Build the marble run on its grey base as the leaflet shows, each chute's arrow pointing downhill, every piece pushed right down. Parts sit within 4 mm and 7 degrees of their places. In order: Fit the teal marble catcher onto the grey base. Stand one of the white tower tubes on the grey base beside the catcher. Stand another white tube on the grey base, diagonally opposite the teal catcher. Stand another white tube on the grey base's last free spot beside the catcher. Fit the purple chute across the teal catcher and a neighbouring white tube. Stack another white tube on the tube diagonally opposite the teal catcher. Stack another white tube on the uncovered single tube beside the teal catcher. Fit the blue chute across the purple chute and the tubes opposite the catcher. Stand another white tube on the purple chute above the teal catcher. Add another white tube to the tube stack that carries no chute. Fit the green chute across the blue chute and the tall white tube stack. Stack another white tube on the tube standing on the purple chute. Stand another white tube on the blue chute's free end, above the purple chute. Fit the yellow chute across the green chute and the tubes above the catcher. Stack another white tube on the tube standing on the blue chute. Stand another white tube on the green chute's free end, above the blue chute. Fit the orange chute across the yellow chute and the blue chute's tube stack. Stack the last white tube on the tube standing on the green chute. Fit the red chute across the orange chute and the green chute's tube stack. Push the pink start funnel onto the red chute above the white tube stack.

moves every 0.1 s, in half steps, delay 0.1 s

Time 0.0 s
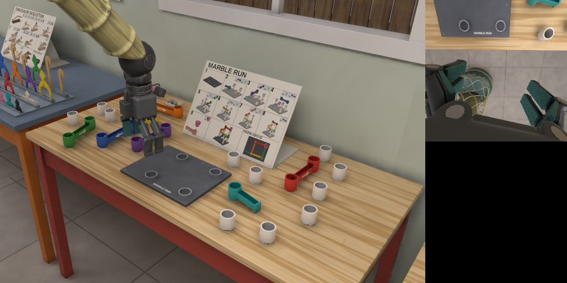C529 R459636493500600500556500417112e406496422

hold
B500500504
B500500513
B500500526
R499500504 B500500540
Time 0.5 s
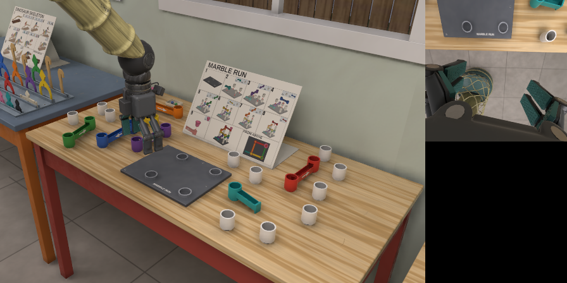C529 R458636496500600500558500419112e406496424

B500500551
R498500503 B500500560
B500500568
B500500573
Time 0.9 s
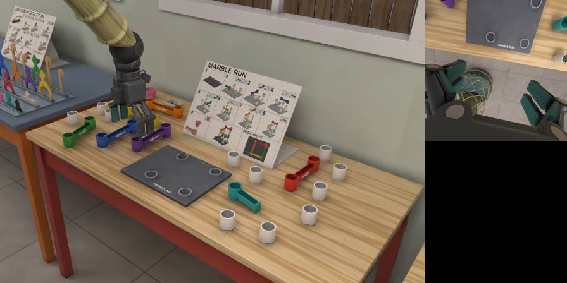C529 R447636520500600500571500429112e407497438

R499500502 B500500575
B500500575
B500500572
B500500567
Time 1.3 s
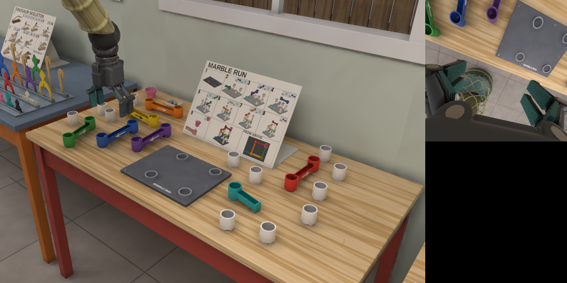C529 R425636549500600499585500447112e405497460

B500500560
B500500550
B500500538
R501498498 B500500525
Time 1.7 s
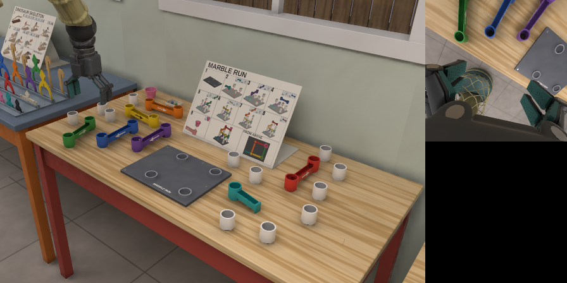C529 R405636567500600499592500462112e400497477

R502498497 B500500512
R502500497 B506500503
B517500500
B529500499
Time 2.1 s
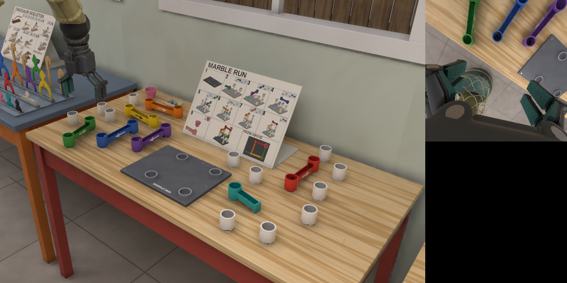C529 R402635571500600500594500465112e398496482

B541500499
B551500500
B558500500
B562500500
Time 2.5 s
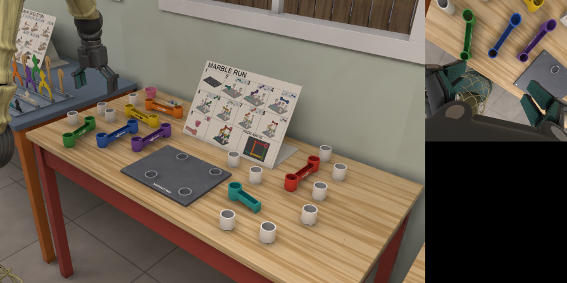C529 R408636589500600500594500465112e404496498

B561500500
B557500501
B551500501
B541500500
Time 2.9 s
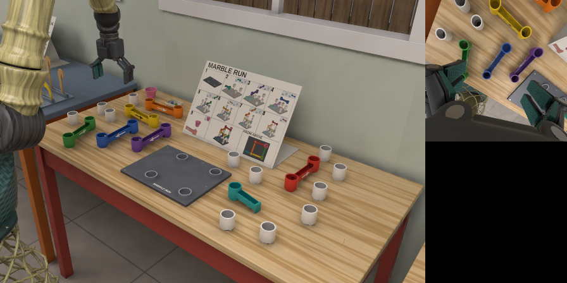C529 R418636616500600499594500465112e415497527

B528500500
B514500500
B504500495
R498496496 B500500482
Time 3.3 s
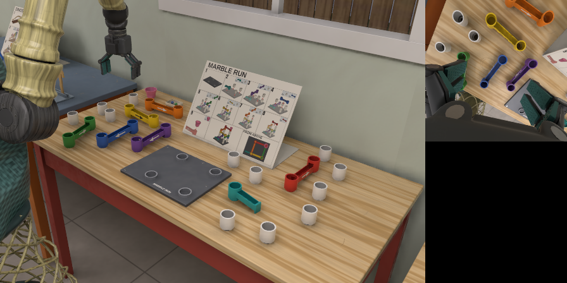C529 R421636623500600499594500465112e418497534

B500500466
R504500498 B500500452
B499500441
R501498496 B499500433
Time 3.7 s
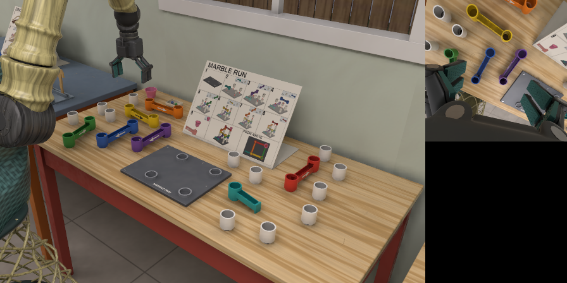C529 R435636612500600499589500455112e421496526

B499500430
B499500432
B500500438
B500500448
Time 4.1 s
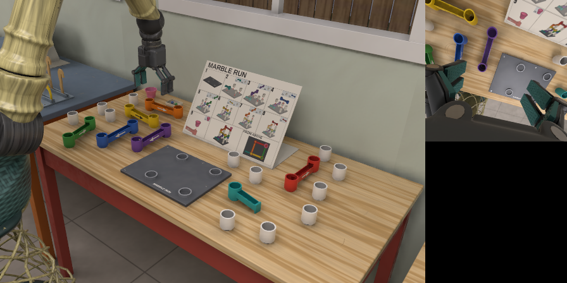C529 R457636587500600500578500437112e426496506

B500500461
R498500503 B500500477
hold
R498500506
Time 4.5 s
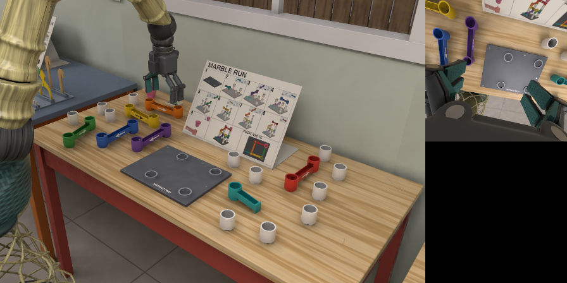C529 R466636573500600500571500430112e427496494

hold
hold
hold
R500484500
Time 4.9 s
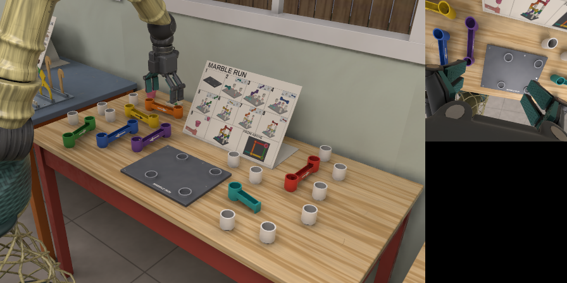C529 R465636574500600500571500430112e427497495

R501468498500500500460
R514458486500500500460
R531460468500502500460
R552480452500512500500
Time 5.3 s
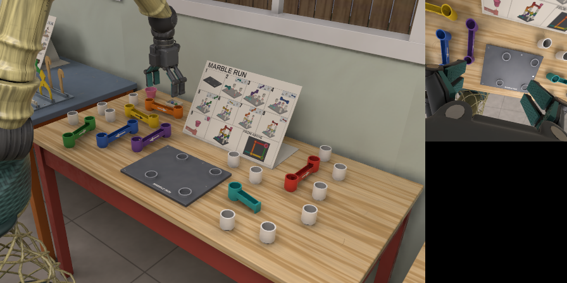C529 R468629572500600500571500430112e425495491

R562502442500524500500
R557516448500532500465
R546522455498536499500
R540526460498538499500
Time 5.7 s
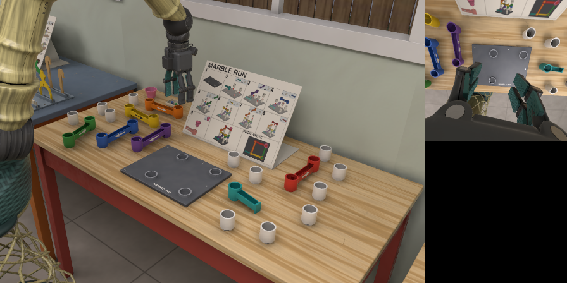C529 R480629561499600500557501418064e427495484

R537528463500538497500
R539530464500536497500e507506513
R539530464500536500500e512508514
R537530466500536500500e512508520
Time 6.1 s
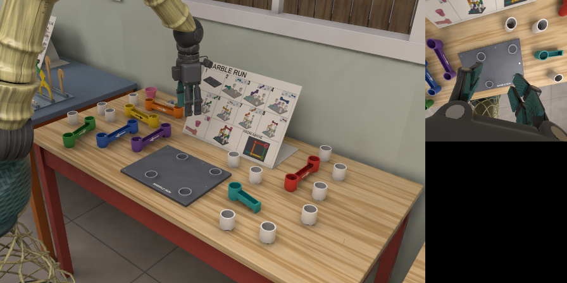C529 R488636552500600500532500405064e428496487

R536532465498538499500
R535532466498538499500
R535532466500536500500
R536534465500536500500
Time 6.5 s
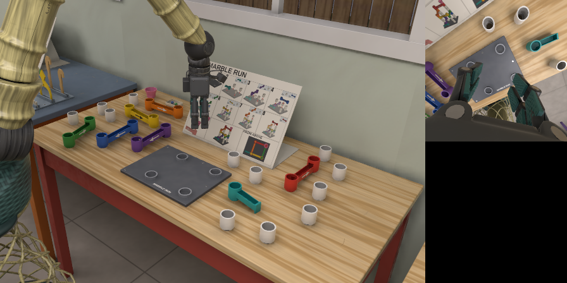C529 R496643545500600500504500400064e431498491

R536536465500536500500
R535536469498536499500
R533534468498536499500
R535534466501536498500
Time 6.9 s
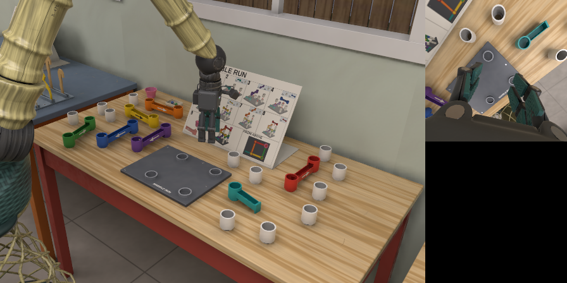C529 R504651537499600500477500403064e436501496

R535534466501538498500
R535536466500536500500
R535536469498536499500
R533538468498536499500
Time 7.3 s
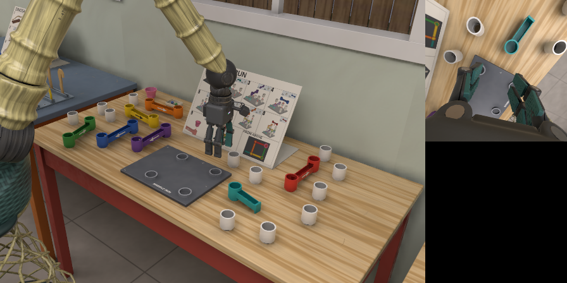C529 R511658530500600500451500413064e442505499

R535540466500536500500
R537546463500530500500
R539548464500522500500
R532544469498512499500e545530492
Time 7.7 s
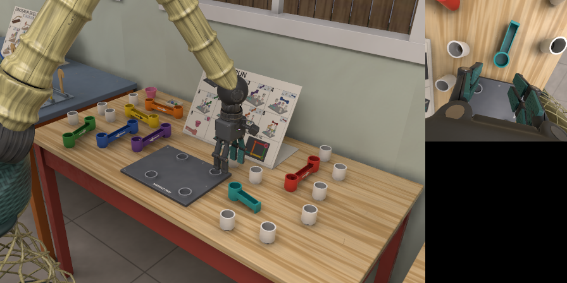C529 R519668522499600500431500428064e451511503

R522536479500504497500e536524490
R512524489
R504516495
R501508498
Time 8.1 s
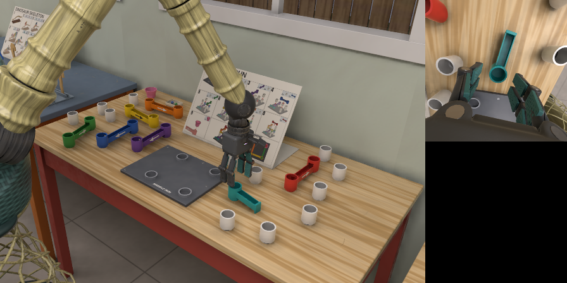C529 R524676518500600500428500430064e459517501

hold
hold
hold
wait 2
R497512498
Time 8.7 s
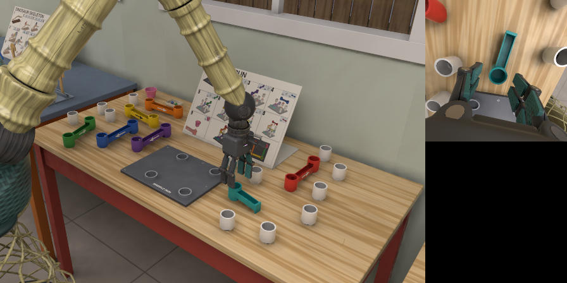C529 R524676518500600500428500430064e459517501

R494528495500502500500
R495540496
R498544499
R499536502
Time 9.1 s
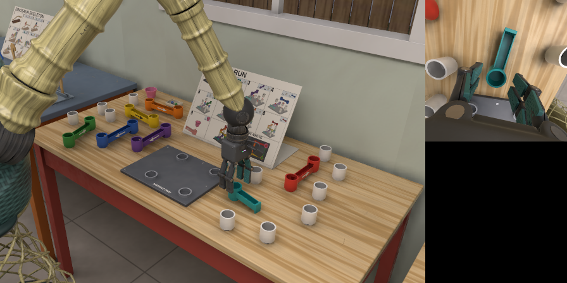C529 R523681517500600500428500431064e462520502

R499526502
R500512500
hold
hold
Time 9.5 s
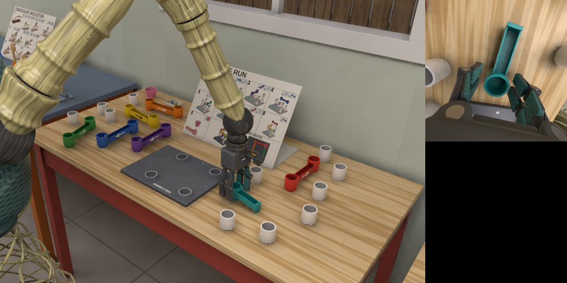C529 R523687517500600500428500431064e466524503

R497500500500500500460
R499500502500500500460
R500500500500500500460
R500500500500500500460
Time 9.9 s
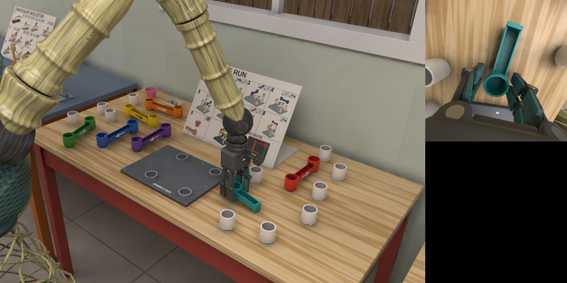C529 R523687517500600500428500431045e466524503

R498500499500500500490
R500500500500500500490
R500500500500500500490
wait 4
R499482502
R494464501
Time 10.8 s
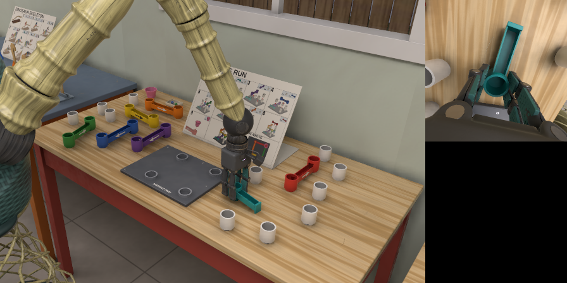C529 R523687517500600500428500431039e466523503

R473450509500498500500
R452446518500492500500
R444456522500476500500
R447472519499460502500
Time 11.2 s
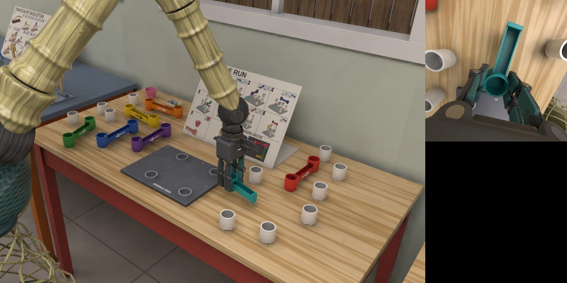C529 R518678519500600500430501429039e458517503

R458484515499452502500
R467488512500450500500
R468488511500448500500
R468488511500448500500
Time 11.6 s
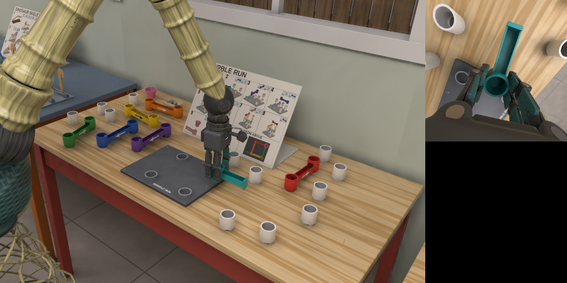C529 R508674522500600500457500410039e453511499

R470490512500450500500
R470490512500450500500
R468490511500450500500e497490469
R468490511499450502500e499492469
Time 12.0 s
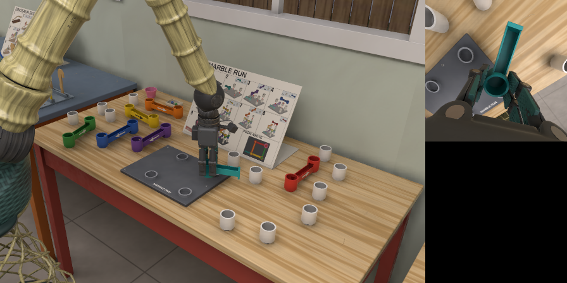C529 R501671525501600500500500400039e451508492

R468490511499450502500e500492472
R470490512500450500500
R468492511500450500500
R468492511500450500500
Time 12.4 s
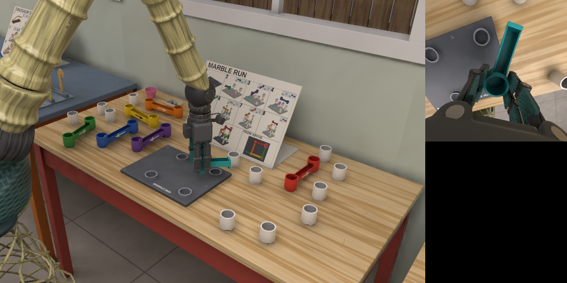C529 R495669527500600500533500405039e450507488

R470490512500450500500
R470490512500450500500
R468492511500450500500
R468494511502450501500
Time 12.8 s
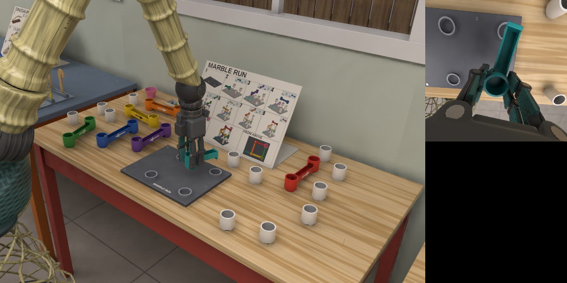C529 R488668530500600500569500428039e450506482

R468494511502450501500
R468494511500450500500e506502474
R467494512500450500500e506504477
R467494512500450500500e509504476
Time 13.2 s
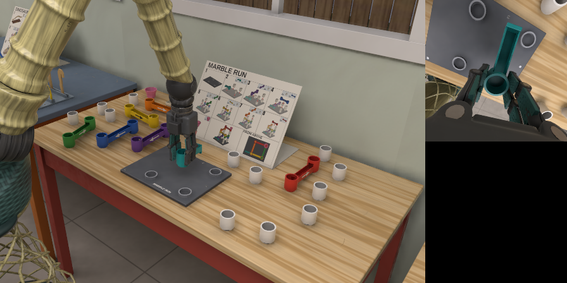C529 R482666532500600500589500455039e451506477

R468496511500452500500e510504478
R468496511500450500500e513506477
R470496512500450500500e515508478
R468498511500450500500e515508481
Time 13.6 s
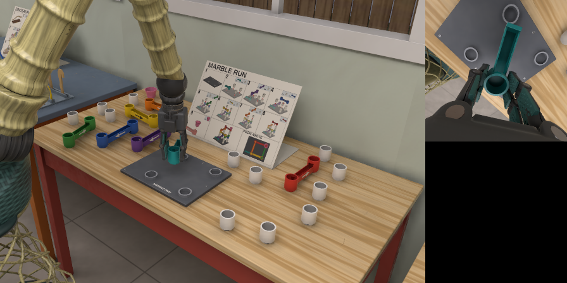C529 R474665535500600500600500496039e453507472

R467500512500450500500e517510483
R467500512500450500500
R468502511502450501500
R468504511502450501500
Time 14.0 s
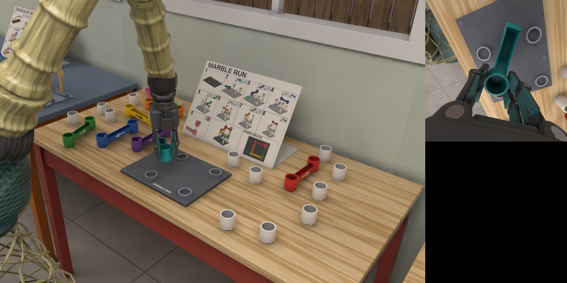C529 R468665537500600500596500529039e455509470

R468508511500450500500
R467510512500452500500
R463514514500456500500
R462520513500462500500e516514525
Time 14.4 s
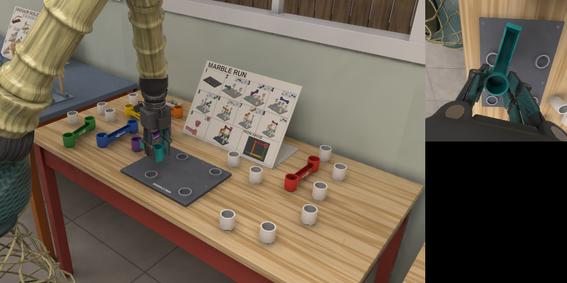C529 R461667540500600500578500562039e459512469

R462526513502474501500
R466530514502486501500
R475526508
R486520504
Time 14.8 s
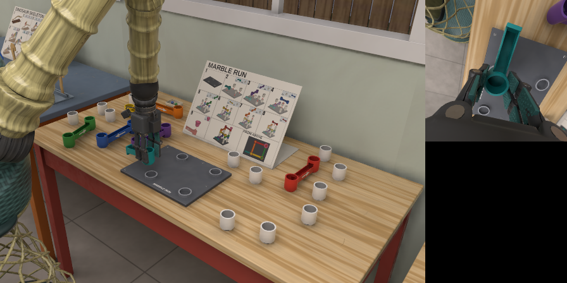C529 R453673542500600500563500577039e461513478

R494512501
R500506500
hold
hold
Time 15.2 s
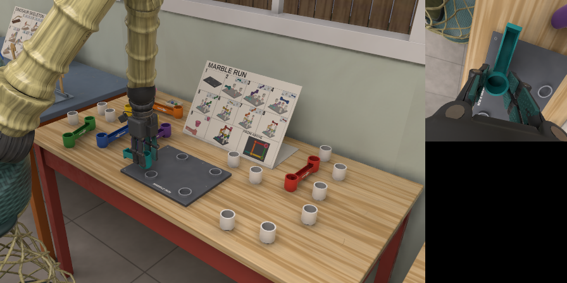C529 R452676543500600500563500577039e461514483

hold
R500500500
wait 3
R509506495
R522514489499500502500
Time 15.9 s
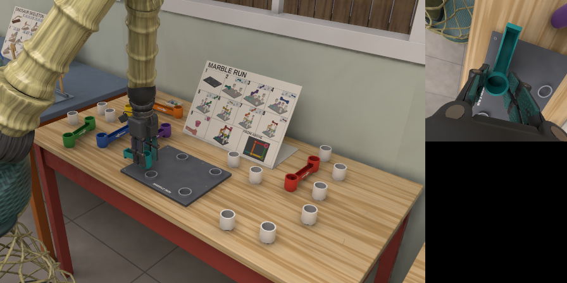C529 R452676543500600500563500577039e461514483

R522518489
R515520491
R507516495
R502512501
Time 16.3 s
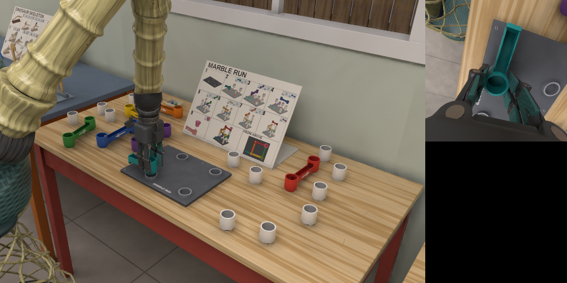C529 R456680541499600500563501577039e464517484

R500510500
R500512500
R499514502
R500514500e507510513
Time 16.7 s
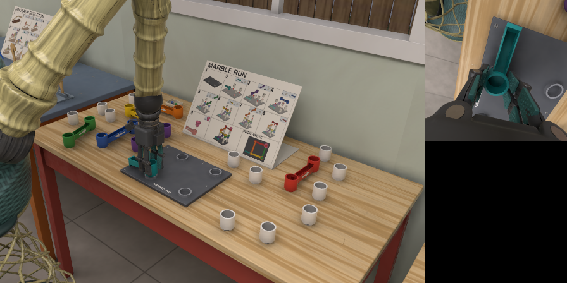C529 R456683541499600500563501577039e464517486

R500508500e507508503
Re503504502
hold
hold
R500502500500498500523
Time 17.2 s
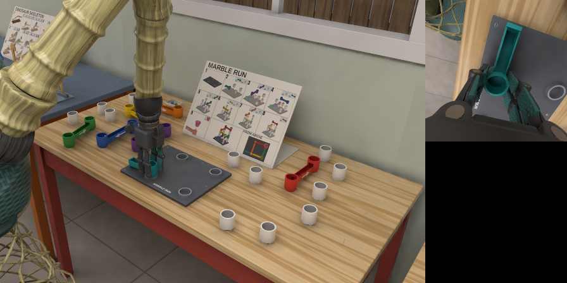C529 R456684541499600500563501577039e465518487

hold
R500500500
hold
hold
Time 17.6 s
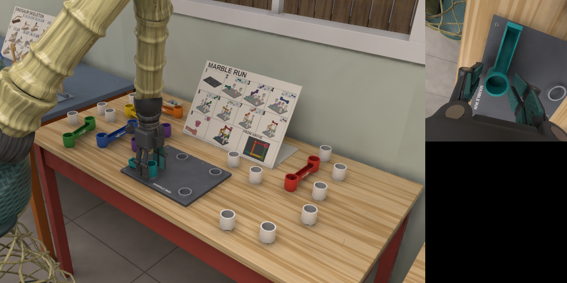C529 R456684541499600500563501578063e466519487

hold
hold
hold
R500484500
R498468503
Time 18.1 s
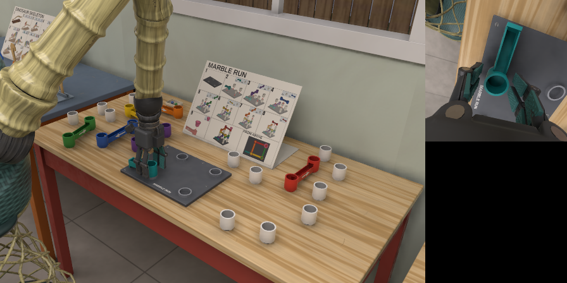C529 R456683541499600500563501578062e465518486

R487458520
R476458542500502500500
R463464568498506499500
R454472586498510499500
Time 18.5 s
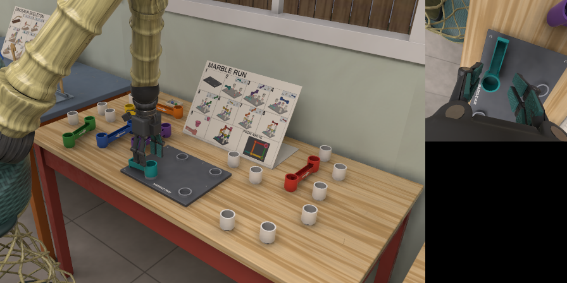C529 R453675547499600500564500577062e463516482

R449478592500516500500
R449480592502524501500
R449482592502528501500e465496572
R448484594502528501500
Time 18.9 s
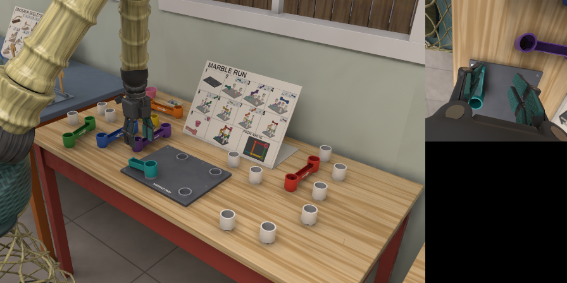C529 R443670567500600499574500567062e455513498

R449486595502528501500
R448486597502526501500
R447486596502526501500
R449488592502528501500
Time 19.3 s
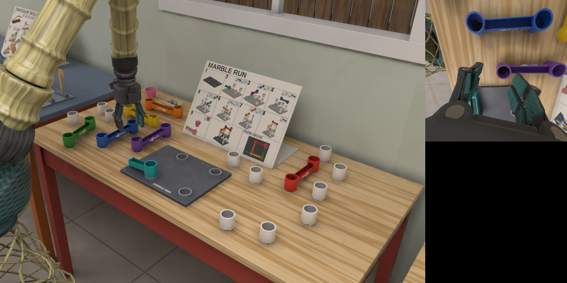C529 R432667588500600500586500551062e445513515

R451490594500528500500e453510565
R451492594500528500500e453514565
R449494595502528501500e452516567
R449498595503528500500e450518565
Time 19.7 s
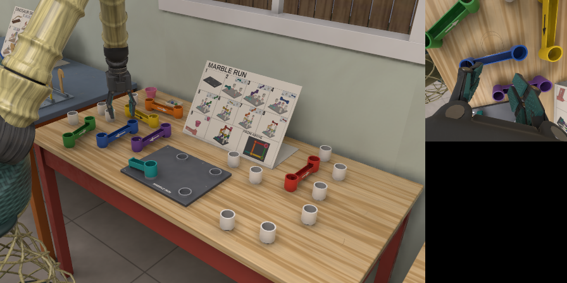C529 R420664611500600499596500529062e432516534

R448502594503528500500
R449506592502528501500
R452514592502526501500
R453522591502524501500
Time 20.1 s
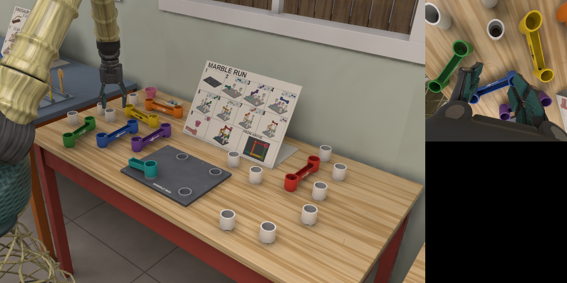C529 R410665629500600499599500511062e424520545

R456528580500516500500
R463530568501510498500
R473530550e496540540
R484528533e522538527
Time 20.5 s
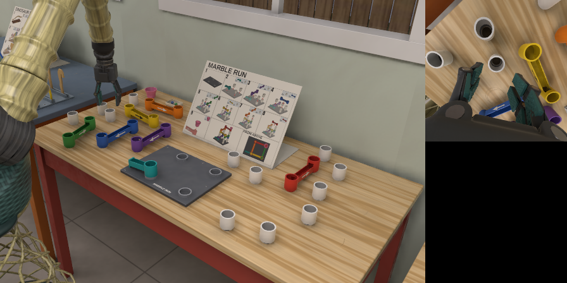C529 R400672647500600499600499499062e414531561

R493522518
R497516507
hold
R500502500
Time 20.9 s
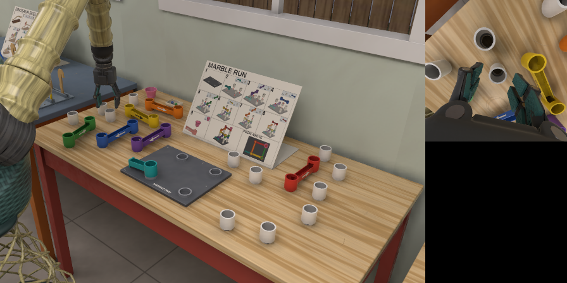C529 R399676649500600500600500499062e416535564

hold
hold
R503514500e523514503
R507530501e537528509
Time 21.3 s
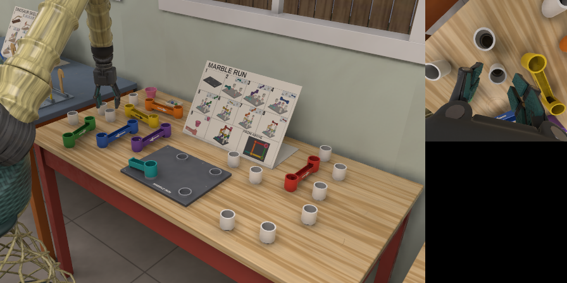C529 R400676649501600500600499499062e416535564

R509544502e526532516
R502546501
R497538500
R498528499500500500460e512522510
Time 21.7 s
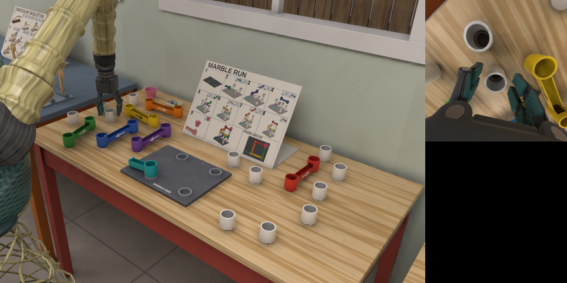C529 R401685650500600500600500500062e421541567

R501516498502500501460
R501506498502500501460
R500500500500500500460
R497500500500500500490
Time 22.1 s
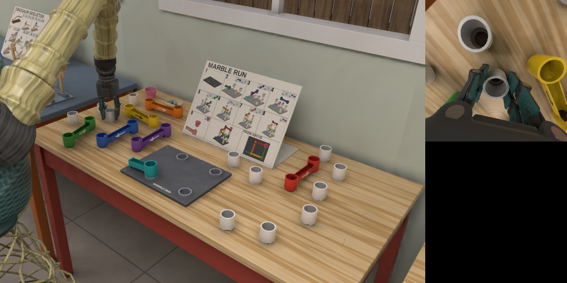C529 R401688649500600500600500500039e423544568

R500500500500500500490
R501500498500500500490
hold
hold
hold
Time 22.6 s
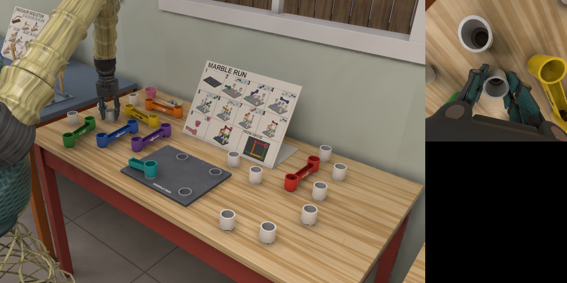C529 R401688649500600500600500500039e423544568

R500482500
R501464498
R509446492
R519436482
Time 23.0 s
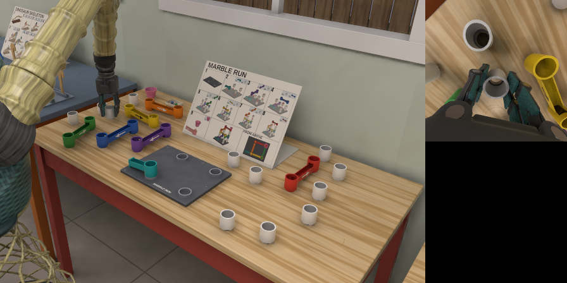C529 R401683649500600500600500499039e423542566

R540436463500504500500
R561442443500508500500e540450437
R572454435499514502500e547456432
R576466433497516500500e541462436
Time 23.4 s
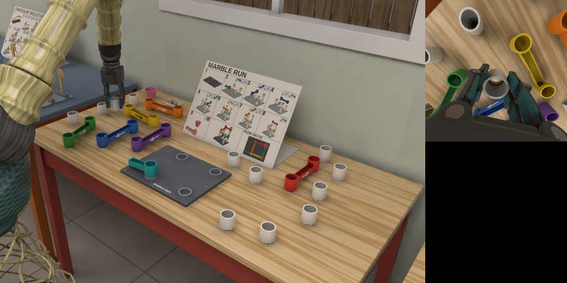C529 R411670640500600501600500495039e428531555

R578476432498518499500e537466438
R580480428498520499500e534466438
R583486425498520499500
R581488427500520500500
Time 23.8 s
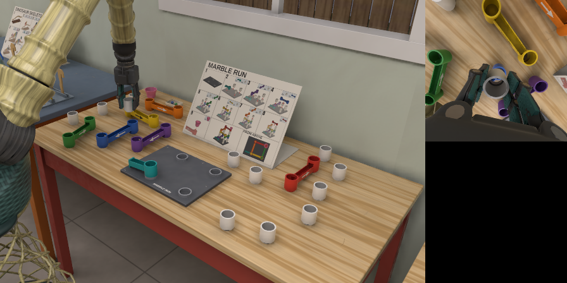C529 R428665624500600501598500481039e437523541

R579494427499518502500
R581496427497518500500
R581502427498520499500e532488447
R580506428498520499500e532490447
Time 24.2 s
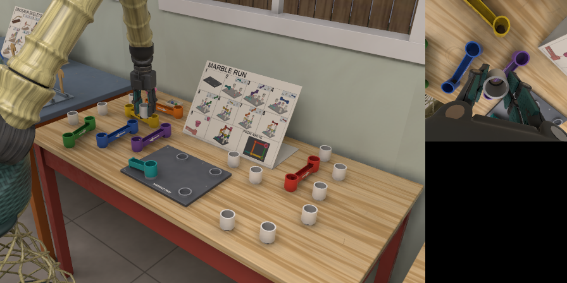C529 R448664606500600501594501465039e446518524

R579510427498518499500e532494451
R580514428498518499500
R580518428498518499500
R579520430498518499500
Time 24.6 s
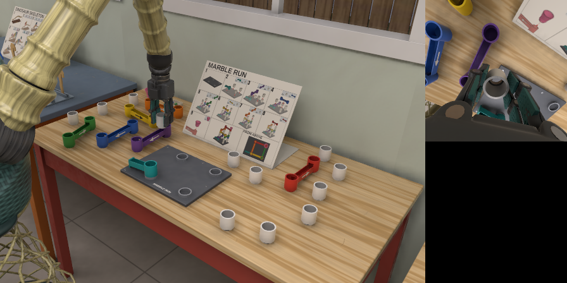C529 R463667592500600500589500454039e451517516

R570520438500514500500
R559522445500508500500e529510467
R545522459500504497500e525512479
R534520471e519510489
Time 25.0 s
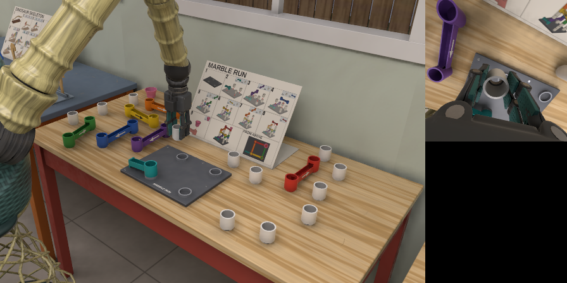C529 R477671579499600500585501447039e458519507

R519518482e511508499
R510514490e506508502
R505510497e502506504
R501504498e502504504
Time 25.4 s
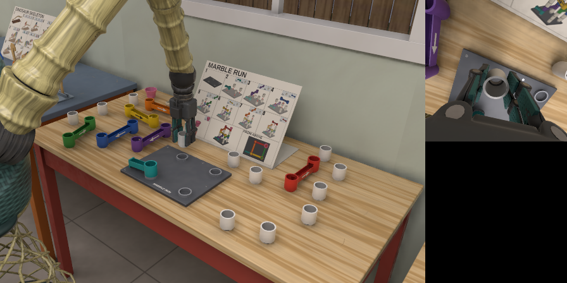C529 R481675575500600500584500446039e462521505

R500502500e500502503
Re502500501
hold
hold
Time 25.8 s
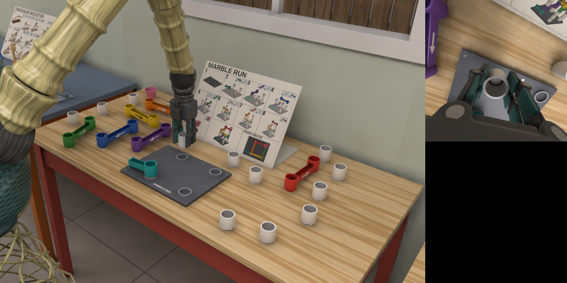C529 R481676575500600500584500446039e462521506

hold
R494508488
R490516477499500502500
R490522477
R494524482
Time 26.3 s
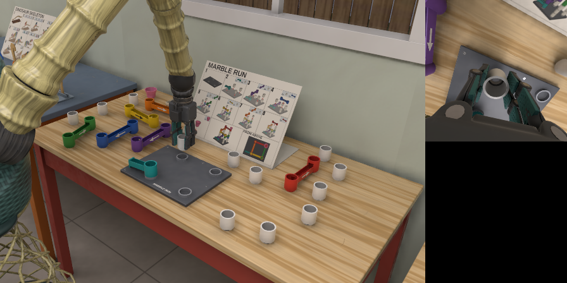C529 R480677573500600500584500446039e462521506

R496522492
R498518499
R500516500
R500514500
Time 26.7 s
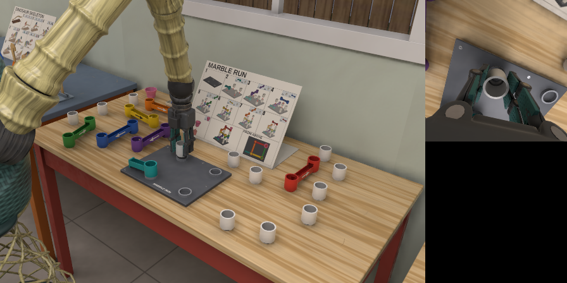C529 R480682570500600500584500446039e463523508

R500514500
R500514500
hold
hold
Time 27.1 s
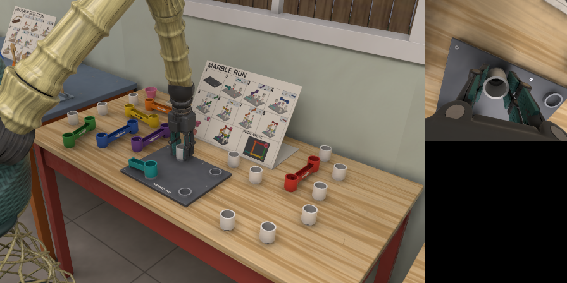C529 R480685570500600500584500446039e464524510

R500504500502500501523
R500502500
R500502500500500500500
R499498502
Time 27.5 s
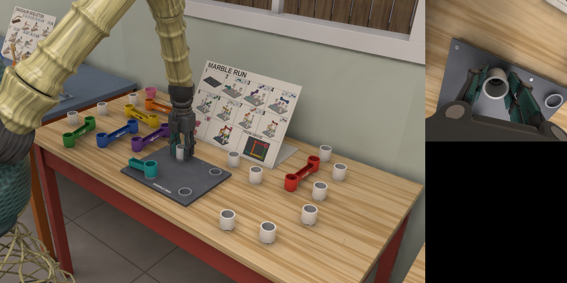C529 R480685570499600500584501446051e464525510

hold
hold
hold
R500500500
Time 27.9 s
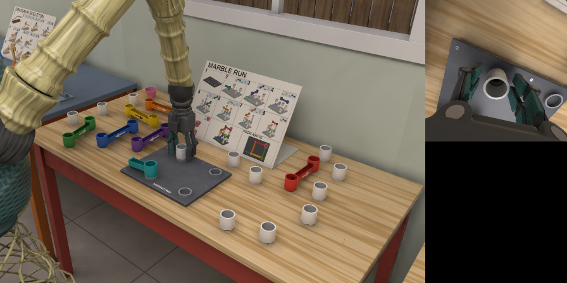C529 R480685570499600500584500446062e464525510

hold
hold
R500484500
R501468498
R507450495
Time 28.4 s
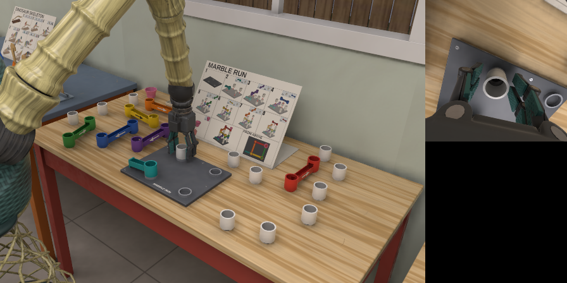C529 R480683570499600500584500446062e463523507

R520442491
R549446477500502500500
R574460465e526500426
R587478459500504500500e535512431
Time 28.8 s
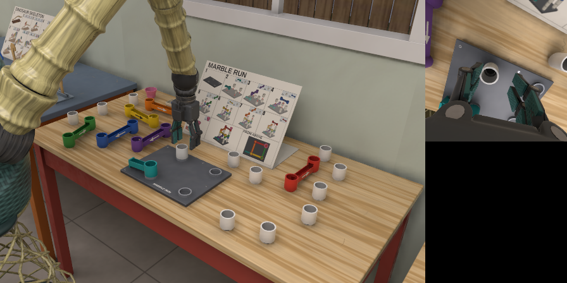C529 R485673568500600500584500446062e463519498

R589490459e536518442
R591496457498504499500e534522451
R591500457498504499500
R592504456498504499500
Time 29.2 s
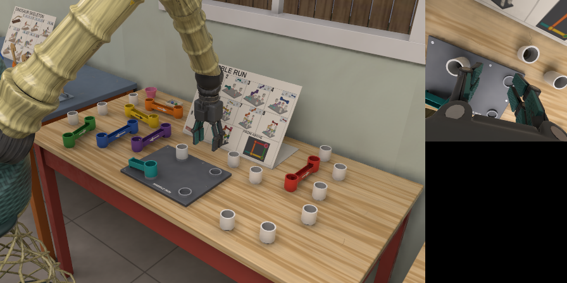C529 R507670557499600500583501444062e473525482

R592504458501504498500
R591502457501506498500
R588502457e530530465
R578504463498504499500e528530471
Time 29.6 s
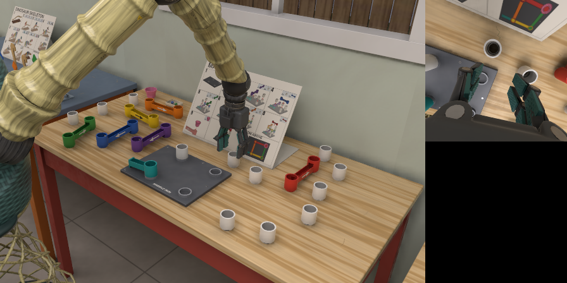C529 R524670549499600501581501441062e478529475

R568510470e525528479
R550516476e519524489
R532520485e515520497
R516518492e510514503
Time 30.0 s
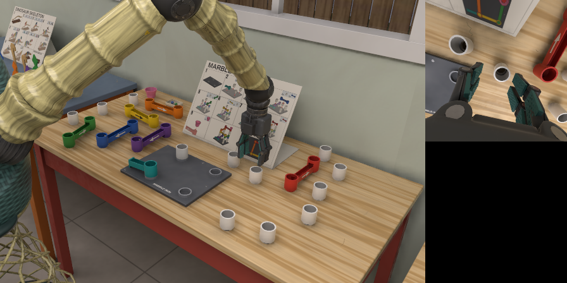C529 R540673541499600500580501440062e485537469

R506514499e506508505
hold
hold
hold
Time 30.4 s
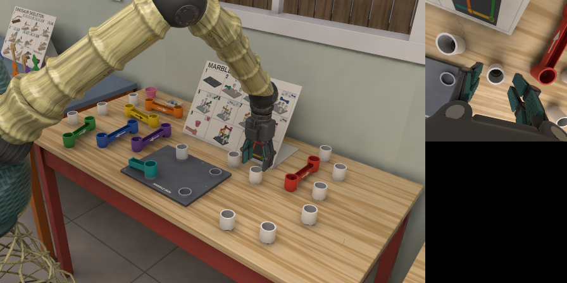C529 R542676540499600500580500440062e486538470

hold
hold
R497500500
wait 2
R499498502
hold
R499500502
R498514499
R498528499
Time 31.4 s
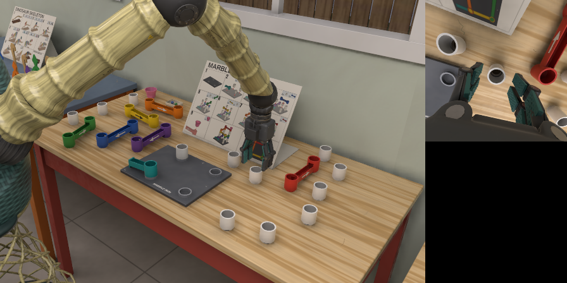C529 R541676540500600500580500440062e485538470

R499540502
R499544502
R500538500
R500526500500500500460
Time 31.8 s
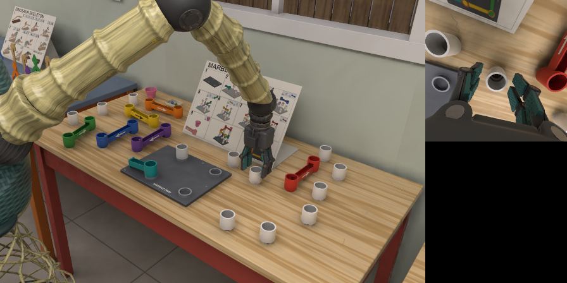C529 R541684540500600500580500440062e488542473

R499514502501500498460
R497506500501500498460
R497498500500500500460
R500498500500500500490
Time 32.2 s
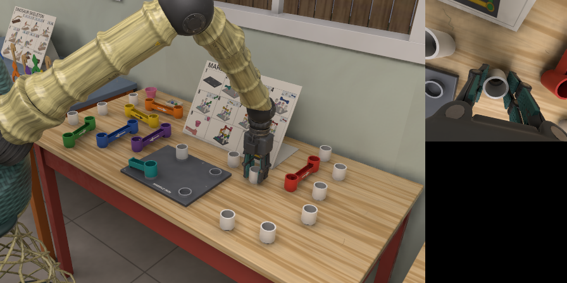C529 R541688540500600500580500440039e489543475

R500500500500500500490
R500500500500500500490
hold
R499498502
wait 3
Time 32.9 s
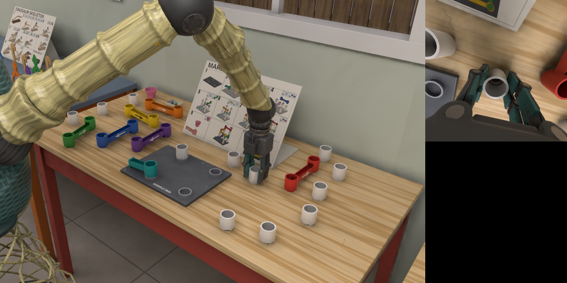C529 R541688540500600500580500440039e489544475

R498486499
R497470500e493486487
R489456504e484476485
R477448507e478468490
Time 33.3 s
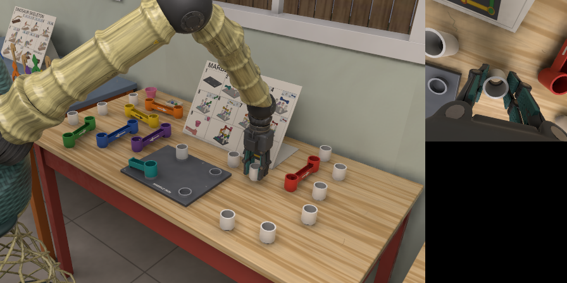C529 R541684540500600500580500440039e488542473

R452454515498502499500e469460501
R430466523497504500500e465456515
R418476526499506502500
R418478529502508501500
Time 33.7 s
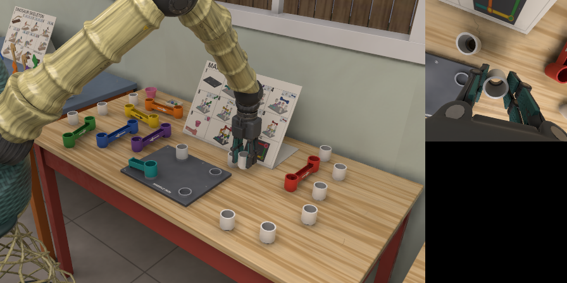C529 R530675544500600500579499438039e482534474

R424484524502508501500
R435488520499506502500
R449500516
R464510513
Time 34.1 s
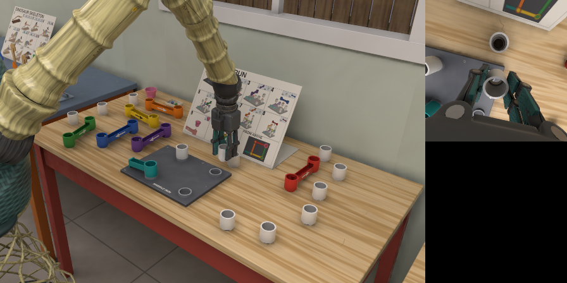C529 R513672550500600499575499434039e473524482

R481514508
R492514504
R496510502
R498504503
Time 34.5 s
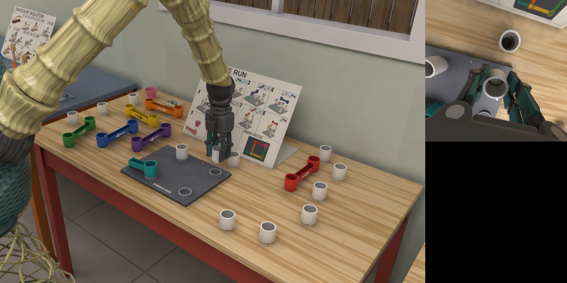C529 R511675551500600500575500434039e473525484

hold
R500500500
hold
hold
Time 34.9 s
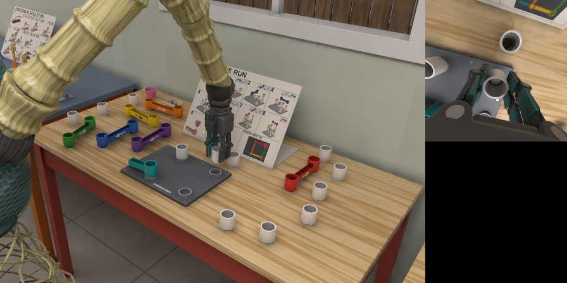C529 R511676551500600500575500434039e473525484

R498500499
hold
hold
hold
R495506491
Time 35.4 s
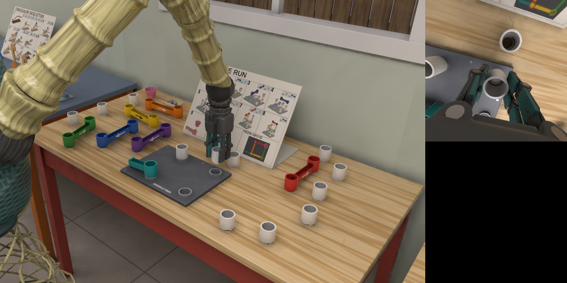C529 R511676551500600500576500434039e473525484

R491514480502500501500e507504485
R491520480e511508486
R495524483
R496524492
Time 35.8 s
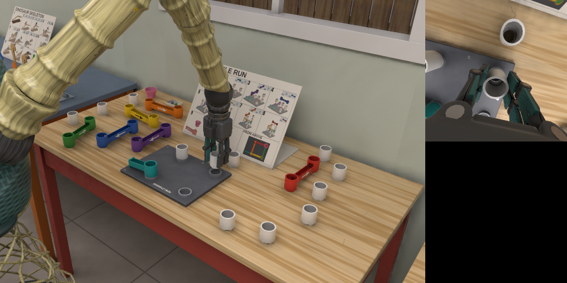C529 R509679547499600501576501434039e474526482

R497518498
R498512499
R500512500
R499514502
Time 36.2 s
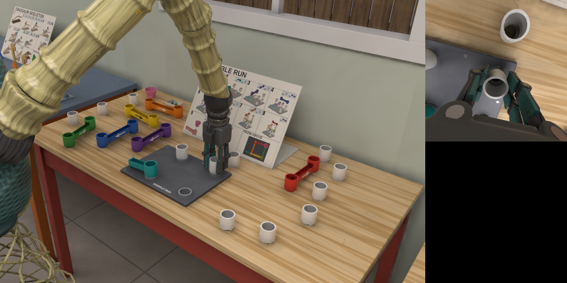C529 R509683546499600500575501434039e475527484

R500514500
R500508500
hold
hold
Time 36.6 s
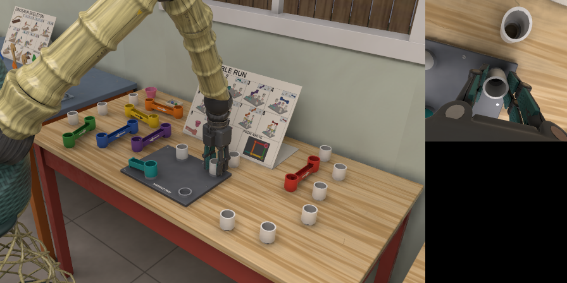C529 R509685547499600500575501434039e476529486

R500502500500500500522
R500500500
hold
hold
R497498500
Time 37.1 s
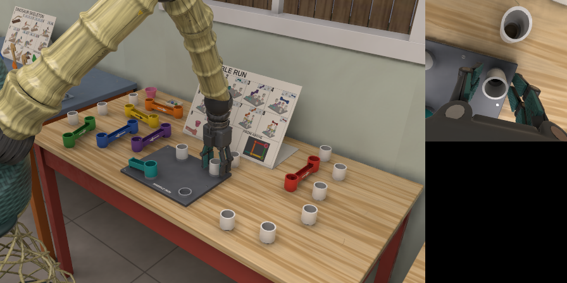C529 R509685546499600500575501434061e476529485

hold
hold
hold
R500482500
R500464497500500500503
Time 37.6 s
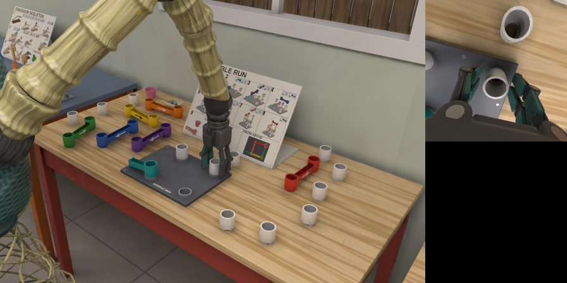C529 R509685546499600500575501434062e476528486

R501450480
R504444460e480472435
R508446432e479472414
R512452412500502500500e477472404
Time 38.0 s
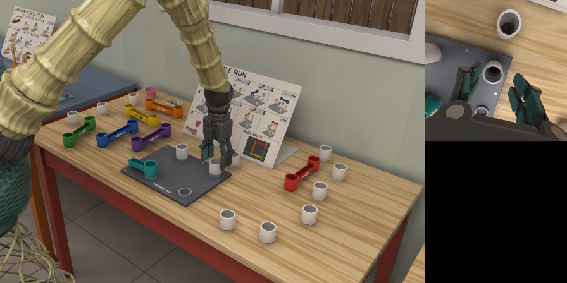C529 R509675542499600501575501434065e472523477

R513460400e475476403
R512470395498502499500e474482408
R513482390497504500500e476488412
R515494389497504500500e478494418
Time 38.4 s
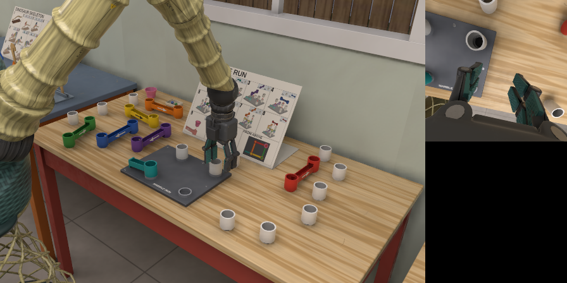C529 R512666521500600501575501434065e467518455

R515506389e482500427
R513518390498502499500e487506433
R512524405e493510448
R511528419497502500500e496504479
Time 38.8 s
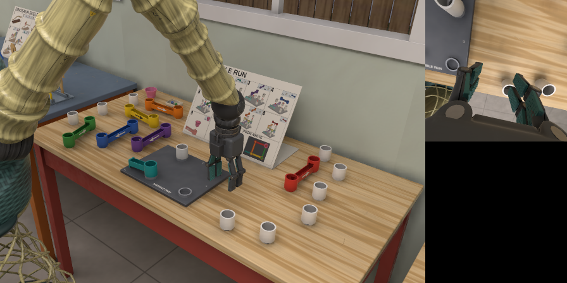C529 R514667498500600501573501432065e463518437

R509530441e500496510
R506528461e505500517
R502522478e508504512
R499516489e509504507
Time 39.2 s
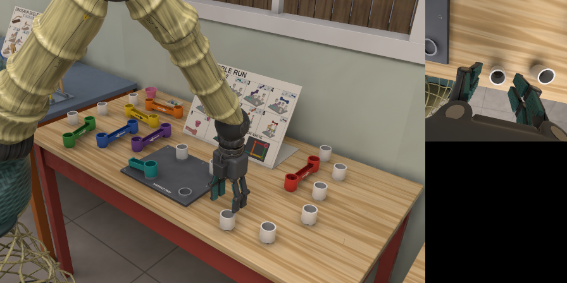C529 R516674483499600501573501431065e463520435

R501508496e505502507
R500502500e502500504
Re500500503
hold
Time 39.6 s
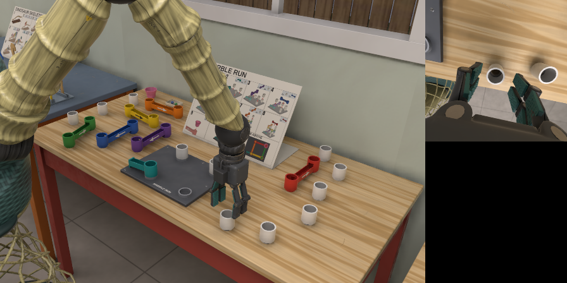C529 R516676482499600500573501431065e464520435

R499502502
R499514502
R498528503
R499540502e525518520
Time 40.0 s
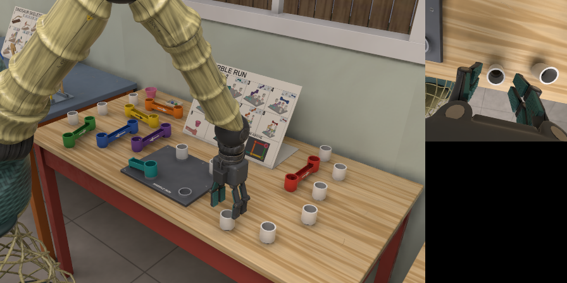C529 R516677482500600500573500431064e465521436

R500544500e529520521
R500538500e525518517
R499526502500500497460e517512514
R497514500500500497460e509506507
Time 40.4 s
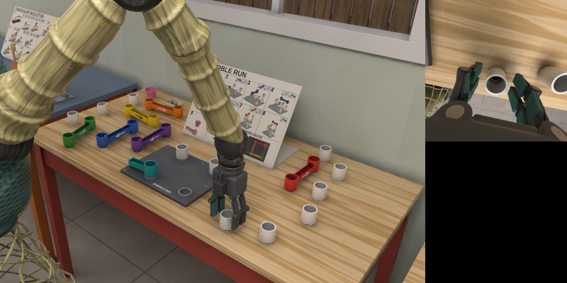C529 R516686482499600500573501431065e471525441

R499504502500500500460e503502505
R499500502500500500460e500500503
R499498502500500500490
R500498500500500500490
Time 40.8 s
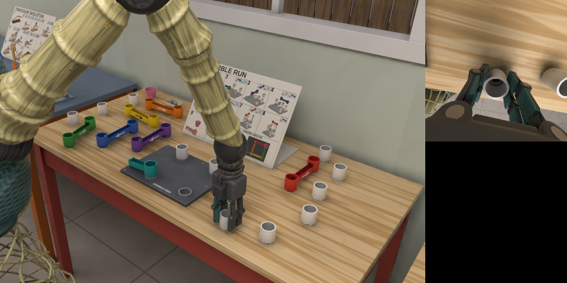C529 R516688483500600500573500431039e472526442

R500498500500500500490
hold
hold
hold
R499484502
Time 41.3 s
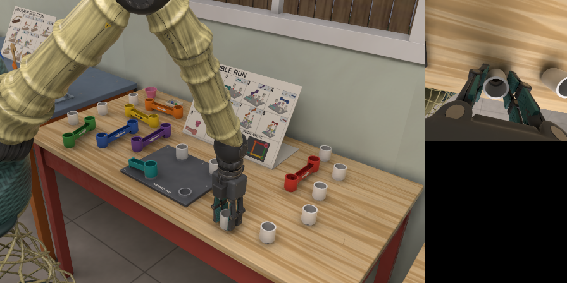C529 R516688483500600500573500431039e472526442

R498466503
R488448511
R478438524
R464438545
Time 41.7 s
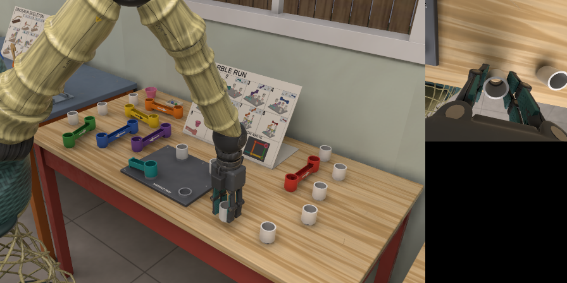C529 R515680484500600500573500431039e467522440

R450442565e458460523
R442452576500498500500
R438464578502496501500
R435482581500496503500
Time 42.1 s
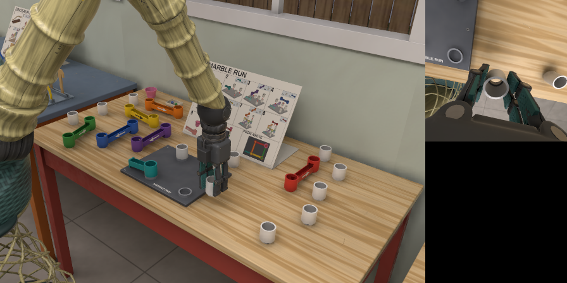C529 R504668498501600500573499432039e458513446

R437500582
R443516575502498501500e502494571
R450524562502496501500e508502563
R463528547e511506557
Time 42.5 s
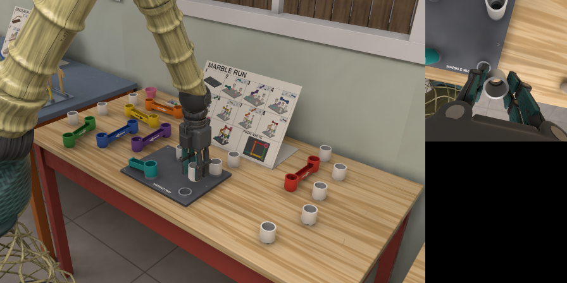C529 R491669515500600499575499434039e455509462

R475528534e511510547
R487524520e511510532
R491518511e511508519
R496510505
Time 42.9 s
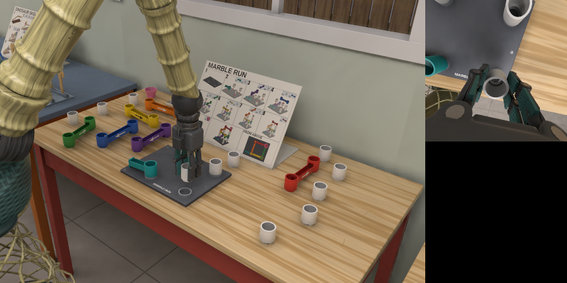C529 R487674521500600500575500434039e457510473

R499506502
hold
R500500497
hold
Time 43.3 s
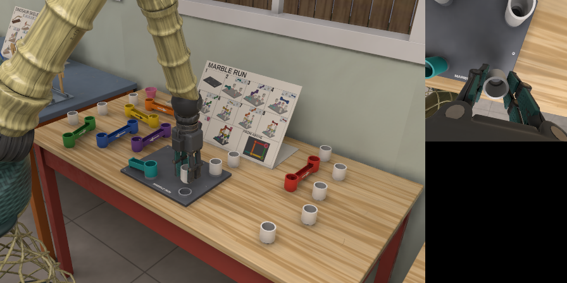C529 R487676522500600500575500434039e458511474

hold
hold
R495508491
R491516480
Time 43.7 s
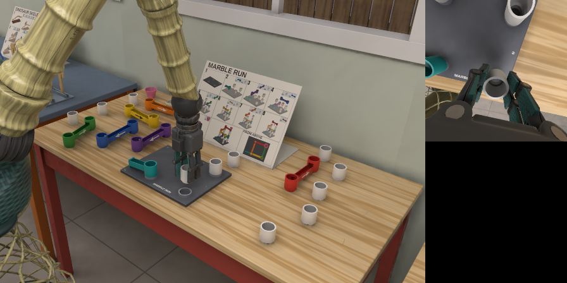C529 R487676521500600500575500434039e458511474

R491522480
R494522485
R498520493
R498518499
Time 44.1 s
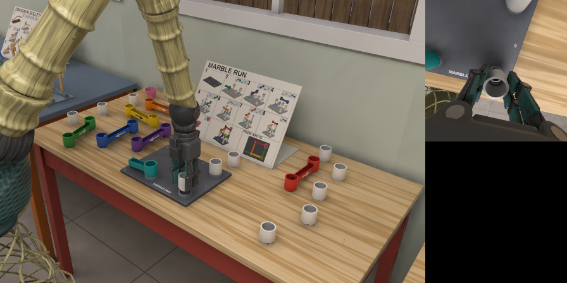C529 R485680517500600500575500434039e459512476

R499516502
R499514502
R500512500
R498512499
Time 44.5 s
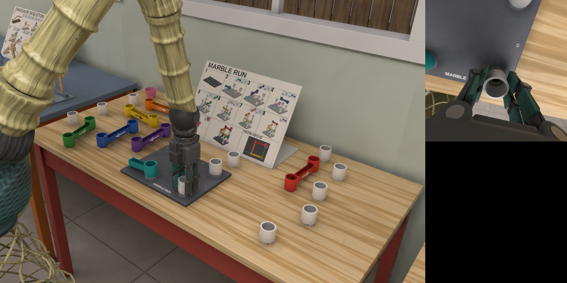C529 R485684518500600500575500434039e461514480

R498508499
hold
hold
R498502499498500499522
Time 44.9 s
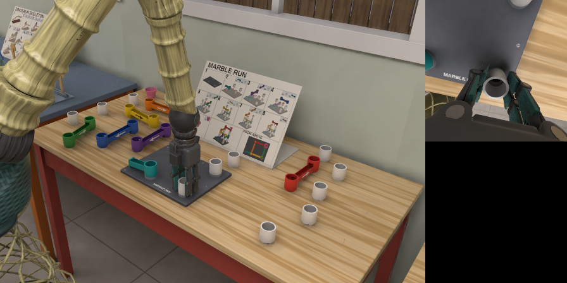C529 R485685518500600500575500434039e462515481

hold
R500500500
R500498500
hold
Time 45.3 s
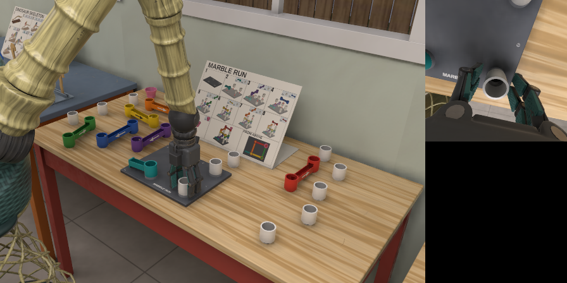C529 R485685517500600500575499434062e462514483

hold
hold
hold
R500484500
R498466503
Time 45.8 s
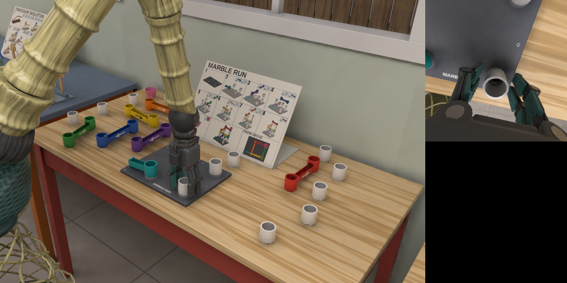C529 R485685517500600499575499434062e461514483

R492452514
R486444530500500500488
R478446554e471478485
R468452575e473482509
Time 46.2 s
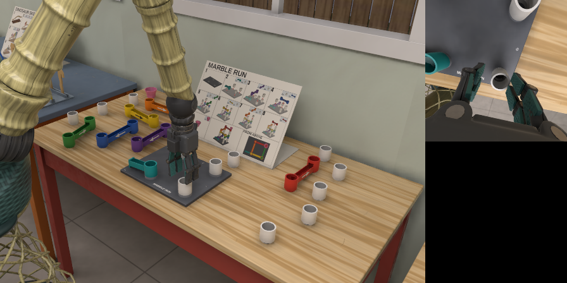C529 R482673524501600500575499434050e454508476

R463464585e474486533
R459474593502498501500e478492549
R459486596e485498557
R459494596e487504564
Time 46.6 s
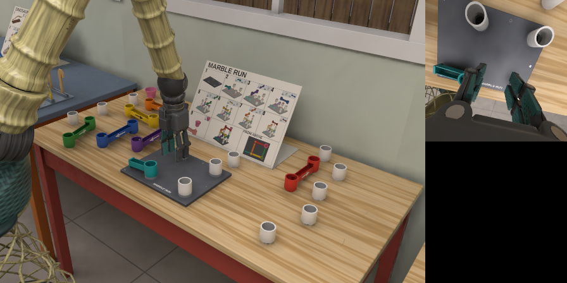C529 R475667541501600500576499435050e449506483

R458500594e488510567
R458504594502498501500
R459508596
R459510596
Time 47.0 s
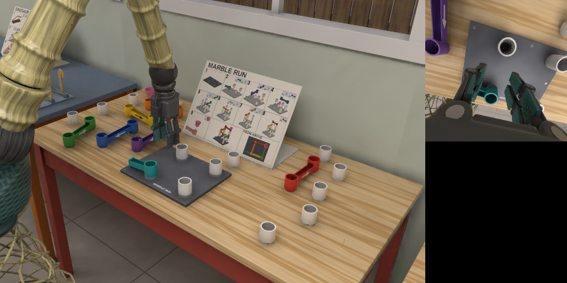C529 R466667561500600499576499436050e446507499

R459512596502498501500
R458512594
R459514593e488524570
R460518591e489528568
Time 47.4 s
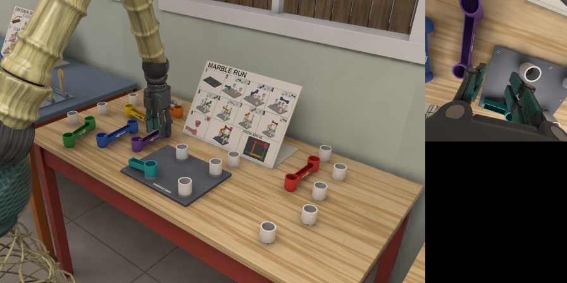C529 R458669582500600499577499436050e442511515

R464520584e487528564
R468522572e488528557
R476520555
R484520539
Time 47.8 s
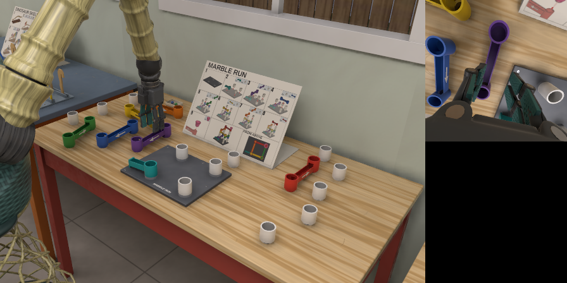C529 R451674599500600499577499436050e439517530

R491518521
R497512510
R499506504
R500502500500498500500
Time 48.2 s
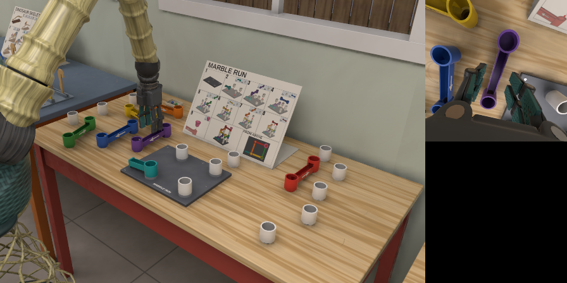C529 R449677603500600500577500436050e438520535

hold
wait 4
R501500498
hold
R500500500
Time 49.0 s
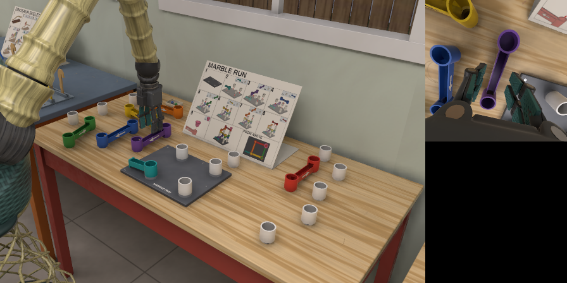C529 R449677603500600500578500437050e438520535

hold
hold
R500514500
R500530500
R500542500500502500500
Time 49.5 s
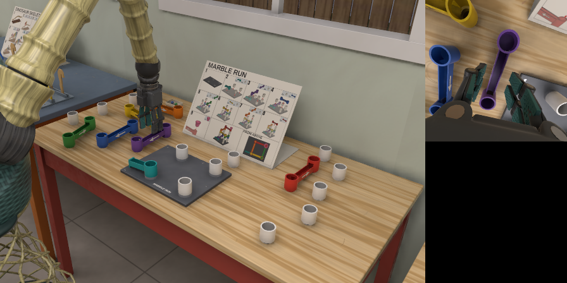C529 R449678603500600500578500437050e438521536

R500542500
R500536500
R500526500501500498460
R500514500501500498460
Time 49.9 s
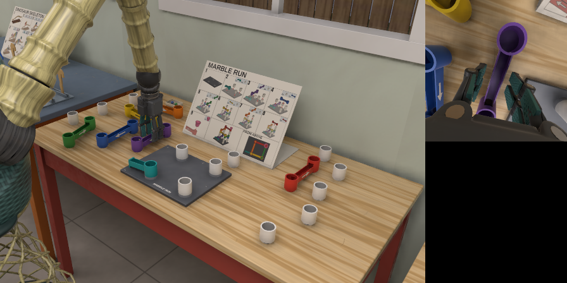C529 R449687603500600500577500436050e439526542

R498506499500500500460
R500500500500500500474
hold
hold
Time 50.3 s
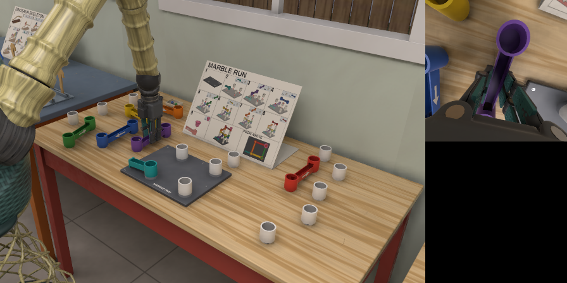C529 R449689603500600500577500436023e439527543

hold
R497486500
R498468499
R504448488
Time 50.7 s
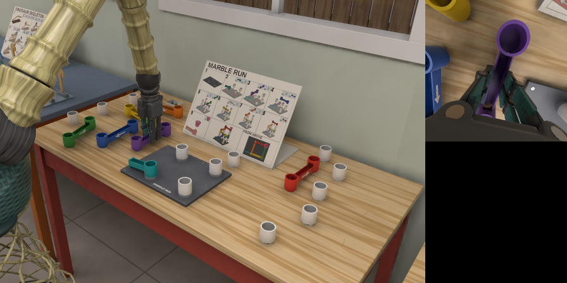C529 R449686603501600500577500436023e438525541

R507436475
R513430454
R519428438e513450410
R523434426e516452403
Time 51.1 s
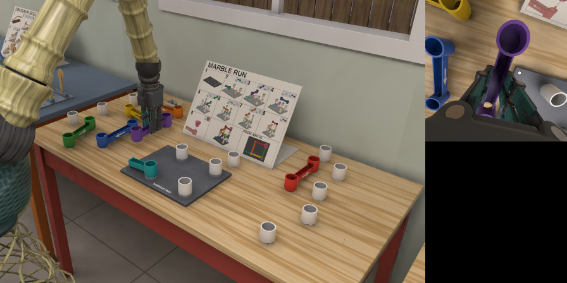C529 R451673596501600500577500436023e438517532

R525444418e509456405
R527458412e507464411
R528470407e508470417
R527488414
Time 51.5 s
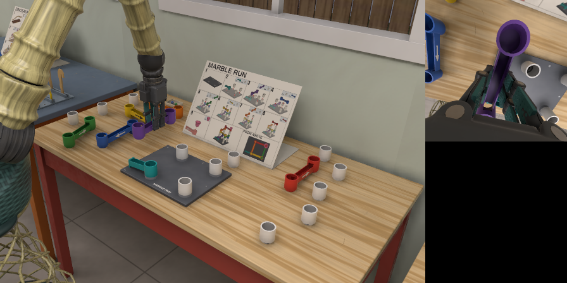C529 R457661575500600501577500436023e440506506

R524504425
R518516443
R511520460
R506520477
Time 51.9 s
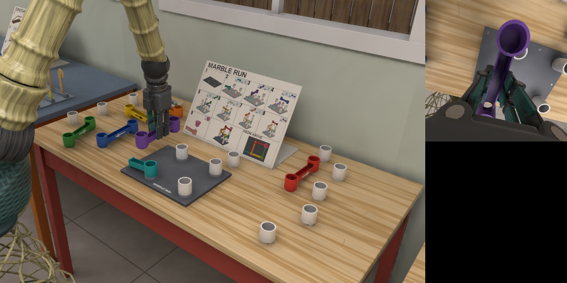C529 R461663563500600500577500436023e442505499

R503516490
R502510497
R501506498
hold
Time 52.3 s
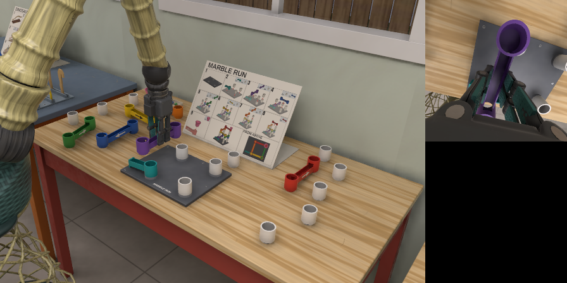C529 R462667561500600500577500436023e443506500

hold
R499498502
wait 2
R509504492
R520508485
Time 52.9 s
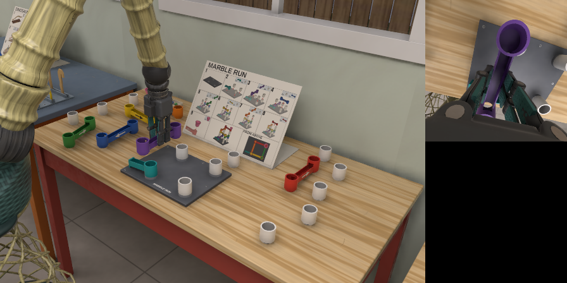C529 R463667560500600500577500436023e444506500

R524514483502500501500
R522516485
R516518487
R508516493
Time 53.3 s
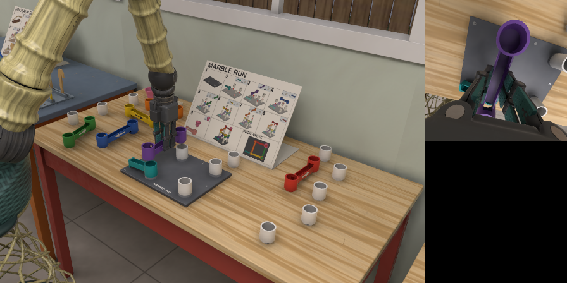C529 R467670557499600501577501436023e447508499

R502514497
R501510498
R500510500
R500512500
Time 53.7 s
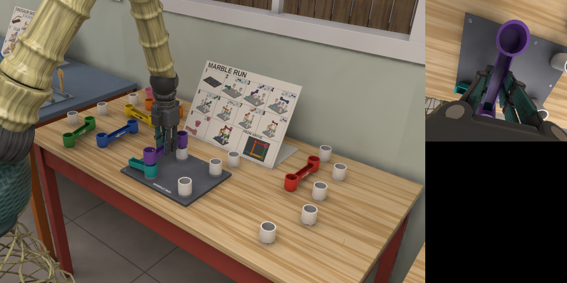C529 R468673556500600501577501436023e449510501

R500514500
R499512502
R499506502
hold
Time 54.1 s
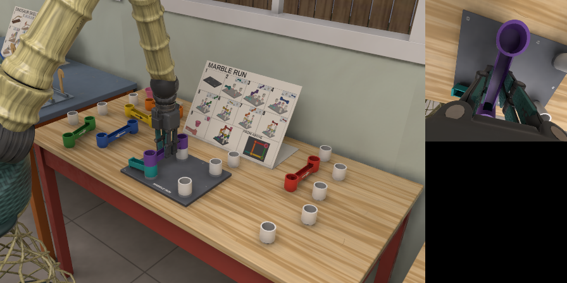C529 R468676556500600500577500436023e450511503

hold
R500500500502500501525
R500498500
R500498500500500500500
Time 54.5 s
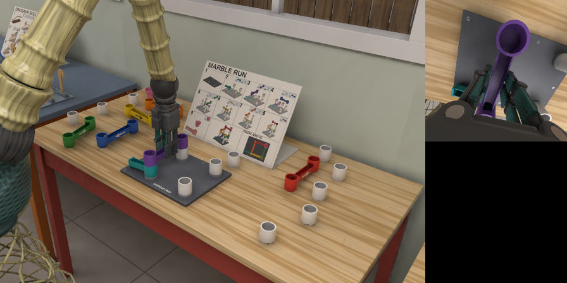C529 R468676556499600501577501436037e450511503

hold
hold
hold
hold
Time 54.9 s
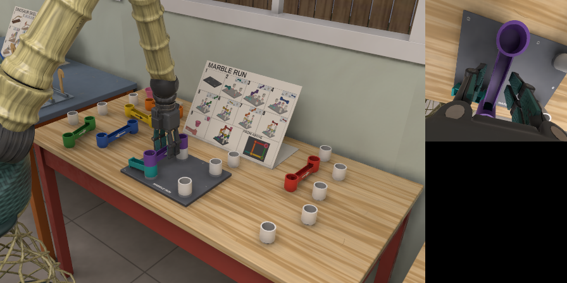C529 R468675556500600500577501436048e450511503

R497484500
R500464500500500500515
R512446502e497482446
R530438504
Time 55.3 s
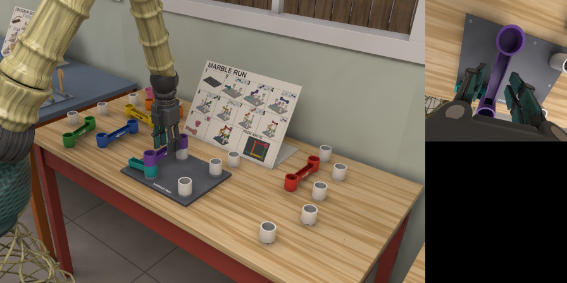C529 R468670556500600501577501437052e449509500

R559440509
R583450515
R597472516
R607492517
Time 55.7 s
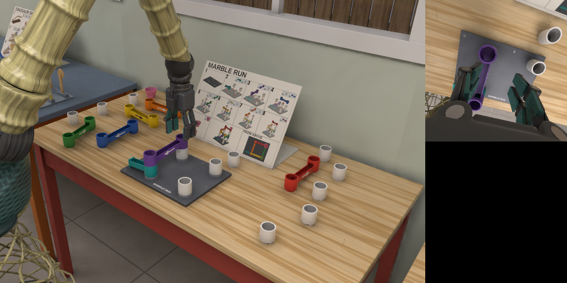C529 R482658558499600501577501436063e452508487

R609508518498498499500
R606516518e556546507
R603526518e558552511
R600536516e556554517
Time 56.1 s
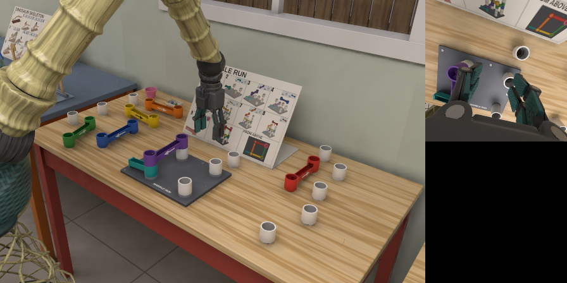C529 R506660562499600500578501437063e464517486

R584544513e549552522
R564550513e541548522
R541548510e531538522
R523542506e521528519
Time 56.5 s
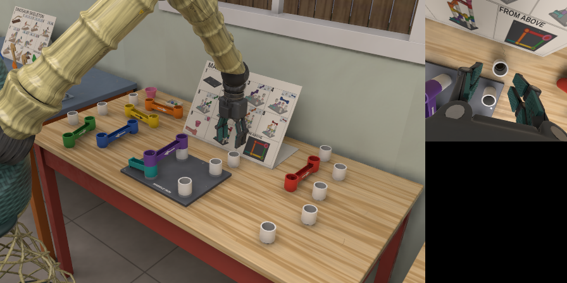C529 R523670564499600500578501437063e475529490

R509530502e512516514
R502520501e505510509
hold
hold
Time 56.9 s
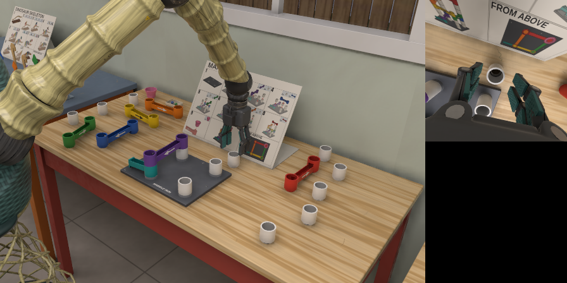C529 R525676564499600500578500437063e479533493

hold
R497500500
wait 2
R497514500
R497528500
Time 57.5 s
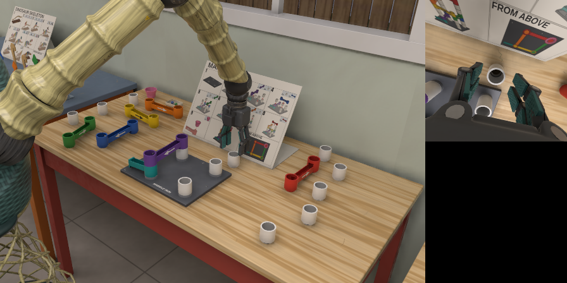C529 R525676565500600500578500437063e479533493

R498540499
R498544499
R499536502
R499526502501500498460
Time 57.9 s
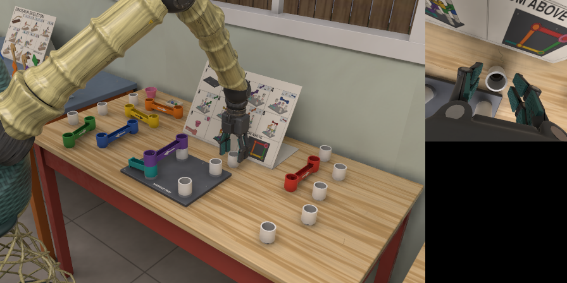C529 R524685564500600500578500437063e481538497

R499514502501500498460
R498504499500500500460
hold
R500500500
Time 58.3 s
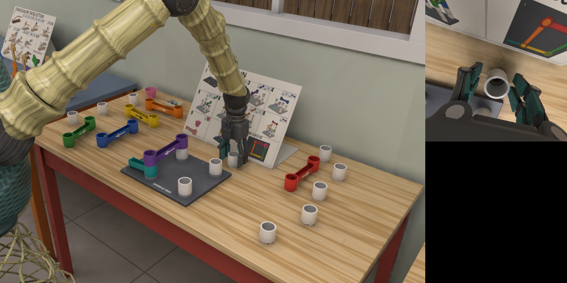C529 R524688564500600500578500437063e482539498

hold
R499500502500500500460
R499498502500500500460
R498498499500500500490
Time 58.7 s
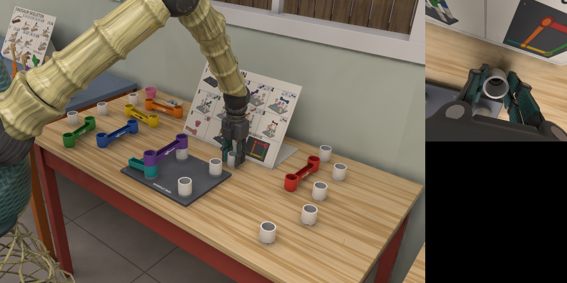C529 R524688565500600500578500437039e482539498

R498500499500500500490
R500500500500500500490
hold
R499496502
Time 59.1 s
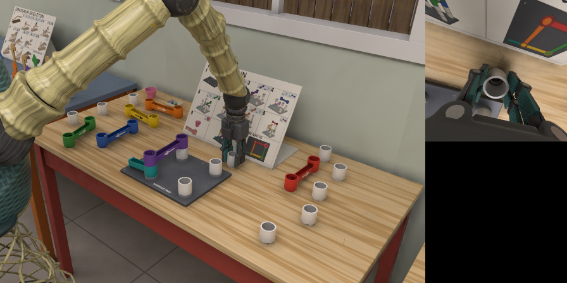C529 R524688564500600500578500437039e482539498

R497482500
R498466499
R495444496e486470473
R491428493e477460464
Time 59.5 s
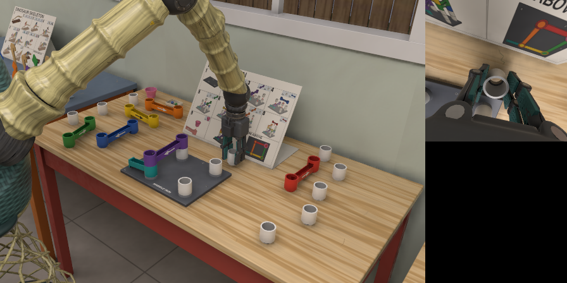C529 R524684564500600500578500437039e481537497

R481414482500502500500e465448454
R470410471500504500500e458440446
R457428458497504500500e457444448
R452458451497504500500e462454457
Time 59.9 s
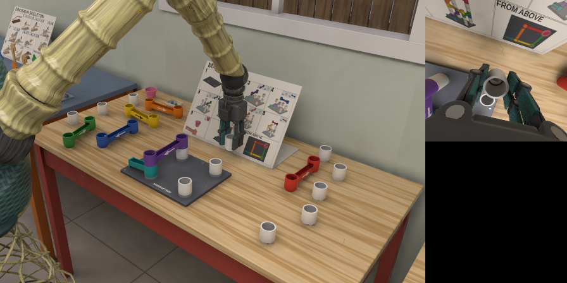C529 R520667561500600501577500436039e473526487

R458490456
R469508468
R482516481
R492516491
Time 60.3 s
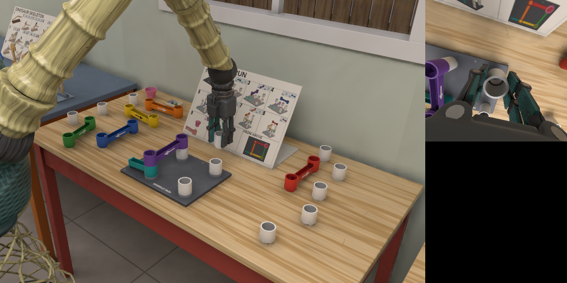C529 R511663552500600500576500435039e467519480

R495512496
R498506499
hold
R499500502
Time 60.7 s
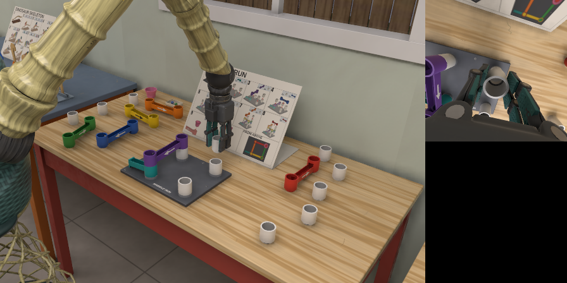C529 R510665550500600500576500435039e468519481

hold
hold
R500500500
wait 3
R495506491
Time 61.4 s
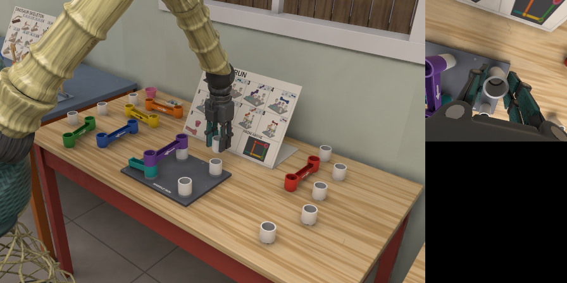C529 R510666551500600500576500435039e468519481

R491516480
R492522478502502501500
R494524485
R495522493
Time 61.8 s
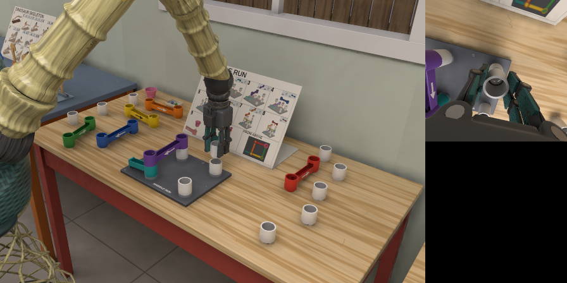C529 R509669547500600500575501434039e468520480

R498518499
R499514502
R500512500
R500512500
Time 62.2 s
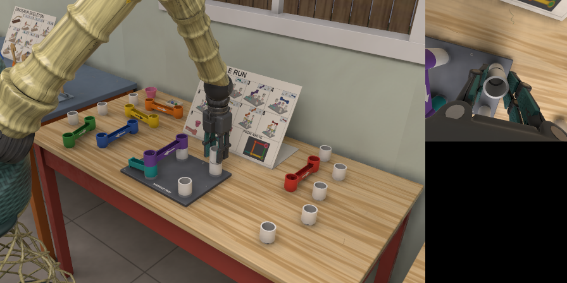C529 R509674546500600500575501434039e470522482

R500512500
R499508502
hold
hold
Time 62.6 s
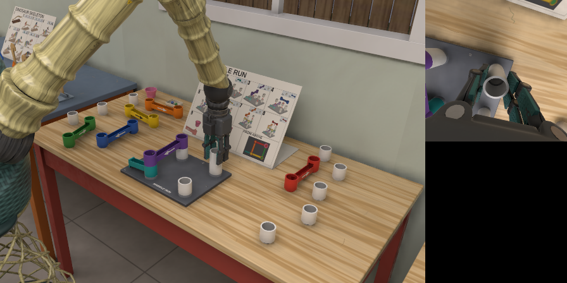C529 R509675546500600500575500434039e470522483

hold
R500502500500500500523
R500500500
hold
hold
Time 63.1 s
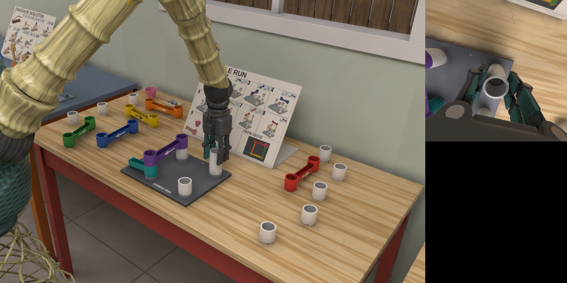C529 R509675547500600500575500434051e470522483

hold
hold
hold
R498484499
R501464498
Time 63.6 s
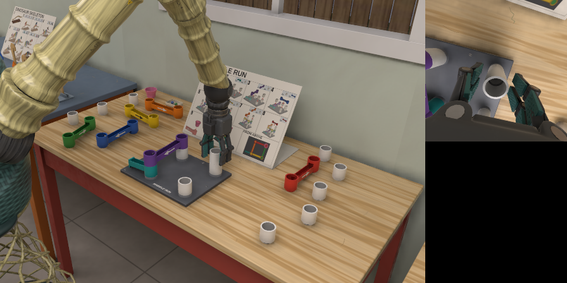C529 R509675546500600500575500434062e470522483

R512446494e489484463
R530438491e493488451
R561446482e506502448
R587460472e520516452
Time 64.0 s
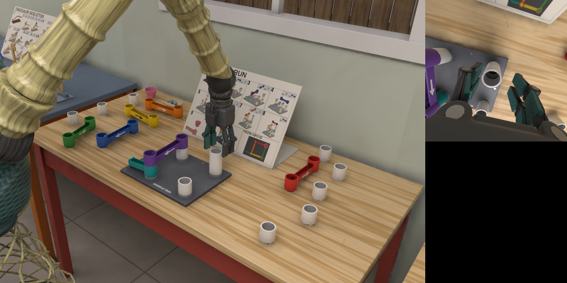C529 R512665545500600501575500434062e468519476

R600476467e530526460
R604486466e533532468
R604494466e536538475
R604498466e537540479
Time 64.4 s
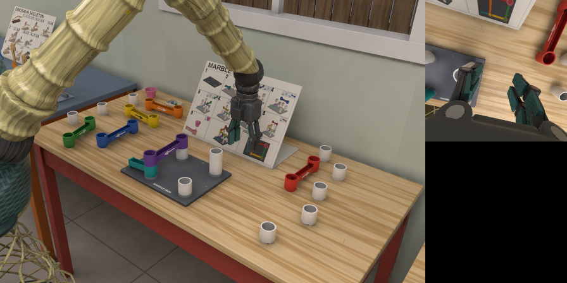C529 R535658537499600501575501434062e476527465

R604502466e538542484
R604504466500502497500e537546489
R601510466e539550493
R600516467e540554498
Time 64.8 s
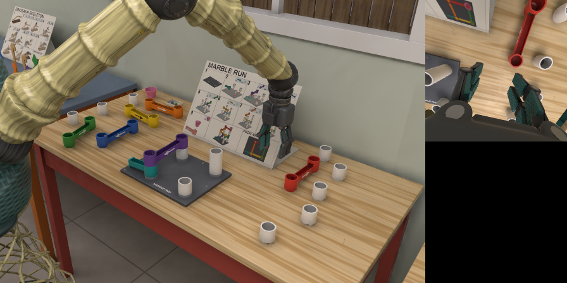C529 R555659530499600501575501434062e482534462

R600526467e543560504
R596538469e544566509
R582544474e540564511
R565546480e533558513
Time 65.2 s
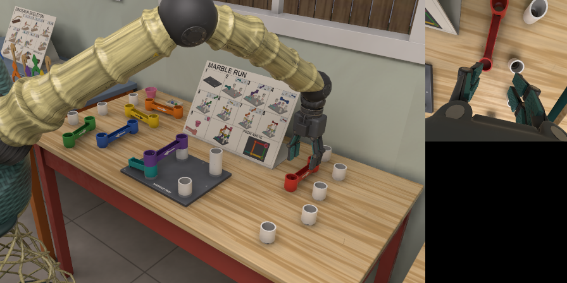C529 R577664523499600500575501434062e492548462

R547542486e526546513
R529536492e518534509
R514528498e511522506
R504518501
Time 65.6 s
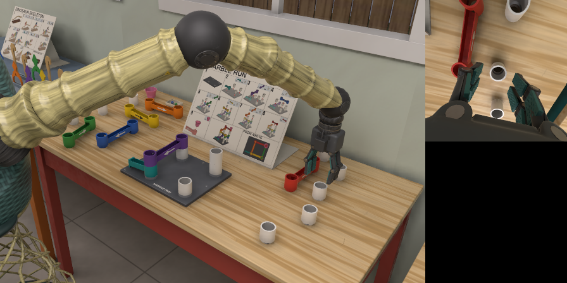C529 R589674519499600500575501434062e498560464

R499506502
hold
hold
hold
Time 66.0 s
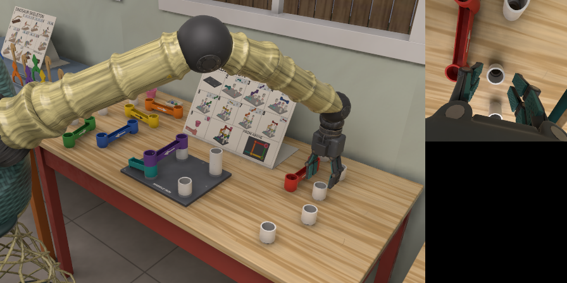C529 R589676519500600500575500434062e499560465

hold
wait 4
R496512502
R496528502
R499540502
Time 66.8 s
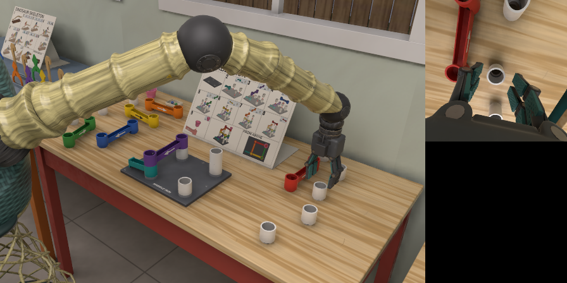C529 R589677519500600500575500434062e499560465

R500542500
R499536502
R497526500500500500460
R499512502500500500460
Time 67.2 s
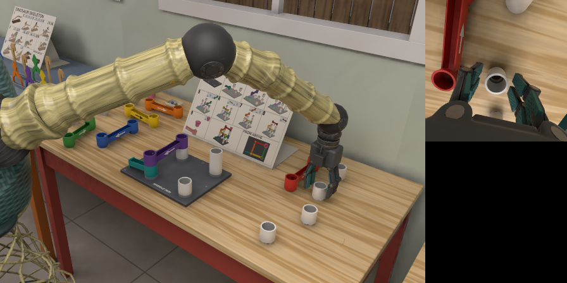C529 R589686519500600500575500434062e501565467

R500504500500500500460
R498500499498500499460
R497500500500500500490
R499500502500500500490
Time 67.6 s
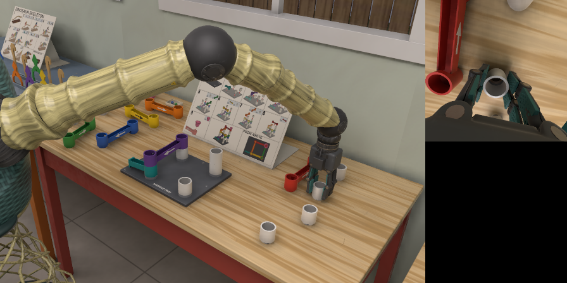C529 R589688519500600500575500434039e501566467

R500500500500500500490
hold
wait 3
R497484500
R497468500
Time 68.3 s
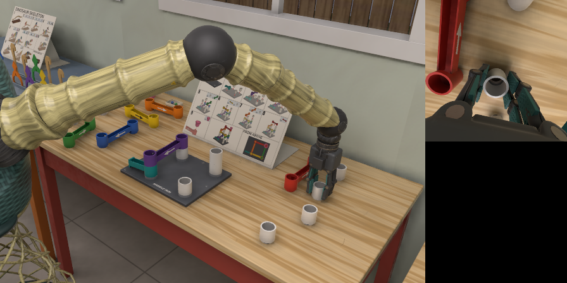C529 R589688519500600500575500434039e501565467

R489446501
R476432501e479454478
R452430503e470440471
R428436501
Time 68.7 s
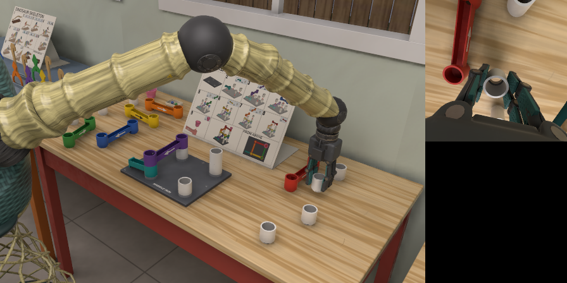C529 R585676519500600500575500434039e496555463

R412444501
R403452502
R401462503
R401468503
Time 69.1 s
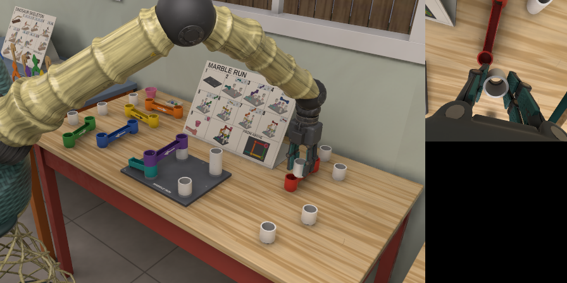C529 R569666520501600500575500434039e488543458

R399472501e453444478
R396476502e453448478
R396482502
R395486503
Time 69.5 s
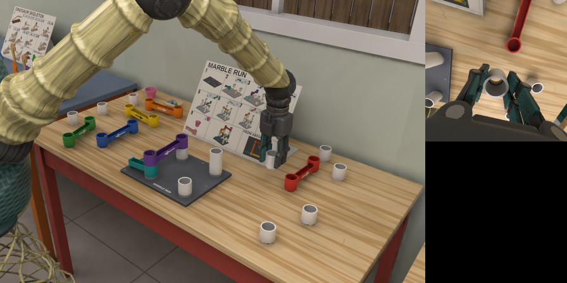C529 R547660520501600500575500434039e478529454

R395490503
R395494503
R395500503e458462502
R396504502e459464503
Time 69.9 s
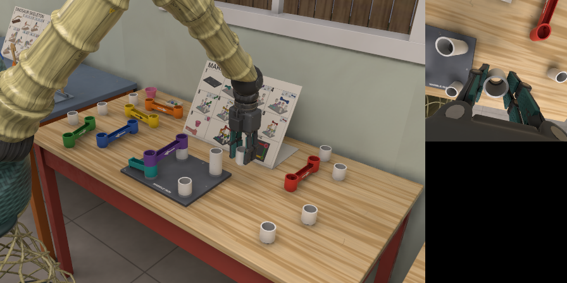C529 R525658521501600500575500434039e467518454

R396508502e460466509
R396510502e461468517
R406514502e467474519
R420516500e474480523
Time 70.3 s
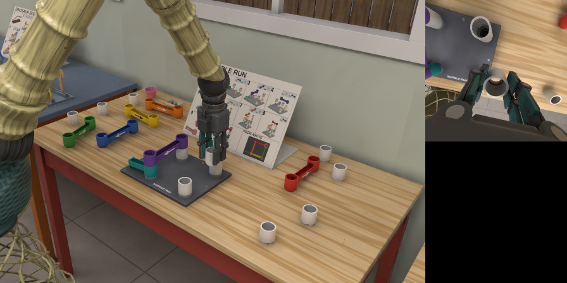C529 R503659521501600500575500434039e457511456

R440516501e483486522
R456516501e492492519
R473516502e499498514
R484514500500498500500e503502512
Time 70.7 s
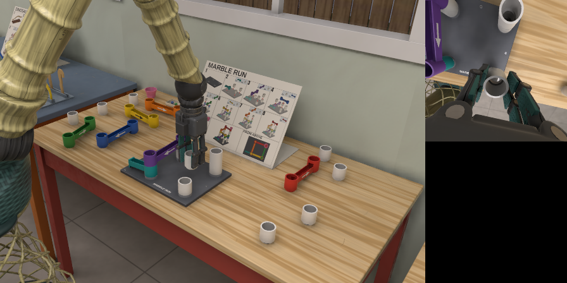C529 R488663521500600500575500434039e453507463

R493510502
hold
R497502500
hold
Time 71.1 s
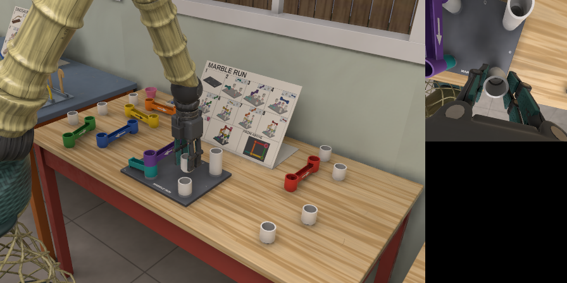C529 R487665522500600500575500434039e453507464

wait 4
R500500500
hold
R500500500
R500500500
hold
hold
R495506491
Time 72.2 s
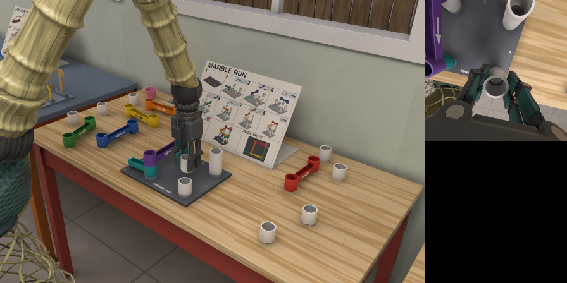C529 R487666522500600500575500434039e454507464

R491514480
R491520480
R494522485499500502500
R497520495
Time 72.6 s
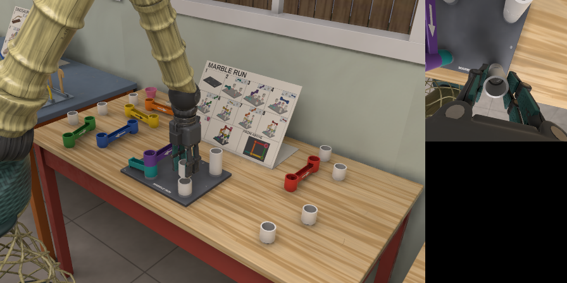C529 R485669518500600500575500434039e454508465

R498516499
R498514499
R498512499
R499512502
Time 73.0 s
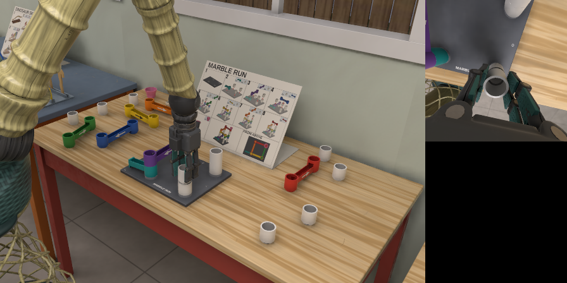C529 R485673517499600499575500434039e457509468

R499512502
R499508502
hold
hold
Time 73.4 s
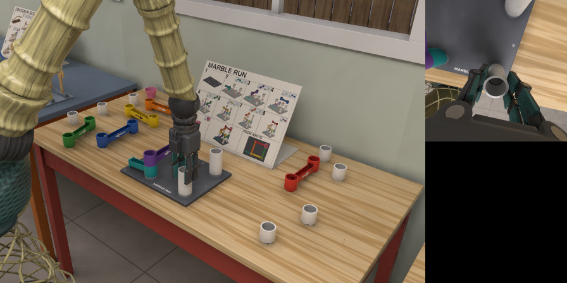C529 R485674518500600500575500434039e457510470

R500502500500500500523
hold
R500500500
hold
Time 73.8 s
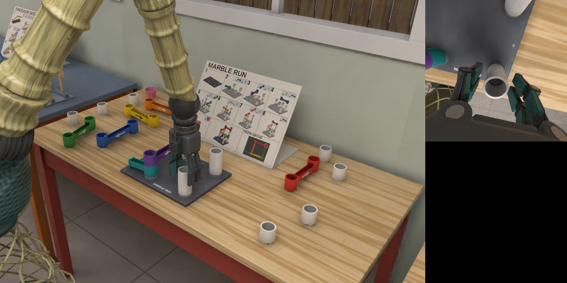C529 R485675518499600500575500434062e457510470

hold
hold
hold
hold
R498484499
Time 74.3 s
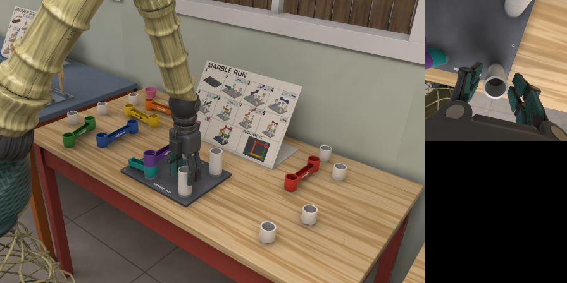C529 R485675518499600500575500434062e457510470

R498466503
R489452514
R476448530500500500488e466478478
R459452554e466478501
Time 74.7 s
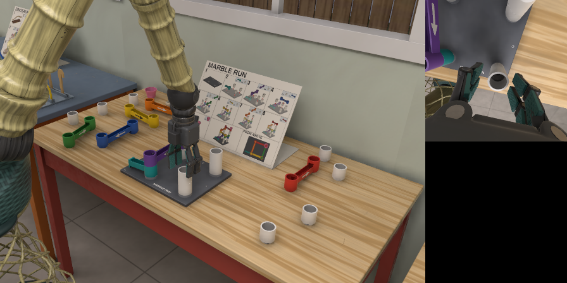C529 R484667519500600500575500434062e453507466

R447458570500500500500
R439468579
R437478582
R437488582
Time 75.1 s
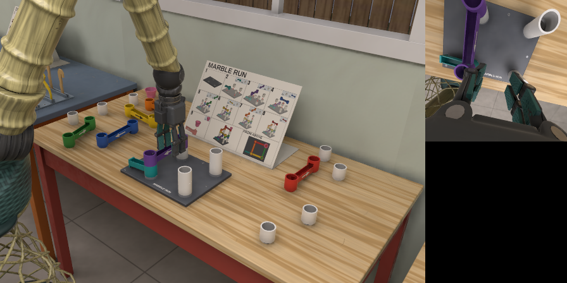C529 R472659535500600499575499434050e445502471

R437494582502498501500e480496563
R434500586e483500566
R434504586502498501500e481502569
R434506586e478506572
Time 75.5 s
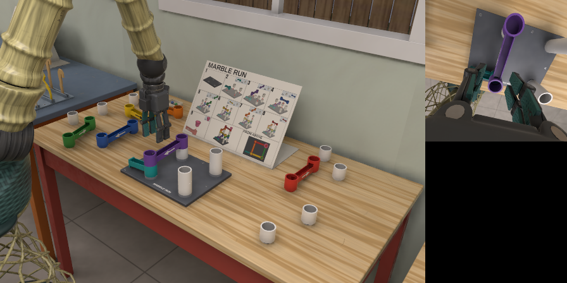C529 R458658553500600499576499435050e439500487

R434508586e478508572
R437510585
R437514585502498501500
R435514584
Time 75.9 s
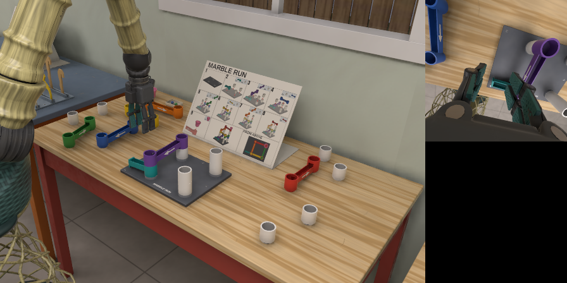C529 R445659571501600499576499435050e432501503

R435516584
R435518584502498501500
R437522582e478524569
R438526581
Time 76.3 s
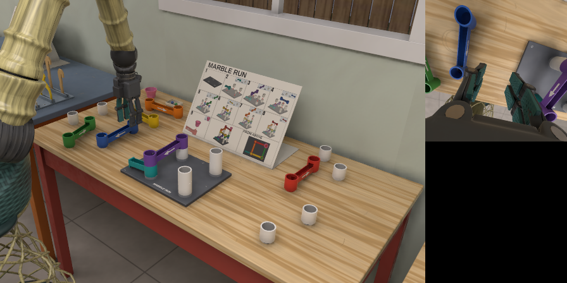C529 R431663589501600499577499436050e425505521

R439530579
R447534570
R457538557
R470540540
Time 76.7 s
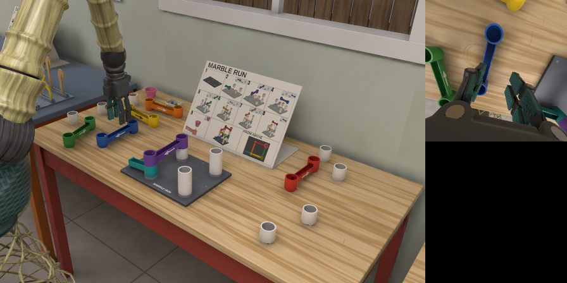C529 R419670605501600499577499437050e418511536

R482536526
R490526512502498501500
R498516506
R500508503
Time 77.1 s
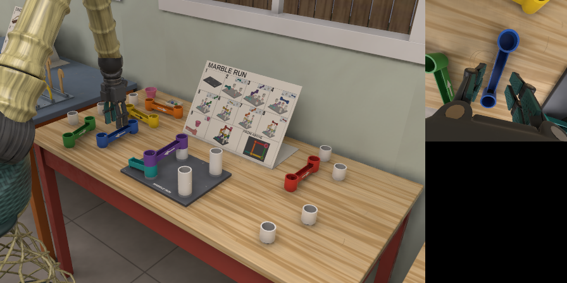C529 R416676610500600499578499437050e416517545

hold
hold
hold
R501514498
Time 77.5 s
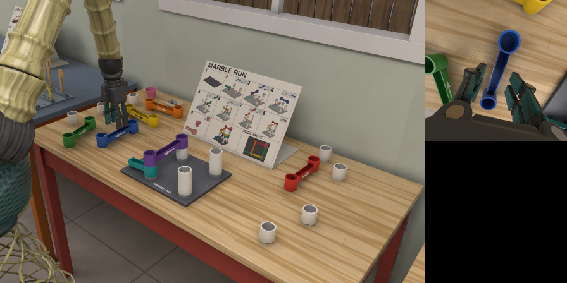C529 R416677610500600500578500437050e416518546

R501530498
R501540498500502500500
R500542500
R500536500
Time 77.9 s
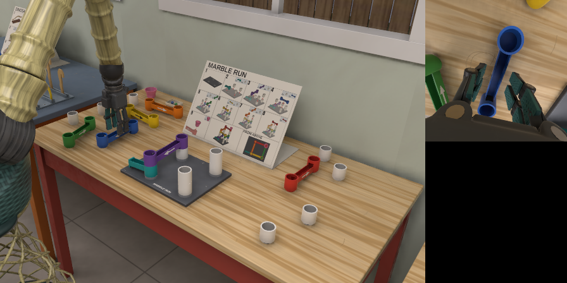C529 R416685610500600499577500436050e416522551

R500526500501500498460
R500514500501500498460
R498506499500500500460
R500500500502500501468
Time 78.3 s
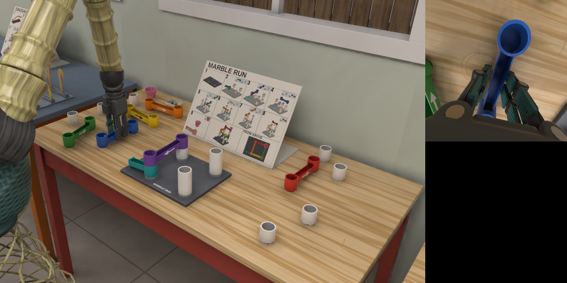C529 R416689610500600500577500436023e415525554

hold
hold
hold
hold
hold
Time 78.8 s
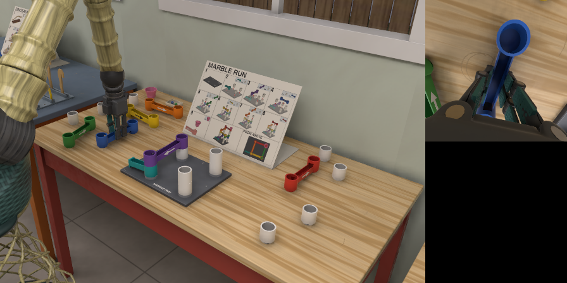C529 R416689610500600500577500437023e416524554

R500486500
R501466498
R509446495e514468460
R523436487498502499500e521462448
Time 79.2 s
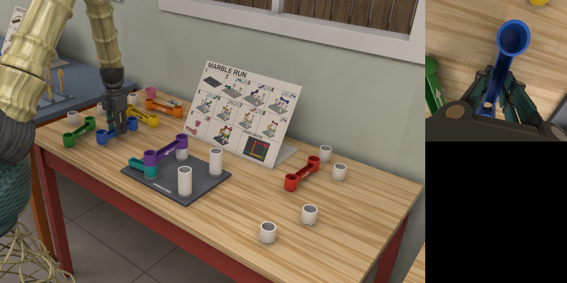C529 R416684610500600501577500436023e416522551

R544434477500512500500e524460438
R559438468499522502500
R562448467499528502500
R557460471498534499500
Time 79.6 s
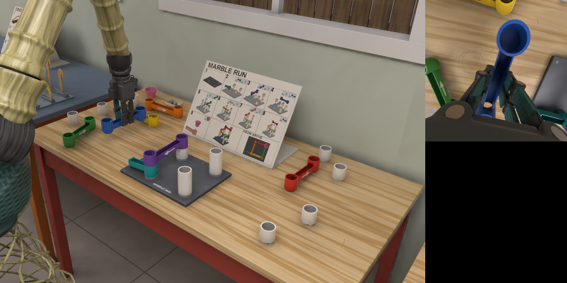C529 R426670604500600501569501428023e421514538

R554470471498536499500
R552472473498536499500
R554474471500536500500
R555474470500536500500
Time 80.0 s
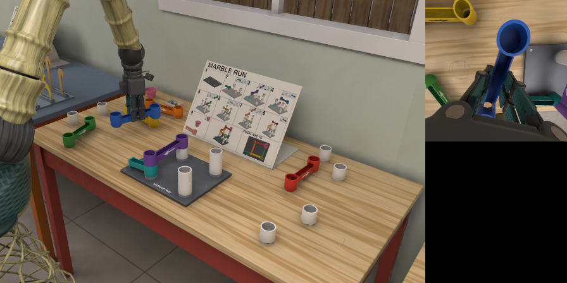C529 R438663598500600500548500412023e422509530

R555476470500538500500
R554476471498538499500
R554478471498536499500
R555478472500536500500
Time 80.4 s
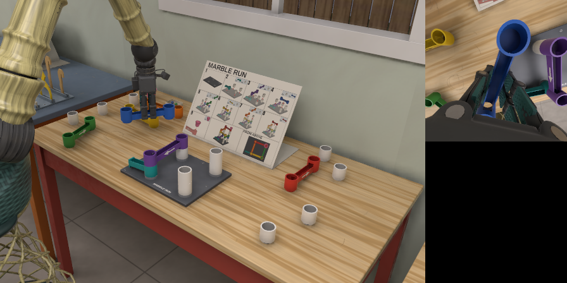C529 R450658591500600500521500402023e422505524

R557478471500536500500e505492478
R557478471498536499500e504492483
R557480471498536499500e501494486
R557482471500536500500
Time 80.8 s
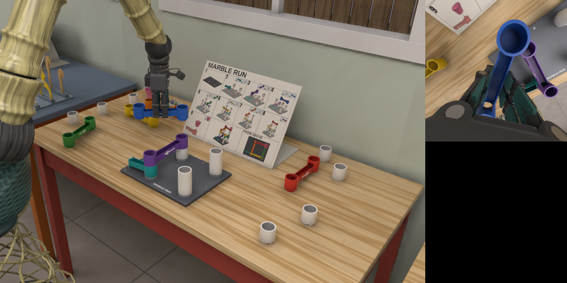C529 R462654585500600500494500400023e423503519

R555484470500536500500
R556486468498536499500
R558488469498536499500
R557490471498536499500
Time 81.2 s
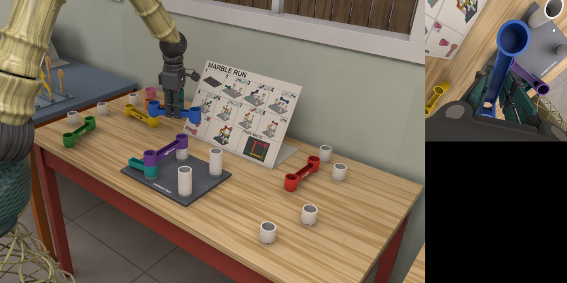C529 R476650577500600500464500407023e424503516

R561494469500536500500
R562500467501536498500
R563508466500530497500
R562516467498522499500
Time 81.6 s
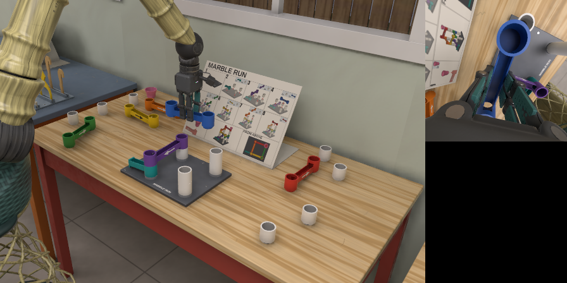C529 R488650571500600500443500418023e426503516

R552520473500512500500e541516497
R539522480e537514496
R523520487e523512500
R508514496e512508504
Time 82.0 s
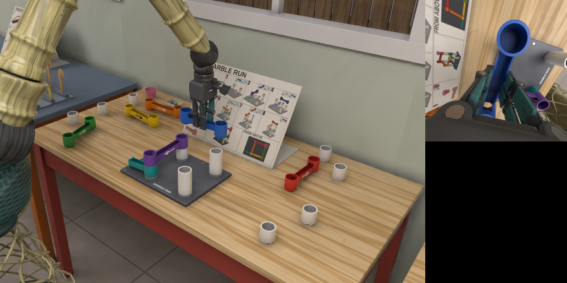C529 R498655565499600500437500423023e434507516

R501510498e506504505
Re503502502
R500502500
R499500502
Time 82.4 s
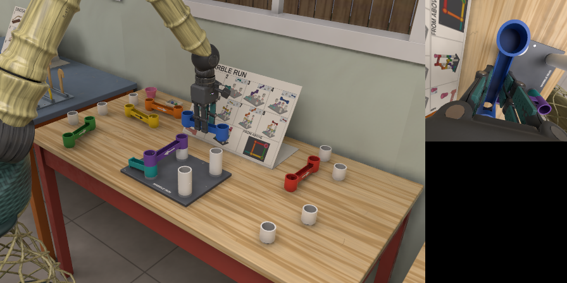C529 R499657565500600500437500423023e436508517

hold
hold
hold
R492504488
R482510478498502499500
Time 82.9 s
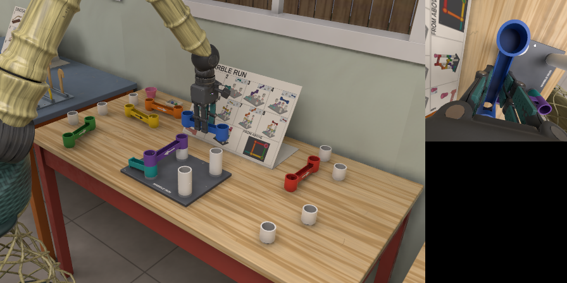C529 R499657565500600500437500423023e436508517

R479512475
R482514478
R488518483
R492518488
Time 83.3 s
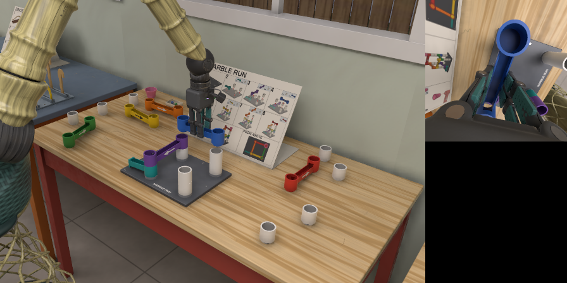C529 R495660559501600500436500423023e435507516

R495514496
R497512500498500499500
R498512499
R500512500
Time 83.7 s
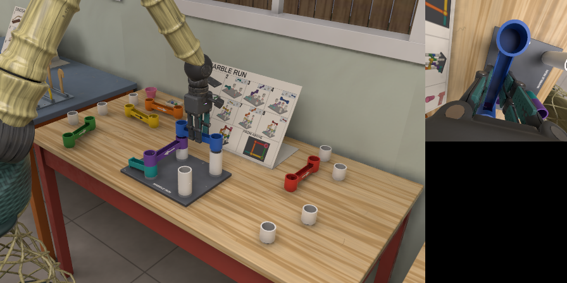C529 R494663559501600499436500423023e435508517

R500512500
R500512500
R500508500
hold
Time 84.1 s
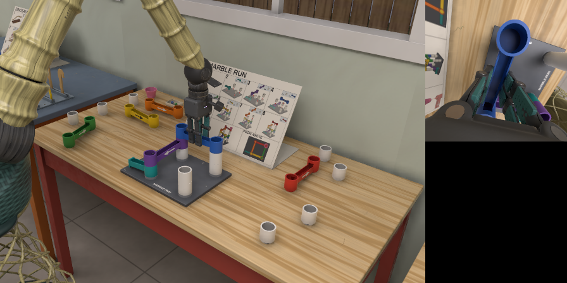C529 R494666558501600499436500423023e437510519

hold
hold
R499502502500500500525
hold
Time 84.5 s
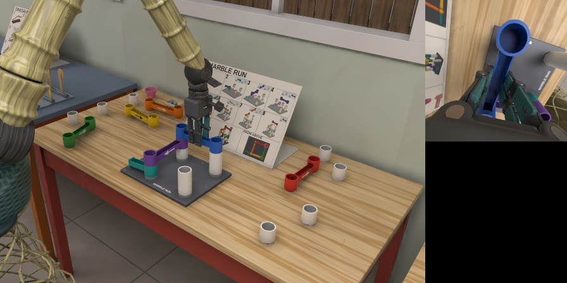C529 R494666558500600499436500423023e437510519

R500500500
hold
hold
hold
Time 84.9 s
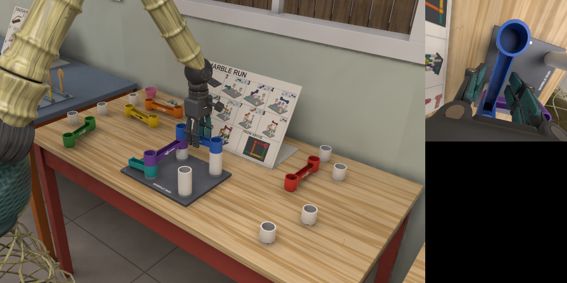C529 R494666558500600499436500423048e437510519

hold
hold
R498484499
R497466500
R491446508e470474476
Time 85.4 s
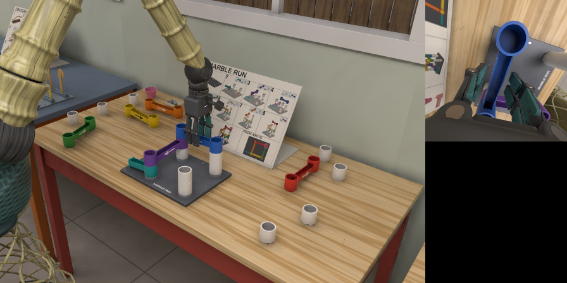C529 R494664558501600499436500423048e436509518

R481436518500500500516
R462438538500496500500
R442450556502490501500
R431466570502484501500
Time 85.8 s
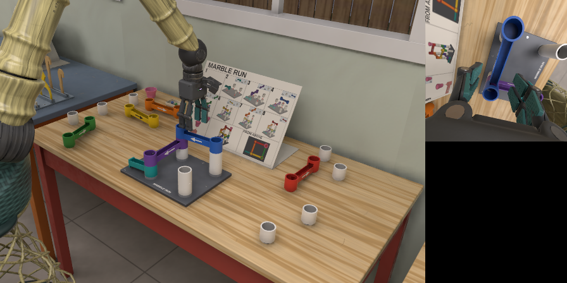C529 R488651564501600499438500422064e427503515

R427482572500478500500
R426494574499472502500
R424500575500468503500e483504522
R424506575502468501500e487506523
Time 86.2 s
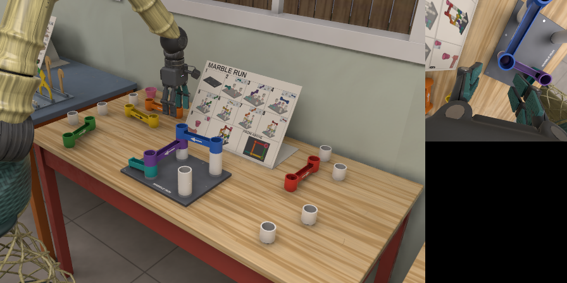C529 R473647580501600499453500412064e417502520

R426510574502468501500e486510527
R424514575502468501500e485514534
R424516575502468501500e487516536
R424516575500468500500e487518538
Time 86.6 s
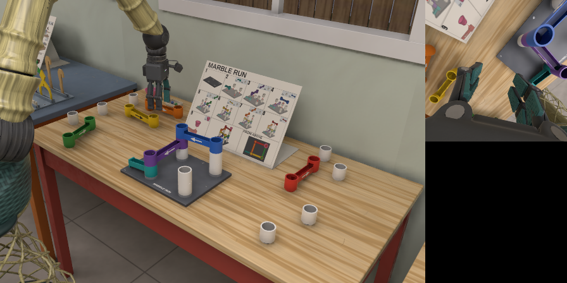C529 R456650597500600500475500403064e413504526

R426518574500470500500
R426520574502470501500
R426522574502468501500
R427522572502468501500
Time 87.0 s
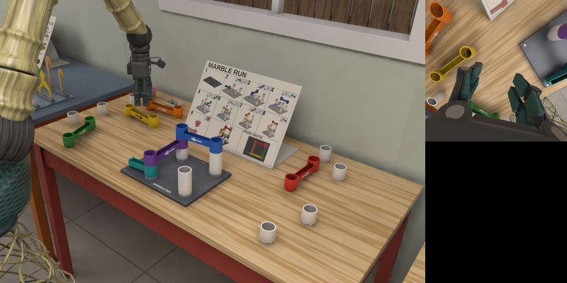C529 R440654613501600499499499400064e409508536

R427522572502468501500e507530539
R427524572502468501500e518534538
R429524573502468501500e524538540
R427524572502470501500e529542541
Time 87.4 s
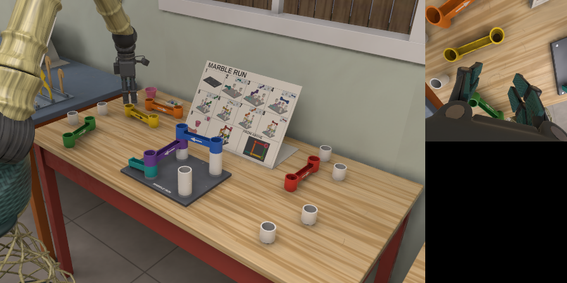C529 R425659629500600499523499403064e408515545

R427526572502470501500e535546543
R427526572502468501500e518550548
R428528571502468501500e513554548
R427530572503474500500e516560551
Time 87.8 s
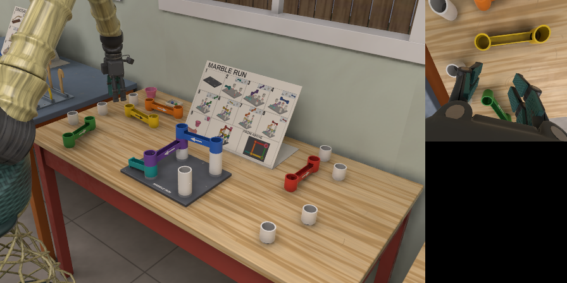C529 R409665645500600499546499411064e413525555

R431530570503478500500e526566551
R437530563502484501500e528570548
R446528554500492500500e526568541
R458524540e522558533
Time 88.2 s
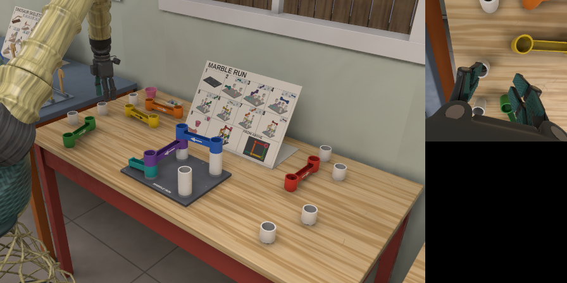C529 R395671660500600499558499419064e418539566

R469522529e520546523
R482518516502500501500e517534517
R493514509e514522508
R498506503e509510502
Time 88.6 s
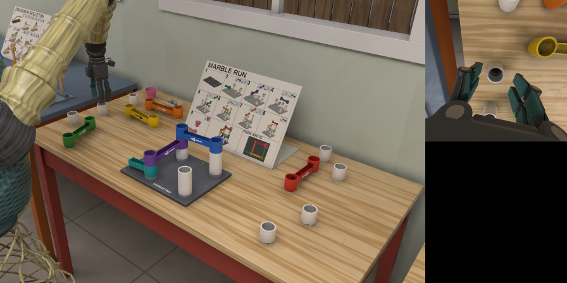C529 R389676666500600500558499419064e422551572

R497502500e504504501
hold
hold
hold
hold
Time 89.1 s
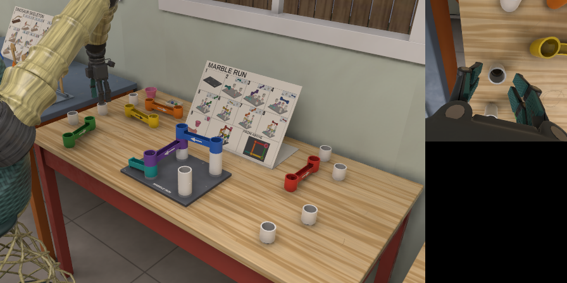C529 R389676666500600500559500419064e423551572

R501514498
R501530498
R501542498
R502544501e514532511
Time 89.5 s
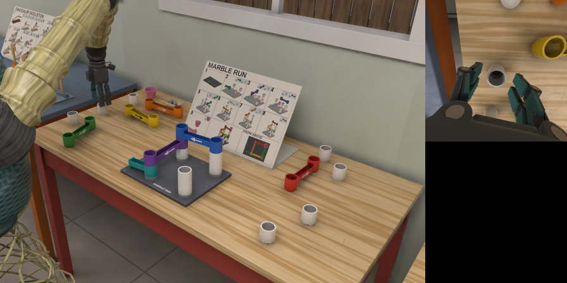C529 R389682666500600500559500419064e423554574

R500538500e525536510
R503528500500500500460e521528506
R500514500500500500460e510514503
R498504499501500498460
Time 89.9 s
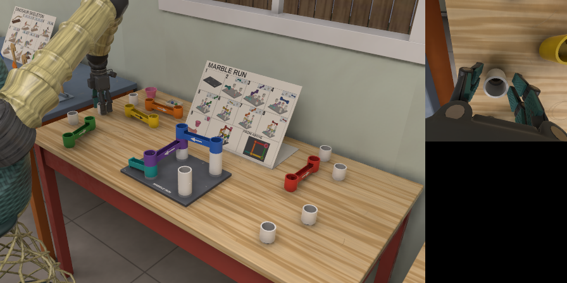C529 R389688666500600500559500419041e427560576

R498500499501500498460
hold
R500500500
hold
R500498500
R500484500
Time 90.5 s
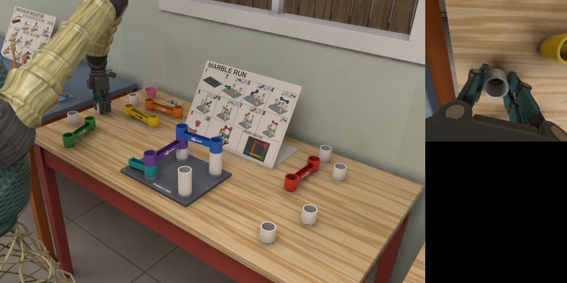C529 R389688666501600500559500419039e426560576

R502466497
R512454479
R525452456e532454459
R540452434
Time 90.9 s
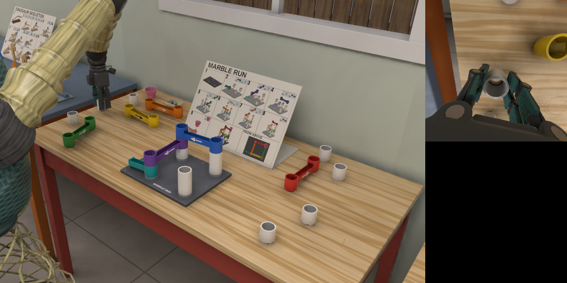C529 R390682664501600500559500419039e427555573

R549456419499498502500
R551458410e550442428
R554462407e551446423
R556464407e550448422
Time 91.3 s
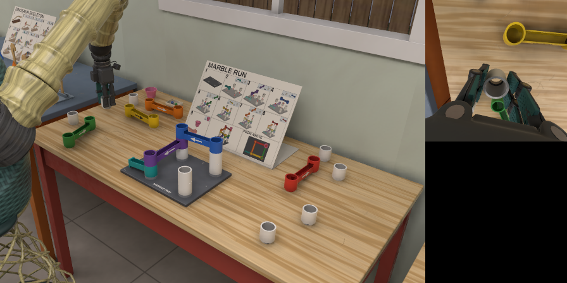C529 R399672648500600501559501419040e437542559

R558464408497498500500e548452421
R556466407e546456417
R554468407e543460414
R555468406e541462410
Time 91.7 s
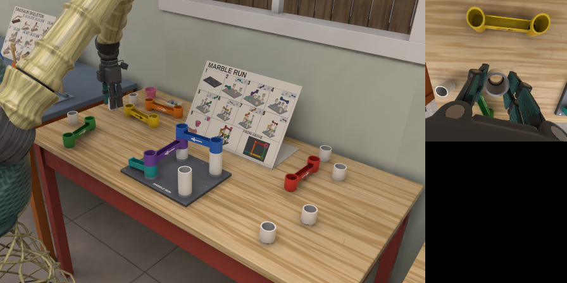C529 R411665627500600501560501420040e447531541

R556470407498498499500e541466407
R556470407e539470406
R558472405e537474402
R558472405497498500500e536478398
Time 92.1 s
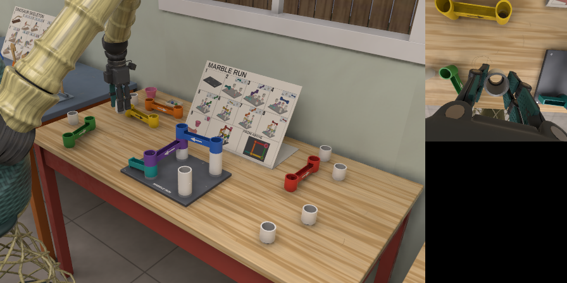C529 R424657605500600501561501420039e457521515

R558474405e535482395
R556476404e533486391
R556480404498498499500e532492390
R558482405e529498387
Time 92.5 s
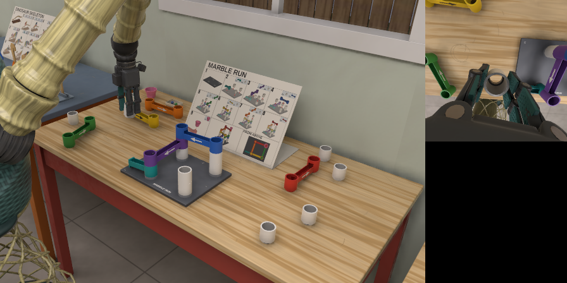C529 R436652584500600501562501421039e464518491

R558486405e524502386
R559494404e524508386
R558500405e522514389
R551506413e517518401
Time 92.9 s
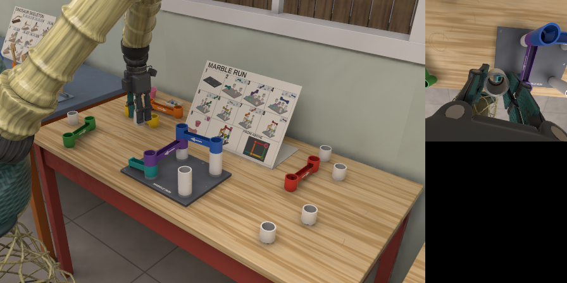C529 R447650566500600501562501422039e469519471

R544512425e514518419
R535516443498498499500
R525518459
R517518475
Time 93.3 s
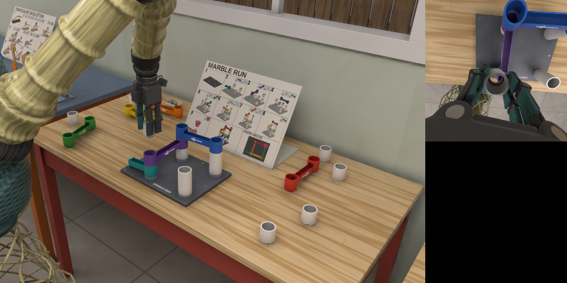C529 R456652549499600501563501422039e472524452

R508516486
R504510495
R501506498
hold
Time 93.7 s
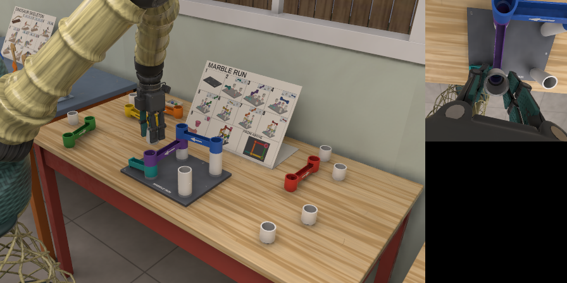C529 R458655545500600500563500422039e473525450

hold
hold
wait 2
R495504493504500495500
R488510486507500491500e485488493
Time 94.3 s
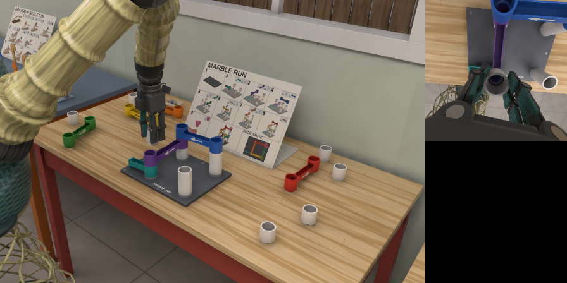C529 R459656545500600501563500422039e473525450

R485512483509500489500e483484496
R487514484507500491500e482482503
R490516490505500494500e488488508
R494516495504500495500e494494511
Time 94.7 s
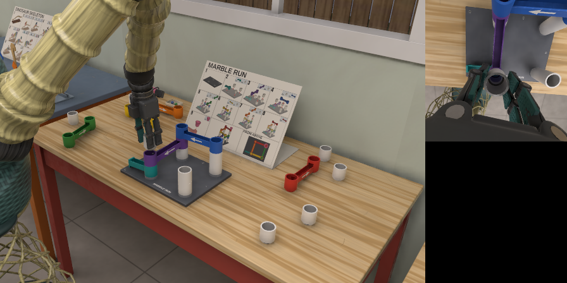C529 R456659542508599507563500422039e469521450

R497514498e500498510
R498510499e503500510
R500510500e503502510
R500512500e504502511
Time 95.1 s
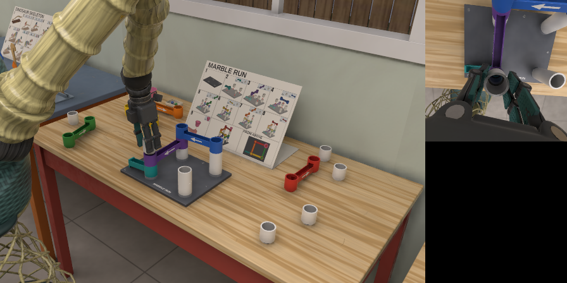C529 R455662541509599508563500422039e469521452

R500514500e504504511
R498514499e503502512
Re502502507
hold
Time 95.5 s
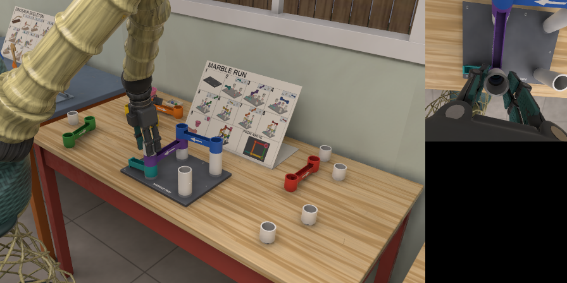C529 R455664541509599508563500422039e470521454

hold
R500502500500500500523
R500500500
hold
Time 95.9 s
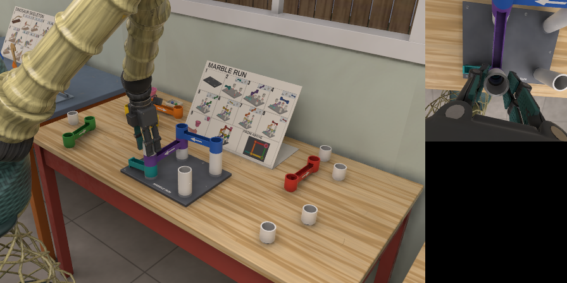C529 R455664541509599508563500422044e470521454

hold
hold
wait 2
R499484502499500502500
R501466498498500503500
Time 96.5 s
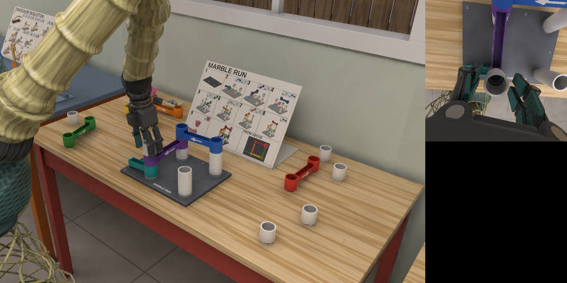C529 R456664541509599508563500422062e470521454

R512448494498500503500e495506442
R528440487496500505500e497516426
R557448477495502506500e506528415
R583464467494504508500e513540416
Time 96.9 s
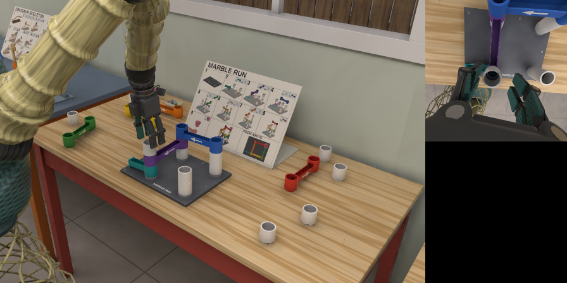C529 R458654540506600506563500422062e469522443

R595480461492504507500e517546427
R599490459493506505500e515542440
R599496459495508503500e512538450
R599500459496508502500e509534456
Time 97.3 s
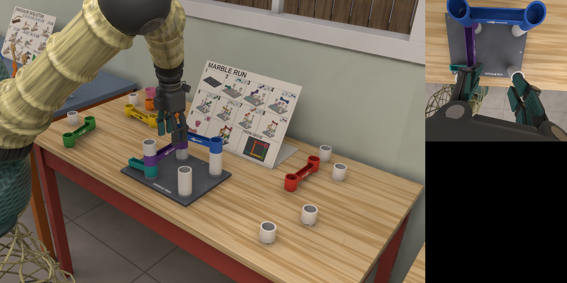C529 R478649531501600502560501420062e472532426

R601506457497508500500e510532462
R603508457497508498500e509530466
R602512459498508496500e510530472
R599514459500508497500e510530478
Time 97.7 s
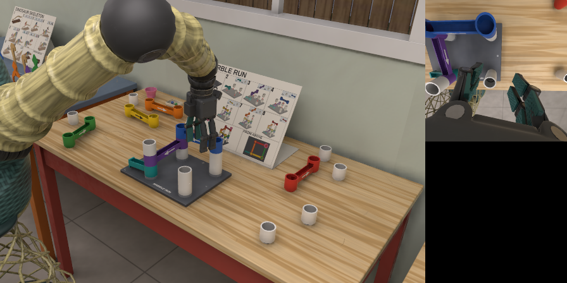C529 R499650522499600501556501417062e474540416

R599516459498508499500e512530482
R599520459498508499500e514530488
R599524459498508499500e516530492
R596526459498508496500e518528497
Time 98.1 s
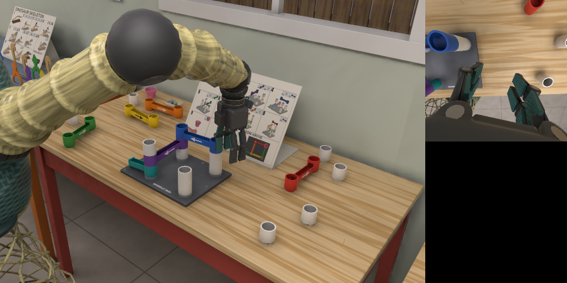C529 R520653513499600501551501414062e477548411

R596528459498508496500e518530499
R596530459500508497500e520530503
R598532461500508497500e523532506
R598534461500506497500e524532512
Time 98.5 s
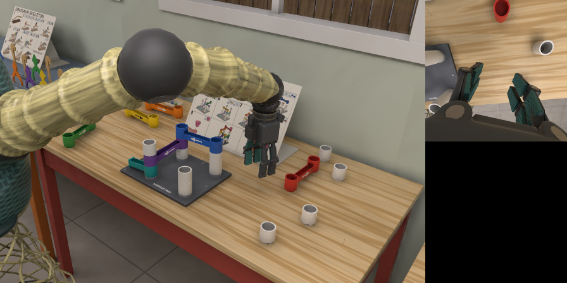C529 R541659504499600501546501411062e481555411

R595538461498506499500e526534516
R591538463498506499500e527536517
R582536465500506497500e525530517
R569536471e522528517
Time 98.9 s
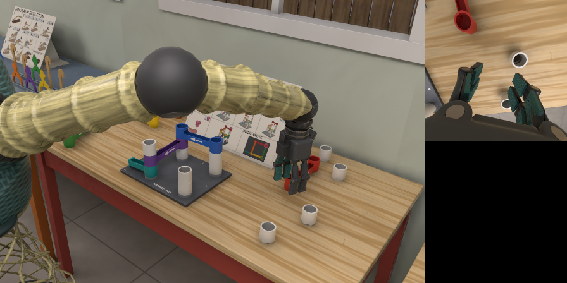C529 R564668495499600500541501409062e488564415

R553532478e517524517
R538528484e514520514
R521520493e509514507
R507512498
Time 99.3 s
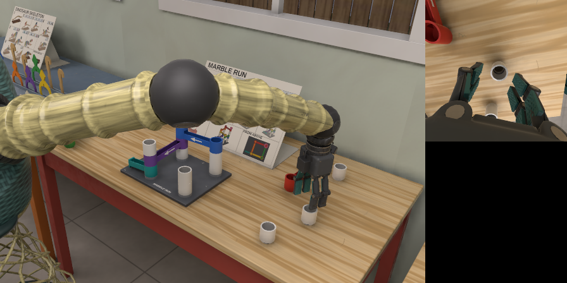C529 R574674490499600500540501408062e491568417

R500504500
R499500502
hold
hold
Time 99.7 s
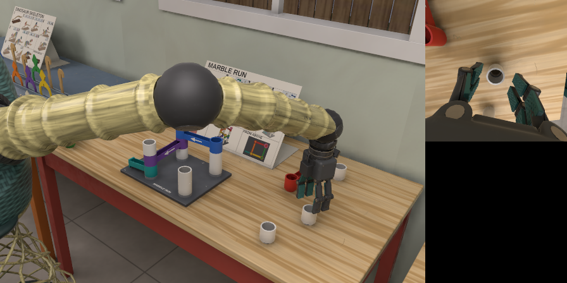C529 R575676490500600500540501408062e492569418

hold
hold
R497500500
R497500500
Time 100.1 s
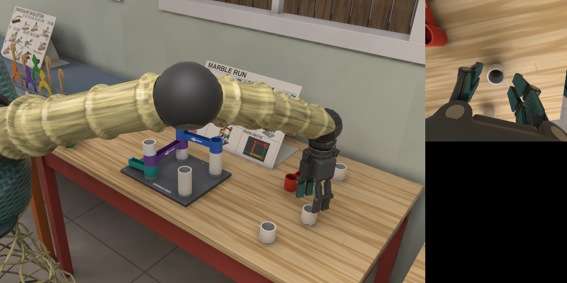C529 R575676490500600500540500408062e492568418

hold
hold
hold
R500516497
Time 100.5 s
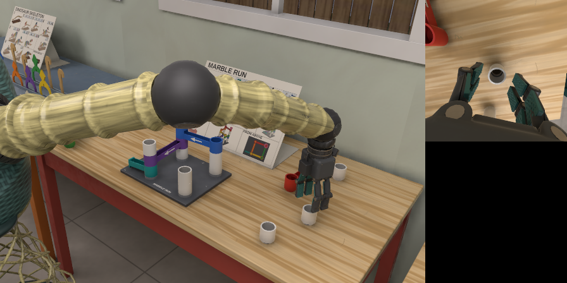C529 R575676490500600500540500408062e492569418

R498530499
R497540500
R499542502
R497538500e509516507
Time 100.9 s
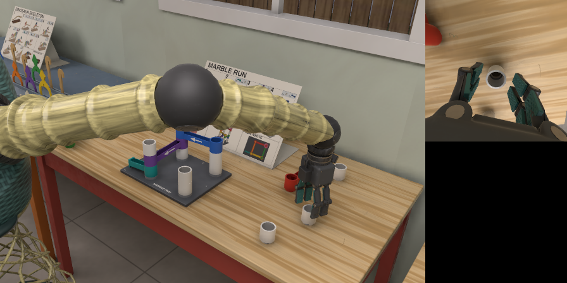C529 R575682490500600500540500408062e493571419

R497526500500500500460e507516503
R497514500500500500460e503510500
R499502502501500498460e501504498
R498498503501500498460e502500501
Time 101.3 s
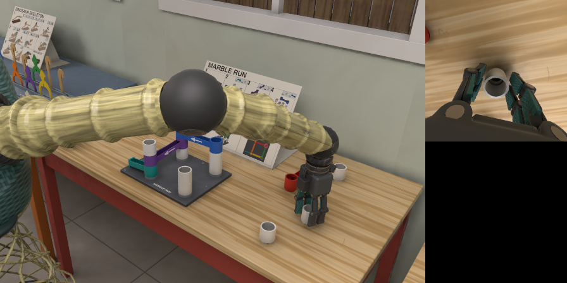C529 R575688489499600500540500408039e495573420

Re502502501
R499498502
hold
hold
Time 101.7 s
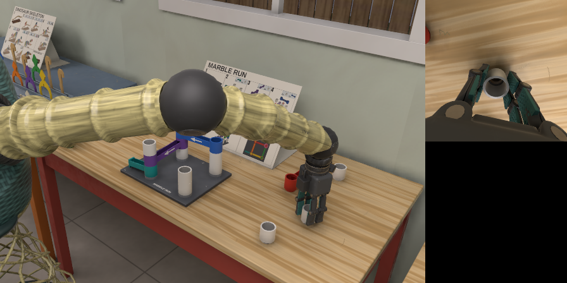C529 R575688490500600501540500408039e494573420

hold
R500484500
R496466502
R479450507e487478487
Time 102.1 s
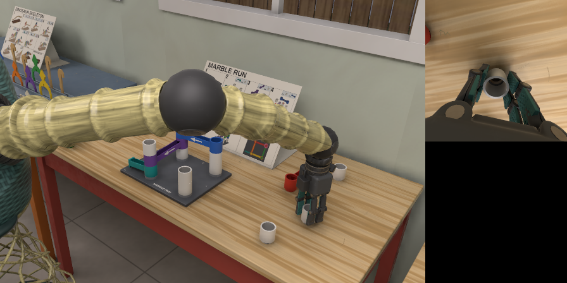C529 R575686490500600501540501408039e494572419

R460444512497500500500e481474479
R436442523e476468476
R418444532e472462475
R408446534e470462476
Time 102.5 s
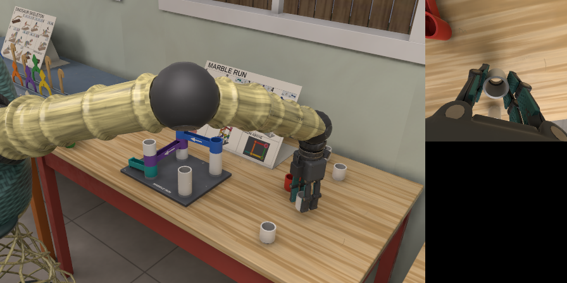C529 R568677492500600500540500408039e490567415

R406448535499498502500e471464479
R406450535e474468482
R406454535500498503500e474470484
R407458533500498503500e474470487
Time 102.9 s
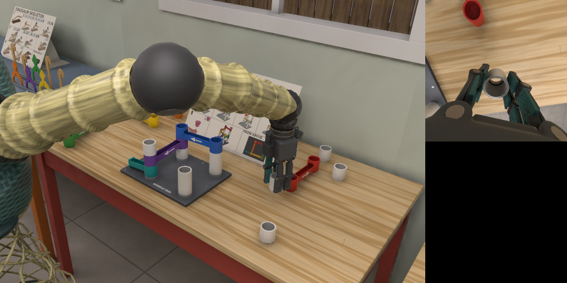C529 R546664500501600500541499409039e481555410

R408462532e476468491
R409464530500498503500e477468494
R409468530e477468497
R405468532500498503500e478466503
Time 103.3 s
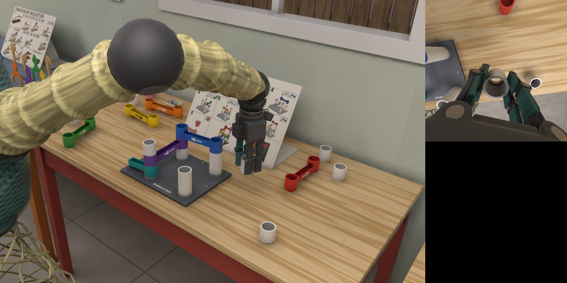C529 R528657506501600500542500409039e477549409

R402468537e478464508
R399476537500498500500e482466513
R403486535e486470517
R412500530500498503500e491474521
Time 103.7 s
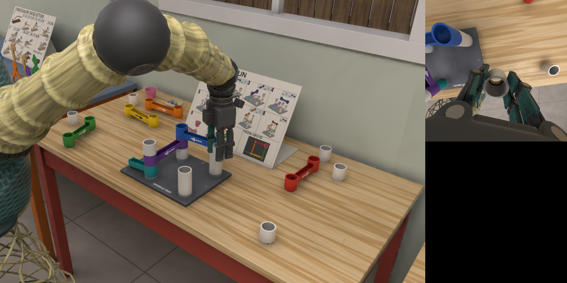C529 R508650514501600500543499410039e472541411

R422512527e497482526
R440518524e503488525
R458520518e507494521
R475520508
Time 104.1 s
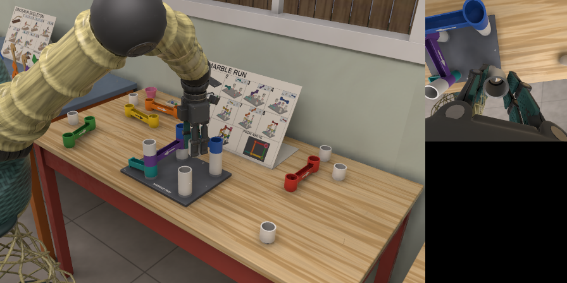C529 R490652520500600500544500410039e471536417

R488516503
R493510502
R498506503
hold
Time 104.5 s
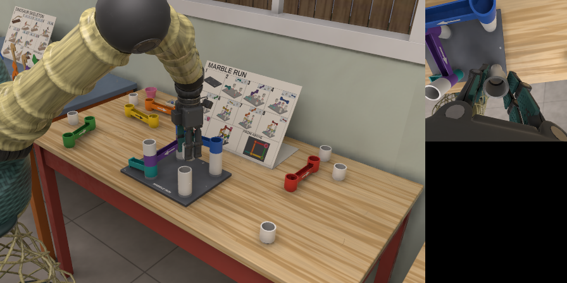C529 R488655521500600500544500410039e472536419

R500500500
hold
hold
hold
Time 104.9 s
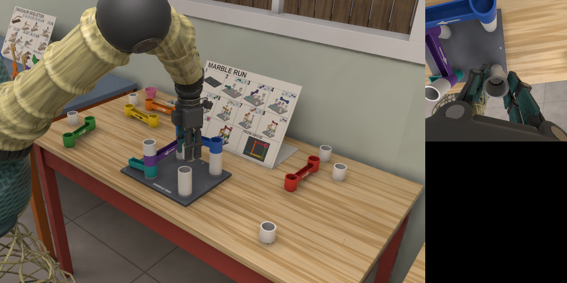C529 R488656521500600500544500410039e472536419

R491508493
R484516482
R484520482e501508493
R487522487e505510497
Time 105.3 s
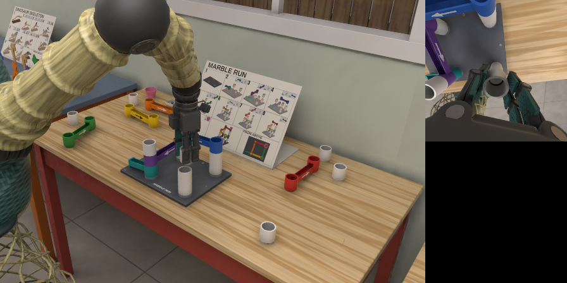C529 R486658519500600500544500410039e472536418

R494522495499500502500e509506505
R498518499e508504509
R497514500e507504508
R497512500e505504507
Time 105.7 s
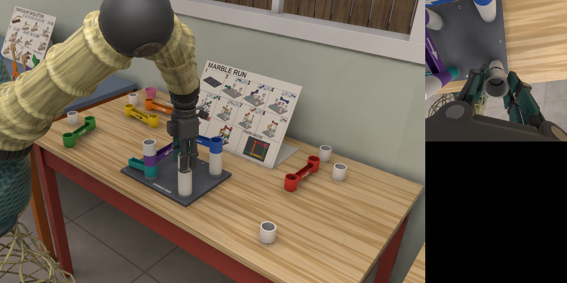C529 R485663517499600499544500410039e473538418

R499512502e505504507
R500512500e505504507
R500508500e505502504
Re503502502
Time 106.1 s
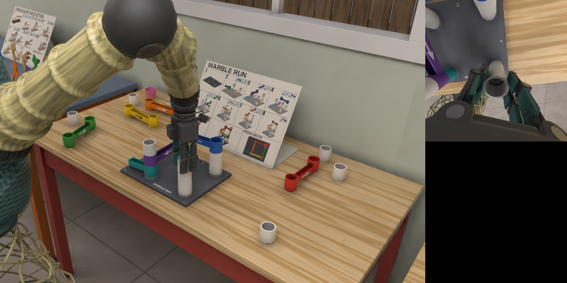C529 R485665517499600500544500410039e474538420

hold
hold
R500502500498500499523
R500500500
hold
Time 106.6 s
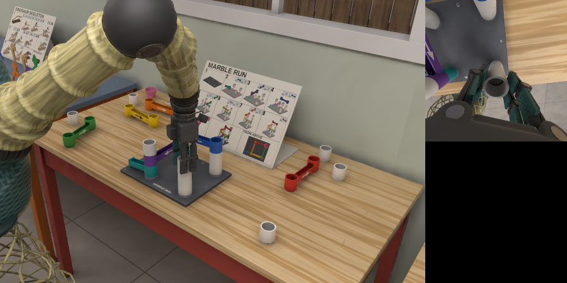C529 R485665517500600500544500410046e474538420

hold
hold
hold
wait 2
R497482500
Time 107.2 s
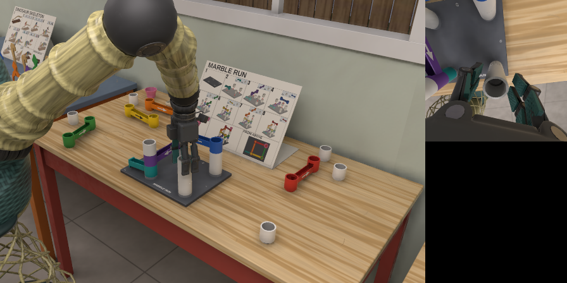C529 R485665517500600499544499410062e474538420

R496464502500500500487e485494483
R487448510e481488485
R474442523e480476499
R451448545500496500500e483464530
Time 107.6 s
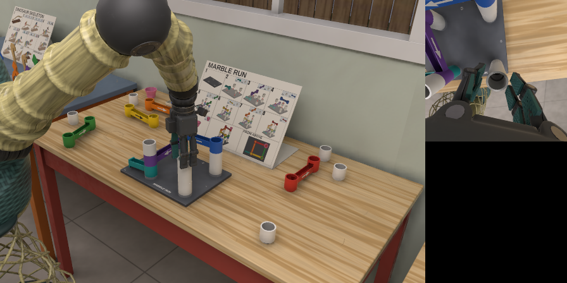C529 R484658518500600499544500410049e472536418

R430460562500492500500e491460557
R421476570500488500500e495460573
R417484572502484501500e498464583
R416492573502480501500e501470588
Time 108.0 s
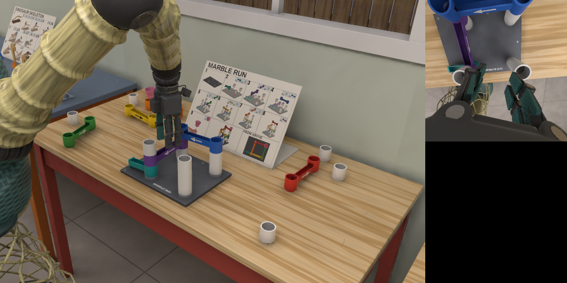C529 R471649530501600499549499413049e469527429

R416496573502478501500e500474592
R414500575502478501500e499476597
R417502575502480501500e497480600
R417504575503480502500e493482602
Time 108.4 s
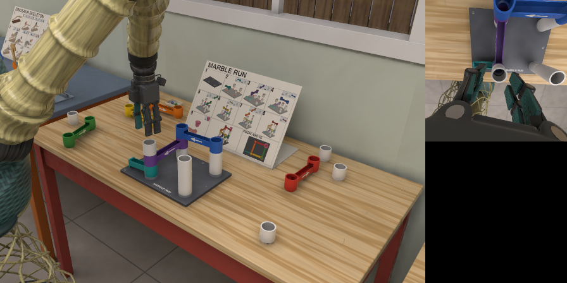C529 R453648546501600499562499421049e468520450

R416506573502478504500e489486604
R416510573502478501500e486490607
R417514575502478501500e483496607
R417516575502478501500e481500607
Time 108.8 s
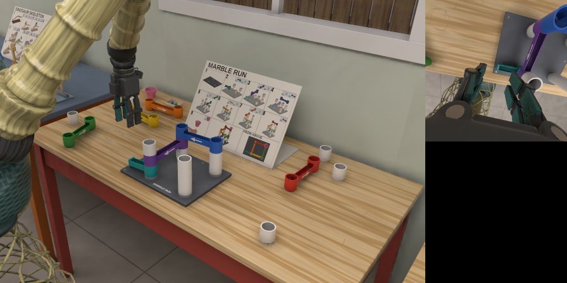C529 R435649562501600499573499432049e465516474

R416516573502478501500e478504608
R416518573503478502500
R419522573502478504500
R420526572500478503500e470518604
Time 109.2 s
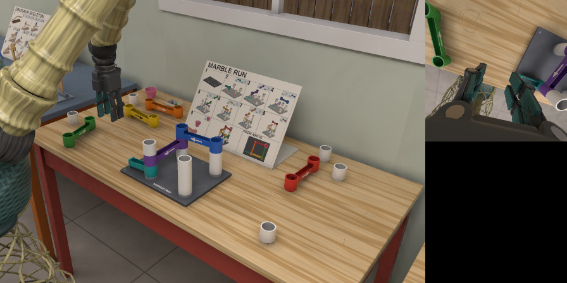C529 R417653578501600500583499445049e459516498

R420528572502478501500e469522603
R420530572502478501500e464526602
R420532572502480501500e461530600
R421538570502482501500e458534597
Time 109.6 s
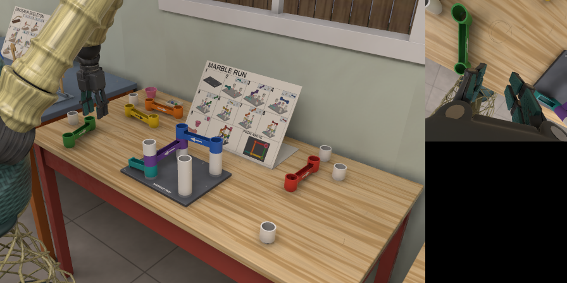C529 R400659593501600499591499459049e451520521

R425542568502484501500e456536593
R434546560503488502500e458536584
R447548547503492502500e461534571
R464546533e469528555
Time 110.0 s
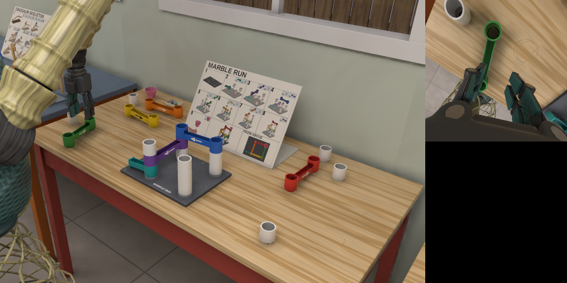C529 R384668607500600499595499470049e442527542

R478540521e476524540
R490530512e486516524
R499518504e493510512
R502508501e498504506
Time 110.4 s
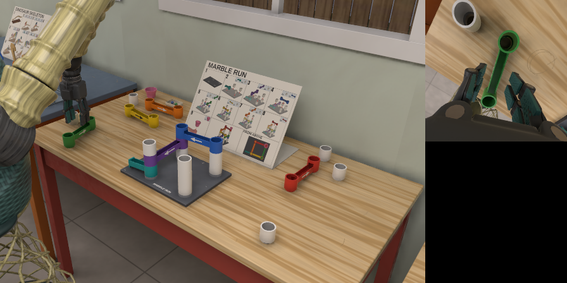C529 R379676613500600500596500472049e436533551

Re499502502
hold
hold
hold
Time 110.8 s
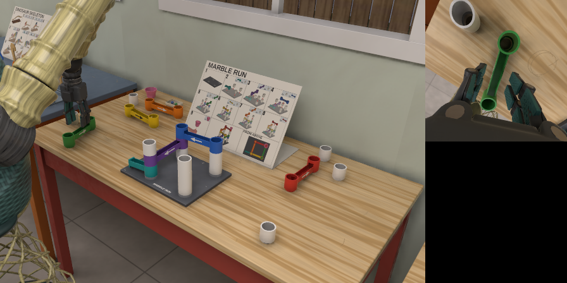C529 R379678613500600500596500471049e436533552

hold
R501500498
hold
hold
R500500500
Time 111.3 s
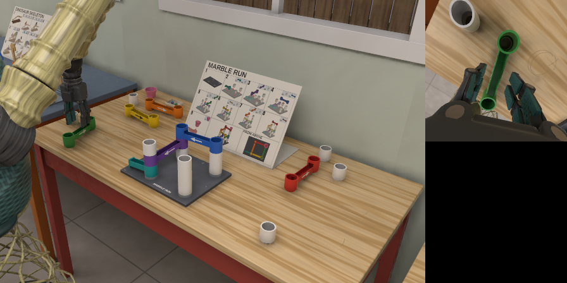C529 R379677613500600500596500472049e436533551

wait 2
R501514498
R501530498
R500540500e491518524
R500540500e491520524
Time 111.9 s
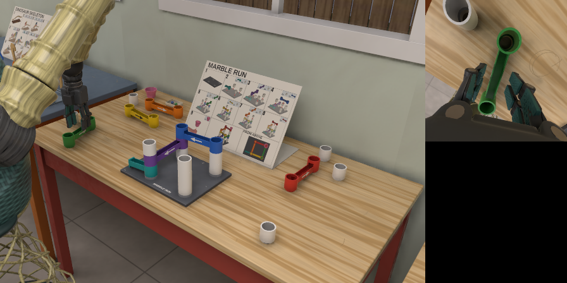C529 R379682612500600500596500472049e435534553

R501534498e489516520
R500526500500500500460e490512515
R500514500500500500460e494508511
R500506500501500498460e498502503
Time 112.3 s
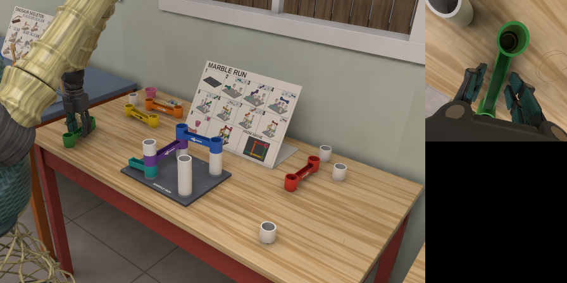C529 R379689612500600500596500472041e434538558

R500500500501500498469e499500502
Re499500502
R500502500500500500500
hold
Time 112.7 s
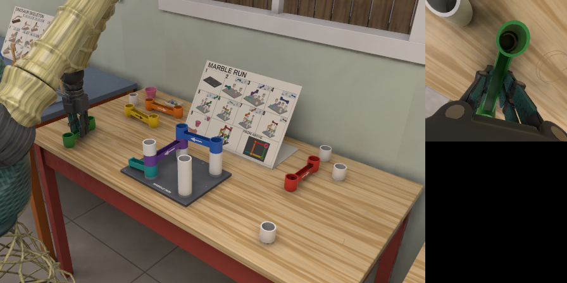C529 R379689612500600500596500472023e434538558

hold
hold
R500484500
R501466498
R513446490
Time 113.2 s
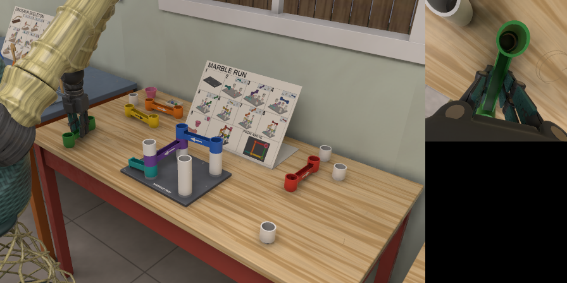C529 R379687612500600500596500472023e434536556

R528436481
R551432469500502500500e554466426
R569436455500504500500e566468412
R581444447499508502500e565468406
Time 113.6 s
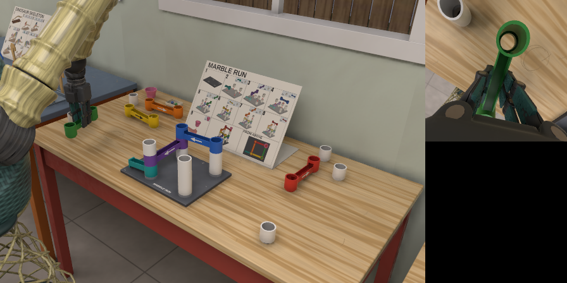C529 R385675608500600501596500471023e440530546

R583450444497510500500e559470404
R585456442498510499500e556476401
R589458443498510499500e553480399
R590460442498512499500e551484398
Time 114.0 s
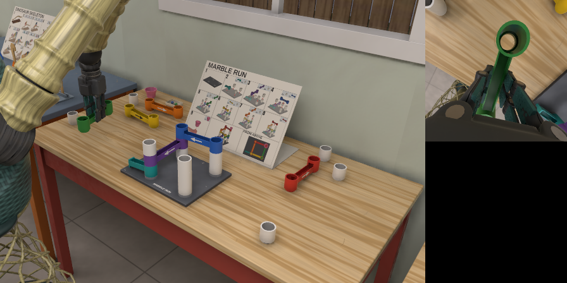C529 R403664596500600501594500465023e454524524

R590464442498512499500e548490395
R589464443498510499500e542494393
R590466442498510499500e539498390
R591466440498512499500e535500389
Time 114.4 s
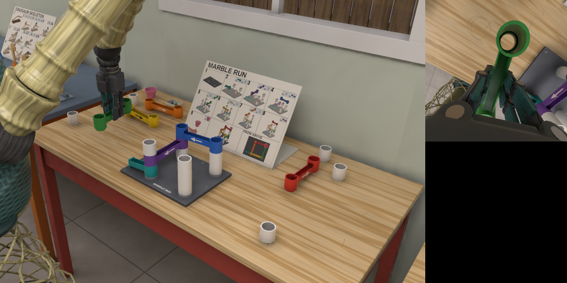C529 R422655583500600501591501458023e465521500

R591468440498512499500e531504391
R590468442498512499500e526510390
R590470442498512499500e522514392
R591472440498512499500e520518395
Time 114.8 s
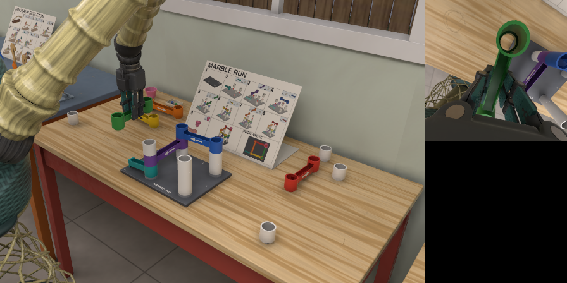C529 R442648570499600501587501450023e472523475

R594474440497512498500e517520398
R594478440497510498500e513524403
R594482440498510499500e509526405
R596488438498512499500e509530412
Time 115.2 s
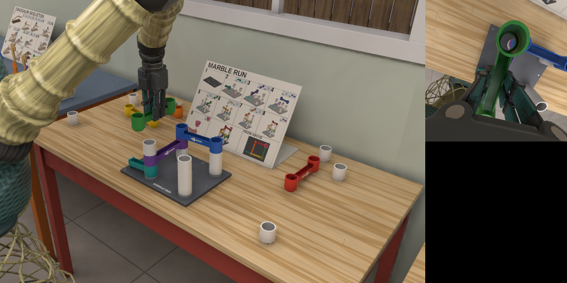C529 R461643557499600501582501443023e476528452

R594496440498510496500e508534419
R585504445498506496500e508534432
R573510453498504499500e507532447
R557512464e506524464
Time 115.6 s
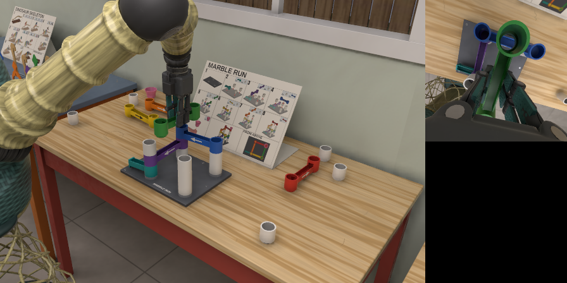C529 R483642542500600501578501438023e479538430

R542516472498502499500e507520478
R525516484e506512489
R513516493e504508498
R507510498e502504501
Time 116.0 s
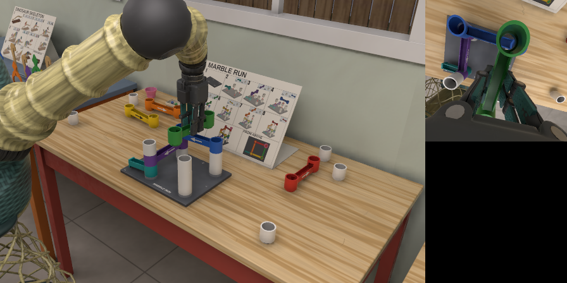C529 R490645537499600500577501437023e480541427

Re502502501
hold
R497500500
hold
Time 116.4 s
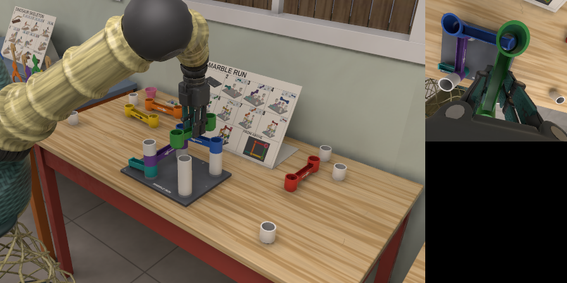C529 R491647537500600500577500437023e480542427

hold
hold
R511504493
R520510485
R522514482
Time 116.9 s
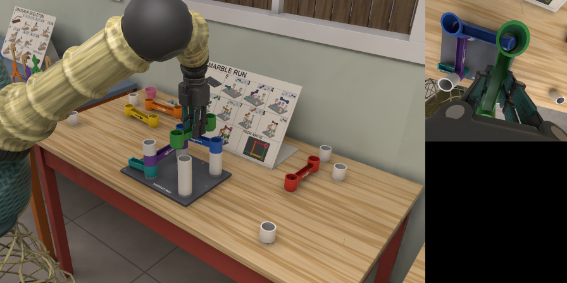C529 R492647536500600500577500437023e480542426

R521516483498498499500
R515516491e508516493
R509516495e508514496
R505516497
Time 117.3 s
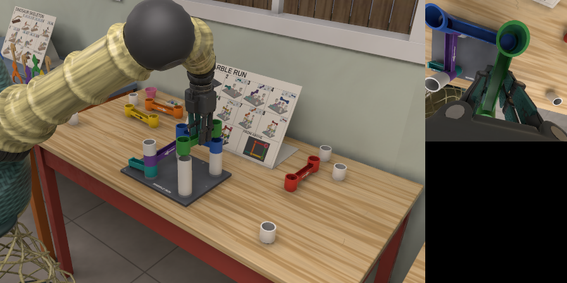C529 R496651533500600500578500437023e482545424

R500514500
R497512500
R497510500500502500500
R500512500
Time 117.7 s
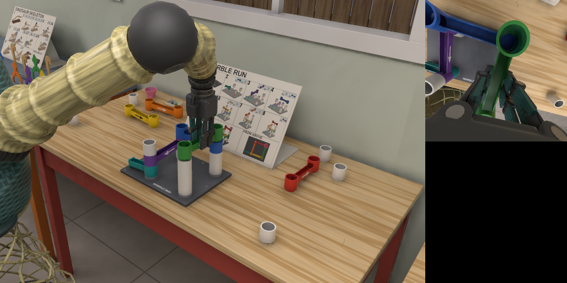C529 R497654533500600500578500437023e482546424

R500512500
R499508502
hold
hold
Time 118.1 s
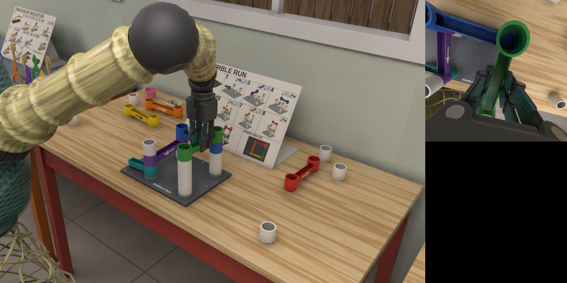C529 R497656532500600500577500437023e483546425

R499504502500500500525
R499502502
hold
hold
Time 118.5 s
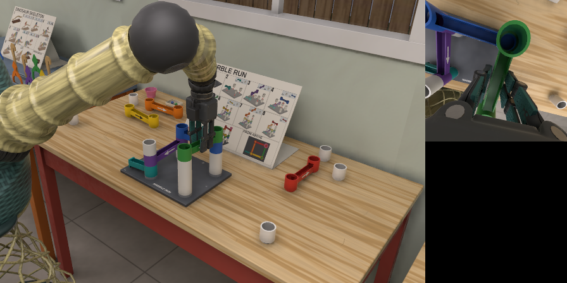C529 R497656533500600500577500437037e483547425

hold
hold
R500498500
hold
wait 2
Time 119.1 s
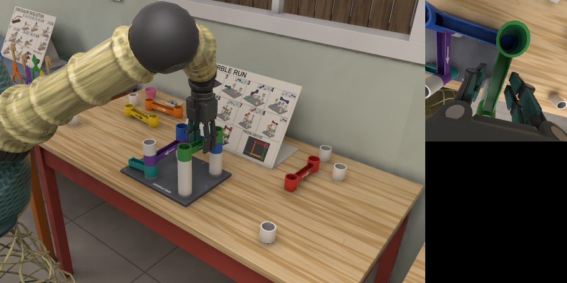C529 R497656532500600500577500437048e483547425

R499484502
R496466502500500500515
R482452513e490486497
R463450530
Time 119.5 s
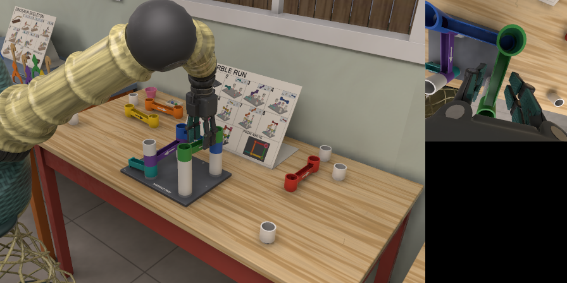C529 R496651533500600500577500437053e482545424

R441462548500498500500
R422476563e490456564
R412488568500494500500e494460577
R414498569500492500500e494462585
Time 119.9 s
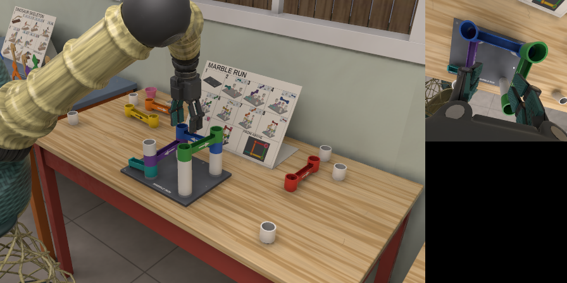C529 R483644544501600500578499438063e479538433

R413502571502492501500e492464591
R411504570502490501500e489468591
R411506570500488503500e489472594
R413508571500488503500e487478597
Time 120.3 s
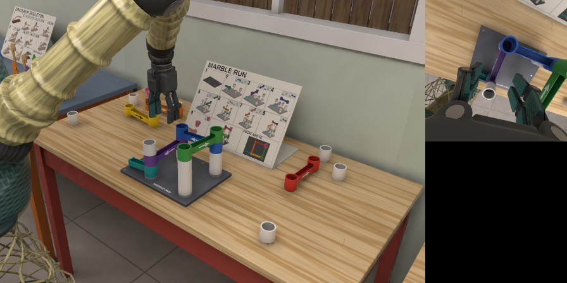C529 R464644559501600499582499443063e477529453

R414510572502490501500e483480599
R413512571502490501500e480484599
R412512568502490501500e478488598
R414512569502488501500e475490598
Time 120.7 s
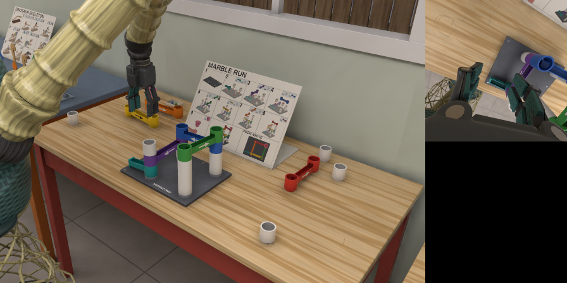C529 R446647575501600499587499450063e473524475

R414514569502488501500e473494598
R413514571502490501500e467498599
R414514569502490501500e464500597
R414516569502490501500e464504597
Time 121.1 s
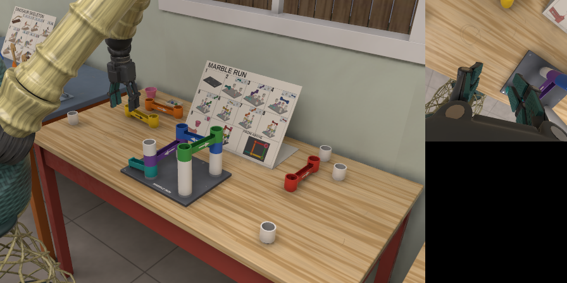C529 R427649590501600499590499457063e466522498

R414518569502490501500e461508594
R414520569500488503500e459514593
R414520569502488501500e456516590
R414522569502490501500e454518589
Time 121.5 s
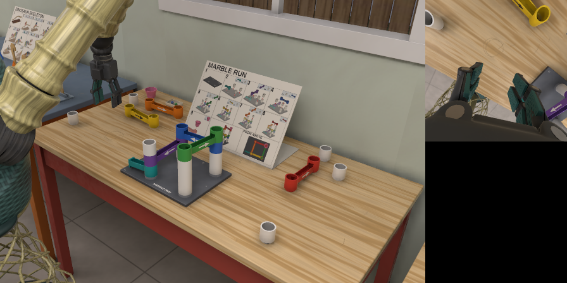C529 R409653605501600499594499465063e457523519

R415524568502490501500e451522587
R417526569502488501500e450528585
R417530569502488501500e449532582
R418534568502490501500e448536581
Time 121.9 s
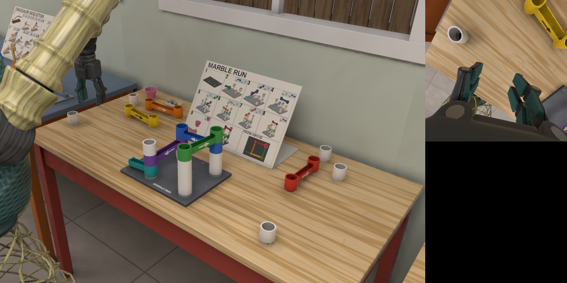C529 R391659620501600499596499473063e446528538

R419540566502492501500e446540580
R420542564502492501500e443542577
R428542558e446540567
R440540549503498500500e453538555
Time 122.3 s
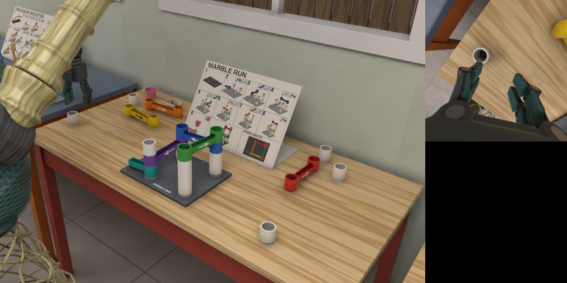C529 R373667634500600499598499479063e434537556

R457536538e463532542
R472532526
R486524514
R492516507
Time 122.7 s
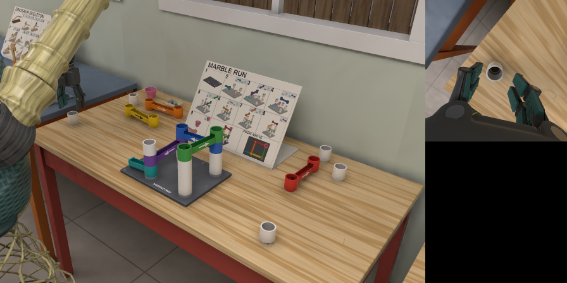C529 R365675641501600499598499479063e425544566

R499508502
hold
hold
hold
R502514501
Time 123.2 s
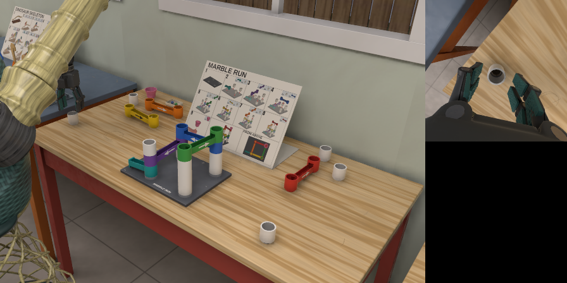C529 R364676642500600500598500479063e424545568

R503530500
R501542498
R498544499
R498538499e500524516
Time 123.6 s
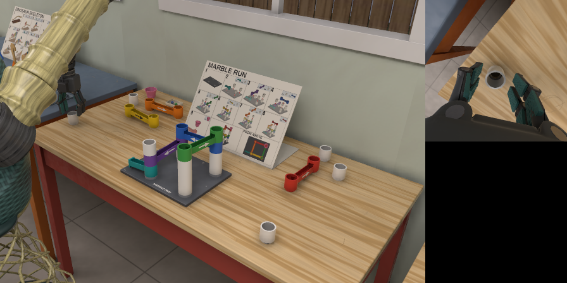C529 R365682642500600500598500479063e423547570

R500528500500500500460e504520511
R502516501500500500460e501510506
R500506500500500500460e499502502
R498500499500500500460e500498500
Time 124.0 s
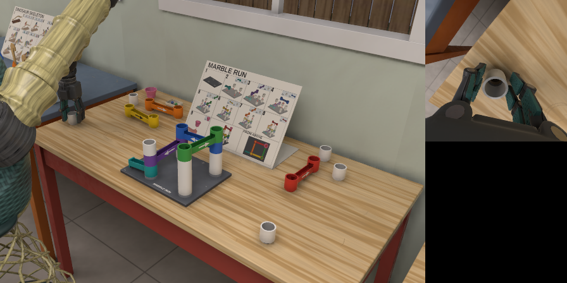C529 R365688642500600500598500479040e423551573

Re500498500
hold
hold
R500484500
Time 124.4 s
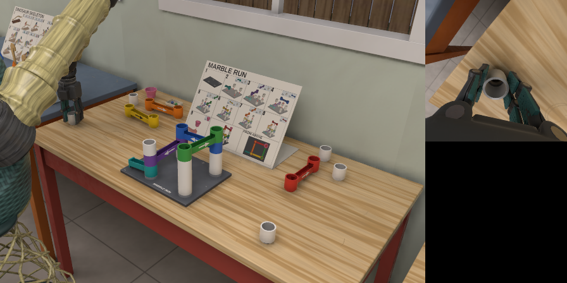C529 R365688642500600500598500479040e423551573

R502466497
R515452484
R531448468
R550448450e551456443
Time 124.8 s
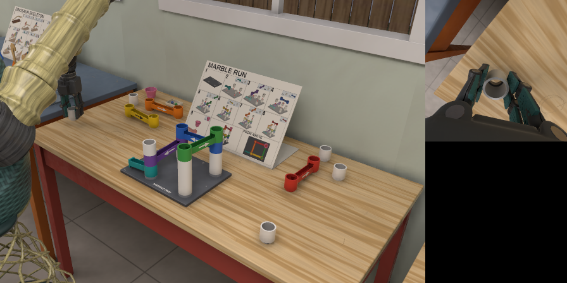C529 R367681639501600500598500479040e424547569

R561450436e561454433
R568452431e561454426
R569454430498498499500e558456424
R570458428e559460419
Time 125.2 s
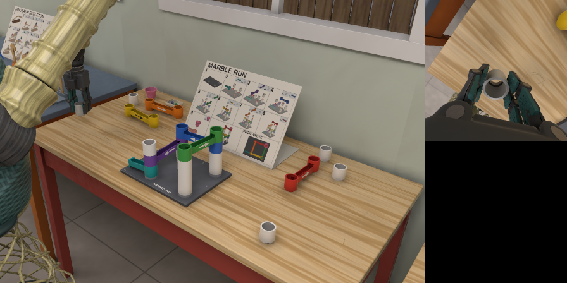C529 R380670625500600501598500479040e436536555

R573458428e557462415
R571460427e557466413
R571460427e557470410
R571462427e555474406
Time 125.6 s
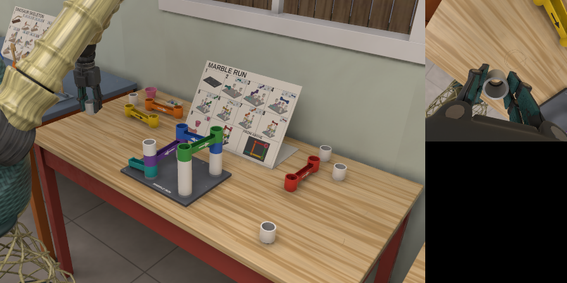C529 R395661609500600501598500480040e448528536

R573462428e553480402
R573462428e551484398
R571464427e549488393
R573466425
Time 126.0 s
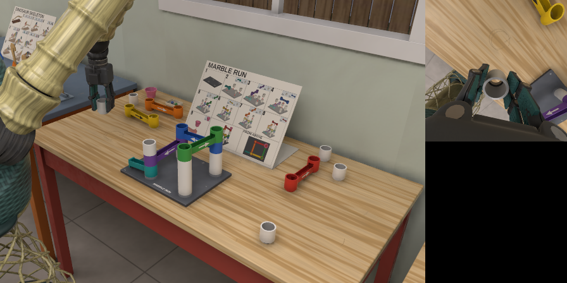C529 R411653593500600501598500480040e460523514

R574466426
R574468426e543504386
R574470426498498499500e542512383
R576474425e536514381
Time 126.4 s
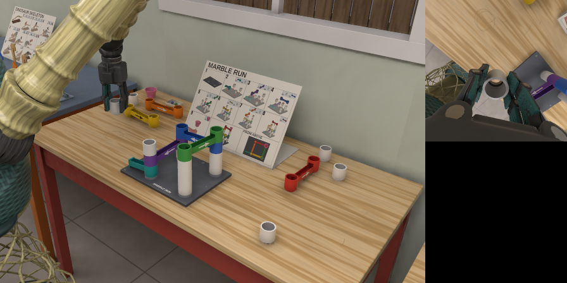C529 R426646577500600501598500480040e469522489

R577478423e531518381
R575484422e527526383
R576492425e524532386
R569500430e520534401
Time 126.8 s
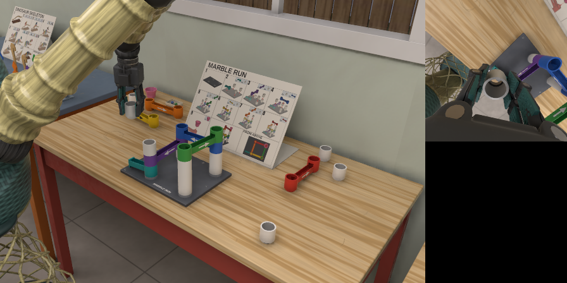C529 R442642560500600501598501481040e476527462

R560504441e516534416
R546510455
R533514468
R522516479
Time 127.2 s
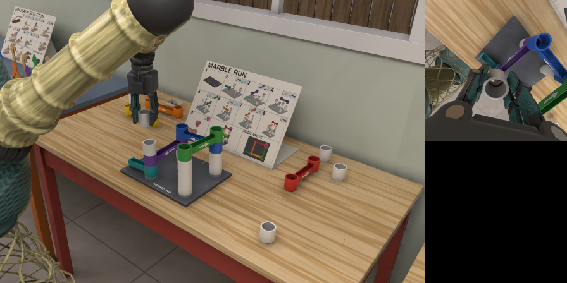C529 R453643548500600501598501481040e480535443

R512514489
R505510497
R500506500
R500502500
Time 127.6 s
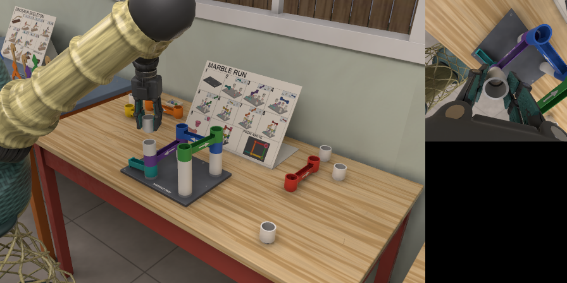C529 R456646546500600500598500481040e481537440

hold
R500500500
hold
hold
hold
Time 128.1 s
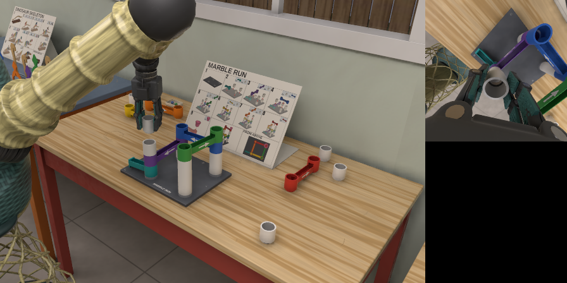C529 R456646546500600500598500481040e481537440

R499508492
R498516483499500502500
R498520480e509516489
R500522484e507514495
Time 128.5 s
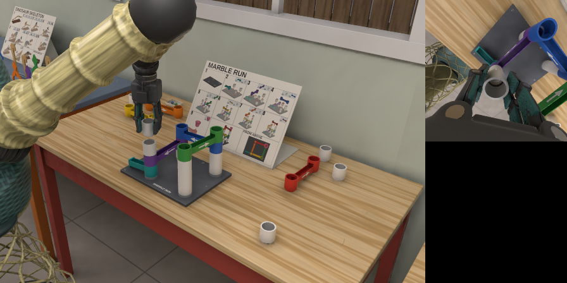C529 R456648543499600500598500481040e481538439

R501522493e506510502
R498518499e505506507
R497516500e505504509
R500514500e504504508
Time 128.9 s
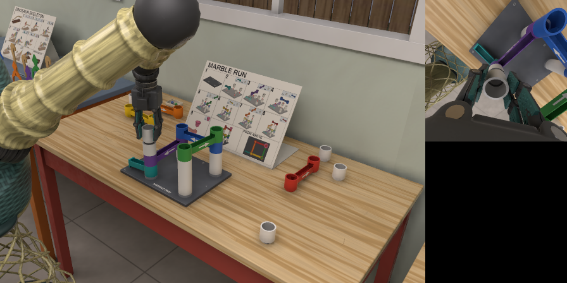C529 R456653542499600499598500481040e483540439

R500512500e504504508
R500512500e504504508
Re502504504
hold
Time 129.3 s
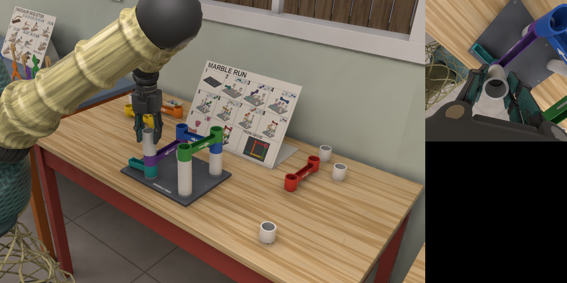C529 R456655542500600499598500481040e484540440

hold
hold
R499502502500500500522
hold
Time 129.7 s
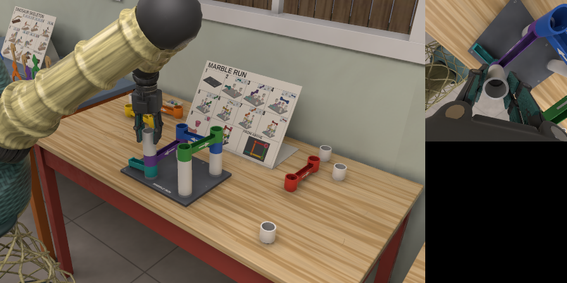C529 R456655542500600499598500481040e484541440

hold
R498498499
hold
hold
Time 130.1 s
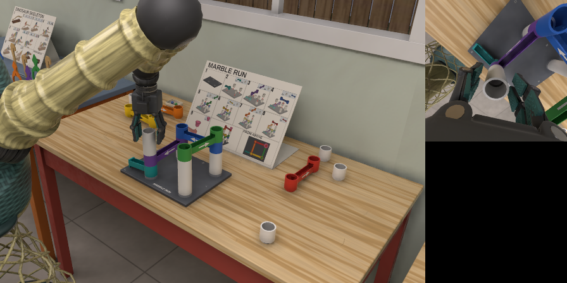C529 R456655542499600499598500481062e484541440

hold
hold
R499484502
R499466504500500500503
R495450516
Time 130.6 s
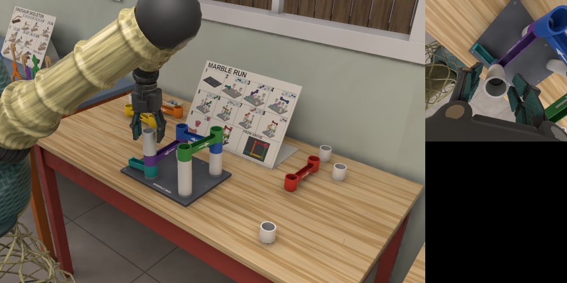C529 R456652542499600500598500481063e483540439

R488446537e487474523
R481460569e490468567
R475480595e490464605
R472498606e491470621
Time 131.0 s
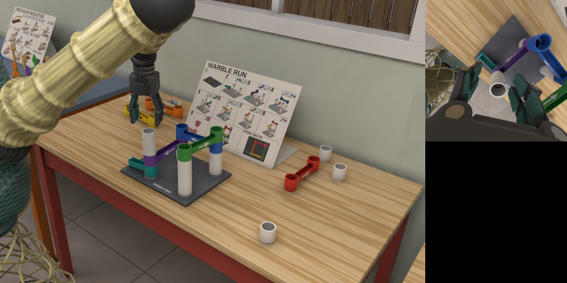C529 R453644553500600499598500481065e481535445

R471506607e491478621
R472512606503500500500e491486621
R472514606e489494617
R471516607503498500500e484502616
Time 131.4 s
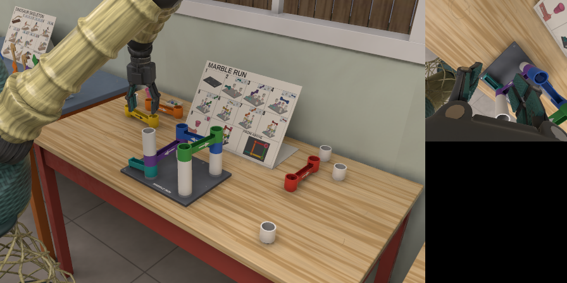C529 R447645576500600499598500481065e478529472

R471520607e483508614
R472520606e481512610
R472518606e480516605
R472518606e478522601
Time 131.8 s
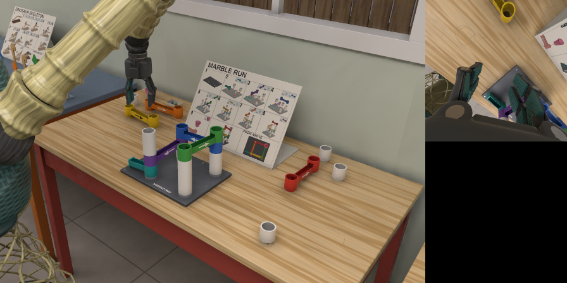C529 R441649599500600499598500482065e475530497

R472518606e475524598
R473520604e472528596
R472520606502498501500e472532593
R472520606e470534592
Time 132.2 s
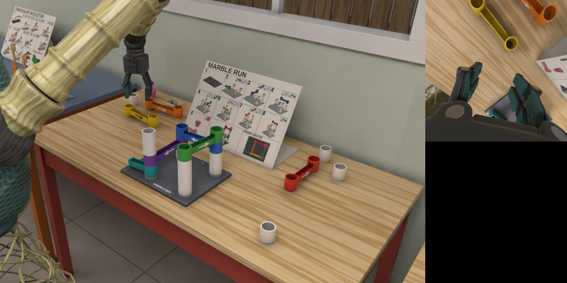C529 R435653624500600499598500482065e468537525

R473518604e467536589
R473518604e465540585
R473520604e461546584
R475520605e459548583
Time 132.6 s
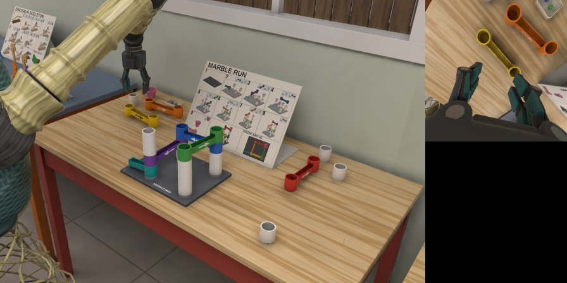C529 R430656644499600499598500483065e462544539

R472520606e455550582
R473522604e452554579
R473526604504498498500e449562580
R474530602e449566577
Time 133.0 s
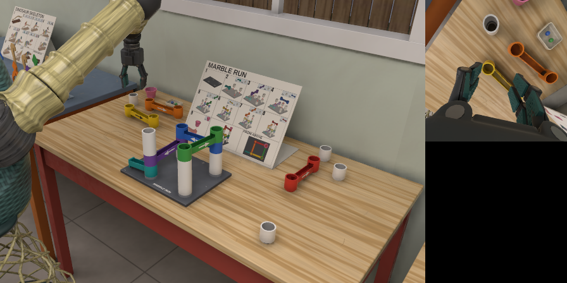C529 R424661667499600499599500483065e453555557

R474534600e444572576
R478540588501500498500
R482544570
R488542550
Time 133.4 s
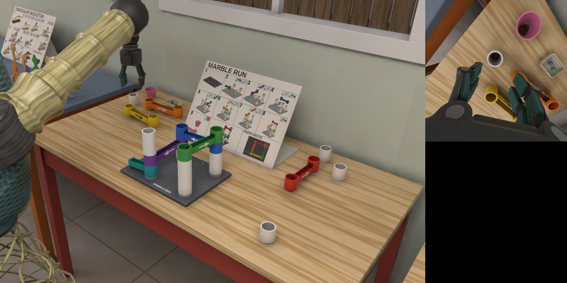C529 R419668687500600499599500484065e441571574

R493538531
R498528516
R499520507
hold
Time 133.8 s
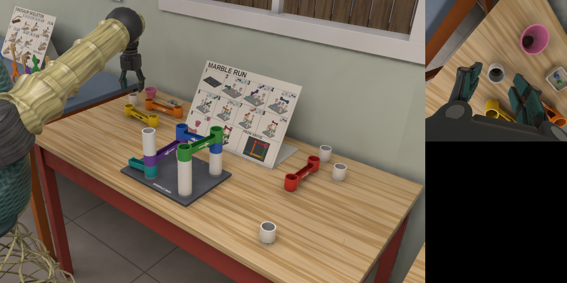C529 R418676693500600499599500484065e435580580

R501502498
R501500498
hold
R500502500
R500514500
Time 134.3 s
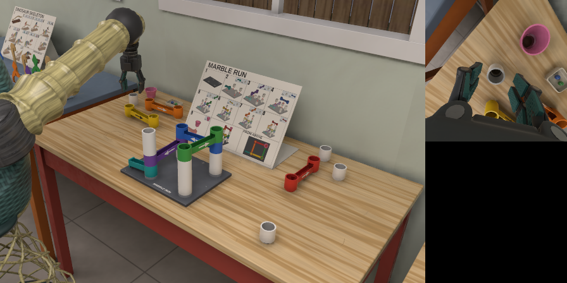C529 R418676693500600500599500484065e435580580

R501528498
R501540498e507526503
R500544500
R500538500
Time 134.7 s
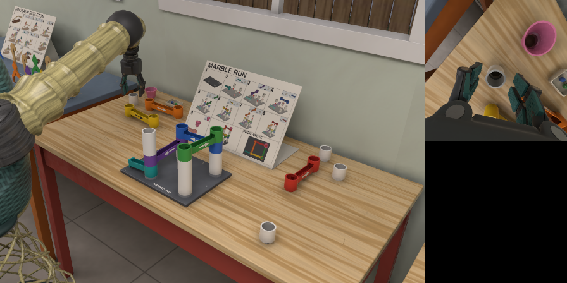C529 R418682693500600500599500484065e436584581

R498526499500500500460
R498514499500500500460
R500506500500500500460
R502502501500500500460
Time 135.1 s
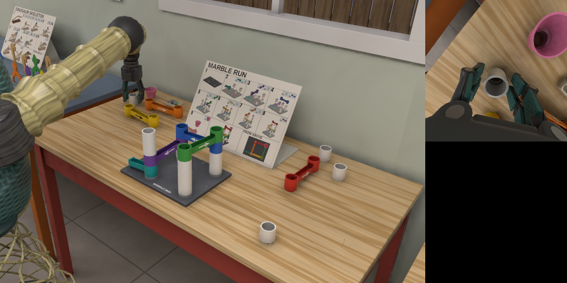C529 R418688693500600500599500484046e436587582

R500500500500500500490
R500500500500500500490
R500500500500500500490
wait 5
R500484500
R501466498
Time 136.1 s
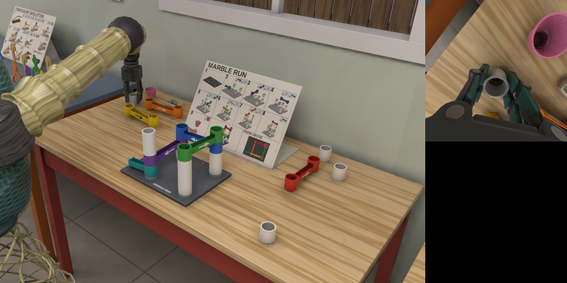C529 R418688693500600500599500484039e436588582

R505442491
R510432478e521448473
R525428453e543434455
R538436430e559426439
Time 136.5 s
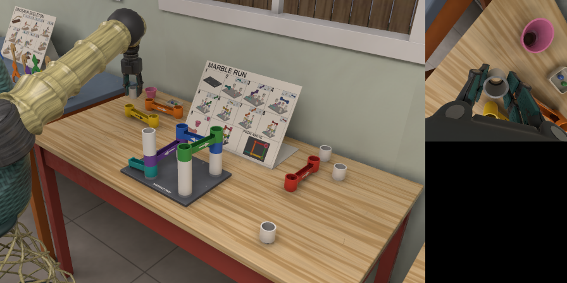C529 R419677691500600500599500484039e438579579

R546448414e565426429
R548458408499500502500e566432424
R549466406e562440422
R553468404e559446419
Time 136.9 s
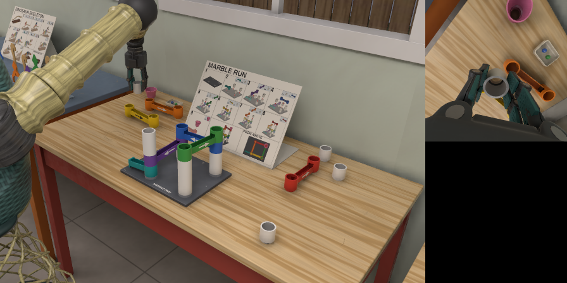C529 R429665671500600501599500484039e454560560

R553470402e556450417
R552470403e553452414
R552470403e549456413
R553470404e547460412
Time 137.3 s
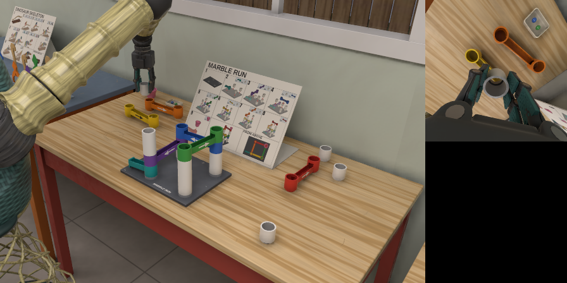C529 R439659653500600501599500484039e463551545

R553470404e544464410
R551470405e541468407
R551470405e538472405
R553470404e535474402
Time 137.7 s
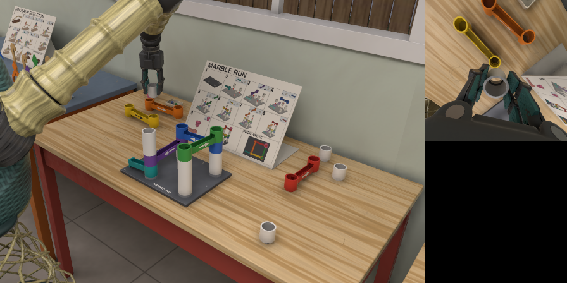C529 R450652632500600501599500484039e472543525

R552470406e531478400
R552470403e530482398
R552472403e527488396
R552474403e525492395
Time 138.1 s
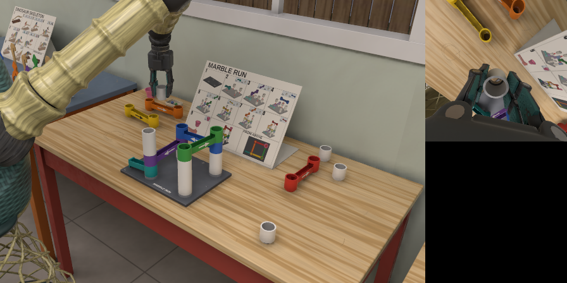C529 R461646611500600501599500484039e479538503

R553480402e524498393
R553484404498500499500e521502394
R550492412e517506406
R543498424e514510419
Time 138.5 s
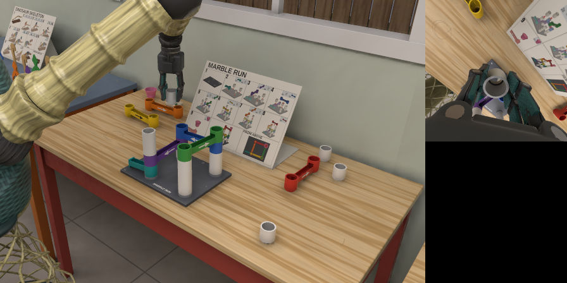C529 R473641588500600501599500484039e485538474

R532510441e511512442
R522518459e510514462
R513520477
R506518489
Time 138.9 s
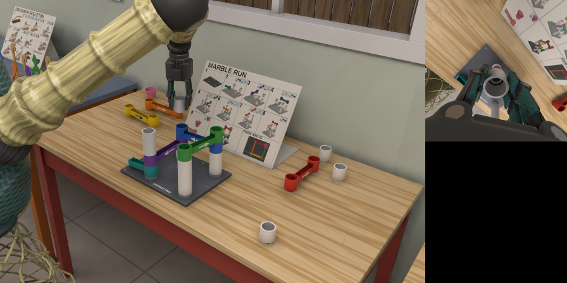C529 R479643577500600501599500484039e487540465

R501512496
hold
R500502500
hold
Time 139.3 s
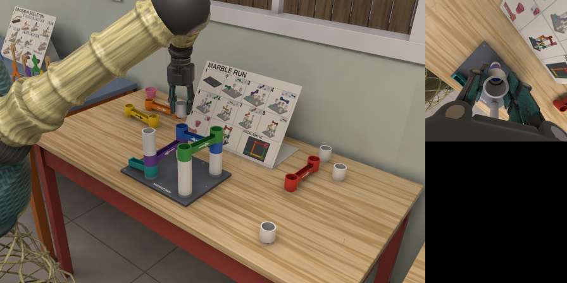C529 R479646575500600500599500484039e487541465

hold
hold
hold
R500506490
R501516480499500502500
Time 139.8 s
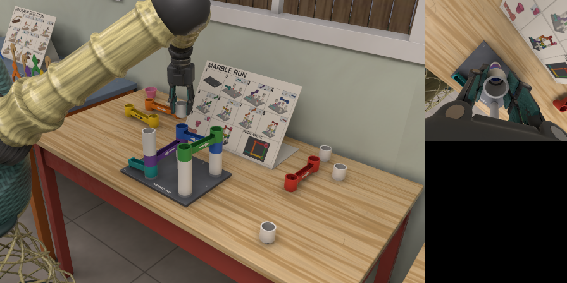C529 R480646575500600500599500484039e487541465

R502522478
R500524484
R498520493
R498516499498500499500
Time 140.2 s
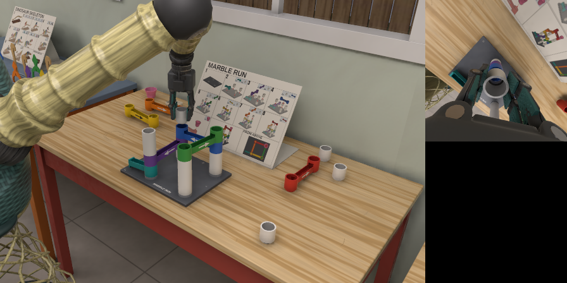C529 R480650571499600500599501484039e488542462

R500514500
R500514500
R498514499e508512499
R498514499e508512499
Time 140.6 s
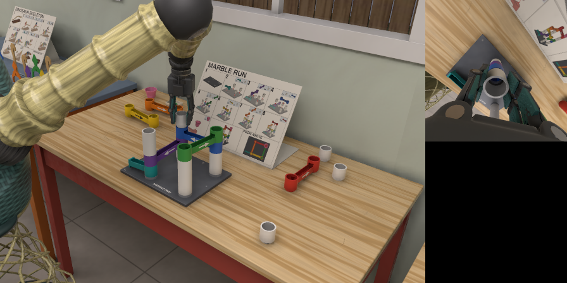C529 R480654571500600499599500484039e489543464

Re504504501
hold
hold
hold
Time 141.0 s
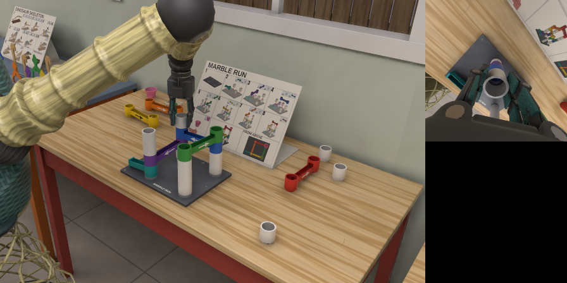C529 R480655571500600499599500484039e490544464

R500502500500500500523
hold
R500500500
hold
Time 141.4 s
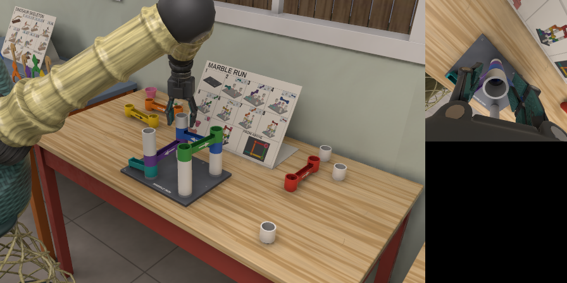C529 R480655571500600499599500484063e490544464

hold
hold
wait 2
R500484500
R499466502
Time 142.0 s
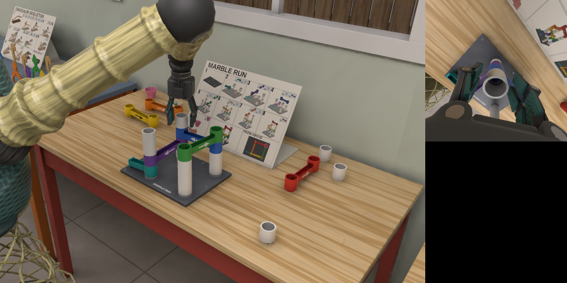C529 R480654571500600499599500484062e489544463

R493450509
R484442523500498500487
R470452550500494500500e487482536
R454470573500486500500e490488567
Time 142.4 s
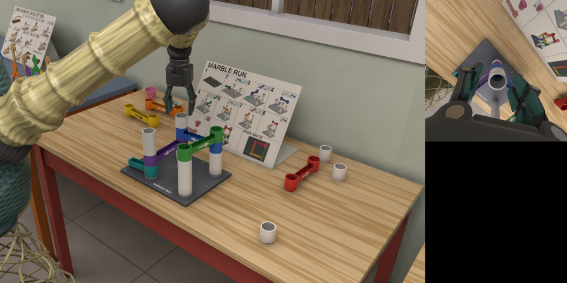C529 R478644574500600500599500485058e487540463

R448492584500476500500e491494585
R447504586502468501500e493500589
R448514584502466501500e494508590
R449520582503466500500e494514590
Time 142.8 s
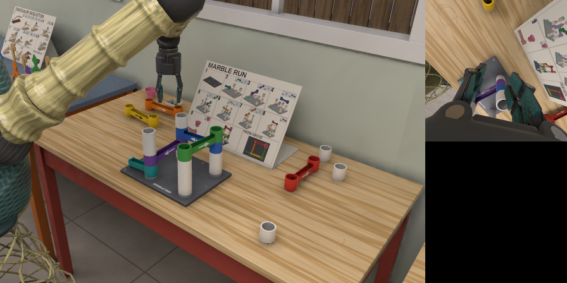C529 R466643594500600499600500507049e485539485

R451526581501464498500e493520589
R451528581501464498500e491524588
R451532581502464501500
R452536579502464501500
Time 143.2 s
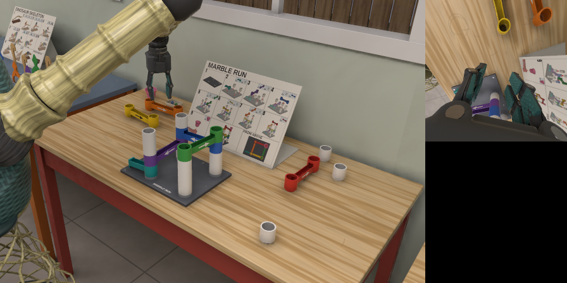C529 R455649612500600499594500533049e482544505

R454540576503466500500e488534582
R454542573503466500500e489540581
R455546572502464501500e485542580
R456550575502464501500e482546580
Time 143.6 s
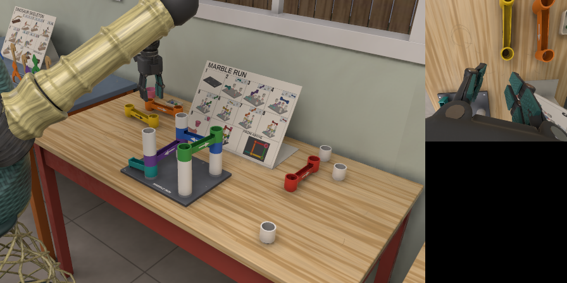C529 R447656626500600499584500554049e480549519

R457552573501466498500e480550579
R457554570501468498500e477550577
R460552563503476500500e476546568
R468550553503486500500e478540557
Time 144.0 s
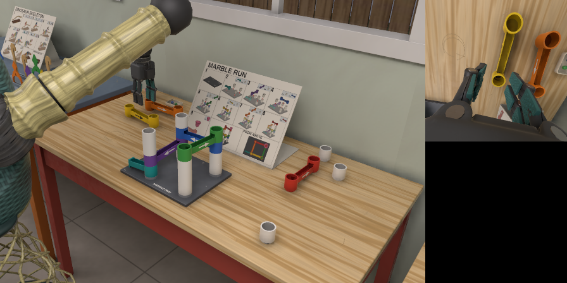C529 R437667642500600499569501573049e476560537

R479542539503492500500
R486534527
R493526515
R495518506
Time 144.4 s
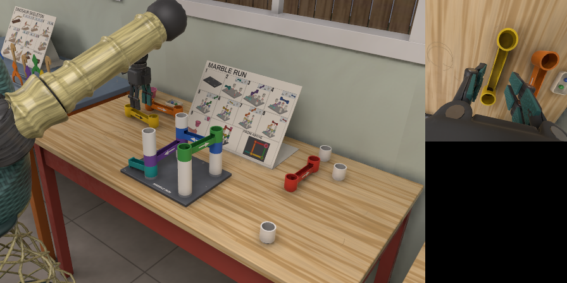C529 R433676650500600500565500576049e472567547

hold
R500502500
hold
hold
R498514499
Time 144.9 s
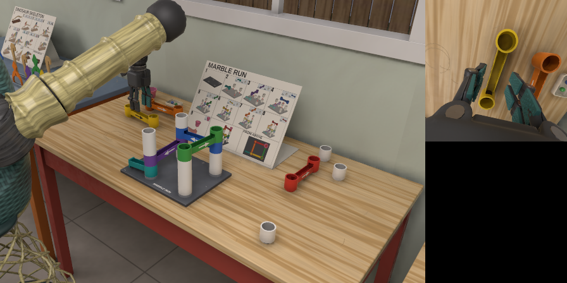C529 R433677650500600500565500576049e471568548

R498530499
R500542500e504528511
R500542500
R500536500500502500500
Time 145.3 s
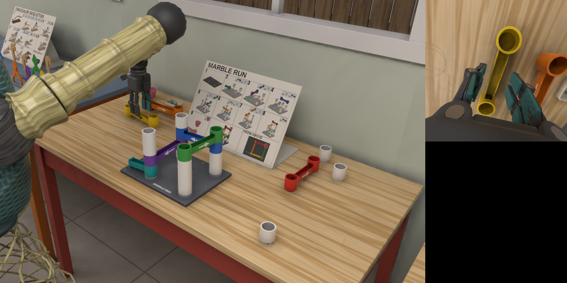C529 R433683650500600500565500576049e471571550

R500526500
R500514500500500500500
hold
hold
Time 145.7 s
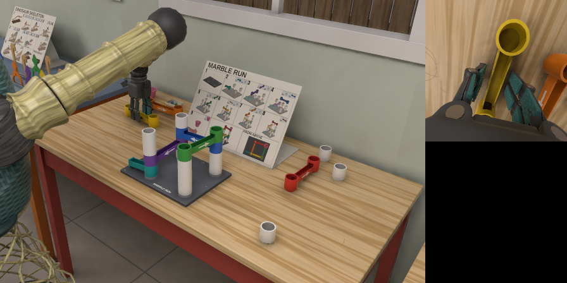C529 R433689650500600500566500575049e471574551

R500500500500500500460
R500500500500500500460
R500502500500500500460
R500500500500500500462
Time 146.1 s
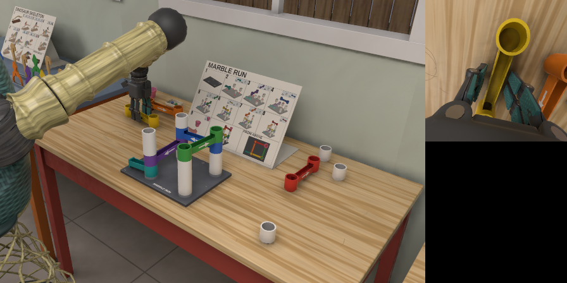C529 R433689650500600500566500576038e471574551

hold
hold
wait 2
R500484500
R500468497
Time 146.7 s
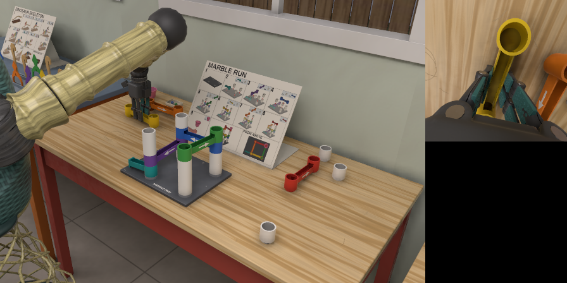C529 R433689650500600500566500576023e471574551

R502450484e509472476
R508440468e516462461
R514432447e522450443
R518428433e528448430
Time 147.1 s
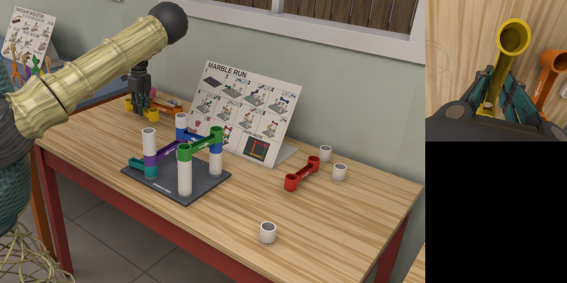C529 R434678645500600501566500575023e474565543

R519430425e528448423
R518432423e528452420
R521434419497498500500e526454416
R522436418e526458413
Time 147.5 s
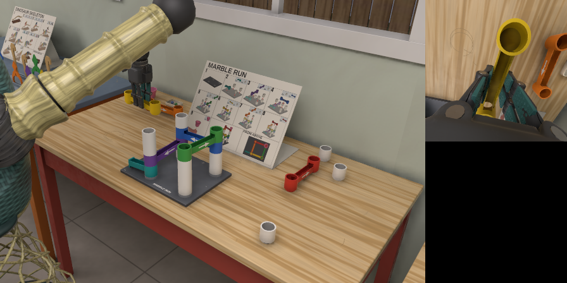C529 R437665631500600501566499576023e479556529

R522438418e523462411
R523440416e521466407
R525442415e521472404
R523444413e519474403
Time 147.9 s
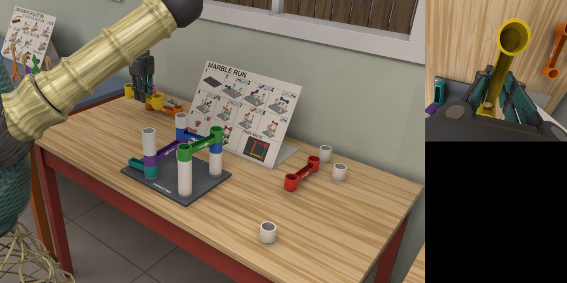C529 R442651613500600501565500576023e484548509

R524448412e517478398
R524452409498498499500e516486397
R525458408e515492394
R527464406e512498392
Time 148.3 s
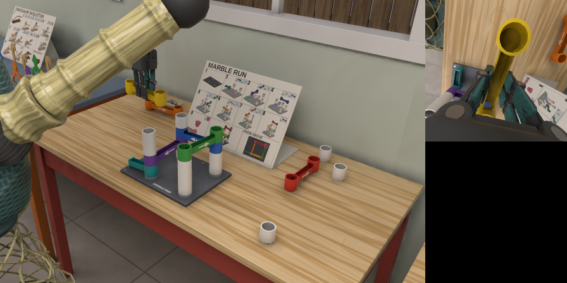C529 R448639591500600501564499577023e488543481

R526470403e512506389
R527474402e510514388
R529480400e509520387
R527488399497498500500e507528385
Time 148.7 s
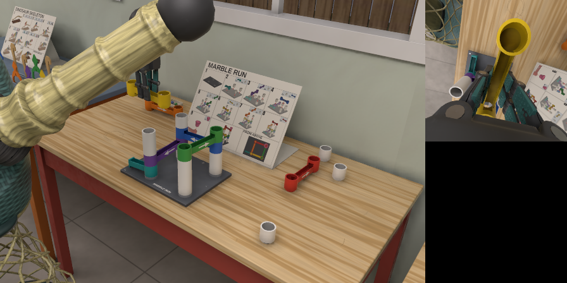C529 R454632570500600501564499577023e490546456

R527494399e506538387
R527500399e504548386
R528504397
R529506400
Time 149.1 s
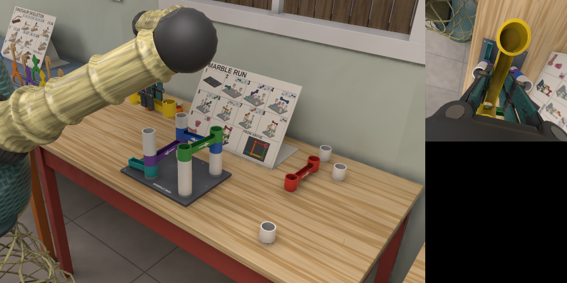C529 R458631551500600501563499577023e491553437

R524508409
R521510422
R517514440
R512516456
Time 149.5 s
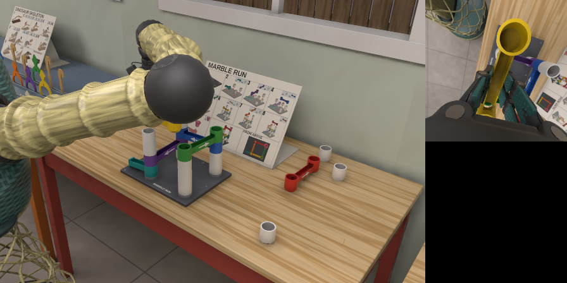C529 R464633531500600501563499577023e489567414

R507512472
R504512485e502526484
R501510493
hold
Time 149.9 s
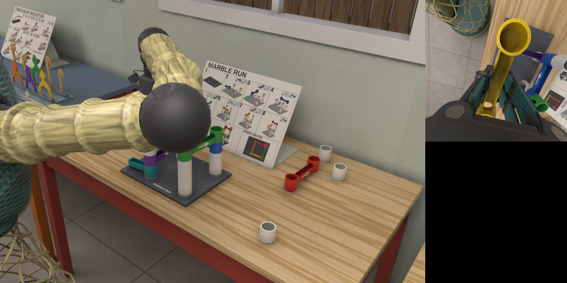C529 R466636524500600500563500577023e489575406

R500500500
hold
hold
hold
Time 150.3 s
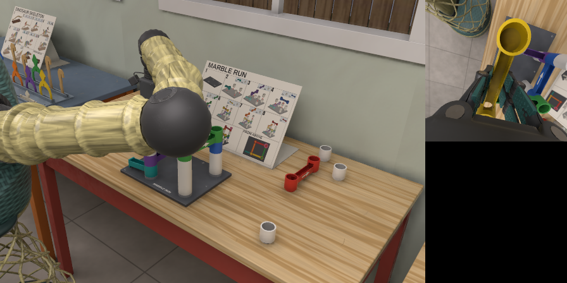C529 R466637524500600500563500577023e489576406

hold
R506504512
R514508521
R517514524500500503500
R517518521
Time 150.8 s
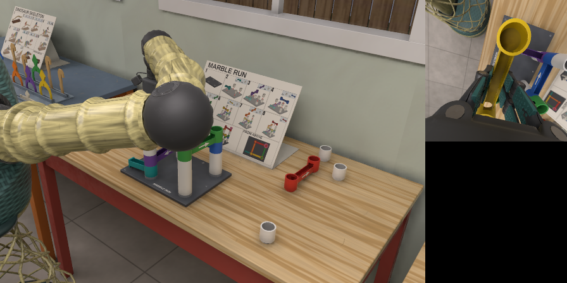C529 R468638527500600500563501577023e489574408

R512518514
R507516511
R502514507
R500512503
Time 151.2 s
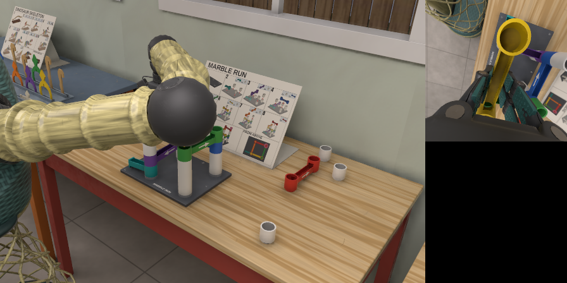C529 R470642530499600500563501577023e491574411

R499510502
R497512500
R498512499
R500512500
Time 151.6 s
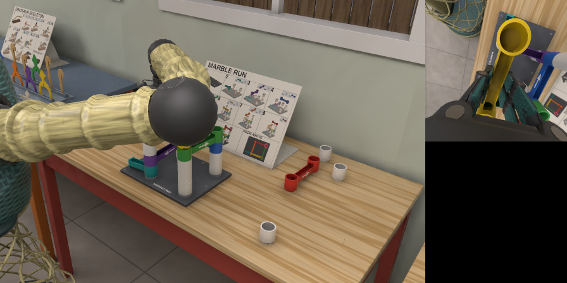C529 R470645530499600500563501577023e491574412

R500508500
R497504500
hold
hold
R499502502499500502525
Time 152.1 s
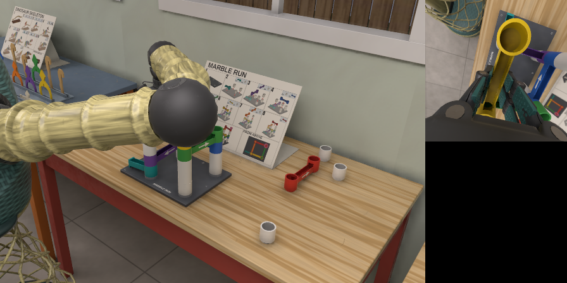C529 R470646530499600500563500577023e491574412

hold
hold
R498498499
hold
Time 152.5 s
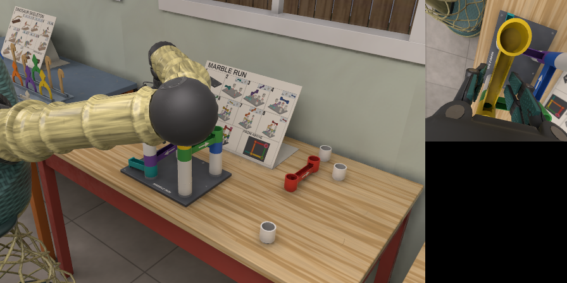C529 R470646530499600500563501577048e491574412

hold
hold
hold
R499484502
R502464501500500500516
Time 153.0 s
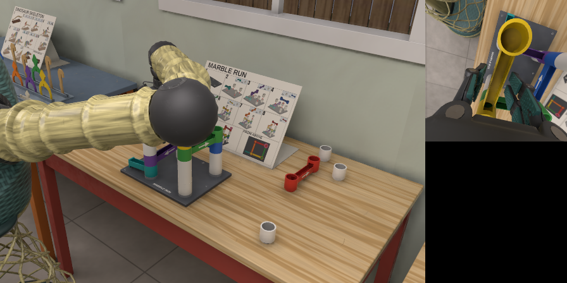C529 R470646530498600500563501577048e491574412

R519450502
R541444507e495494496
R569446509498506499500e499496502
R591450514498512499500
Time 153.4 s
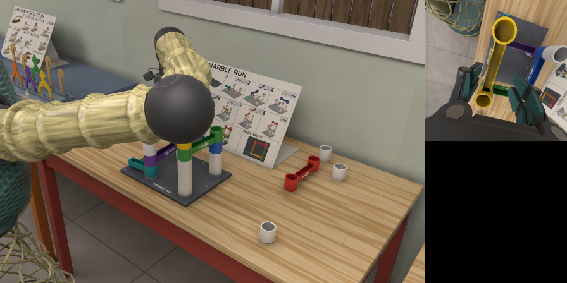C529 R476635530498600500564501577064e490572411

R603458516500520497500
R606470515500530497500
R608486515500534497500
R610502516500536497500e510496523
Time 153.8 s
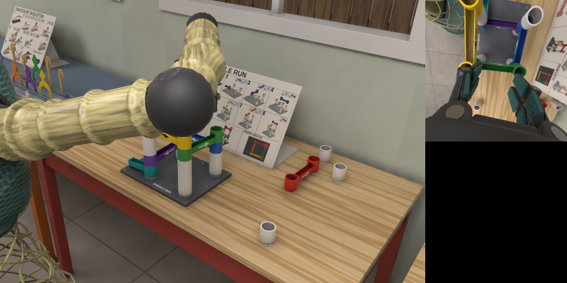C529 R499627533499600500576501564064e490570413

R610514516501538498500
R610524516501538498500
R607530517500536497500
R606534515500536497500
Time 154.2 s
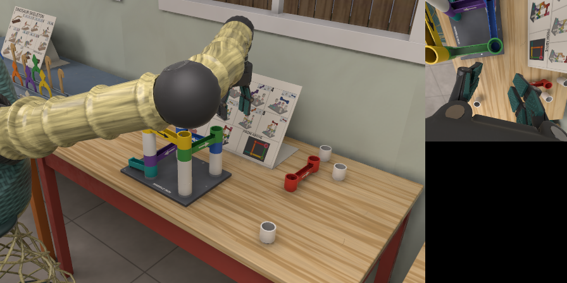C529 R523631536498600500591502541064e492569419

R606538515500538497500e516502544
R604542514500538497500e518506545
R603546516501536496500e518506551
R602546517501536496500e519506556
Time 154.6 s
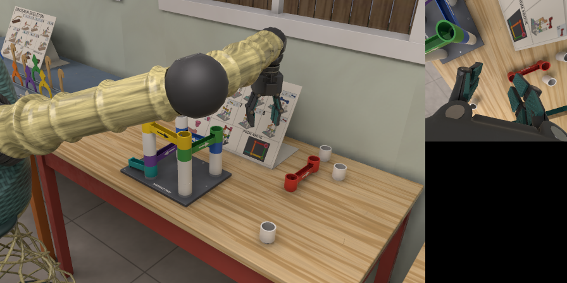C529 R546639539499600500599502515064e496569429

R600548516500538497500e520510562
R600550516501538498500e520514565
R600552516501536498500e520520567
R598552515500536497500e519524572
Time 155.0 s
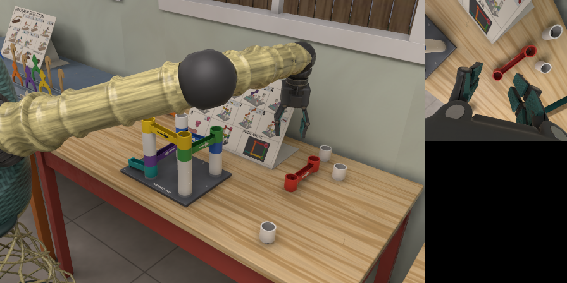C529 R568649542498600500599502487064e501571442

R598552515500538497500e520530577
R598554515501538496500e519536582
R598556515501534496500e518548586
R596556515500528497500e516560592
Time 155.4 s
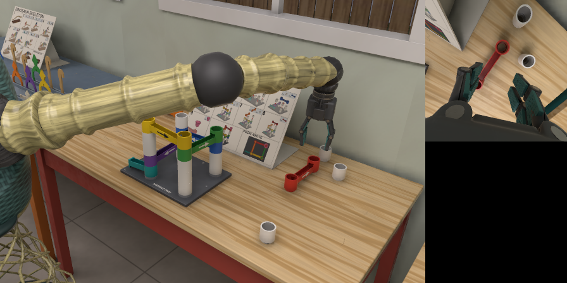C529 R592662545499600500591501458064e506581465

R584552513500520497500e514564591
R572548512500512497500
R555540508
R541534507
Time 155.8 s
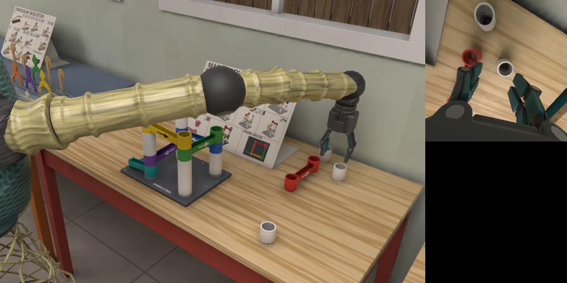C529 R607671547498600500586502449064e508592480

R523524506
R510516503
R503508502
R500502503
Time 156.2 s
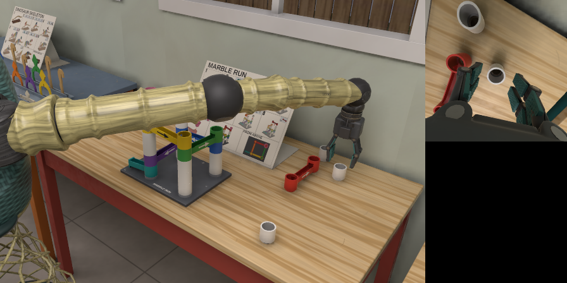C529 R612676547499600500586501449064e508600489

R499498502
R498498499
R498500499
R497512500
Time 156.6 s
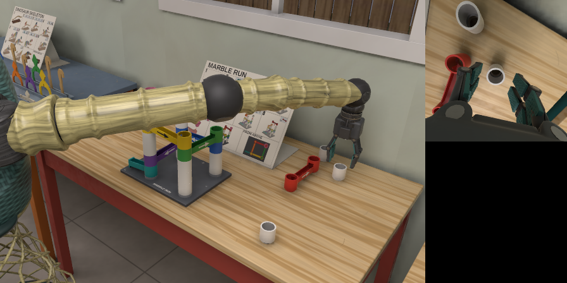C529 R612677547500600500586500449064e508600489

R496528502
R497538500
R500542500
R500534500
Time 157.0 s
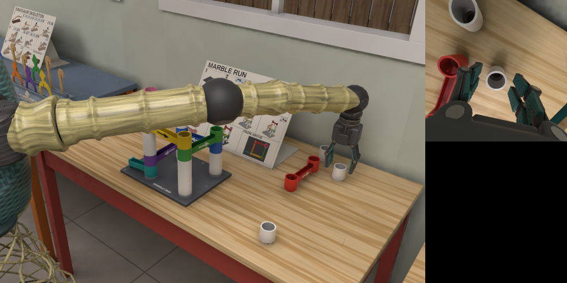C529 R612683547500600500586500449064e508603490

R497526500
R497512500
hold
hold
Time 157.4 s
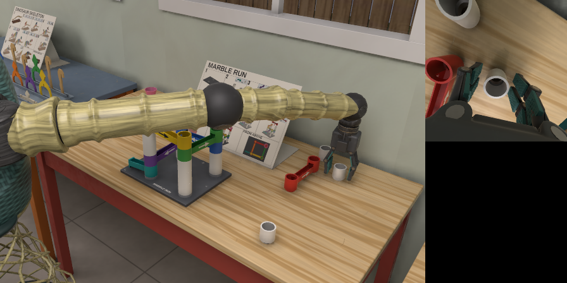C529 R612688547500600500586501449064e509606490

R499498502498502499460
R499500502498502499460
R499500502500500500460
R498500499500498500460
R498498499500500500490
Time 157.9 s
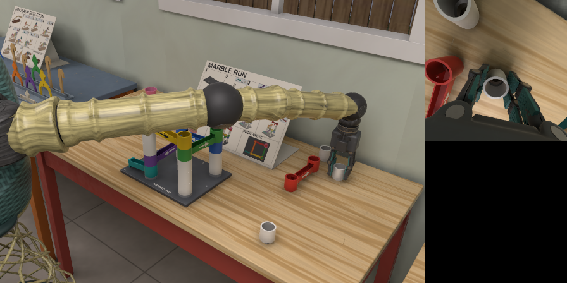C529 R612688548500600500586500449039e508606491

R499498502500500500490
R499498502500500500490
hold
hold
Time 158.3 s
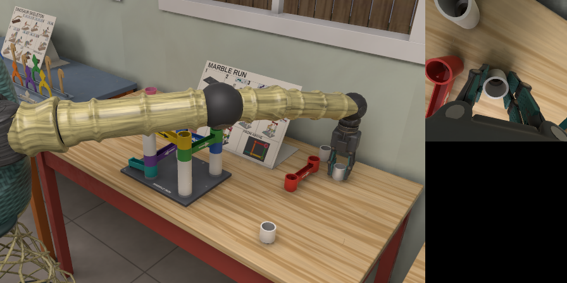C529 R612688547500600500586500449039e508606491

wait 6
R497496500
hold
hold
R499500502
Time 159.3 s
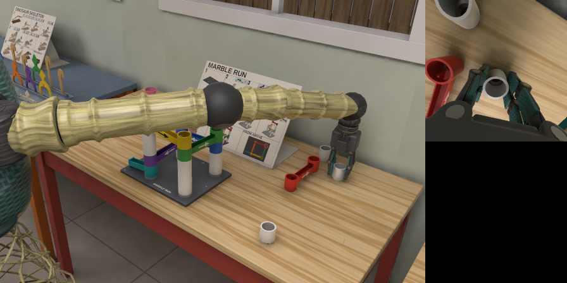C529 R612688547500600500586500449039e508606490

R499496502
R499482502
R497464500
R486446502e500464472
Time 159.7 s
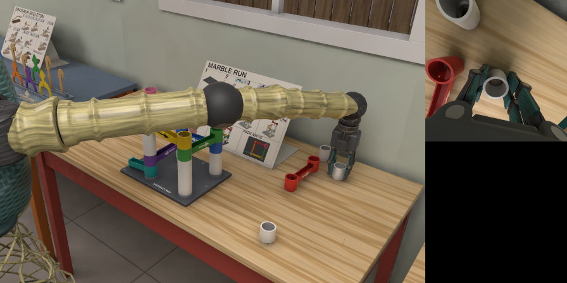C529 R612687548500600500586500449039e508605491

R473432504
R451424510
R431422516
R417428518
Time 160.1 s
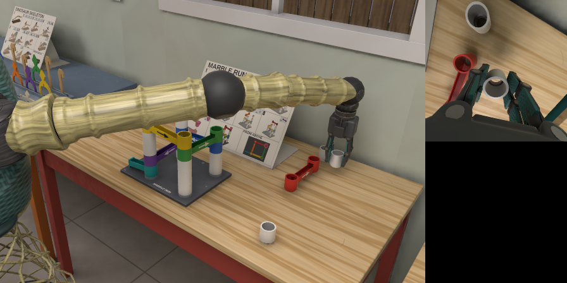C529 R604672549501600500586499449039e508588478

R411434516
R408442519e483442441
R405446519e486452448
R403448519e485456455
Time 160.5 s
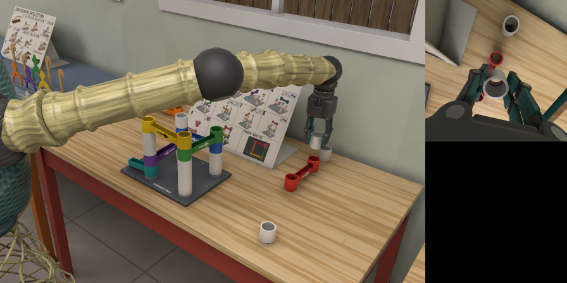C529 R588660553501600500586499449039e505577468

R403450519
R401452521500502503500
R401454521
R401456521e483464473
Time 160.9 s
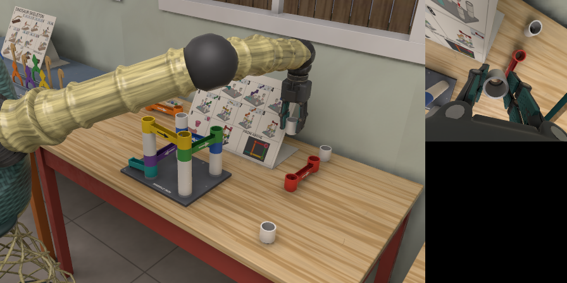C529 R567649557501600500586499448039e501567459

R400460523e483468479
R398462521e483468483
R398464521e483468489
R397466523e483470492
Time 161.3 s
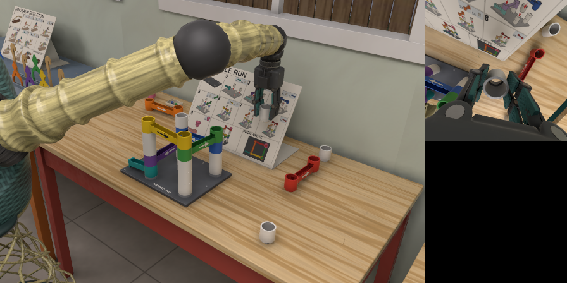C529 R543640562501600500585500448039e496557453

R397468523e485472496
R397470523499502502500e484470500
R394472523e483468505
R393478522e484470508
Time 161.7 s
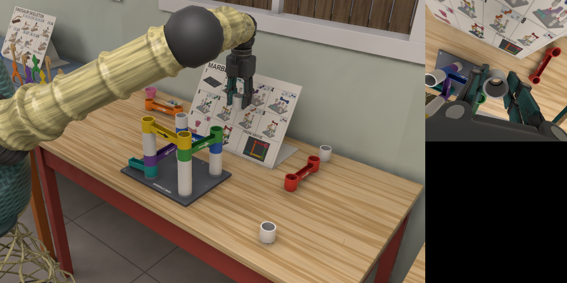C529 R524634566501600500585499448039e494552452

R394480523e483470512
R394484523e482470516
R396490524e484472520
R404500521e487476523
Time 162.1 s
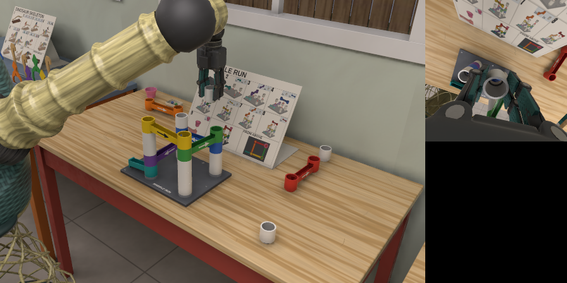C529 R501629571501600500585499447039e490545454

R418510519e490482522
R440518514e495490522
R460524509
R478524505
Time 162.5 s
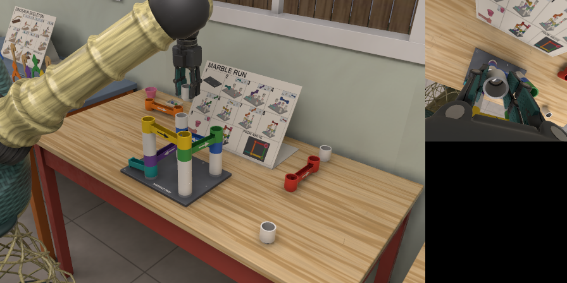C529 R484631575501600499585499447039e487541459

R490520503
R496512502
R499506502
R499502502
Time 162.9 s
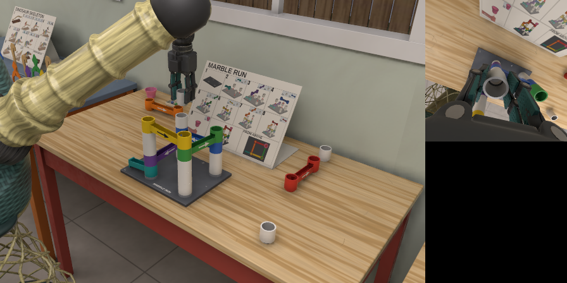C529 R481635575500600500585500447039e487541461

hold
hold
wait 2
R496508489
R495516478
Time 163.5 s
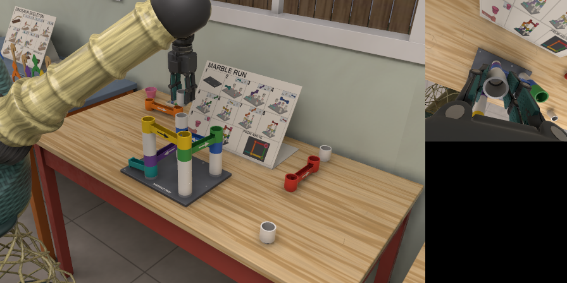C529 R481636575500600500585500447039e488541461

R496522476
R498524483499500502500e509516489
R498524493
R498520499
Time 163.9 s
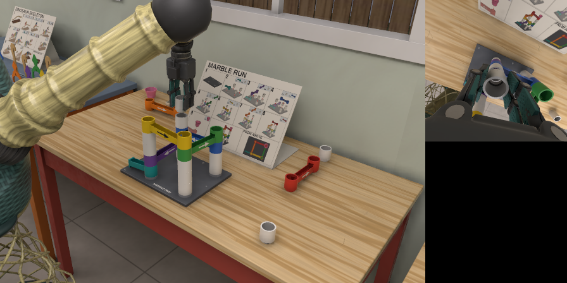C529 R480641571499600499585500447039e489544458

R499514502
R499512502
R500512500
R498512499
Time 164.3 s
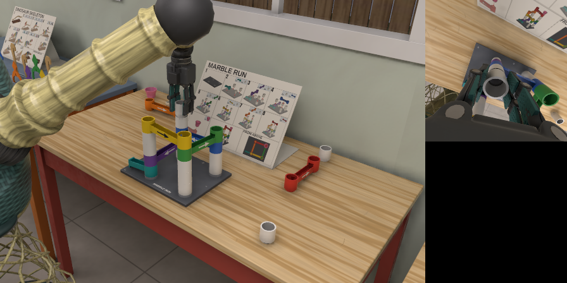C529 R480644571499600499585500447039e489544459

R498508499
hold
hold
R500502500500500500523
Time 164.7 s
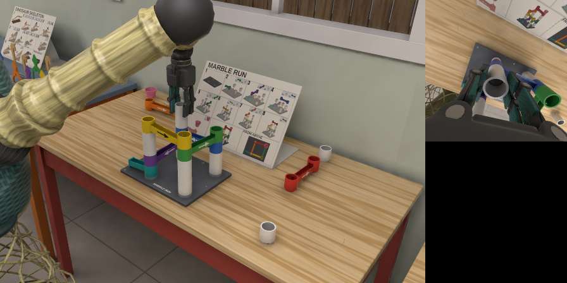C529 R480645571500600499585500447039e489544459

hold
hold
hold
hold
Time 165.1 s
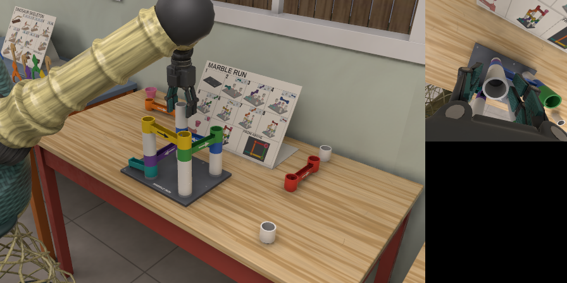C529 R480645571500600499585500447062e489544459

hold
R500482500
R502466501e496494489
R514452508e496494492
R536448516e497494498
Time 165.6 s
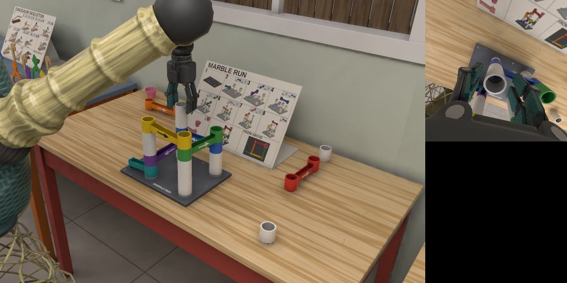C529 R480641571500600499585500447062e489544458

R564454516500498500500e502502497
R587468510500494500500e509514495
R598486499500488500500e515524491
R603502493501484498500e517530488
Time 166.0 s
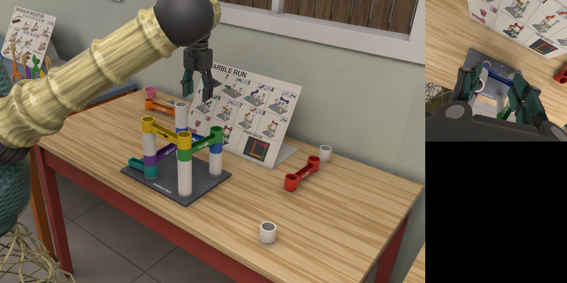C529 R496632573499600500587500450062e490544457

R602516487501480498500e520534488
R599524482500478497500e520538491
R599530479500478497500e520538491
R597534478500478497500e519538492
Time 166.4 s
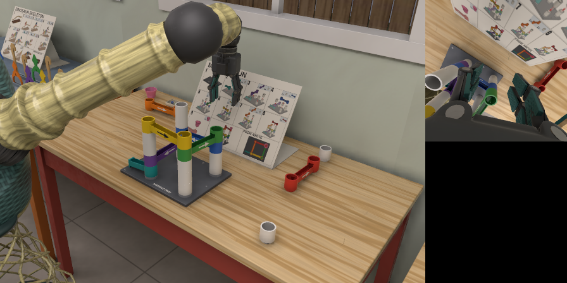C529 R518636570499600500593501464062e494552455

R596534477500478497500e519538495
R596534477501478498500
R597536478501478498500
R596536479500478497500
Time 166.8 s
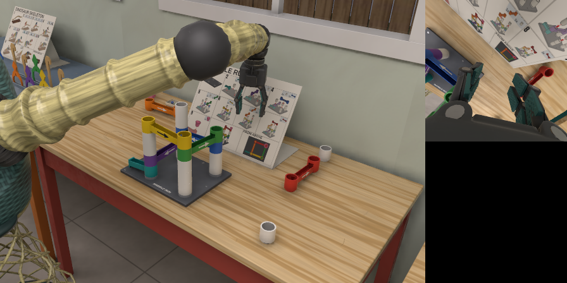C529 R542644564499600500598501482062e499562454

R595536481500478497500e517536514
R596534482500478497500e517540517
R597536481499478494500e515536520
R598536483500478490500e514532521
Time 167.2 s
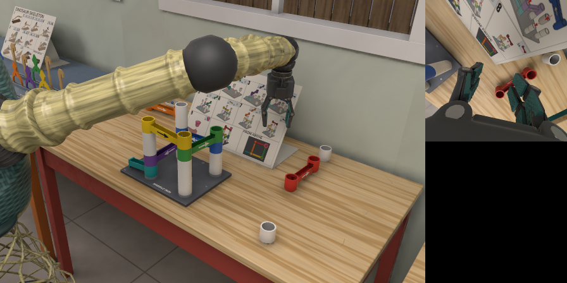C529 R560651560499600500600501496062e502568457

R597534488500478487500e513532523
R596534495501480486500
R593540508502478484500
R588546524502478484500
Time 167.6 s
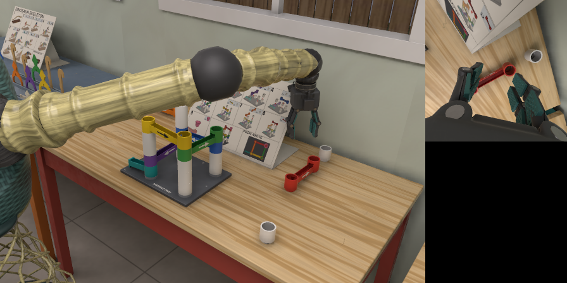C529 R581658558507600501599493512062e505576463

R579548542503480487500
R570550556502484491500e507556587
R557546561501488493500e504560591
R542542559
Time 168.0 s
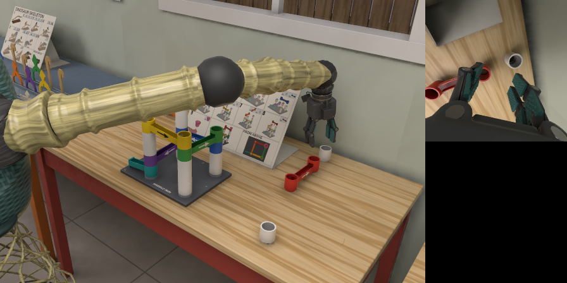C529 R598669566512599504596487526062e507586479

R528530551501498496500
R519522541
R510514529
R507508521
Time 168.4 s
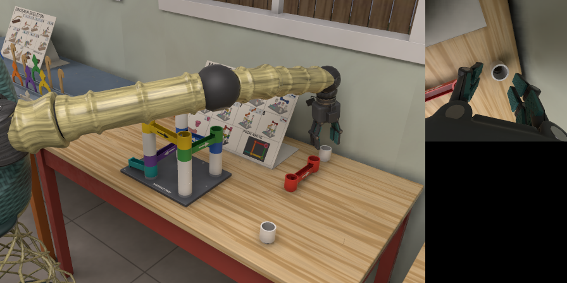C529 R605675576514599504595486527062e506596496

R501504511
hold
hold
hold
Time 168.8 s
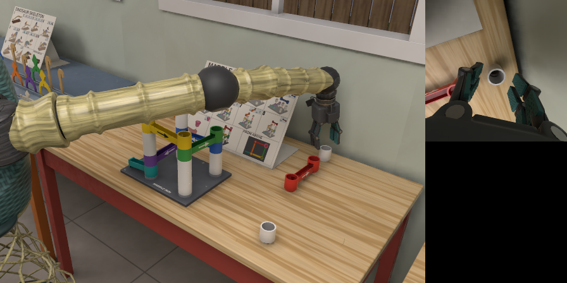C529 R605676578514599504595485527062e506598500

R501512498
R504528498
R506540499
R506542502
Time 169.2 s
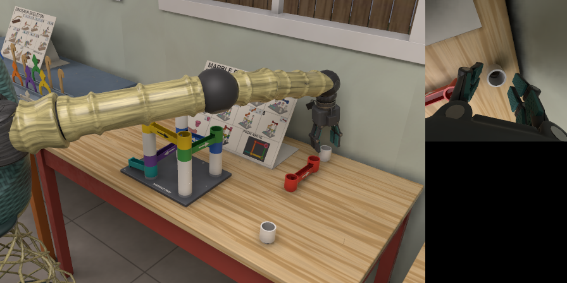C529 R606680577514599504595485527062e506600500

R503534502
R503524500500500500460
R501514498500500500460
R502506501500500500460
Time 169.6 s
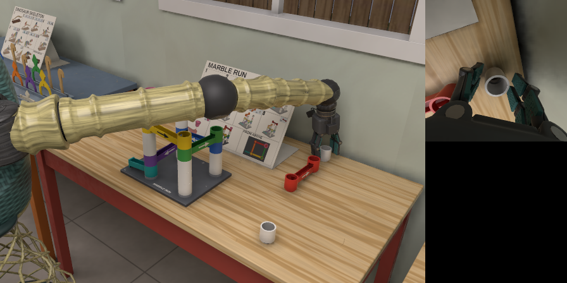C529 R607688578514599504595485527053e506605503

R499500502500500500460
R499500502500500500490
R499500502501500498490
R499500502501500498490
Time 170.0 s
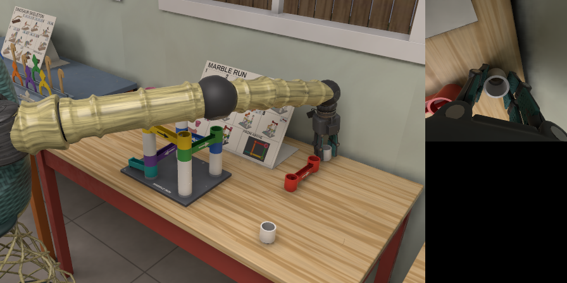C529 R607688578514599504595485527039e505606504

hold
hold
hold
R498486499
R498466499
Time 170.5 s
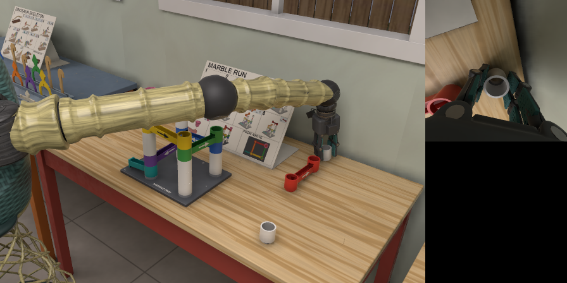C529 R607687578514599505595485527039e506605503

R498440499e502476491
R496424499e502468488
R492410494499498502500
R488398490499498504500
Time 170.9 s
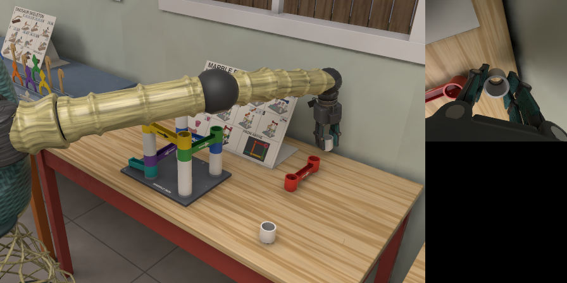C529 R607675577514599505595485527039e506600500

R477396481497500507500
R470402471496500512500
R457416455494500513500e499448443
R444434442494500513500
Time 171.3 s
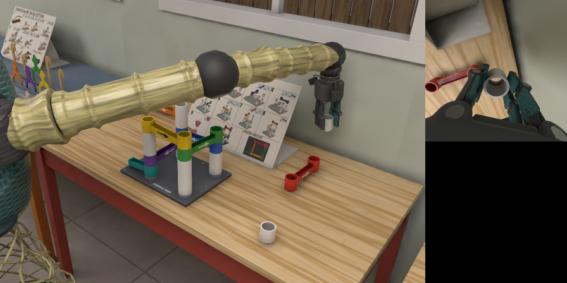C529 R601653572509600503596491528039e505587494

R429452438497500513500
R417466441497500513500
R406472451e494464395
R403474461e492472398
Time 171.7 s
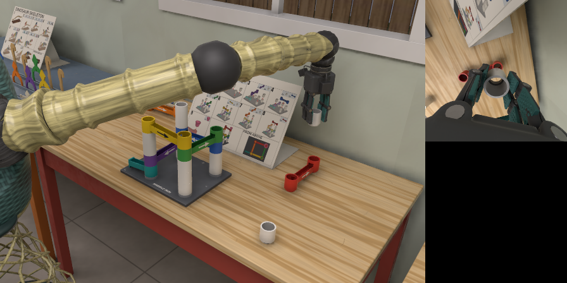C529 R586644560502600501596498528039e505575473

R400474469
R398474474
R394474482
R395474488e485484442
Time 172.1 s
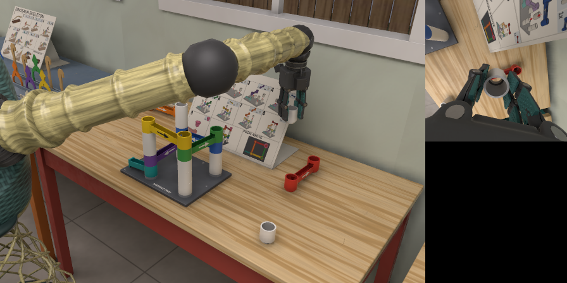C529 R564639554501600501596499528039e502569453

R394474492e486488450
R394474495e485486458
R393476496e486486463
R393478496e488488467
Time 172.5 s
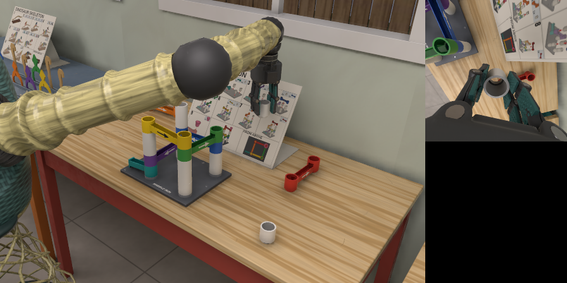C529 R539632552501600500596499528039e497564439

R393482496e488488470
R393486496e489488476
R402496498e491492483
R416506499e494496488
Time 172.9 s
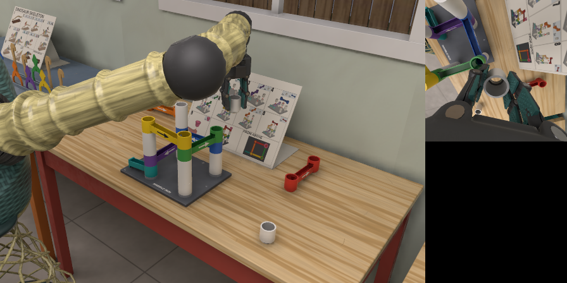C529 R516629551501600500596499528039e494562433

R437518498
R457522499
R477522500
R489518501
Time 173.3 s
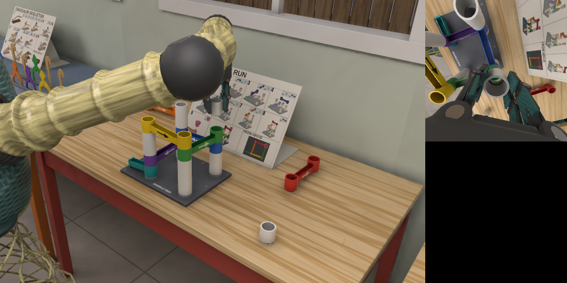C529 R507633551501600500596499528039e494562432

R494512501
R497506500
hold
R499500502
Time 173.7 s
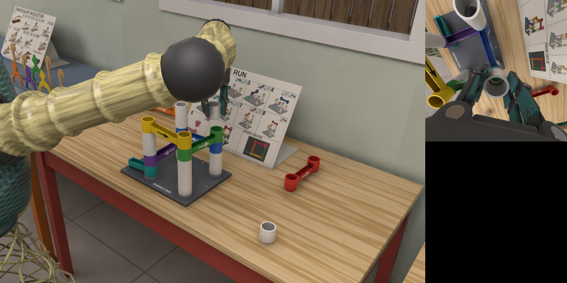C529 R506636551500600500596500528039e494562432

hold
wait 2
R505508491
R509516482
R511522480
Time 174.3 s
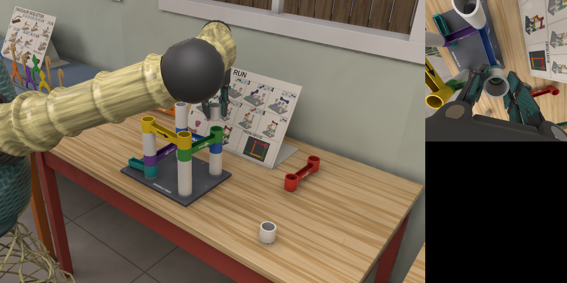C529 R507637550500600500596500528039e494563431

R507524485
R503522493
R501518498
R499514502e504510501
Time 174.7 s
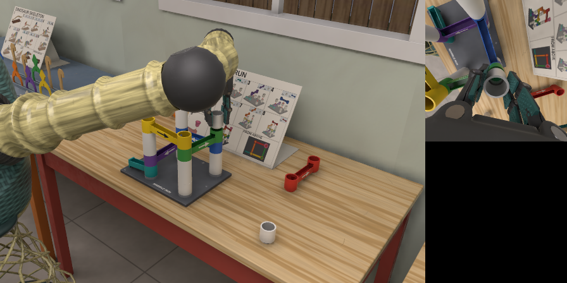C529 R508642547500600500596500528039e495566429

R499514502
R500514500
R500512500
hold
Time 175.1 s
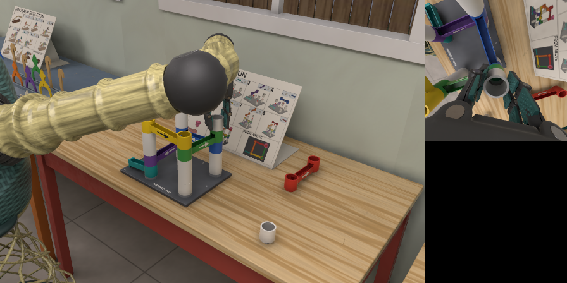C529 R509645547500600500596500528039e496567429

hold
R499502502499500502523
hold
hold
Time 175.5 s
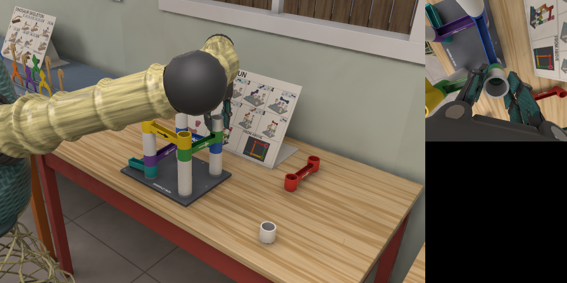C529 R508645547500600500596500528049e496567429

hold
R498496499
hold
hold
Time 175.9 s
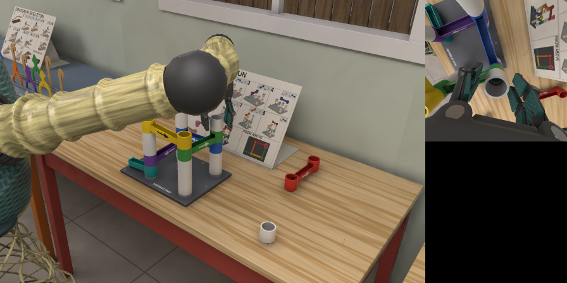C529 R508645547500600500596500528062e496567429

hold
R499484502
R498466503500500500488
R491450518
R481444536e496470530
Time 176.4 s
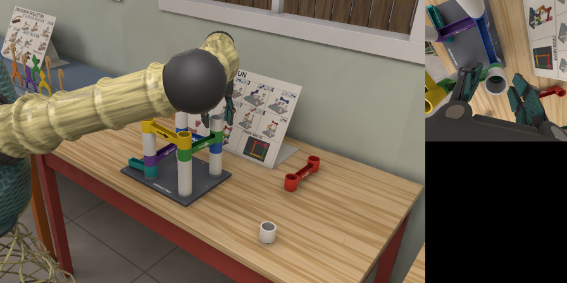C529 R508642547499600500596500528060e495566429

R471446562498496499500e499462556
R462452580500492500500
R458460592500488500500
R455470595500486500500e496462592
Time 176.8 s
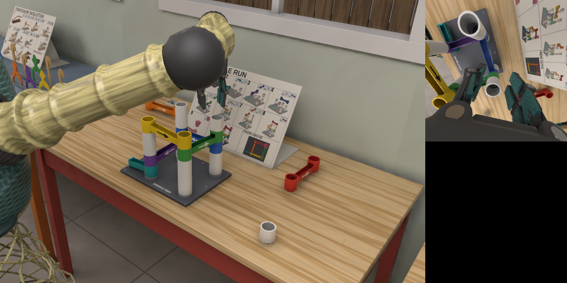C529 R503630559500600500595500531050e494558440

R454488596500482500500e498474596
R455504597500480500500e498482598
R455516597503480500500e497488597
R455524597503480500500e497496597
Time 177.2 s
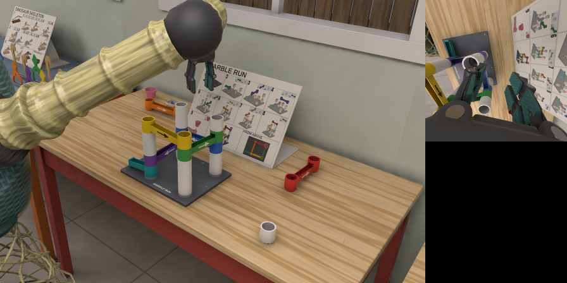C529 R494627580500600499590501543050e494551462

R455532595501480498500e495504599
R455538595502480501500e495510599
R458542592502480501500e493514595
R460544588503480500500e492520593
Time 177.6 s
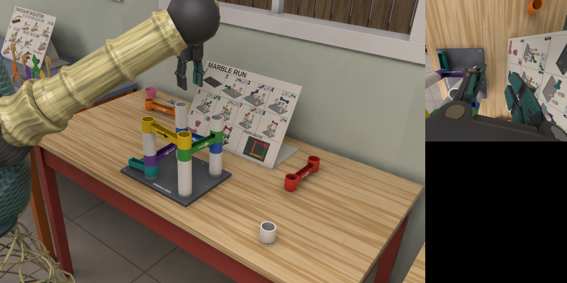C529 R483634603500600499582501557050e492551489

R460546588503480500500e489524594
R460548588501480498500e485526593
R460550588501480498500e482530593
R459550587503480500500e482534590
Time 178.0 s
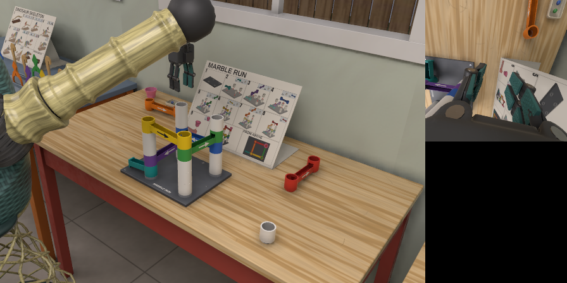C529 R476643620500600499574500568050e490555505

R461550587503480500500e478536588
R463554585503480500500e476542588
R463556585501482498500e471546587
R463554585501482498500
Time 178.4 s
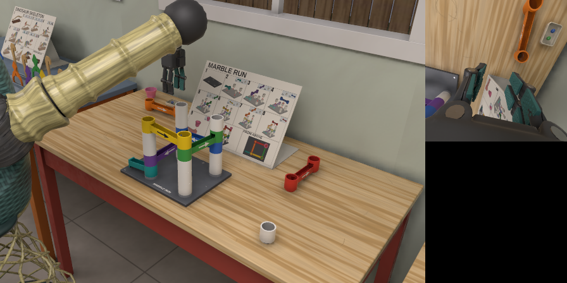C529 R467654640500600500562500578050e485563525

R461554584503482500500
R462554582503484500500
R468554575501490498500e464554574
R474550561501494498500
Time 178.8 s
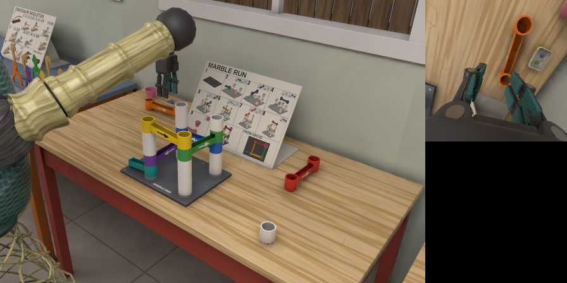C529 R459666658500600500552501586050e477573545

R481542546
R487532533
R494522521
R498516509
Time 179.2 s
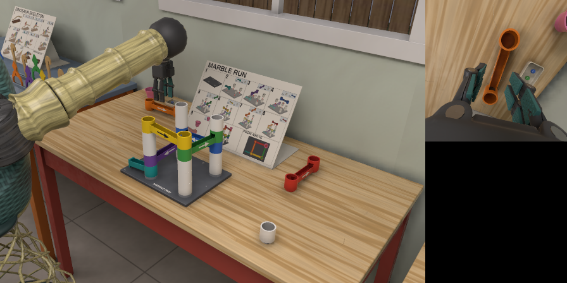C529 R454675669500600500549500587050e471582555

R500508503
R500502500
hold
hold
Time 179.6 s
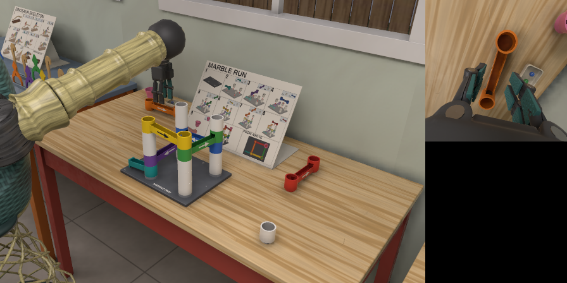C529 R453677670500600500549500587050e470583557

hold
R503500500
hold
R501502498
hold
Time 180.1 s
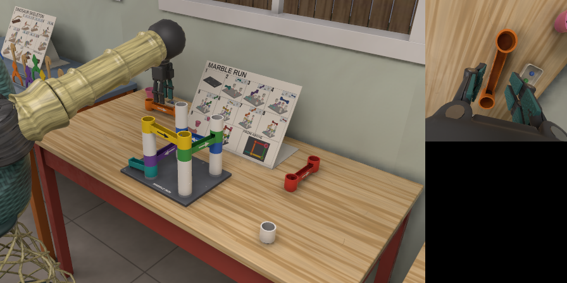C529 R454677670500600500549500587050e470583557

hold
R500498500
R500500500
R500514500
R500530497
R500540497e505524504
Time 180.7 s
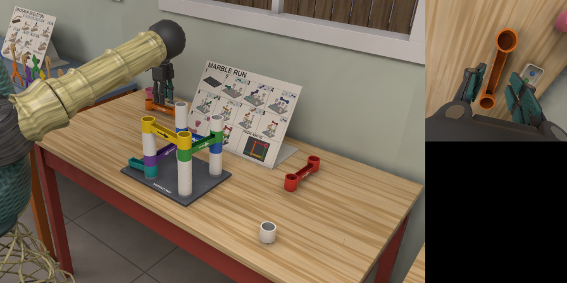C529 R454680670500600500549500587050e470585557

R500540500e505528504
R500536500
R497528500500500500460
R497514500500500500460
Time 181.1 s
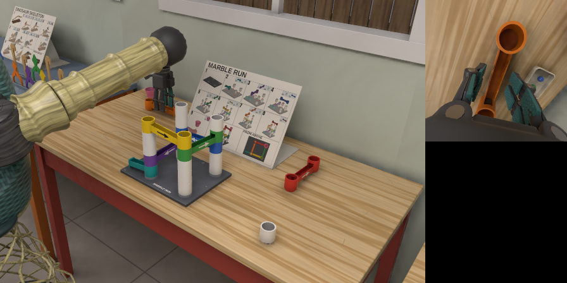C529 R454688670500600500549500587050e470590558

R500504500500500500460
R500500500500500500475
R500500500
hold
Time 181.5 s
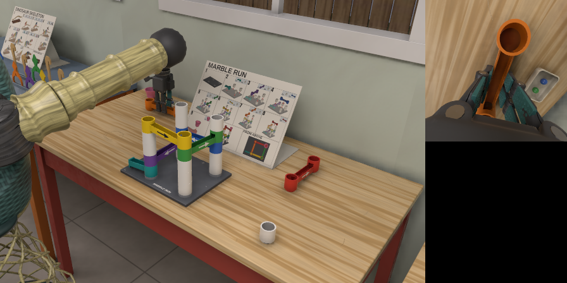C529 R454689670500600500549500587023e470590558

hold
R500484500
R500466497
R501448480
R501438460500502500500e524454460
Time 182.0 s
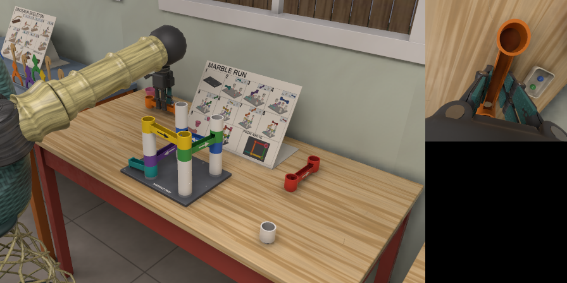C529 R454684669500600500549500587023e470588558

R506434438499510502500e535444441
R507434424499520502500e536436429
R504438424499528502500e529436431
R502446430499534502500e523444439
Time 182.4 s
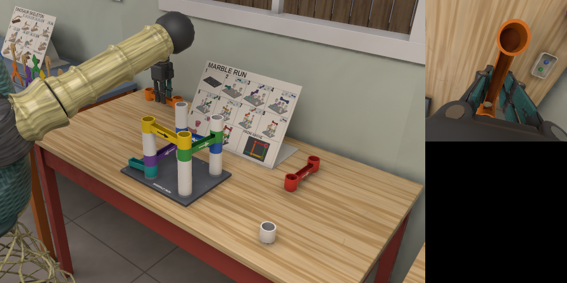C529 R455671656501600501558499581023e477575546

R506452435499538502500e518448443
R507456437499540502500e515450443
R506458435497538500500e512452443
R506458435497538500500
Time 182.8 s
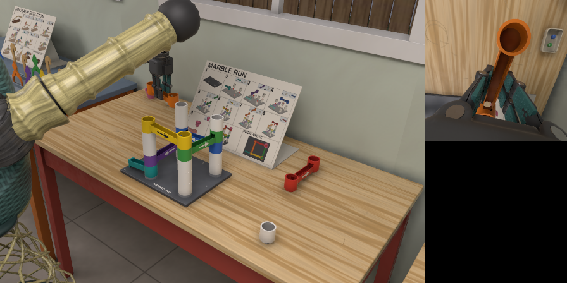C529 R456661641500600501579499562023e481563532

R504458437499538502500
R504456437499538502500
R504458437499538502500
R506458435497538500500e503460438
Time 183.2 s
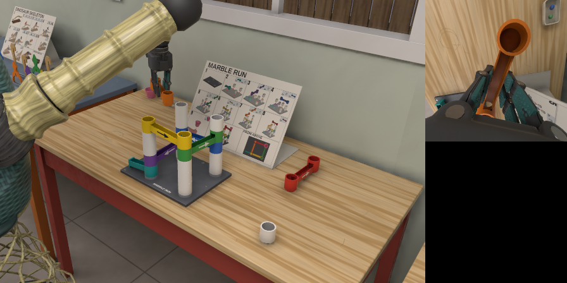C529 R457651628500600501593500537023e482552519

R506458435497538500500e503462436
R506460435499538502500e499462438
R504460437499538502500e497462436
R506460435497540500500e496462435
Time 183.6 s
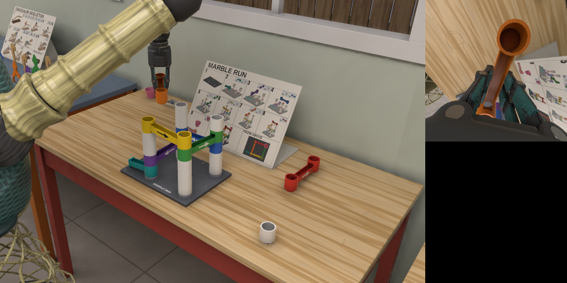C529 R458642612500600501600500506023e482541501

R506460435497538500500
R506462435500538500500
R504464434500538500500
R505464433497538500500e489472430
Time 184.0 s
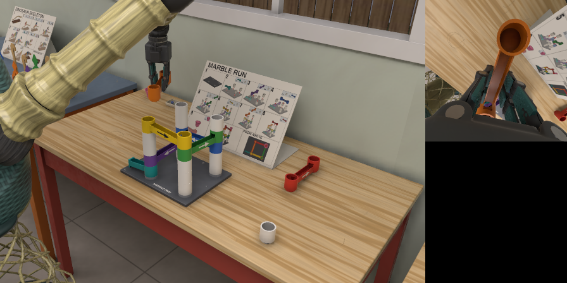C529 R459635599500600501598500480023e481535490

R507466431497538500500e491476428
R507470431499538502500e489476427
R506470428499538502500e487478423
R506472423498536499500e485482419
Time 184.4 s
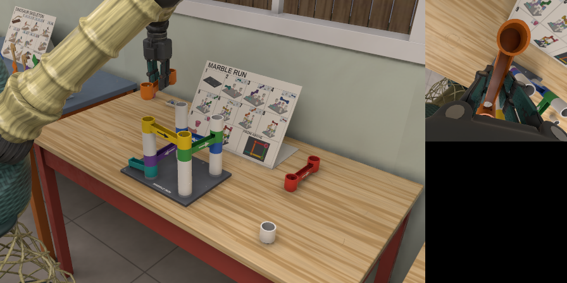C529 R460628584500600501588501453023e478529474

R508480419498528499500
R507488421499520502500
R505498433499512502500
R504504450
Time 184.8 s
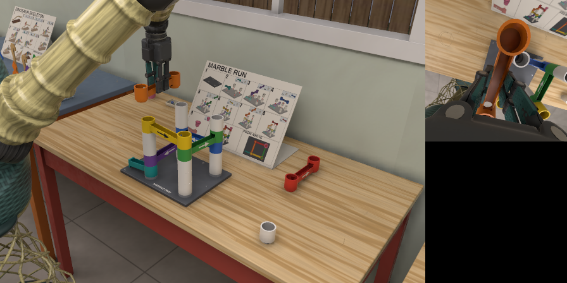C529 R462624567500600501578501437023e476527456

R502510471
R501512486
R501510493e505506497
R500506497498500499500e506506499
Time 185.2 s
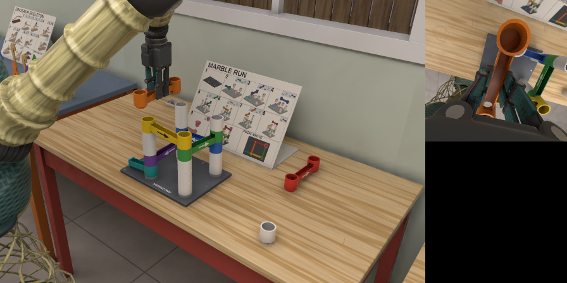C529 R462626561500600500577500437023e476529448

Re503502502
hold
hold
hold
hold
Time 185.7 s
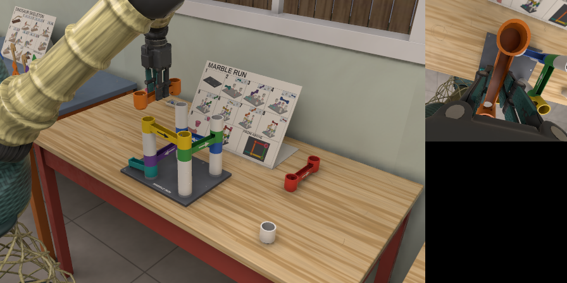C529 R462627561500600500577500437023e477529449

R509504492
R518508484
R522512482
R521516483
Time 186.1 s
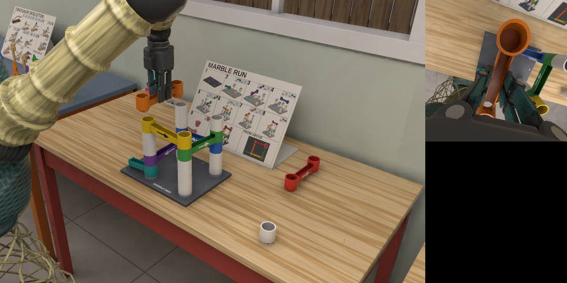C529 R465628559500600500577500437023e477530447

R514518488500500500500
R508516493
R504512495
R501510498
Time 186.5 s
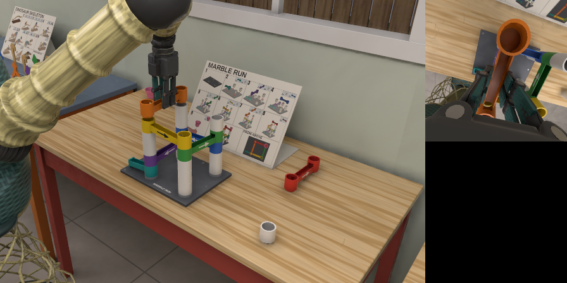C529 R468632556500600500577500437023e479533444

R500512500
R499512502e507508503
R497512500
R498514499
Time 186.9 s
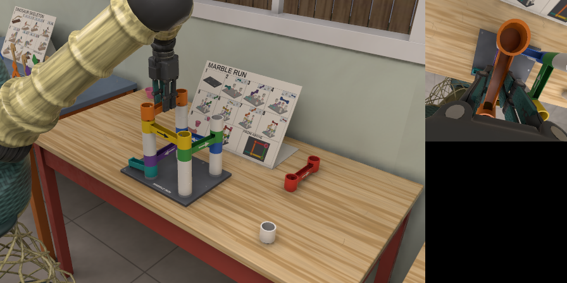C529 R468635556500600500577500437023e480534445

hold
hold
R500500500500500500525
hold
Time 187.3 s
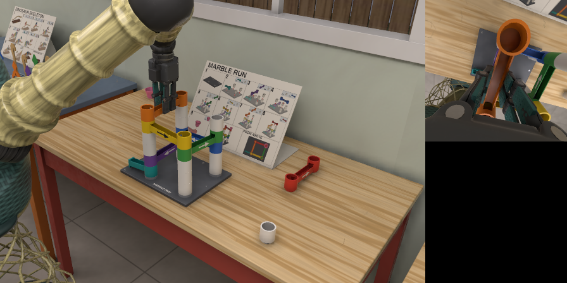C529 R468636556500600500577500437023e480534445

R499498502
hold
hold
hold
hold
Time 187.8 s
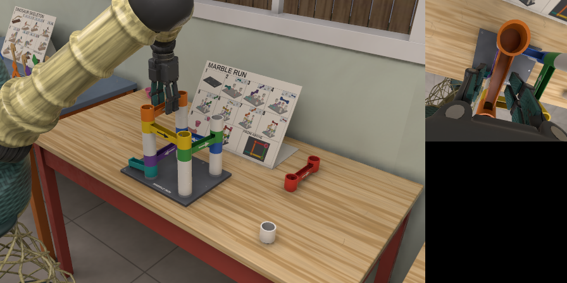C529 R468636556500600500577500437048e480534445

hold
hold
hold
R497500500
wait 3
Re489486504
Re469460513
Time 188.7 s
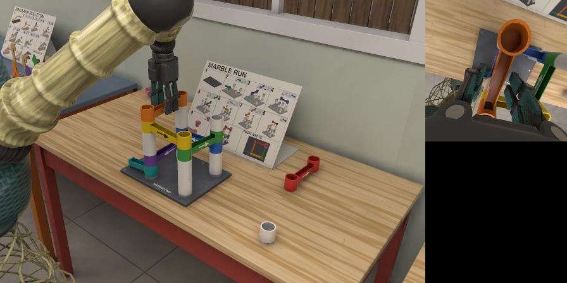C529 R467636556500600500577500437048e480534445

Re453442521
Re443438526
Re442440528
Re441440532
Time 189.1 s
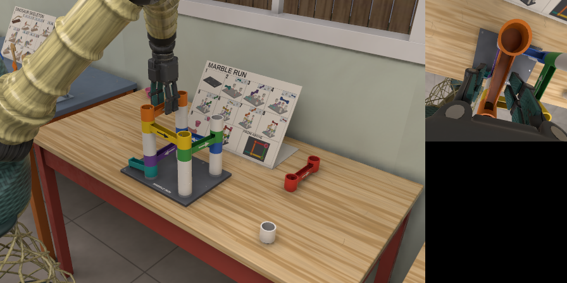C529 R467636556500600500577500437048e471523449

Re441444535
Re437448537
Re438452540
Re439454541
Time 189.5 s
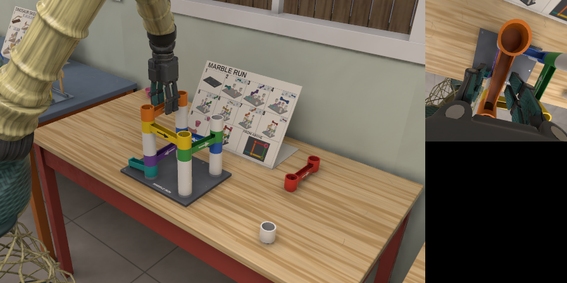C529 R467636556500600500577500437048e458511456

Re439458541
R499500502e438464543
Re439466544
Re442470543
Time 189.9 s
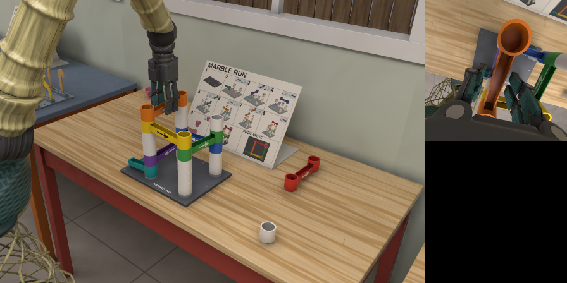C529 R467636556500600500577500437048e445502465

Re442472543
Re444476545
Re444480545
Re445482546
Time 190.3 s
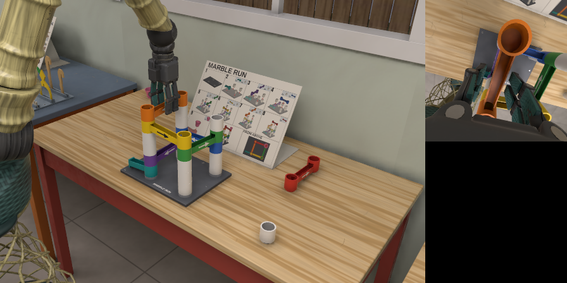C529 R467636556500600500577500437048e433496475

Re447484544
R500500500e449488544
Re465494531
hold
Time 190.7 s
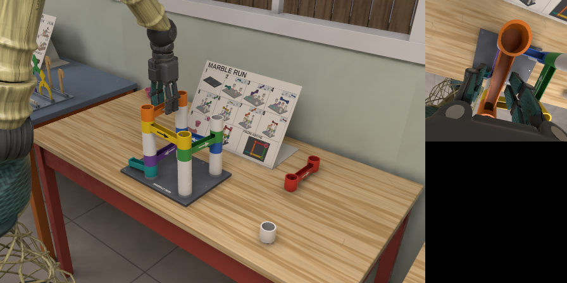C529 R467636556500600500577500437048e422493484

hold
R500484500
R501466498
R508452486
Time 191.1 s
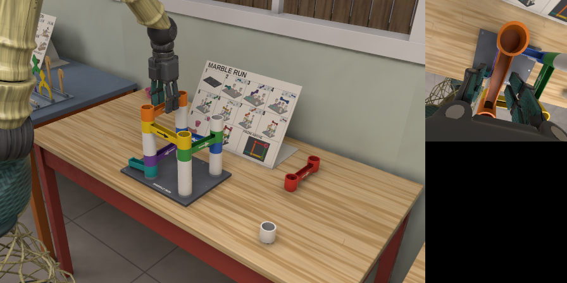C529 R468633556500600500577500437048e419492485

R519448477500500500515
R524464473e515500446
R523486475e565516422
R522496476e595532404
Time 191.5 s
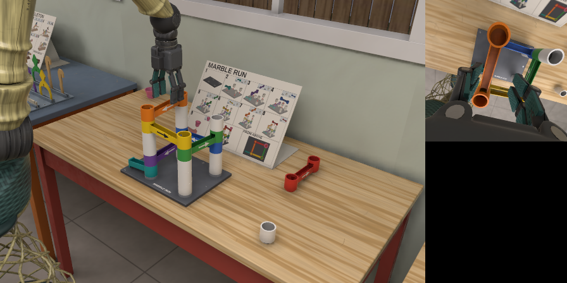C529 R472625551500600500577500437063e423492470

R523496477e592538407
R522494476e579540417
R517494478e570542425
R523496475e568548424
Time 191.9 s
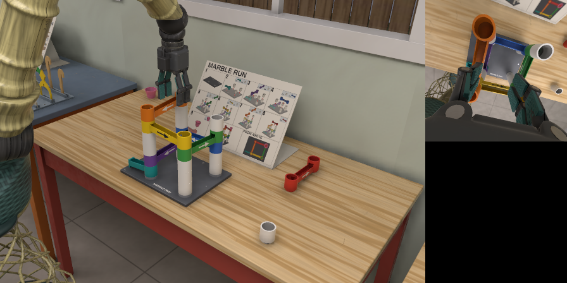C529 R476624546500600500577500437063e437498455

R534500463500502500500e580564410
R541502456e587582398
R544504451e584594398
R546506449e579602402
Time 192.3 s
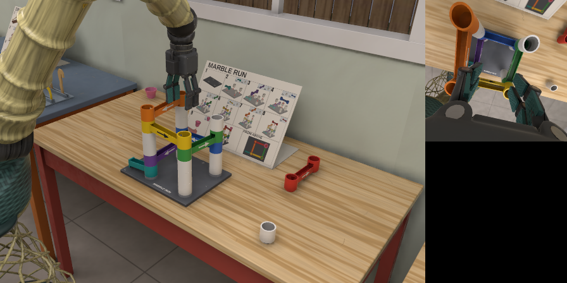C529 R484624538500600501577501436063e453512435

R547506448498502499500e573610405
R548508446e567618410
R549512442e559626414
R550514440497502500500e550630422
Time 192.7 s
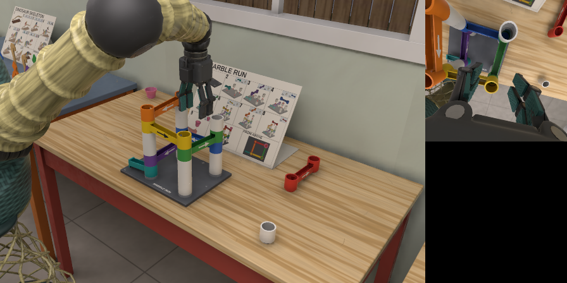C529 R495626524500600501576500435063e472544409

R553516440e543636427
R556518437e535642433
R559522432498502499500e524640438
R561528431e518642448
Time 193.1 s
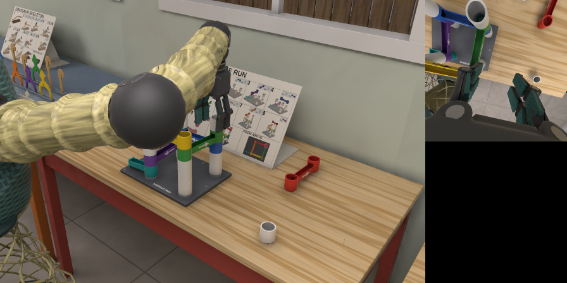C529 R506629512500600500576501435063e479567397

R562532432e514646457
R562540432e506646464
R561546431497502500500e498632470
R558550431
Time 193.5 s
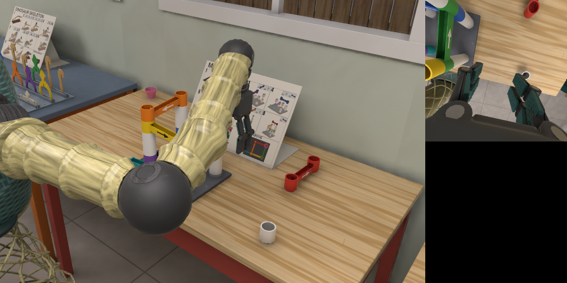C529 R520637497500600501575501434063e481600386

R556556437498502499500
R551564443e480566477
R547574448497502498500e479556481
R548586446e475558477
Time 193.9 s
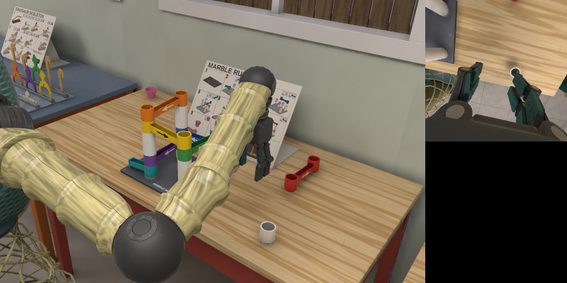C529 R531649484499600501574501432063e478620381

R543586450e475554480
R536572462e481530485
R531566468e483514483
R520552478e489512491
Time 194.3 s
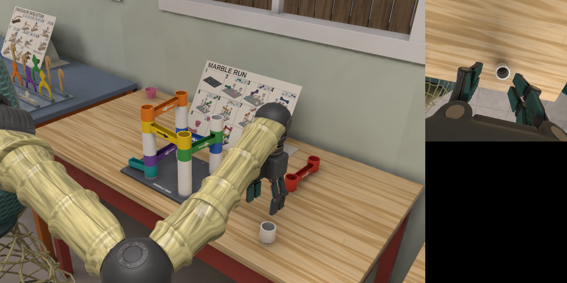C529 R540668473499600500573500432063e473630377

R511540486
R505526497
R500514500
R498504503
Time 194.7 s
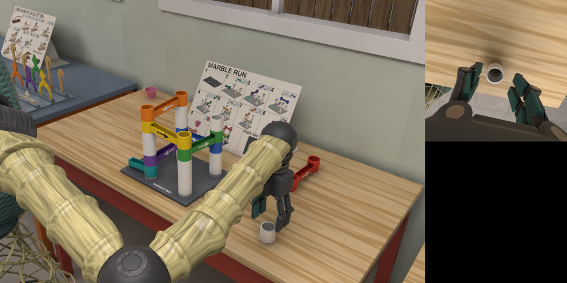C529 R543676470500600500573500432063e471632375

hold
R495498503500500500500
hold
hold
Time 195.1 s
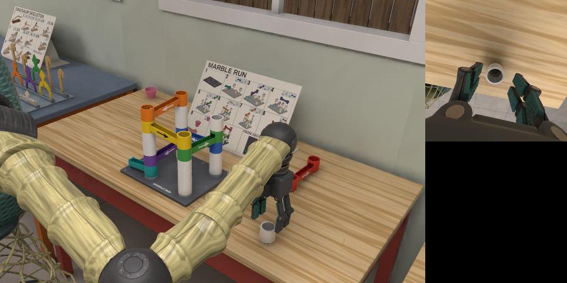C529 R543676470500600500573500432063e471632375

hold
hold
R499502502
hold
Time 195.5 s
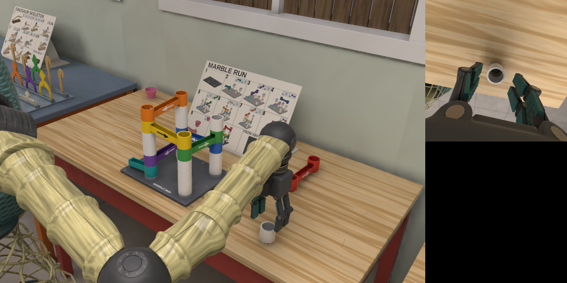C529 R543676470500600500573500432063e471632375

hold
hold
R500516500
R500532500
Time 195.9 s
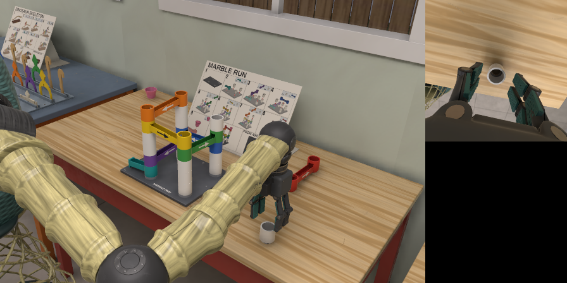C529 R543676470500600500573500432063e471633375

R500544500
R500546500
R501538498
R501528498500502500460
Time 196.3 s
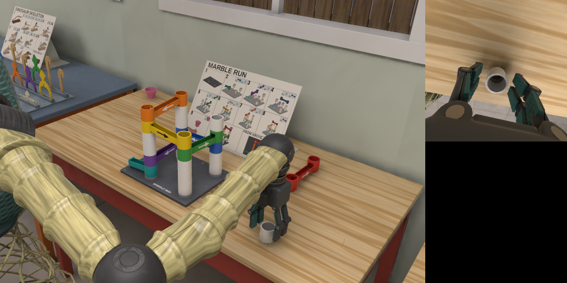C529 R543686471500600499573500432063e471633375

R500514500500502500460
R499504502501500498460
R498500503501498498460
hold
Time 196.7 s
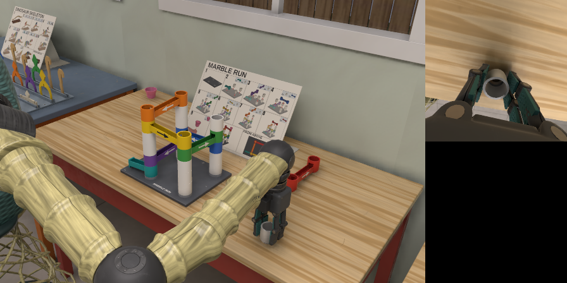C529 R543688470500600500573500432039e471633375

hold
hold
hold
R497482500
R496464505
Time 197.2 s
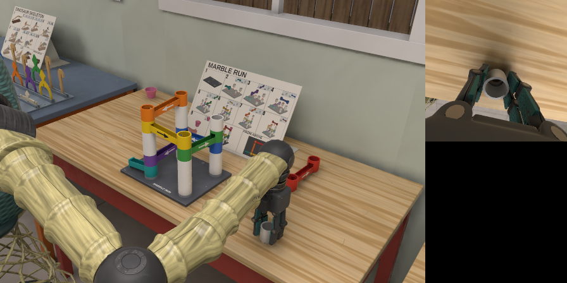C529 R543688470500600500573500432039e471633375

R491446518
R484436533
R476426555
R469420570
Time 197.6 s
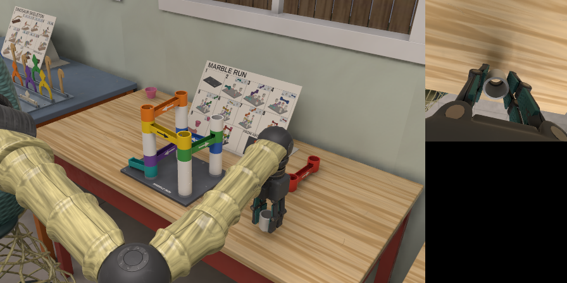C529 R541676475500600500573500432039e474627377

R465420579
R462422582500498500500
R463424585
R463426585
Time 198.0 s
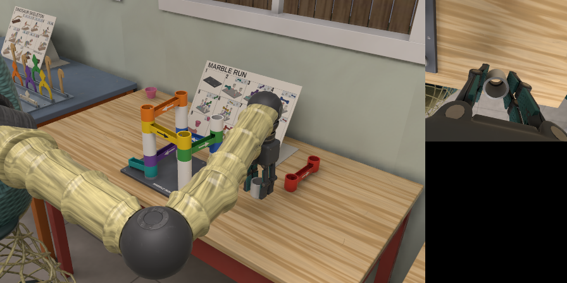C529 R534660491501600500574499432039e483609386

R464428584502498501500
R465430582
R468432582502498501500
R469434580
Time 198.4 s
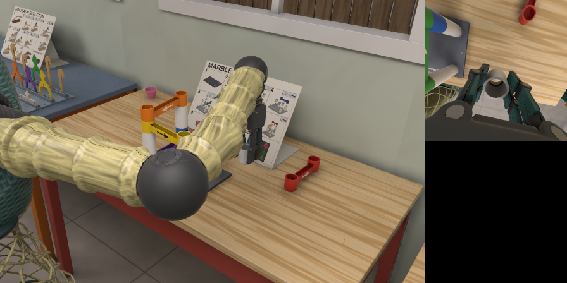C529 R527646507501600499574499433039e487594395

R469438580502498501500
R469440580
R468446585502498501500
R463448591
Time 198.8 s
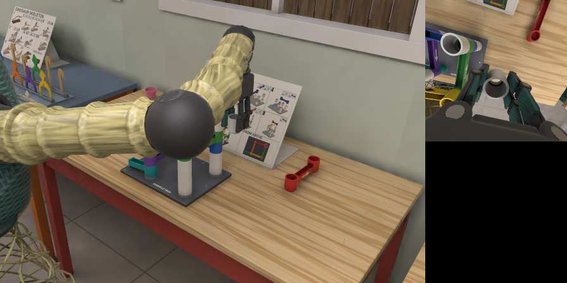C529 R520630528500600500575500434039e491571414

R460460588500498500500e507442575
R465474579
R475492560
R482502545
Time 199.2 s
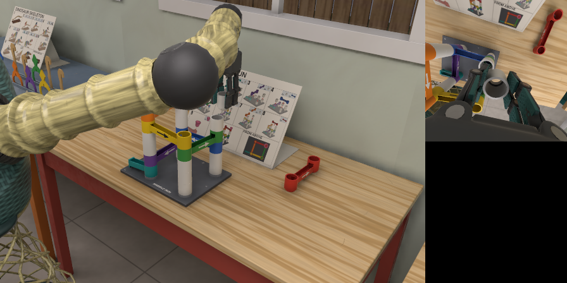C529 R513623544500600499576499435039e492562426

R488510528
R492512517
R497510507
R499506502
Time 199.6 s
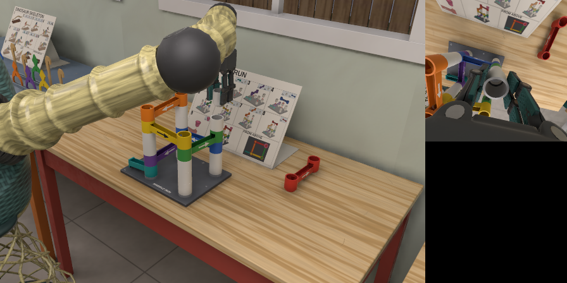C529 R510625551500600499576499435039e493559433

hold
R498500499
hold
hold
hold
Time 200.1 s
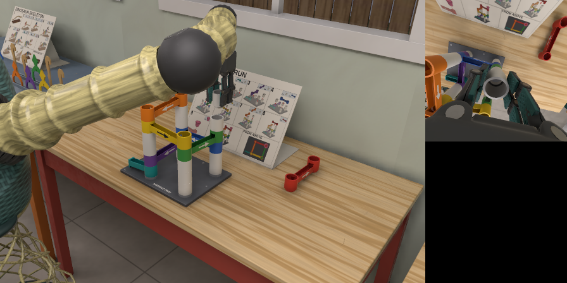C529 R510626551500600500576500435039e493559433

hold
hold
R500498500
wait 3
R495506491
R492516481499500502500
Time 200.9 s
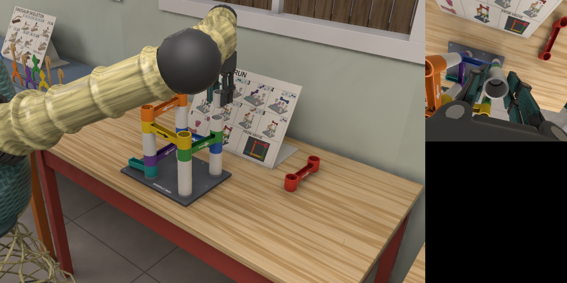C529 R510626551500600500576500435039e493559432

R492522481e505520481
R494524488
R497522495
R497518498
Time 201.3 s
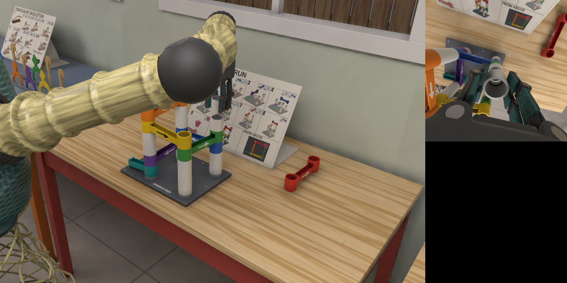C529 R509631547499600499576500435039e494563429

R497514500
R500514500
R500514500
R500514500
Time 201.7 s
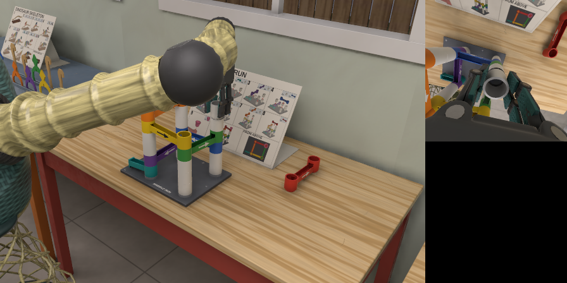C529 R509634547499600499576500435039e494563429

hold
hold
R499500502500500500523
hold
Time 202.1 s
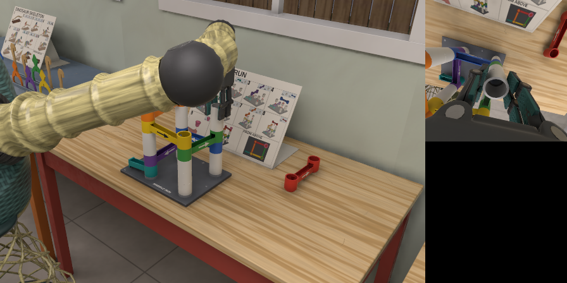C529 R509635547499600499576500435039e494564429

hold
hold
hold
hold
hold
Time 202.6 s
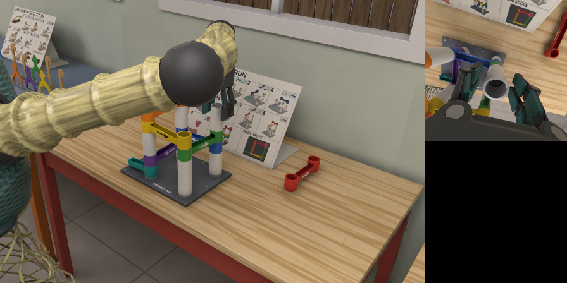C529 R509636547499600499576500435063e494563429

R498482499
R500464500
R513448500e496492499
R528440500500500500487
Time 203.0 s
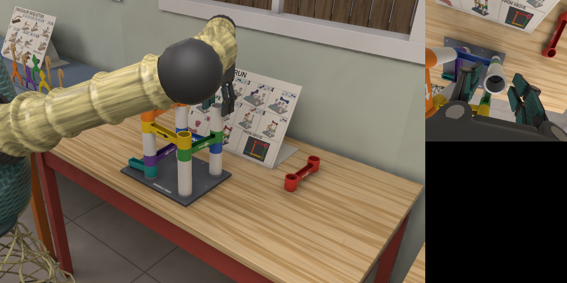C529 R509631547499600499576500435063e493562429

R555440498
R580450500
R591486501
R594524501501498498500e515518520
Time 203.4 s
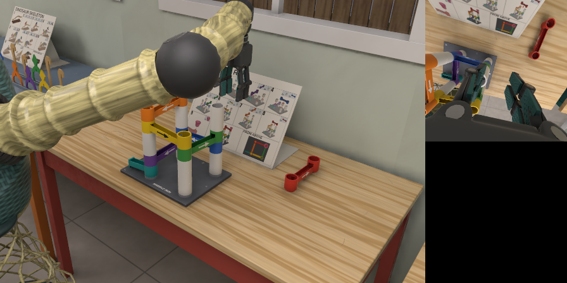C529 R523619547499600500576501435049e493560430

R591550498e519528518
R587564497e518528519
R580570500500500497500e518528525
R574574500e518530525
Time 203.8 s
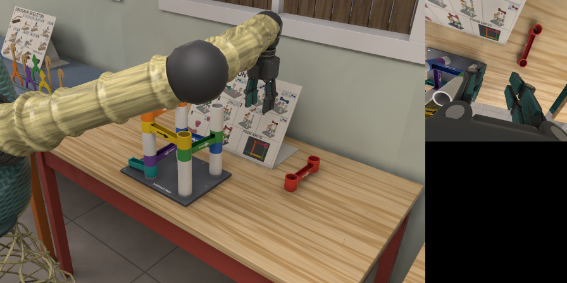C529 R543630546499600500577501436050e496564435

R571578501e519530528
R570582499e519532528
R570584499e519534531
R567584500
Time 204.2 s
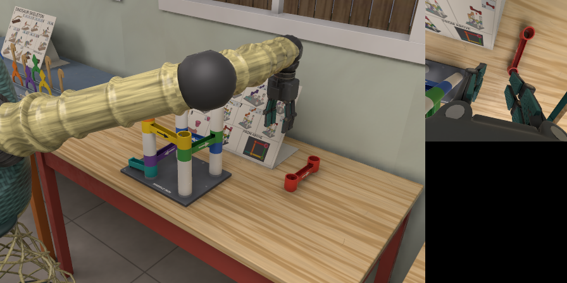C529 R559647546499600500577501436049e500571441

R567584500
R564582500500498497500
R557578499e517540534
R546568501
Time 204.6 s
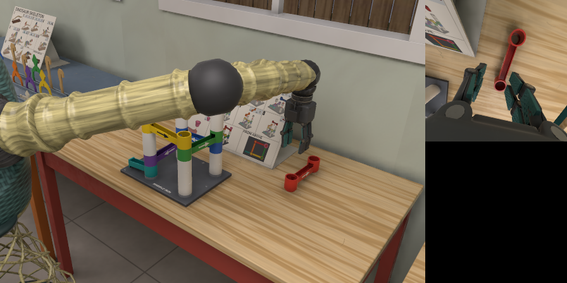C529 R574666545499600499577500436050e505580452

R534556499
R523544500
R512530502
R504516501501500498500
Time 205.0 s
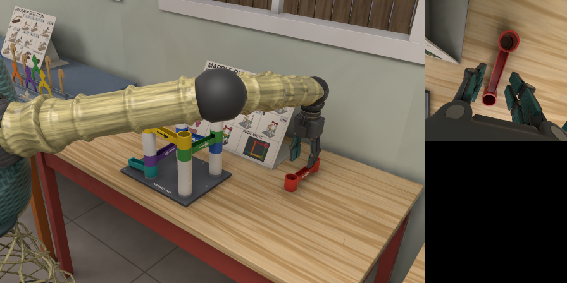C529 R580676545499600499577500436049e507584456

R500508500
hold
hold
hold
R499512502
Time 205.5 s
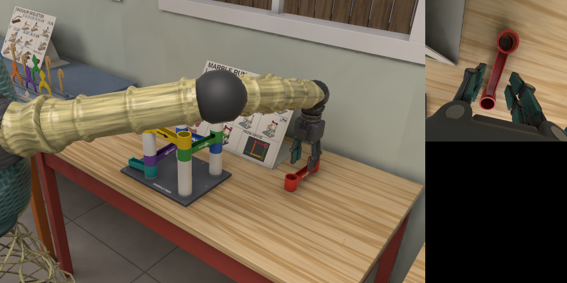C529 R581678545500600500577500436050e507585456

R500528500
R498540499e505520504
R497542500e504522501
R497538500
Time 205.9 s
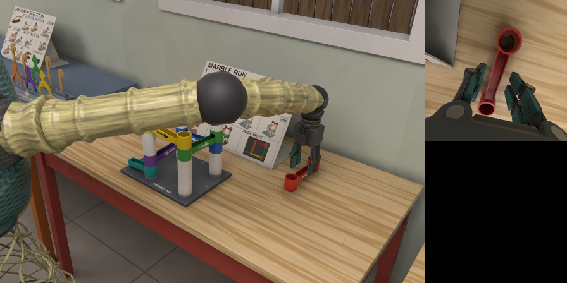C529 R581683545500600500577500436050e508588457

R499526502
hold
R500502500
R500498500500500500460
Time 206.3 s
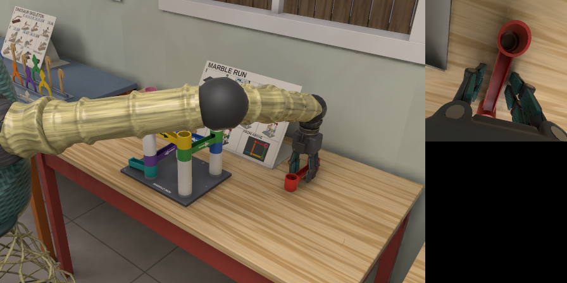C529 R580689545500600500577500436050e508590458

R497500500500500500460
R499500502500500500460
R500498500500500500464
hold
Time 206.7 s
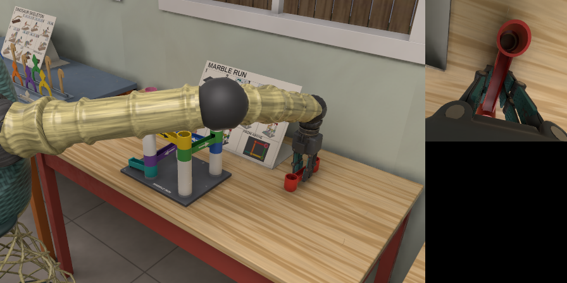C529 R581689545500600500577500436023e508590458

hold
hold
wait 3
R497482500
R497464500
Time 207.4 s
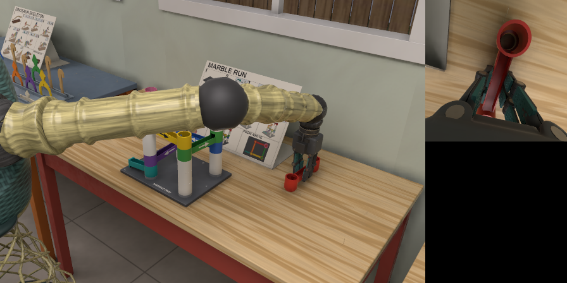C529 R581688545499600500577500436023e508590458

R496440499
R488422498500498500500e492472478
R478406495500492500500e488464467
R466398491500484500500e486460460
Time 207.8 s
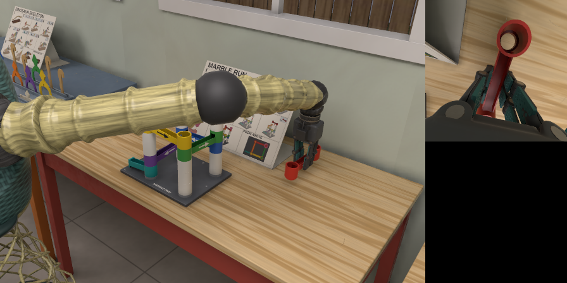C529 R579675544500600500578500437023e507585455

R459400488497474500500e484464456
R454408487497466500500
R450418486499462502500
R447422486499460502500
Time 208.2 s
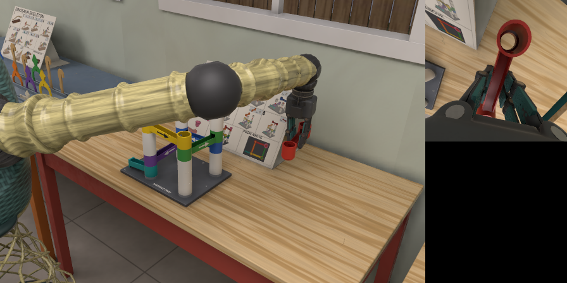C529 R569653541501600500591499458023e502576443

R444424483499460502500e485484455
R441426484499462502500e485490455
R440430485499462502500
R438432484499462502500
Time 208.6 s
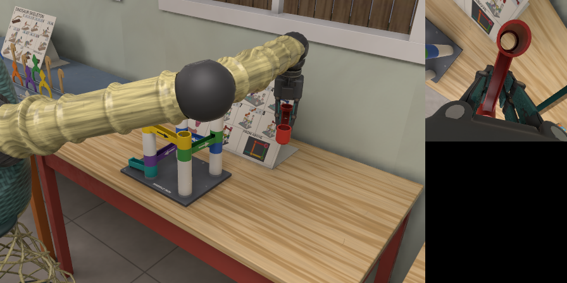C529 R558639538501600500598499483023e500573435

R436432487499460502500
R432434489499460502500
R428436494499462502500e488492473
R426440497499462502500e490494477
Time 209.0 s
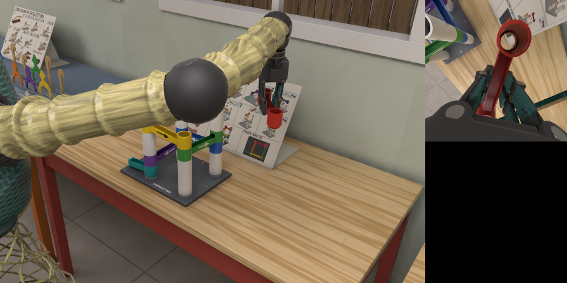C529 R545625536501600500599499512023e496570427

R425446501499462502500e489490481
R420450508499460502500e490488490
R416456515499460502500
R416462522499462502500
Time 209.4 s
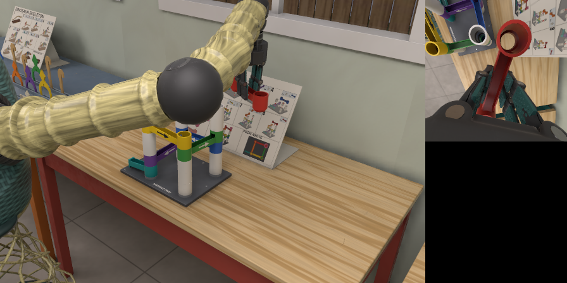C529 R528613537501600500592499540023e494569422

R413472528499462502500
R411480534500460500500
R409492540499460502500e503484525
R409500543499464502500e505486532
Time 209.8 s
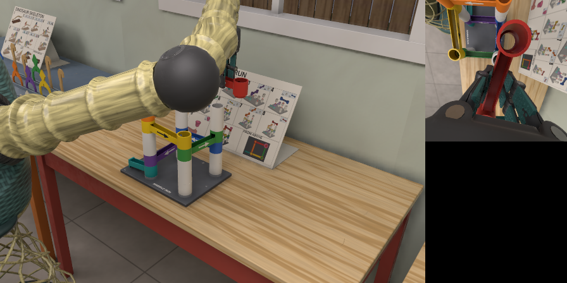C529 R510608543501600500576499564023e492564424

R415512542500474503500
R424520537502482501500
R445528528502490501500
R465534518
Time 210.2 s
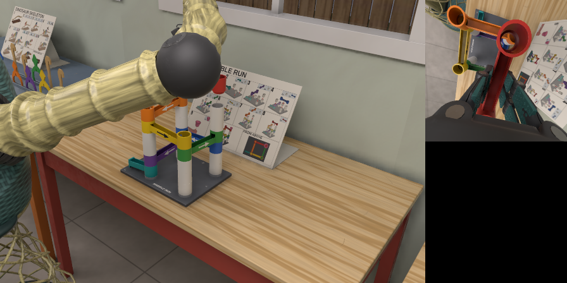C529 R493611551501600500564499577023e493560430

R483532509
R491522505
R495510503
R498506503
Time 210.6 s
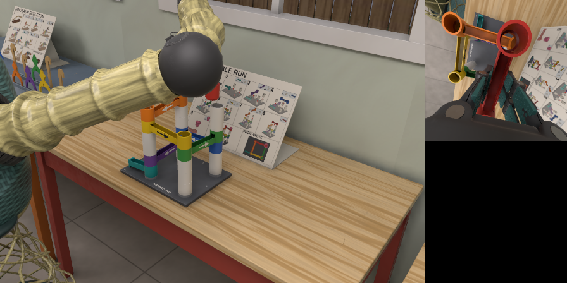C529 R490616553500600500564500577023e493560432

R500502500
hold
hold
hold
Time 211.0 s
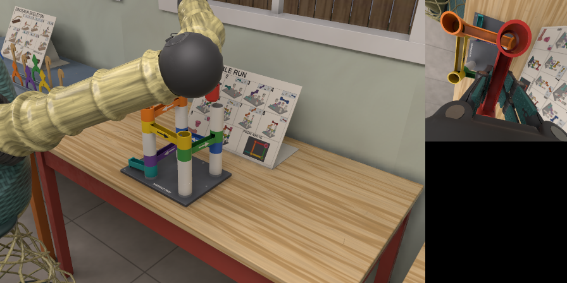C529 R490617553500600500564500577023e494561432

hold
R506504512
R514510521497500500500e508500525
R516516525
R514518524
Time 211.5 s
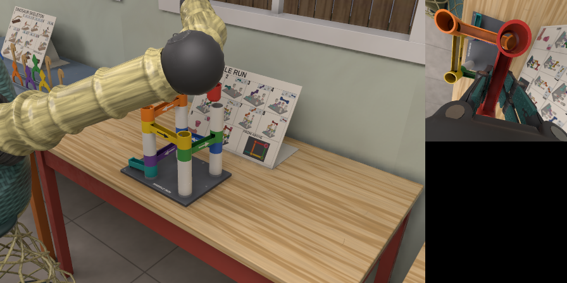C529 R492618556500600499563501577023e494560435

R510518516
R505516509
R502514504
R500512503
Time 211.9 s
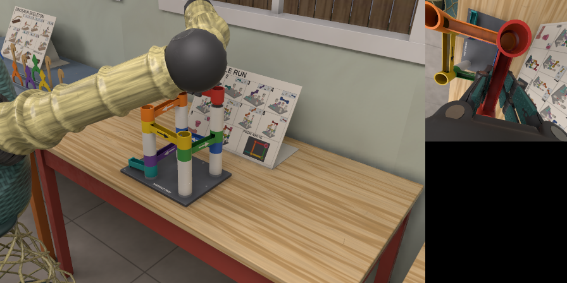C529 R494623559500600499564501577023e495561439

R499512502
R497512500
R498512499
R498512499
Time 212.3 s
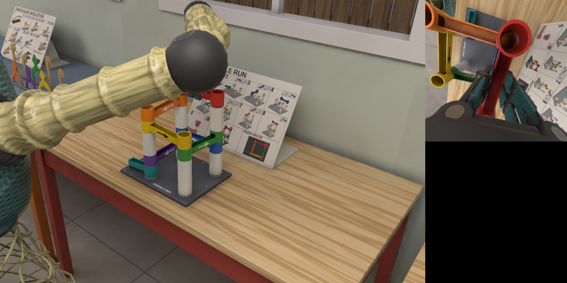C529 R494625559500600499564501577023e496561439

R500508500
hold
hold
R500502500499500502525
hold
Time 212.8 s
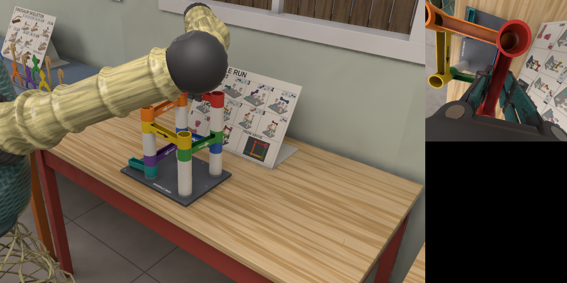C529 R494626559500600499563500577023e496562439

R497500500
hold
hold
hold
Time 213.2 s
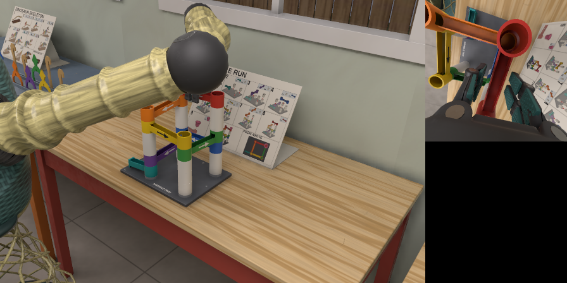C529 R494627559500600499563501577048e496562439

hold
R500498500
hold
hold
R499500502
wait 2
R500482500
R499464502500500500532e497494500
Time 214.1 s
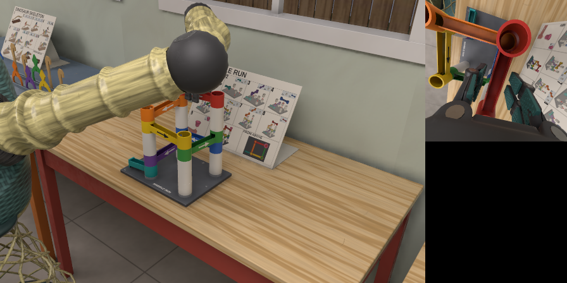C529 R494626559500600499563501577048e496561440

R494446511e494484508
R487436526e491470524
R475436554e489458552
R465444579500502500500e487452577
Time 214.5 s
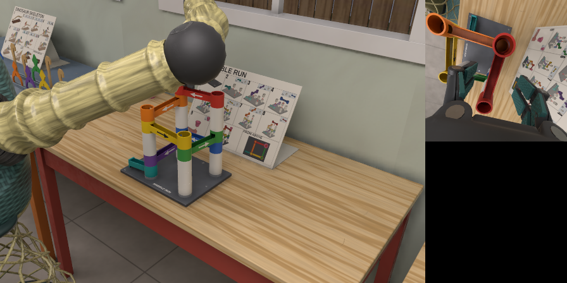C529 R492614563500600499564501577080e495558442

R459460596e486454591
R457474599501504498500e487460597
R456490600503506500500
R457504602503506500500
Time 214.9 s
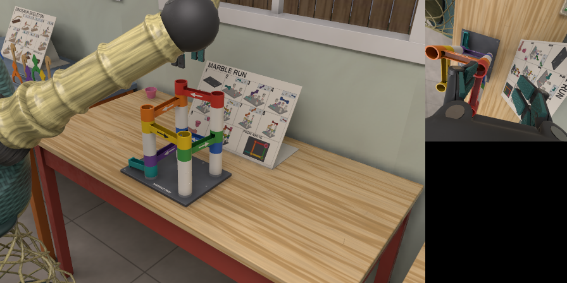C529 R484606583500600499565501576080e492548461

R457518602503506500500e484486600
R457526602501506498500e486496601
R460534598500506500500
R459538596502506501500
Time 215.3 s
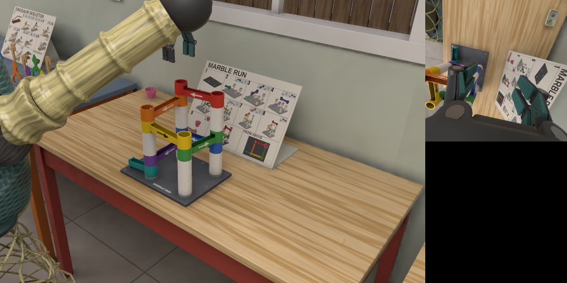C529 R475610605500600499569500573080e488544483

R461542594503506500500e480510592
R462544592503506500500e479516593
R463548591503506500500e476518594
R462550592503506500500e473522594
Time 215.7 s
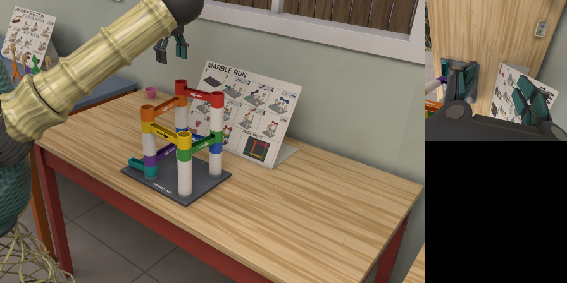C529 R467619625500600499572501569080e484545505

R460552591501506498500e472526593
R462554590501506498500e469530593
R463556588503506500500e467532589
R466556588503506500500e464538587
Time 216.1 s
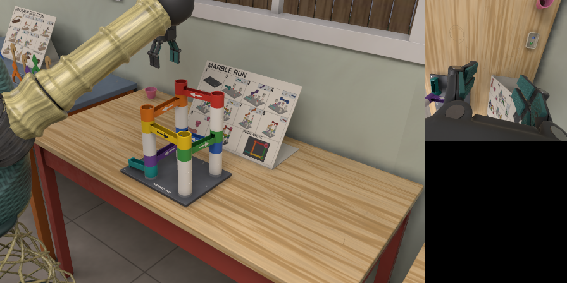C529 R458632648500600499576501565080e475553531

R466556588503506500500e461542587
R464558587501506498500e457544586
R464558587504506495500e452544582
R466558588508506493500
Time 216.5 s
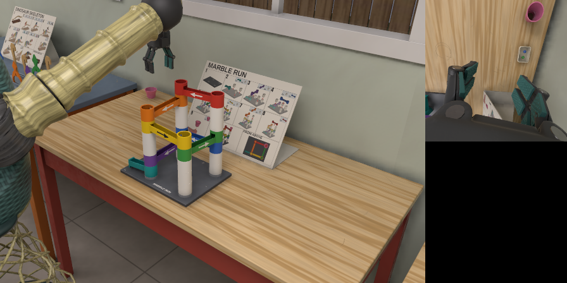C529 R451643665500600499578500562080e469560546

R466558588510506490500
R466558588511508486500
R466558588514506483500e438540568
R467560586514506483500
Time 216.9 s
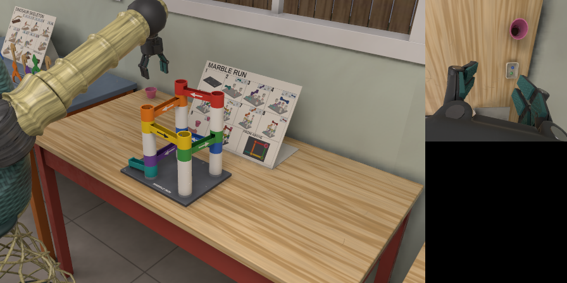C529 R443655684508600505581490558080e456569563

R468562585511506486500
R468560585509504489500
R470556576506502492500
R476552562
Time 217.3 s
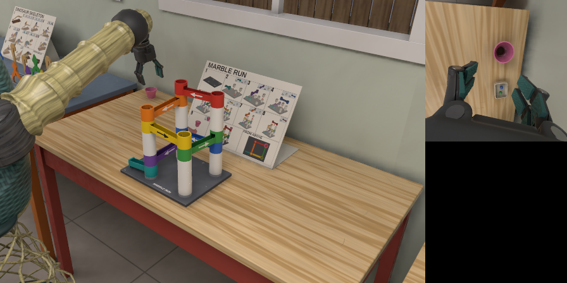C529 R436668702517598510581480555080e440581578

R484544549
R490534535
R494524521e482538513
R497516510
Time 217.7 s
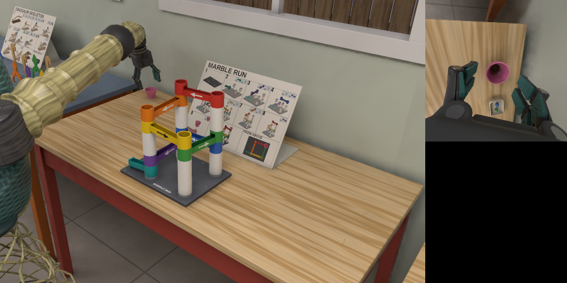C529 R432677712518598511581479554080e427595587

R502508504
hold
R501500498
hold
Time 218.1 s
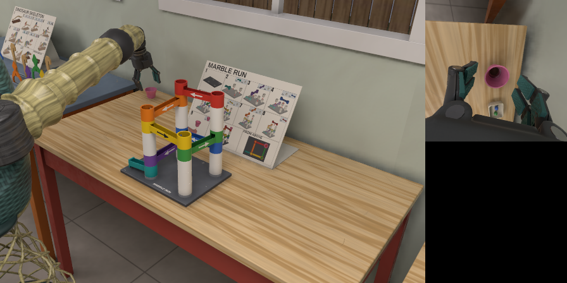C529 R432678713518598512581478554080e426599588

R503502500
R504514501
R507528503
R509536505
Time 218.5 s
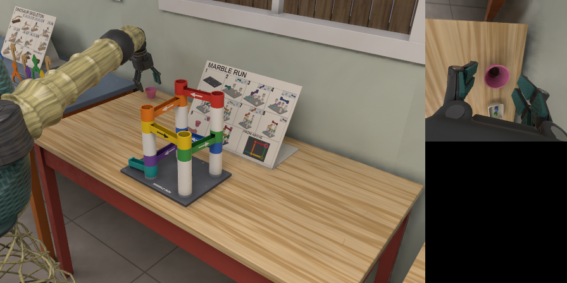C529 R433680713518598512581478554080e426599588

R509538505
R506534502
R506524502501502498460
R503514502501500498460
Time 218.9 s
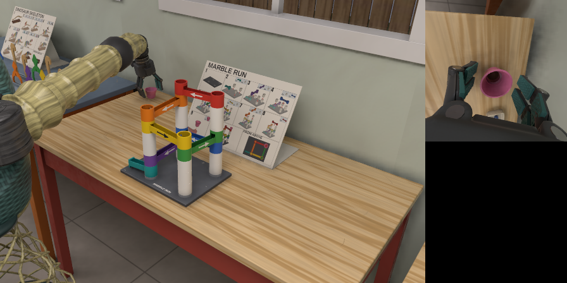C529 R434688714518598512581478554080e425605589

R502506501500500500460
R500500500500500500460
R500500500500500500490
R500498500500500500490
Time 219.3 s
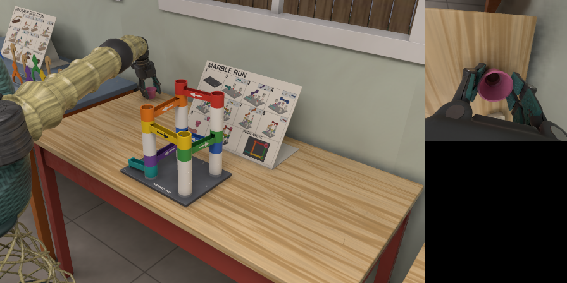C529 R435689714518598512581478554053e424607590

R500500500500500500490
hold
hold
R498498499
hold
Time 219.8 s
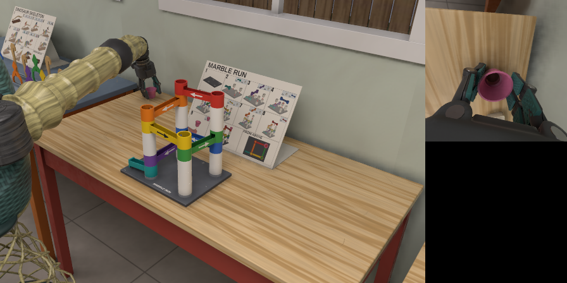C529 R435689714518598512581478554052e424607590

hold
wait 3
R501500498
hold
hold
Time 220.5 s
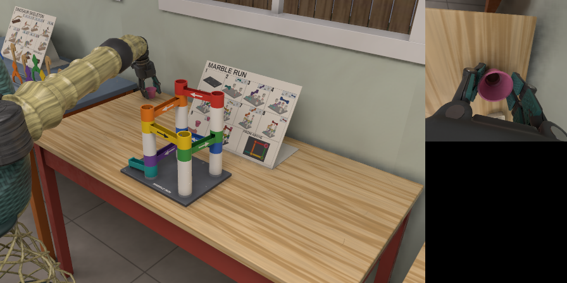C529 R435689714518598512581478554052e425607590

R500500500
hold
R500496500
R500484500
R501468496
R508452481
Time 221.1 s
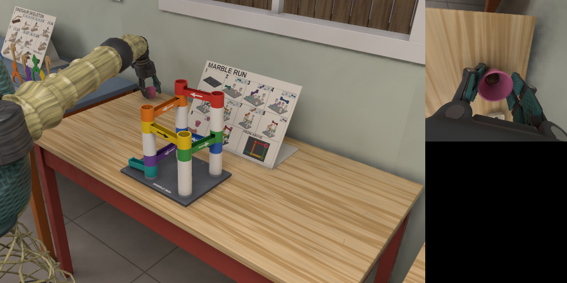C529 R435688714518598512581478554052e425606590

R518444461e559430468
R530438440499502504500e581416450
R534438425497502507500e585416442
R535438418491504511500e580428438
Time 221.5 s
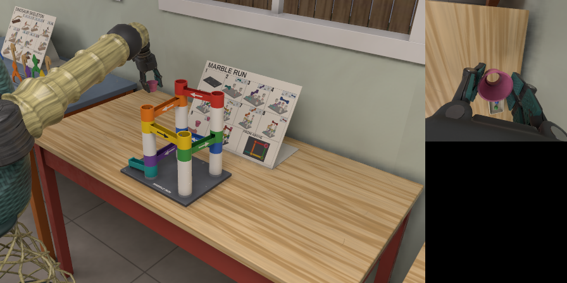C529 R439677706518598512582478553052e436591583

R535442415488508516500
R539444413488510518500
R543444411489510517500
R541442413490512515500e569460430
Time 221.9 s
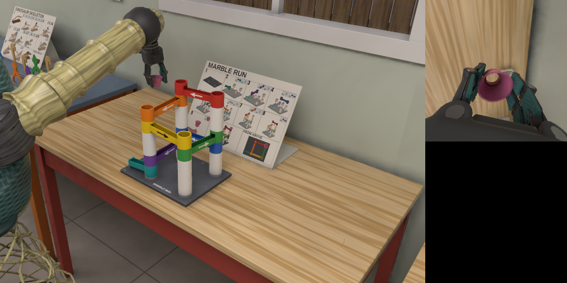C529 R446664688509599506586489550052e453576569

R539444413490512515500
R540446412493512509500
R540446412496512505500
R540444412499512502500e546448417
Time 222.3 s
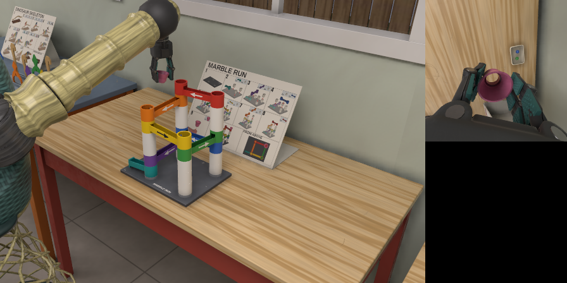C529 R455653669501600501590499543052e466566552

R540446412497512500500e545456415
R541448413497510500500
R540448414497510500500
R539446413499512502500e529460413
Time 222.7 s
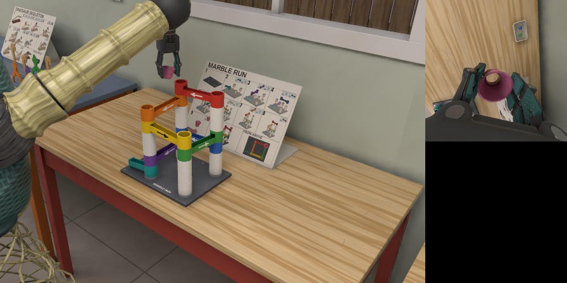C529 R463641650501600501594499535052e475555533

R540446412499512502500e528466410
R543448411497512500500e527470409
R541450413497512500500e523472411
R541450413497512500500e518472410
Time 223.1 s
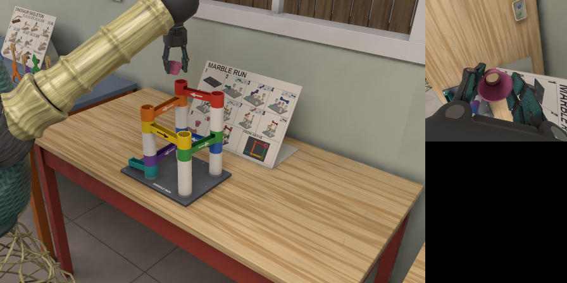C529 R473628629500600501597499525052e482545508

R543450411499512502500e515476407
R543450411500512500500e514480406
R541452410498512499500e512484408
R541452410497512500500e510488408
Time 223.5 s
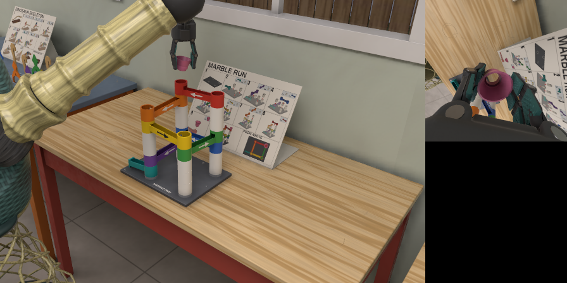C529 R482618609500600501599500517052e485540487

R542454408497512500500e507492408
R545456408497512500500e506496410
R544458407497512500500e504498408
R542460408498510499500e501502409
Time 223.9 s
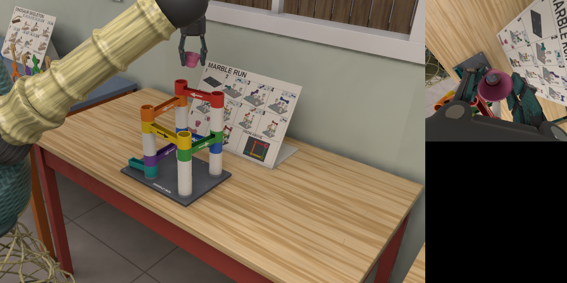C529 R491608589500600501600500508052e487540467

R544464407498510499500e501508409
R546470404497510500500e503516410
R546478404499508502500
R541492413499506502500
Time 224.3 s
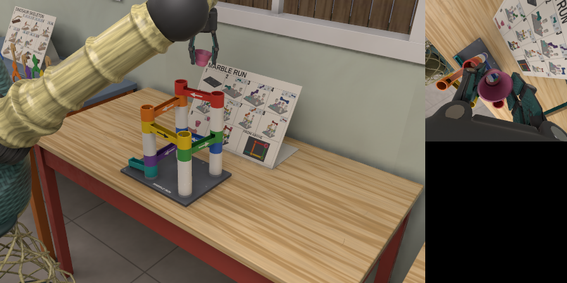C529 R499601572500600501600500501052e487541452

R534504425
R525516446
R517526465e508526471
R508526483498500499500e508520483
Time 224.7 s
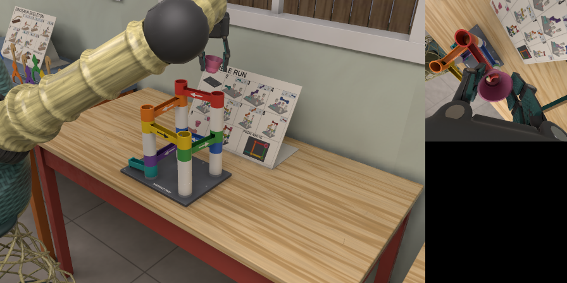C529 R506602555499600501600501499052e487547436

R503520493
R501512498
hold
R499502502
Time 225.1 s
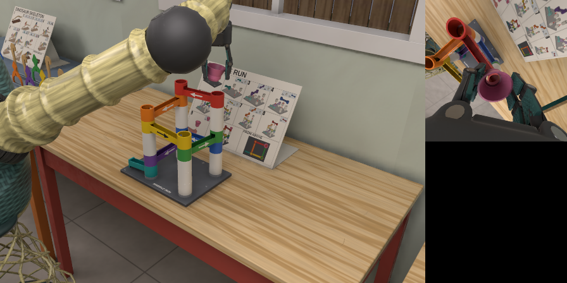C529 R507607553500600500600500499052e488550434

hold
hold
hold
R499500502
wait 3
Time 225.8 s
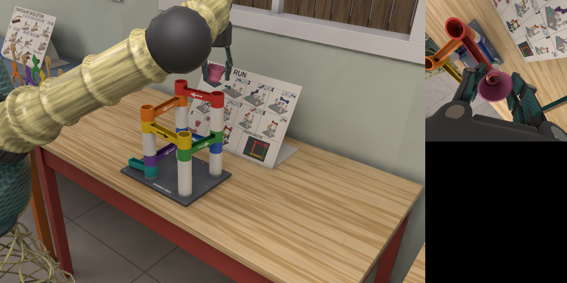C529 R507607553500600500600500499052e488550434

R500496490500500490500
R504496483501500483500
R505496478501500480500
R505502481501500480500
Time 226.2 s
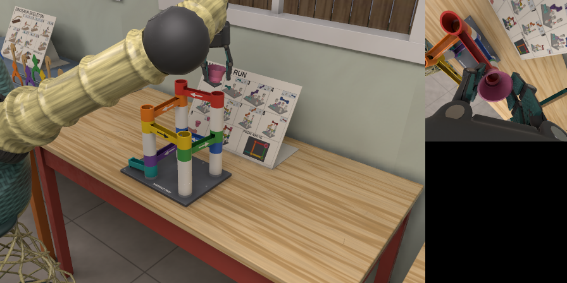C529 R508607550508600501600492499052e487549432

R505510484499500482500
R503516487500500487500
R501522493501500493500
R500526497e505512497
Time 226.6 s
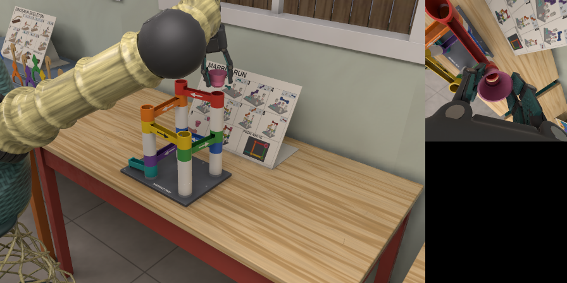C529 R509609547519598501598481499052e486550427

R500524500e507512501
R500520500e506508502
R497516500e504506501
R499514502e503506502
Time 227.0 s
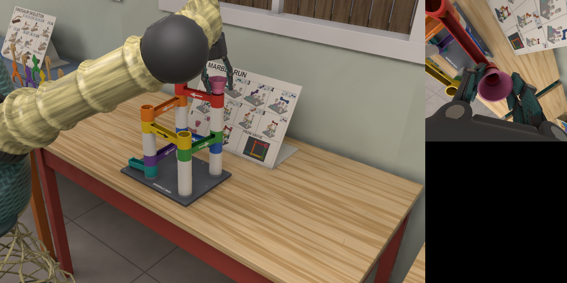C529 R509615547520598501598480499052e487552427

R499514502e502504501
R499512502e503504502
R499510502
hold
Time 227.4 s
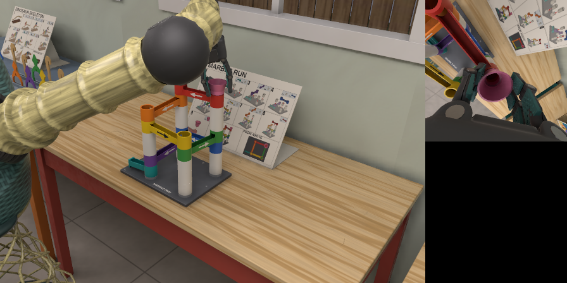C529 R509616547520598501598480499052e488552427

hold
R500508503498500499536
R500506503
hold
R498502499
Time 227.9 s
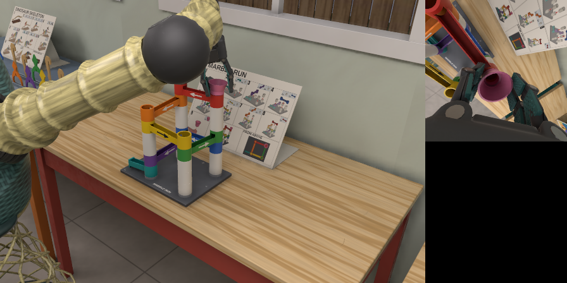C529 R509616547520598500598480499066e488552428

hold
R498498499
hold
hold
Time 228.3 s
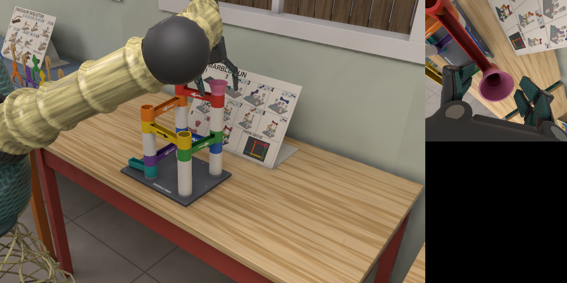C529 R509617547520598500598480499088e488552427

hold
R499484502
R499466502
R497444500
R500428500500500500524e487482500
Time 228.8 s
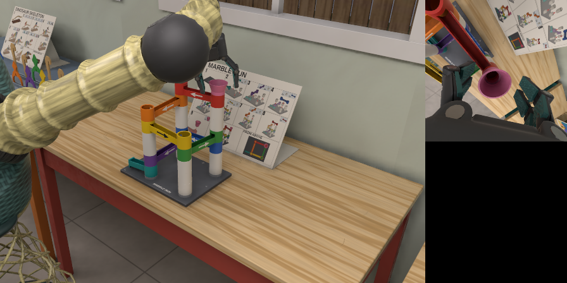C529 R510614547520598500598480499088e487551427

R512418502e489480504
R527418504e490478510
R551430507e493480518
R569444509e498486524
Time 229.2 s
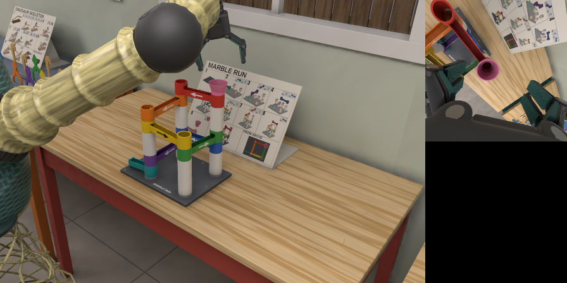C529 R512597547520598500598480499112e484547428

R577460510e503492525
R571476508
R550488504
R527494504
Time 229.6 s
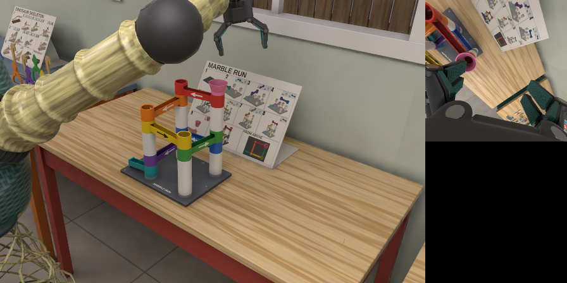C529 R528588549519598500598481499112e485545433

R510498503
hold
hold
hold
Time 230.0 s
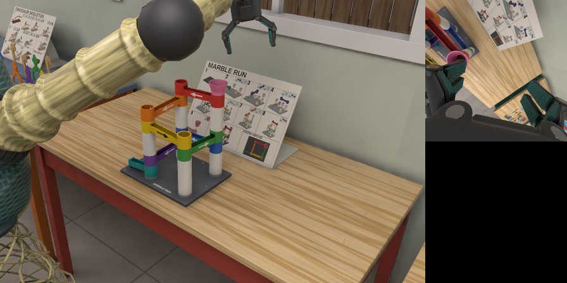C529 R532587549520598500598480499112e485544435

hold
hold
hold
R497498500
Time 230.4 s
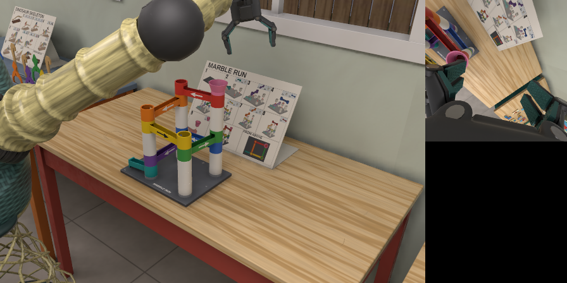C529 R532587549520598500598480499112e485544435

hold
hold
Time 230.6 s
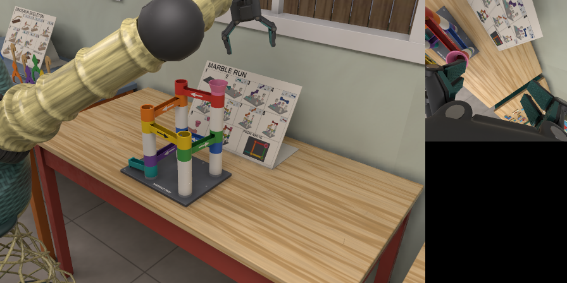C529 R532587549520598500598480499112e485544435

hold
hold
hold
hold
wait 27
done
